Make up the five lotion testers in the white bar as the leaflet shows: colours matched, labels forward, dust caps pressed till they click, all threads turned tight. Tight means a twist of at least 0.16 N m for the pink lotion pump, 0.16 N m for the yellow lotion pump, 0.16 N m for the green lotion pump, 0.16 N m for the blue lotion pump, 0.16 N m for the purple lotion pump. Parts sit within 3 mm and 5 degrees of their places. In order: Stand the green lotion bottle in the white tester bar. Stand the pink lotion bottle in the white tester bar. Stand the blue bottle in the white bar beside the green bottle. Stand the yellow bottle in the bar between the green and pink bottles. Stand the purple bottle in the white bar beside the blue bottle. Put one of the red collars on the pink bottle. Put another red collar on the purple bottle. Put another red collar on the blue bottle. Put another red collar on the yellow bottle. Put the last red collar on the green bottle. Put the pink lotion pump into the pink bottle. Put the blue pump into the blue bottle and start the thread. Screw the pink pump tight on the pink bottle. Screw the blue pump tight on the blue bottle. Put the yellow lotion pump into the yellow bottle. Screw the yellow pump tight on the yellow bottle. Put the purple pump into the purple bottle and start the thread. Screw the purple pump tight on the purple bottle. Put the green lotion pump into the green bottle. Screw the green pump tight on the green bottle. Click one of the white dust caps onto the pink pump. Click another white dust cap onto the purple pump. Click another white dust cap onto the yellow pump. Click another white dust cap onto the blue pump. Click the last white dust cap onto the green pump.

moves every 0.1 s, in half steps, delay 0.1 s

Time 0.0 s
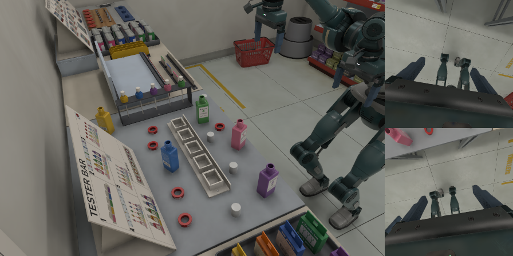C540 R562606487500600500460500591110e600564551 L617625428500600500460500592110e674580381

hold
R500496500 L500496500
R500486500e500484500 L500484500e500484500
R500470500e500468500 L500470500e500468500
R500458500e500458500 L500458500e500458500
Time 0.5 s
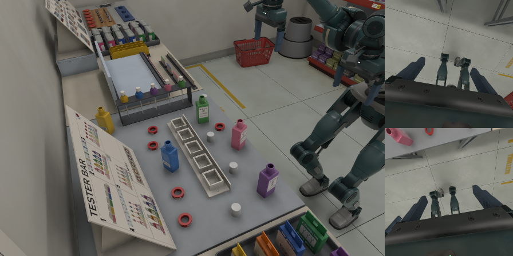C540 R562603487500600500460500591110e601561551 L616621428500600500460500592110e674577381

R500448500e500456498 L500448500e500456502
R500450500e500456498 L500448500e500454502
R500454500e500456498 L500454500e500456500
R500454500e500456500 L500456500e500456500
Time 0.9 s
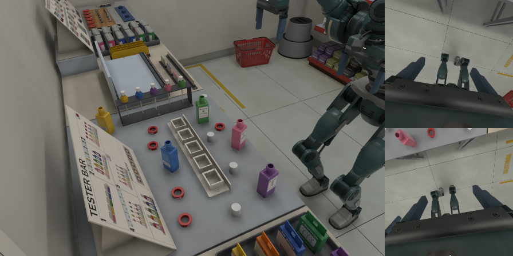C540 R562592487500600500460500591110e601551551 L616610428500600500460500592110e674567381

R500458500e500458500 L500460500e500458500
R500458500e500458500 L500458500e500458500
R500460500e500458500 L500460500e500460500
R500460500e500458500 L500460500e500460500
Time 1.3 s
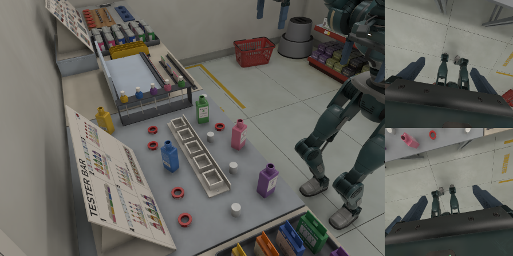C540 R562583487500600500460500591110e601542551 L616601428500600500460500592110e674558381

R500462500e500460500 L500462500e500460500
R500468500e498462502 L500468500e500462498
R500480500e498470504 L500480500e500472498
hold
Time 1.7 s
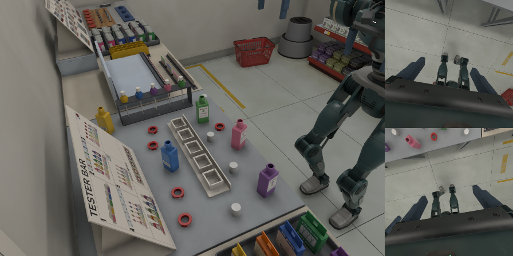C540 R562576487500600499460500591110e600534551 L617594428500600500460500592110e674550381

L500500500
hold
hold
hold
B502500500
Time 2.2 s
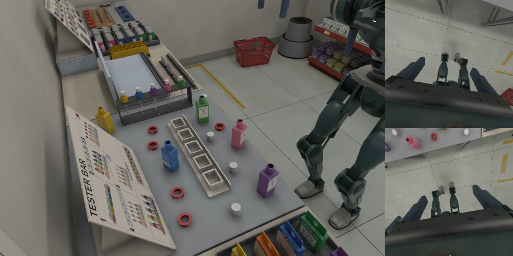C540 R562576487500600500460500591110e600534551 L617594428500600500460500592110e674550381

B508500501
B517500503
B527500504
B536501505
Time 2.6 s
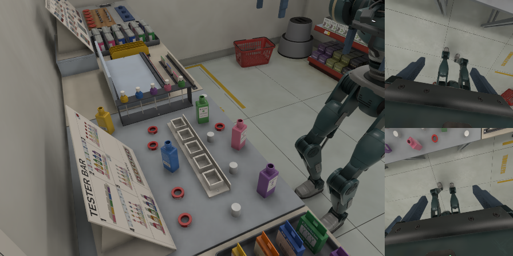C540 R558576485500600499459500591110e594534548 L613594426500600500459500591110e669550378

B544501506
B551501508
B558500509
B563501509
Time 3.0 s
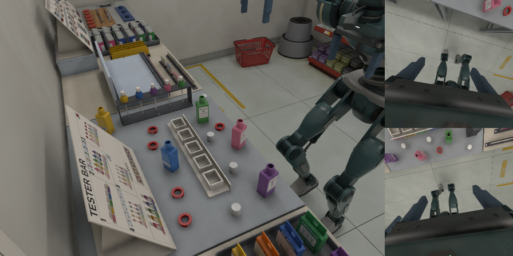C540 R541576474500600499457500590110e574534537 L596594416500600500457500590110e652550368

B566501510
B568501510
B568501510
B569501510
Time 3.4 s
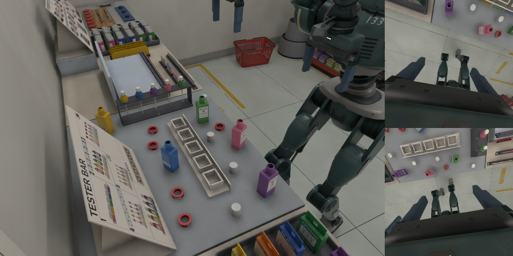C540 R515576457500600500455500589110e546534521 L572594401500600500455500589110e630550355

B568501510
B565501510
B561501509
B555501508
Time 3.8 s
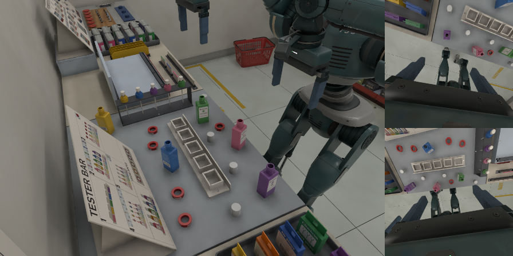C540 R490576440500600500452500588110e520534505 L549594385500600501452500588110e608550341

B548501507
B540501506
B532500505
B523500504
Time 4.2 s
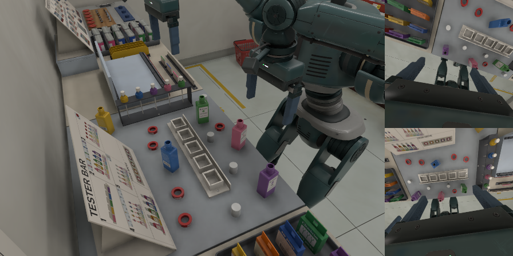C540 R473576427500600500450500587110e503534494 L534594374500600501450500587110e595550332

B514500502
hold
hold
hold
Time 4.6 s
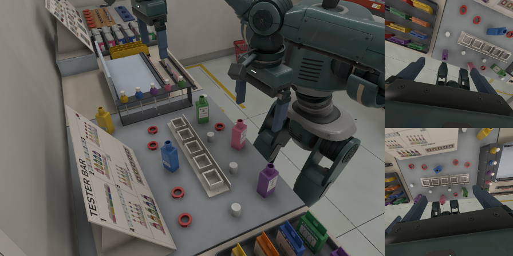C540 R469576424500600500450500586110e500534492 L530594371500600501450500587110e592550330

hold
hold
R503510506500500500460 L499506506500500500460
R513522515500504500460 L500514518500502500460
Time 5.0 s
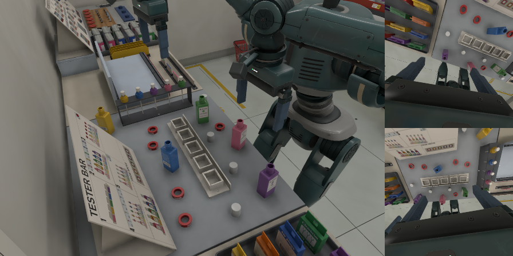C540 R469576424500600500450500586110e500534493 L530594371500600501450500587109e592550330

R521542528500516500460 L501526532500508500463
R526558539500528500467 L502536546500514500500
R532568545500546500500e494516564 L500546558500526500500
R534570547500562500500e488526565 L500552564500540500500
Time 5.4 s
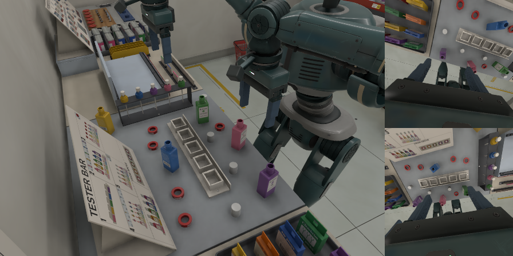C540 R474586431500600500464500593079e499535504 L530601379500600500457500590073e587551332

R534572547500570498500e490528561 L502556566500548500500
R534570545500570498500e493530556 L502556566500548500500
R534570545500572500500e491536555 L502556566502550500500
R534568545500572500500e489542553 L500554566502550500500
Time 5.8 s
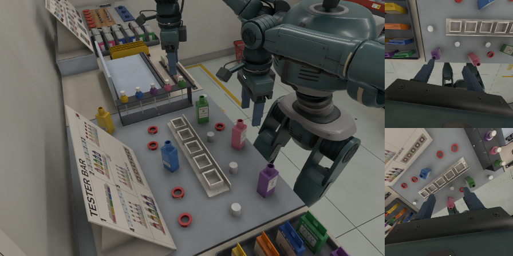C540 R482602441500600500514500599068e497542516 L530613394501600500490500600068e576555335

R534570547500572500500e489548553 L502554568500550500500
R534568545500572500500e491550549 L502554566500550500500
R534570545500572500500e493552550 L502556566502550500500
R534570547500572500500e495558548 L502556566502550500500
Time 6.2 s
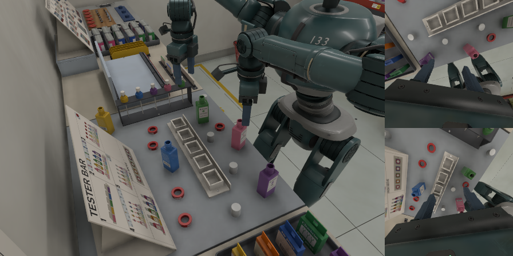C540 R489617451500600499563501578068e495553527 L531625408501600500528499596068e564560343

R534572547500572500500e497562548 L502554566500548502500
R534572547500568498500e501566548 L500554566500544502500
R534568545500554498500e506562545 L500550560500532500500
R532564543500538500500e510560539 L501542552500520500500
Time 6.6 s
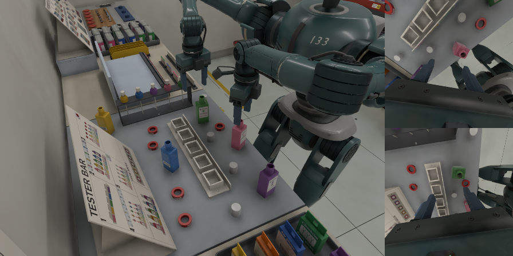C540 R496632461500600499593500538068e496567537 L531636422500600500559499581068e552566353

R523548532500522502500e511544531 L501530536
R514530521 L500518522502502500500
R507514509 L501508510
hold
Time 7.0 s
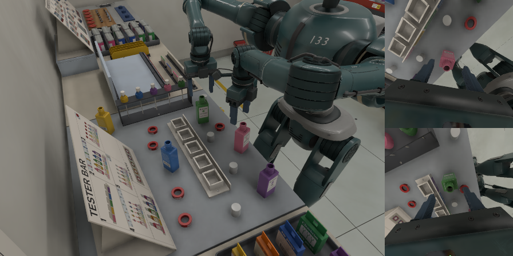C540 R500641467499600499597501525068e498573542 L531642429501600501563499577068e549568358

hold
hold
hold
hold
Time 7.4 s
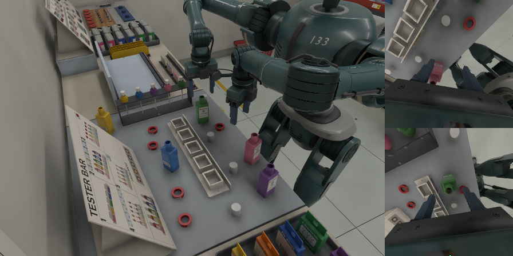C540 R501642467500600499597501525068e497573542 L531642430500600501563499577068e549568358

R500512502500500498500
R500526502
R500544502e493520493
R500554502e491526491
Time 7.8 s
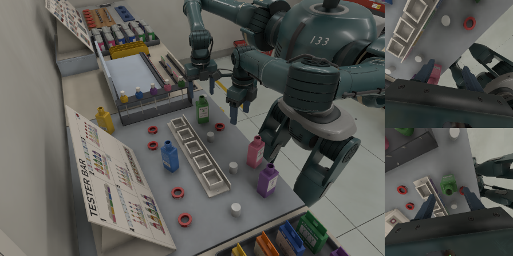C540 R500645468500600499597500525068e497575541 L531642429500600501563499577068e549568358

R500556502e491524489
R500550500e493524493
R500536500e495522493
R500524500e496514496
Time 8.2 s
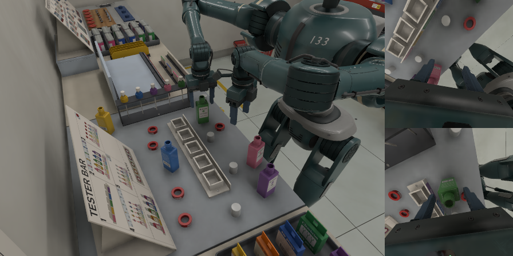C540 R501657468501600500597499525068e495580540 L531642429500600501563499577068e549568358

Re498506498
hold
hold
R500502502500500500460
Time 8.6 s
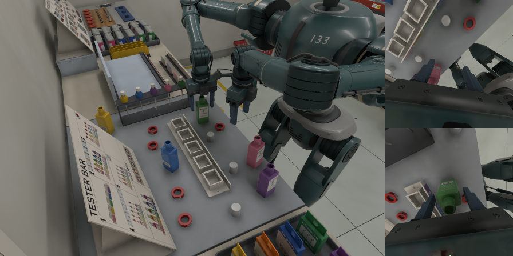C540 R500659468501600499597500525068e494581540 L531642429500600501563499577068e549568358

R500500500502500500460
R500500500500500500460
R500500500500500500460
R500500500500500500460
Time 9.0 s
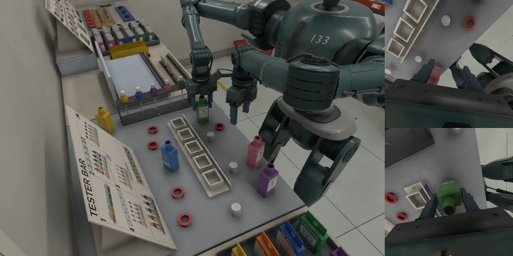C540 R500659468501600500597500525046e494581540 L531642429500600501563499577068e549568358

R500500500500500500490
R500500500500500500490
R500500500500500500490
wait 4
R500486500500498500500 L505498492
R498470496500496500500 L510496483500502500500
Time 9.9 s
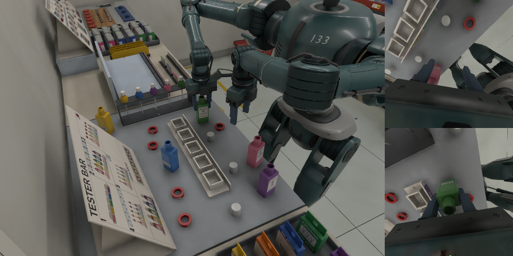C540 R500659468501600500597500525046e495581540 L531642429500600501563499577068e549568358

R498452484500482500500 L517492465500506500500
R493444467500464500500 L525488450500508500500
R489452449500442500500 L532486437500510500500
R486468434500424500500 L534488433500512500500
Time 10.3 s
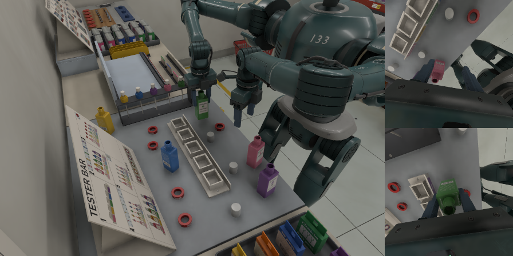C540 R499649463500600500590500543046e492577535 L536640421500600501567499575068e556567348

R485480426500414500500e465472424 L530498441498512498500
R483488424500412500500 L524508454498510498500e538502463
R481490424500412500500 L515514473
R483490424498412500500 L505514488
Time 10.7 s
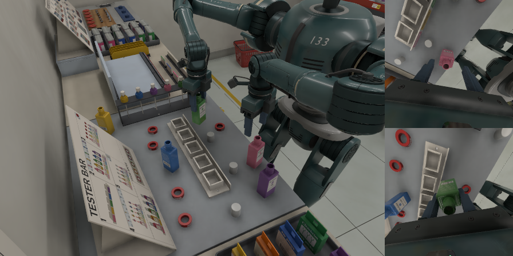C540 R496645447500600500547499588046e485572518 L542640409501600501572499569068e564567339

R483494424498412500500 L502510496
R483494424500414500500
R485500424500424500500
R487506430498438500500
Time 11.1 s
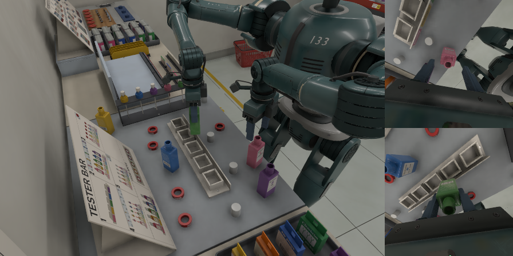C540 R493643431501600500485500599046e481572501 L542642409501600501572499569068e564568339

R490516453498462500500
R493520473500484502500e499502472
R497514490500496502500
L500500500
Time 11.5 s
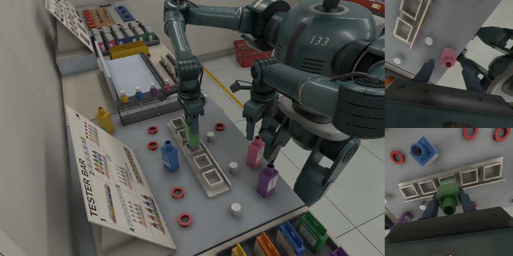C540 R491647422500600500462500592046e481574494 L542642409501600501572499569068e564568339

hold
hold
R502508500 L502514496500498500500
R504516500500498498500 L505528492
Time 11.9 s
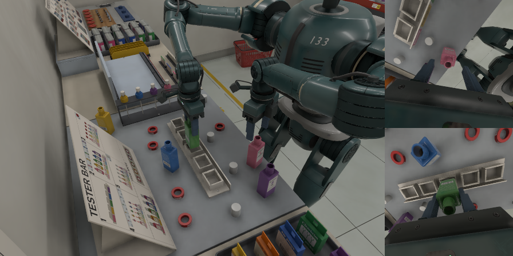C540 R491647422500600500462500592046e481574494 L542642409501600501572499569068e564569339

R502522500 L505542494500498500500
R500524500500500500500 L502554498
R502528500 L500558500
R502530500 L500552500
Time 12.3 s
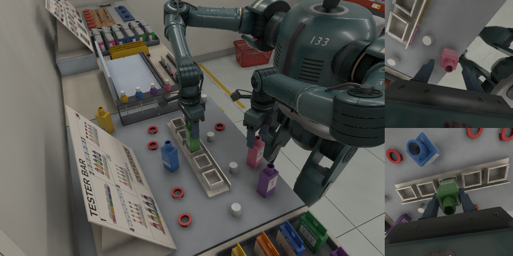C540 R491652422501600500461500592046e480577493 L543652408501600500571499570068e563575339

R500524500 L500538500
R500516500 L500524500
L500510500
R500502500
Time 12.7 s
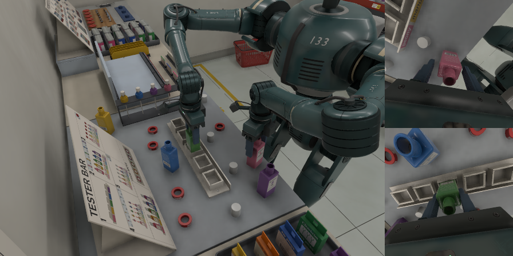C540 R491657422501600500461500592046e480579493 L543659408501600501571499570068e561579339

L500500500
L500500500500500500460
L500500500500500500460
L500500500500500500460
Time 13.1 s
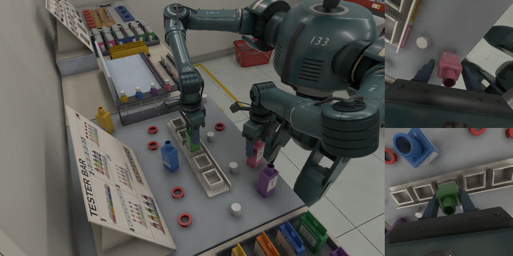C540 R491657422500600500461500592046e480579493 L543659408501600501571499570057e561579339

L500500500500500500460
L500500500500500500460
L500500500500500500490
L500500500500500500490
L500500500500500500490
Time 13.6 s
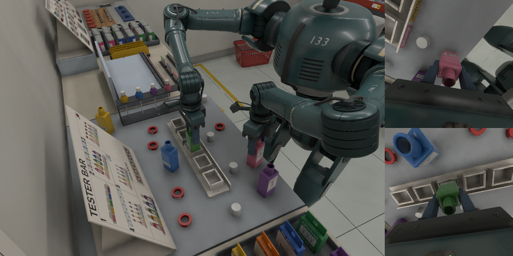C540 R491657422501600500461500592046e480579493 L543659408501600500571499570046e561579339

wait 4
R500502500500500500512 L498490500
L498478500e504480496
L490460495500492500500e511470493
R500496500 L481448490500480500500e515468491
R500482500 L466452481500462500500e517474490
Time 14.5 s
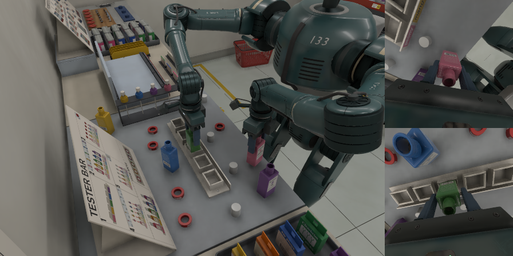C540 R491657422501600500461500592058e480579493 L541653407501600501568499573046e563574338

R500466500 L452462473500448500500e515480491
R500442500 L441472468500438500500e511488493
R498424500 L435482464500434500500e504494498
R489426491500496500500 L431488461500432500500e500494502
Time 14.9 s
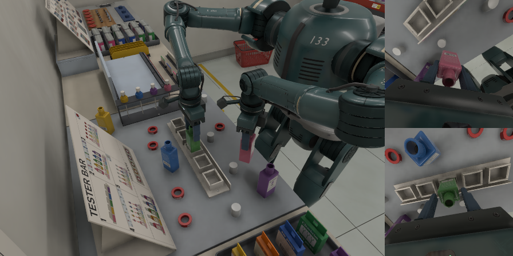C540 R491647422500600500461500592058e481573494 L530646401501600501534499594046e565571337

R476446482500488500510 L431490461500434500500
R453466461500472500500 L429492463500434500500
R435484448500458500500 L433494466498436502500
R429500441500456498500 L439502468498448502500
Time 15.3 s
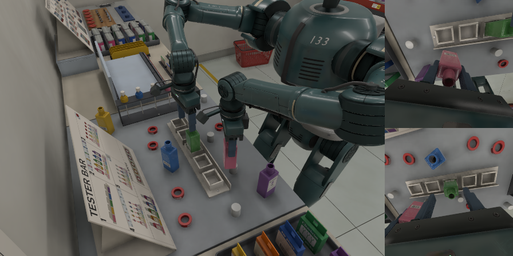C540 R484637416500600499448501585068e481571489 L515644393501600501485499599046e564571338

R435512448500460500500 L449510471500464500500
R455522464500472502500 L466516481500480500500
R478526482500486502500 L483516490
R490518495 L494510497
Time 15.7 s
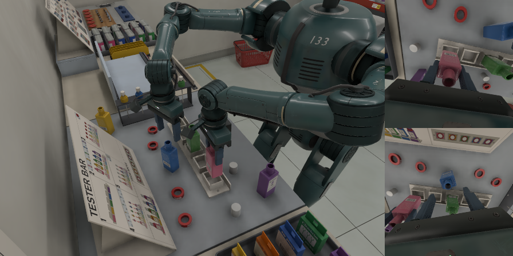C540 R472640406501600500428501570068e482576480 L506647388501600501462500592046e561573340

hold
hold
hold
hold
R500512498500496500500 L500506500
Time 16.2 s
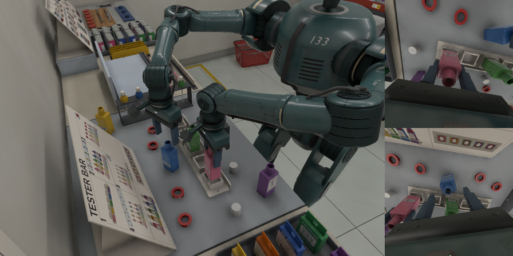C540 R472641406501600500428501569068e482576480 L506648387501600501462500592046e561574340

R502526496500494500500 L500516502
R502544498500496500500 L500524502502500500500
R500554500 L498526500
R500558500e501520494 L500530500
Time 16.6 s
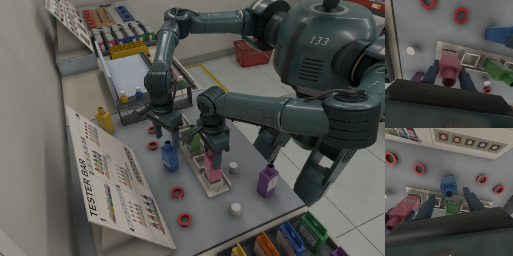C540 R472648405501600500426501567068e481581479 L506651388501600501462499592046e561576340

R500552500 L500530500e493508505
R500538500 L500524500e493504505
R500524500 L498514500
R500512500 L500508500
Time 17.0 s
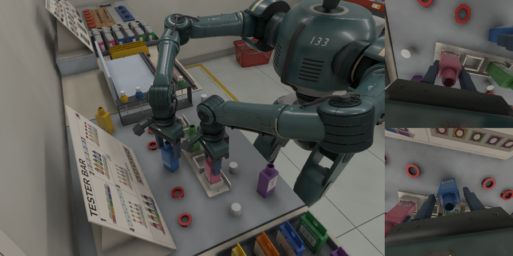C540 R472658405501600500426501567068e481583477 L506657388501600501462499592046e560578341

R500504500
hold
R500500500500498500460
R500500500500498500460
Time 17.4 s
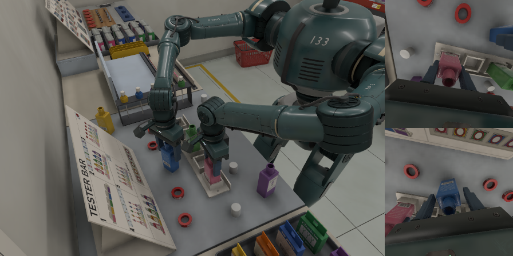C540 R472659405501600500426501567068e481584477 L506658388501600501462499592046e560578341

R500500500500500500460
R500500500500502500460
R500500500500500500460
R500500500500500500490
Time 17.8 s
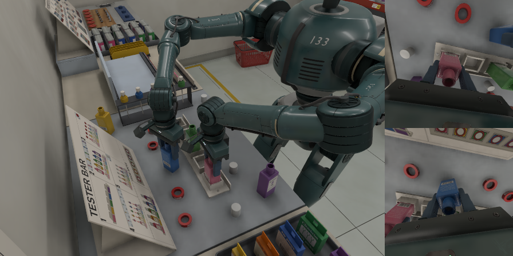C540 R472659405500600500426501567046e481584477 L506658388501600501462499592046e560578341

R500500500500500500490
R500500500500500500490
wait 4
R500490500 L500504500500500500512
R500478500
R500458500500502500500 L500502500
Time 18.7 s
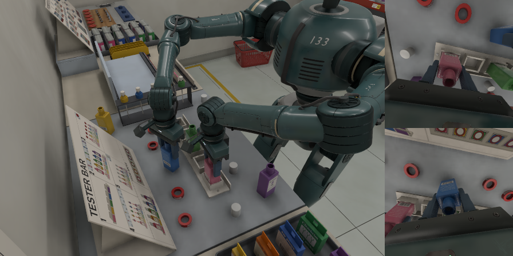C540 R472657405500600500426501567046e481583478 L506658388501600501462499592057e560579341

R500440502500504500500 L500494500
R501422506500508500500 L500482500
R505410513500514500500 L500468502
R508406525500518500500 L500444502
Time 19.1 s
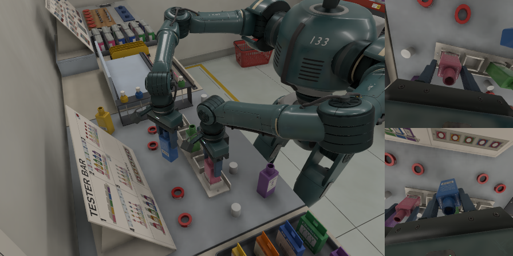C540 R472641407500600499430501571046e481575481 L505654388500600501462499592058e560577341

R515412536500520500500 L502424498500498500500
R518428548500520500500 L505424488500494500500
R523446558500518498500 L512436475500486500500
R527470571500518498500 L520448454500468498500
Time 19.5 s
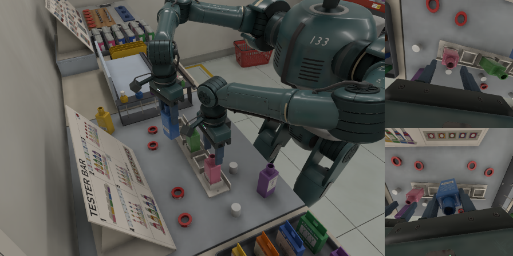C540 R476626417500600499441501581046e482567492 L507639385500600501457499590058e564570338

R530492581500520500500 L528458434500446498500
R529516577500518500500 L533466425500432500500e560476463
R526538569502518498500 L533472423500428500500e561476468
R521560554502518498500 L534474421500426498500
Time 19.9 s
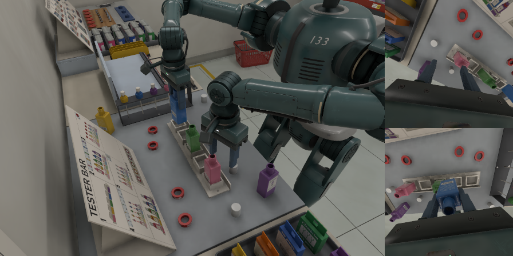C540 R482628433500600499453501588046e483568509 L513631370500600501421499562058e577564331

R515574538500516500500e501528530 L534474421500426498500
R508574523500510500500e499524514 L534472421498426498500
R505564513500506500500e498522504 L534474421498428498500
R502544504 L531476425500438500500
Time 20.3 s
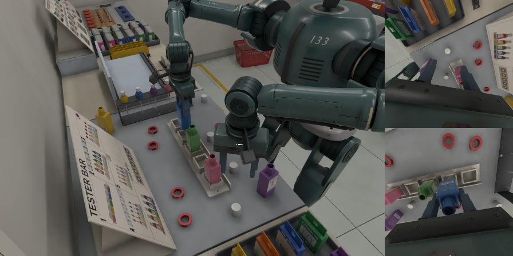C540 R484644439500600499461501592046e483574513 L520626353501600501401500511058e590562325

R500526502 L529476432500452500500
R502512500 L523482448498472500500
L515488467498488500500
R500498500 L505494484
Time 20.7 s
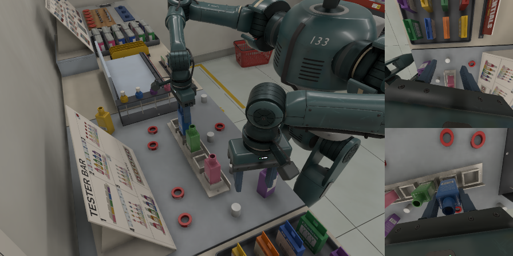C540 R484647439500600499461501592046e483576513 L525622341500600501401500487058e598563323

L503498494
hold
hold
R498508500
R498516502502502500500
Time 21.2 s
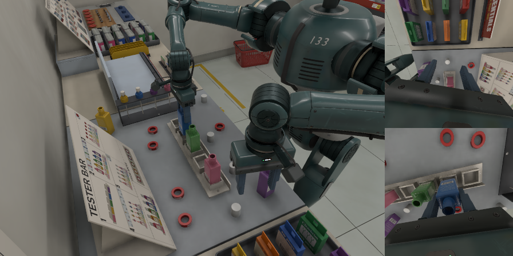C540 R484647439500600499461501592046e483576513 L526621341500600501401500487058e599563323

R500522502
R500526500
R500528500
R500530500
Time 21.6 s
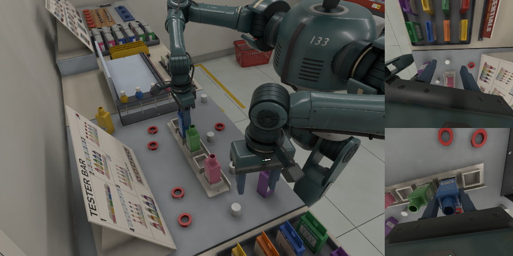C540 R484652439500600500462500592046e482578512 L526621341500600501401500487058e599563323

R500524500
R500516500
hold
hold
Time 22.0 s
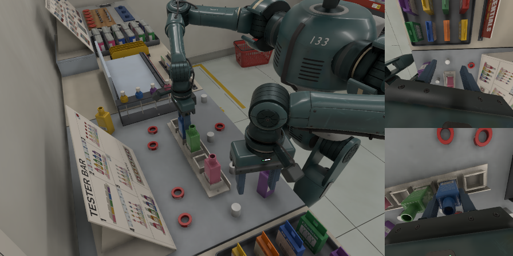C540 R484657439500600500462500592046e482580511 L526621341500600501401500487058e599563323

hold
hold
R500502500500500500512
hold
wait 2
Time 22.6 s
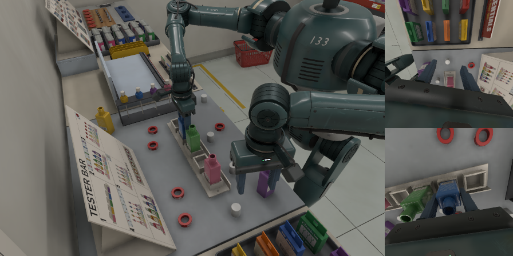C540 R484657439500600500462500592058e482580511 L526621341500600501401500487058e599563323

hold
R500498500
R500490500
R500476500
R500456500
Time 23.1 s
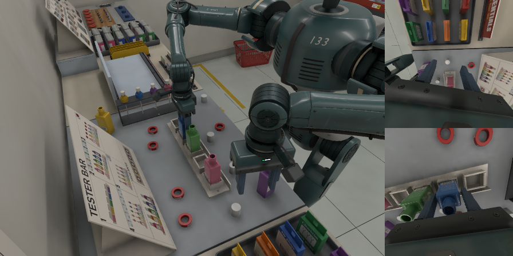C540 R484656439500600500462500592058e482579512 L526621341500600501401500487058e599563323

R500432500e505468507
R492424501500504500500e507464509
R482436504500510500500e507472509
R465456509500530502510e507482513
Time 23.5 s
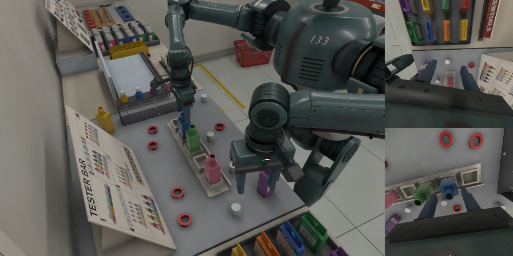C540 R483642439500600500463500593058e483573514 L526621341500600501401500487058e599562323

R449474511500556504500
R442488515499578506500
R444494515501592508500
R451496513501598508500e501492494
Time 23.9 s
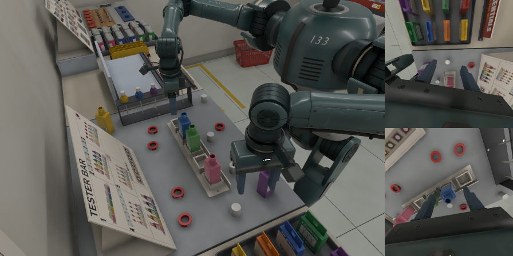C540 R472637442497600500508500600068e484572516 L526621341500600501401500487058e599562323

R455498512503600506500e499490488
R459500512503602506500e498492484
R458500514505602507500e496494480
R460500514508600505500e496494480
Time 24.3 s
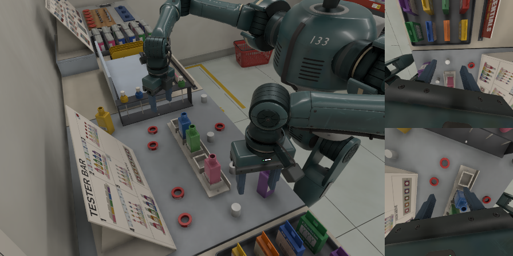C540 R462637444495600506574500567068e484570513 L526621341500600501401500487058e599563323

R461500512508600505500e496496478
R463500513508602503500e496498478
R463500513508602501500e494502473
R463498513508602501500e494502473
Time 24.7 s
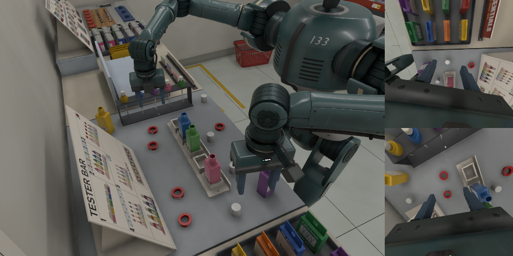C540 R454636447501599514600499497068e483569507 L526621341500600501401500487058e599563323

R463500511508600499500e496504476
R463500509506600497500
R463500509506602497500
R463500507504602496500
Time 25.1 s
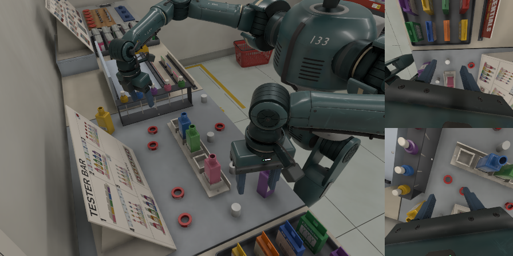C540 R446636449515598513571499429068e481571502 L526621341500600501401500487058e599563323

R463500507505602494500
R461498504503600492500
R461500504501600494500
R459500504501600494500
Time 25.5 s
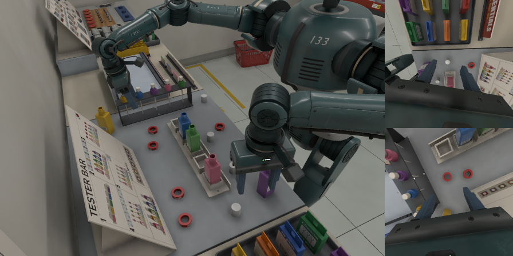C540 R437636450526597500502499400068e481575499 L526621341500600501401500487058e599563323

R457500506499602494500
R455500504497602494500e501502512
R453500504496602496500
R451498503496602496500
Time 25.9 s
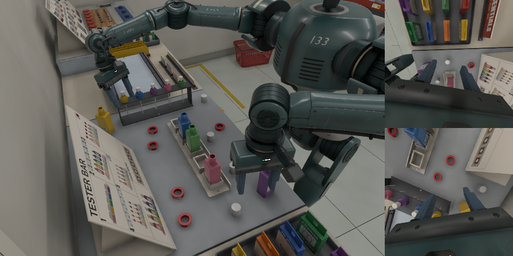C540 R428636451523595479433500426068e481576501 L526621341500600501401500487058e599562323

R451498505494602497500
R449500507494600499500
R445500509494598499500
R439504510494590499500
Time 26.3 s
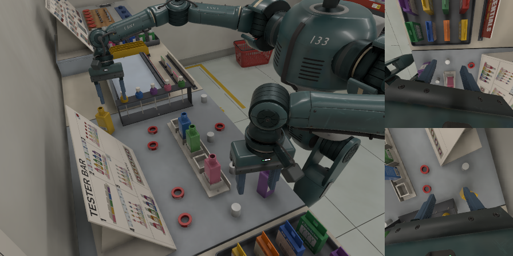C540 R417636452503594465400500492068e482575508 L526621341500600501401500487058e599563323

R436512514494576501500
R447518513496554502500
R465524509498528502500
R482518504500510502500
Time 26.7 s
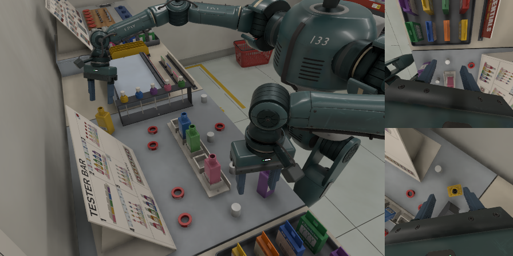C540 R405638455485592464408501540068e481578506 L526621341500600501401500487058e599563323

R494510501
hold
hold
hold
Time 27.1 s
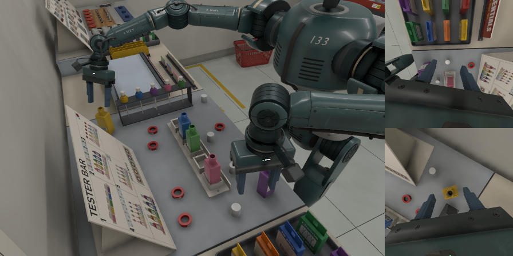C540 R404640455484592464409500542068e481578505 L526621341500600501401500487058e599562323

R498512496500494500500
R497526494498488500500
R497544494498490500500
R498554498
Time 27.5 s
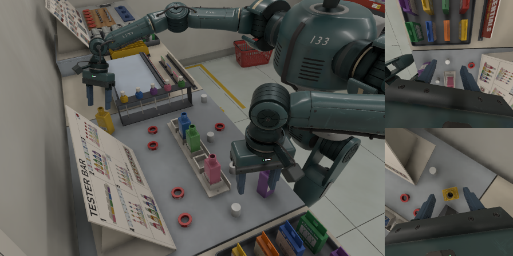C540 R403646454486592463407501537068e480583502 L526621341500600501401500487058e599562323

R500556500
R500550500
R500536500
R500524500
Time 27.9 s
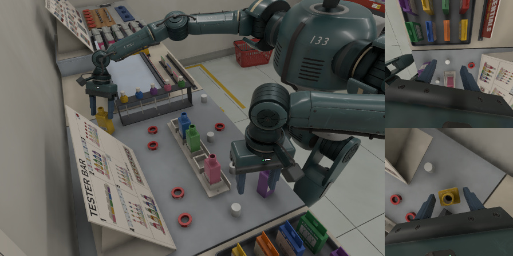C540 R403656454486592463407501537068e480589500 L526621341500600501401500487058e599562323

hold
R500504500
hold
R500500500500500500460
R500498500500500500460
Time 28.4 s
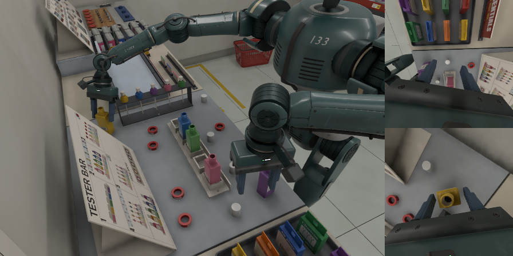C540 R403658454486592463407500537067e480590500 L526621341500600501401500487058e599562323

R500498500500500500460
R500500502500500500460
R500500502500500500460
R500502500502500500490
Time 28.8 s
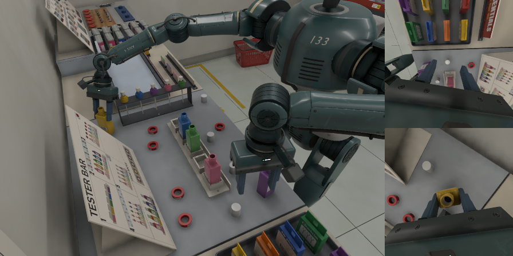C540 R403657454486592462407501537046e480589500 L526621341500600501401500487058e599562323

R500502500502500500490
R500502500500500500490
hold
hold
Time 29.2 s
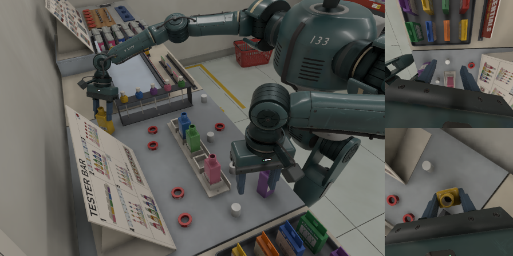C540 R403657454486592463407500537046e480589500 L526621341500600501401500487058e599562323

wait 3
R502488498
R509476493
R527468474 L500500500
R553472455e503450532
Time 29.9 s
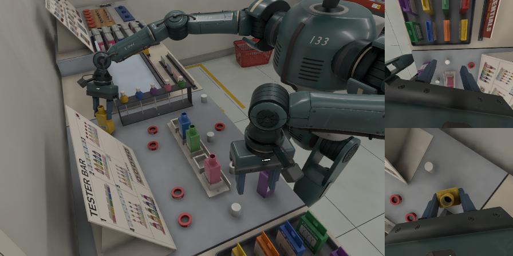C540 R406654452486592463407500537046e480585503 L525621341500600501401500487058e599563323

R570482440500492500500e507450527
R578490435500480500500
R578496437500454500500
R572496443500430500500
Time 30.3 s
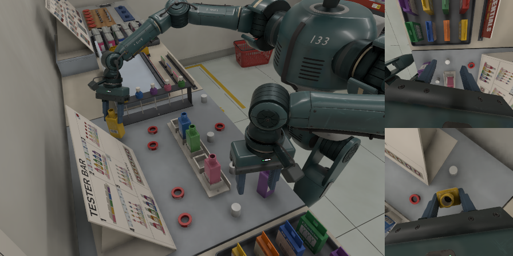C540 R422651439491592461402499521046e481578507 L526621341500600501401500487058e599562323

R563498454500412498500
R554498463498404498500
R551498467498400500500
R549498470500400500500
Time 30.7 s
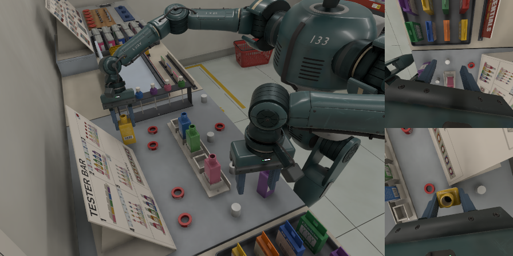C540 R434651430518592465412500453046e480583498 L525621341500600501401500487058e599562323

R547498472500398500500
R547498472500398500500
R544498476500398502500
R542498478500398500500
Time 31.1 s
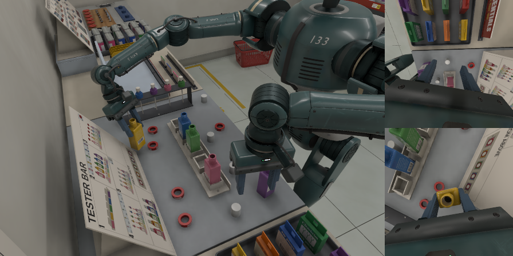C540 R444651425537592487468499405046e481586480 L525621341500600501401500487058e599562323

R540496478500400500500
R538498478500400500500
R536498477498398500500
R534498477500400500500
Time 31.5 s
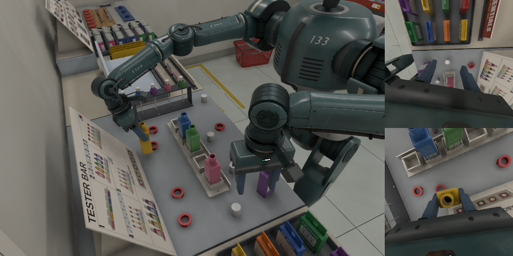C540 R453651420536592515541499409046e485587465 L526621341500600501401500487058e599562323

R532496477500400500500
R532496477500400500500e512470483
R533496475498400500500
R533496475500402500500
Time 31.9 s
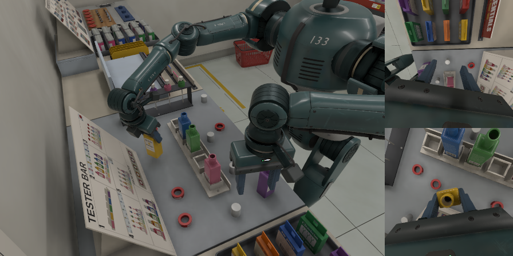C540 R460650415515592535593500462046e488582460 L526621341500600501401500487058e599563323

R531496473500400500500
R531496471500400500500
R533494471500400500500
R535494471500400500500
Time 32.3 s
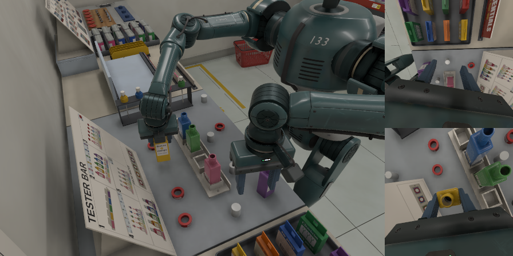C540 R467649409485592536593501536046e488575460 L525621341500600501401500487058e599563323

R537496471500402498500
R539496472500402498500e498470516
R541494474500400500500e498466522
R544494476500402500500
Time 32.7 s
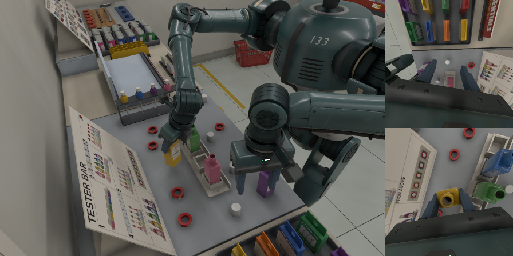C540 R475648403465592516544501590046e488569464 L525621341500600501401500487058e599562323

R552492483500402500500
R559488490500408500500
R566488500500424500500
R568488506500440500500
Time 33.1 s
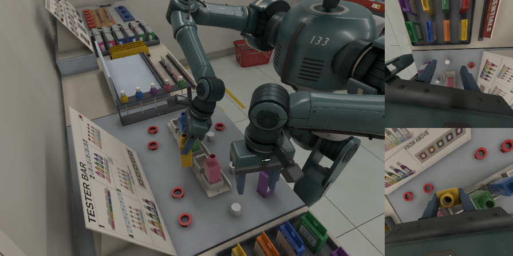C540 R488646401462592490478501598046e486564471 L526621341500600501401500487058e599563323

R556492507502464500500
R538496506502484500500
R520500504
hold
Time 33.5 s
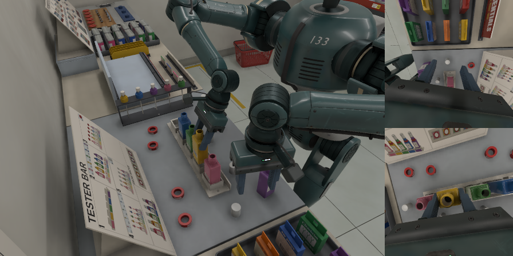C540 R497646403464592484461500592046e487563472 L526621341500600501401500487058e599563323

R500500500
hold
R500502500
R502508504
R503516506500500498500
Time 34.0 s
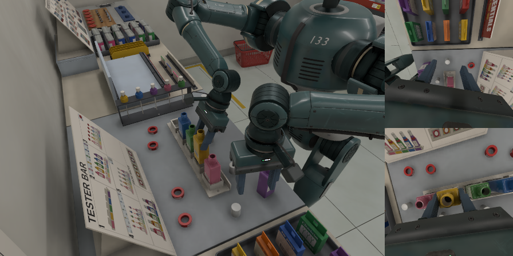C540 R497646403464592484462501592046e486563472 L526621341500600501401500487058e599563323

R503522506
R502526502
R500530500e501512488
R500532500
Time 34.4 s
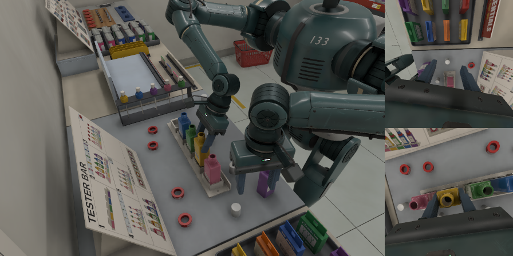C540 R498651404465592485462501592046e486566471 L526621341500600501401500487058e599563323

R500526500
R500516500
R500508500
hold
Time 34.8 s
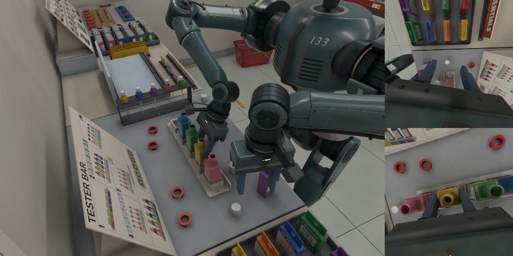C540 R497656404465592484462501592046e486568470 L526621341500600501401500487058e599563323

hold
R500504502500500500512
hold
hold
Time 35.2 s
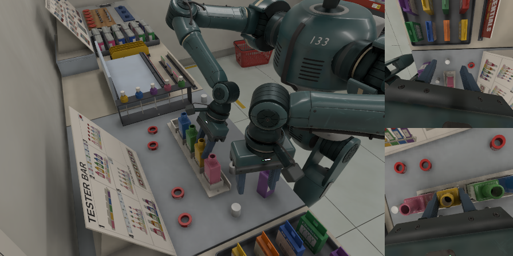C540 R497656404464592484462501592051e486568470 L526621341500600501401500487058e599563323

hold
hold
R500498500
R500494500
R500484500
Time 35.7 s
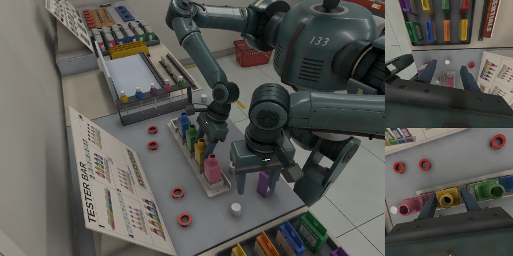C540 R497656404464592484462501592058e486568470 L526621341500600501401500487058e599563323

R502468500
R500442500
R502422498
R513428493502504498500
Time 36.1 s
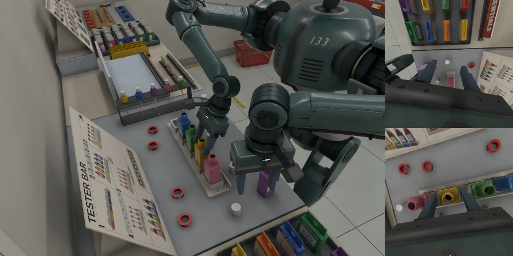C540 R497647404464592484462501592058e487562473 L526621341500600501401500487058e599563323

R530446485502512496510
R551468473503532490500
R570484462504552484500e531494425
R582496458504564478500e536504417
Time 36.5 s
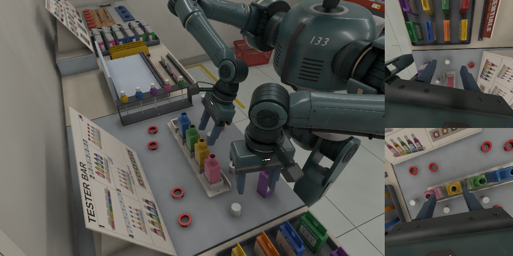C540 R506636400467594492478501597068e492558464 L526621341500600501401500487058e599563323

R584500458500570478500
R584502458496574478500
R585502456494574477500
R587502452490574479500
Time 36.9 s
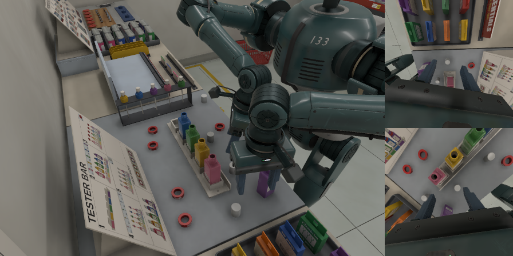C540 R524636390483598505531500595068e499561449 L526621341500600501401500487058e599563323

R583504452488570481500
R581508451488562483500
R570514456489550487500
R547522470493530493500
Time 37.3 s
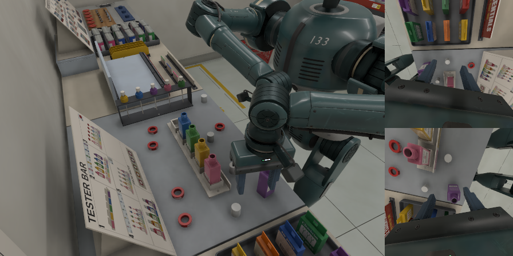C540 R542638380499600502572499570068e505565441 L526621341500600501401500487058e599563323

R526524484496512498500e516506483
R509516495
R502504498498500500500
hold
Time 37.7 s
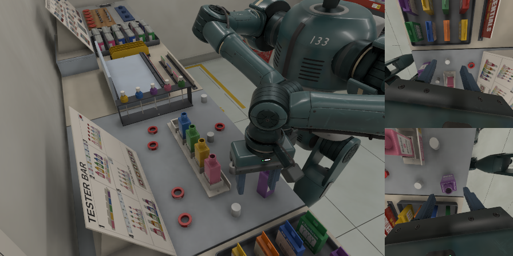C540 R547641377501600500578499562068e507566438 L526621341500600501401500487058e599563323

hold
R498512500500508500500
R498528502502514500500
R500544502502510500500
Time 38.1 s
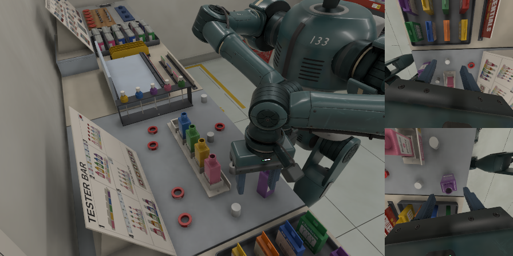C540 R547643377501600500580500559068e507567438 L526621341500600501401500487058e599563323

R500554500
R500556500
R500552500
R500538500
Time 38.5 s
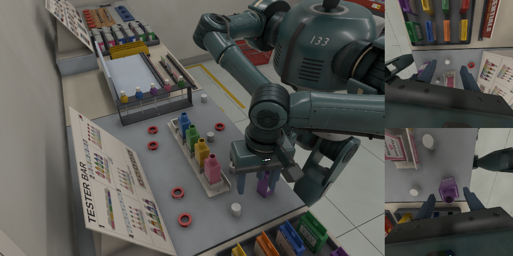C540 R547654377501600501582499557068e508573436 L526621341500600501401500487058e599563323

R500526500
R502512500
hold
hold
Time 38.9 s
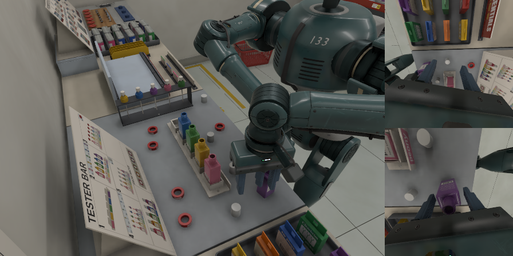C540 R547659377501600500582499557068e508575435 L526621341500600501401500487058e599563323

R498500500500500500460
R498500500500500500460
R500500500500500500460
R500500500500500500460
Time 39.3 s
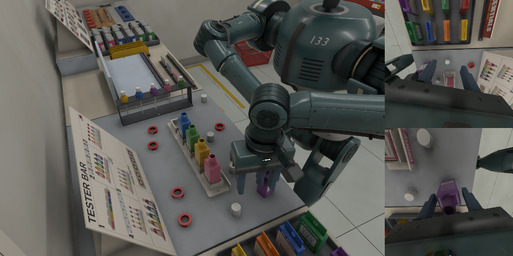C540 R547659377501600500582499557052e508575435 L526621341500600501401500487058e599563323

R500500500500500500460
R500500500500500500490
R500500500500500500490
R500500500500500500490
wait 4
R500486500 L494506501500500500504
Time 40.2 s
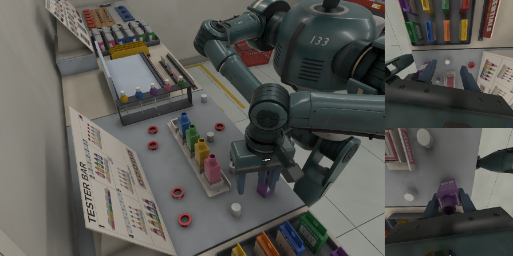C540 R547659377501600500582499557046e508575435 L526621341500600501401500487058e599563323

R495472506 L488514503
R480454522500496500500 L477526508500502498500
R464442543500492500500 L467538513500506500500
R446442563500484500500 L454550516500512500500
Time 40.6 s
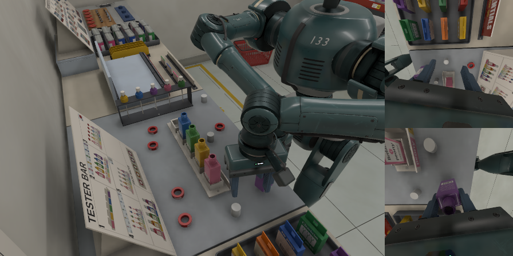C540 R543650382500600500580500559046e503569441 L521627342501600501401501489062e593564324

R435446574500476500500 L446560517500516500500e444516515
R430450580500468500500 L442566521500518500500
R432452580502462500500 L442566523500520502500
R434454578502458500500 L442568521500522502500
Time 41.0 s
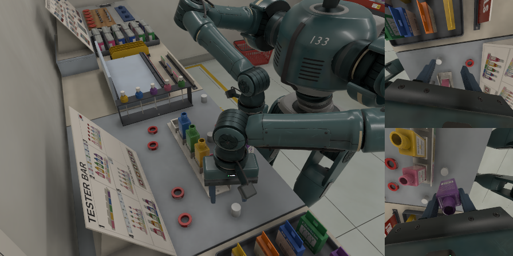C540 R528639398500600499565500576046e491562461 L509640346501600501400501502062e580569328

R432454578502458500500e466480603 L440568518500522502500
R430454580502458498500e474482608 L440568520500522500500
R432456580502458498500 L442566521500522500500
R432456580500458500500 L442566521500520502500
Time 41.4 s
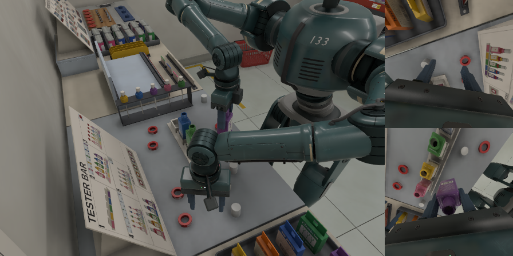C540 R514630415501600500539500592046e485559484 L496655351501600501402501518062e566579335

R432456580500460500500 L444562519500518502500
R430462582502460500500 L452554518500512502500
R428468584502458500500 L462544515500506502500
R428478586502458500500e513516598 L473530507
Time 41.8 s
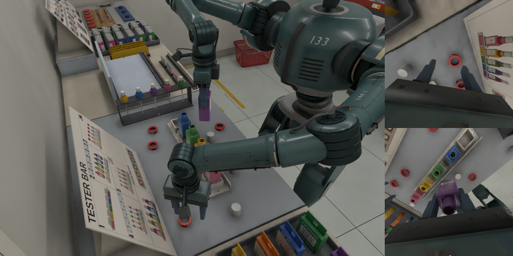C540 R499621433501600500509500600046e485562507 L486667355501600501404500528062e556588344

R428490584502458500500e517518594 L484518504500502500500
R430510580502460500500
R435534574502462500500 L498502502
R446564565500464500500
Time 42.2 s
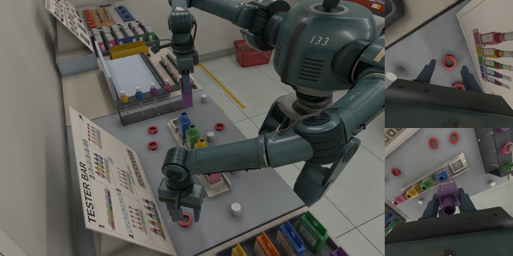C540 R484623449501600500479500598046e488568525 L484670355501600501404500528062e554591346

R457584550500468500500
R473592532502478500500
R487586515502486500500
R495564506e498516502
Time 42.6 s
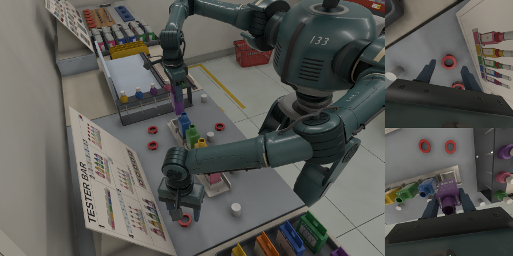C540 R477642457501600501462500593046e489577530 L484670355501600501404500528062e554591346

R498540504
R500516500
R500506500
hold
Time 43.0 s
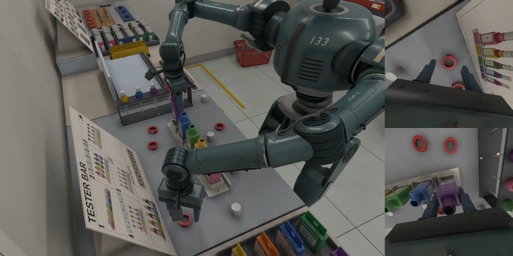C540 R477647457501600501461500592046e489578530 L484670355501600501404500528062e554591346

R500498500
hold
hold
hold
R502498500
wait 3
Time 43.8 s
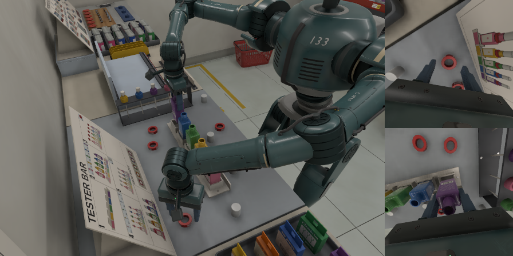C540 R477647457501600501462500592046e489578530 L484670355501600501404500528062e554591346

R496506496498500502500 L500508498
R495514493 L500516498498500502500
R496522496 L500524498
R498526498 L500526500
R500530500 L500522500
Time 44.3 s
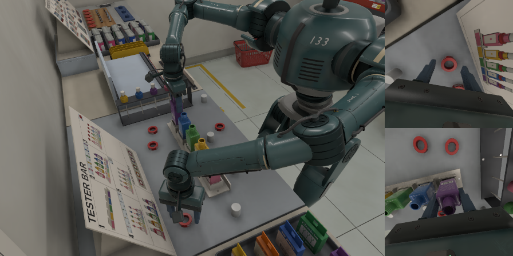C540 R476651456500600500462500592046e488580529 L484673355500600501404500528062e554593347

R500528502 L498514500500500500460
R500522500 L498506500500500500460
R500514500 L500502500500500500460
R502506500 L500500500500500500460
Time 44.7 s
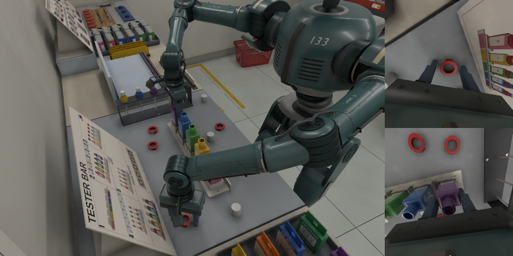C540 R476656456500600500462500592046e488582529 L484676355500600501404500528046e554594348

R502502500 L500500500500500500460
R500500500 L500500500500500500490
L500500500500500500490
L500498500500500500490
hold
L500500500
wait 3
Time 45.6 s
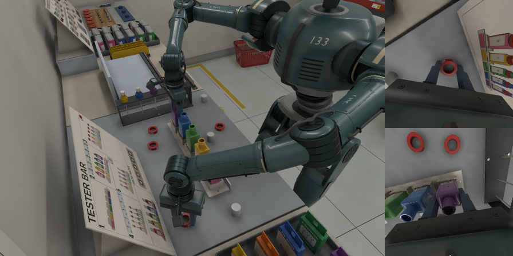C540 R476657456500600500462500592046e488582529 L484676355500600500404500528038e554594348

hold
hold
R500502500
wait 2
R500502500500498500512
hold
R500502500500500500500
hold
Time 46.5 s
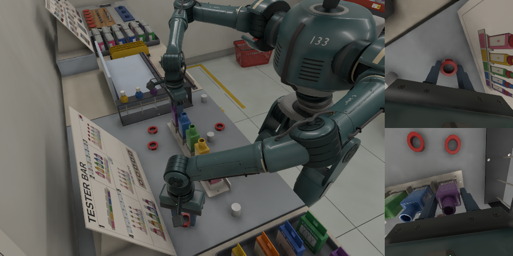C540 R476657456500600500461500592058e488582529 L484676355500600501404500528038e554594348

hold
R500498500
R500490500
R500480500
R500462500
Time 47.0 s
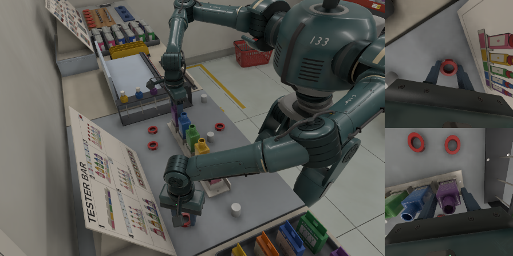C540 R476655456500600499461500592058e488581529 L484676355500600501404500528038e554594348

R500440500
R498432500e507470509
R496442500
R484468498500504500504
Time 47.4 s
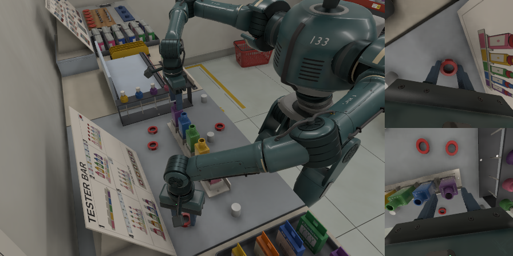C540 R476642457500600499461500592058e489576530 L484676355500600501404500528038e554594348

R466500499500510500500 L500500500
R452532497500520500500
R440554496500532500500
R432566496500540500500
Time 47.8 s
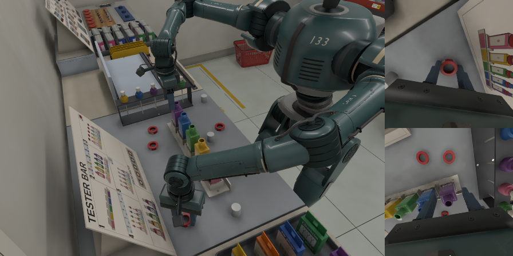C540 R466647456500600499475501597062e487578527 L484676355500600500404500528038e554594347

R430572495500544500500
R434574496500542500500
R446570497500536502500
R462558498500524502500
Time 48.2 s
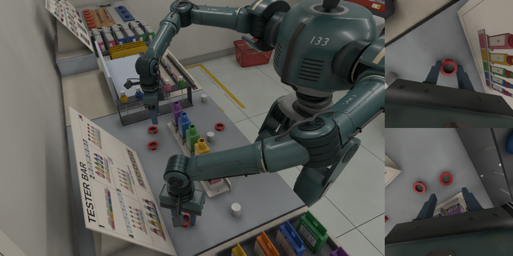C540 R453663455500600500505500600062e484584520 L484676355500600500404500528038e554594347

R480542500500512502500
R492524499
R498510500
hold
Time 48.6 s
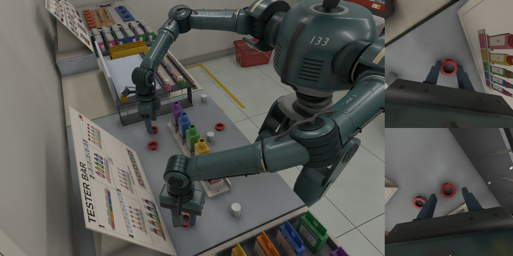C540 R450669455500600500510500599062e483587517 L484676355500600501404500528038e554594347

hold
R500506498
R498514496
R498522496e497502490
R500524498
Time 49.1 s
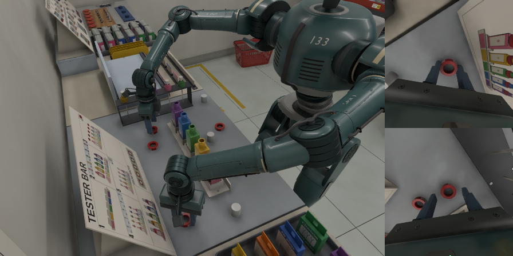C540 R450671454500600499510501599062e483588516 L484676355500600500404500528038e554594347

R500520500
R500514502
R500506500
R500502500
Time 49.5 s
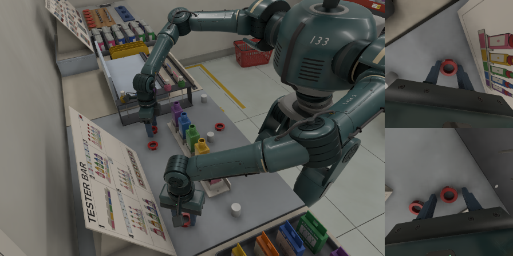C540 R450675454500600499510501599062e482589515 L484676355500600500404500528038e554594348

R500500500498500500460
R500500500498500500460
R500500500500500500460
R500500500500500500460
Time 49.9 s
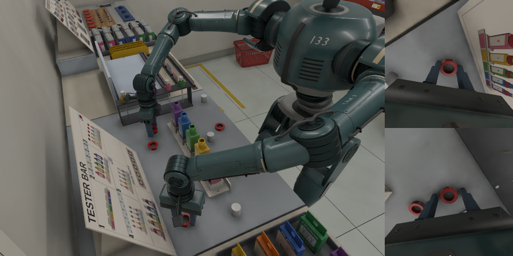C540 R450675454500600499510501599047e483589515 L484676355500600500404500528038e554594348

R500500500500502500460
R500500500500502500490
R500500500500500500490
R500500500500498500490
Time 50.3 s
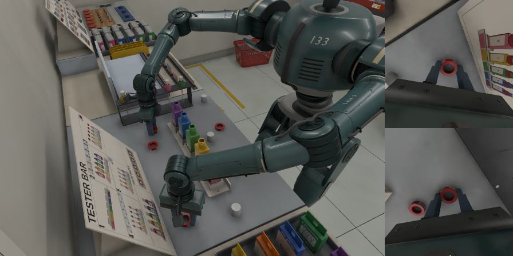C540 R450675454500600499511501599038e483589515 L484676355500600500404500528038e554594348

hold
hold
hold
hold
R500488500 L500484502
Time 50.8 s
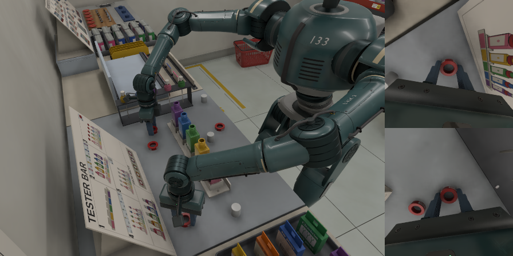C540 R450675454500600499510501599038e483589515 L484676355500600501404500528038e554594348

R500472500 L504466504500502500500
R502446500500494500500 L514442521500510500500
R506426501500488500500 L528426539500522500500
R510406499500478500500 L537416556500536500500e522434476
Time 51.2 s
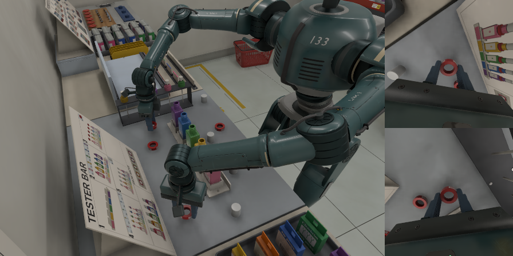C540 R450664454499600498506502600038e483585518 L486665359500600500407500536038e557586343

R516398502500468500500 L544416566502544498500e522436482
R530398503500462500500 L548418571502548498500
R544408502502464498500 L548418571500550498500
R564430504502466498500 L548422571500548498500
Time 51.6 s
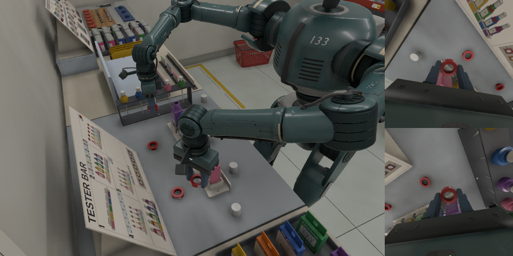C540 R456643455499600499481501598038e486578524 L496647374500600501424499566038e561574340

R578452505500466500500e517478530 L544430568500544498500
R582478506500472500500 L539458558500532500500
R574498503500482498500 L530486545500520500500
R548514503500490498500 L517512528502510498500
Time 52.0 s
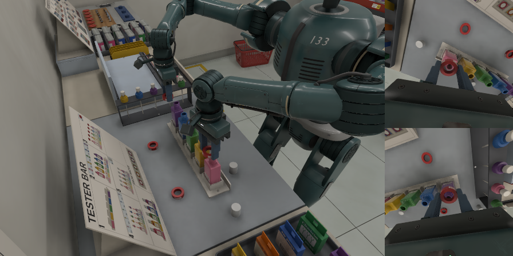C540 R473637456499600499461501592038e489575530 L505637386500600500443500582038e563568340

R524520502 L507524513502506498500
R510514501 L502520504
L500508500
hold
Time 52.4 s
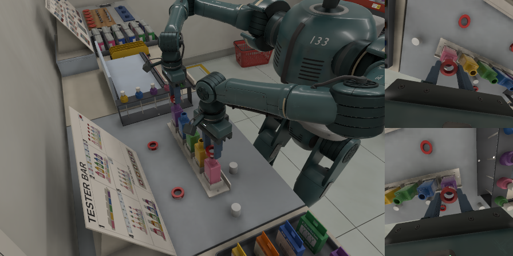C540 R476639456500600499460501591038e490576531 L505641388501600501445499583038e562569341

hold
R500508500 L500508498
R500518502 L500516498
R500524502 L500522500
R500526502 L500526500
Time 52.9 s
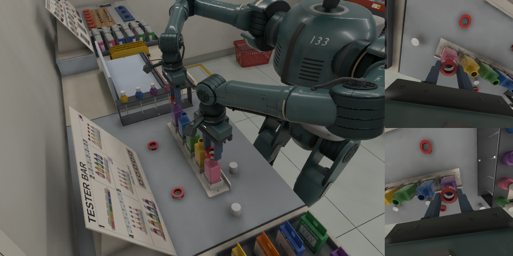C540 R476642456500600499460501592038e489577531 L505643388501600501445499583038e562571340

R500530500 L500530500
R500532500 L500530500e496508502
R500526500 L500524500
R500516500 L500516500
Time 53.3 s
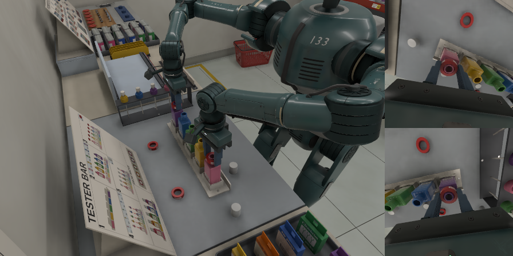C540 R476648456500600499460501592038e489579530 L505649388501600501445499583038e561573341

hold
hold
R500504500500500500514 L500502500500500500514
hold
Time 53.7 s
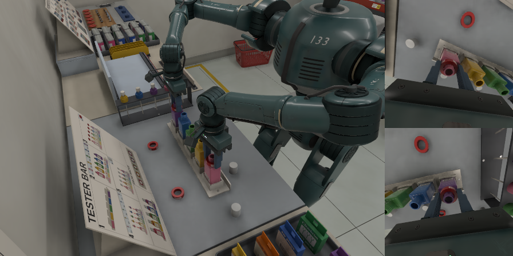C540 R476649457500600499460501592039e489579530 L506650388500600501445499583039e561574341

hold
hold
L500500500
R500498500
R500494500 L500496500
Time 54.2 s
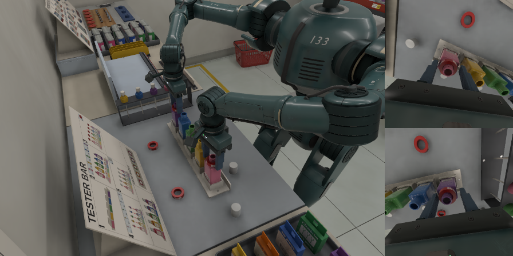C540 R476649457500600499460501592052e489579530 L506650388500600501445499583052e561574341

R500484498 L500486500
R500472498 L500472500
R498460498 L498460500
R493458493500500500510 L492458497500498500510
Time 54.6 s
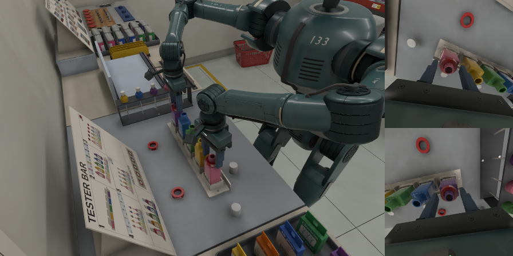C540 R476645456500600499460501592052e489578530 L506646388500600501445499583052e561571341

R476478478500502500500 L475478492500496500500
R460510460502504500500e478494454 L455506484500492500500
R443538442502510500500e470500431 L434536480500482500500
R434554433500514500500e468512415 L422556475500474500500
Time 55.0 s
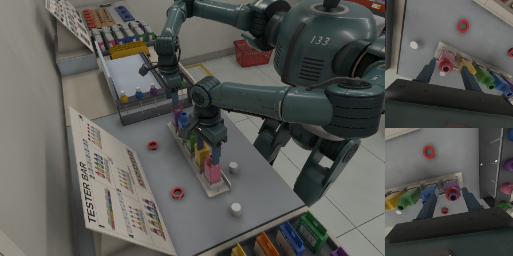C540 R470643450500600499462500592062e485577521 L499644385500600501441499581062e558573344

R430566431500514500500e472522413 L420568472500470500500
R434574433500514500500 L424574473500468500500
R449578447498514502500 L440578480500472502500
R463576462498510502500 L457576486498480502500
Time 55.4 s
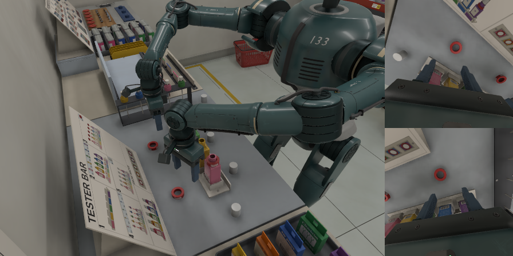C540 R456657436501600500472500596062e480583503 L482658380501600502424500565062e549585354

R480558482500506502500 L477558492498488502500
R493538493 L490538497
R498520498 L498518500
hold
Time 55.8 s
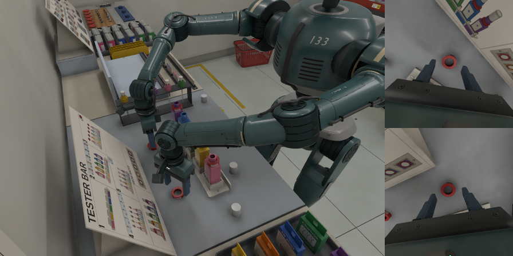C540 R453668432500600500476500597062e480588498 L478669378501600501420500560062e547592358

L500500500
hold
hold
R500506500 L498506500
R502514498 L498514500500498500500
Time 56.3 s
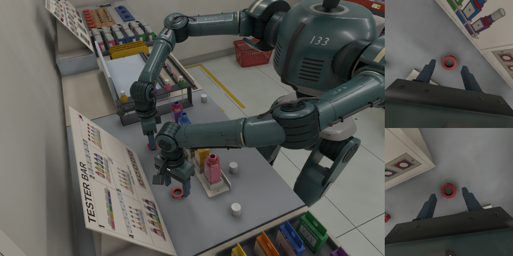C540 R452669432499600499476500597062e480589498 L478670378500600501420500560062e547592358

R502524498 L500524500
R500526500 L500526500
R500520500 L500522500
R500514500 L500514500
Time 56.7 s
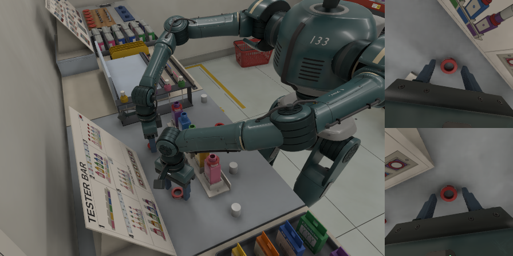C540 R453674432500600499476500597062e480591497 L478675378500600501419500559062e546595359

L500508500
hold
hold
R500500500498500500460 L500500500500500500460
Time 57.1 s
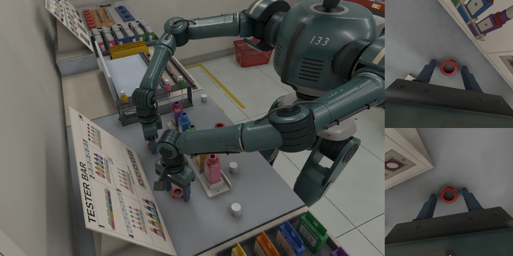C540 R453675431500600499476500597062e480591496 L478676378500600501419500559062e546596360

R500500500498500500460 L500500500500500500460
R500500500500500500460 L500500500500500500460
R500500500500500500460 L500500500500500500460
R500500500500500500460 L500500500500500500460
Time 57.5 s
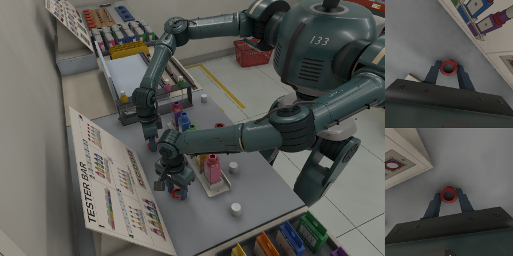C540 R453675431500600499476501597039e480592497 L478676378500600501419500559039e546596360

hold
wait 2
R500488500 L500488500
R500474500 L500472500500502500500
R502450500500498500500 L504446502500506500500
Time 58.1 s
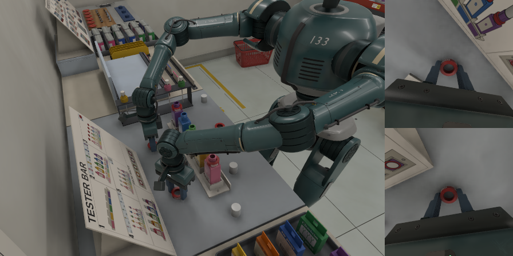C540 R453673432500600499476501597039e480590497 L477674378500600501419500559038e546594359

R508430501500492500500 L505424507500512500500
R520410504500484500500 L512408517500522500500
R531402507500478498500 L521404528500532498500e511432485
R549406511500476498500e507448533 L534408545500536498500e513434487
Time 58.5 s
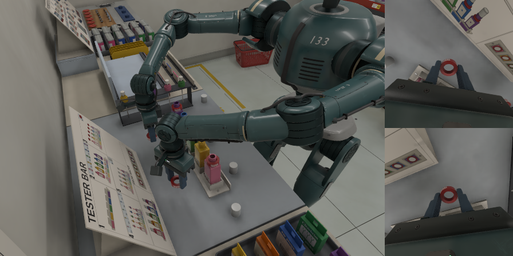C540 R456657432499600498468501595039e480582503 L479657381500600501427499569038e548582355

R567420514502476500500 L545422556500536500500
R580436520502476500500 L552438567500536500500
R588450520500476498500 L557452574500536498500
R583468518500482498500 L553470571502528498500
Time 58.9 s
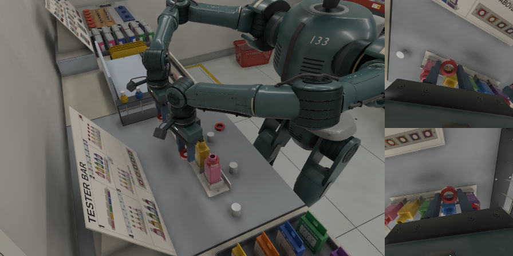C540 R470641436499600499451501587039e482574511 L489642394500600500449500586038e551572353

R571484515500488498500 L546484561502518500500
R547502511 L530500539500510500500
R524512504500498500500 L514512521
R508512501 L503514510
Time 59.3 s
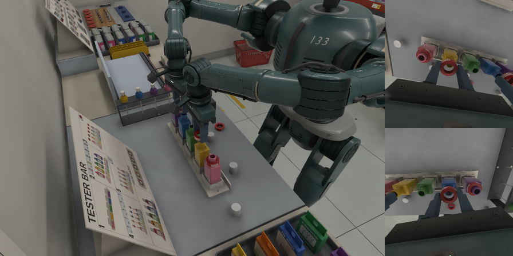C540 R483638439500600499445501583039e483573514 L498639405500600500460500592038e551570353

R502506500 L500506502
hold
hold
R500508502 L500508498
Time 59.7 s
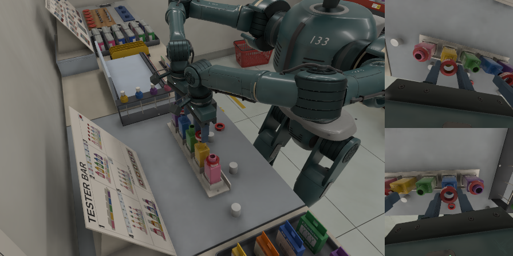C540 R484639439500600499444501583039e483574514 L498640405500600500460500592038e551570354

R500518504 L500516496
R502524502502500500500 L500524498
R502526500 L500526500
R500528500e498504496 L500528500502500500500
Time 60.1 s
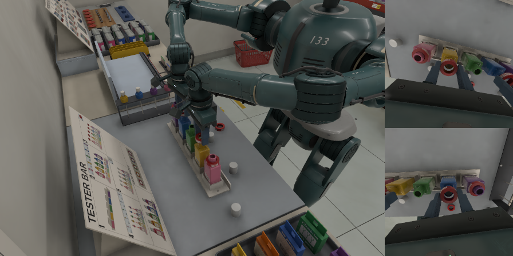C540 R484643439500600500444500583039e483576514 L498644405500600500460500592038e551573353

R498530500 L498528500
R500524500 L500524500
R500518500 L500516500
L500508500
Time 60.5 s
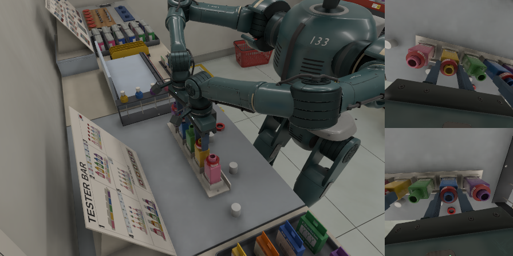C540 R484649439500600500444500583039e482577513 L498649405500600501460499592038e550576353

R500504500
hold
hold
R500504500500500500513 L500500500500500500514
hold
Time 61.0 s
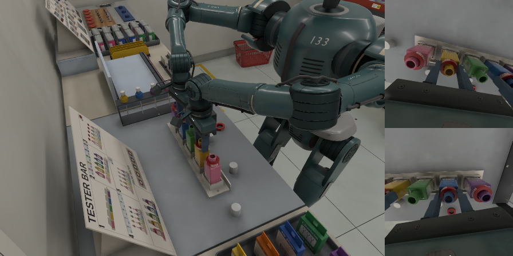C540 R484649439500600499444500583040e482577513 L498650405500600501460499592038e550576353

hold
L500500500
R500498500
R500496500 L500498500
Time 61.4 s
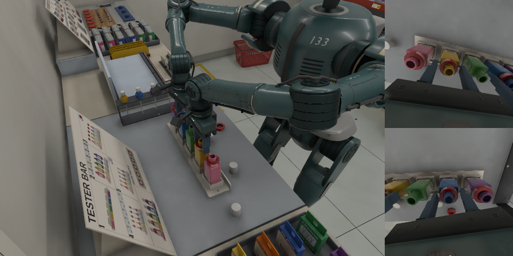C540 R484650439500600499444500583052e482577513 L498650405500600501460499592052e550576353

R500490500 L500490500
R500480500 L500476500
R498466502 L502460502e504472502
R497452506 L503442506
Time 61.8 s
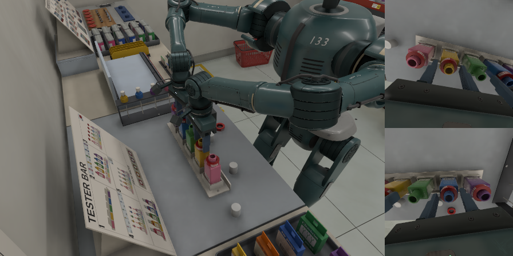C540 R484646439500600499444500583052e483576514 L498647405500600501460499592052e551573353

R494448524 L508448521500500500510
R483458553500504498500 L516474544
R472470580500506498500 L524512569
R469482597500510500500 L530544587
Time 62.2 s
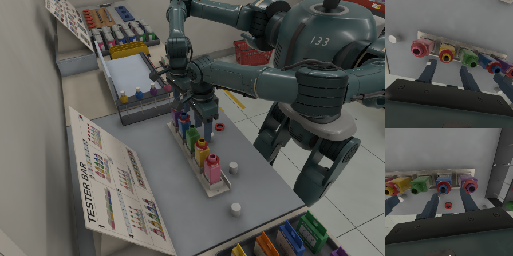C540 R481637447500600499446501584052e487574525 L501639411500600501460499592062e549569357

R466486607500512500500e549512593 L535564596
R466488609500512500500 L537570598
R466490609502512500500 L537572600
R466492609502512500500 L537572600
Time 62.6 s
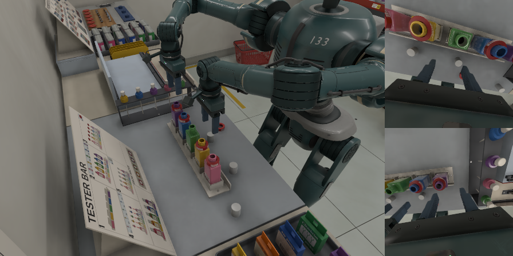C540 R474634470500600498453501588052e499578544 L508652432500600501460499592062e542576370

R466496603502510498500 L535568596500500500500
R471504590500506498500 L532562587
R478514566500504500500 L526548569e489544555
R488520537e517510514 L518532546e495548532
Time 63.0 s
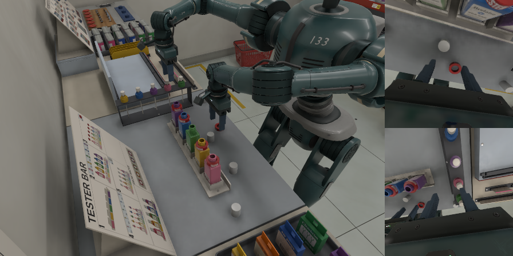C540 R467633490501600498459502591052e509584555 L516666452500600501460500592062e538585386

R495518514e506502505 L508518525e499538514
R498508504 L503508508e499518506
hold
hold
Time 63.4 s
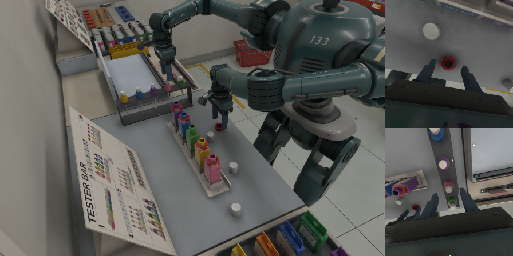C540 R466636494500600499459501591052e510585556 L517670456500600501460499592062e537590388

hold
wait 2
R500500498
hold
hold
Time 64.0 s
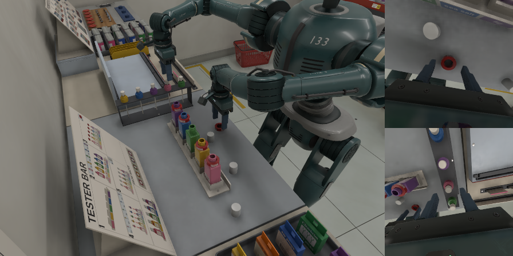C540 R466636493500600499459501591052e510584555 L517669456500600501460499592062e537590388

hold
R498508498 L500506500
R496520498 L502514500
R496534500502502502500 L502522500e502522500
R498542500 L500524500e502528500
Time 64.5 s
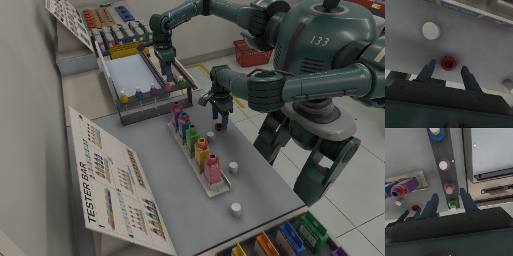C540 R465639493500600499459501591052e509584555 L518671456500600501460499592062e538592388

R500544500500500500500 L500520500e502526500
R500540500 L500514500500500500460e502522498
R500528500 L500506500500500500460e502514496
R500518500 L500502500500500500460e500502502
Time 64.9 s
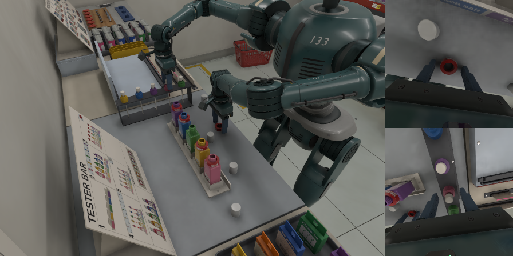C540 R465648493500600499460501592052e509585555 L518675457501600501460499592055e538597387

L500500500500500500460
L500500500500500500460
L500500500500500500490
R500500500500500500460 L500500500500500500490
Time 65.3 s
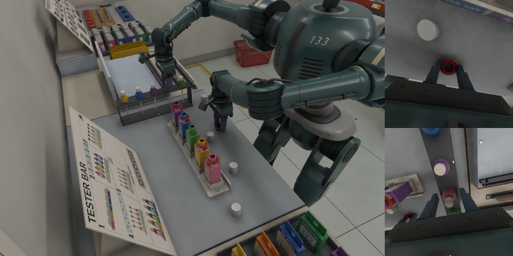C540 R465649493499600499460500592052e509585555 L518675457500600501460499592038e538596388

R500500500500500500460 L500500500500500500490
R500500500500500500460
R502500500500500500463
hold
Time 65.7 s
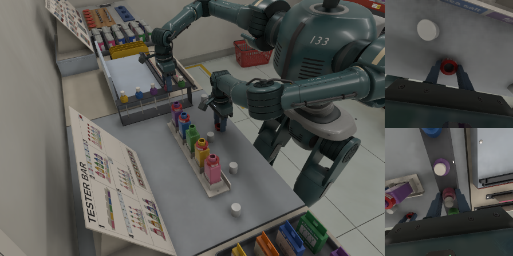C540 R465649493499600499460501592029e509585555 L518675457501600501460499592038e538596388

hold
hold
hold
L498486498
L497468494
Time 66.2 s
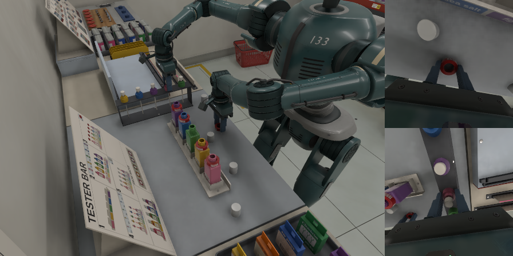C540 R465649493499600499460501592029e509585555 L517674456500600501460499592038e538596387

L484444478500498500500
L470426461500494500500
L455416444500492500500
L446412433500490498500
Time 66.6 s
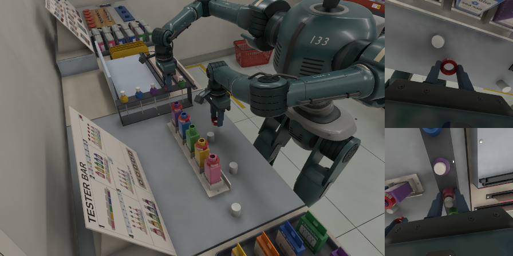C540 R465649493499600499460501592029e509585555 L511660449500600501457499590038e538587380

L443414426500488498500
L443416426498486500500
L445420428498488500500
L448430433500490500500
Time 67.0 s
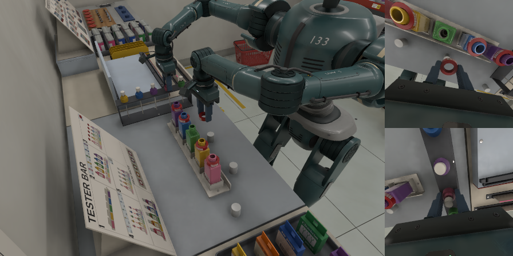C540 R465649493499600499460501592029e509585555 L499641433501600501448500586038e541578371

L455458442500492500500
L466490457500494500500
L478516474
L491526489
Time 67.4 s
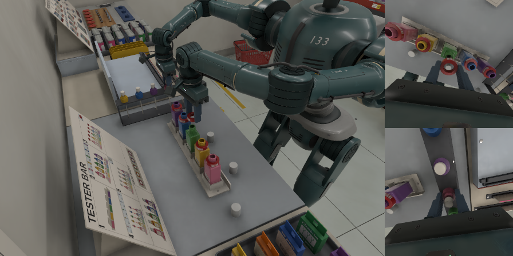C540 R465649493499600499460501592029e509585555 L491637423501600501445499583038e543577368

L498520498
hold
hold
hold
hold
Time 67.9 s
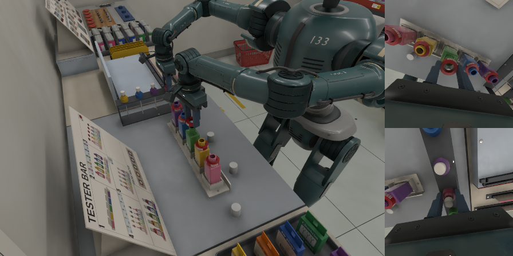C540 R465649493499600499460501592029e509585555 L491640423501600501445499583038e542579368

L498508500
L498516500
L498524498
L500526498500500502500
L500530500
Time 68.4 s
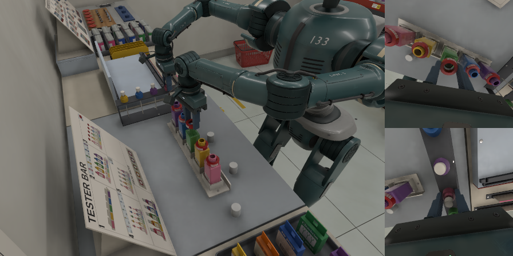C540 R465649493499600499460501592029e509585555 L491644423501600501445499583038e542581367

L500532500
L500526500
L500516500
L500508500
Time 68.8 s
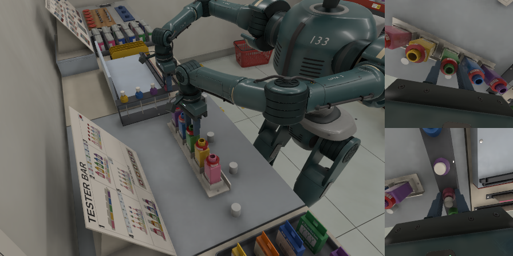C540 R465649493499600499460501592029e509585555 L491649423500600501445499583038e542584368

hold
hold
R498492500 L500502500500500500514
R498482500
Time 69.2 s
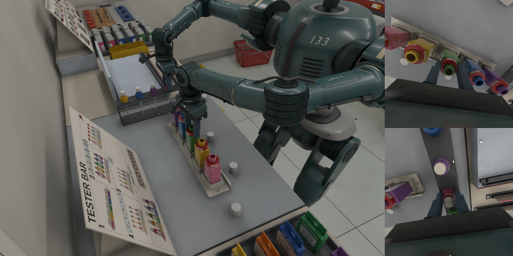C540 R465649493499600499460500592029e509585555 L491650423500600501445499583043e542584368

R500464500 L500500500
R500446500 L500496500
R500426500 L500484500
R500414500 L500470498
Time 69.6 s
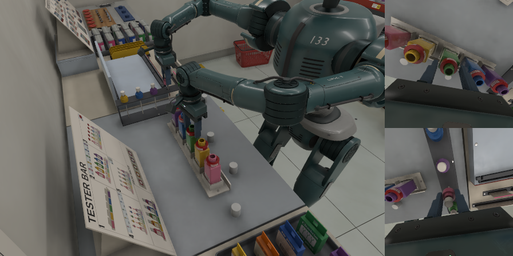C540 R465638493499600499460500591029e509584555 L491649423500600501445499583052e542583368

R500410498 L503454492500498500500
R501412494 L508444483500492500500
R506426478500498500500 L518452462500472500500
R514442461e478472478 L526466440500450498500
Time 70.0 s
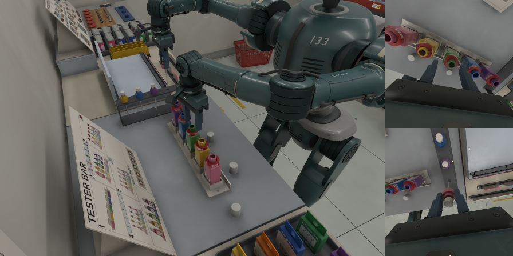C540 R466620491499600499459501591029e507581553 L493638418499600501437499578052e544577363

R522462440500494500500e471468469 L529480432500430498500
R527476422500492500500e464464458 L526488434500416500500
R530490412500488498500 L526490440500410500500
R531496410500486500500 L526490442500408498500
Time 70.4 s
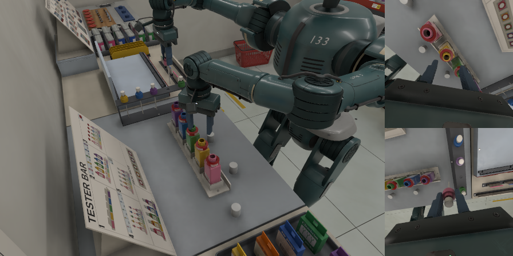C540 R471614476499600500454500589029e499574545 L499635404499600501405499530052e552574351

R533498411500486500500 L524494442500406498500
R533496411498486500500 L524494442500406500500
R533498409498486500500e466468431 L523492444500406500500
R533498409498484500500e469468425 L525492444500404500500
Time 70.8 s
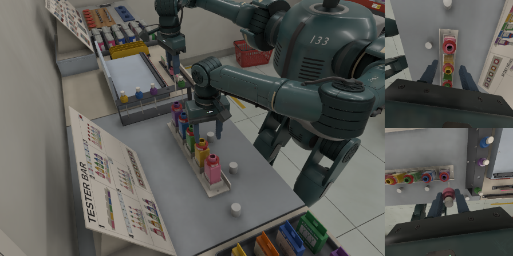C540 R479613457500600500445500583029e491568531 L504633392500600501408500461052e560571342

R533496411500484500500e471472421 L526492442500404498500
R533498409500486500500e474478417 L524492442500404498500
R533498409498486500500e480478416 L523492444500406500500e541482474
R533498411498484500500 L523492444500406500500
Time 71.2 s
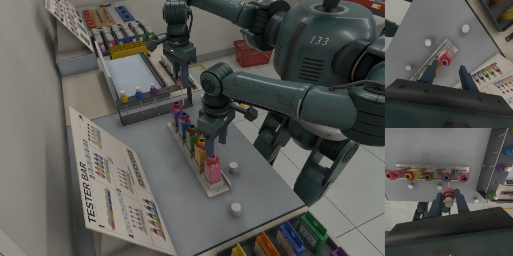C540 R486613437500600500436500577029e486562513 L509632380500600501456501410052e569568335

R533498411498484500500 L525492444500406500500
R533498409500486500500 L526492442500406500500
R533498409500486500500 L524492442500406498500
R533498411498486502500e507488410 L524492442500406498500
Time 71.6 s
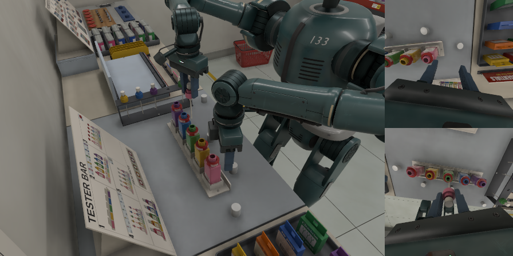C540 R493612418500600500428500569029e484560493 L514630367500600501524501403052e579566329

R533498411498486502500e512488411 L523492444500404500500
R533498411500486500500e518492411 L525492444500406500500
R533500411500488500500 L526492440500408498500e544488486
R530504414498492500500 L526494436500412498500
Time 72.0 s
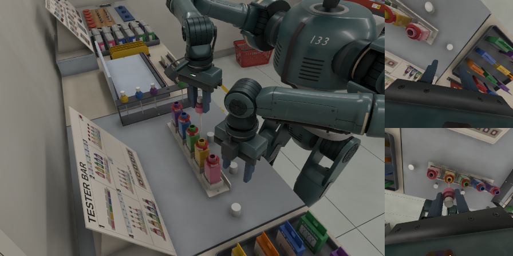C540 R501612398500600500421500561029e488558473 L520628355500600501581501441052e589565325

R525510430498494500500 L529498432498428500500
R519518448 L528506434498448500500
R511520467 L521514452500468500500
R505518484 L511520473500486500500
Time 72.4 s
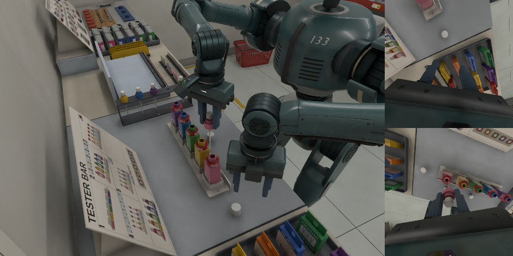C540 R505615386500600500419500559029e492560461 L525629342500600501598500479052e597566322

L503514490
hold
hold
R500500500
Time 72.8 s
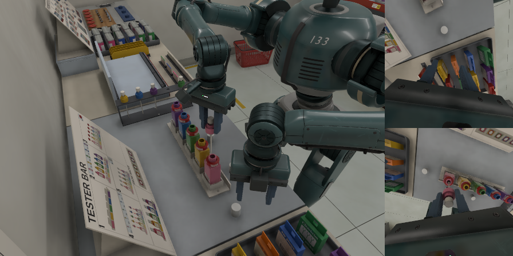C540 R505616386500600499419500559029e492561461 L526631341500600501598500480052e598567322

R500502500
R504510502
R507520507
R506536505500498500500
R502550502
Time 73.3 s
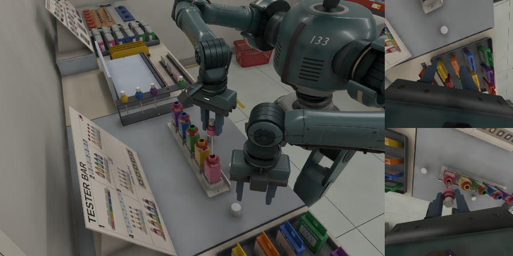C540 R506621387500600499419500559029e491563461 L526631341500600500598500480052e598567322

R500564500
R498568500
R500566500
R502558500
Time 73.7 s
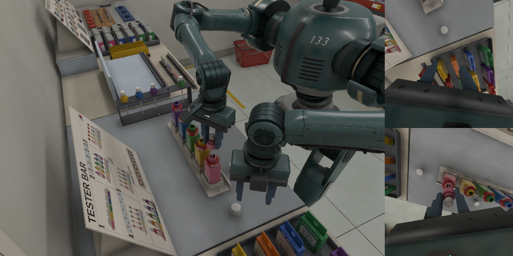C540 R506635387500600499419500559029e489570460 L525631341500600500598500480052e598567322

R502546500
R500532500
R498520500
R500514500500504500500
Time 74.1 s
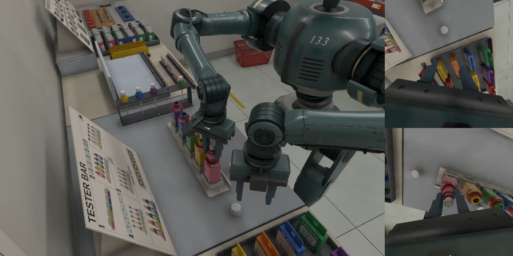C540 R506642387500600499419500559029e489574459 L525631341500600500598500480052e598567322

R500506500500526500500e502494498
R500504500500552500500
R500504500500582500500 L500502500
R500504500500602500500
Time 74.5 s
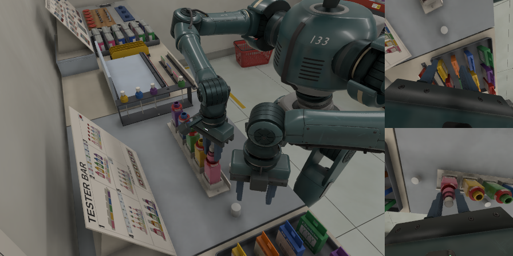C540 R506643387500600499445500584029e489573459 L526631341500600500598500480052e598567322

R500504500500612500500e506482497
R500504500500612500500
R500504500500592500500
R500504500498570500500
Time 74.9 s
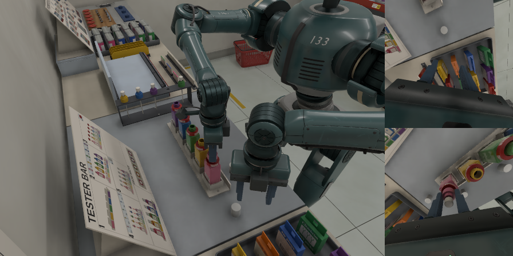C540 R506643387500600500518500598029e491569458 L526631341500600500598500480052e598567322

R500504500498540500500
R500504500500514500500
hold
hold
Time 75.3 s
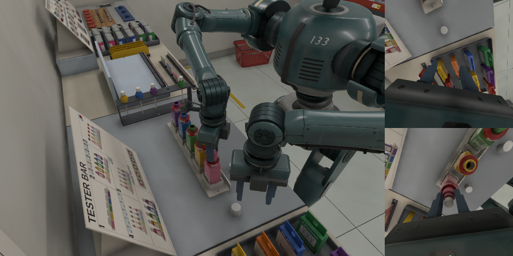C540 R506643387500600500535500594029e491569458 L526631341500600500598500480052e598567322

R500504500500500500513
hold
hold
hold
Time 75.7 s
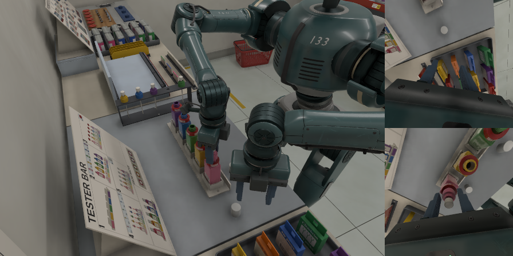C540 R506644387500600500535500594042e491569458 L525631341500600500598500480052e598567322

R500498500
R500496500
R500494500
R500484500
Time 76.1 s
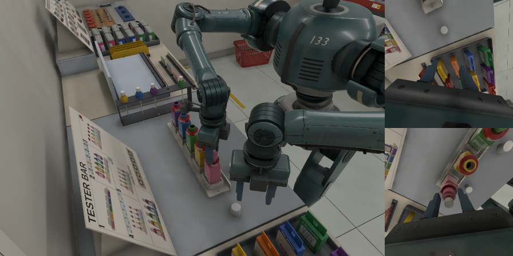C540 R506643387500600500535500594042e491569458 L526631341500600500598500480052e598567322

R500468500
R500444502
R495430508500500500510
R479442530500498500500
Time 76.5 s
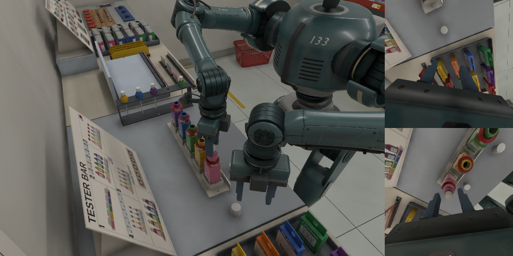C540 R506632387500600500535500594043e491564460 L526631341500600500598500480052e598567322

R458466556500494500500
R440486581500488500500
R431498596500482500500e470498600
R426504603500476498500e476504606
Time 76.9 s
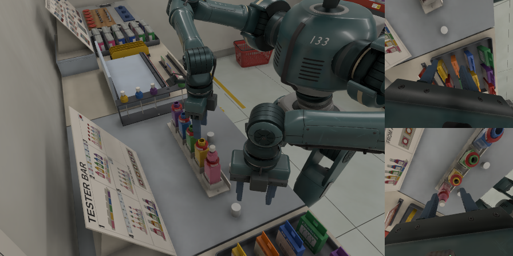C540 R494628403500600499527501596052e485562478 L525631341500600501598500480052e598567322

R426504603502472498500
R426504603502470500500
R428504602502472500500 L500498502
R428506602502472500500 L495498514
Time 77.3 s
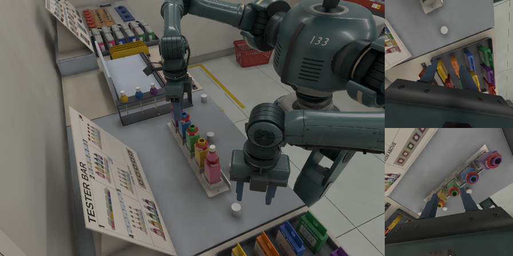C540 R478628425500600499506501600052e483565500 L526631341500600501598500480052e598567322

R428506604502472500500e510516589 L487496529500496500500
R428506604500472500500e516514586 L475494556500486500500
R426504603500470500500e519516578 L466490579500474500500
R426504603502470500500 L459488597500462500500
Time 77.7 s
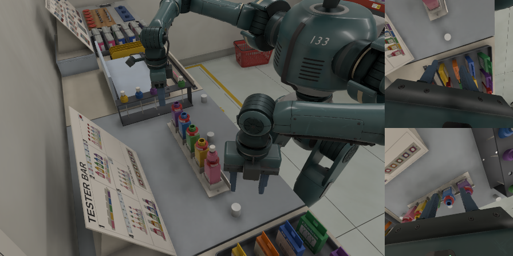C540 R462630447500600499485501599052e486569519 L521630352500600500600500490052e590564325

R428506602502472500500 L456488602500454500500e426470543
R428506602502472500500 L456488604500452500500
R428506604502474500500 L456488604500452500500
R433512594500482500500 L459494599502458500500
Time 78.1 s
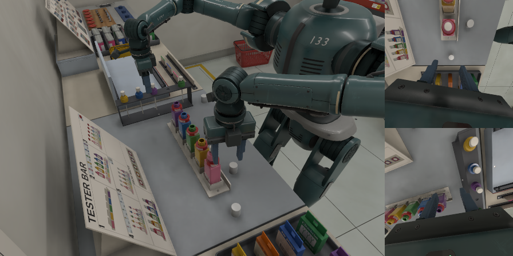C540 R446631469500600500465500594052e490574531 L511627374500600500597500525052e574558335

R444520581500488500500 L464504585502468500500
R463524553e505504511 L475516556502482500500
R482524524e500504502 L487522527
R493514507e500500500 L497516508500498500500
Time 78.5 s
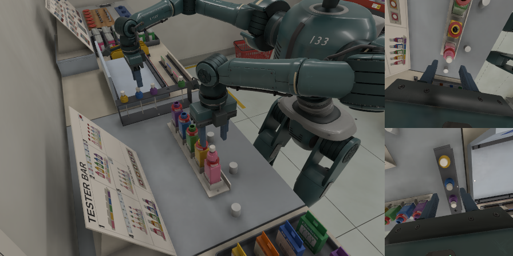C540 R437635481501600499460501592052e491576534 L506630387501600501592499540052e564558343

hold
hold
hold
R496510496500498502500 L498510500
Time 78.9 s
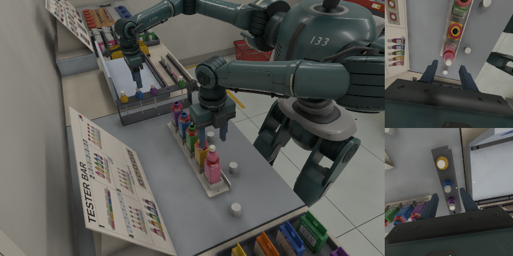C540 R437636482500600500460500592052e492576534 L506630388501600500592499540052e564559343

R495520493 L498520500
R496534496 L498534500
R498542498 L500542500
R500544500 L502546500
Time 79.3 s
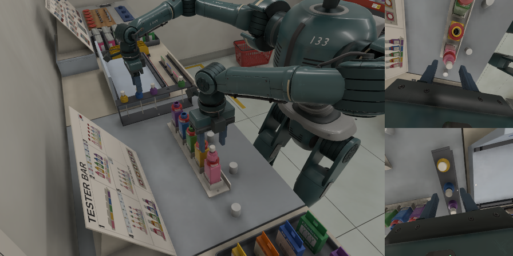C540 R437643481500600500459500591052e491578533 L505637388501600500592499540052e563562343

R500538500 L500540498
R500528500 L500530500
R500518500 L500518500
R500508500 L500510500
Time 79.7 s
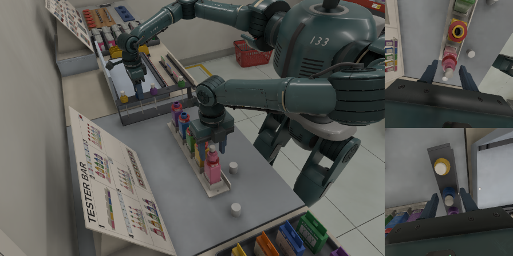C540 R437649481500600499459500591052e490580533 L505644388501600500592499540052e561565343

hold
hold
R500500500500500500460 L500500500502500500460
R500500500500500500460 L500498500502500500460
R500500500500500500460 L500500500500500500460
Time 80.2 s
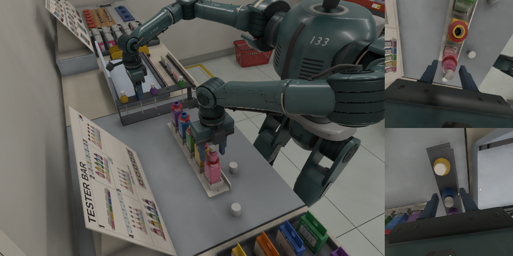C540 R437649481500600499459500591043e490580533 L505644388500600501592499540047e561565343

R500500500500500500461 L500500500500500500460
L500500500500500500467
hold
hold
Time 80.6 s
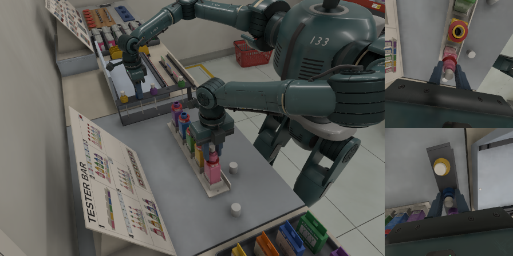C540 R437649481500600499459500591029e490580533 L505644388500600501592499540029e561565343

hold
R500492500 L500500500500526500500
R500482500 L500500500500556500500
R500466500 L500500500500584500500e500506496
R500448500 L500500500500602502500
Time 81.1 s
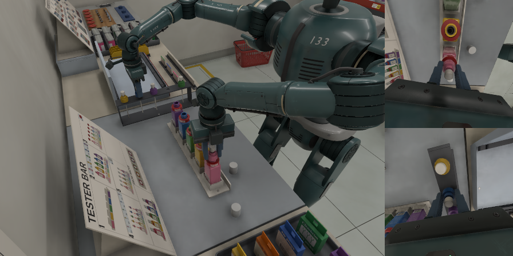C540 R437645481499600499459500591029e490579533 L505644388501600501600499504029e561567342

R500430500 L500500500500610502500
R500418500 L500500500500614502500
R500420500 L498500500500614500500
R502426498 L498500500500614500500
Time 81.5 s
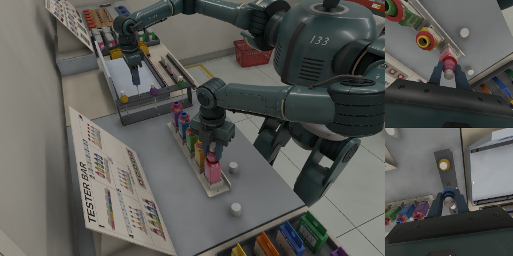C540 R437629481499600499459500591029e491574534 L505644388501600501570500429029e561570341

R511442489500498500500 L498500500500614502500
R522456478500494500500 L500500500500616502500
R538470463500484500500 L500500500500614502500e502506496
R551478453500476500500 L500500498500614502500
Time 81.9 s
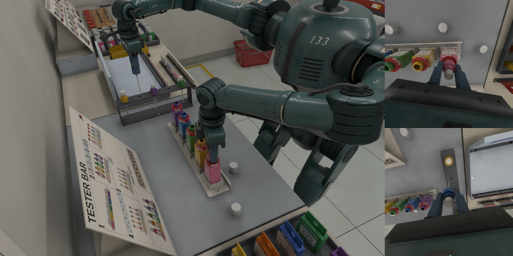C540 R441619476499600499454500589029e492571533 L505644388501600501493501400029e561573340

R557484447500468500500 L498500498500614500500
R560488443500464500500e497484488 L498500500500616500500
R562490444500462498500 L498500500500614502500
R562490444500460498500 L500500500500616502500
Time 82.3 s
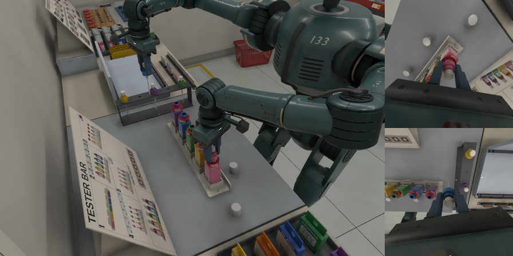C540 R454616465499600500433500574029e491569531 L505644388501600501420501439029e562575339

R562490444500460500500 L500500500500616502500
R560490443500462500500 L500500500500614500500e500500500
R562490444500462498500 L498500500500614500500
R562490444500462498500 L498500500500614500500
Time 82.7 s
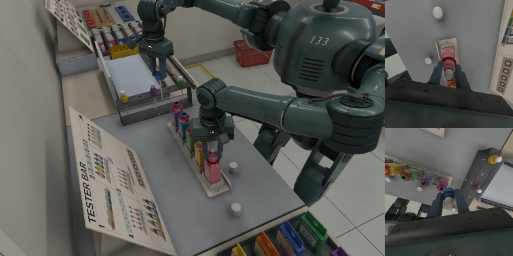C540 R468614453499600500414499551029e489566525 L505644388501600501402501520029e562576339

R560492443498464500500e491482465 L500500500500614502500
R557496445498468500500e492480461 L500500500500616502500
R551504455500476500500 L500500500500614500500
R540512464500486500500 L498500500500614500500
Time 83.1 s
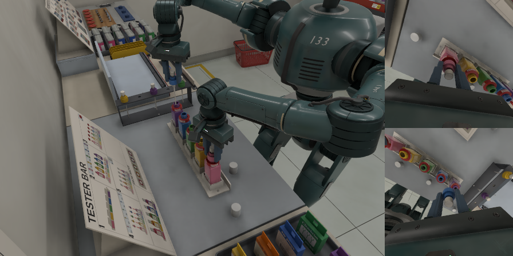C540 R480613442499600500405499530029e487563517 L505645388500600501450500587029e562578339

R524518476 L500500500500614500500
R511516489 L500500500500610500500
L500500500500594500500
R500504500 L500500500500572500500
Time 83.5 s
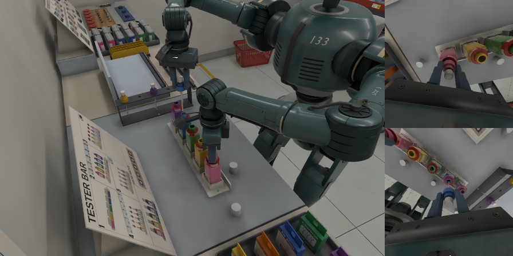C540 R484616438499600499404499528029e486563514 L505645388501600501526499596029e562580338

R500500500500498500500 L500500500500540502500
R500500500
hold
hold
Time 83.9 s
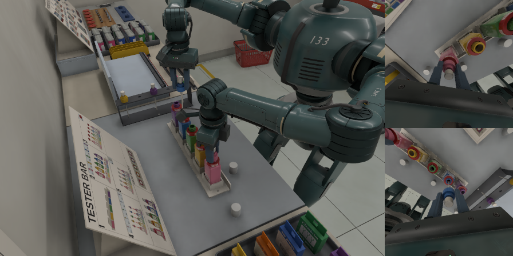C540 R484616438499600499404499527029e486563514 L506645388500600501543499590029e562581338

hold
R502508502 L498500500500500500500
R504520504500502498500
R502536504
R500550502 L500500500
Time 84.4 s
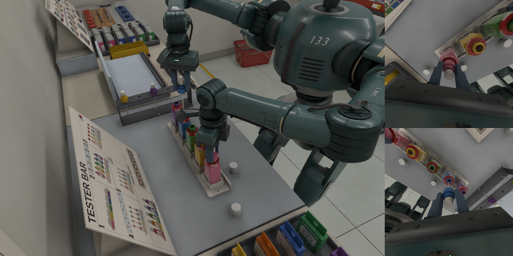C540 R484620439500600500404500528029e485565515 L505645388501600501543499590029e562581338

R500564502
R500570502e494522499
R500568500e494520497
R500558500e494520495
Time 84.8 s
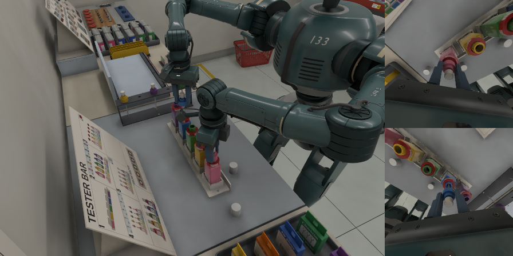C540 R484635439500600500404500528029e484570514 L505645388500600501543499590029e562581338

R500544500
R500532500
R500520500
R500512500
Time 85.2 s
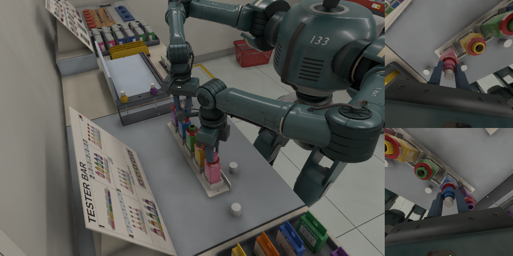C540 R484642439500600499404500528029e483573514 L505645388500600501543499590029e562581338

R500506500
hold
hold
R500502500500526500500 L500500500500500500513
R500502500500556500500 L500500500500496500500
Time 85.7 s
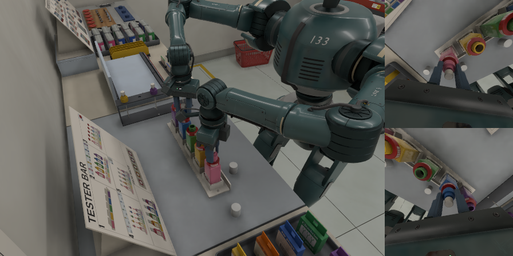C540 R484643439500600499405500530029e483574514 L505645388500600501543499590029e562581338

R500502500500584500500e500496498 L500500500500474500500e500492502
R500502500498604500500 L500500500500446500500
R500502500498614500500 L500500500500416500500
R500504500500618500500e500492498 L500500500500396500500
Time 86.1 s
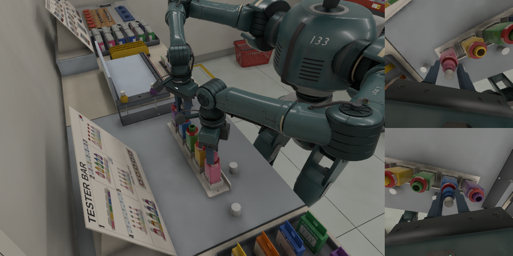C540 R484643439500600499443500582029e483573514 L505645388500600501516499599042e562580338

R500504498500616500500 L500500500500386500500
R500504500498618500500 L500500500500382500500
R500504500498618500500e502494500 L498500500500384500500e500490502
R500504500498616500500 L498500500500386500500
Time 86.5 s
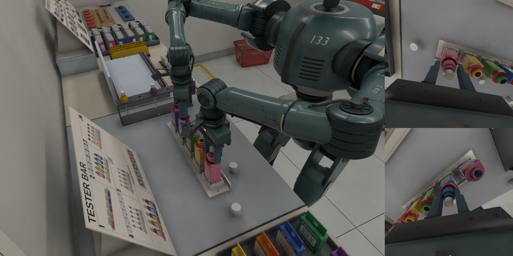C540 R484643439500600499525501597029e483571513 L506645388500600501437500578042e562578339

R500504500500616500500 L500500500500384500500
R500504500500616500500e500494498 L500500500502382500500
R500504500500616500500 L500500500502384500500
R500502500500618500500 L500500500500384500500
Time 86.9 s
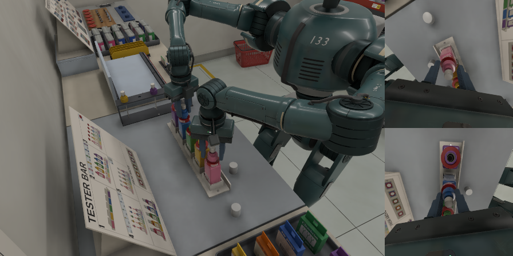C540 R484643439500600499589500545029e483570513 L505645388500600501400500503042e562577339

R500502500500616500500e502492498 L500500500500384498500e498486504
R500502500500616500500 L500500500500384500500
R500502500500616500500 L500500500500384500500
R500502500500616500500e502488500 L500500500500384500500
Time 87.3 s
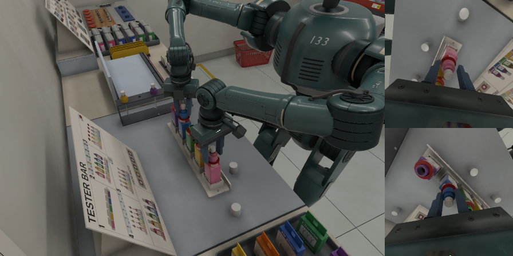C540 R484643439500600499592500461029e484569512 L505645388500600501433501426042e562574339

R500502500500616500500 L498500500500382500500
R500502500500614500500 L500500500500384500500
R500502500500616500500e502492496 L500500500500384498500e498486504
R500502500500616500500 L500500500500384498500
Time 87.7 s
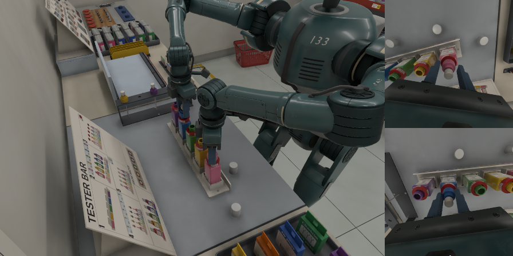C540 R484643439500600499531499405029e484567512 L505645388500600501513501401042e562572340

R502502500500616500500 L500500500500384500500
R502502500500616500500e502488496 L500500500500384500500
R500502500500616500500 L500500500500384500500
R500502500500612498500 L500500500500384500500e499480508
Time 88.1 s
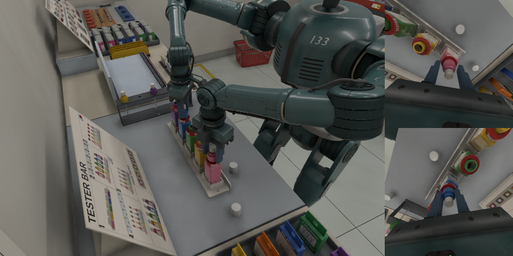C540 R484643439499600499448499415029e485565511 L505645388500600501584500445042e562570341

R500502500500594498500 L500500500500384500500
R500502500500570500513 L500500500500388500500
R502502500500538500500 L500500500500406498500
R500502500500508500500 L500500500500430498460
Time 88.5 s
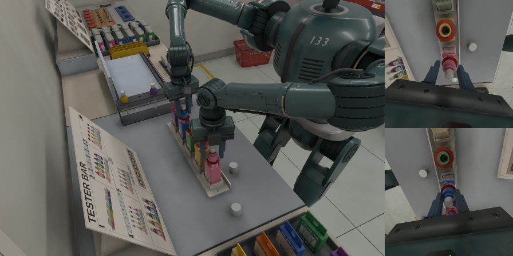C540 R484644439500600499408499461037e485564511 L506645388500600501597500525042e561566343

R500500500500476500500e500496498 L500500500500462500460
R500500500500446500500 L500500500500492500462
R500500498500416500500 L500500500500524500500
R500500500500394500500 L500500500500554500500
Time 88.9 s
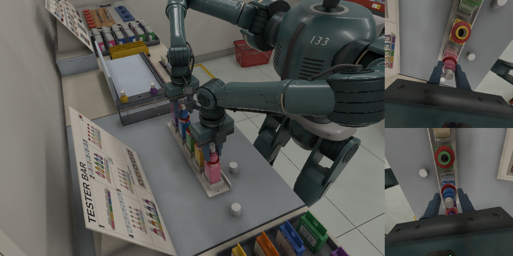C540 R484644439500600499421499439042e485565511 L505645388500600501589499545029e561566343

R498500500500386500500e499506506 L500500500500584500500
R500500500500382500500 L500500500500606500500
R500500500500382500500 L500500500500616500500
R500500500500382500500 L500500500500618500500
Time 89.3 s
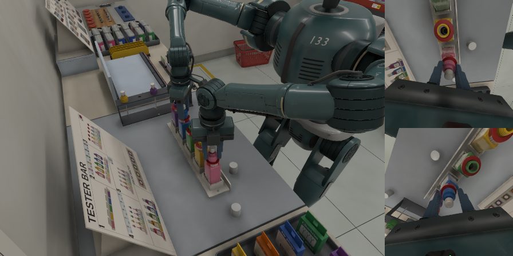C540 R484644439500600499494499400042e484567512 L505645388501600501598500481029e561569341

R500500500500384500500e498506500 L500500500500616500500
R500500500500382500500 L500500500500618502500
R500500500500382502500 L500500498500618502500
R500500500500382502500 L498500498500618500500e500508498
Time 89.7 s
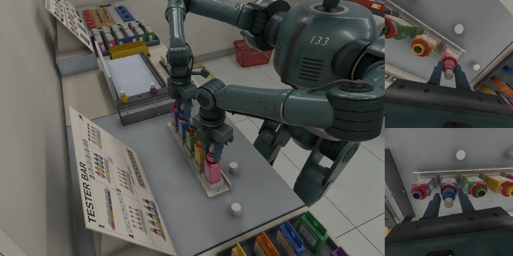C540 R484644439500600499572499431042e484569512 L506645388500600501549501413029e562572340

R500500500500384500500 L498500500500618500500
R500500500500384500500e500502500 L500500500500616502500
R500500500500384500500 L500500500500616502500
R500500500500382500500 L498500500500618502500
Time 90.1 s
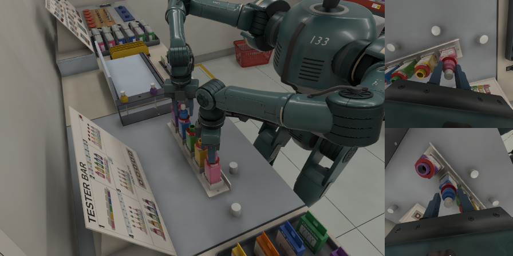C540 R484644439500600499600500510042e484570513 L506645388501600501465501406029e562574340

R498500500500382500500 L498500500500618502500
R500500500500382500500e500502502 L498500500500618502500
R500500500502382500500 L500500500500618502500
R500500500502384500500 L500500500500616502500e500500500
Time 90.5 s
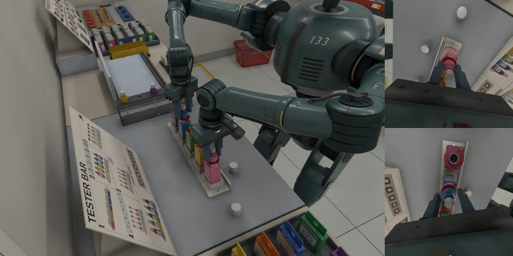C540 R484644439500600499556501583042e483571513 L505645388501600501406501467029e562577339

R500502500500384500500 L498500500500616500500
R500500500498384500500 L498500500500618500500
R500500500500382500500e500502502 L500500500500618502500
R500500500500382500500 L500500500500618502500
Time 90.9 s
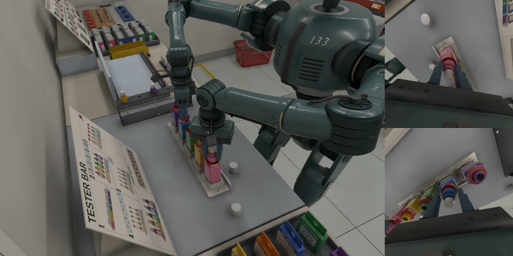C540 R484644439500600499473501596042e483573513 L505645388501600501414500551029e562578339

R500500500500384500500 L500500500500616500500
R500500502500388502500 L498500500500616500500
R500500500500404502500e500500498 L500500500500618500500
R500500500502430500460 L500500500500612500500
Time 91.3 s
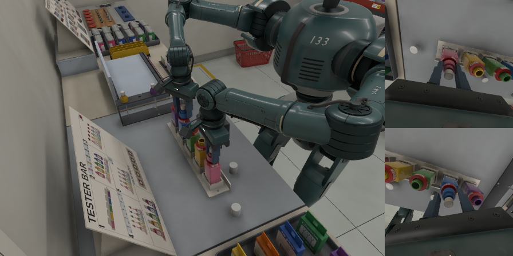C540 R484644439500600499410500544042e483574514 L505645388501600501483499599029e562580339

R500500500502462500460 L500500500500594500500
R500500500500486500460 L500500500500572500500e500498500
L500500500500540500500
L500500500500514500500
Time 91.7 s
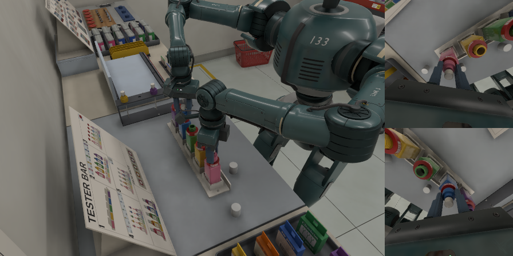C540 R484644439500600499402500520029e483574513 L505645388501600501545499590029e562580338

hold
hold
hold
hold
R500500500500528500500 L500500500500500500513
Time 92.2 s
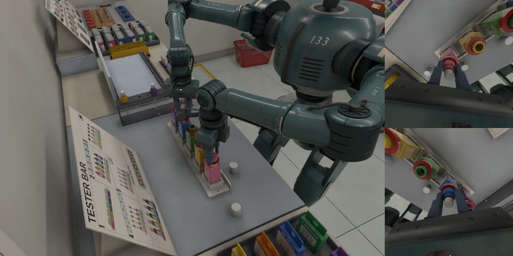C540 R484644439500600499402500520029e483574513 L505645388501600501547499588029e562580339

R500500500500558500500 L500500500500496500500
R500500500500586500500 L500500500500474500500
R500500500500604500500e500494498 L500500500500446500500
R500500500498614500500 L500500500500416500500
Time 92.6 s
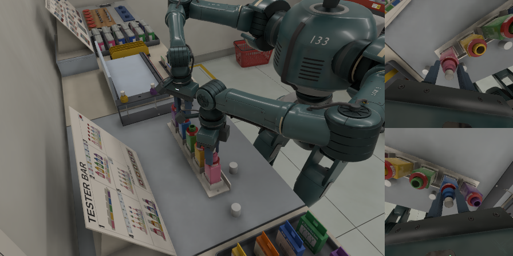C540 R484644439500600500430500571029e483574513 L505645388501600501528499596042e562580339

R500500500498618500500e502492500 L500500500500394500500
R500500500500616500500 L500500500500386500500
R500500500500616500500 L500500500500384500500e500488502
R500500500500618500500 L500500500500382500500
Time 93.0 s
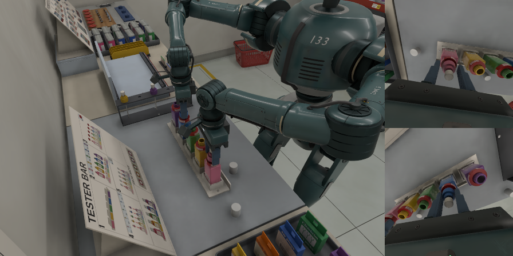C540 R484644439500600500509500600029e483572513 L505645387500600501450500586042e562579339

R500500500500618500500e502488500 L500498500500382500500
R500500500500616500500 L500500500500384500500
R500500500500618500500 L500500500500382500500
R500500500500618500500 L500500500500382500500
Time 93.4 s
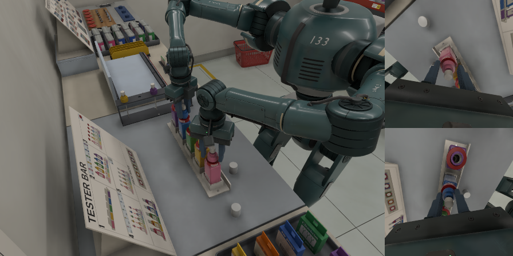C540 R484644439500600499582500557029e483571513 L505645387501600501401500516042e562577339

R500500500500616500500e500494496 L500500500500384500500
R500500500500618500500 L500500500500382500500
R500500500500618500500e502488496 L500500500500382500500e500486502
R500500500500618500500 L500500500500382500500
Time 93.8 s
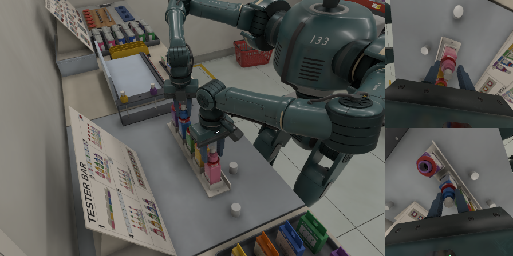C540 R484644439500600499597499475029e484570512 L505645387501600501424501435042e562576339

R500500500500618500500 L500498502500382500500
R500500500500616500500 L502500500500384500500
R500500500500618500500e502488496 L500500500500384500500
R500500500500618500500 L500500500500384500500e500484504
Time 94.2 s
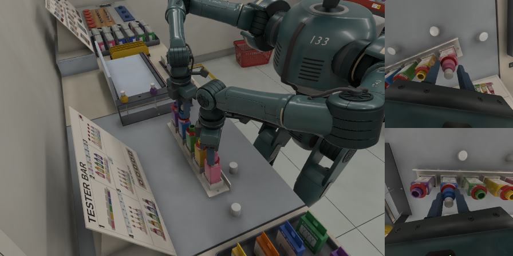C540 R484644439500600499542499409029e484568512 L505645388500600501501501400042e562574340

R502500500500616500500 L500500500500384500500
R502500500500616500500 L500500500500384500500
R500500500500618500500 L500500500500382500500
R500500500500616498500e503488494 L500500500500382498500
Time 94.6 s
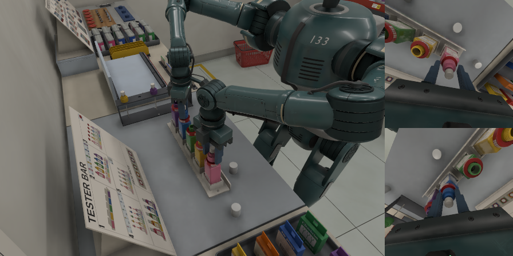C540 R484644439499600499458499409029e484566511 L505645388500600501577501436042e561571341

R500500500500614498500 L500500500500382498500e499484506
R500500500500596500500 L500500500500384500500
R502500500500572500513 L502498500500386500500
R500500500500540500500 L500500500500404500500
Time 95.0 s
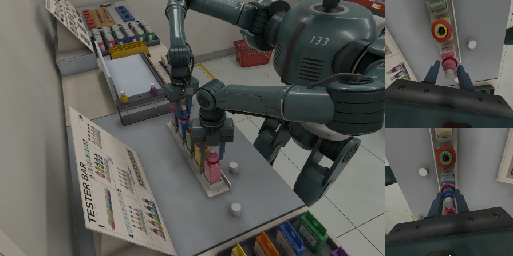C540 R484644439500600499409500458031e485564510 L505645388500600501599500517042e561568342

R500500500500510500500 L500500500500430500460
R500500500500476500500 L500500500500460500460
R500500500500446500500 L500500500500492500463
R500500500500414500500 L500500500500526500500
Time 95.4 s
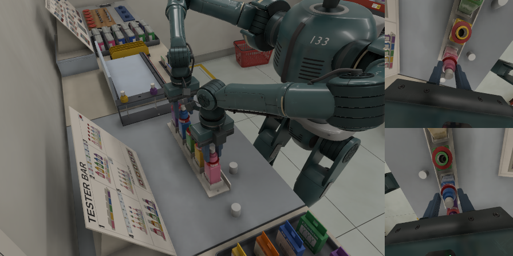C540 R484644439500600499416499446042e484565511 L505645388500600501588500547029e561567342

R500500500500394500500e500504504 L500500500500554500500
R500500500500386500500 L500500500500584500500e500506498
R500500500500384500500 L500500500500606500500
R500500500500382500500 L500500500500614500500
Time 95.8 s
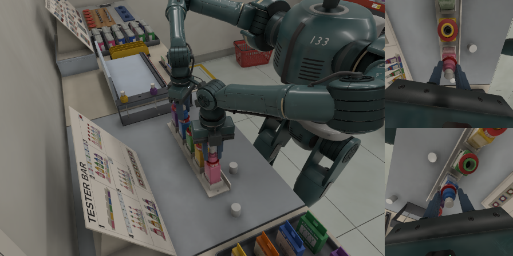C540 R484644439500600499481499402042e484567511 L505645388500600501600500492029e561568341

R500500500500382500500 L500500500500618500500
R500500500500384500500e498508498 L500500500500616500500
R500500500500384500500 L500500500500616500500
R500500500500384502500 L500500500500616502500
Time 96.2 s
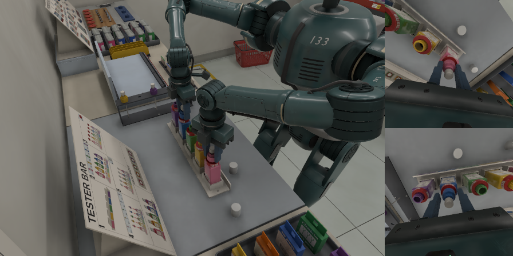C540 R484644439500600499564499423042e484569512 L505645388501600501558501419029e561572340

R500500500500382502500e500504502 L500500498500618502500
R500500500500382500500 L500500498500618502500
R500500500500382500500 L498500500500618502500e500506498
R500502500500384500500 L498500500498616502500
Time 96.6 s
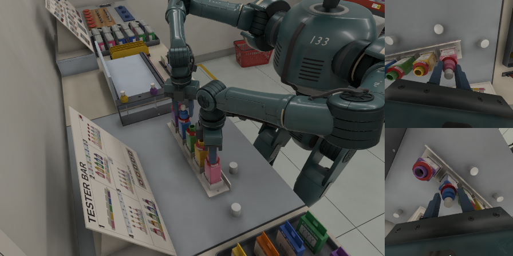C540 R484644439500600499600500499042e484570513 L506645388501600502475502403029e562575339

R500500500500384500500 L498500500498616502500
R500500500502384500500e500502502 L500500498500618502500
R500500500502384500500 L498500498500618502500
R500500500500382500500 L498500500500616502500
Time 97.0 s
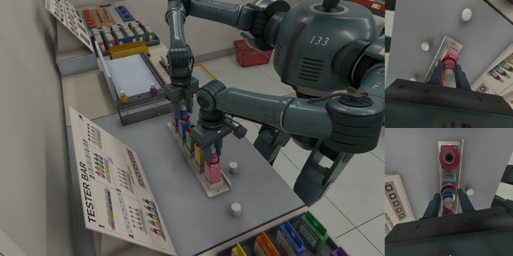C540 R484644439500600500565500576042e483571513 L506646388501600501410501456029e562577339

R498500500500382500500 L498500500500616502500e500500500
R500500500500384500500 L498500500500616502500
R500500500500384500500e500500500 L498500500500618502500
R500500500500384500500 L498500500500618502500
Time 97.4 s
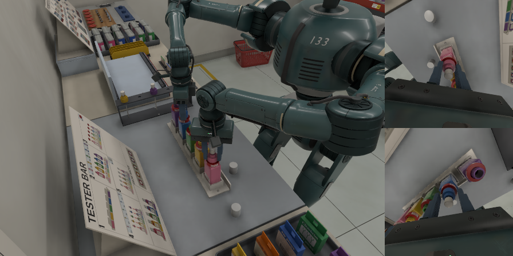C540 R484644439500600499485501599042e483573513 L506646387501600501408501540029e562578339

R500500500500382500500 L498500502500618502500
R500502500500382500500 L500500500500616502500
R500500500500386500500e500500500 L500502500500618502500
R500500500502404500500 L500500500500618500500
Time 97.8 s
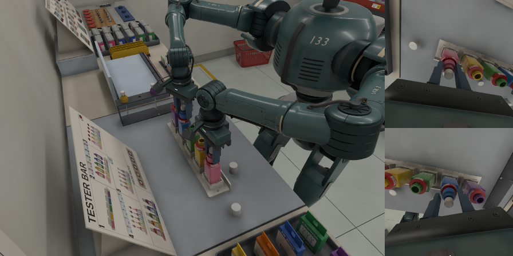C540 R484644439500600499415501553042e483574513 L505646388500600501472499596029e562580338

R500500500500428500460 L500500500500614500500
R500500500500462500460 L500500500500596500500
R500500500500486500460 L500500500500572500500
R500500500 L500500500500540500500
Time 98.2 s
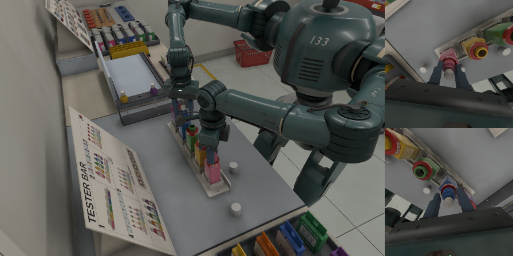C540 R484644439500600499402500521042e483574513 L505646388500600501541499591029e562581338

hold
R500500500500502500467 L500500500500502500500
hold
hold
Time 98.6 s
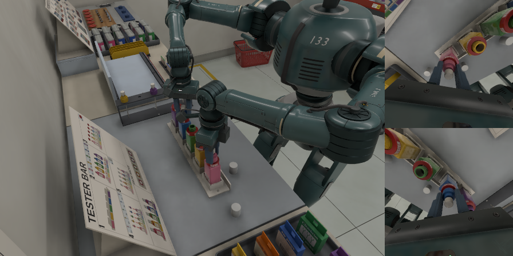C540 R484644439500600499402500521029e483574513 L505646388500600501546499589029e562581338

hold
R500500500500526500500 L500500500500500500513
R500500500500556500500 L500500500500496500500e500494500
R500500500500586500500 L500500500500474500500e500494500
R500500500500604500500 L500500500500448500500
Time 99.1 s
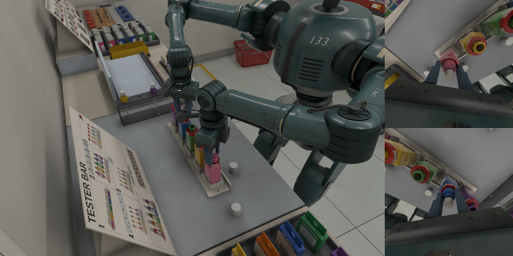C540 R484644439500600499412501547029e483574513 L505646388500600501543499590042e562580338

R500500500500614500500 L500502500500422500500
R500500500500618500500e502492498 L500500500500402500500
R500500500500618500500 L500500500500392500500e500490502
R500500500500616500500 L500500500500390500500
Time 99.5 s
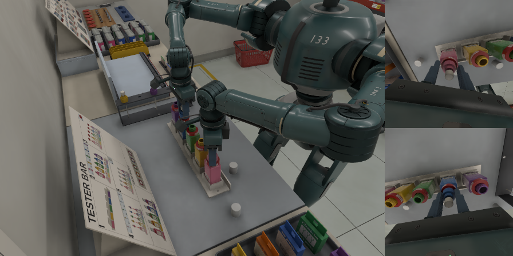C540 R484645439500600499477501597029e483573513 L505646388500600501483500599042e562580339

R500500500500618500500 L500498500500390500500
R500500500500616500500e500494498 L500500500502392500500
R500500500500618500500 L500500500500390500500
R500500500500618500500 L500500500500390500500
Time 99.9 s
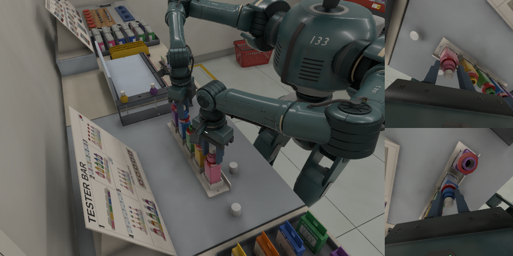C540 R484645439500600499559501580029e483572513 L505646387500600501417500555042e562579339

R500500500500618500500e502492498 L500500500500390500500e498488502
R500500500500616500500 L500500500500390500500
R500500500500618500500 L500500502500390500500
R500500500500618500500e502488500 L500500500500390500500
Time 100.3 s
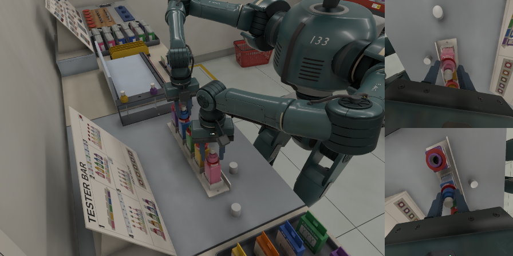C540 R484645439500600499600500506029e483571512 L505646388500600501403500477042e561577339

R500500500500616500500 L500500500500390500500
R500500500500618500500 L500500500500388500500
R500500500500616500500 L500500500500390500500e500490502
R500500500500616500500 L500500500500390500500
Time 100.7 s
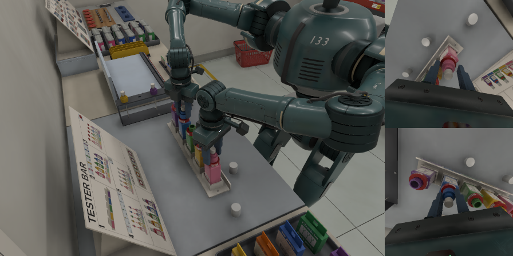C540 R484645439500600500569500428029e484569512 L505646388500600501451501413042e561575340

R502500500500618500500e502488498 L500500500500390500500
R500500500500618500500 L500500500500394500500
R500500500500618500500 L500498500500410500500
R500500500500616500500e502490498 L500500500500434500460e500488504
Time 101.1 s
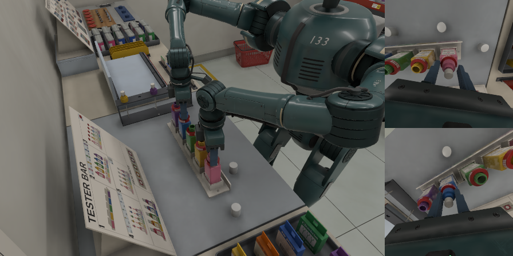C540 R484645439500600500489500401029e484567511 L505646388500600501527501404042e561574340

R500500500500616500500 L500500500500464500460
R500500500500614500500 L500500500500490500464
R500500500500596500500 L500500500500512500500
R500500500500572500513e502488498 L500500500500528500500
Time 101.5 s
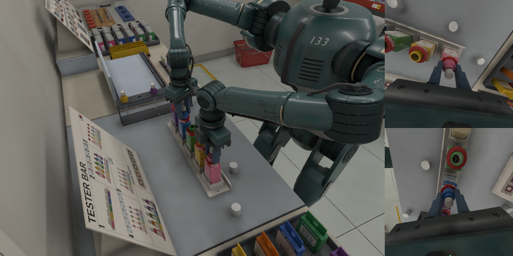C540 R484645439500600499419500442029e484566511 L505646388500600501547501412029e561572340

R500500500500540500500 L500500500500542500500
R500500500500510500500 L502500500500552500500
R500500500500476500500 L502500500500556500500
R500500500500448500500 L500500500500558500500
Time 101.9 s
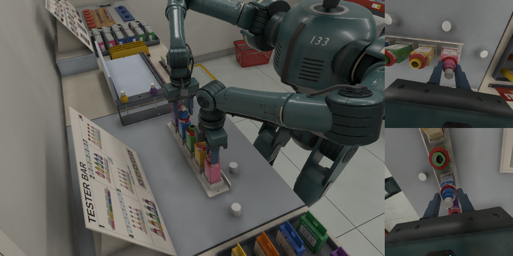C540 R484645439500600499408500461042e484565510 L505646388500600501516501401029e561574340

R500500500500422500500 L500500500500556500500
R500500500500402500500 L500500500500556500500
R500500500500390502500e499504506 L500500500500558500500
R500500500500388502500 L500500498500558500500
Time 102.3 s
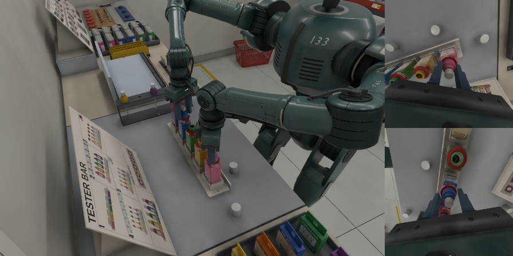C540 R484645439500600499448500415042e484567511 L505646388500600501474501403029e561575340

R502500500500390500500 L500500498500556500500
R500500500500390500500 L500500498500556500500
R500500500500390500500e500504502 L500500500498558500500
R500500500500390500500 L500500500498558500500
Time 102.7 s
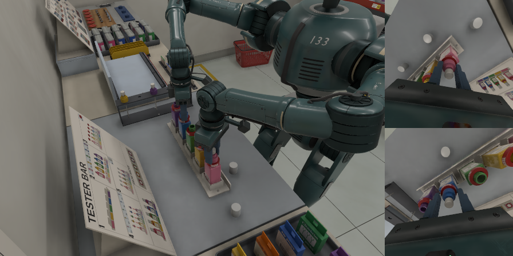C540 R484645439500600499527499404042e484568512 L505646388500600502436501423029e562576339

R500500498500390500500 L500500500498556500500
R500500500500390500500 L500500498500556500500
R500500500500390500500e500504502 L500500498500556500500e500496498
R500500500500390500500 L500500498500556500500
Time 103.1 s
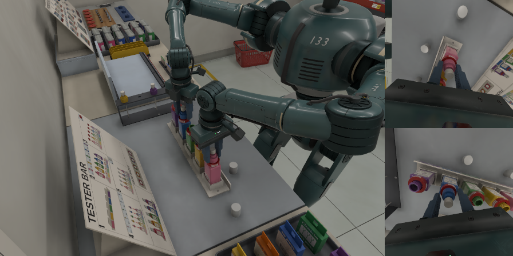C540 R484645439500600499589499455042e484570512 L505646388500600502410501456029e562577339

R500500500500390500500 L500500500498558500500
R500500500500390500500 L500500500498558500500
R500500500500390500500e500502500 L500500498500556502500
R500500500500390502500 L500500498500556502500
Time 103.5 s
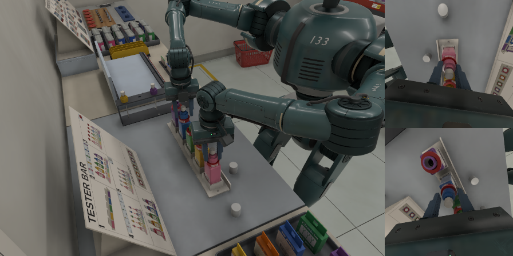C540 R484645439500600499594500534042e483571513 L505646388501600501400501497029e562578339

R500500500500390502500 L498500500500558500500
R500500500500390500500 L498500500498558500500
R498502500502390500500e498502496 L498500500498556502500
R500500500502390500500 L498500498500558502500
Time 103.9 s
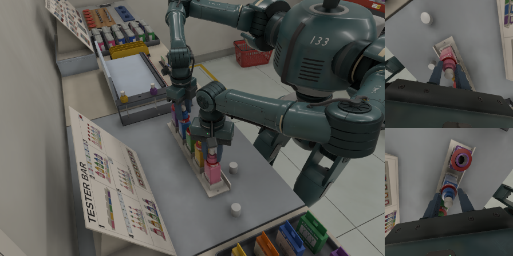C540 R484645439500600499539501592042e483573513 L505646388501600501408501538029e562579339

R500500500500390500500 L498500500500560502500
R500500500500390500500e500504502 L500500502500560500500
R500500500500390500500 L500500502500560500500
R500500500500392500500 L500500500500560500500
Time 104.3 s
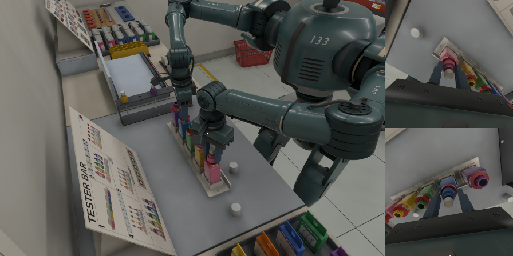C540 R484645439500600499460501592042e483573513 L505646388501600501431500573029e562579339

R500502500500410500500 L500500500500560500500
R500500500502434500460e500496500 L500500500500558500500
R500500500502462500460 L500500500500550500500
R500500500500486500463 L500500500500538500500
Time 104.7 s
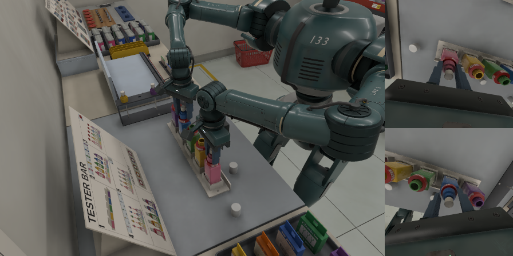C540 R484645439500600499415500553033e483574513 L505646388500600501467499594029e562580338

R500500500 L500500500500522500500
hold
hold
hold
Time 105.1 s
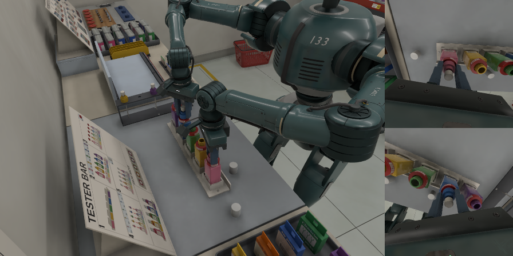C540 R484645439500600499414500551029e483574513 L505646388500600501478499597029e562581338

hold
R500500500500518500500 L502500500500502500513
R500500500500538500500
R500500500500558500500
R500500500500570500500 L500496500
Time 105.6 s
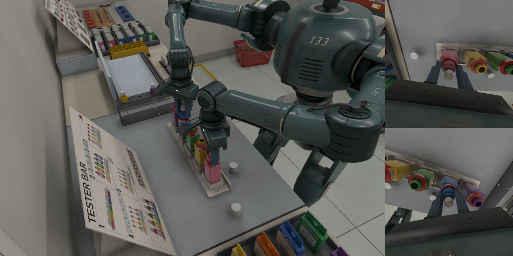C540 R484645439500600499425500566029e483574513 L505646388500600501478499598042e562581338

R500500500500578500500e500496498 L500484500
R500500500500578500500 L500468500
R500500500500578500500 L500448500e504470500
R500500500500578500500 L502434496500496498500e506464501
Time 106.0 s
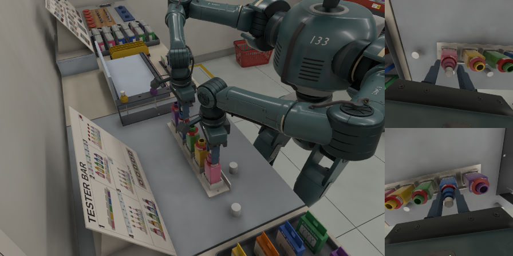C540 R484645439500600500472500596029e483573513 L505642388500600501479499598042e562577338

R500500500500578500500 L505442484500480500500e515468493
R500500500500578500500 L511462471500458500500e523474486
R500500500500578500500 L516478463500432500500
R500500500500576500500e502490502 L518486462500410498500
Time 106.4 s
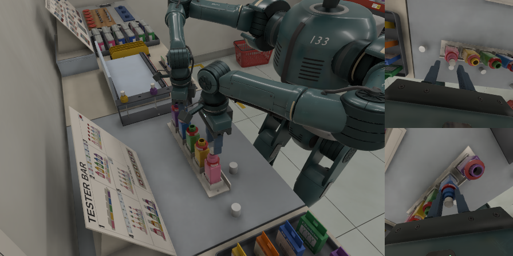C540 R484645439500600500530500596029e483573513 L507631383500600501458499591042e567571336

R500500500500578500500 L516492463500398498500
R500500500500578500500 L513494467500396500500
R500500500500578500500 L513496467500394500500
R500500500500578500500 L515498467500392500500e528488485
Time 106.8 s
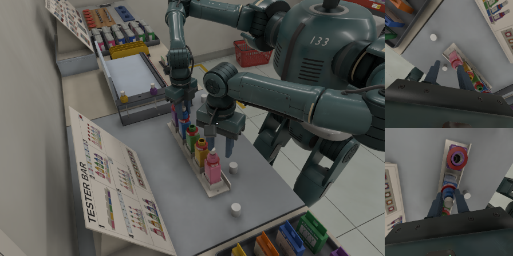C540 R484645439500600499577500564029e483572512 L510629376500600501407500538042e573569332

R500500500500580500500 L515498467500392500500e527484487
R500500500500578500500 L513496467500394500500e525486488
R500500500500576500500 L513498467500396498500e525490488
R500500500500578500500 L515498465500394498500e527490489
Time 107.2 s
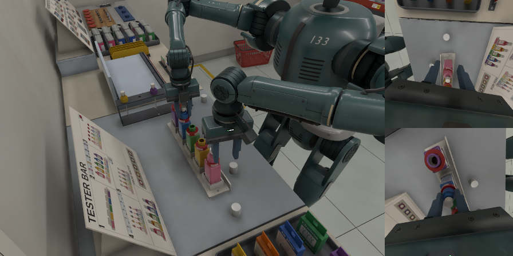C540 R484645439500600499599500511029e483571512 L513628368500600501408500460042e578566329

R500500500500578500500 L515496465500394500500e525490490
R500500500500578502500 L513496467500392500500e525492490
R500500500500578502500 L513498467500394500500e525490492
R500500500500578500500e502490498 L515500467500394500500e525490492
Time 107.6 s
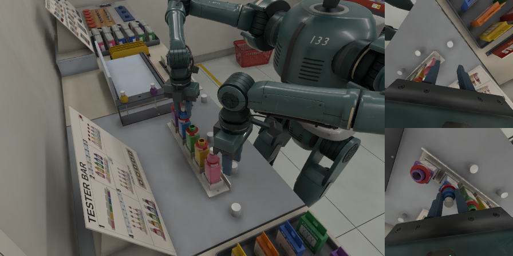C540 R484645439500600499589500455029e483570512 L516628361500600501464501407042e584564327

R500500500500578500500 L513496467500394500500e525490492
R500500500500578500500 L513496467500394498500e523490494
R500500500500578500500 L513498465500394498500e523490494
R500500500500578500500 L515500465498394500500
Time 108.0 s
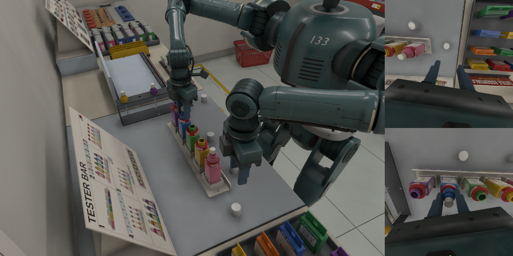C540 R484645439500600499550499413029e484568512 L519627354500600501541501409042e589562326

R500500500500578500500 L515500465498394500500
R500500500500578500500 L515502465500396498500
R500500500500580500500 L516506461500408498500
R500500500500580500500 L516510459500422500500e525498494
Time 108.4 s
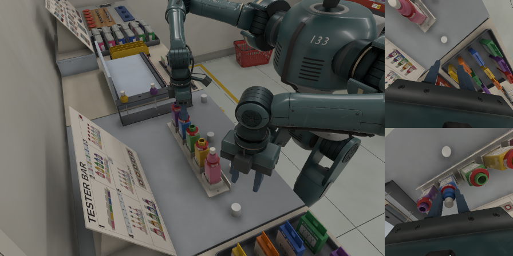C540 R484646439500600499496499400030e484568511 L523628346501600501593500463042e595562324

R500500500500568500500e502490498 L513516469500448500500
R500500500500552500500 L508520483500474500500
R500500500500528500500 L505514492
L502506498
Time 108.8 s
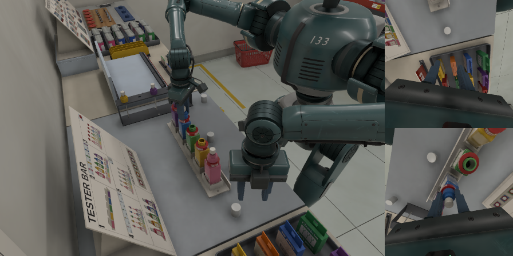C540 R484646439500600500455499411029e484567511 L525631341500600501600500495042e597563323

hold
hold
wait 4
R502500502
hold
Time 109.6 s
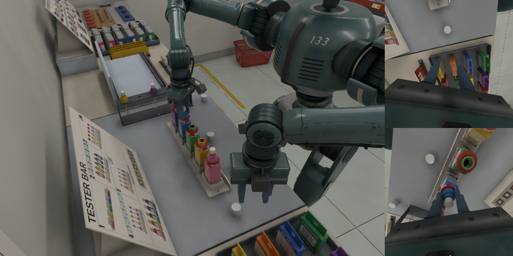C540 R484646439500600499454499411029e484567511 L525631341500600501600500495042e597563323

hold
R500500500500504498513
hold
R500500500500502500500
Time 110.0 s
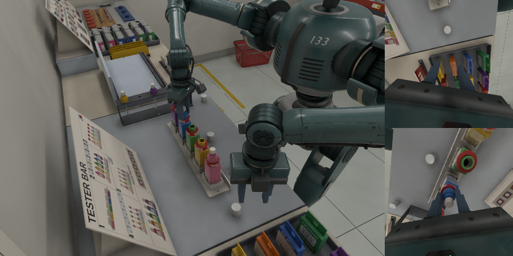C540 R484646439500600499453500412039e484567511 L525631341500600501600500495042e597563323

hold
hold
R500498500
R500494500
R500482500
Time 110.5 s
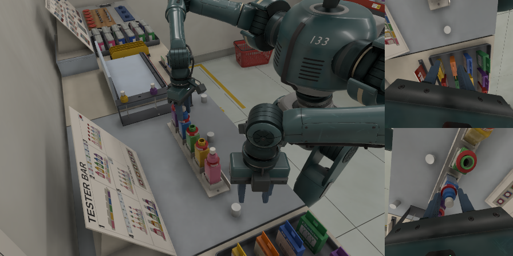C540 R484645439500600499452499412042e484567511 L525631341500600501600500495042e597563323

R500468500
R500446502
R494434503500500500510
R472442517500494500500
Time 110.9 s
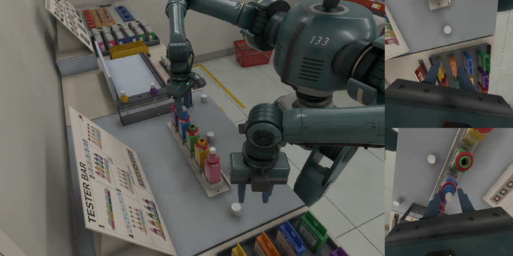C540 R484637439500600499452499412042e486563514 L525631341500600501600500495042e597563323

R447464533500486500500
R421484547500472500500
R406496555500458500500e509514535
R402502561502452500500
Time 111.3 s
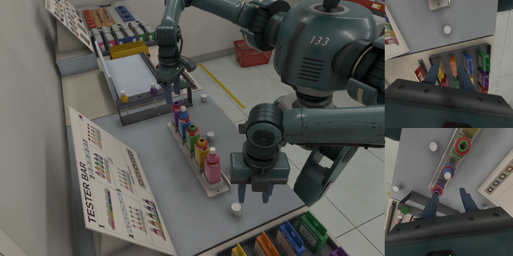C540 R471630447500600499466499406052e488565521 L525631341500600501600500495042e597563323

R402502563502450500500
R402504561500450500500
R400506561500448500500
R400506561500448502500
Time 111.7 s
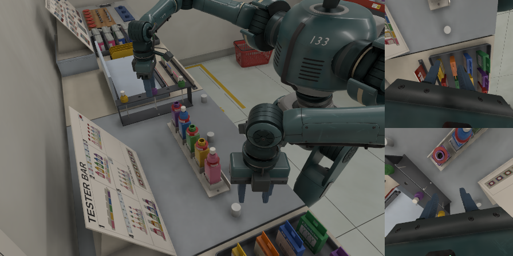C540 R449630460501600499503499400052e488569525 L525631341500600501600500495042e597563323

R402504559500450502500
R408510556502458502500
R419520549502468502500
R445526531500482502500
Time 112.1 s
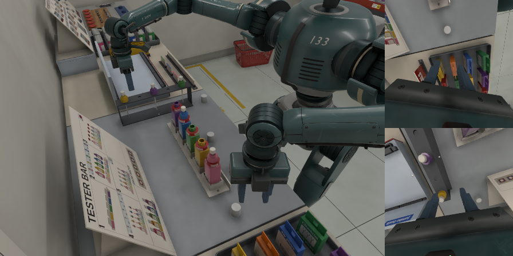C540 R429632472500600499535499406052e486573521 L525631341500600501600500495042e597563323

R470526515
R490516503
hold
hold
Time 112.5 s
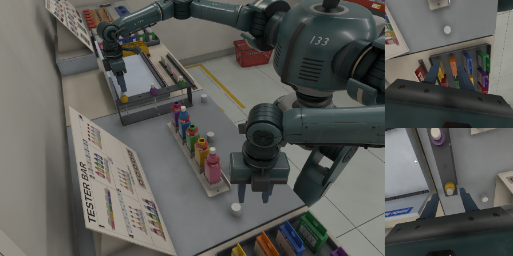C540 R423636476500600499540499408052e485575519 L525631341500600501600500495042e597563323

hold
hold
R496508498
R492520495500498500500e495502487
R494534495e495504487
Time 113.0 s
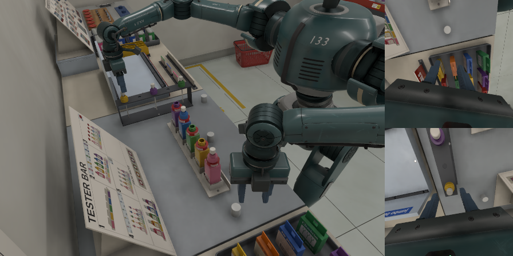C540 R423637475500600499540499409052e484575518 L525631341500600501600500495042e597563323

R498542498e495510491
R500542500e496518498
R500538500
R500530502
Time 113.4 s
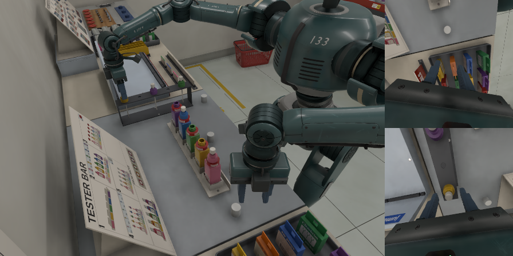C540 R422646475500600499541499409052e483578517 L525631341500600501600500495042e597563323

R500518500
R500508500
hold
hold
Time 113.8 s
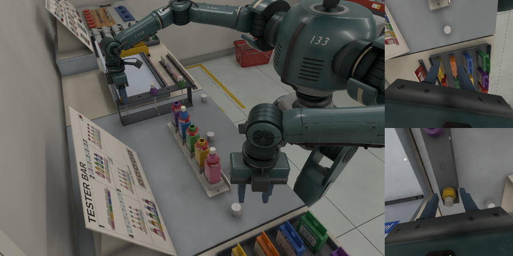C540 R422649475500600499541499409052e483579517 L525631341500600501600500495042e597563323

R500500500502500500460
R500500500502500500460
R500500500500500500460
R500500500500500500460
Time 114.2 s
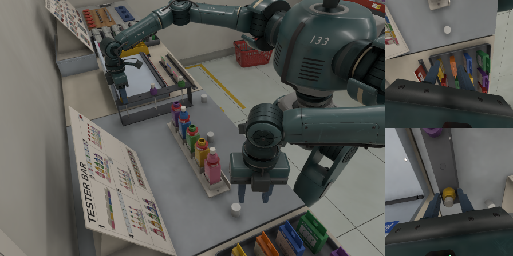C540 R422649475500600500541500409032e483579517 L525631341500600501600500495042e597563323

hold
hold
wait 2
R500486500
R500468500
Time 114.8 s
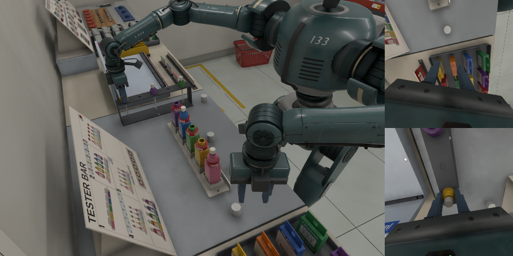C540 R422649475500600500541500409029e483579517 L525631341500600501600500495042e597563323

R500440500
R500418498
R500400498
R502400496
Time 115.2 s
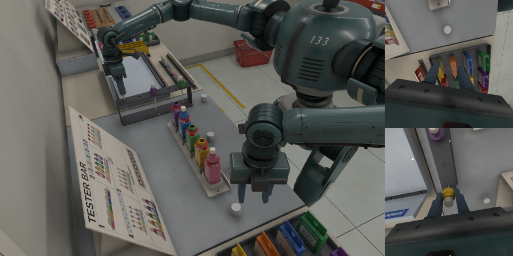C540 R422635475499600500541500409029e484573518 L525631341500600501600500495042e597563323

R516418483500496498500
R533446467500488498500
R553468451500470500500
R566482438500452500500e509478507
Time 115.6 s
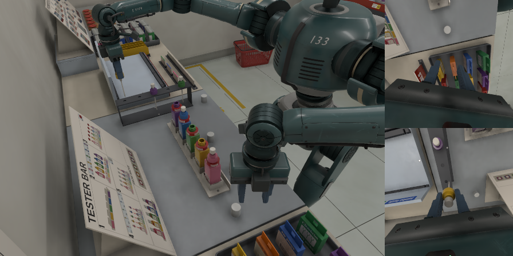C540 R427619470500600500547500412029e486567518 L525631341500600501600500495042e597563323

R569488434498438500500e504484500
R564492436500430498500e501494494
R562496440500426498500e499496490
R562496440500424498500e498492484
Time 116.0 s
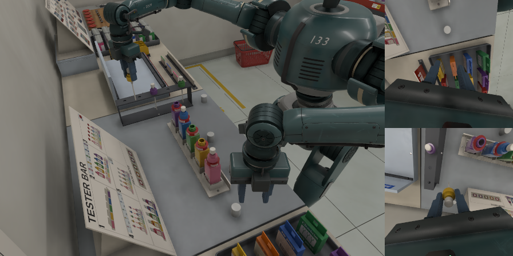C540 R441617456499600500582500443029e486565517 L525631341500600501600500495042e597563323

R564492440498424500500
R564492440498424500500
R562494440500424500500
R562494438500424498500
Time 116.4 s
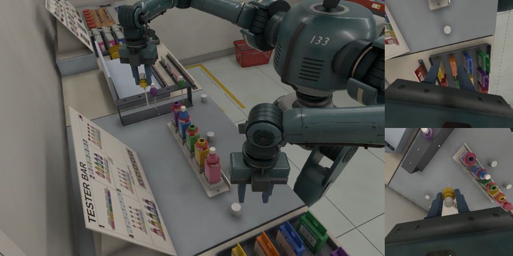C540 R455615444499600499600501497029e485564512 L525631341500600501600500495042e597563323

R564494438500424498500
R562494442500426500500e496490461
R562494442500426500500e498488458
R562492440500426500500
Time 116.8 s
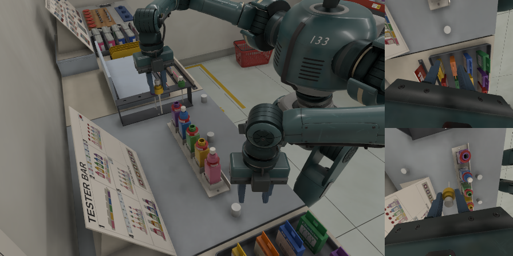C540 R469614431500600500586501552029e484562503 L525631341500600501600500495042e597563323

R562494438500426500500
R564494438500424500500
R566494438500426498500
R566494436500432498500
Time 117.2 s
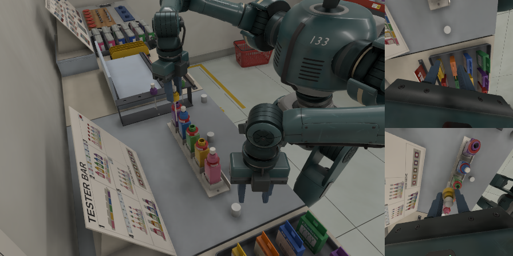C540 R483613417499600500545500589029e484561491 L525631341500600501600500495042e597563323

R564502438498448500500e508494436
R560510443498466500500
R542518462500482500500
R522522480500494500500
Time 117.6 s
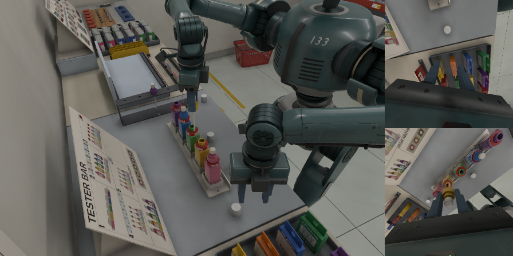C540 R497614405500600500512500599029e485561479 L525631341500600501600500495042e597563323

R507514493
hold
R500500500
hold
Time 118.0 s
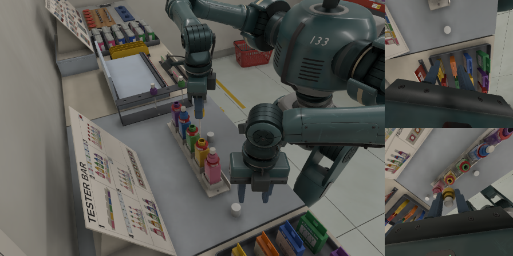C540 R498616403500600500510500599029e485562478 L525631341500600501600500495042e597563323

R500502500
R504510502
R507520507
R506536505
R502550502
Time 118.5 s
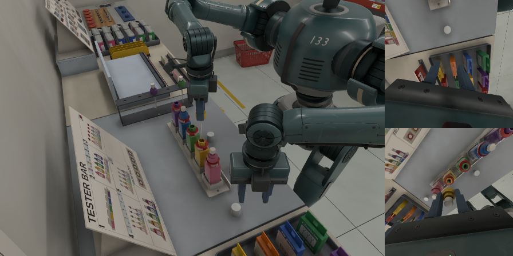C540 R499621404500600500511500599029e485564478 L525631341500600501600500495042e597563323

R498562500
R498570500
R500568502
R502558500
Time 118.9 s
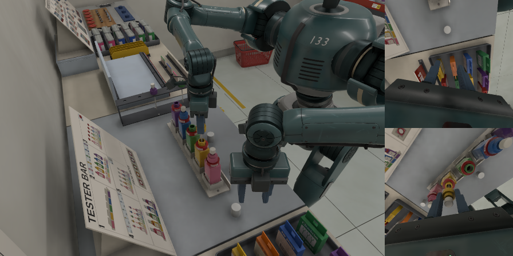C540 R499635404500600500511500599029e483571477 L525631341500600501600500495042e597563323

R500544500e498512496
R500532500e498510498
R500520500e498510500
R500514500500504500500e500504496
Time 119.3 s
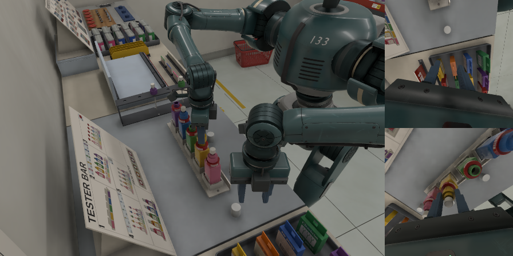C540 R499642404500600499511501599029e483574477 L525631341500600501600500495042e597563323

R500508500500526500500e500502498
R500504500500552500500e500500500
R500504500500580500500
R500504500500602500500
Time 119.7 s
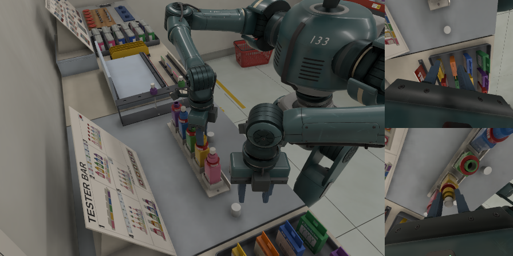C540 R499643404500600499544501590029e483573477 L525631341500600501600500495042e597563323

R500504500500612500500e502490498
R500504500500610500500
R500504500500594500500
R500504500500570500500
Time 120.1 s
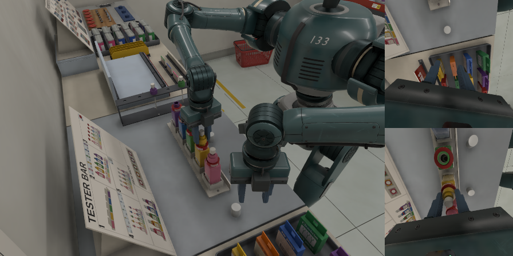C540 R499643404500600500594500534029e483571476 L525631341500600501600500495042e597563323

R500504500500540500500
hold
hold
hold
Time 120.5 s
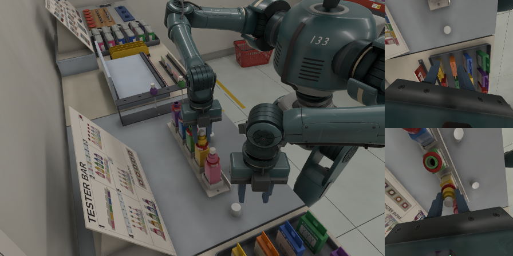C540 R499643404500600500599500517029e483571476 L525631341500600501600500495042e597563323

R500504500500500500513
hold
hold
hold
R500498500
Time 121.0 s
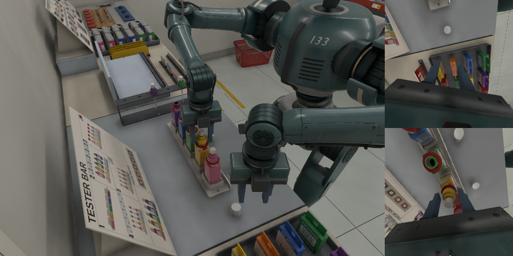C540 R499644404500600500599500517042e483571476 L525631341500600501600500495042e597563323

R500496500
R500488500e502490500
R500478500e504482500
R500460500
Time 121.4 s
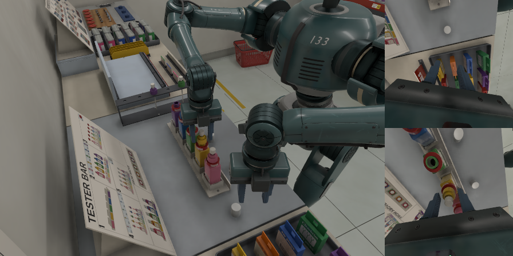C540 R499641404500600500599500517042e484569476 L525631341500600501600500495042e597563323

R500438500
R493434515500498500510
R478450538500492500500
R464474563500480498500
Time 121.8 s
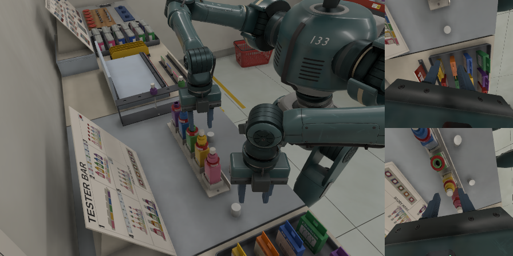C540 R497629408500600499598501520052e484564482 L525631341500600501600500495042e597563323

R454490582500462498500
R449500592500448500500
R451504590502438500500
R451506588502434500500e506514587 L497500506500500500510
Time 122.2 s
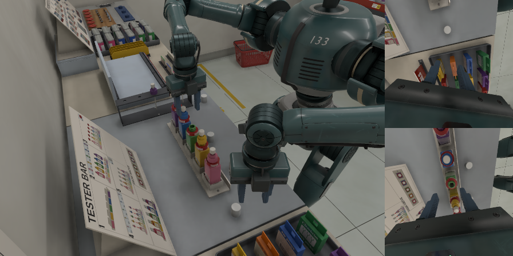C540 R487628426500600499585500553052e482567502 L525631341500600501600500495042e597563323

R451506588502434500500 L490498519500498500500
R451504588500436500500 L480496546500494500500
R451504588500434498500 L469494575500490500500
R449504590502432500500 L459490597500484500500
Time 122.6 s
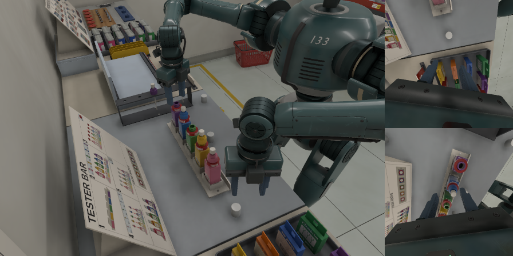C540 R476629445500600499550501586052e486571520 L521631350500600501600500499052e591561326

R451506588502432500500 L453488610500476500500
R451506588502434500500 L453490616500472500500e418472555
R451504588500434500500 L453490618500470500500
R451504588500434500500 L451488616500470500500
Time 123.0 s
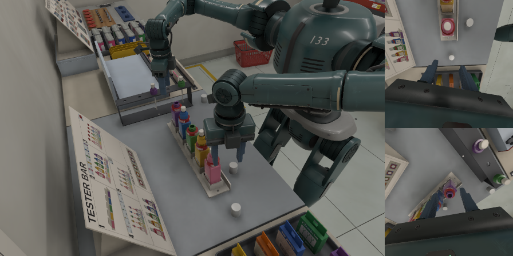C540 R465630464500600499503501600052e492576535 L511628375500600500598499519052e574555337

R451506588500436500500e532508547 L451488616500470500500
R451510588502446500500e528506539 L453494612502474500500
R454516584502460500500e525516535 L456502604502480500500
R464524565502474500500e518516524 L466512581500486502500
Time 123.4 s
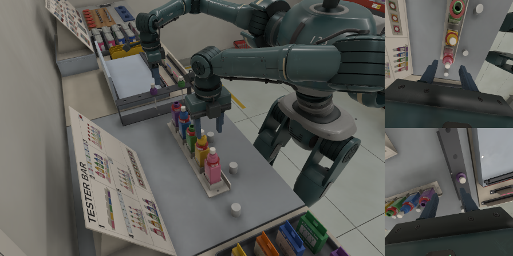C540 R455632482500600500464501593052e498579544 L501627398501600501593499537052e558554353

R478526538500488500500 L479520548500492502500
R493518515 L492520519
R498508504 L498510504
hold
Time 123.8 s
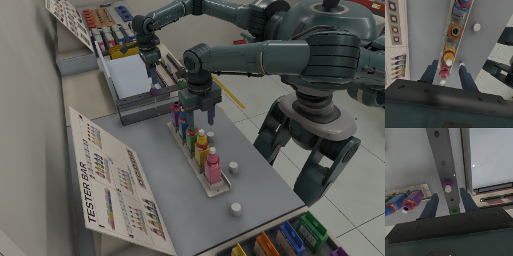C540 R452636488500600499459501591052e500581546 L498630405500600501591499540052e554555358

hold
R498510496 L502510500
R497520494500500502500 L502520498
R496534496 L500534498
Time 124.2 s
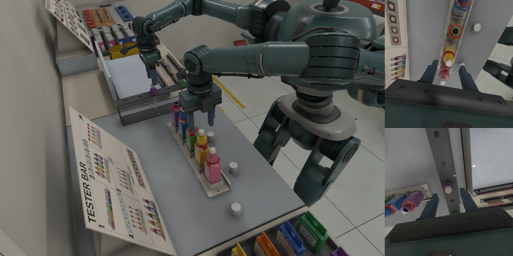C540 R451638487500600500459500591052e499581546 L498632405500600501592499540052e553556358

R498542500 L500542500
R500544502 L500544500
R500538500 L500540500
R500528500 L500530500
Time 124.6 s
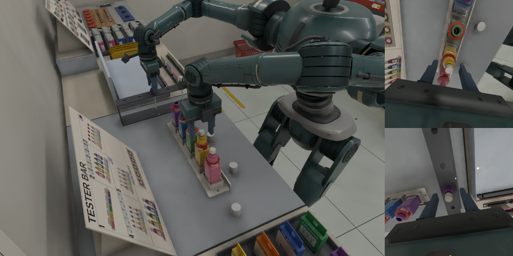C540 R451647487500600499459500591052e499583545 L498641405500600501592499540052e552560358

R500520500 L500520500
hold
L500502500
hold
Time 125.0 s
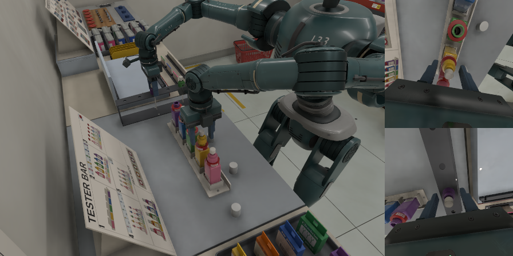C540 R451650487500600499460500591052e499584545 L498644405500600501592499540052e551561358

R500500500500500500460 L500500500500500500460
R500500500500500500460 L500500500500500500460
R500500500500500500460 L500500500500500500460
R500500500500500500460 L500500500500500500460
hold
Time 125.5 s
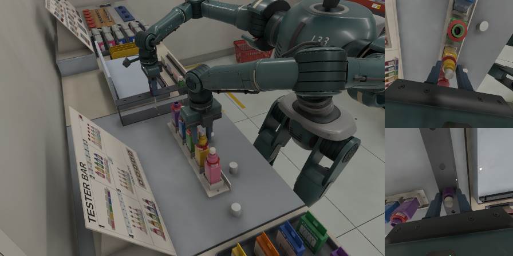C540 R451650487499600499460500591030e499584545 L498644405500600501592500540029e551561358

hold
hold
hold
R500490500 L500500500500526500500
R500478500 L500500500500556500500
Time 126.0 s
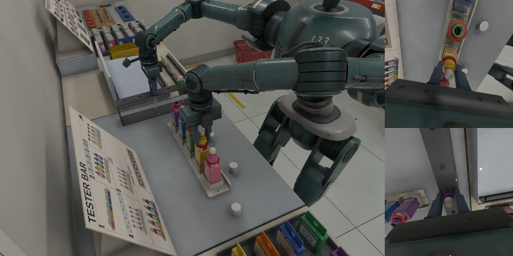C540 R451649487500600499460500591029e499583545 L498644405500600501594500533029e551562358

R500460498 L500500500500584500500
R500442498 L500500500500604500500
R500422500 L500500500500614500500
R500410500 L500500500500616500500
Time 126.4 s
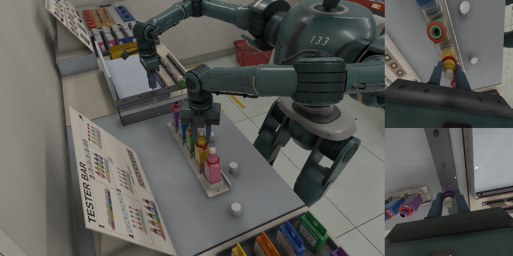C540 R451637487499600499459500591029e499581546 L498644405500600501593500463029e551566356

R502416498 L502500500500614500500
R505428494500498500500e499476494 L502500500500616500500
R514448481500490500500 L500500500500616500500e501514494
R525460466500482500500 L500500500500618500500
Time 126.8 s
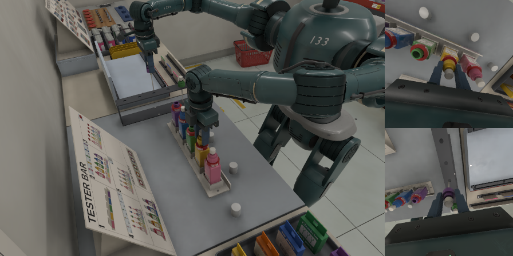C540 R452621485499600499457500590029e499577545 L498644405500600500533500405029e551570354

R539470451500468500500 L500500500500616500500
R548476440500458500500 L500500500500614500500
R552480437500454500500 L500500498500614500500
R552484435500452500500 L500500498500616500500
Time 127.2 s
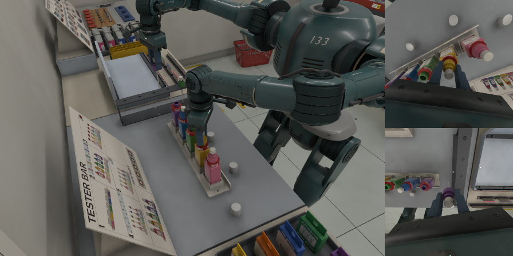C540 R462616474499600499433500575029e496574540 L498644405500600501450501413029e551573353

R552488435500452498500 L502500500500616500500
R550490436500454498500 L502500500498616500500
R545498444500464500500 L500500500498616500500e498504502
R536506455500476500500 L500500498498616500500
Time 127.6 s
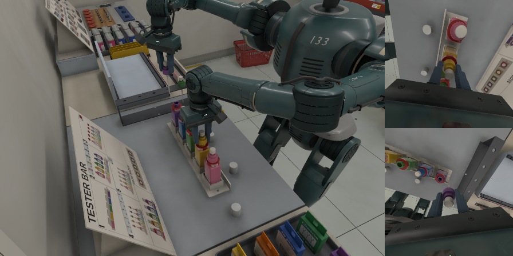C540 R473614460499600500413499549029e492571533 L498644405500600501402500481029e551576352

R523514470498486500500 L500500498498616500500
R511516485 L500500498500616500500
R504512496 L500500500498616500500
L500500500498616500500
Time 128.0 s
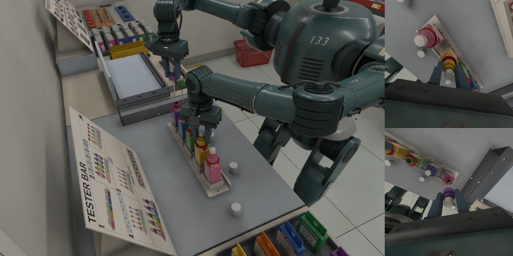C540 R476617456499600499410500544029e490571531 L498644405500600501422499562029e551578351

L500500500498616500500
L500500498500614500500
L500500498500616500500
L500500500498612500500
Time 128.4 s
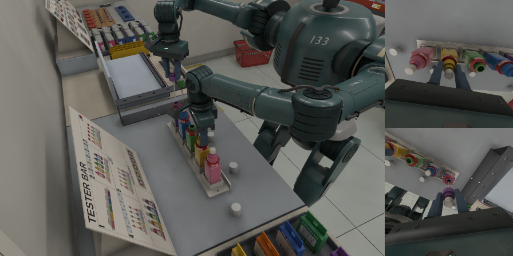C540 R476617456499600499410500544029e490571531 L498644405500600501496499600029e551580351

L500500500498594500500
L500500500500570500500e498496504
L500500500500540500500
hold
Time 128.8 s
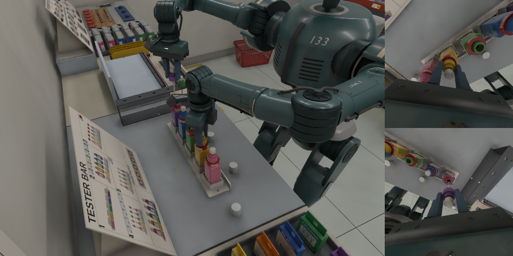C540 R476617456499600499410500544029e490572531 L498645405500600501547499588029e551580351

hold
hold
R502508500
R502520500502500498500
R502536500e500504504
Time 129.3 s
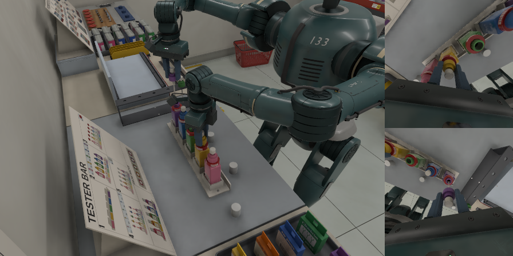C540 R476618456499600499410500544029e490572530 L498645405500600501548499588029e551580351

R502550500500500500500
R500562502
R500570502
R500568500
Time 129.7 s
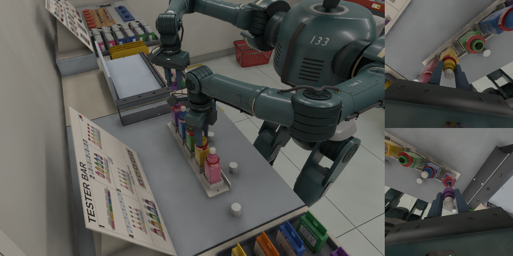C540 R476629457500600499410500544029e490576531 L498645405500600501548499588029e551580351

R500558500
R500544500
R500532500
R500520500
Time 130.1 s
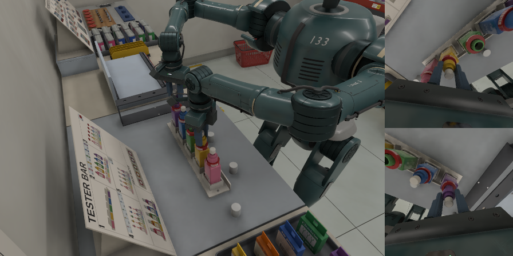C540 R476641456500600499410500544029e489580531 L498645405500600501548499588029e551580351

R500512500
R500508500
hold
hold
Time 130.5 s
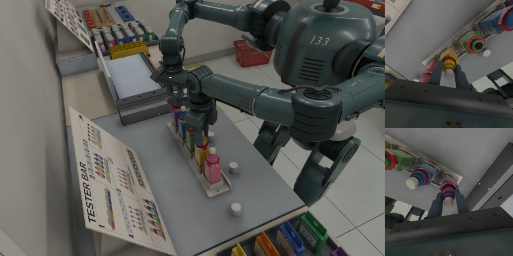C540 R477642457499600499410500544029e489580531 L498645405500600501548499588029e551580351

R500504500500526500500 L500500500500500500513
R500504500500556500500e500496500 L500500498500496500500
R500504500500584500500 L500500498500474500500
R500504500500604500500 L500500500500446500500
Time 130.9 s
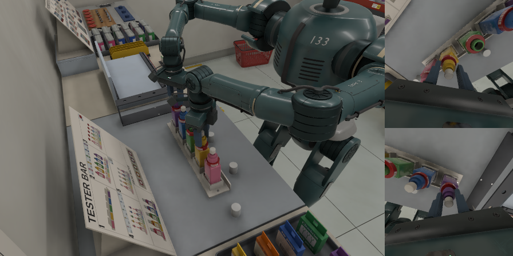C540 R477643456500600499425500566029e489579531 L498644405500600501545499589042e551580351

R500504500500614500500e500496500 L498500500500418500500
R500504500500616500500 L498500500500396500500
R500504500500618500500 L500500500500386500500
R498504500500618500500 L500500500500384500500
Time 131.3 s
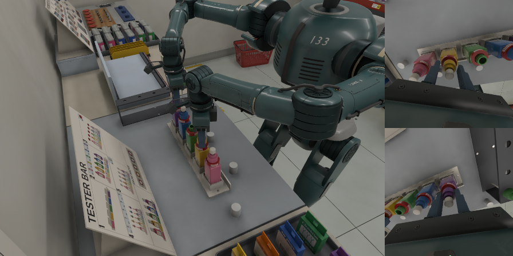C540 R477643456500600500499500600029e489579530 L498644405500600500481500598042e551579352

R498504500498618500500e500498498 L500500500500386500500
R500504500500618500500 L498500500502384500500
R500504500500616500500 L498500502502384500500
R500504500500616500500e500498502 L500500500500384500500e500486504
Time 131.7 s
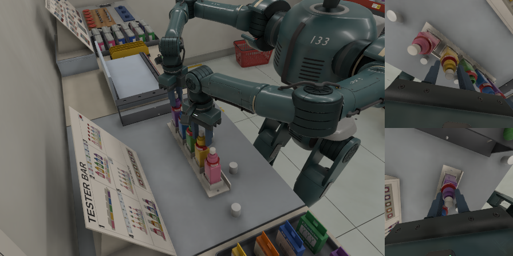C540 R477643456500600500575500566029e489579530 L498644405500600501413500550042e551578352

R500504502500618502500 L500500500500386498500
R500504502500618502500 L500500500500384500500
R500504500500618500500e500498500 L500500500500384500500
R500504500500618500500 L500500500500384500500
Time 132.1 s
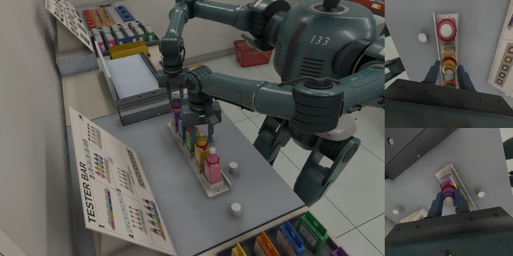C540 R477643456500600499599500486029e489579530 L498644405500600501406500467042e551575352

R500504500500616500500 L500502500500384500500
R500504502500616500500 L500500500500384500500e499484506
R500504502500618500500e500496498 L500500500500386500500
R502504500500618500500 L498500500500384500500
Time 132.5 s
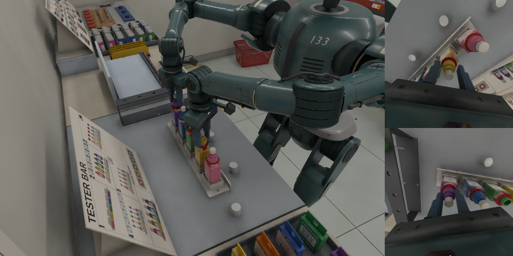C540 R476643456500600499555499416029e489578531 L499645405500600501463501407042e551572353

R502504500500618500500 L500500500500384500500
R502504500500618500500 L500500500500384500500
R500504500500618500500e500494500 L500500500500384500500
R500504500500616500500 L500500500500384500500
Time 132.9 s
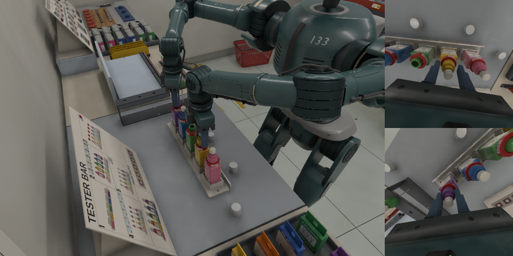C540 R476643456499600499471499404029e489578531 L498645405500600501546501411042e551570354

R500504500500616498500 L500500500500384500500e501478508
R500504500500614500500 L498500502500386500500
R502504500500596500500 L500500500500386498500
R502504500500572500513 L500500500500388500500
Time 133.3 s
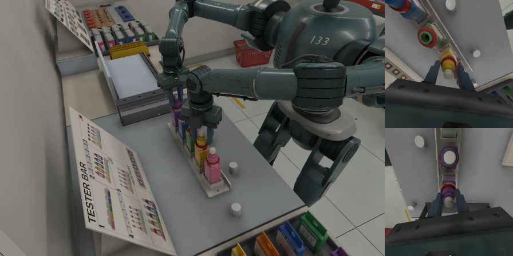C540 R476644456499600499410499457029e489578530 L498645405500600500597500477042e551565356

R500504500500540500500 L500500500500406500500
R500502500500510500500 L500500500500428500460
R500500498500476500500 L500500500500462500460
R500500500500446500500e500494498 L500500500500492500464
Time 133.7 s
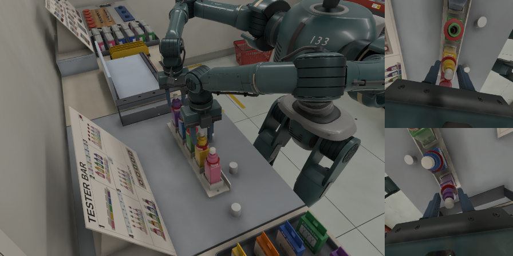C540 R477644456500600499403499477042e489578530 L498645405500600500592500539032e551563358

R500498500500416500500 L500500500500524500500
R500498500500394500500 L500500500500554500500
R500500500500384500500 L500500500500586500500
R500500500500384500500e500496498 L500500500500606500500
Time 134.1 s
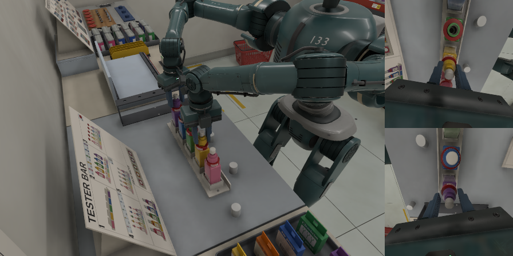C540 R477644456500600499437499422042e489579531 L498645405500600500599500514029e551565357

R500500500502384500500 L500500500500614500500
R500500500502382500500 L500500500500616500500
R500500500500382500500 L500500500500618500500e501514492
R500500500500384500500 L500500500500616500500
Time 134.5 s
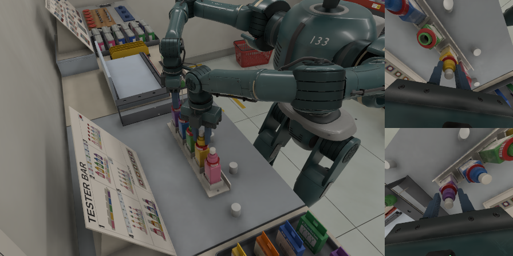C540 R477644456500600500519500402042e489578530 L498645405500600501576500435029e551569355

R500500500500382500500 L500500500500618500500
R500500500500382500500 L500500500500618500500
R500500500500382500500e500496498 L500500500500618500500
R500500500500382500500 L502500500500618500500
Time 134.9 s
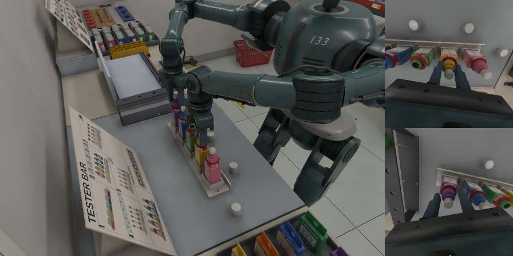C540 R477644456500600499587500451042e489579530 L498645405500600501499501400029e551572353

R500500500500384500500 L502500498500618500500
R500500502500382500500 L500500500500618500500
R500500500500382500500 L500502500500616500500e500506498
R500500500502384500500 L500502500498618500500
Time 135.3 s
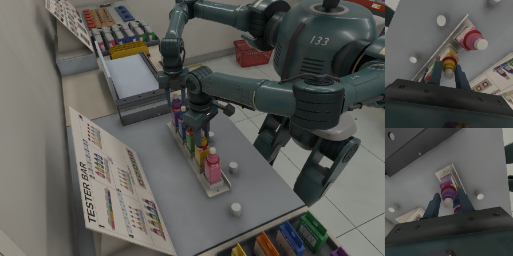C540 R477644456500600499593501536042e489579531 L498645405500600501423501436029e551575352

R500500500502384500500e498498496 L500500500498618500500
R500500500500384500500 L500500498500616500500
R500500500500382500500 L500500498500616500500
R500500500500384500500e500496498 L500500500498616500500
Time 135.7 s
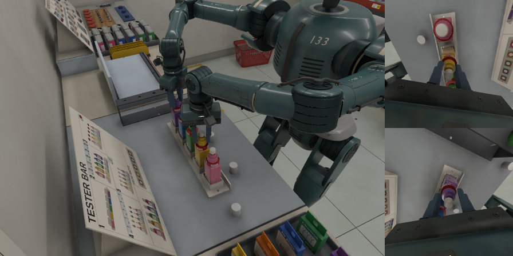C540 R476644456499600499533501594042e489580531 L498645405500600501402500518029e551577352

R500500500502384500500 L500502500498616500500
R500500500502382500500 L500500498500618500500
R500500500500384498500 L500500498500618500500
R500500500500388498500 L500500500498616500500
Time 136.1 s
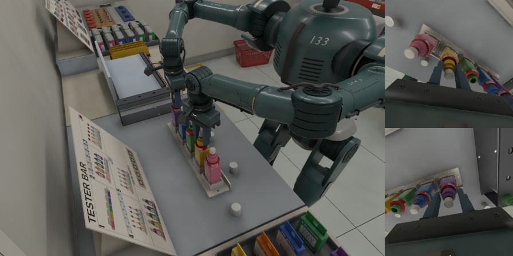C540 R477644456500600499450500586042e489580531 L498645405500600501450499586029e551580351

R500500500500404500500e500498500 L500502500498618500500
R500500500500428502460 L500500500500614500500
R500500500500460500460 L500500498500596500500
R500500500500486500463 L500500500500572500500
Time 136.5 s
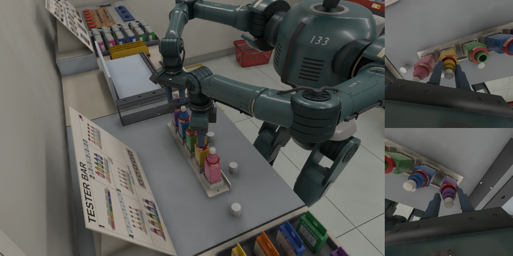C540 R476644456500600499408500540032e489580531 L498645405500600501531499595029e551581351

L500500500500540500500
hold
R500500500
hold
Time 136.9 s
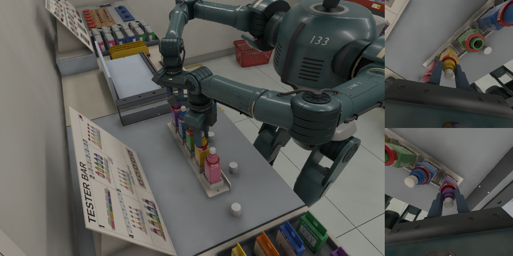C540 R477644456500600499407500537029e489580531 L498645405500600501554499584029e551582351

R500500500500506500500 L500500500500500500513
R500500500500528500500
R500500500500554500500 L500500500500496500500
R500500500500584500500 L500500500500472500500
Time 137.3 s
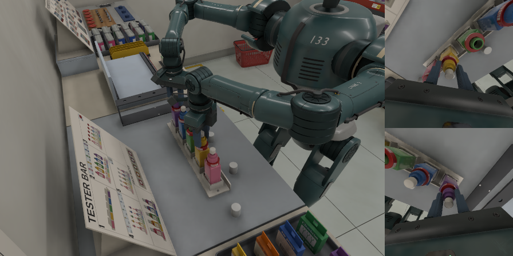C540 R476644456500600499413500550029e489580531 L498645405500600501554499584042e551582351

R500500500500604500500e500494498 L500500500500446500500e500492500
R500500500500616500500 L500500500500416500500
R500500500500618500500 L502500500500394500500
R500500500500618500500 L500500500500384500500
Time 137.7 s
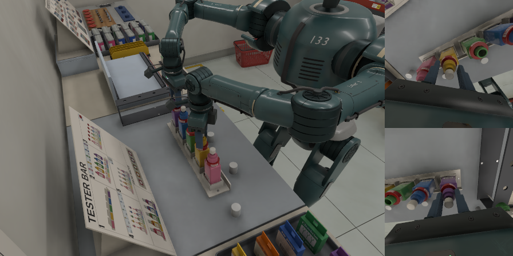C540 R476644456500600499473501596029e489580531 L498645405500600501509499600042e551580351

R500500500500616500500e500496500 L500500500500384500500
R500500500500618500500 L500500500500382500500e497486506
R502500500500618500500 L500500500500382500500
R502500500500616500500e500496500 L500498500500384500500
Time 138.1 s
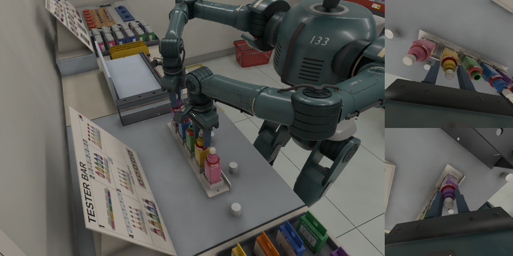C540 R476644456500600499556501583029e489580530 L498645405500600500430500571042e551578352

R500500500500618500500 L500500500500382500500
R500500500500618500500 L500500500500384500500
R500500500500618500500 L500500500502384500500
R500500500500618500500e500496500 L500500500502382500500
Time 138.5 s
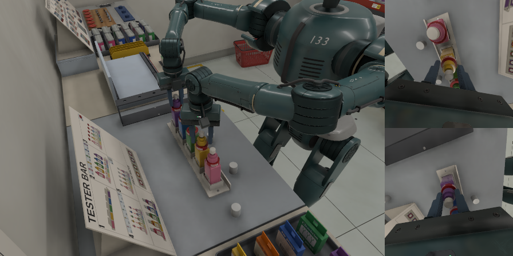C540 R476644456500600500599500510029e489579530 L498645405500600500400500493042e551576352

R500500500500618500500 L502500500500382500500
R502500500500616500500 L500500502500384500500
R502500500500616500500e500496500 L500500502500384500500e499484506
R500500500500618500500 L500500500500382500500
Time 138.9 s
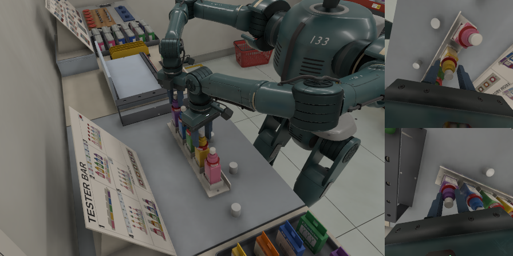C540 R476644456500600500572500431029e489579530 L498645405500600501442501419042e551574353

R500500500500618500500 L500498498500382500500
R500500500500618500500e500498500 L500498500500382500500
R500500500500618500500 L500500500500382498500
R500500500500618500500 L500500500500384500500
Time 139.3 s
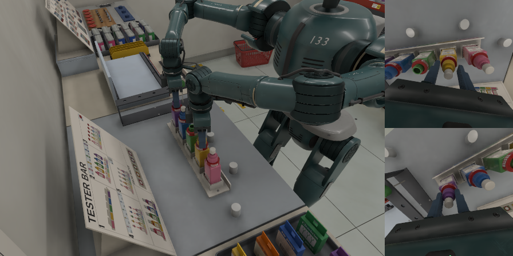C540 R476645456500600499493499400029e489579530 L498645405500600501525501403042e551571354

R500500500500616500500e500496500 L500500500500384500500e501478508
R500500500500618500500 L502500500500382500500
R502500500500614500500 L500500500500382500500
R500500500500596500500 L500500500500384500500
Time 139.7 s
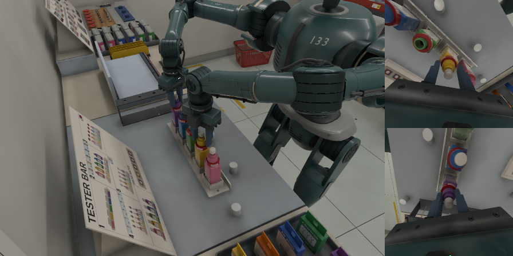C540 R476645456500600499419500441029e489578530 L498645405500600501590500457042e551567356

R500500500500572500513 L500500500500386500500
R500500500500540500500e500496500 L500500500500404500500
R500500500500508500500 L500500500500430500460
R500500500500474500500 L500500500500462500460
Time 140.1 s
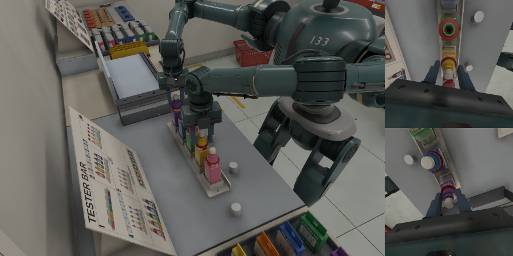C540 R476645456500600499402500481042e489578530 L498645405500600500595500531042e551564357

R500500500500446500500 L500500500500490498460
R500500500500416500500 L500500500500524500500
R500500500500396500500e500494498 L500500500500554500461
R500500500500386500500 L500500500500584500500
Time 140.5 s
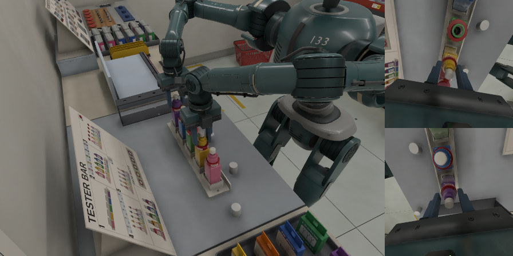C540 R477645456500600499421499438042e489578530 L498645405500600500596500529030e551565357

R500500500500382500500 L500500500500606500500
R500502500502382500500 L500500500500616500500
R500500500500382500500 L500500500500618500500
R500500500500382500500e500500500 L502500500500618500500
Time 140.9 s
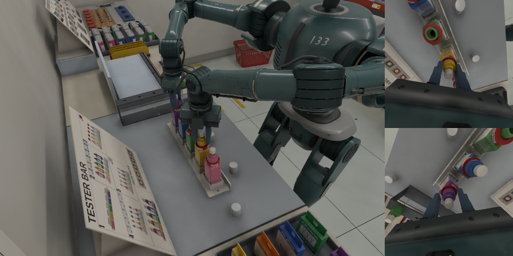C540 R476645456500600500497500400042e489579530 L498645405500600501588500453029e551569355

R500500500500384500500 L502500500500616500500
R500500500500384500500 L500500500500616500500
R502500500500382500500e500498498 L500500500500618500500
R500498500500382500500 L500500500500618500500
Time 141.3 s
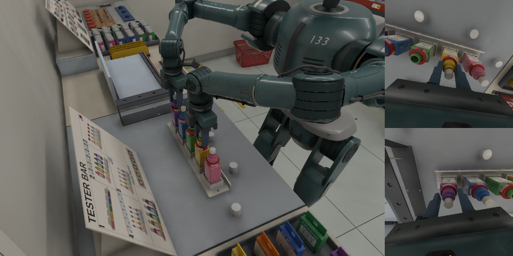C540 R476645456500600500574500433042e489579530 L498645405500600501521501402029e551572353

R500498500500384500500 L502500498500616500500
R500502500500384500500 L500500498500616500500e500510496
R500500500500382500500 L500502500498618500500
R500500500500384500500 L500502500498616500500
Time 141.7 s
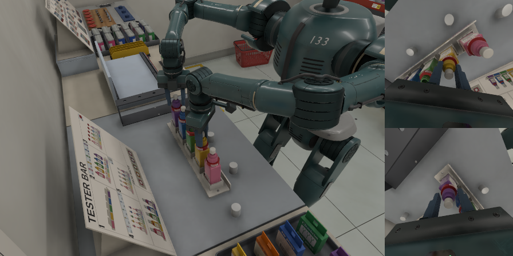C540 R477645456500600499599500513042e489579530 L498645405500600501439501421029e551575352

R500500500500382500500e500496498 L500500500498618500500
R500500500500384500500 L500500498500616500500
R500498500500384500500 L500500498500616500500
R500500500502384500500 L500500498500618500500
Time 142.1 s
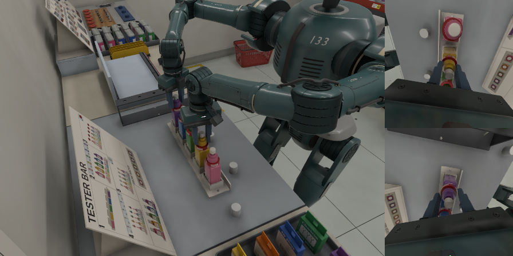C540 R476645456500600499554501584042e489580531 L498646405500600501400500495029e551578352

R500500500502384500500e498498498 L500502500498618500500e498502504
R500500500500382500500 L500502500498618500500
R500500500500382500500 L500500500500618500500
R500502500500382500500 L500500498500618500500
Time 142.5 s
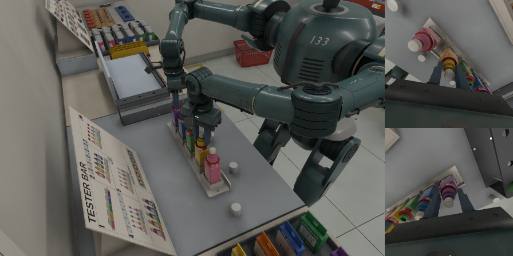C540 R476645456500600499470501595042e489580531 L498646405500600501432500573029e551579352

R500500500502386500500e498498496 L500500498500618500500
R500500500502404500500 L500500500500618500500
R500500500500428500460 L500502500498612500500
R500500500500460500460 L500500500498594500500
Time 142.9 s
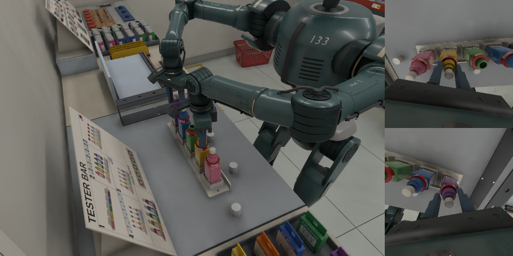C540 R477645456500600499413500548041e489580531 L498646405500600501512499599029e551581351

R500500500500486500463 L500500500500572500500
L500500498500540500500
L500500500500514500500
hold
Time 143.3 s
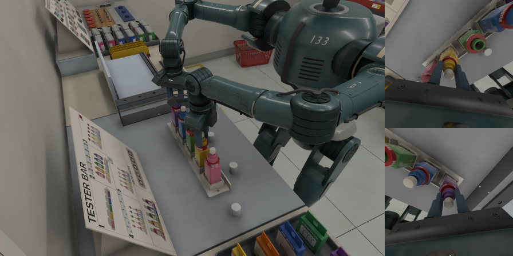C540 R476645456500600499407500538029e489580531 L498646405500600501553499585029e551582351

hold
R500500500500528500500 L500500500500500500513
R500500500500558500500 L500500500500496500500
R500500500500586500500e500492498 L500500500500476500500
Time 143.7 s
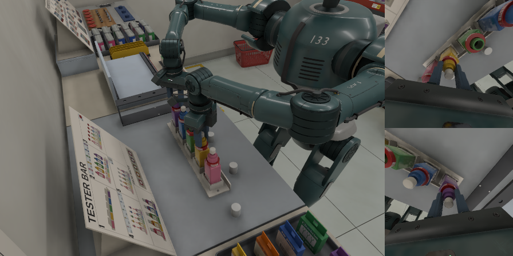C540 R477645456500600499414500551029e489580531 L498646405500600501553499585036e551581351

R500500500500604500500 L500500500500450500500
R500500500500614500500 L502500500500422500500
R500500500500616500500 L500500500500402500500e500486502
R500500500500618500500 L500500500500394500500
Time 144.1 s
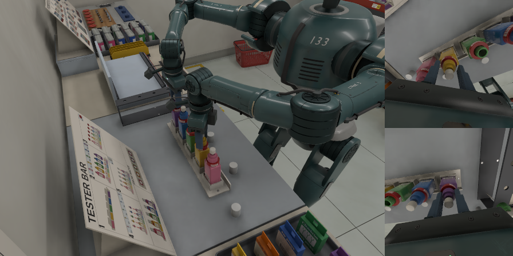C540 R477645456500600500473500596029e489580530 L498646405500600501512499599042e551580351

R500500500500618500500 L500500500500392500500
R500500500500618500500e500496500 L500500500500392500500
R500500500500618500500 L500500500500390500500
R500500500500616500500 L500500500500392500500
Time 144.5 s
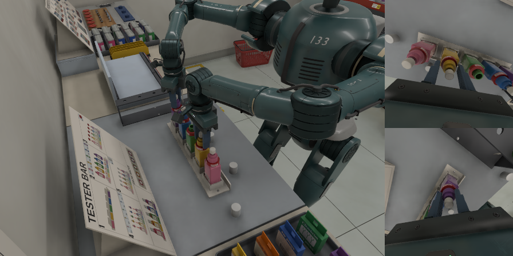C540 R476645456500600500557500582029e489579530 L498646405500600500436500577042e550579352

R500500500500616500500 L500500500500394500500
R502500500500616502500e500494498 L500500500500392500500
R502500500500618502500 L500500500500390500500
R500500500500618500500 L500500500500390500500
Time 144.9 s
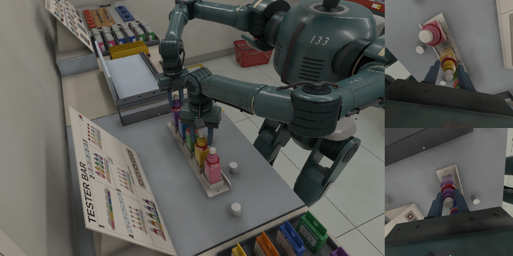C540 R477645456499600500599501510029e489579530 L498646405501600500400501508042e550578352

R500500500498618500500 L500498502500392500500e500486504
R500500500498618500500 L500500500500392500500
R500500500500618500500e500494500 L500500500500392500500
R500500500500618500500 L500500500500390500500
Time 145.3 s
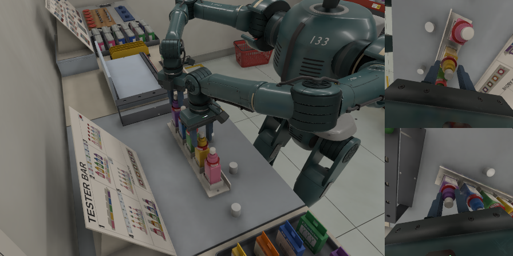C540 R476645456500600499572500430029e489579530 L498646405501600500425501434042e550575353

R500500500500618500500 L500500500500390500500
R500500500500618500500e500496500 L502500500500392500500
R500500500500618500500 L502500500500394500500
R502500500500618500500 L500498500500412500500e499484506
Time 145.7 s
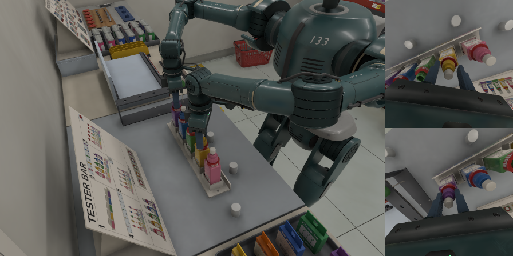C540 R476645456500600499492499400029e489579530 L499646405501600501496501400042e551573353

R500500500500616500500 L500500500500434500460
R500500500500616500500 L500500500500464500460
R500500500500614500500e500496500 L500500500500490500461
R500500500500596500500 L500500500500512500500
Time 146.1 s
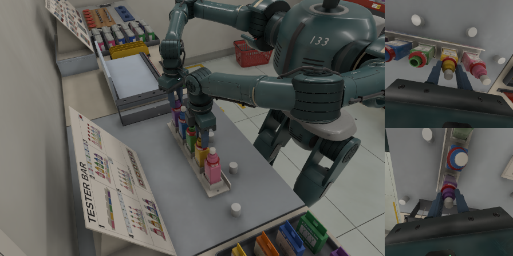C540 R476645456500600500420499441029e489579530 L498646405501600501536501407029e551572354

R500500500500572500513 L500500500500526500500
R500500500500540500500 L500500500500540500500
R500500500500510500500 L500500500500552500500
R500500500500476500500 L500500500500556500500
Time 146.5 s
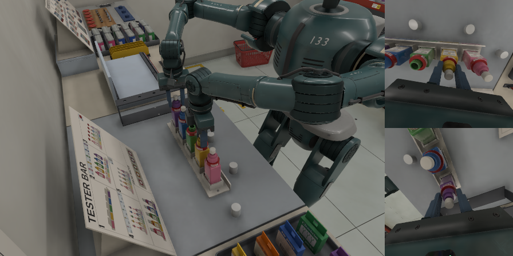C540 R476645456500600500402500481042e489579530 L498646405501600501514501401029e550573354

R500500500500448500500 L500500500500556500500
R500500500500420500500e500498500 L500500500500556500500
R502500500500400500500 L500500500500556500500
R502500500500392500500 L500500500500556500500
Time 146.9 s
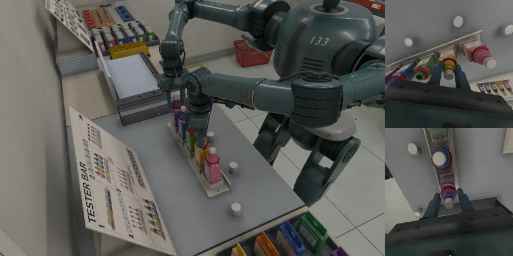C540 R476645456500600499420499440042e489579530 L498646405501600500472501404029e550574353

R500500500500392500500e500498498 L500500500502556500500
R500500500500390500500 L500500500502556500500
R500500500500390500500 L500500500500556500500
R500500502502388500500 L500500500500556500500
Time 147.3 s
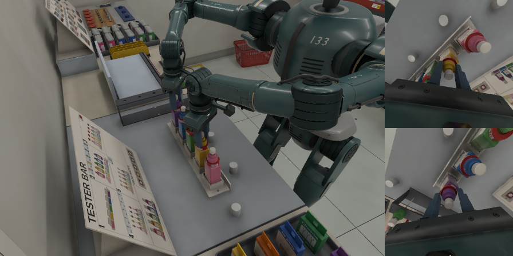C540 R477645456500600499488499401042e489579530 L498646405500600501436501424029e550576353

R500500502502390500500 L500500500500556500500
R500500498500390500500e500496500 L500500500500556500500
R500500498500390500500 L500500500500556500500
R500500500500390500500 L500500500500556500500
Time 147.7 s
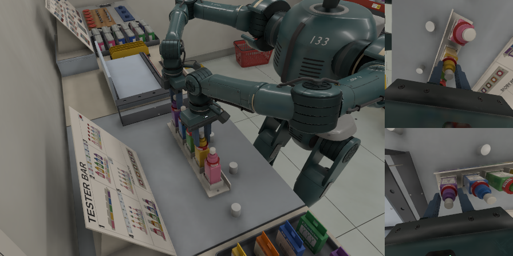C540 R477645456500600499564500424042e489579530 L498646405500600500410500456029e550577352

R500500502500390500500 L500500500500556500500
R500500500500390500500e500496498 L500500500500556500500
R500500500500390500500 L500500500500556500500
R500500500500390500500 L500500500500556500500
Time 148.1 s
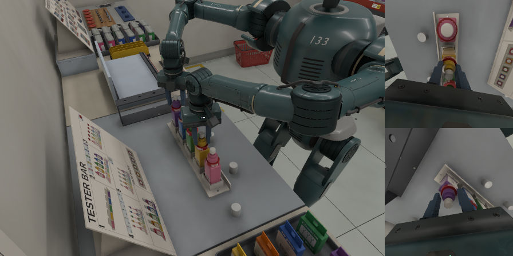C540 R477645456499600499600501495042e489579530 L498646405500600500400500497029e550578352

R500500500502390500500 L500500500500556500500
R500500500502390500500 L502500500500556500500
R500500500500390500500e500496498 L502500500500556500500
R500500500500390498500 L500500500500556498500
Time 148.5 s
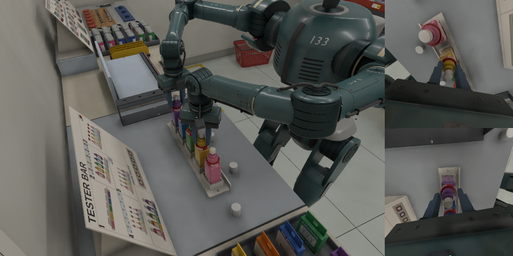C540 R477645456499600500572501570042e489579530 L498646405500600501408499538029e551579352

R500498500500392500500 L500500500500556498500
R500500500500390500500 L502500500500556498500
R500500500500390500500 L502500500500558500500e500498500
R500500500502392500500 L502500500500558500500
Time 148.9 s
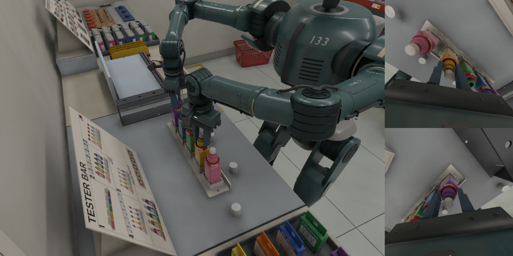C540 R477645456500600499498501600042e489580531 L498646405500600501430500571029e551580352

R500500500502392500500 L502500500500562500500
R500500500500408500500e500496498 L502500500500562500500
R500500500500432500460 L500500500500558500500
R500500500500464500460 L500500498500548500500
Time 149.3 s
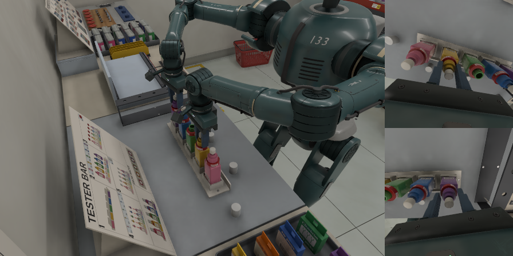C540 R476645456500600499433500574042e489580530 L498646405500600501465499594029e551580351

R500500500500488500460 L500500498500536500500
L500500500500522500500
hold
hold
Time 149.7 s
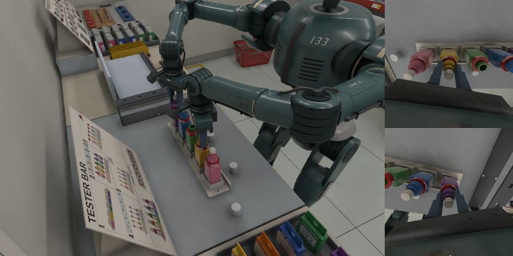C540 R476645456500600499426500567029e489580531 L498646405500600501486499599029e551581351

hold
hold
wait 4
R500500500500526500500 L502500500500502500513
R500500500500554500500
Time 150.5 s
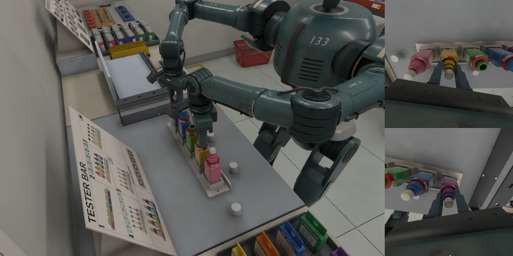C540 R477645456500600499431500572029e489580531 L499646405500600501486499599033e551581351

R500500500500582500500
R500500500500602500500e500494500 L500496500
R500500500500612500500 L500488500
R500500500500612500500 L500478500
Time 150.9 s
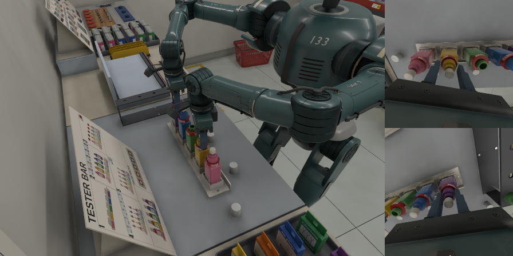C540 R477646456500600499494501600029e489579530 L499645405500600501487499599042e551580351

R500500500500612500500 L500462500
R500500500500612500500 L500446500
R500500500500614500500e500494500 L508442497
R500498500500614500500 L521446494498498500500
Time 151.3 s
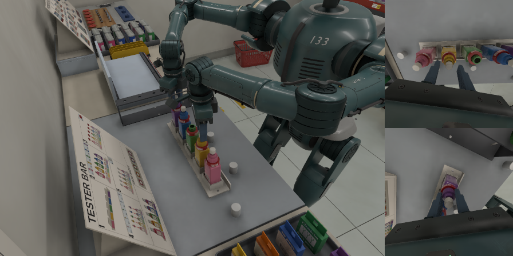C540 R476646456500600499570501571029e489580530 L499635405500600501487499599042e552575351

R500498500500614500500 L543452488500496500500
R502500500500612500500 L564458480500492500500
R502500500500612500500e500496498 L581464474500488500500
R502500500500612500500 L589468472500488498500e557474451
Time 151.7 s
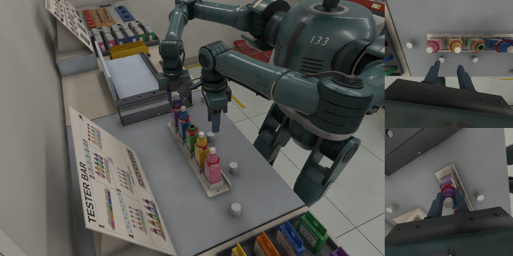C540 R476646456500600499600500496029e489579530 L512626401500600501481499598042e560569343

R500498500500614500500 L591470472500486498500e563472452
R500498500500612500500 L591472472500486500500
R500498500500614500500 L593472473500486500500
R502500500500614500500 L593472471500486498500
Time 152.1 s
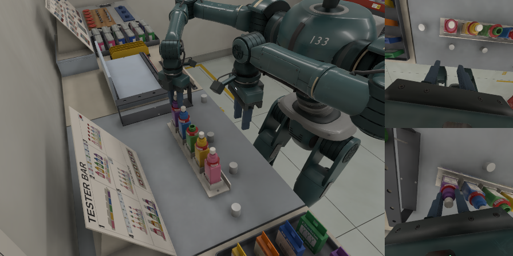C540 R476646456500600499564500423029e489579530 L531619395499600501472499596042e574565332

R502500500500614500500e500496500 L591472472500486498500
R500500500500614500500 L589472472500486498500
R500498500500614500500 L579476475500490498500
R500498500500610500500e500496500 L564482480500494498500
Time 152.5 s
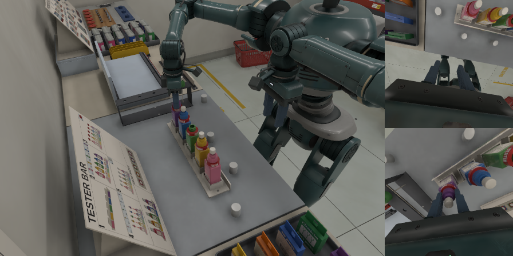C540 R476646456499600499486499401029e489579530 L550613389499600501463499593042e590563325

R500498500500594500500 L543488488
R502498500500574498500 L527492493
R500500500498542500500 L512496497
hold
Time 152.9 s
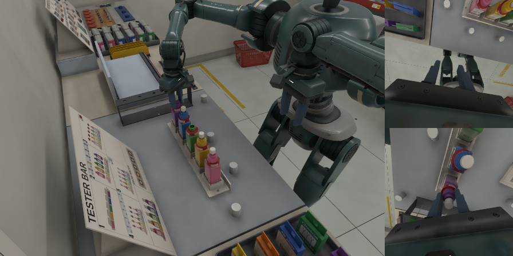C540 R477646456500600499439499421029e489579530 L556611387500600501462499592042e596563323

R500500500500506500500
hold
R500500500500504500513
hold
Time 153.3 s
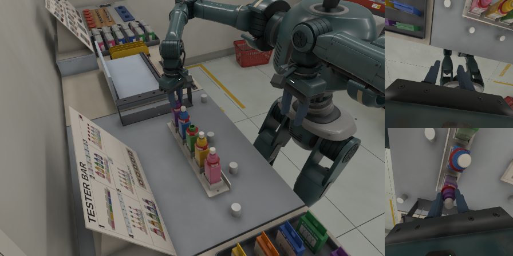C540 R477646456500600499438499422033e489579530 L556611387500600501462499592042e596563323

hold
hold
hold
R500498500
R500494500
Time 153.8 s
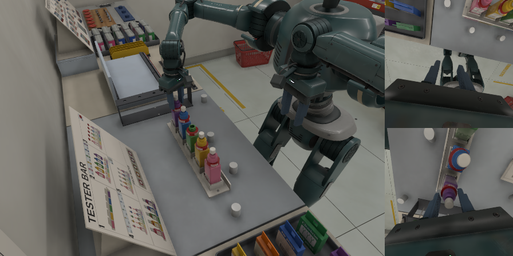C540 R477646456500600499437499422042e489579530 L556611387500600501462499592042e596563323

R500484500
R500472500
R500450500
R500436504500498500510
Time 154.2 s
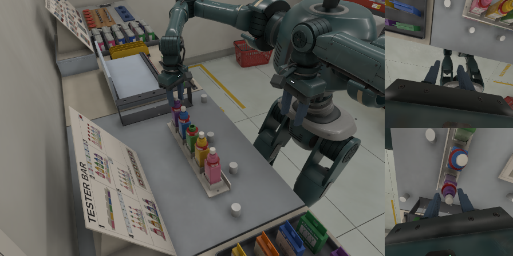C540 R477639456500600499437499422042e489577531 L556611387500600501462499592042e596563323

R502444520500490500500
R502460540500480500500
R504478563500460500500
R507492579500440500500
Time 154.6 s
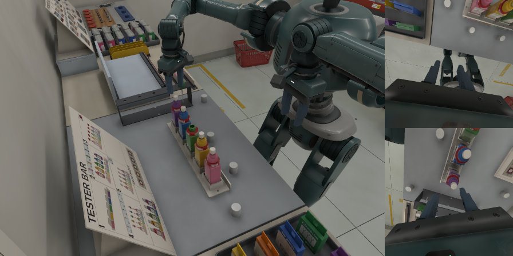C540 R477630464499600499451499413052e494577539 L556611387500600501462499592042e596563323

R508500587500428500500
R508502587502426498500
R508504587502426498500
R508506587500426500500
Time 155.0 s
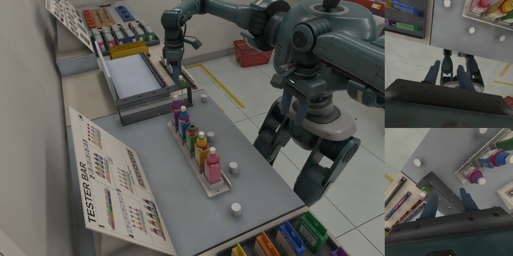C540 R479630483500600499502499400052e507583553 L556611387500600501462499592042e596563323

R508512581500434500500
R507518571502448500500
R504524547502468500500
R502524524500486500500
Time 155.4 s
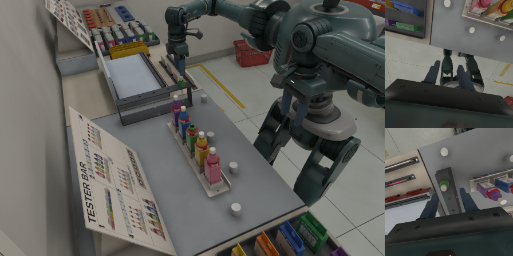C540 R480634498500600499539499408052e519588562 L556611387500600501462499592042e596563323

R501516510
hold
hold
hold
R498508500502500500500
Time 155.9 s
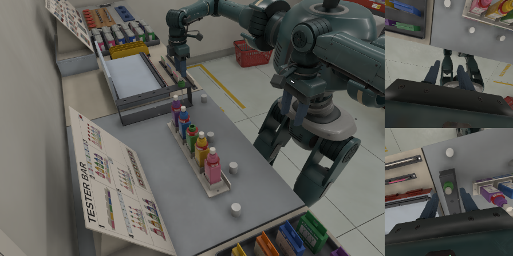C540 R480636499500600499541499409052e521588563 L556611387500600501462499592042e596563323

R496520500
R496534500
R498542500
R500544500
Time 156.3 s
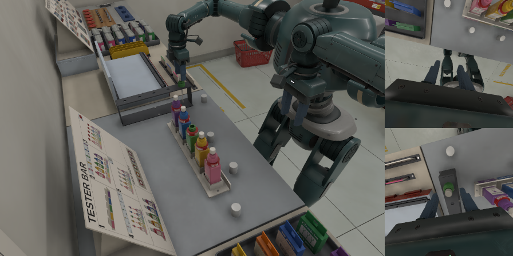C540 R479642499500600500541500409052e520588562 L556611387500600501462499592042e596563323

R500540500
R500530500
R500520502
hold
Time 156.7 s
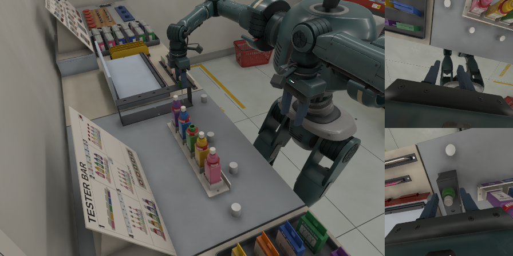C540 R479649499500600500541500409052e520588562 L556611387500600501462499592042e596563323

R500502500
R500500500500500500460
R500500500500500500460
R500500500500500500460
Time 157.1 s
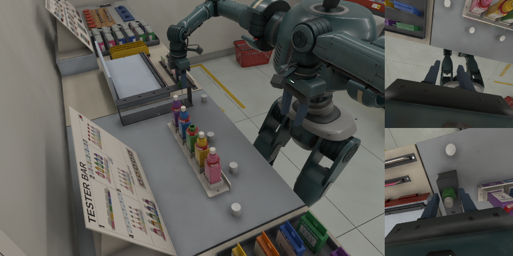C540 R479650499500600500541500409039e520588562 L556611387500600501462499592042e596563323

R500500500500500500461
hold
hold
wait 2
R500486500
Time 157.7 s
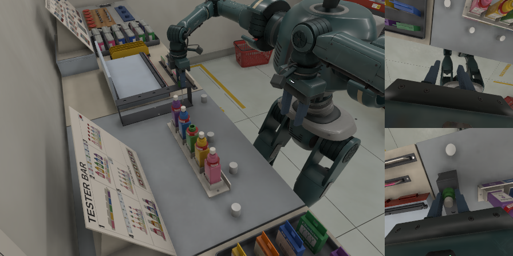C540 R479650499500600500541500409029e520588562 L556611387500600501462499592042e596563323

R500468500
R500442498
R500418498
R500398498
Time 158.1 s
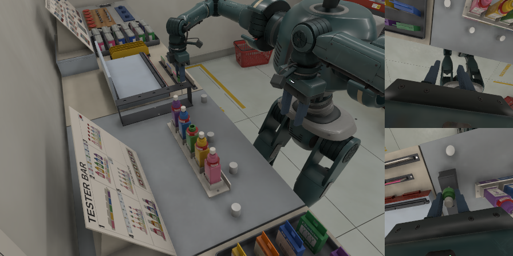C540 R479638499499600499541500409029e521588562 L556611387500600501462499592042e596563323

R500392496500498498500
R502404484500484498500
R503426470500468500500
R505448452500444500500
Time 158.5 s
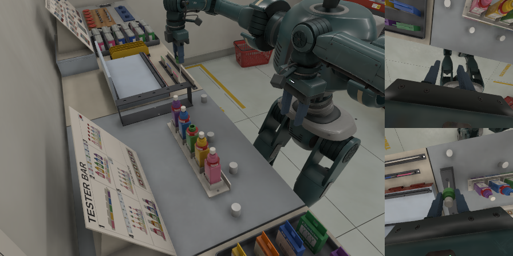C540 R480618496499600499551500414029e515585559 L556611387500600501462499592042e596563323

R508466440500424500500
R508482438500412500500
R507490442500408500500e461478464
R507494444500406498500e463478464
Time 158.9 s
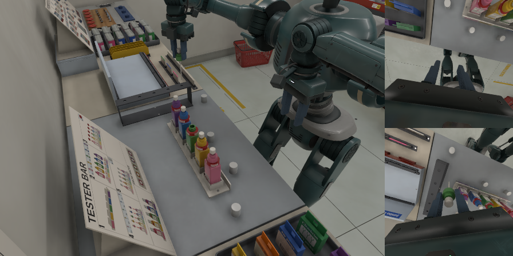C540 R481612483500600500592500460029e505580551 L556611387500600501462499592042e596563323

R507494444500404500500e465478463
R507496442500404500500e466480461
R507494442498404500500
R507496444498406498500
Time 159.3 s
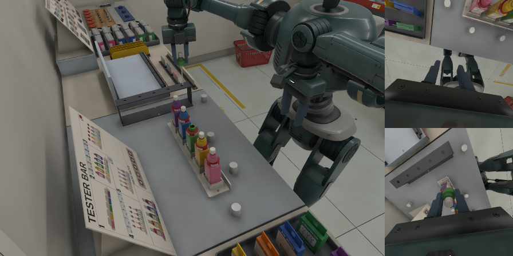C540 R483611471500600500595500530029e497576543 L556611387500600501462499592042e596563323

R507496444500406500500
R507494444500406500500
R507494444500406500500e472486453
R507496444500406500500e474486451
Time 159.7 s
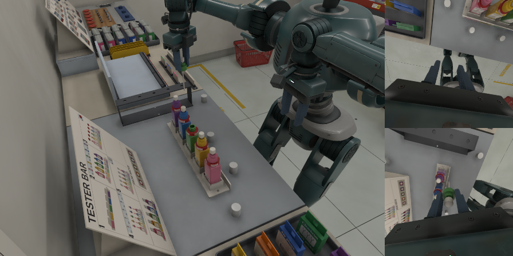C540 R485610459500600500553500585029e491574532 L556611387500600501462499592042e596563323

R507494444498404500500e477490450
R507494444500406500500e477494448
R507494444500406500500e479494448
R507496444500404500500
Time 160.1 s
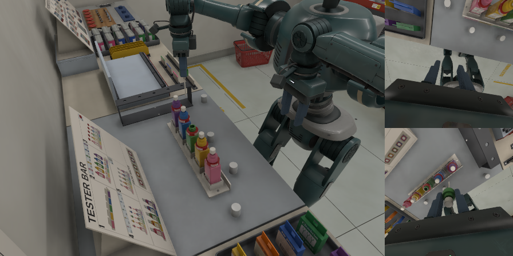C540 R487609447500600500485500599029e486572520 L556611387500600501462499592042e596563323

R507496444500404500500
R507494444500404500500
R507496442500406500500
R508500438498406500500e490500441
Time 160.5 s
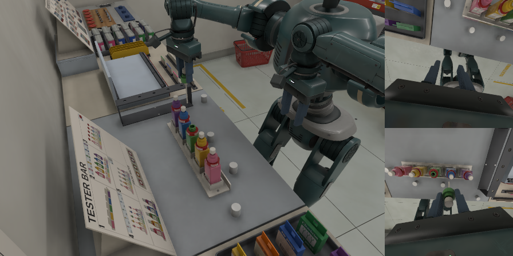C540 R488608435500600500424500565029e482572508 L556611387500600501462499592042e596563323

R508506438500412500500e492502439
R509522443500428500500e493508443
R507536450500448500500
R503538468498470500500
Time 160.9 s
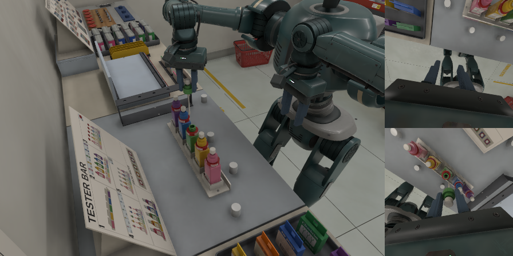C540 R490612422500600500401500516029e481574496 L556611387500600501462499592042e596563323

R501532488498486500500
R502518498
hold
hold
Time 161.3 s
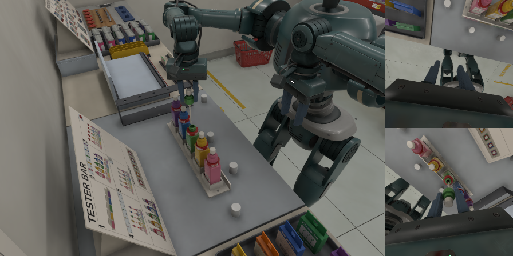C540 R491617421500600499401500510029e480576495 L556611387500600501462499592042e596563323

R504508502
R506518505
R504536504
R502550502
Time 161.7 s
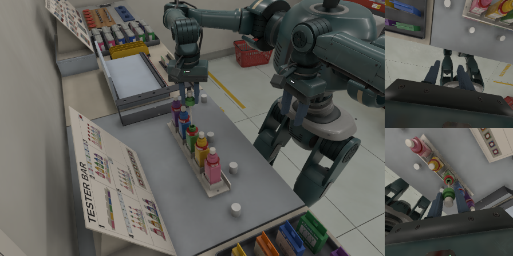C540 R491621421500600499401500510029e480578496 L556611387500600501462499592042e596563323

R500564500
R500570500
R500566500
R500558502
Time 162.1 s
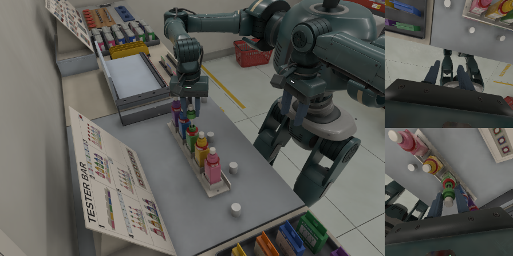C540 R491635421500600499401500510029e480585496 L556611387500600501462499592042e596563323

R500544500
R500532500
R500520500
R500514500
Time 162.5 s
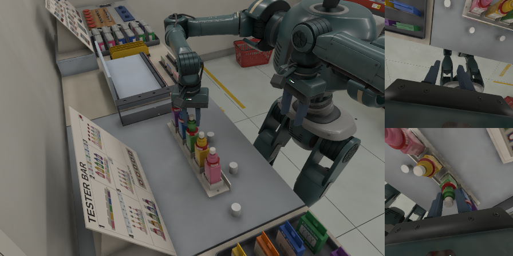C540 R491642422500600499401500511029e480589497 L556611387500600501462499592042e596563323

hold
hold
R502502500500526500500
R502502500500556500500
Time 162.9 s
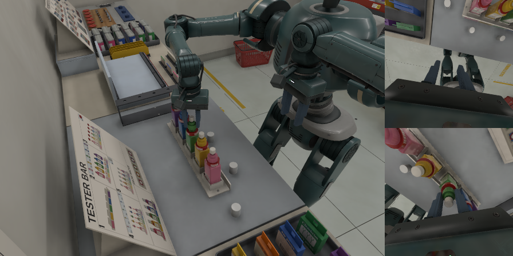C540 R491643422500600499402501517029e480589497 L556611387500600501462499592042e596563323

R500502500500586500500e500498496
R500504500500606500500
R500504500500614500500
R500504500500618500500
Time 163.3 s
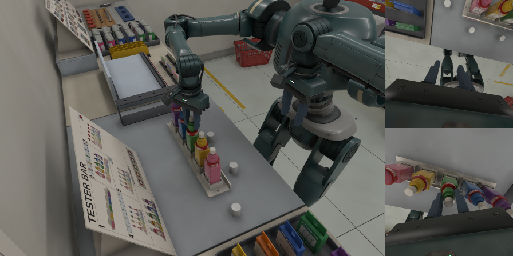C540 R491643422500600499438501578029e480589497 L556611387500600501462499592042e596563323

R500504500500618500500e500500496
R500504500500618500500
R500504500500616500500
R500504500500616500500
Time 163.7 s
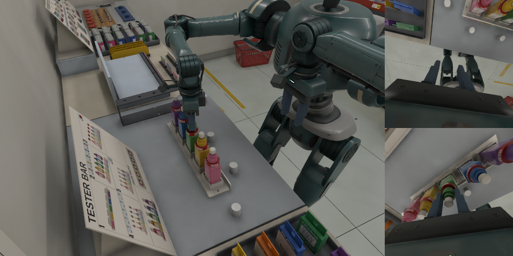C540 R491643422500600499519501598029e480590497 L556611387500600501462499592042e596563323

R500502500500618500500e500500496
R500502500500618500500
R500504500500618500500
R500504500500616500500
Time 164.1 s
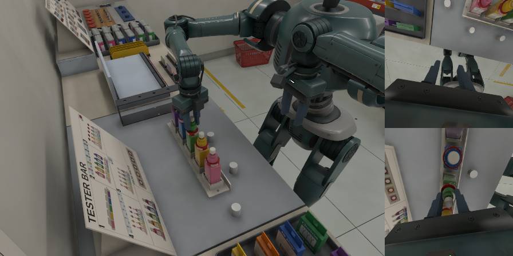C540 R491643422500600499587500549029e480590496 L556611387500600501462499592042e596563323

R500502500500616500500e500502498
R500502500500616500500
R500502500500616500500
R500502500500618500500
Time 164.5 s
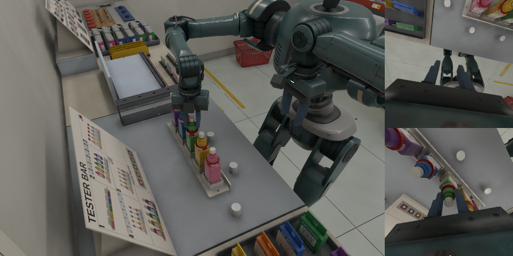C540 R491643422500600500594500465029e480591496 L556611387500600501462499592042e596563323

R500502500500616500500e500500498
R500502500500616500500
R500502500500616500500
R500502500500618500500
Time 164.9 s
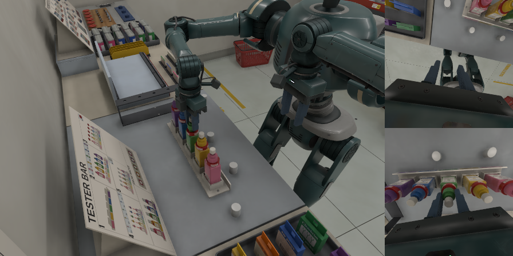C540 R491643422500600500535500406029e480591496 L556611387500600501462499592042e596563323

R500502500500618500500e500502502
R500502500500616500500
R500502500500616500500
R500502500500612500500
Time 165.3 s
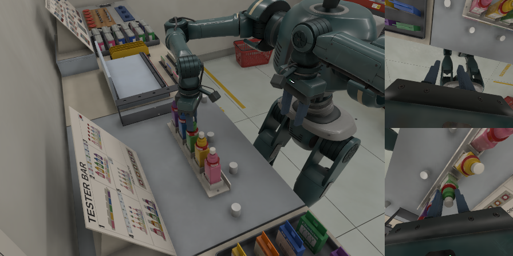C540 R491643422500600500451500413029e480592496 L556611387500600501462499592042e596563323

R500502500500596500500
R500502500500572500500e500498498
R500502500500540500500
hold
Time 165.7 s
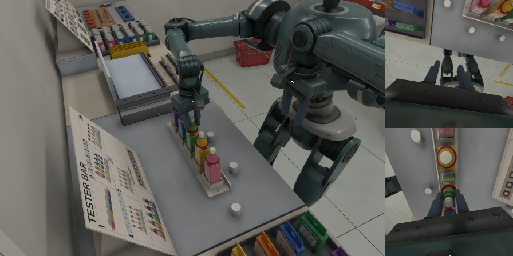C540 R491643422501600499413500450029e480592496 L556611387500600501462499592042e596563323

hold
hold
R500502498500500500513
hold
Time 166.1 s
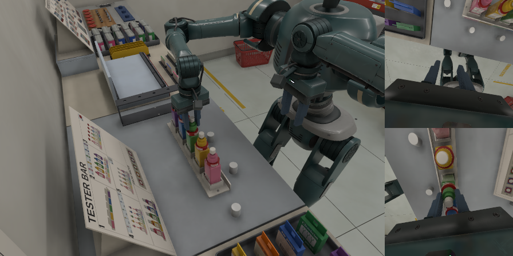C540 R491644422501600499413500452033e480592496 L556611387500600501462499592042e596563323

R500502500
hold
R500500500500484502500
R500500500500460500500
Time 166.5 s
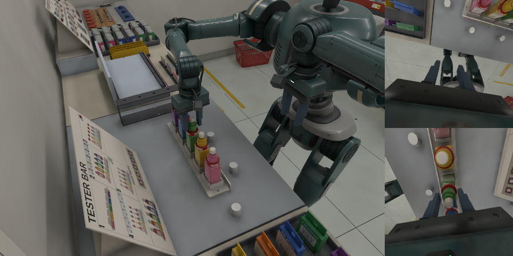C540 R491644422500600499415500448042e480592496 L556611387500600501462499592042e596563323

R500500500500430500500
R500500500500404500500
R500500500500388500500
R500498500500384500500
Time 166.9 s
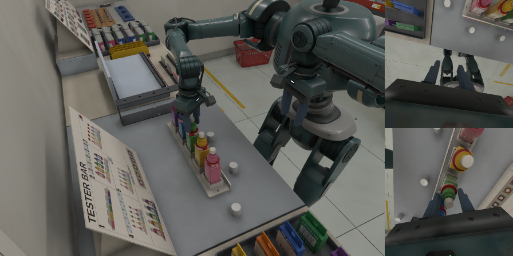C540 R491644422500600499464500407042e480592496 L556611387500600501462499592042e596563323

R500498500500382500500
R500500500500384500500
R500500500500384500500e500494498
R500500500500382500500
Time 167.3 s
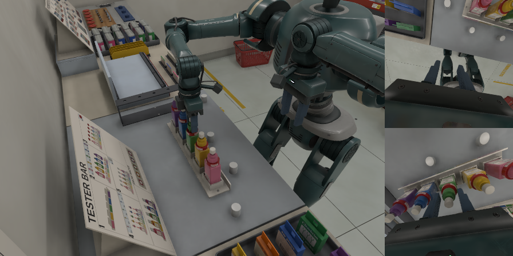C540 R491644422500600499548499412042e480591496 L556611387500600501462499592042e596563323

R500500500500384500500
R500502500500384500500
R500500500500382500500
R500500500500382500500
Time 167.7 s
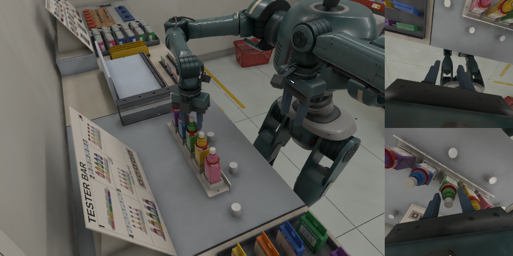C540 R491644421500600499598500481042e480591496 L556611387500600501462499592042e596563323

R500500500500384500500
R500500500500382500500
R500500500500382500500e500492498
R500500500500382500500
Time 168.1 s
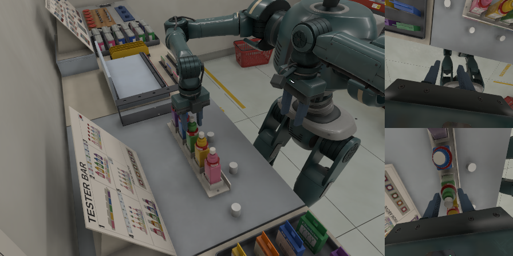C540 R491644422500600499578500563042e480590496 L556611387500600501462499592042e596562323

R500500500500384500500
R500500500500384500500
R500500500500384500500
R500500500500382500500
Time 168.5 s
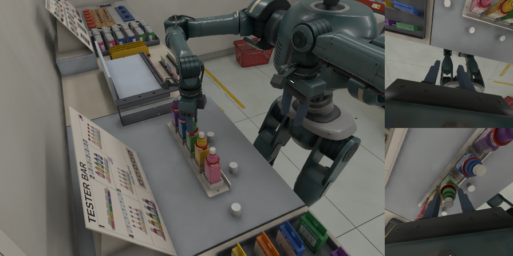C540 R491644421500600499503501600042e480590497 L556611387500600501462499592042e596562323

R500500500502382500500
R500500500502384500500
R500500500500384500500
R500500500500384500500
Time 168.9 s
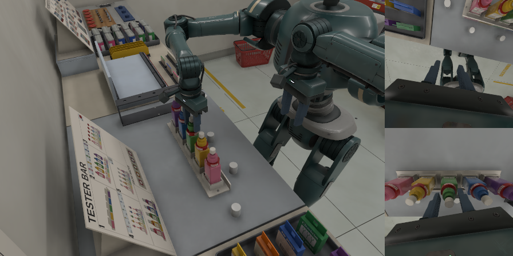C540 R491644421500600499425500567042e480589496 L556611387500600501462499592042e596562323

R500500500500394500500
R500500500502416500500
R500500500502444500460
R500500500500474500460
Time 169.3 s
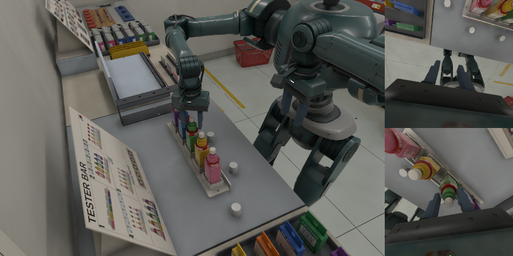C540 R491644421500600500400500509038e480589496 L556611387500600501462499592042e596562323

R500500500500494500462
hold
hold
hold
R500500500500516500500
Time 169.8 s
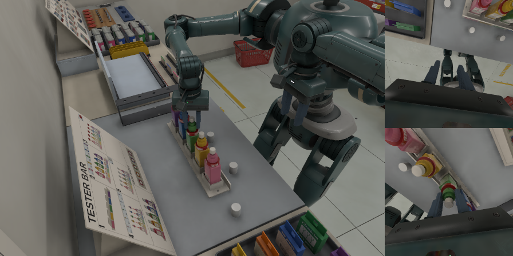C540 R491644421500600500400500507029e480589496 L556611387500600501462499592042e596562323

R500500500500540500500
R500500500500570500500
R500500500500596500500e498496502
R500500500500610500500
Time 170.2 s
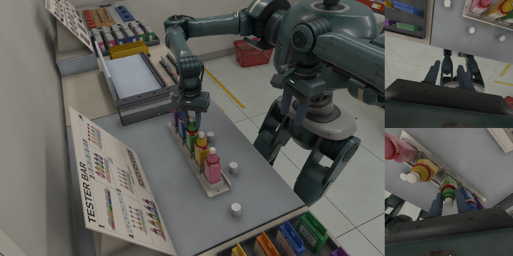C540 R491644421500600500410500543029e480589496 L556611387500600501462499592042e596563323

R500500500500618500500
R500500500500618500500
R500500500498618500500
R500500500500616500500
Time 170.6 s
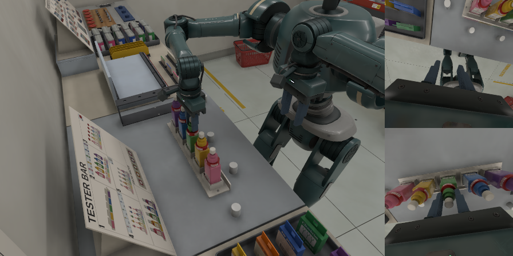C540 R491644421500600500474500597029e480590496 L556611387500600501462499592042e596563324

R500500500500618500500
R500500500500618502500
R500500500500618502500e500494504
R500500500500618500500
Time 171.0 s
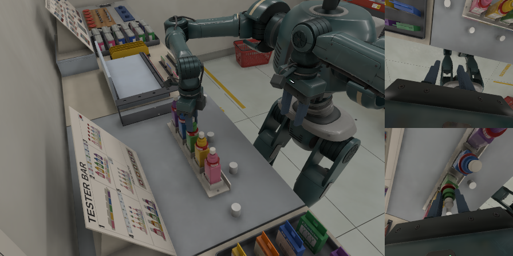C540 R491644421500600500557500582029e480590496 L556611387500600501462499592042e596563324

R500502500500618500500
R500502500500618500500
R500500500500616502500
R500500500500616500500
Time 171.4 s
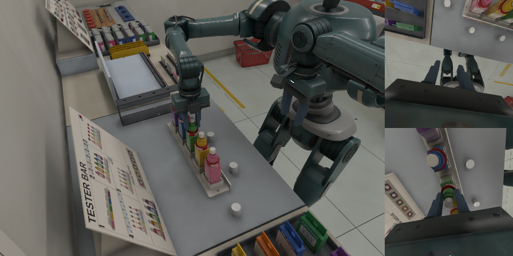C540 R491644421500600500600500509029e480591496 L556611387500600501462499592042e596563323

R500500500500616500500
R500500500500618500500
R500500500500616500500e500498500
R500500500500618500500
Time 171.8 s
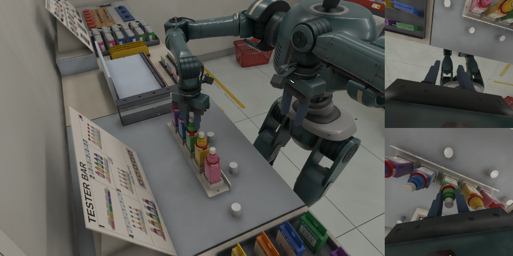C540 R491644421500600499571499430029e480591496 L556611387500600501462499592042e596563323

R500500500500618500500
R500500500500616500500
R500500500500616500500
R500500500500618500500
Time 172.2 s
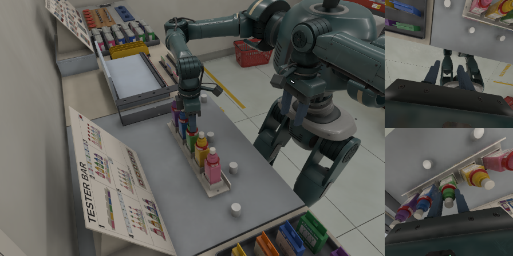C540 R491644421500600499493499400029e480592497 L556611387500600501462499592042e596563323

R500500500500618500500e500498498
R500500500500606500500
R500500500500584500500
R500500500500556500500
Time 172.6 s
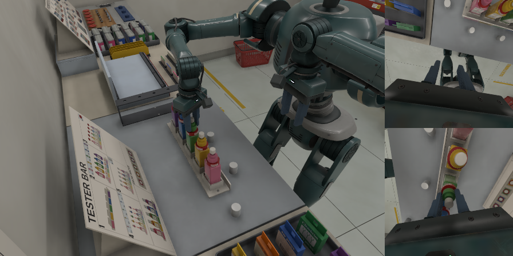C540 R491644422500600499423500436029e480592497 L556611387500600501462499592042e596563323

R500500500500526500500
hold
hold
R500500500500500500513 L496506496500500500508
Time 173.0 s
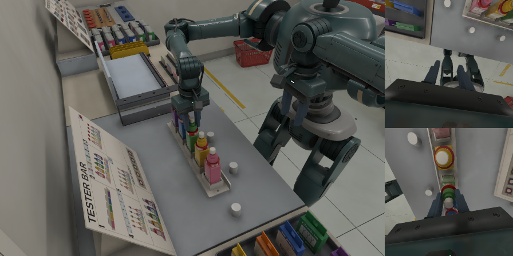C540 R491644422500600499413500451029e480593497 L556611387500600501462499592042e596563323

R500500500500496500500 L489514491
R500500500500474500500 L479528486500498500500
R500500500500446500500 L472542479500494500500
R500500500500416500500 L463556470500490500500
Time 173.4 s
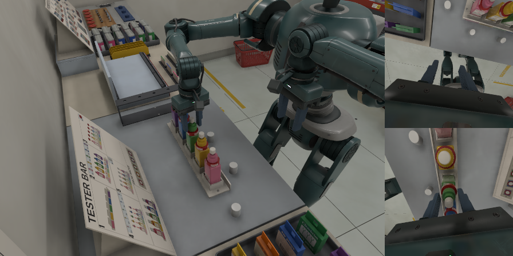C540 R491644422500600499420500440042e480593497 L553616385500600501461499592050e595567322

R500500500502394500500 L455566464500486500500
R500500500502384500500 L451572461500484500500
R500500498500384500500 L449572463500482502500e490534497
R500500500500384500500 L449572463498482502500e486526501
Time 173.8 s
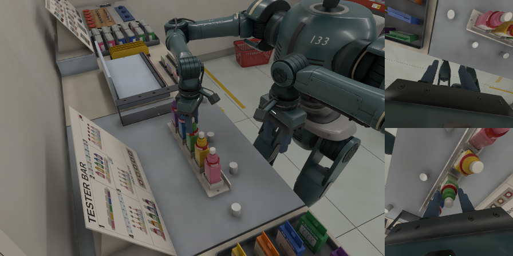C540 R491644421500600500485500401042e480592496 L544630377501600501451499587050e594575321

R500500500500384500500e500492500 L449572461498482500500
R500500500500384498500 L449572461500482500500
R500500500500382498500 L449574461500482502500
R500502502500382500500 L451574461500482502500
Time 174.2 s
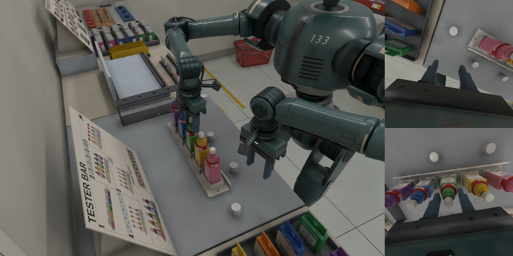C540 R491644421500600500566499425042e480591496 L533646369501600501440500580050e589581322

R500500500500382500500 L451570463500484502500
R500500500500384500500 L459560470500488502500
R500500500500384500500 L466548475
R500500500500384500500 L476532482500496500500
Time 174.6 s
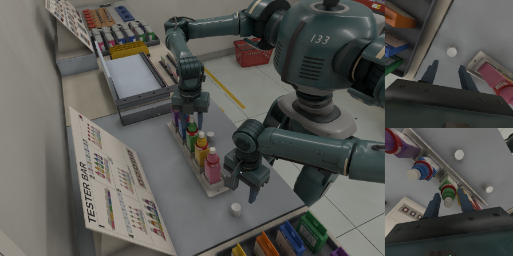C540 R491644421500600500600500502042e480591496 L523660362501600501432500573050e585588323

R500500500500382500500 L485520489
R500500500500382500500
R500500500500384500500 L498502500
R500500500500382500500
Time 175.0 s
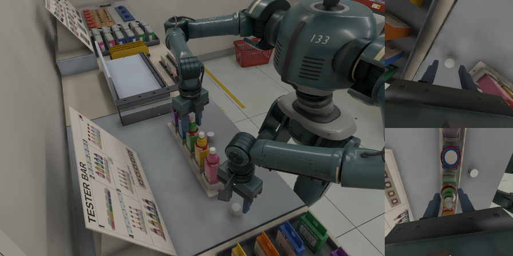C540 R491645421500600499563501578042e480591496 L521664360501600501431500572050e584589324

R500500500500382498500
R500498500500384498500e498490498
R500498500500382500500 Le500502500
R500500500500382500500
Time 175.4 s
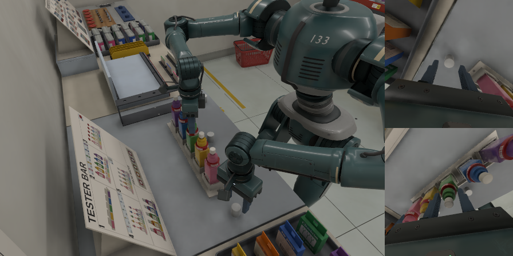C540 R491645421500600499481501598042e480589497 L521665360501600501431500572050e584590324

R500500500500384500500
R502504500502384500500
R500500500500386500500
R500500500500404500500
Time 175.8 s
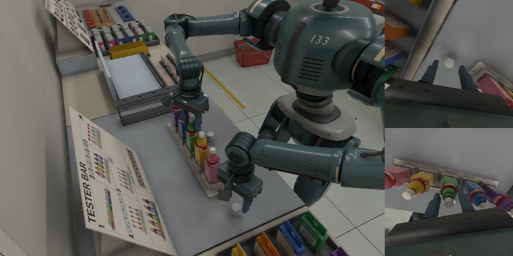C540 R492644421500600500413500549042e480588496 L521664360501600501431500572050e584590324

R500500500500430500460
R500500500500460500460
R500500500500486500460
R500500500500498500467
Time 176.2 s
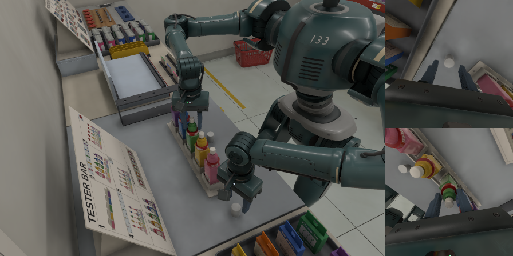C540 R491644421500600499400500507030e480588496 L521664360501600501431500572050e584589324

hold
hold
R500500500500504500500
R500500500500526500500
R500500500500554500500
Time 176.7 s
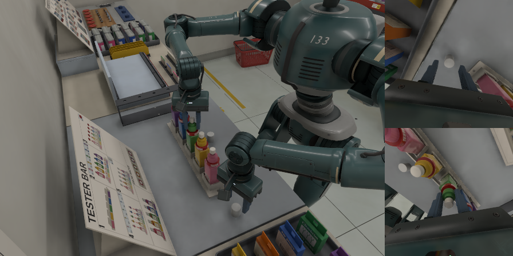C540 R491644421500600499401500510029e480589496 L521664360501600501431500572050e584589324

R500500500500584500500
R500500500500606500500
R500500500500616500500
R500500500500616500500
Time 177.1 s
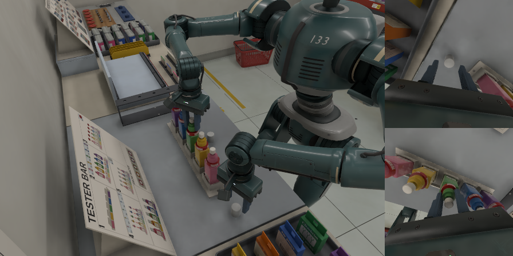C540 R491645421500600499428501569029e480589496 L521664360501600501431500572050e584589324

R500500500500618500500
R500500500500618500500
R500500500500616500500e500498498
R500500500500618500500
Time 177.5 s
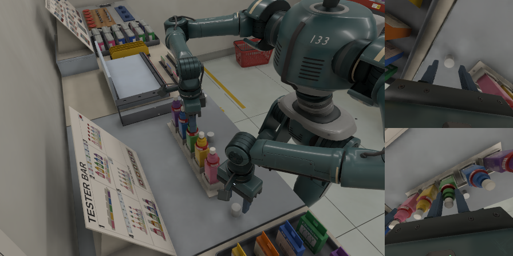C540 R491645421500600499507501600029e480590496 L521664360501600501431500572050e584589324

R502500500500616500500
R502500500500618500500
R500500500500616500500
R500500500500616500500e500498500
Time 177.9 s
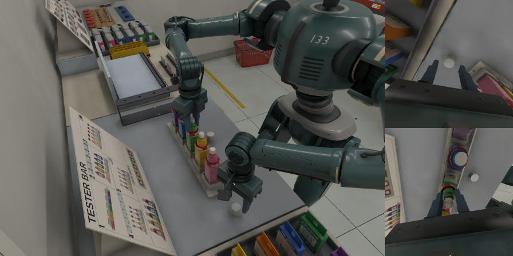C540 R491645421500600499580500559029e480591496 L521664360501600501431500572050e584589324

R500500500500618500500
R500500500500616500500
R500500500500618500500
R500500500500618500500
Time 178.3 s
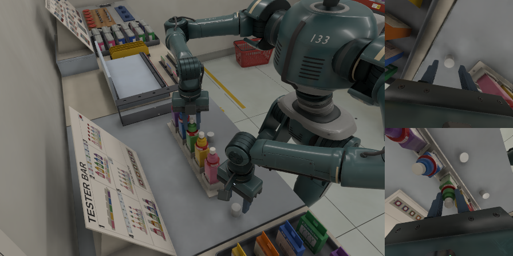C540 R491645421500600500597500477029e480591496 L521664360501600501431500572050e584589324

R500500500500618500500e500500498
R500500500500616500500
R500500500500616500500
R500500500500616502500
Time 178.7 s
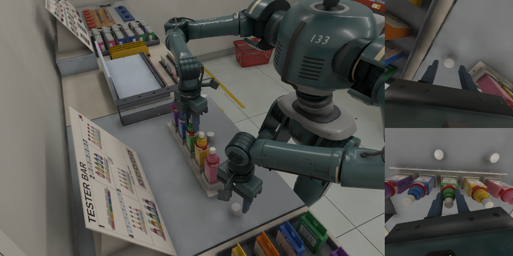C540 R491645421501600500545499411029e480592496 L521664360501600501431500572050e584589324

R500500500500618502500e500500500
R500500500500618500500
R500500500500618500500
R500500500500614500500
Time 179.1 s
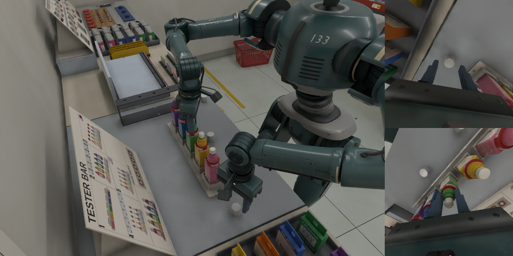C540 R491645421500600500461500408029e480593496 L521664360501600501431500572050e584589324

R500500500500596500500e500500498
R500500500500572500500
R500500500500540500500
hold
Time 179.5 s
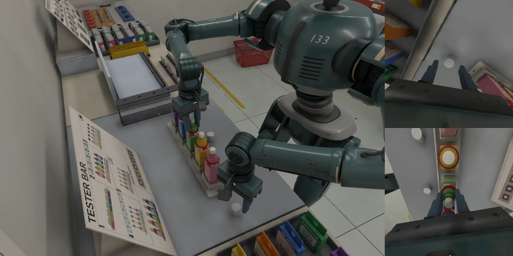C540 R491645421500600500414500449029e480593496 L521664360501600501431500572050e584589324

hold
R500500500500500500513 L500510500
R500500500500496500500 L500522502
R500500500500474500500 L500532502
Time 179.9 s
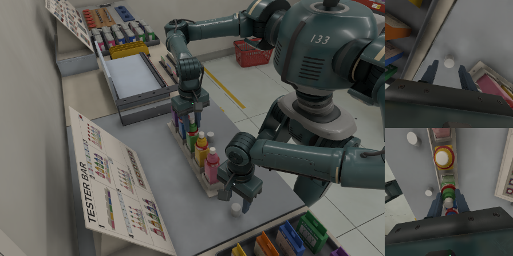C540 R491645421500600499413500451039e480593496 L521666360501600501431500572050e583590324

R500500500500448500500 L500536502
R500500500500422500500 L500530500
R500500500500402500500 L500520500500500502460
R500500500500394500500 L500510500500500502460
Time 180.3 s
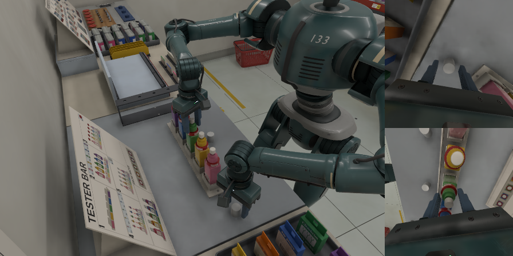C540 R491645421500600500443500418042e480593496 L521672360501600501431500572050e583593325

R500500500500392500500 L500502498500500500460
R500500500500390500500 L500500498500500500463
R500500500500388500500
R500498500500390500500
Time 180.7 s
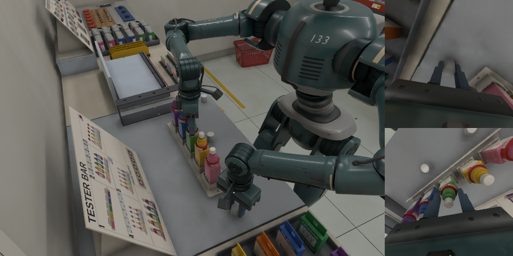C540 R491645421500600500520500402042e480592496 L521673360500600501431499572027e583594325

R500498500500392500500
R500500500500390500500e498490500
R500500500500390500500 Le498498500
R500500500500392500500
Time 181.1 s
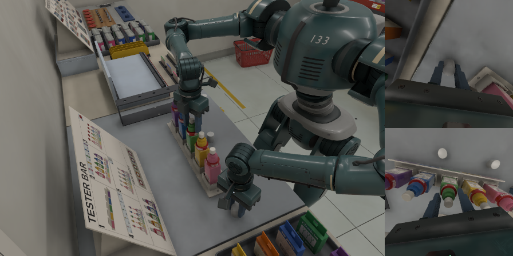C540 R491645422500600500585500447042e480591496 L521673360500600501431499572026e583594324

R500498500500390500500 L498500502
R500502502500390498500
R500500500500390498500
R500500500500390500500
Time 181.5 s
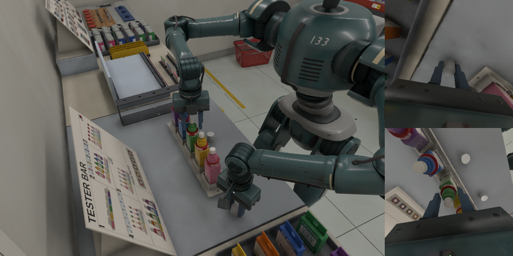C540 R491645422500600499597500525042e480590497 L521673360500600501431499572026e582593325

R500500500500392500500
R500500500500392500500
R500500500500390500500
R500500500500390500500
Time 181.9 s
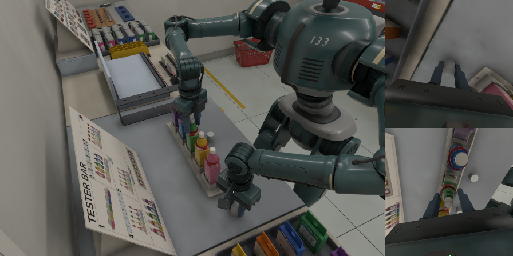C540 R491645422500600499548500588042e480590496 L520673360500600501431499572026e582593325

R500500500500392500500
R500500500500392500500
R500500500500390500500
R500500500500390500500e500494496
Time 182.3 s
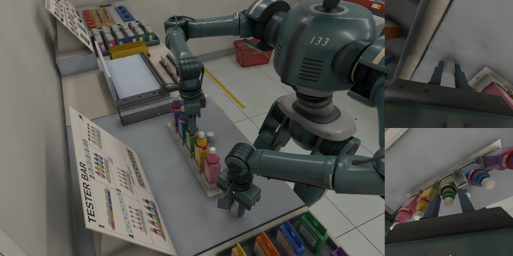C540 R491645422500600499469501595042e480590497 L520673360500600501431499572026e582593325

R500500500502394500500
R500500500500412500500
R500500500500434500460
R500500500500464500460
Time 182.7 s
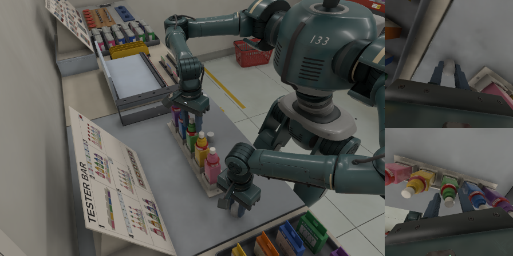C540 R491645422500600499415501552042e480589497 L521673360500600501431499572026e582593325

R500500498500488500460
R500500500500498500500
R500500500
hold
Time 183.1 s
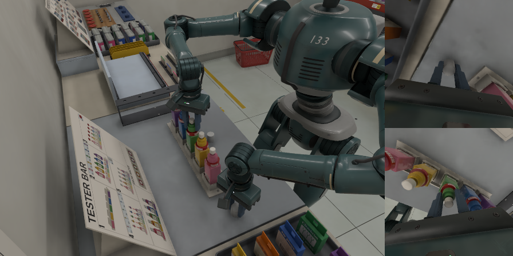C540 R491645422500600499409500542029e480589496 L520673360500600501431499572026e582593325

R500500500500504500500
R500500500500526500500
R500500500500552500500
R500500500500580500500
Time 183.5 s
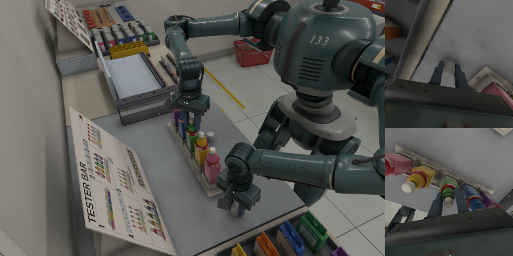C540 R491645422500600499419501559029e480590496 L520673360500600501431499572026e582593325

R500500500500602500500e500498496
R500500500500612500500
R500500500500612500500
R500500500500612500500
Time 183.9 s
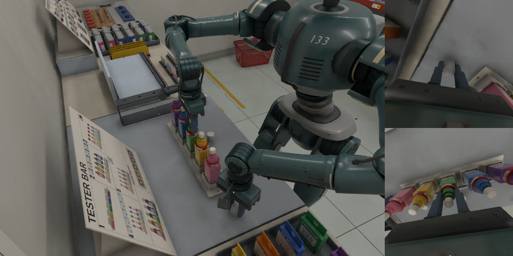C540 R491645421500600499484501599029e480590496 L521673360500600501431499572026e582593325

R500500500500614500500
R500500500500612500500e500500498
R500500500500612500500
R500500500500612500500
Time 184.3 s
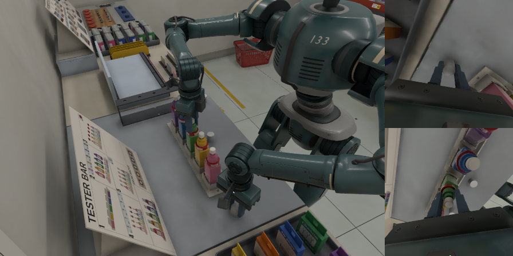C540 R491645421500600499563500578029e480590496 L521673360500600501431499572026e582593325

R500500500500614500500
R500500500500614500500e500500498
R500500500500612500500
R500500500500612500500
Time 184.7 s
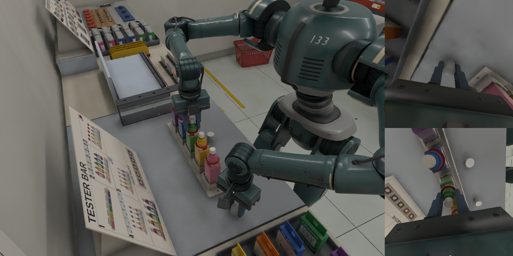C540 R491645421500600499600500506029e480591496 L520673360500600501431499572026e582593325

R500500500500614500500
R500500500500614500500
R500500500500612500500e500498498
R502500500500612500500
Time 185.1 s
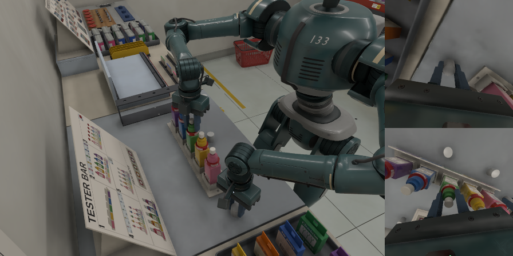C540 R491645421500600499571499430029e480592496 L520673360500600501431499572026e582593325

R502500500500612500500
R500500500500614500500
R500500500500612500500
R500500500500596500500
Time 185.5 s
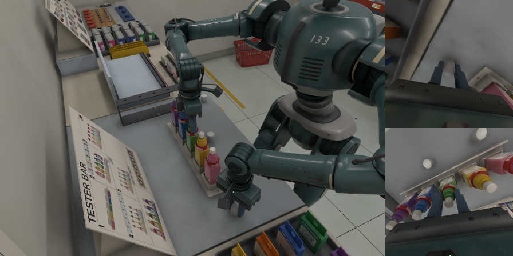C540 R491645421500600499498499400030e480593496 L521673360500600501431499572026e582593325

R500500500500572500500e500498498
R500500500500542500500
hold
hold
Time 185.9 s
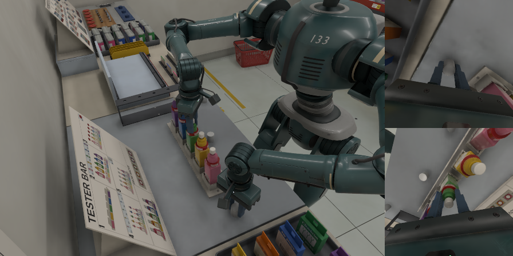C540 R492645421500600499466499406029e480593496 L521673360500600501431499572026e582593325

hold
R500500500500504500513 L500492500
L500482500
R500498500 L500464500
R500494500 L500450500500502500500
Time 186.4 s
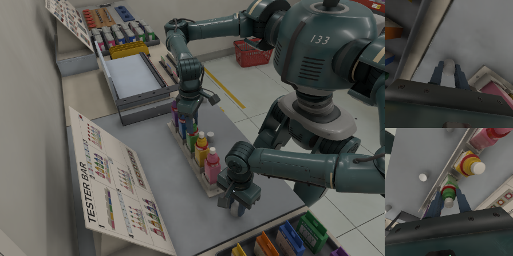C540 R492645421500600499465499406042e480593496 L521670360500600501431499572026e583591324

R500482500 L498432504500504500500
R500468500 L495418508500506498500
R498446500 L495412514500508498500
R491430505500500500508 L490410521500510500500
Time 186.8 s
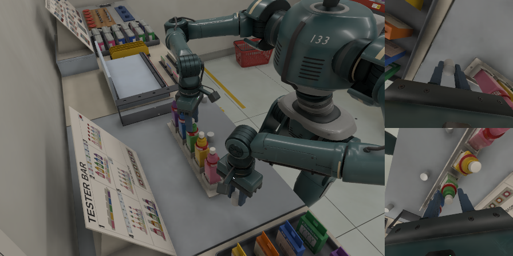C540 R492640421500600499465499406042e480589496 L520655361500600501433499575026e584584324

R468440517500506498500 L485414529500510500500
R441462531499514494500 L480420538500510500500
R418482542495530489500 L471432551500510500500
R409494548493544487500 L464444563500510500500
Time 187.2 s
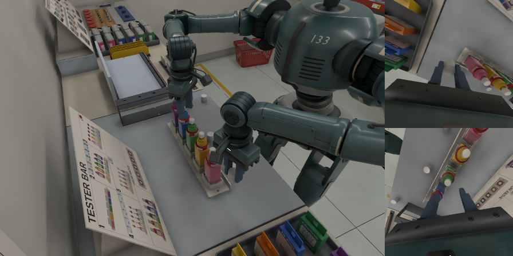C540 R483629426503600498458500409050e480586503 L516637368500600501439499579026e578577327

R407500549489552485500 L464458567500508500500
R407500547487556485500 L466470567500506500500
R405502543485560485500 L468484557500504500500
R404504539483560488500 L476496544500504500500
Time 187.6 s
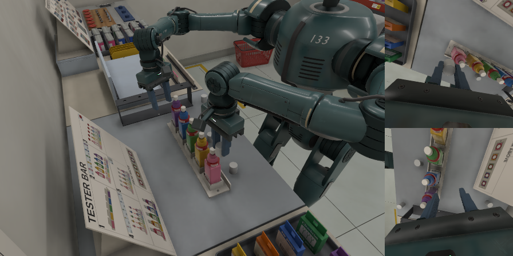C540 R462629436512598487426500433050e482588514 L509628383500600501444500583026e566573336

R402510535481558490500 L485508527
R399516531481560492500 L493512513
R400526521480560494500 L498510504
R399536508480560496500
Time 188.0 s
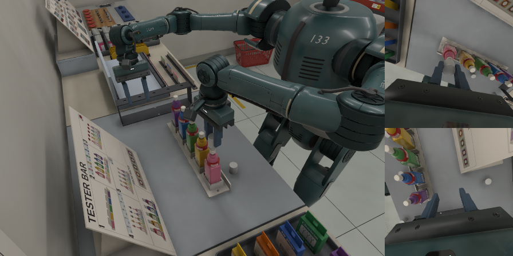C540 R440631443510594468404500472050e483591518 L506630388500600501445500583026e563574338

R406550491480558500500
R412564474480560502500
R424574459479558506500
R434578450481554508500
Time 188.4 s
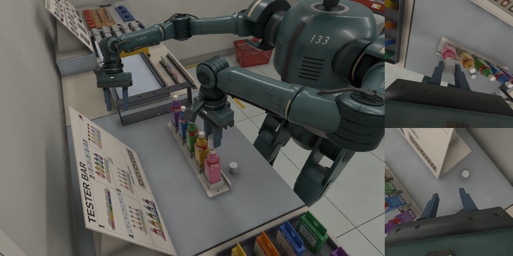C540 R420643440493588453401501516050e483598513 L506630388500600501445500583026e563574338

R445578447485542507500
R453574447489528505500
R466556461494516503500
R478536474
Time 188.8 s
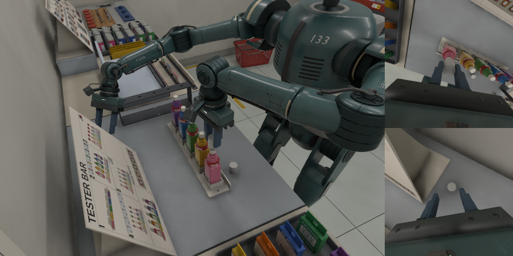C540 R409659430477583449409501542050e482605501 L506630387500600501445500583026e563574338

R491514485
hold
R500500498
hold
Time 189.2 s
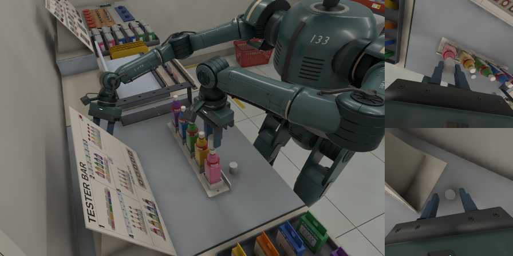C540 R407662428476582449410501544050e482606498 L506630388500600501445500583026e563574338

R500500498
hold
hold
R500510498500502502500 L500508500
R499520494 L498516502
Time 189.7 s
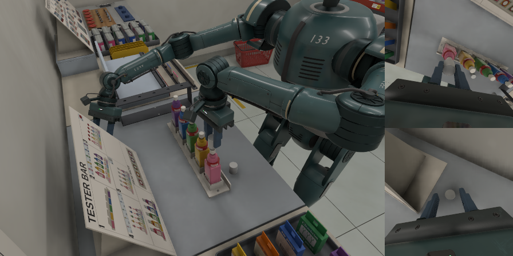C540 R407662428475582449410500544050e482606498 L506631388500600501445499583026e563574338

R498532496 L498524500e500506500
R500534498 L498526500e500506500
R500528500 L500526500e500512498
R500518500500500500460 L500528500e498512500
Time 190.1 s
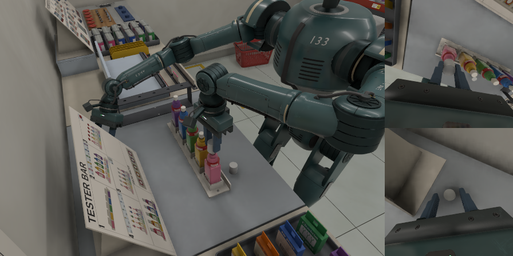C540 R407669427475582449410500544050e483610495 L505636388500600501445500583026e563576338

R500510500500500500460e500498498 L500524500
R500504500500500500460 L500518500
R500498502500500500464 L502516500
L500518500
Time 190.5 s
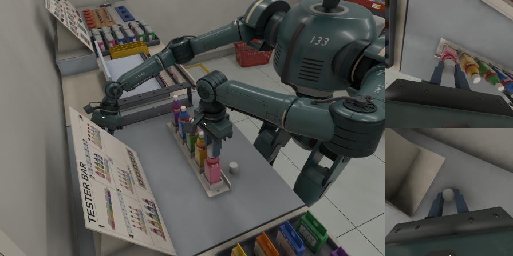C540 R407670427475582449410500544027e483609495 L506640388500600501445499583026e562578338

L500522500
L500526498
L500526498
L500524498
L500512498
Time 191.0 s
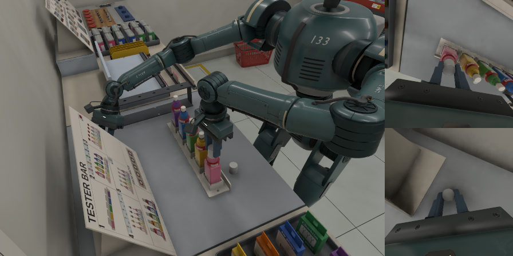C540 R407670427475582449410500544026e483609495 L506640388500600501445499583026e562578338

L500498498
L500486498
L500478500
R500500500 L500482500
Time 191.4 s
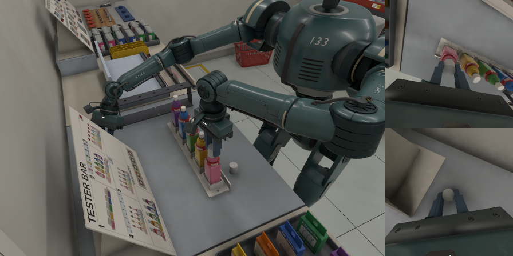C540 R407670427475582449410500544026e483609495 L506638388500600501445499583026e563577338

hold
hold
hold
R500492500 L500508500
R502484500 L500516500
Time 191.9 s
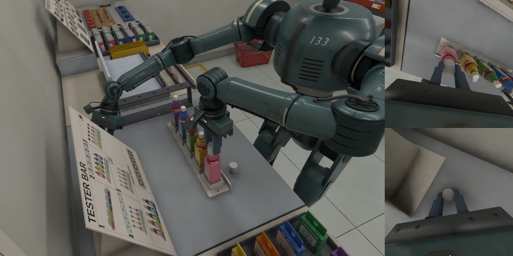C540 R407670427475582449410500544026e483609495 L506637388500600501445499583026e563577338

R508470505 L500518500
R519460508500498500500 L500514500500500500513
R539452516500494500500
R554450521500490500500
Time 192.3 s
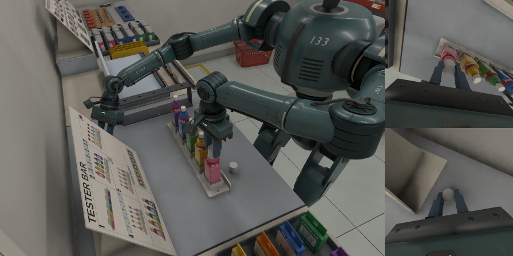C540 R410663428475582448410500543026e483605505 L506641388500600501445499583036e562579338

R566450526500486500500
R574454527500482500500 L500494500
R576458529500480498500 L500482500
R576458527498480498500 L500468502
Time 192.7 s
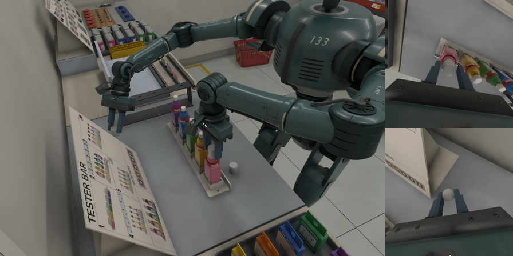C540 R424652434480582446406499534026e486601522 L506640388500600501445499583039e562578338

R576456527500480498500 L499450508
R576454529500480498500 L500442518500500500510
R576454529500478498500 L502460544500502500500
R576456529500478500500 L503492573500504500500
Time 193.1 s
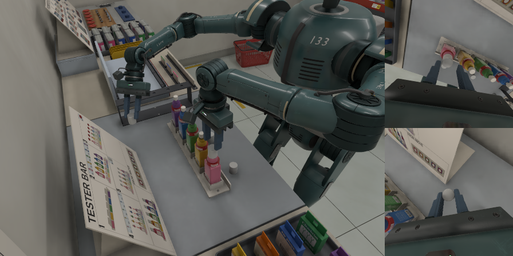C540 R440643441488582444402499520026e491596534 L506629390500600501445499583047e561573341

R574456527498480500500 L503524597498508500500
R574456527498480498500 L502546611500510500500
R574454529500480498500 L503556619500512500500e445520571
R574456529500480500500 L503558615500512500500e448520577
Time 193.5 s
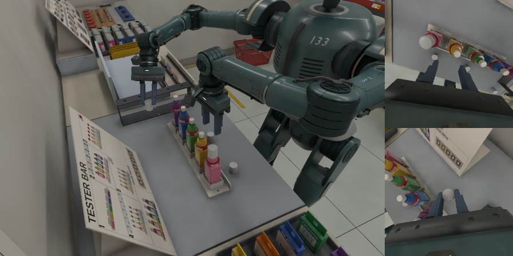C540 R457634447496582443400499505026e498592544 L506636412501600501450500587049e550576354

R572460527500484500500 L502566609500512502500
R566466524500488498500 L503578599502510500500
R556478521500492498500 L501590574502508500500
R543490516500494500500 L499590548502508502500
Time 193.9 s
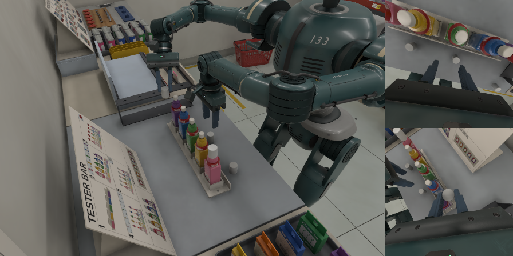C540 R471626453502582443400499495026e505589552 L507651435501600501457500591049e541584370

R527502511 L500570524
R512510505 L499544508
R504510500 L500520500500500500500
hold
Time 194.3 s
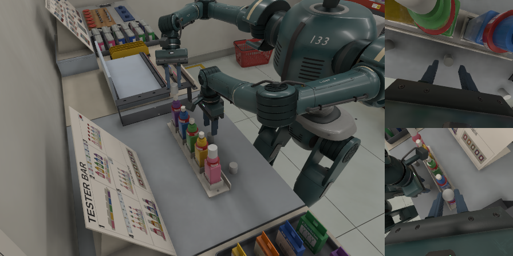C540 R476626455503582443400499493026e507588554 L507664439500600501460499592049e540590374

L500500498
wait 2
L500500500
R500504502 L500506500
R500512504 L502516500
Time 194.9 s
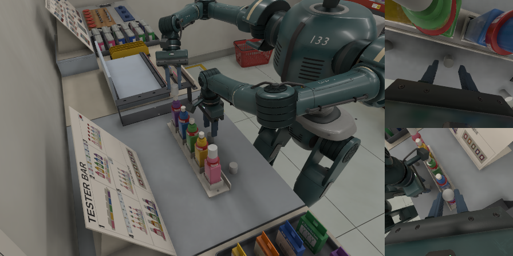C540 R476627455503582443400499493026e508588554 L507664439500600501460499592049e540591374

R502520504500500498500 L502526500
R502526502 L500534500
R500530502 L500532500
R500532502 L500524500
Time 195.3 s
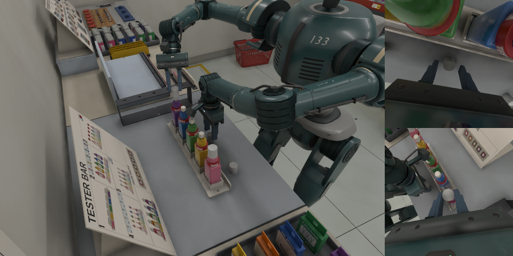C540 R477631455504582443400500493026e508589554 L507670439500600501460499592049e540594374

R500526500 L500514500500500500460
R500520500 L500506500500500500460
R500518500 L500500500500500500460
R500518500 L500500500500500500464
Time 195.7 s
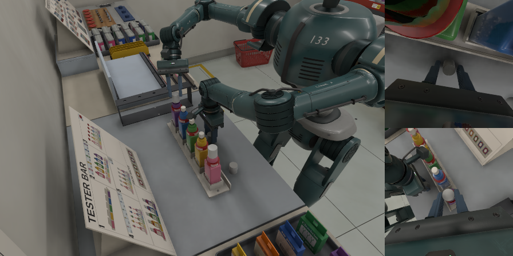C540 R476637456504582443400500493026e508589554 L507673439500600501460499592032e540595375

R500520500
R500526500
R500528500
hold
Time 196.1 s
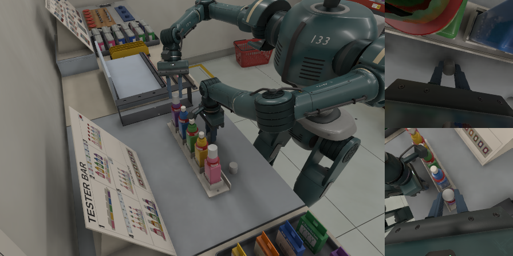C540 R476637456503581442400499493026e509589555 L508673439500600501460499592026e540595375

R502520500
R500506500
R500494498
R500482498
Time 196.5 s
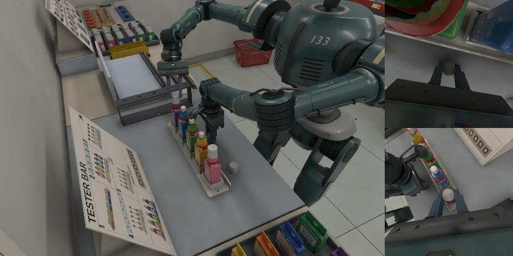C540 R476637456504582442400500493026e508590554 L507673439500600501460500592026e540595375

R502478500
hold
hold
R500498500
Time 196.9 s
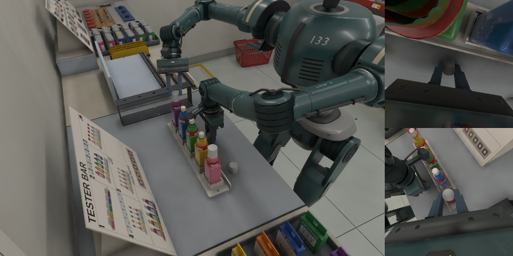C540 R476634455504582443400500493026e508589554 L507673439500600501460499592026e540595375

hold
R500502500 L500496500
R502512502 L500488500
R502518502 L500474500
R500516500 L500458498500498500500
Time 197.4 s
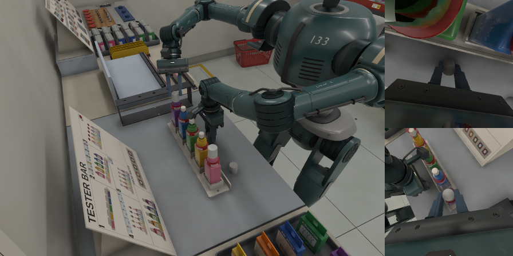C540 R476636455504582443400500493026e508589554 L507671439500600501460499592026e540594374

R500510500500500500513 L499440494500496500500
L497424490500496500500
L494418479500494498500
L493416469500490498500
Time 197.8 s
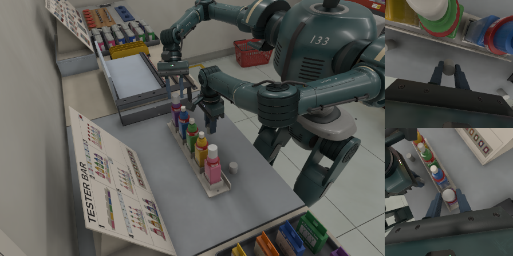C540 R476638455504582443400500493039e508590554 L507657437500600501458499591026e541585370

R500492500 L490420457500490500500
R500480500 L487426447500490500500
R502464502500498500500 L484434438500490500500
R504448504502496500500 L483442430500490500500
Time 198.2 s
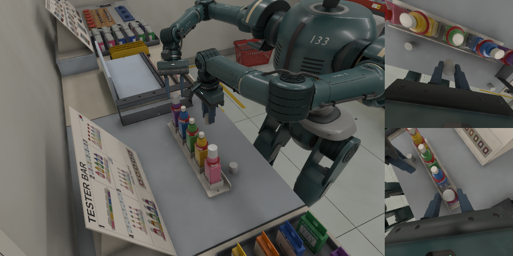C540 R476635456504582443400500493039e508589555 L504640427500600501451499587026e545577362

R511450515502490500510 L483450428498492500500
R521470530504482500500 L481456430498492500500
R532500547508468501500 L484468438500494498500
R541526558514448503500 L487482449
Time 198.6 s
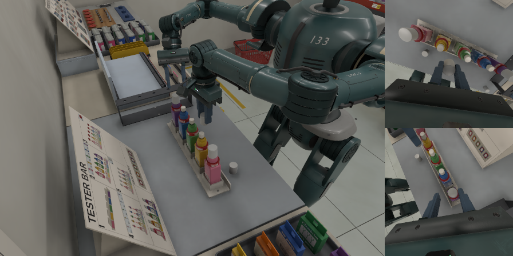C540 R480627460509583446402499483049e511587557 L500630412500600501446499584026e550573354

R542542564516436505500 L489496463
R542550566515430507500 L494508479
R542550568515430509500 L499510492
R542550568515428511500 L500506498
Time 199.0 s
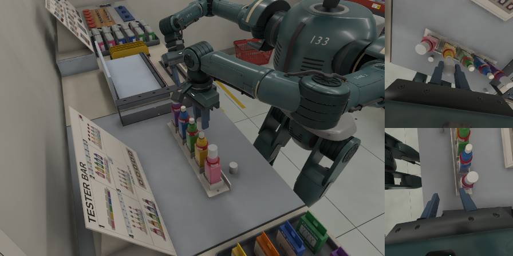C540 R489636474526589464420499440049e514586559 L499629405501600501445499584026e552573351

R538550566513428513500
R536550566511428515500
R536548566508430517500
R534550566506430519500e534490519
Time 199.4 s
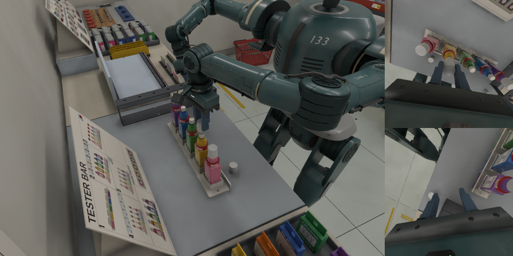C540 R497647488529595487462499407049e519584561 L499630405501600501445499584026e552574351

R531552559504438516500e534492519
R527554553501450512500
R520548538499468508500
R514538523502486504500
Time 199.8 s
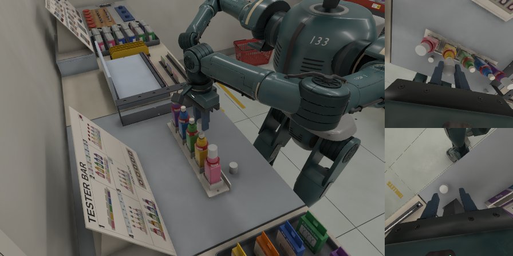C540 R503658501521598499503498400049e526582565 L499630405501600501445499584026e552574351

R503522508500496502500
R502510502
R500502500
hold
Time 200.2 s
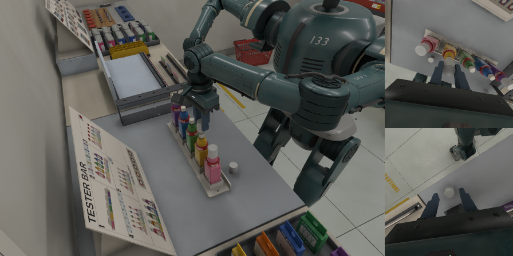C540 R504662503520598500507498400049e526581565 L499630405501600501445499584026e552574351

hold
hold
R498512500502500500500 L498508500500498502500
R496524502 L498516500
R496534502 L498524500
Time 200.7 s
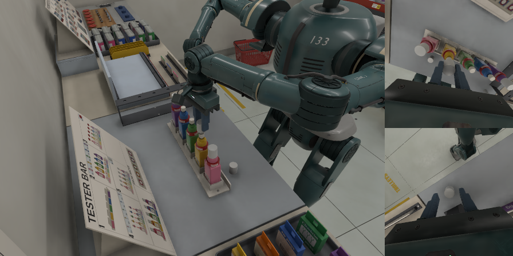C540 R504665503520598501507499400049e525582564 L498631405500600501444499583026e552574351

R498536500 L500528500
R500530500 L500530500
R500520500500500500460 L500528500
R502510500500500500460 L500524500
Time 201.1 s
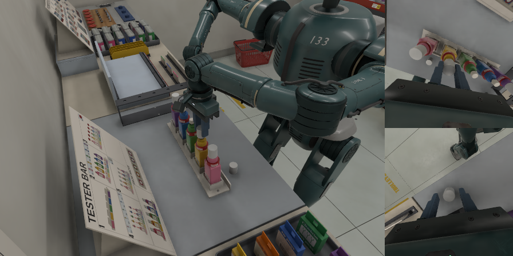C540 R503671503520598501507499400044e522584563 L498637405500600501444499583026e551578351

R502504500500500500460 L500518500
R500500500500500500465 L500516500
L500518500
L500522500
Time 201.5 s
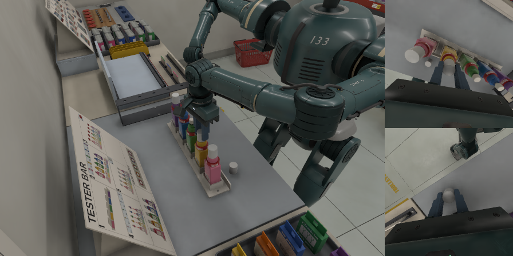C540 R504671503520598501507499400027e522584563 L498640405499600501444499583026e551579351

L498526500
L500528500
R498502500 L500526500
L500514500
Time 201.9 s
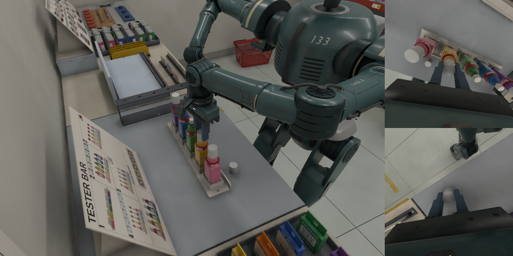C540 R504672503520598501507499400027e522584563 L498640405499600501444499583026e551579351

L500500500
L500488500
L498478500500500500500
hold
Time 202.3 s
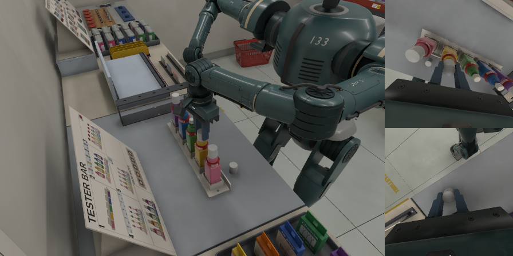C540 R504672503520598501507499400027e522584563 L498638405500600501444499583026e551578351

L500492500
hold
hold
R500490500 L500508500
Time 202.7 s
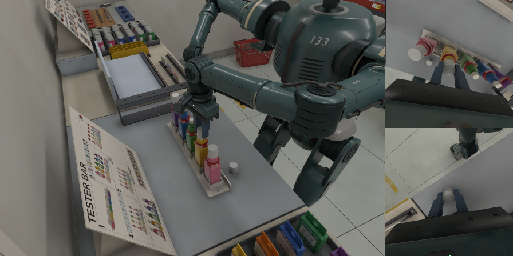C540 R504672503520598501507499400027e522584563 L498637405500600501444499583026e551578351

R498478498 L500518500e500500500
R495464485 L500518500
R491452469500504500500 L500512500500500500513
R483444446500508500500
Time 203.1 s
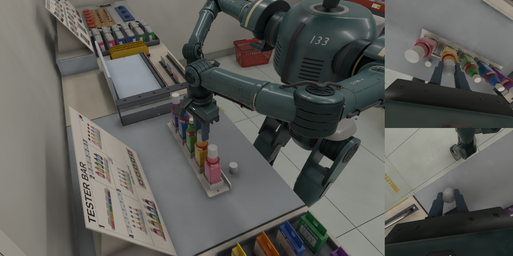C540 R503664499520598500506499400027e522584563 L498640405500600501444499583030e551578351

R477442427500510500500
R474444419500512498500 L498500500
R474448417500516498500 L500496500
R474448415500516500500 L500484500
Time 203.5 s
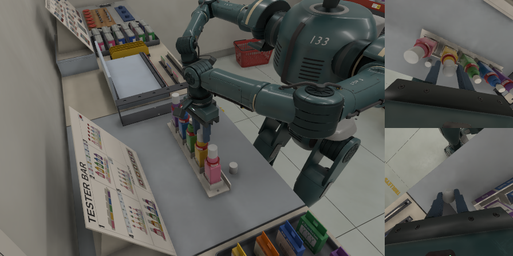C540 R497652483520598499496500400027e509590555 L498640405500600501444500583039e551578351

R474448413500516502500 L502470500
R472446413498516500500e436510434 L510458499
R472446415498516500500e440498430 L522454496500500500510
R474446415500516500500e443498422 L553468487
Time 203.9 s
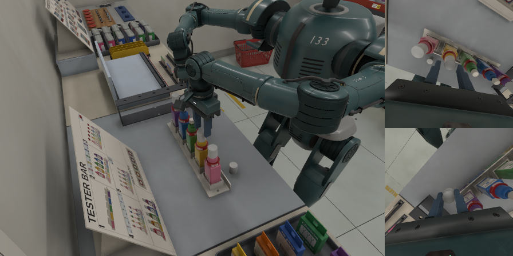C540 R492640465520598496485499401027e495592541 L500632405500600501444500583045e553574350

R474448415500516500500e449496423 L580490481
R474450417500514500500e455494419 L584522480
R475454421500512500500e463492424 L576550483
R478468432500508502500e472488435 L557584489
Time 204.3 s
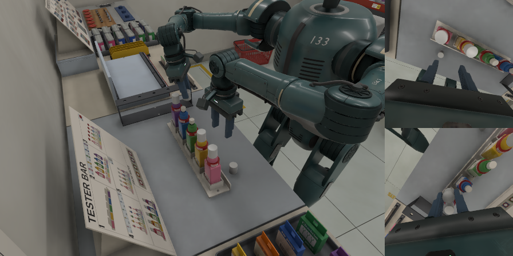C540 R486629447520598495474500403027e485591523 L517635401500600501444499583049e561574340

R481482444500504502500e481496448 L541610492
R489500467e489502465 L525612494
R494512483 L512600497
L504574500
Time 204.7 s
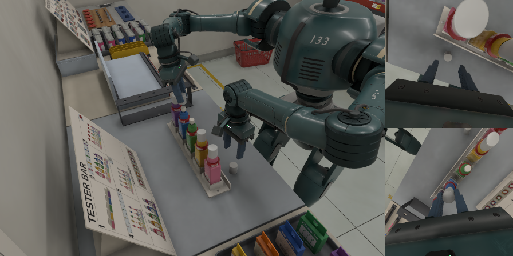C540 R484628439519598495473500404027e482591515 L523658400500600501444500583049e562586337

R498504498 L500544500
R500502500 L500520500
hold
hold
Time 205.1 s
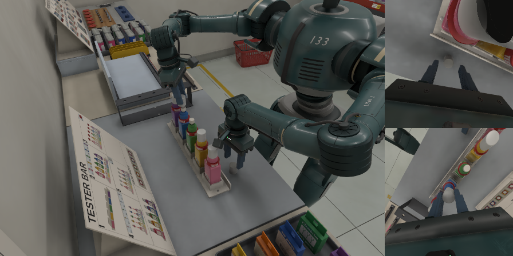C540 R484629438519598494473500404027e482591515 L523664400500600501444500583049e562589338

R504506502 L502508500
R506514503 L504520500500502500500
R504524502 L502532500
R500528502 L500534500
R500528502 L500528500
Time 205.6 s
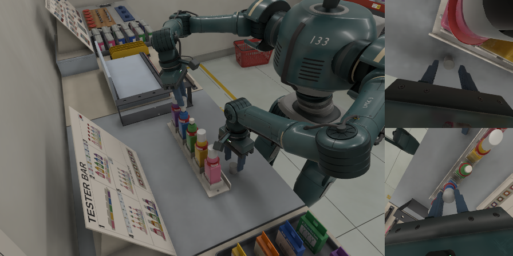C540 R484632439519598494473500404027e483593516 L524669400500600501445500583049e562593338

R500526500 L500520500500500500460
R500522500 L500510500500500500460
R500518500 L500502500500500500460
R500516500 L500500500500500500466
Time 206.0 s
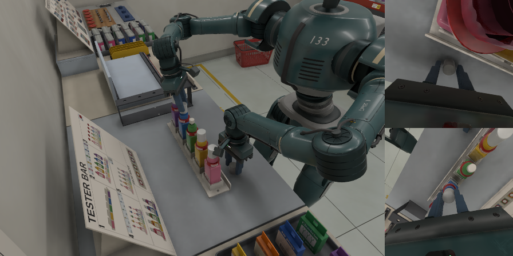C540 R484637439519598494473500404027e483595516 L524673400500600501445500583030e562594339

R500518500
R500522500
R500526500
hold
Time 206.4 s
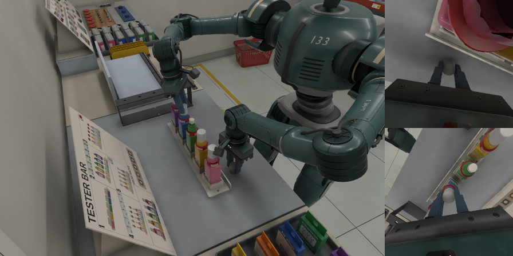C540 R484638439519598494473499404027e483595516 L524673400500600501445500583027e562594339

hold
R500512502
R500498502
R500486500
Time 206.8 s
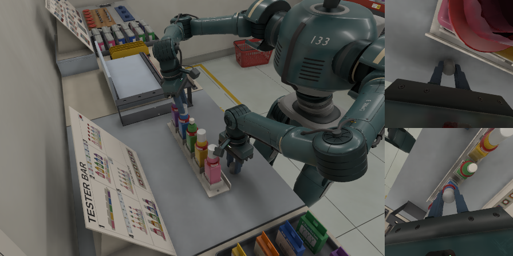C540 R484638439519598494473499404027e483595516 L524673400500600501445500583027e562594339

R500478500500500500500
R500482500
hold
hold
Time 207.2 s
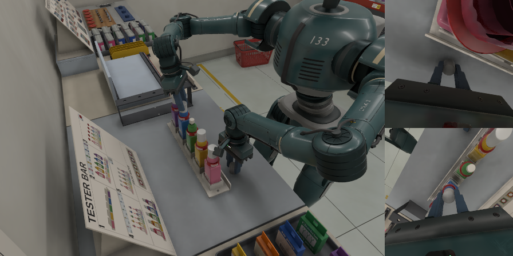C540 R484636439519598494473499404027e483594516 L524673400500600501445500583027e562594339

R500498500
hold
R500508500
R500516500
R500518500
R500514500500500500513
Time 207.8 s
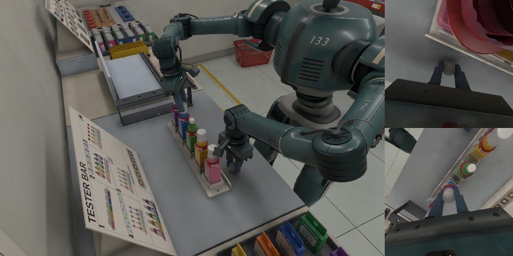C540 R484638439519598494473499404027e483595516 L524673400500600501445500583027e562594339

hold
hold
hold
hold
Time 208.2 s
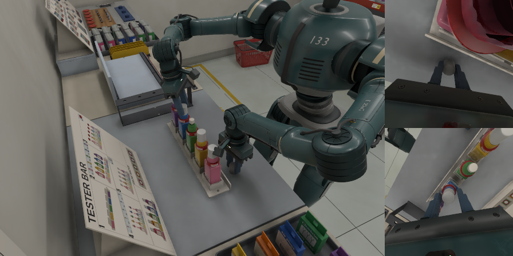C540 R484639439519598494473499404040e483595516 L524673400500600501445500583027e562594339

hold
R500496500 L500498500
R500484500 L500486500
R500472502 L498470500
R503458506500498500500 L498444502
R509446515500492500500 L496418504
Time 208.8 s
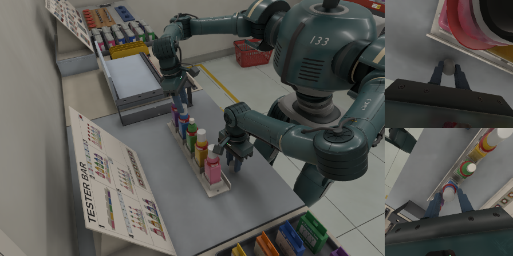C540 R484635439519598494473499404040e483593516 L524668400500600501445500583027e562591338

R517448534500472504500 L487398509
R523454552501452508500 L478388516
R528462565501436510500 L465388529
R530466569499426510500e519470550 L450396537e468444541
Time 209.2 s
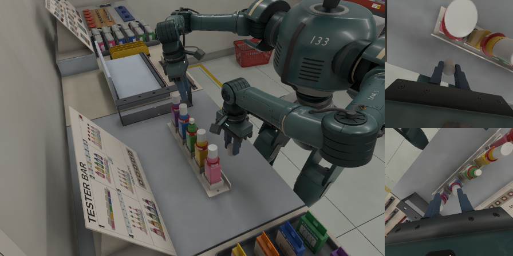C540 R488624448516599498498499400040e485589522 L520646402500600501445499583027e560579340

R531470571499422510500e527466557 L435412546e458452556
R531470571497422512500e531476557 L422426555
R532470569495424510500e536488562 L418444561
R530470567493426507500 L418460561
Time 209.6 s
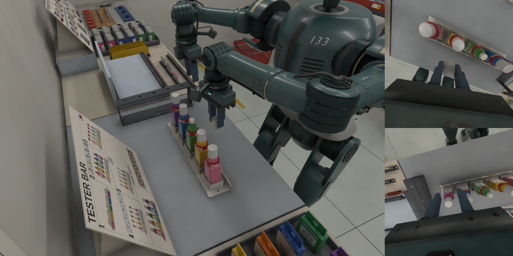C540 R495617463506600503553499415040e492584536 L505628413501600501445500584027e550571355

R530472563493434505500 L431488550
R529474559495448506500 L448512535
R522480544498470502500 L470528519
R515486530498488500500 L487530507
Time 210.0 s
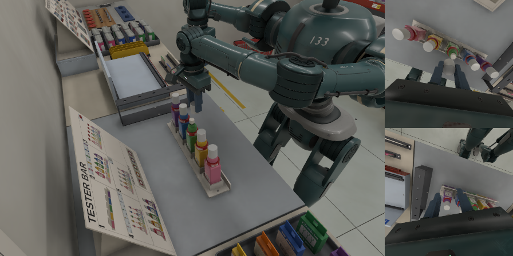C540 R501612476500600499584500446040e501583548 L492626423501600501445500584027e543572368

R509494513 L496522500
R504498504
hold
hold
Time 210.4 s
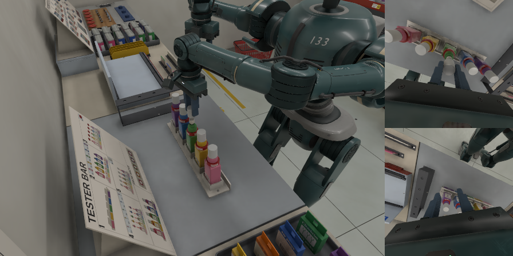C540 R503610479500600499585499448040e503583550 L491630423500600501445500584027e543574368

L498506500
L498516500
L498524500
L500528498
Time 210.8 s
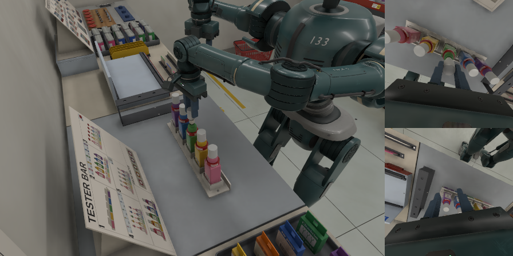C540 R503610479500600499585499448040e503583550 L491633423500600501445500583027e543575368

L500530498
L500528500
L500524500
L500518500
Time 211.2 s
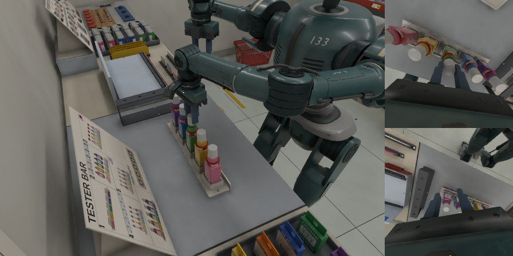C540 R502610479500600499585499448040e503583550 L491639423500600501445500584027e542578368

L500516500
L500516500
L500522500
L500526500
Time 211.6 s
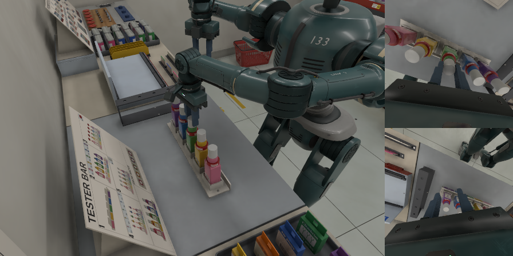C540 R503610479500600499585499448040e503583550 L491640423500600501445499583027e542579368

hold
hold
L500512500
L500498500
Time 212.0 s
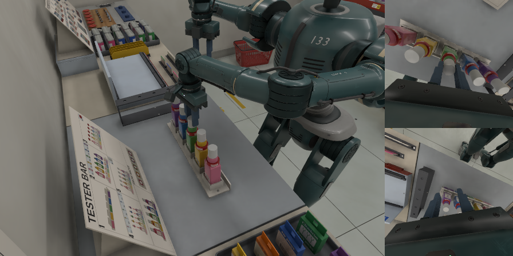C540 R503610479500600499585499448040e503583550 L491640423500600500445499583027e542579368

L500486500
L502478500
L502480500
hold
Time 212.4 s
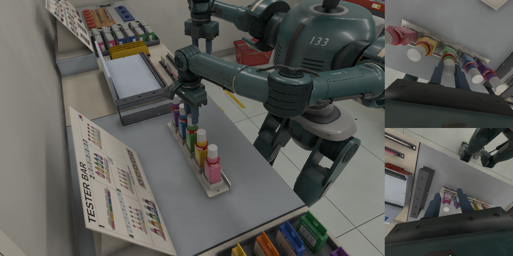C540 R503610479500600499585499448040e503583550 L491637423500600500445499583027e543577368

hold
hold
L500508500
L500516500
L500518500
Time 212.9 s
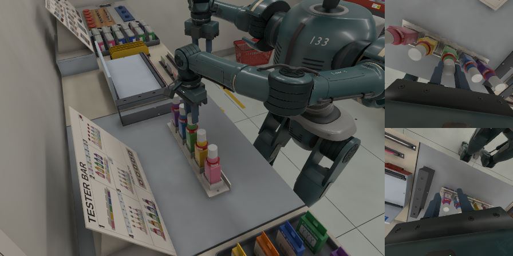C540 R503610479500600499585499448040e503583550 L491638423500600501445500583027e542578368

L502514500500498500513
L502508500
L500504500500500500500
hold
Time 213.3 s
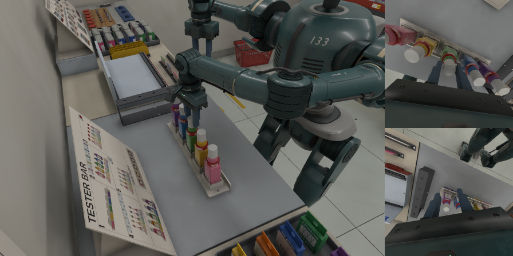C540 R503610479500600499585499448040e503583550 L491640423500600501444499583040e542579368

hold
hold
L500496500
L500486500
L502474500
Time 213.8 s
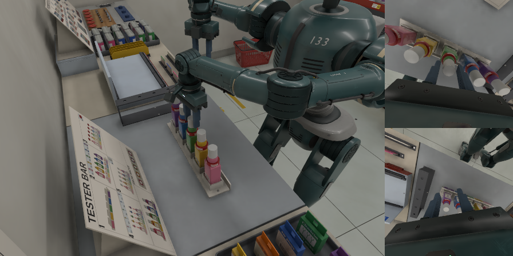C540 R502610479500600499585499448040e503583550 L491640423500600501445500583040e542579368

L506460497
L515452491500502500540
L538458481500506500500
L565470468500510500500
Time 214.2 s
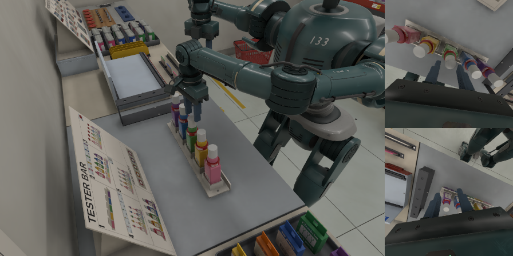C540 R502610479500600499585499448040e503583550 L494631422500600501445499584047e545574364

L586482458500516500500
L599490451500520500500e552482423
L603494450500522498500
L603496450500522498500
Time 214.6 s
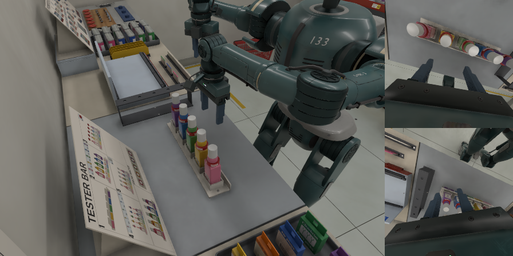C540 R502610479500600499585499448040e503583550 L512627412499600501456499590080e556570347

L593504455500518498500
L578514463500512498500
L552520477500508498500
L525522488
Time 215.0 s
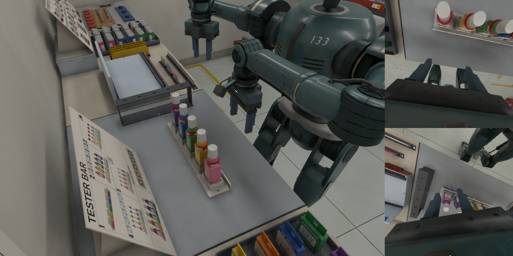C540 R503610479500600499585499448040e503583550 L531629404499600501467499594080e567572336

L508514497
hold
hold
hold
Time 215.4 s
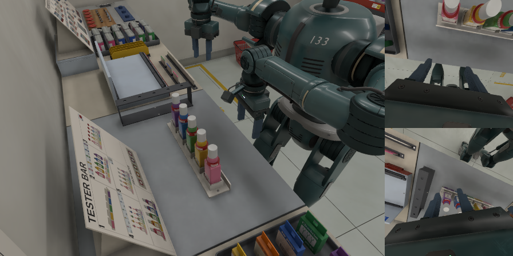C540 R502610479500600499585499448040e503583550 L533631403500600501468499595080e567573335

hold
hold
hold
hold
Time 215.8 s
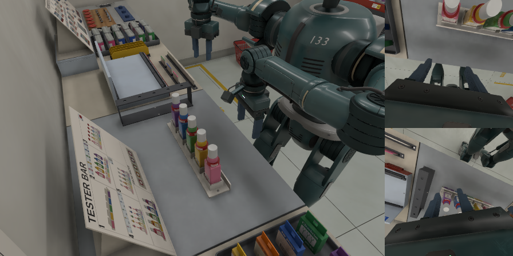C540 R502610479500600499585499448040e503583550 L533631403500600501468499595080e567573335

hold
hold
hold
hold
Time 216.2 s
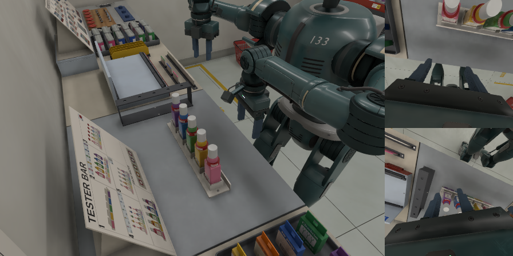C540 R503610479500600499585499448040e503583550 L533631403500600501468499595080e567573335

done
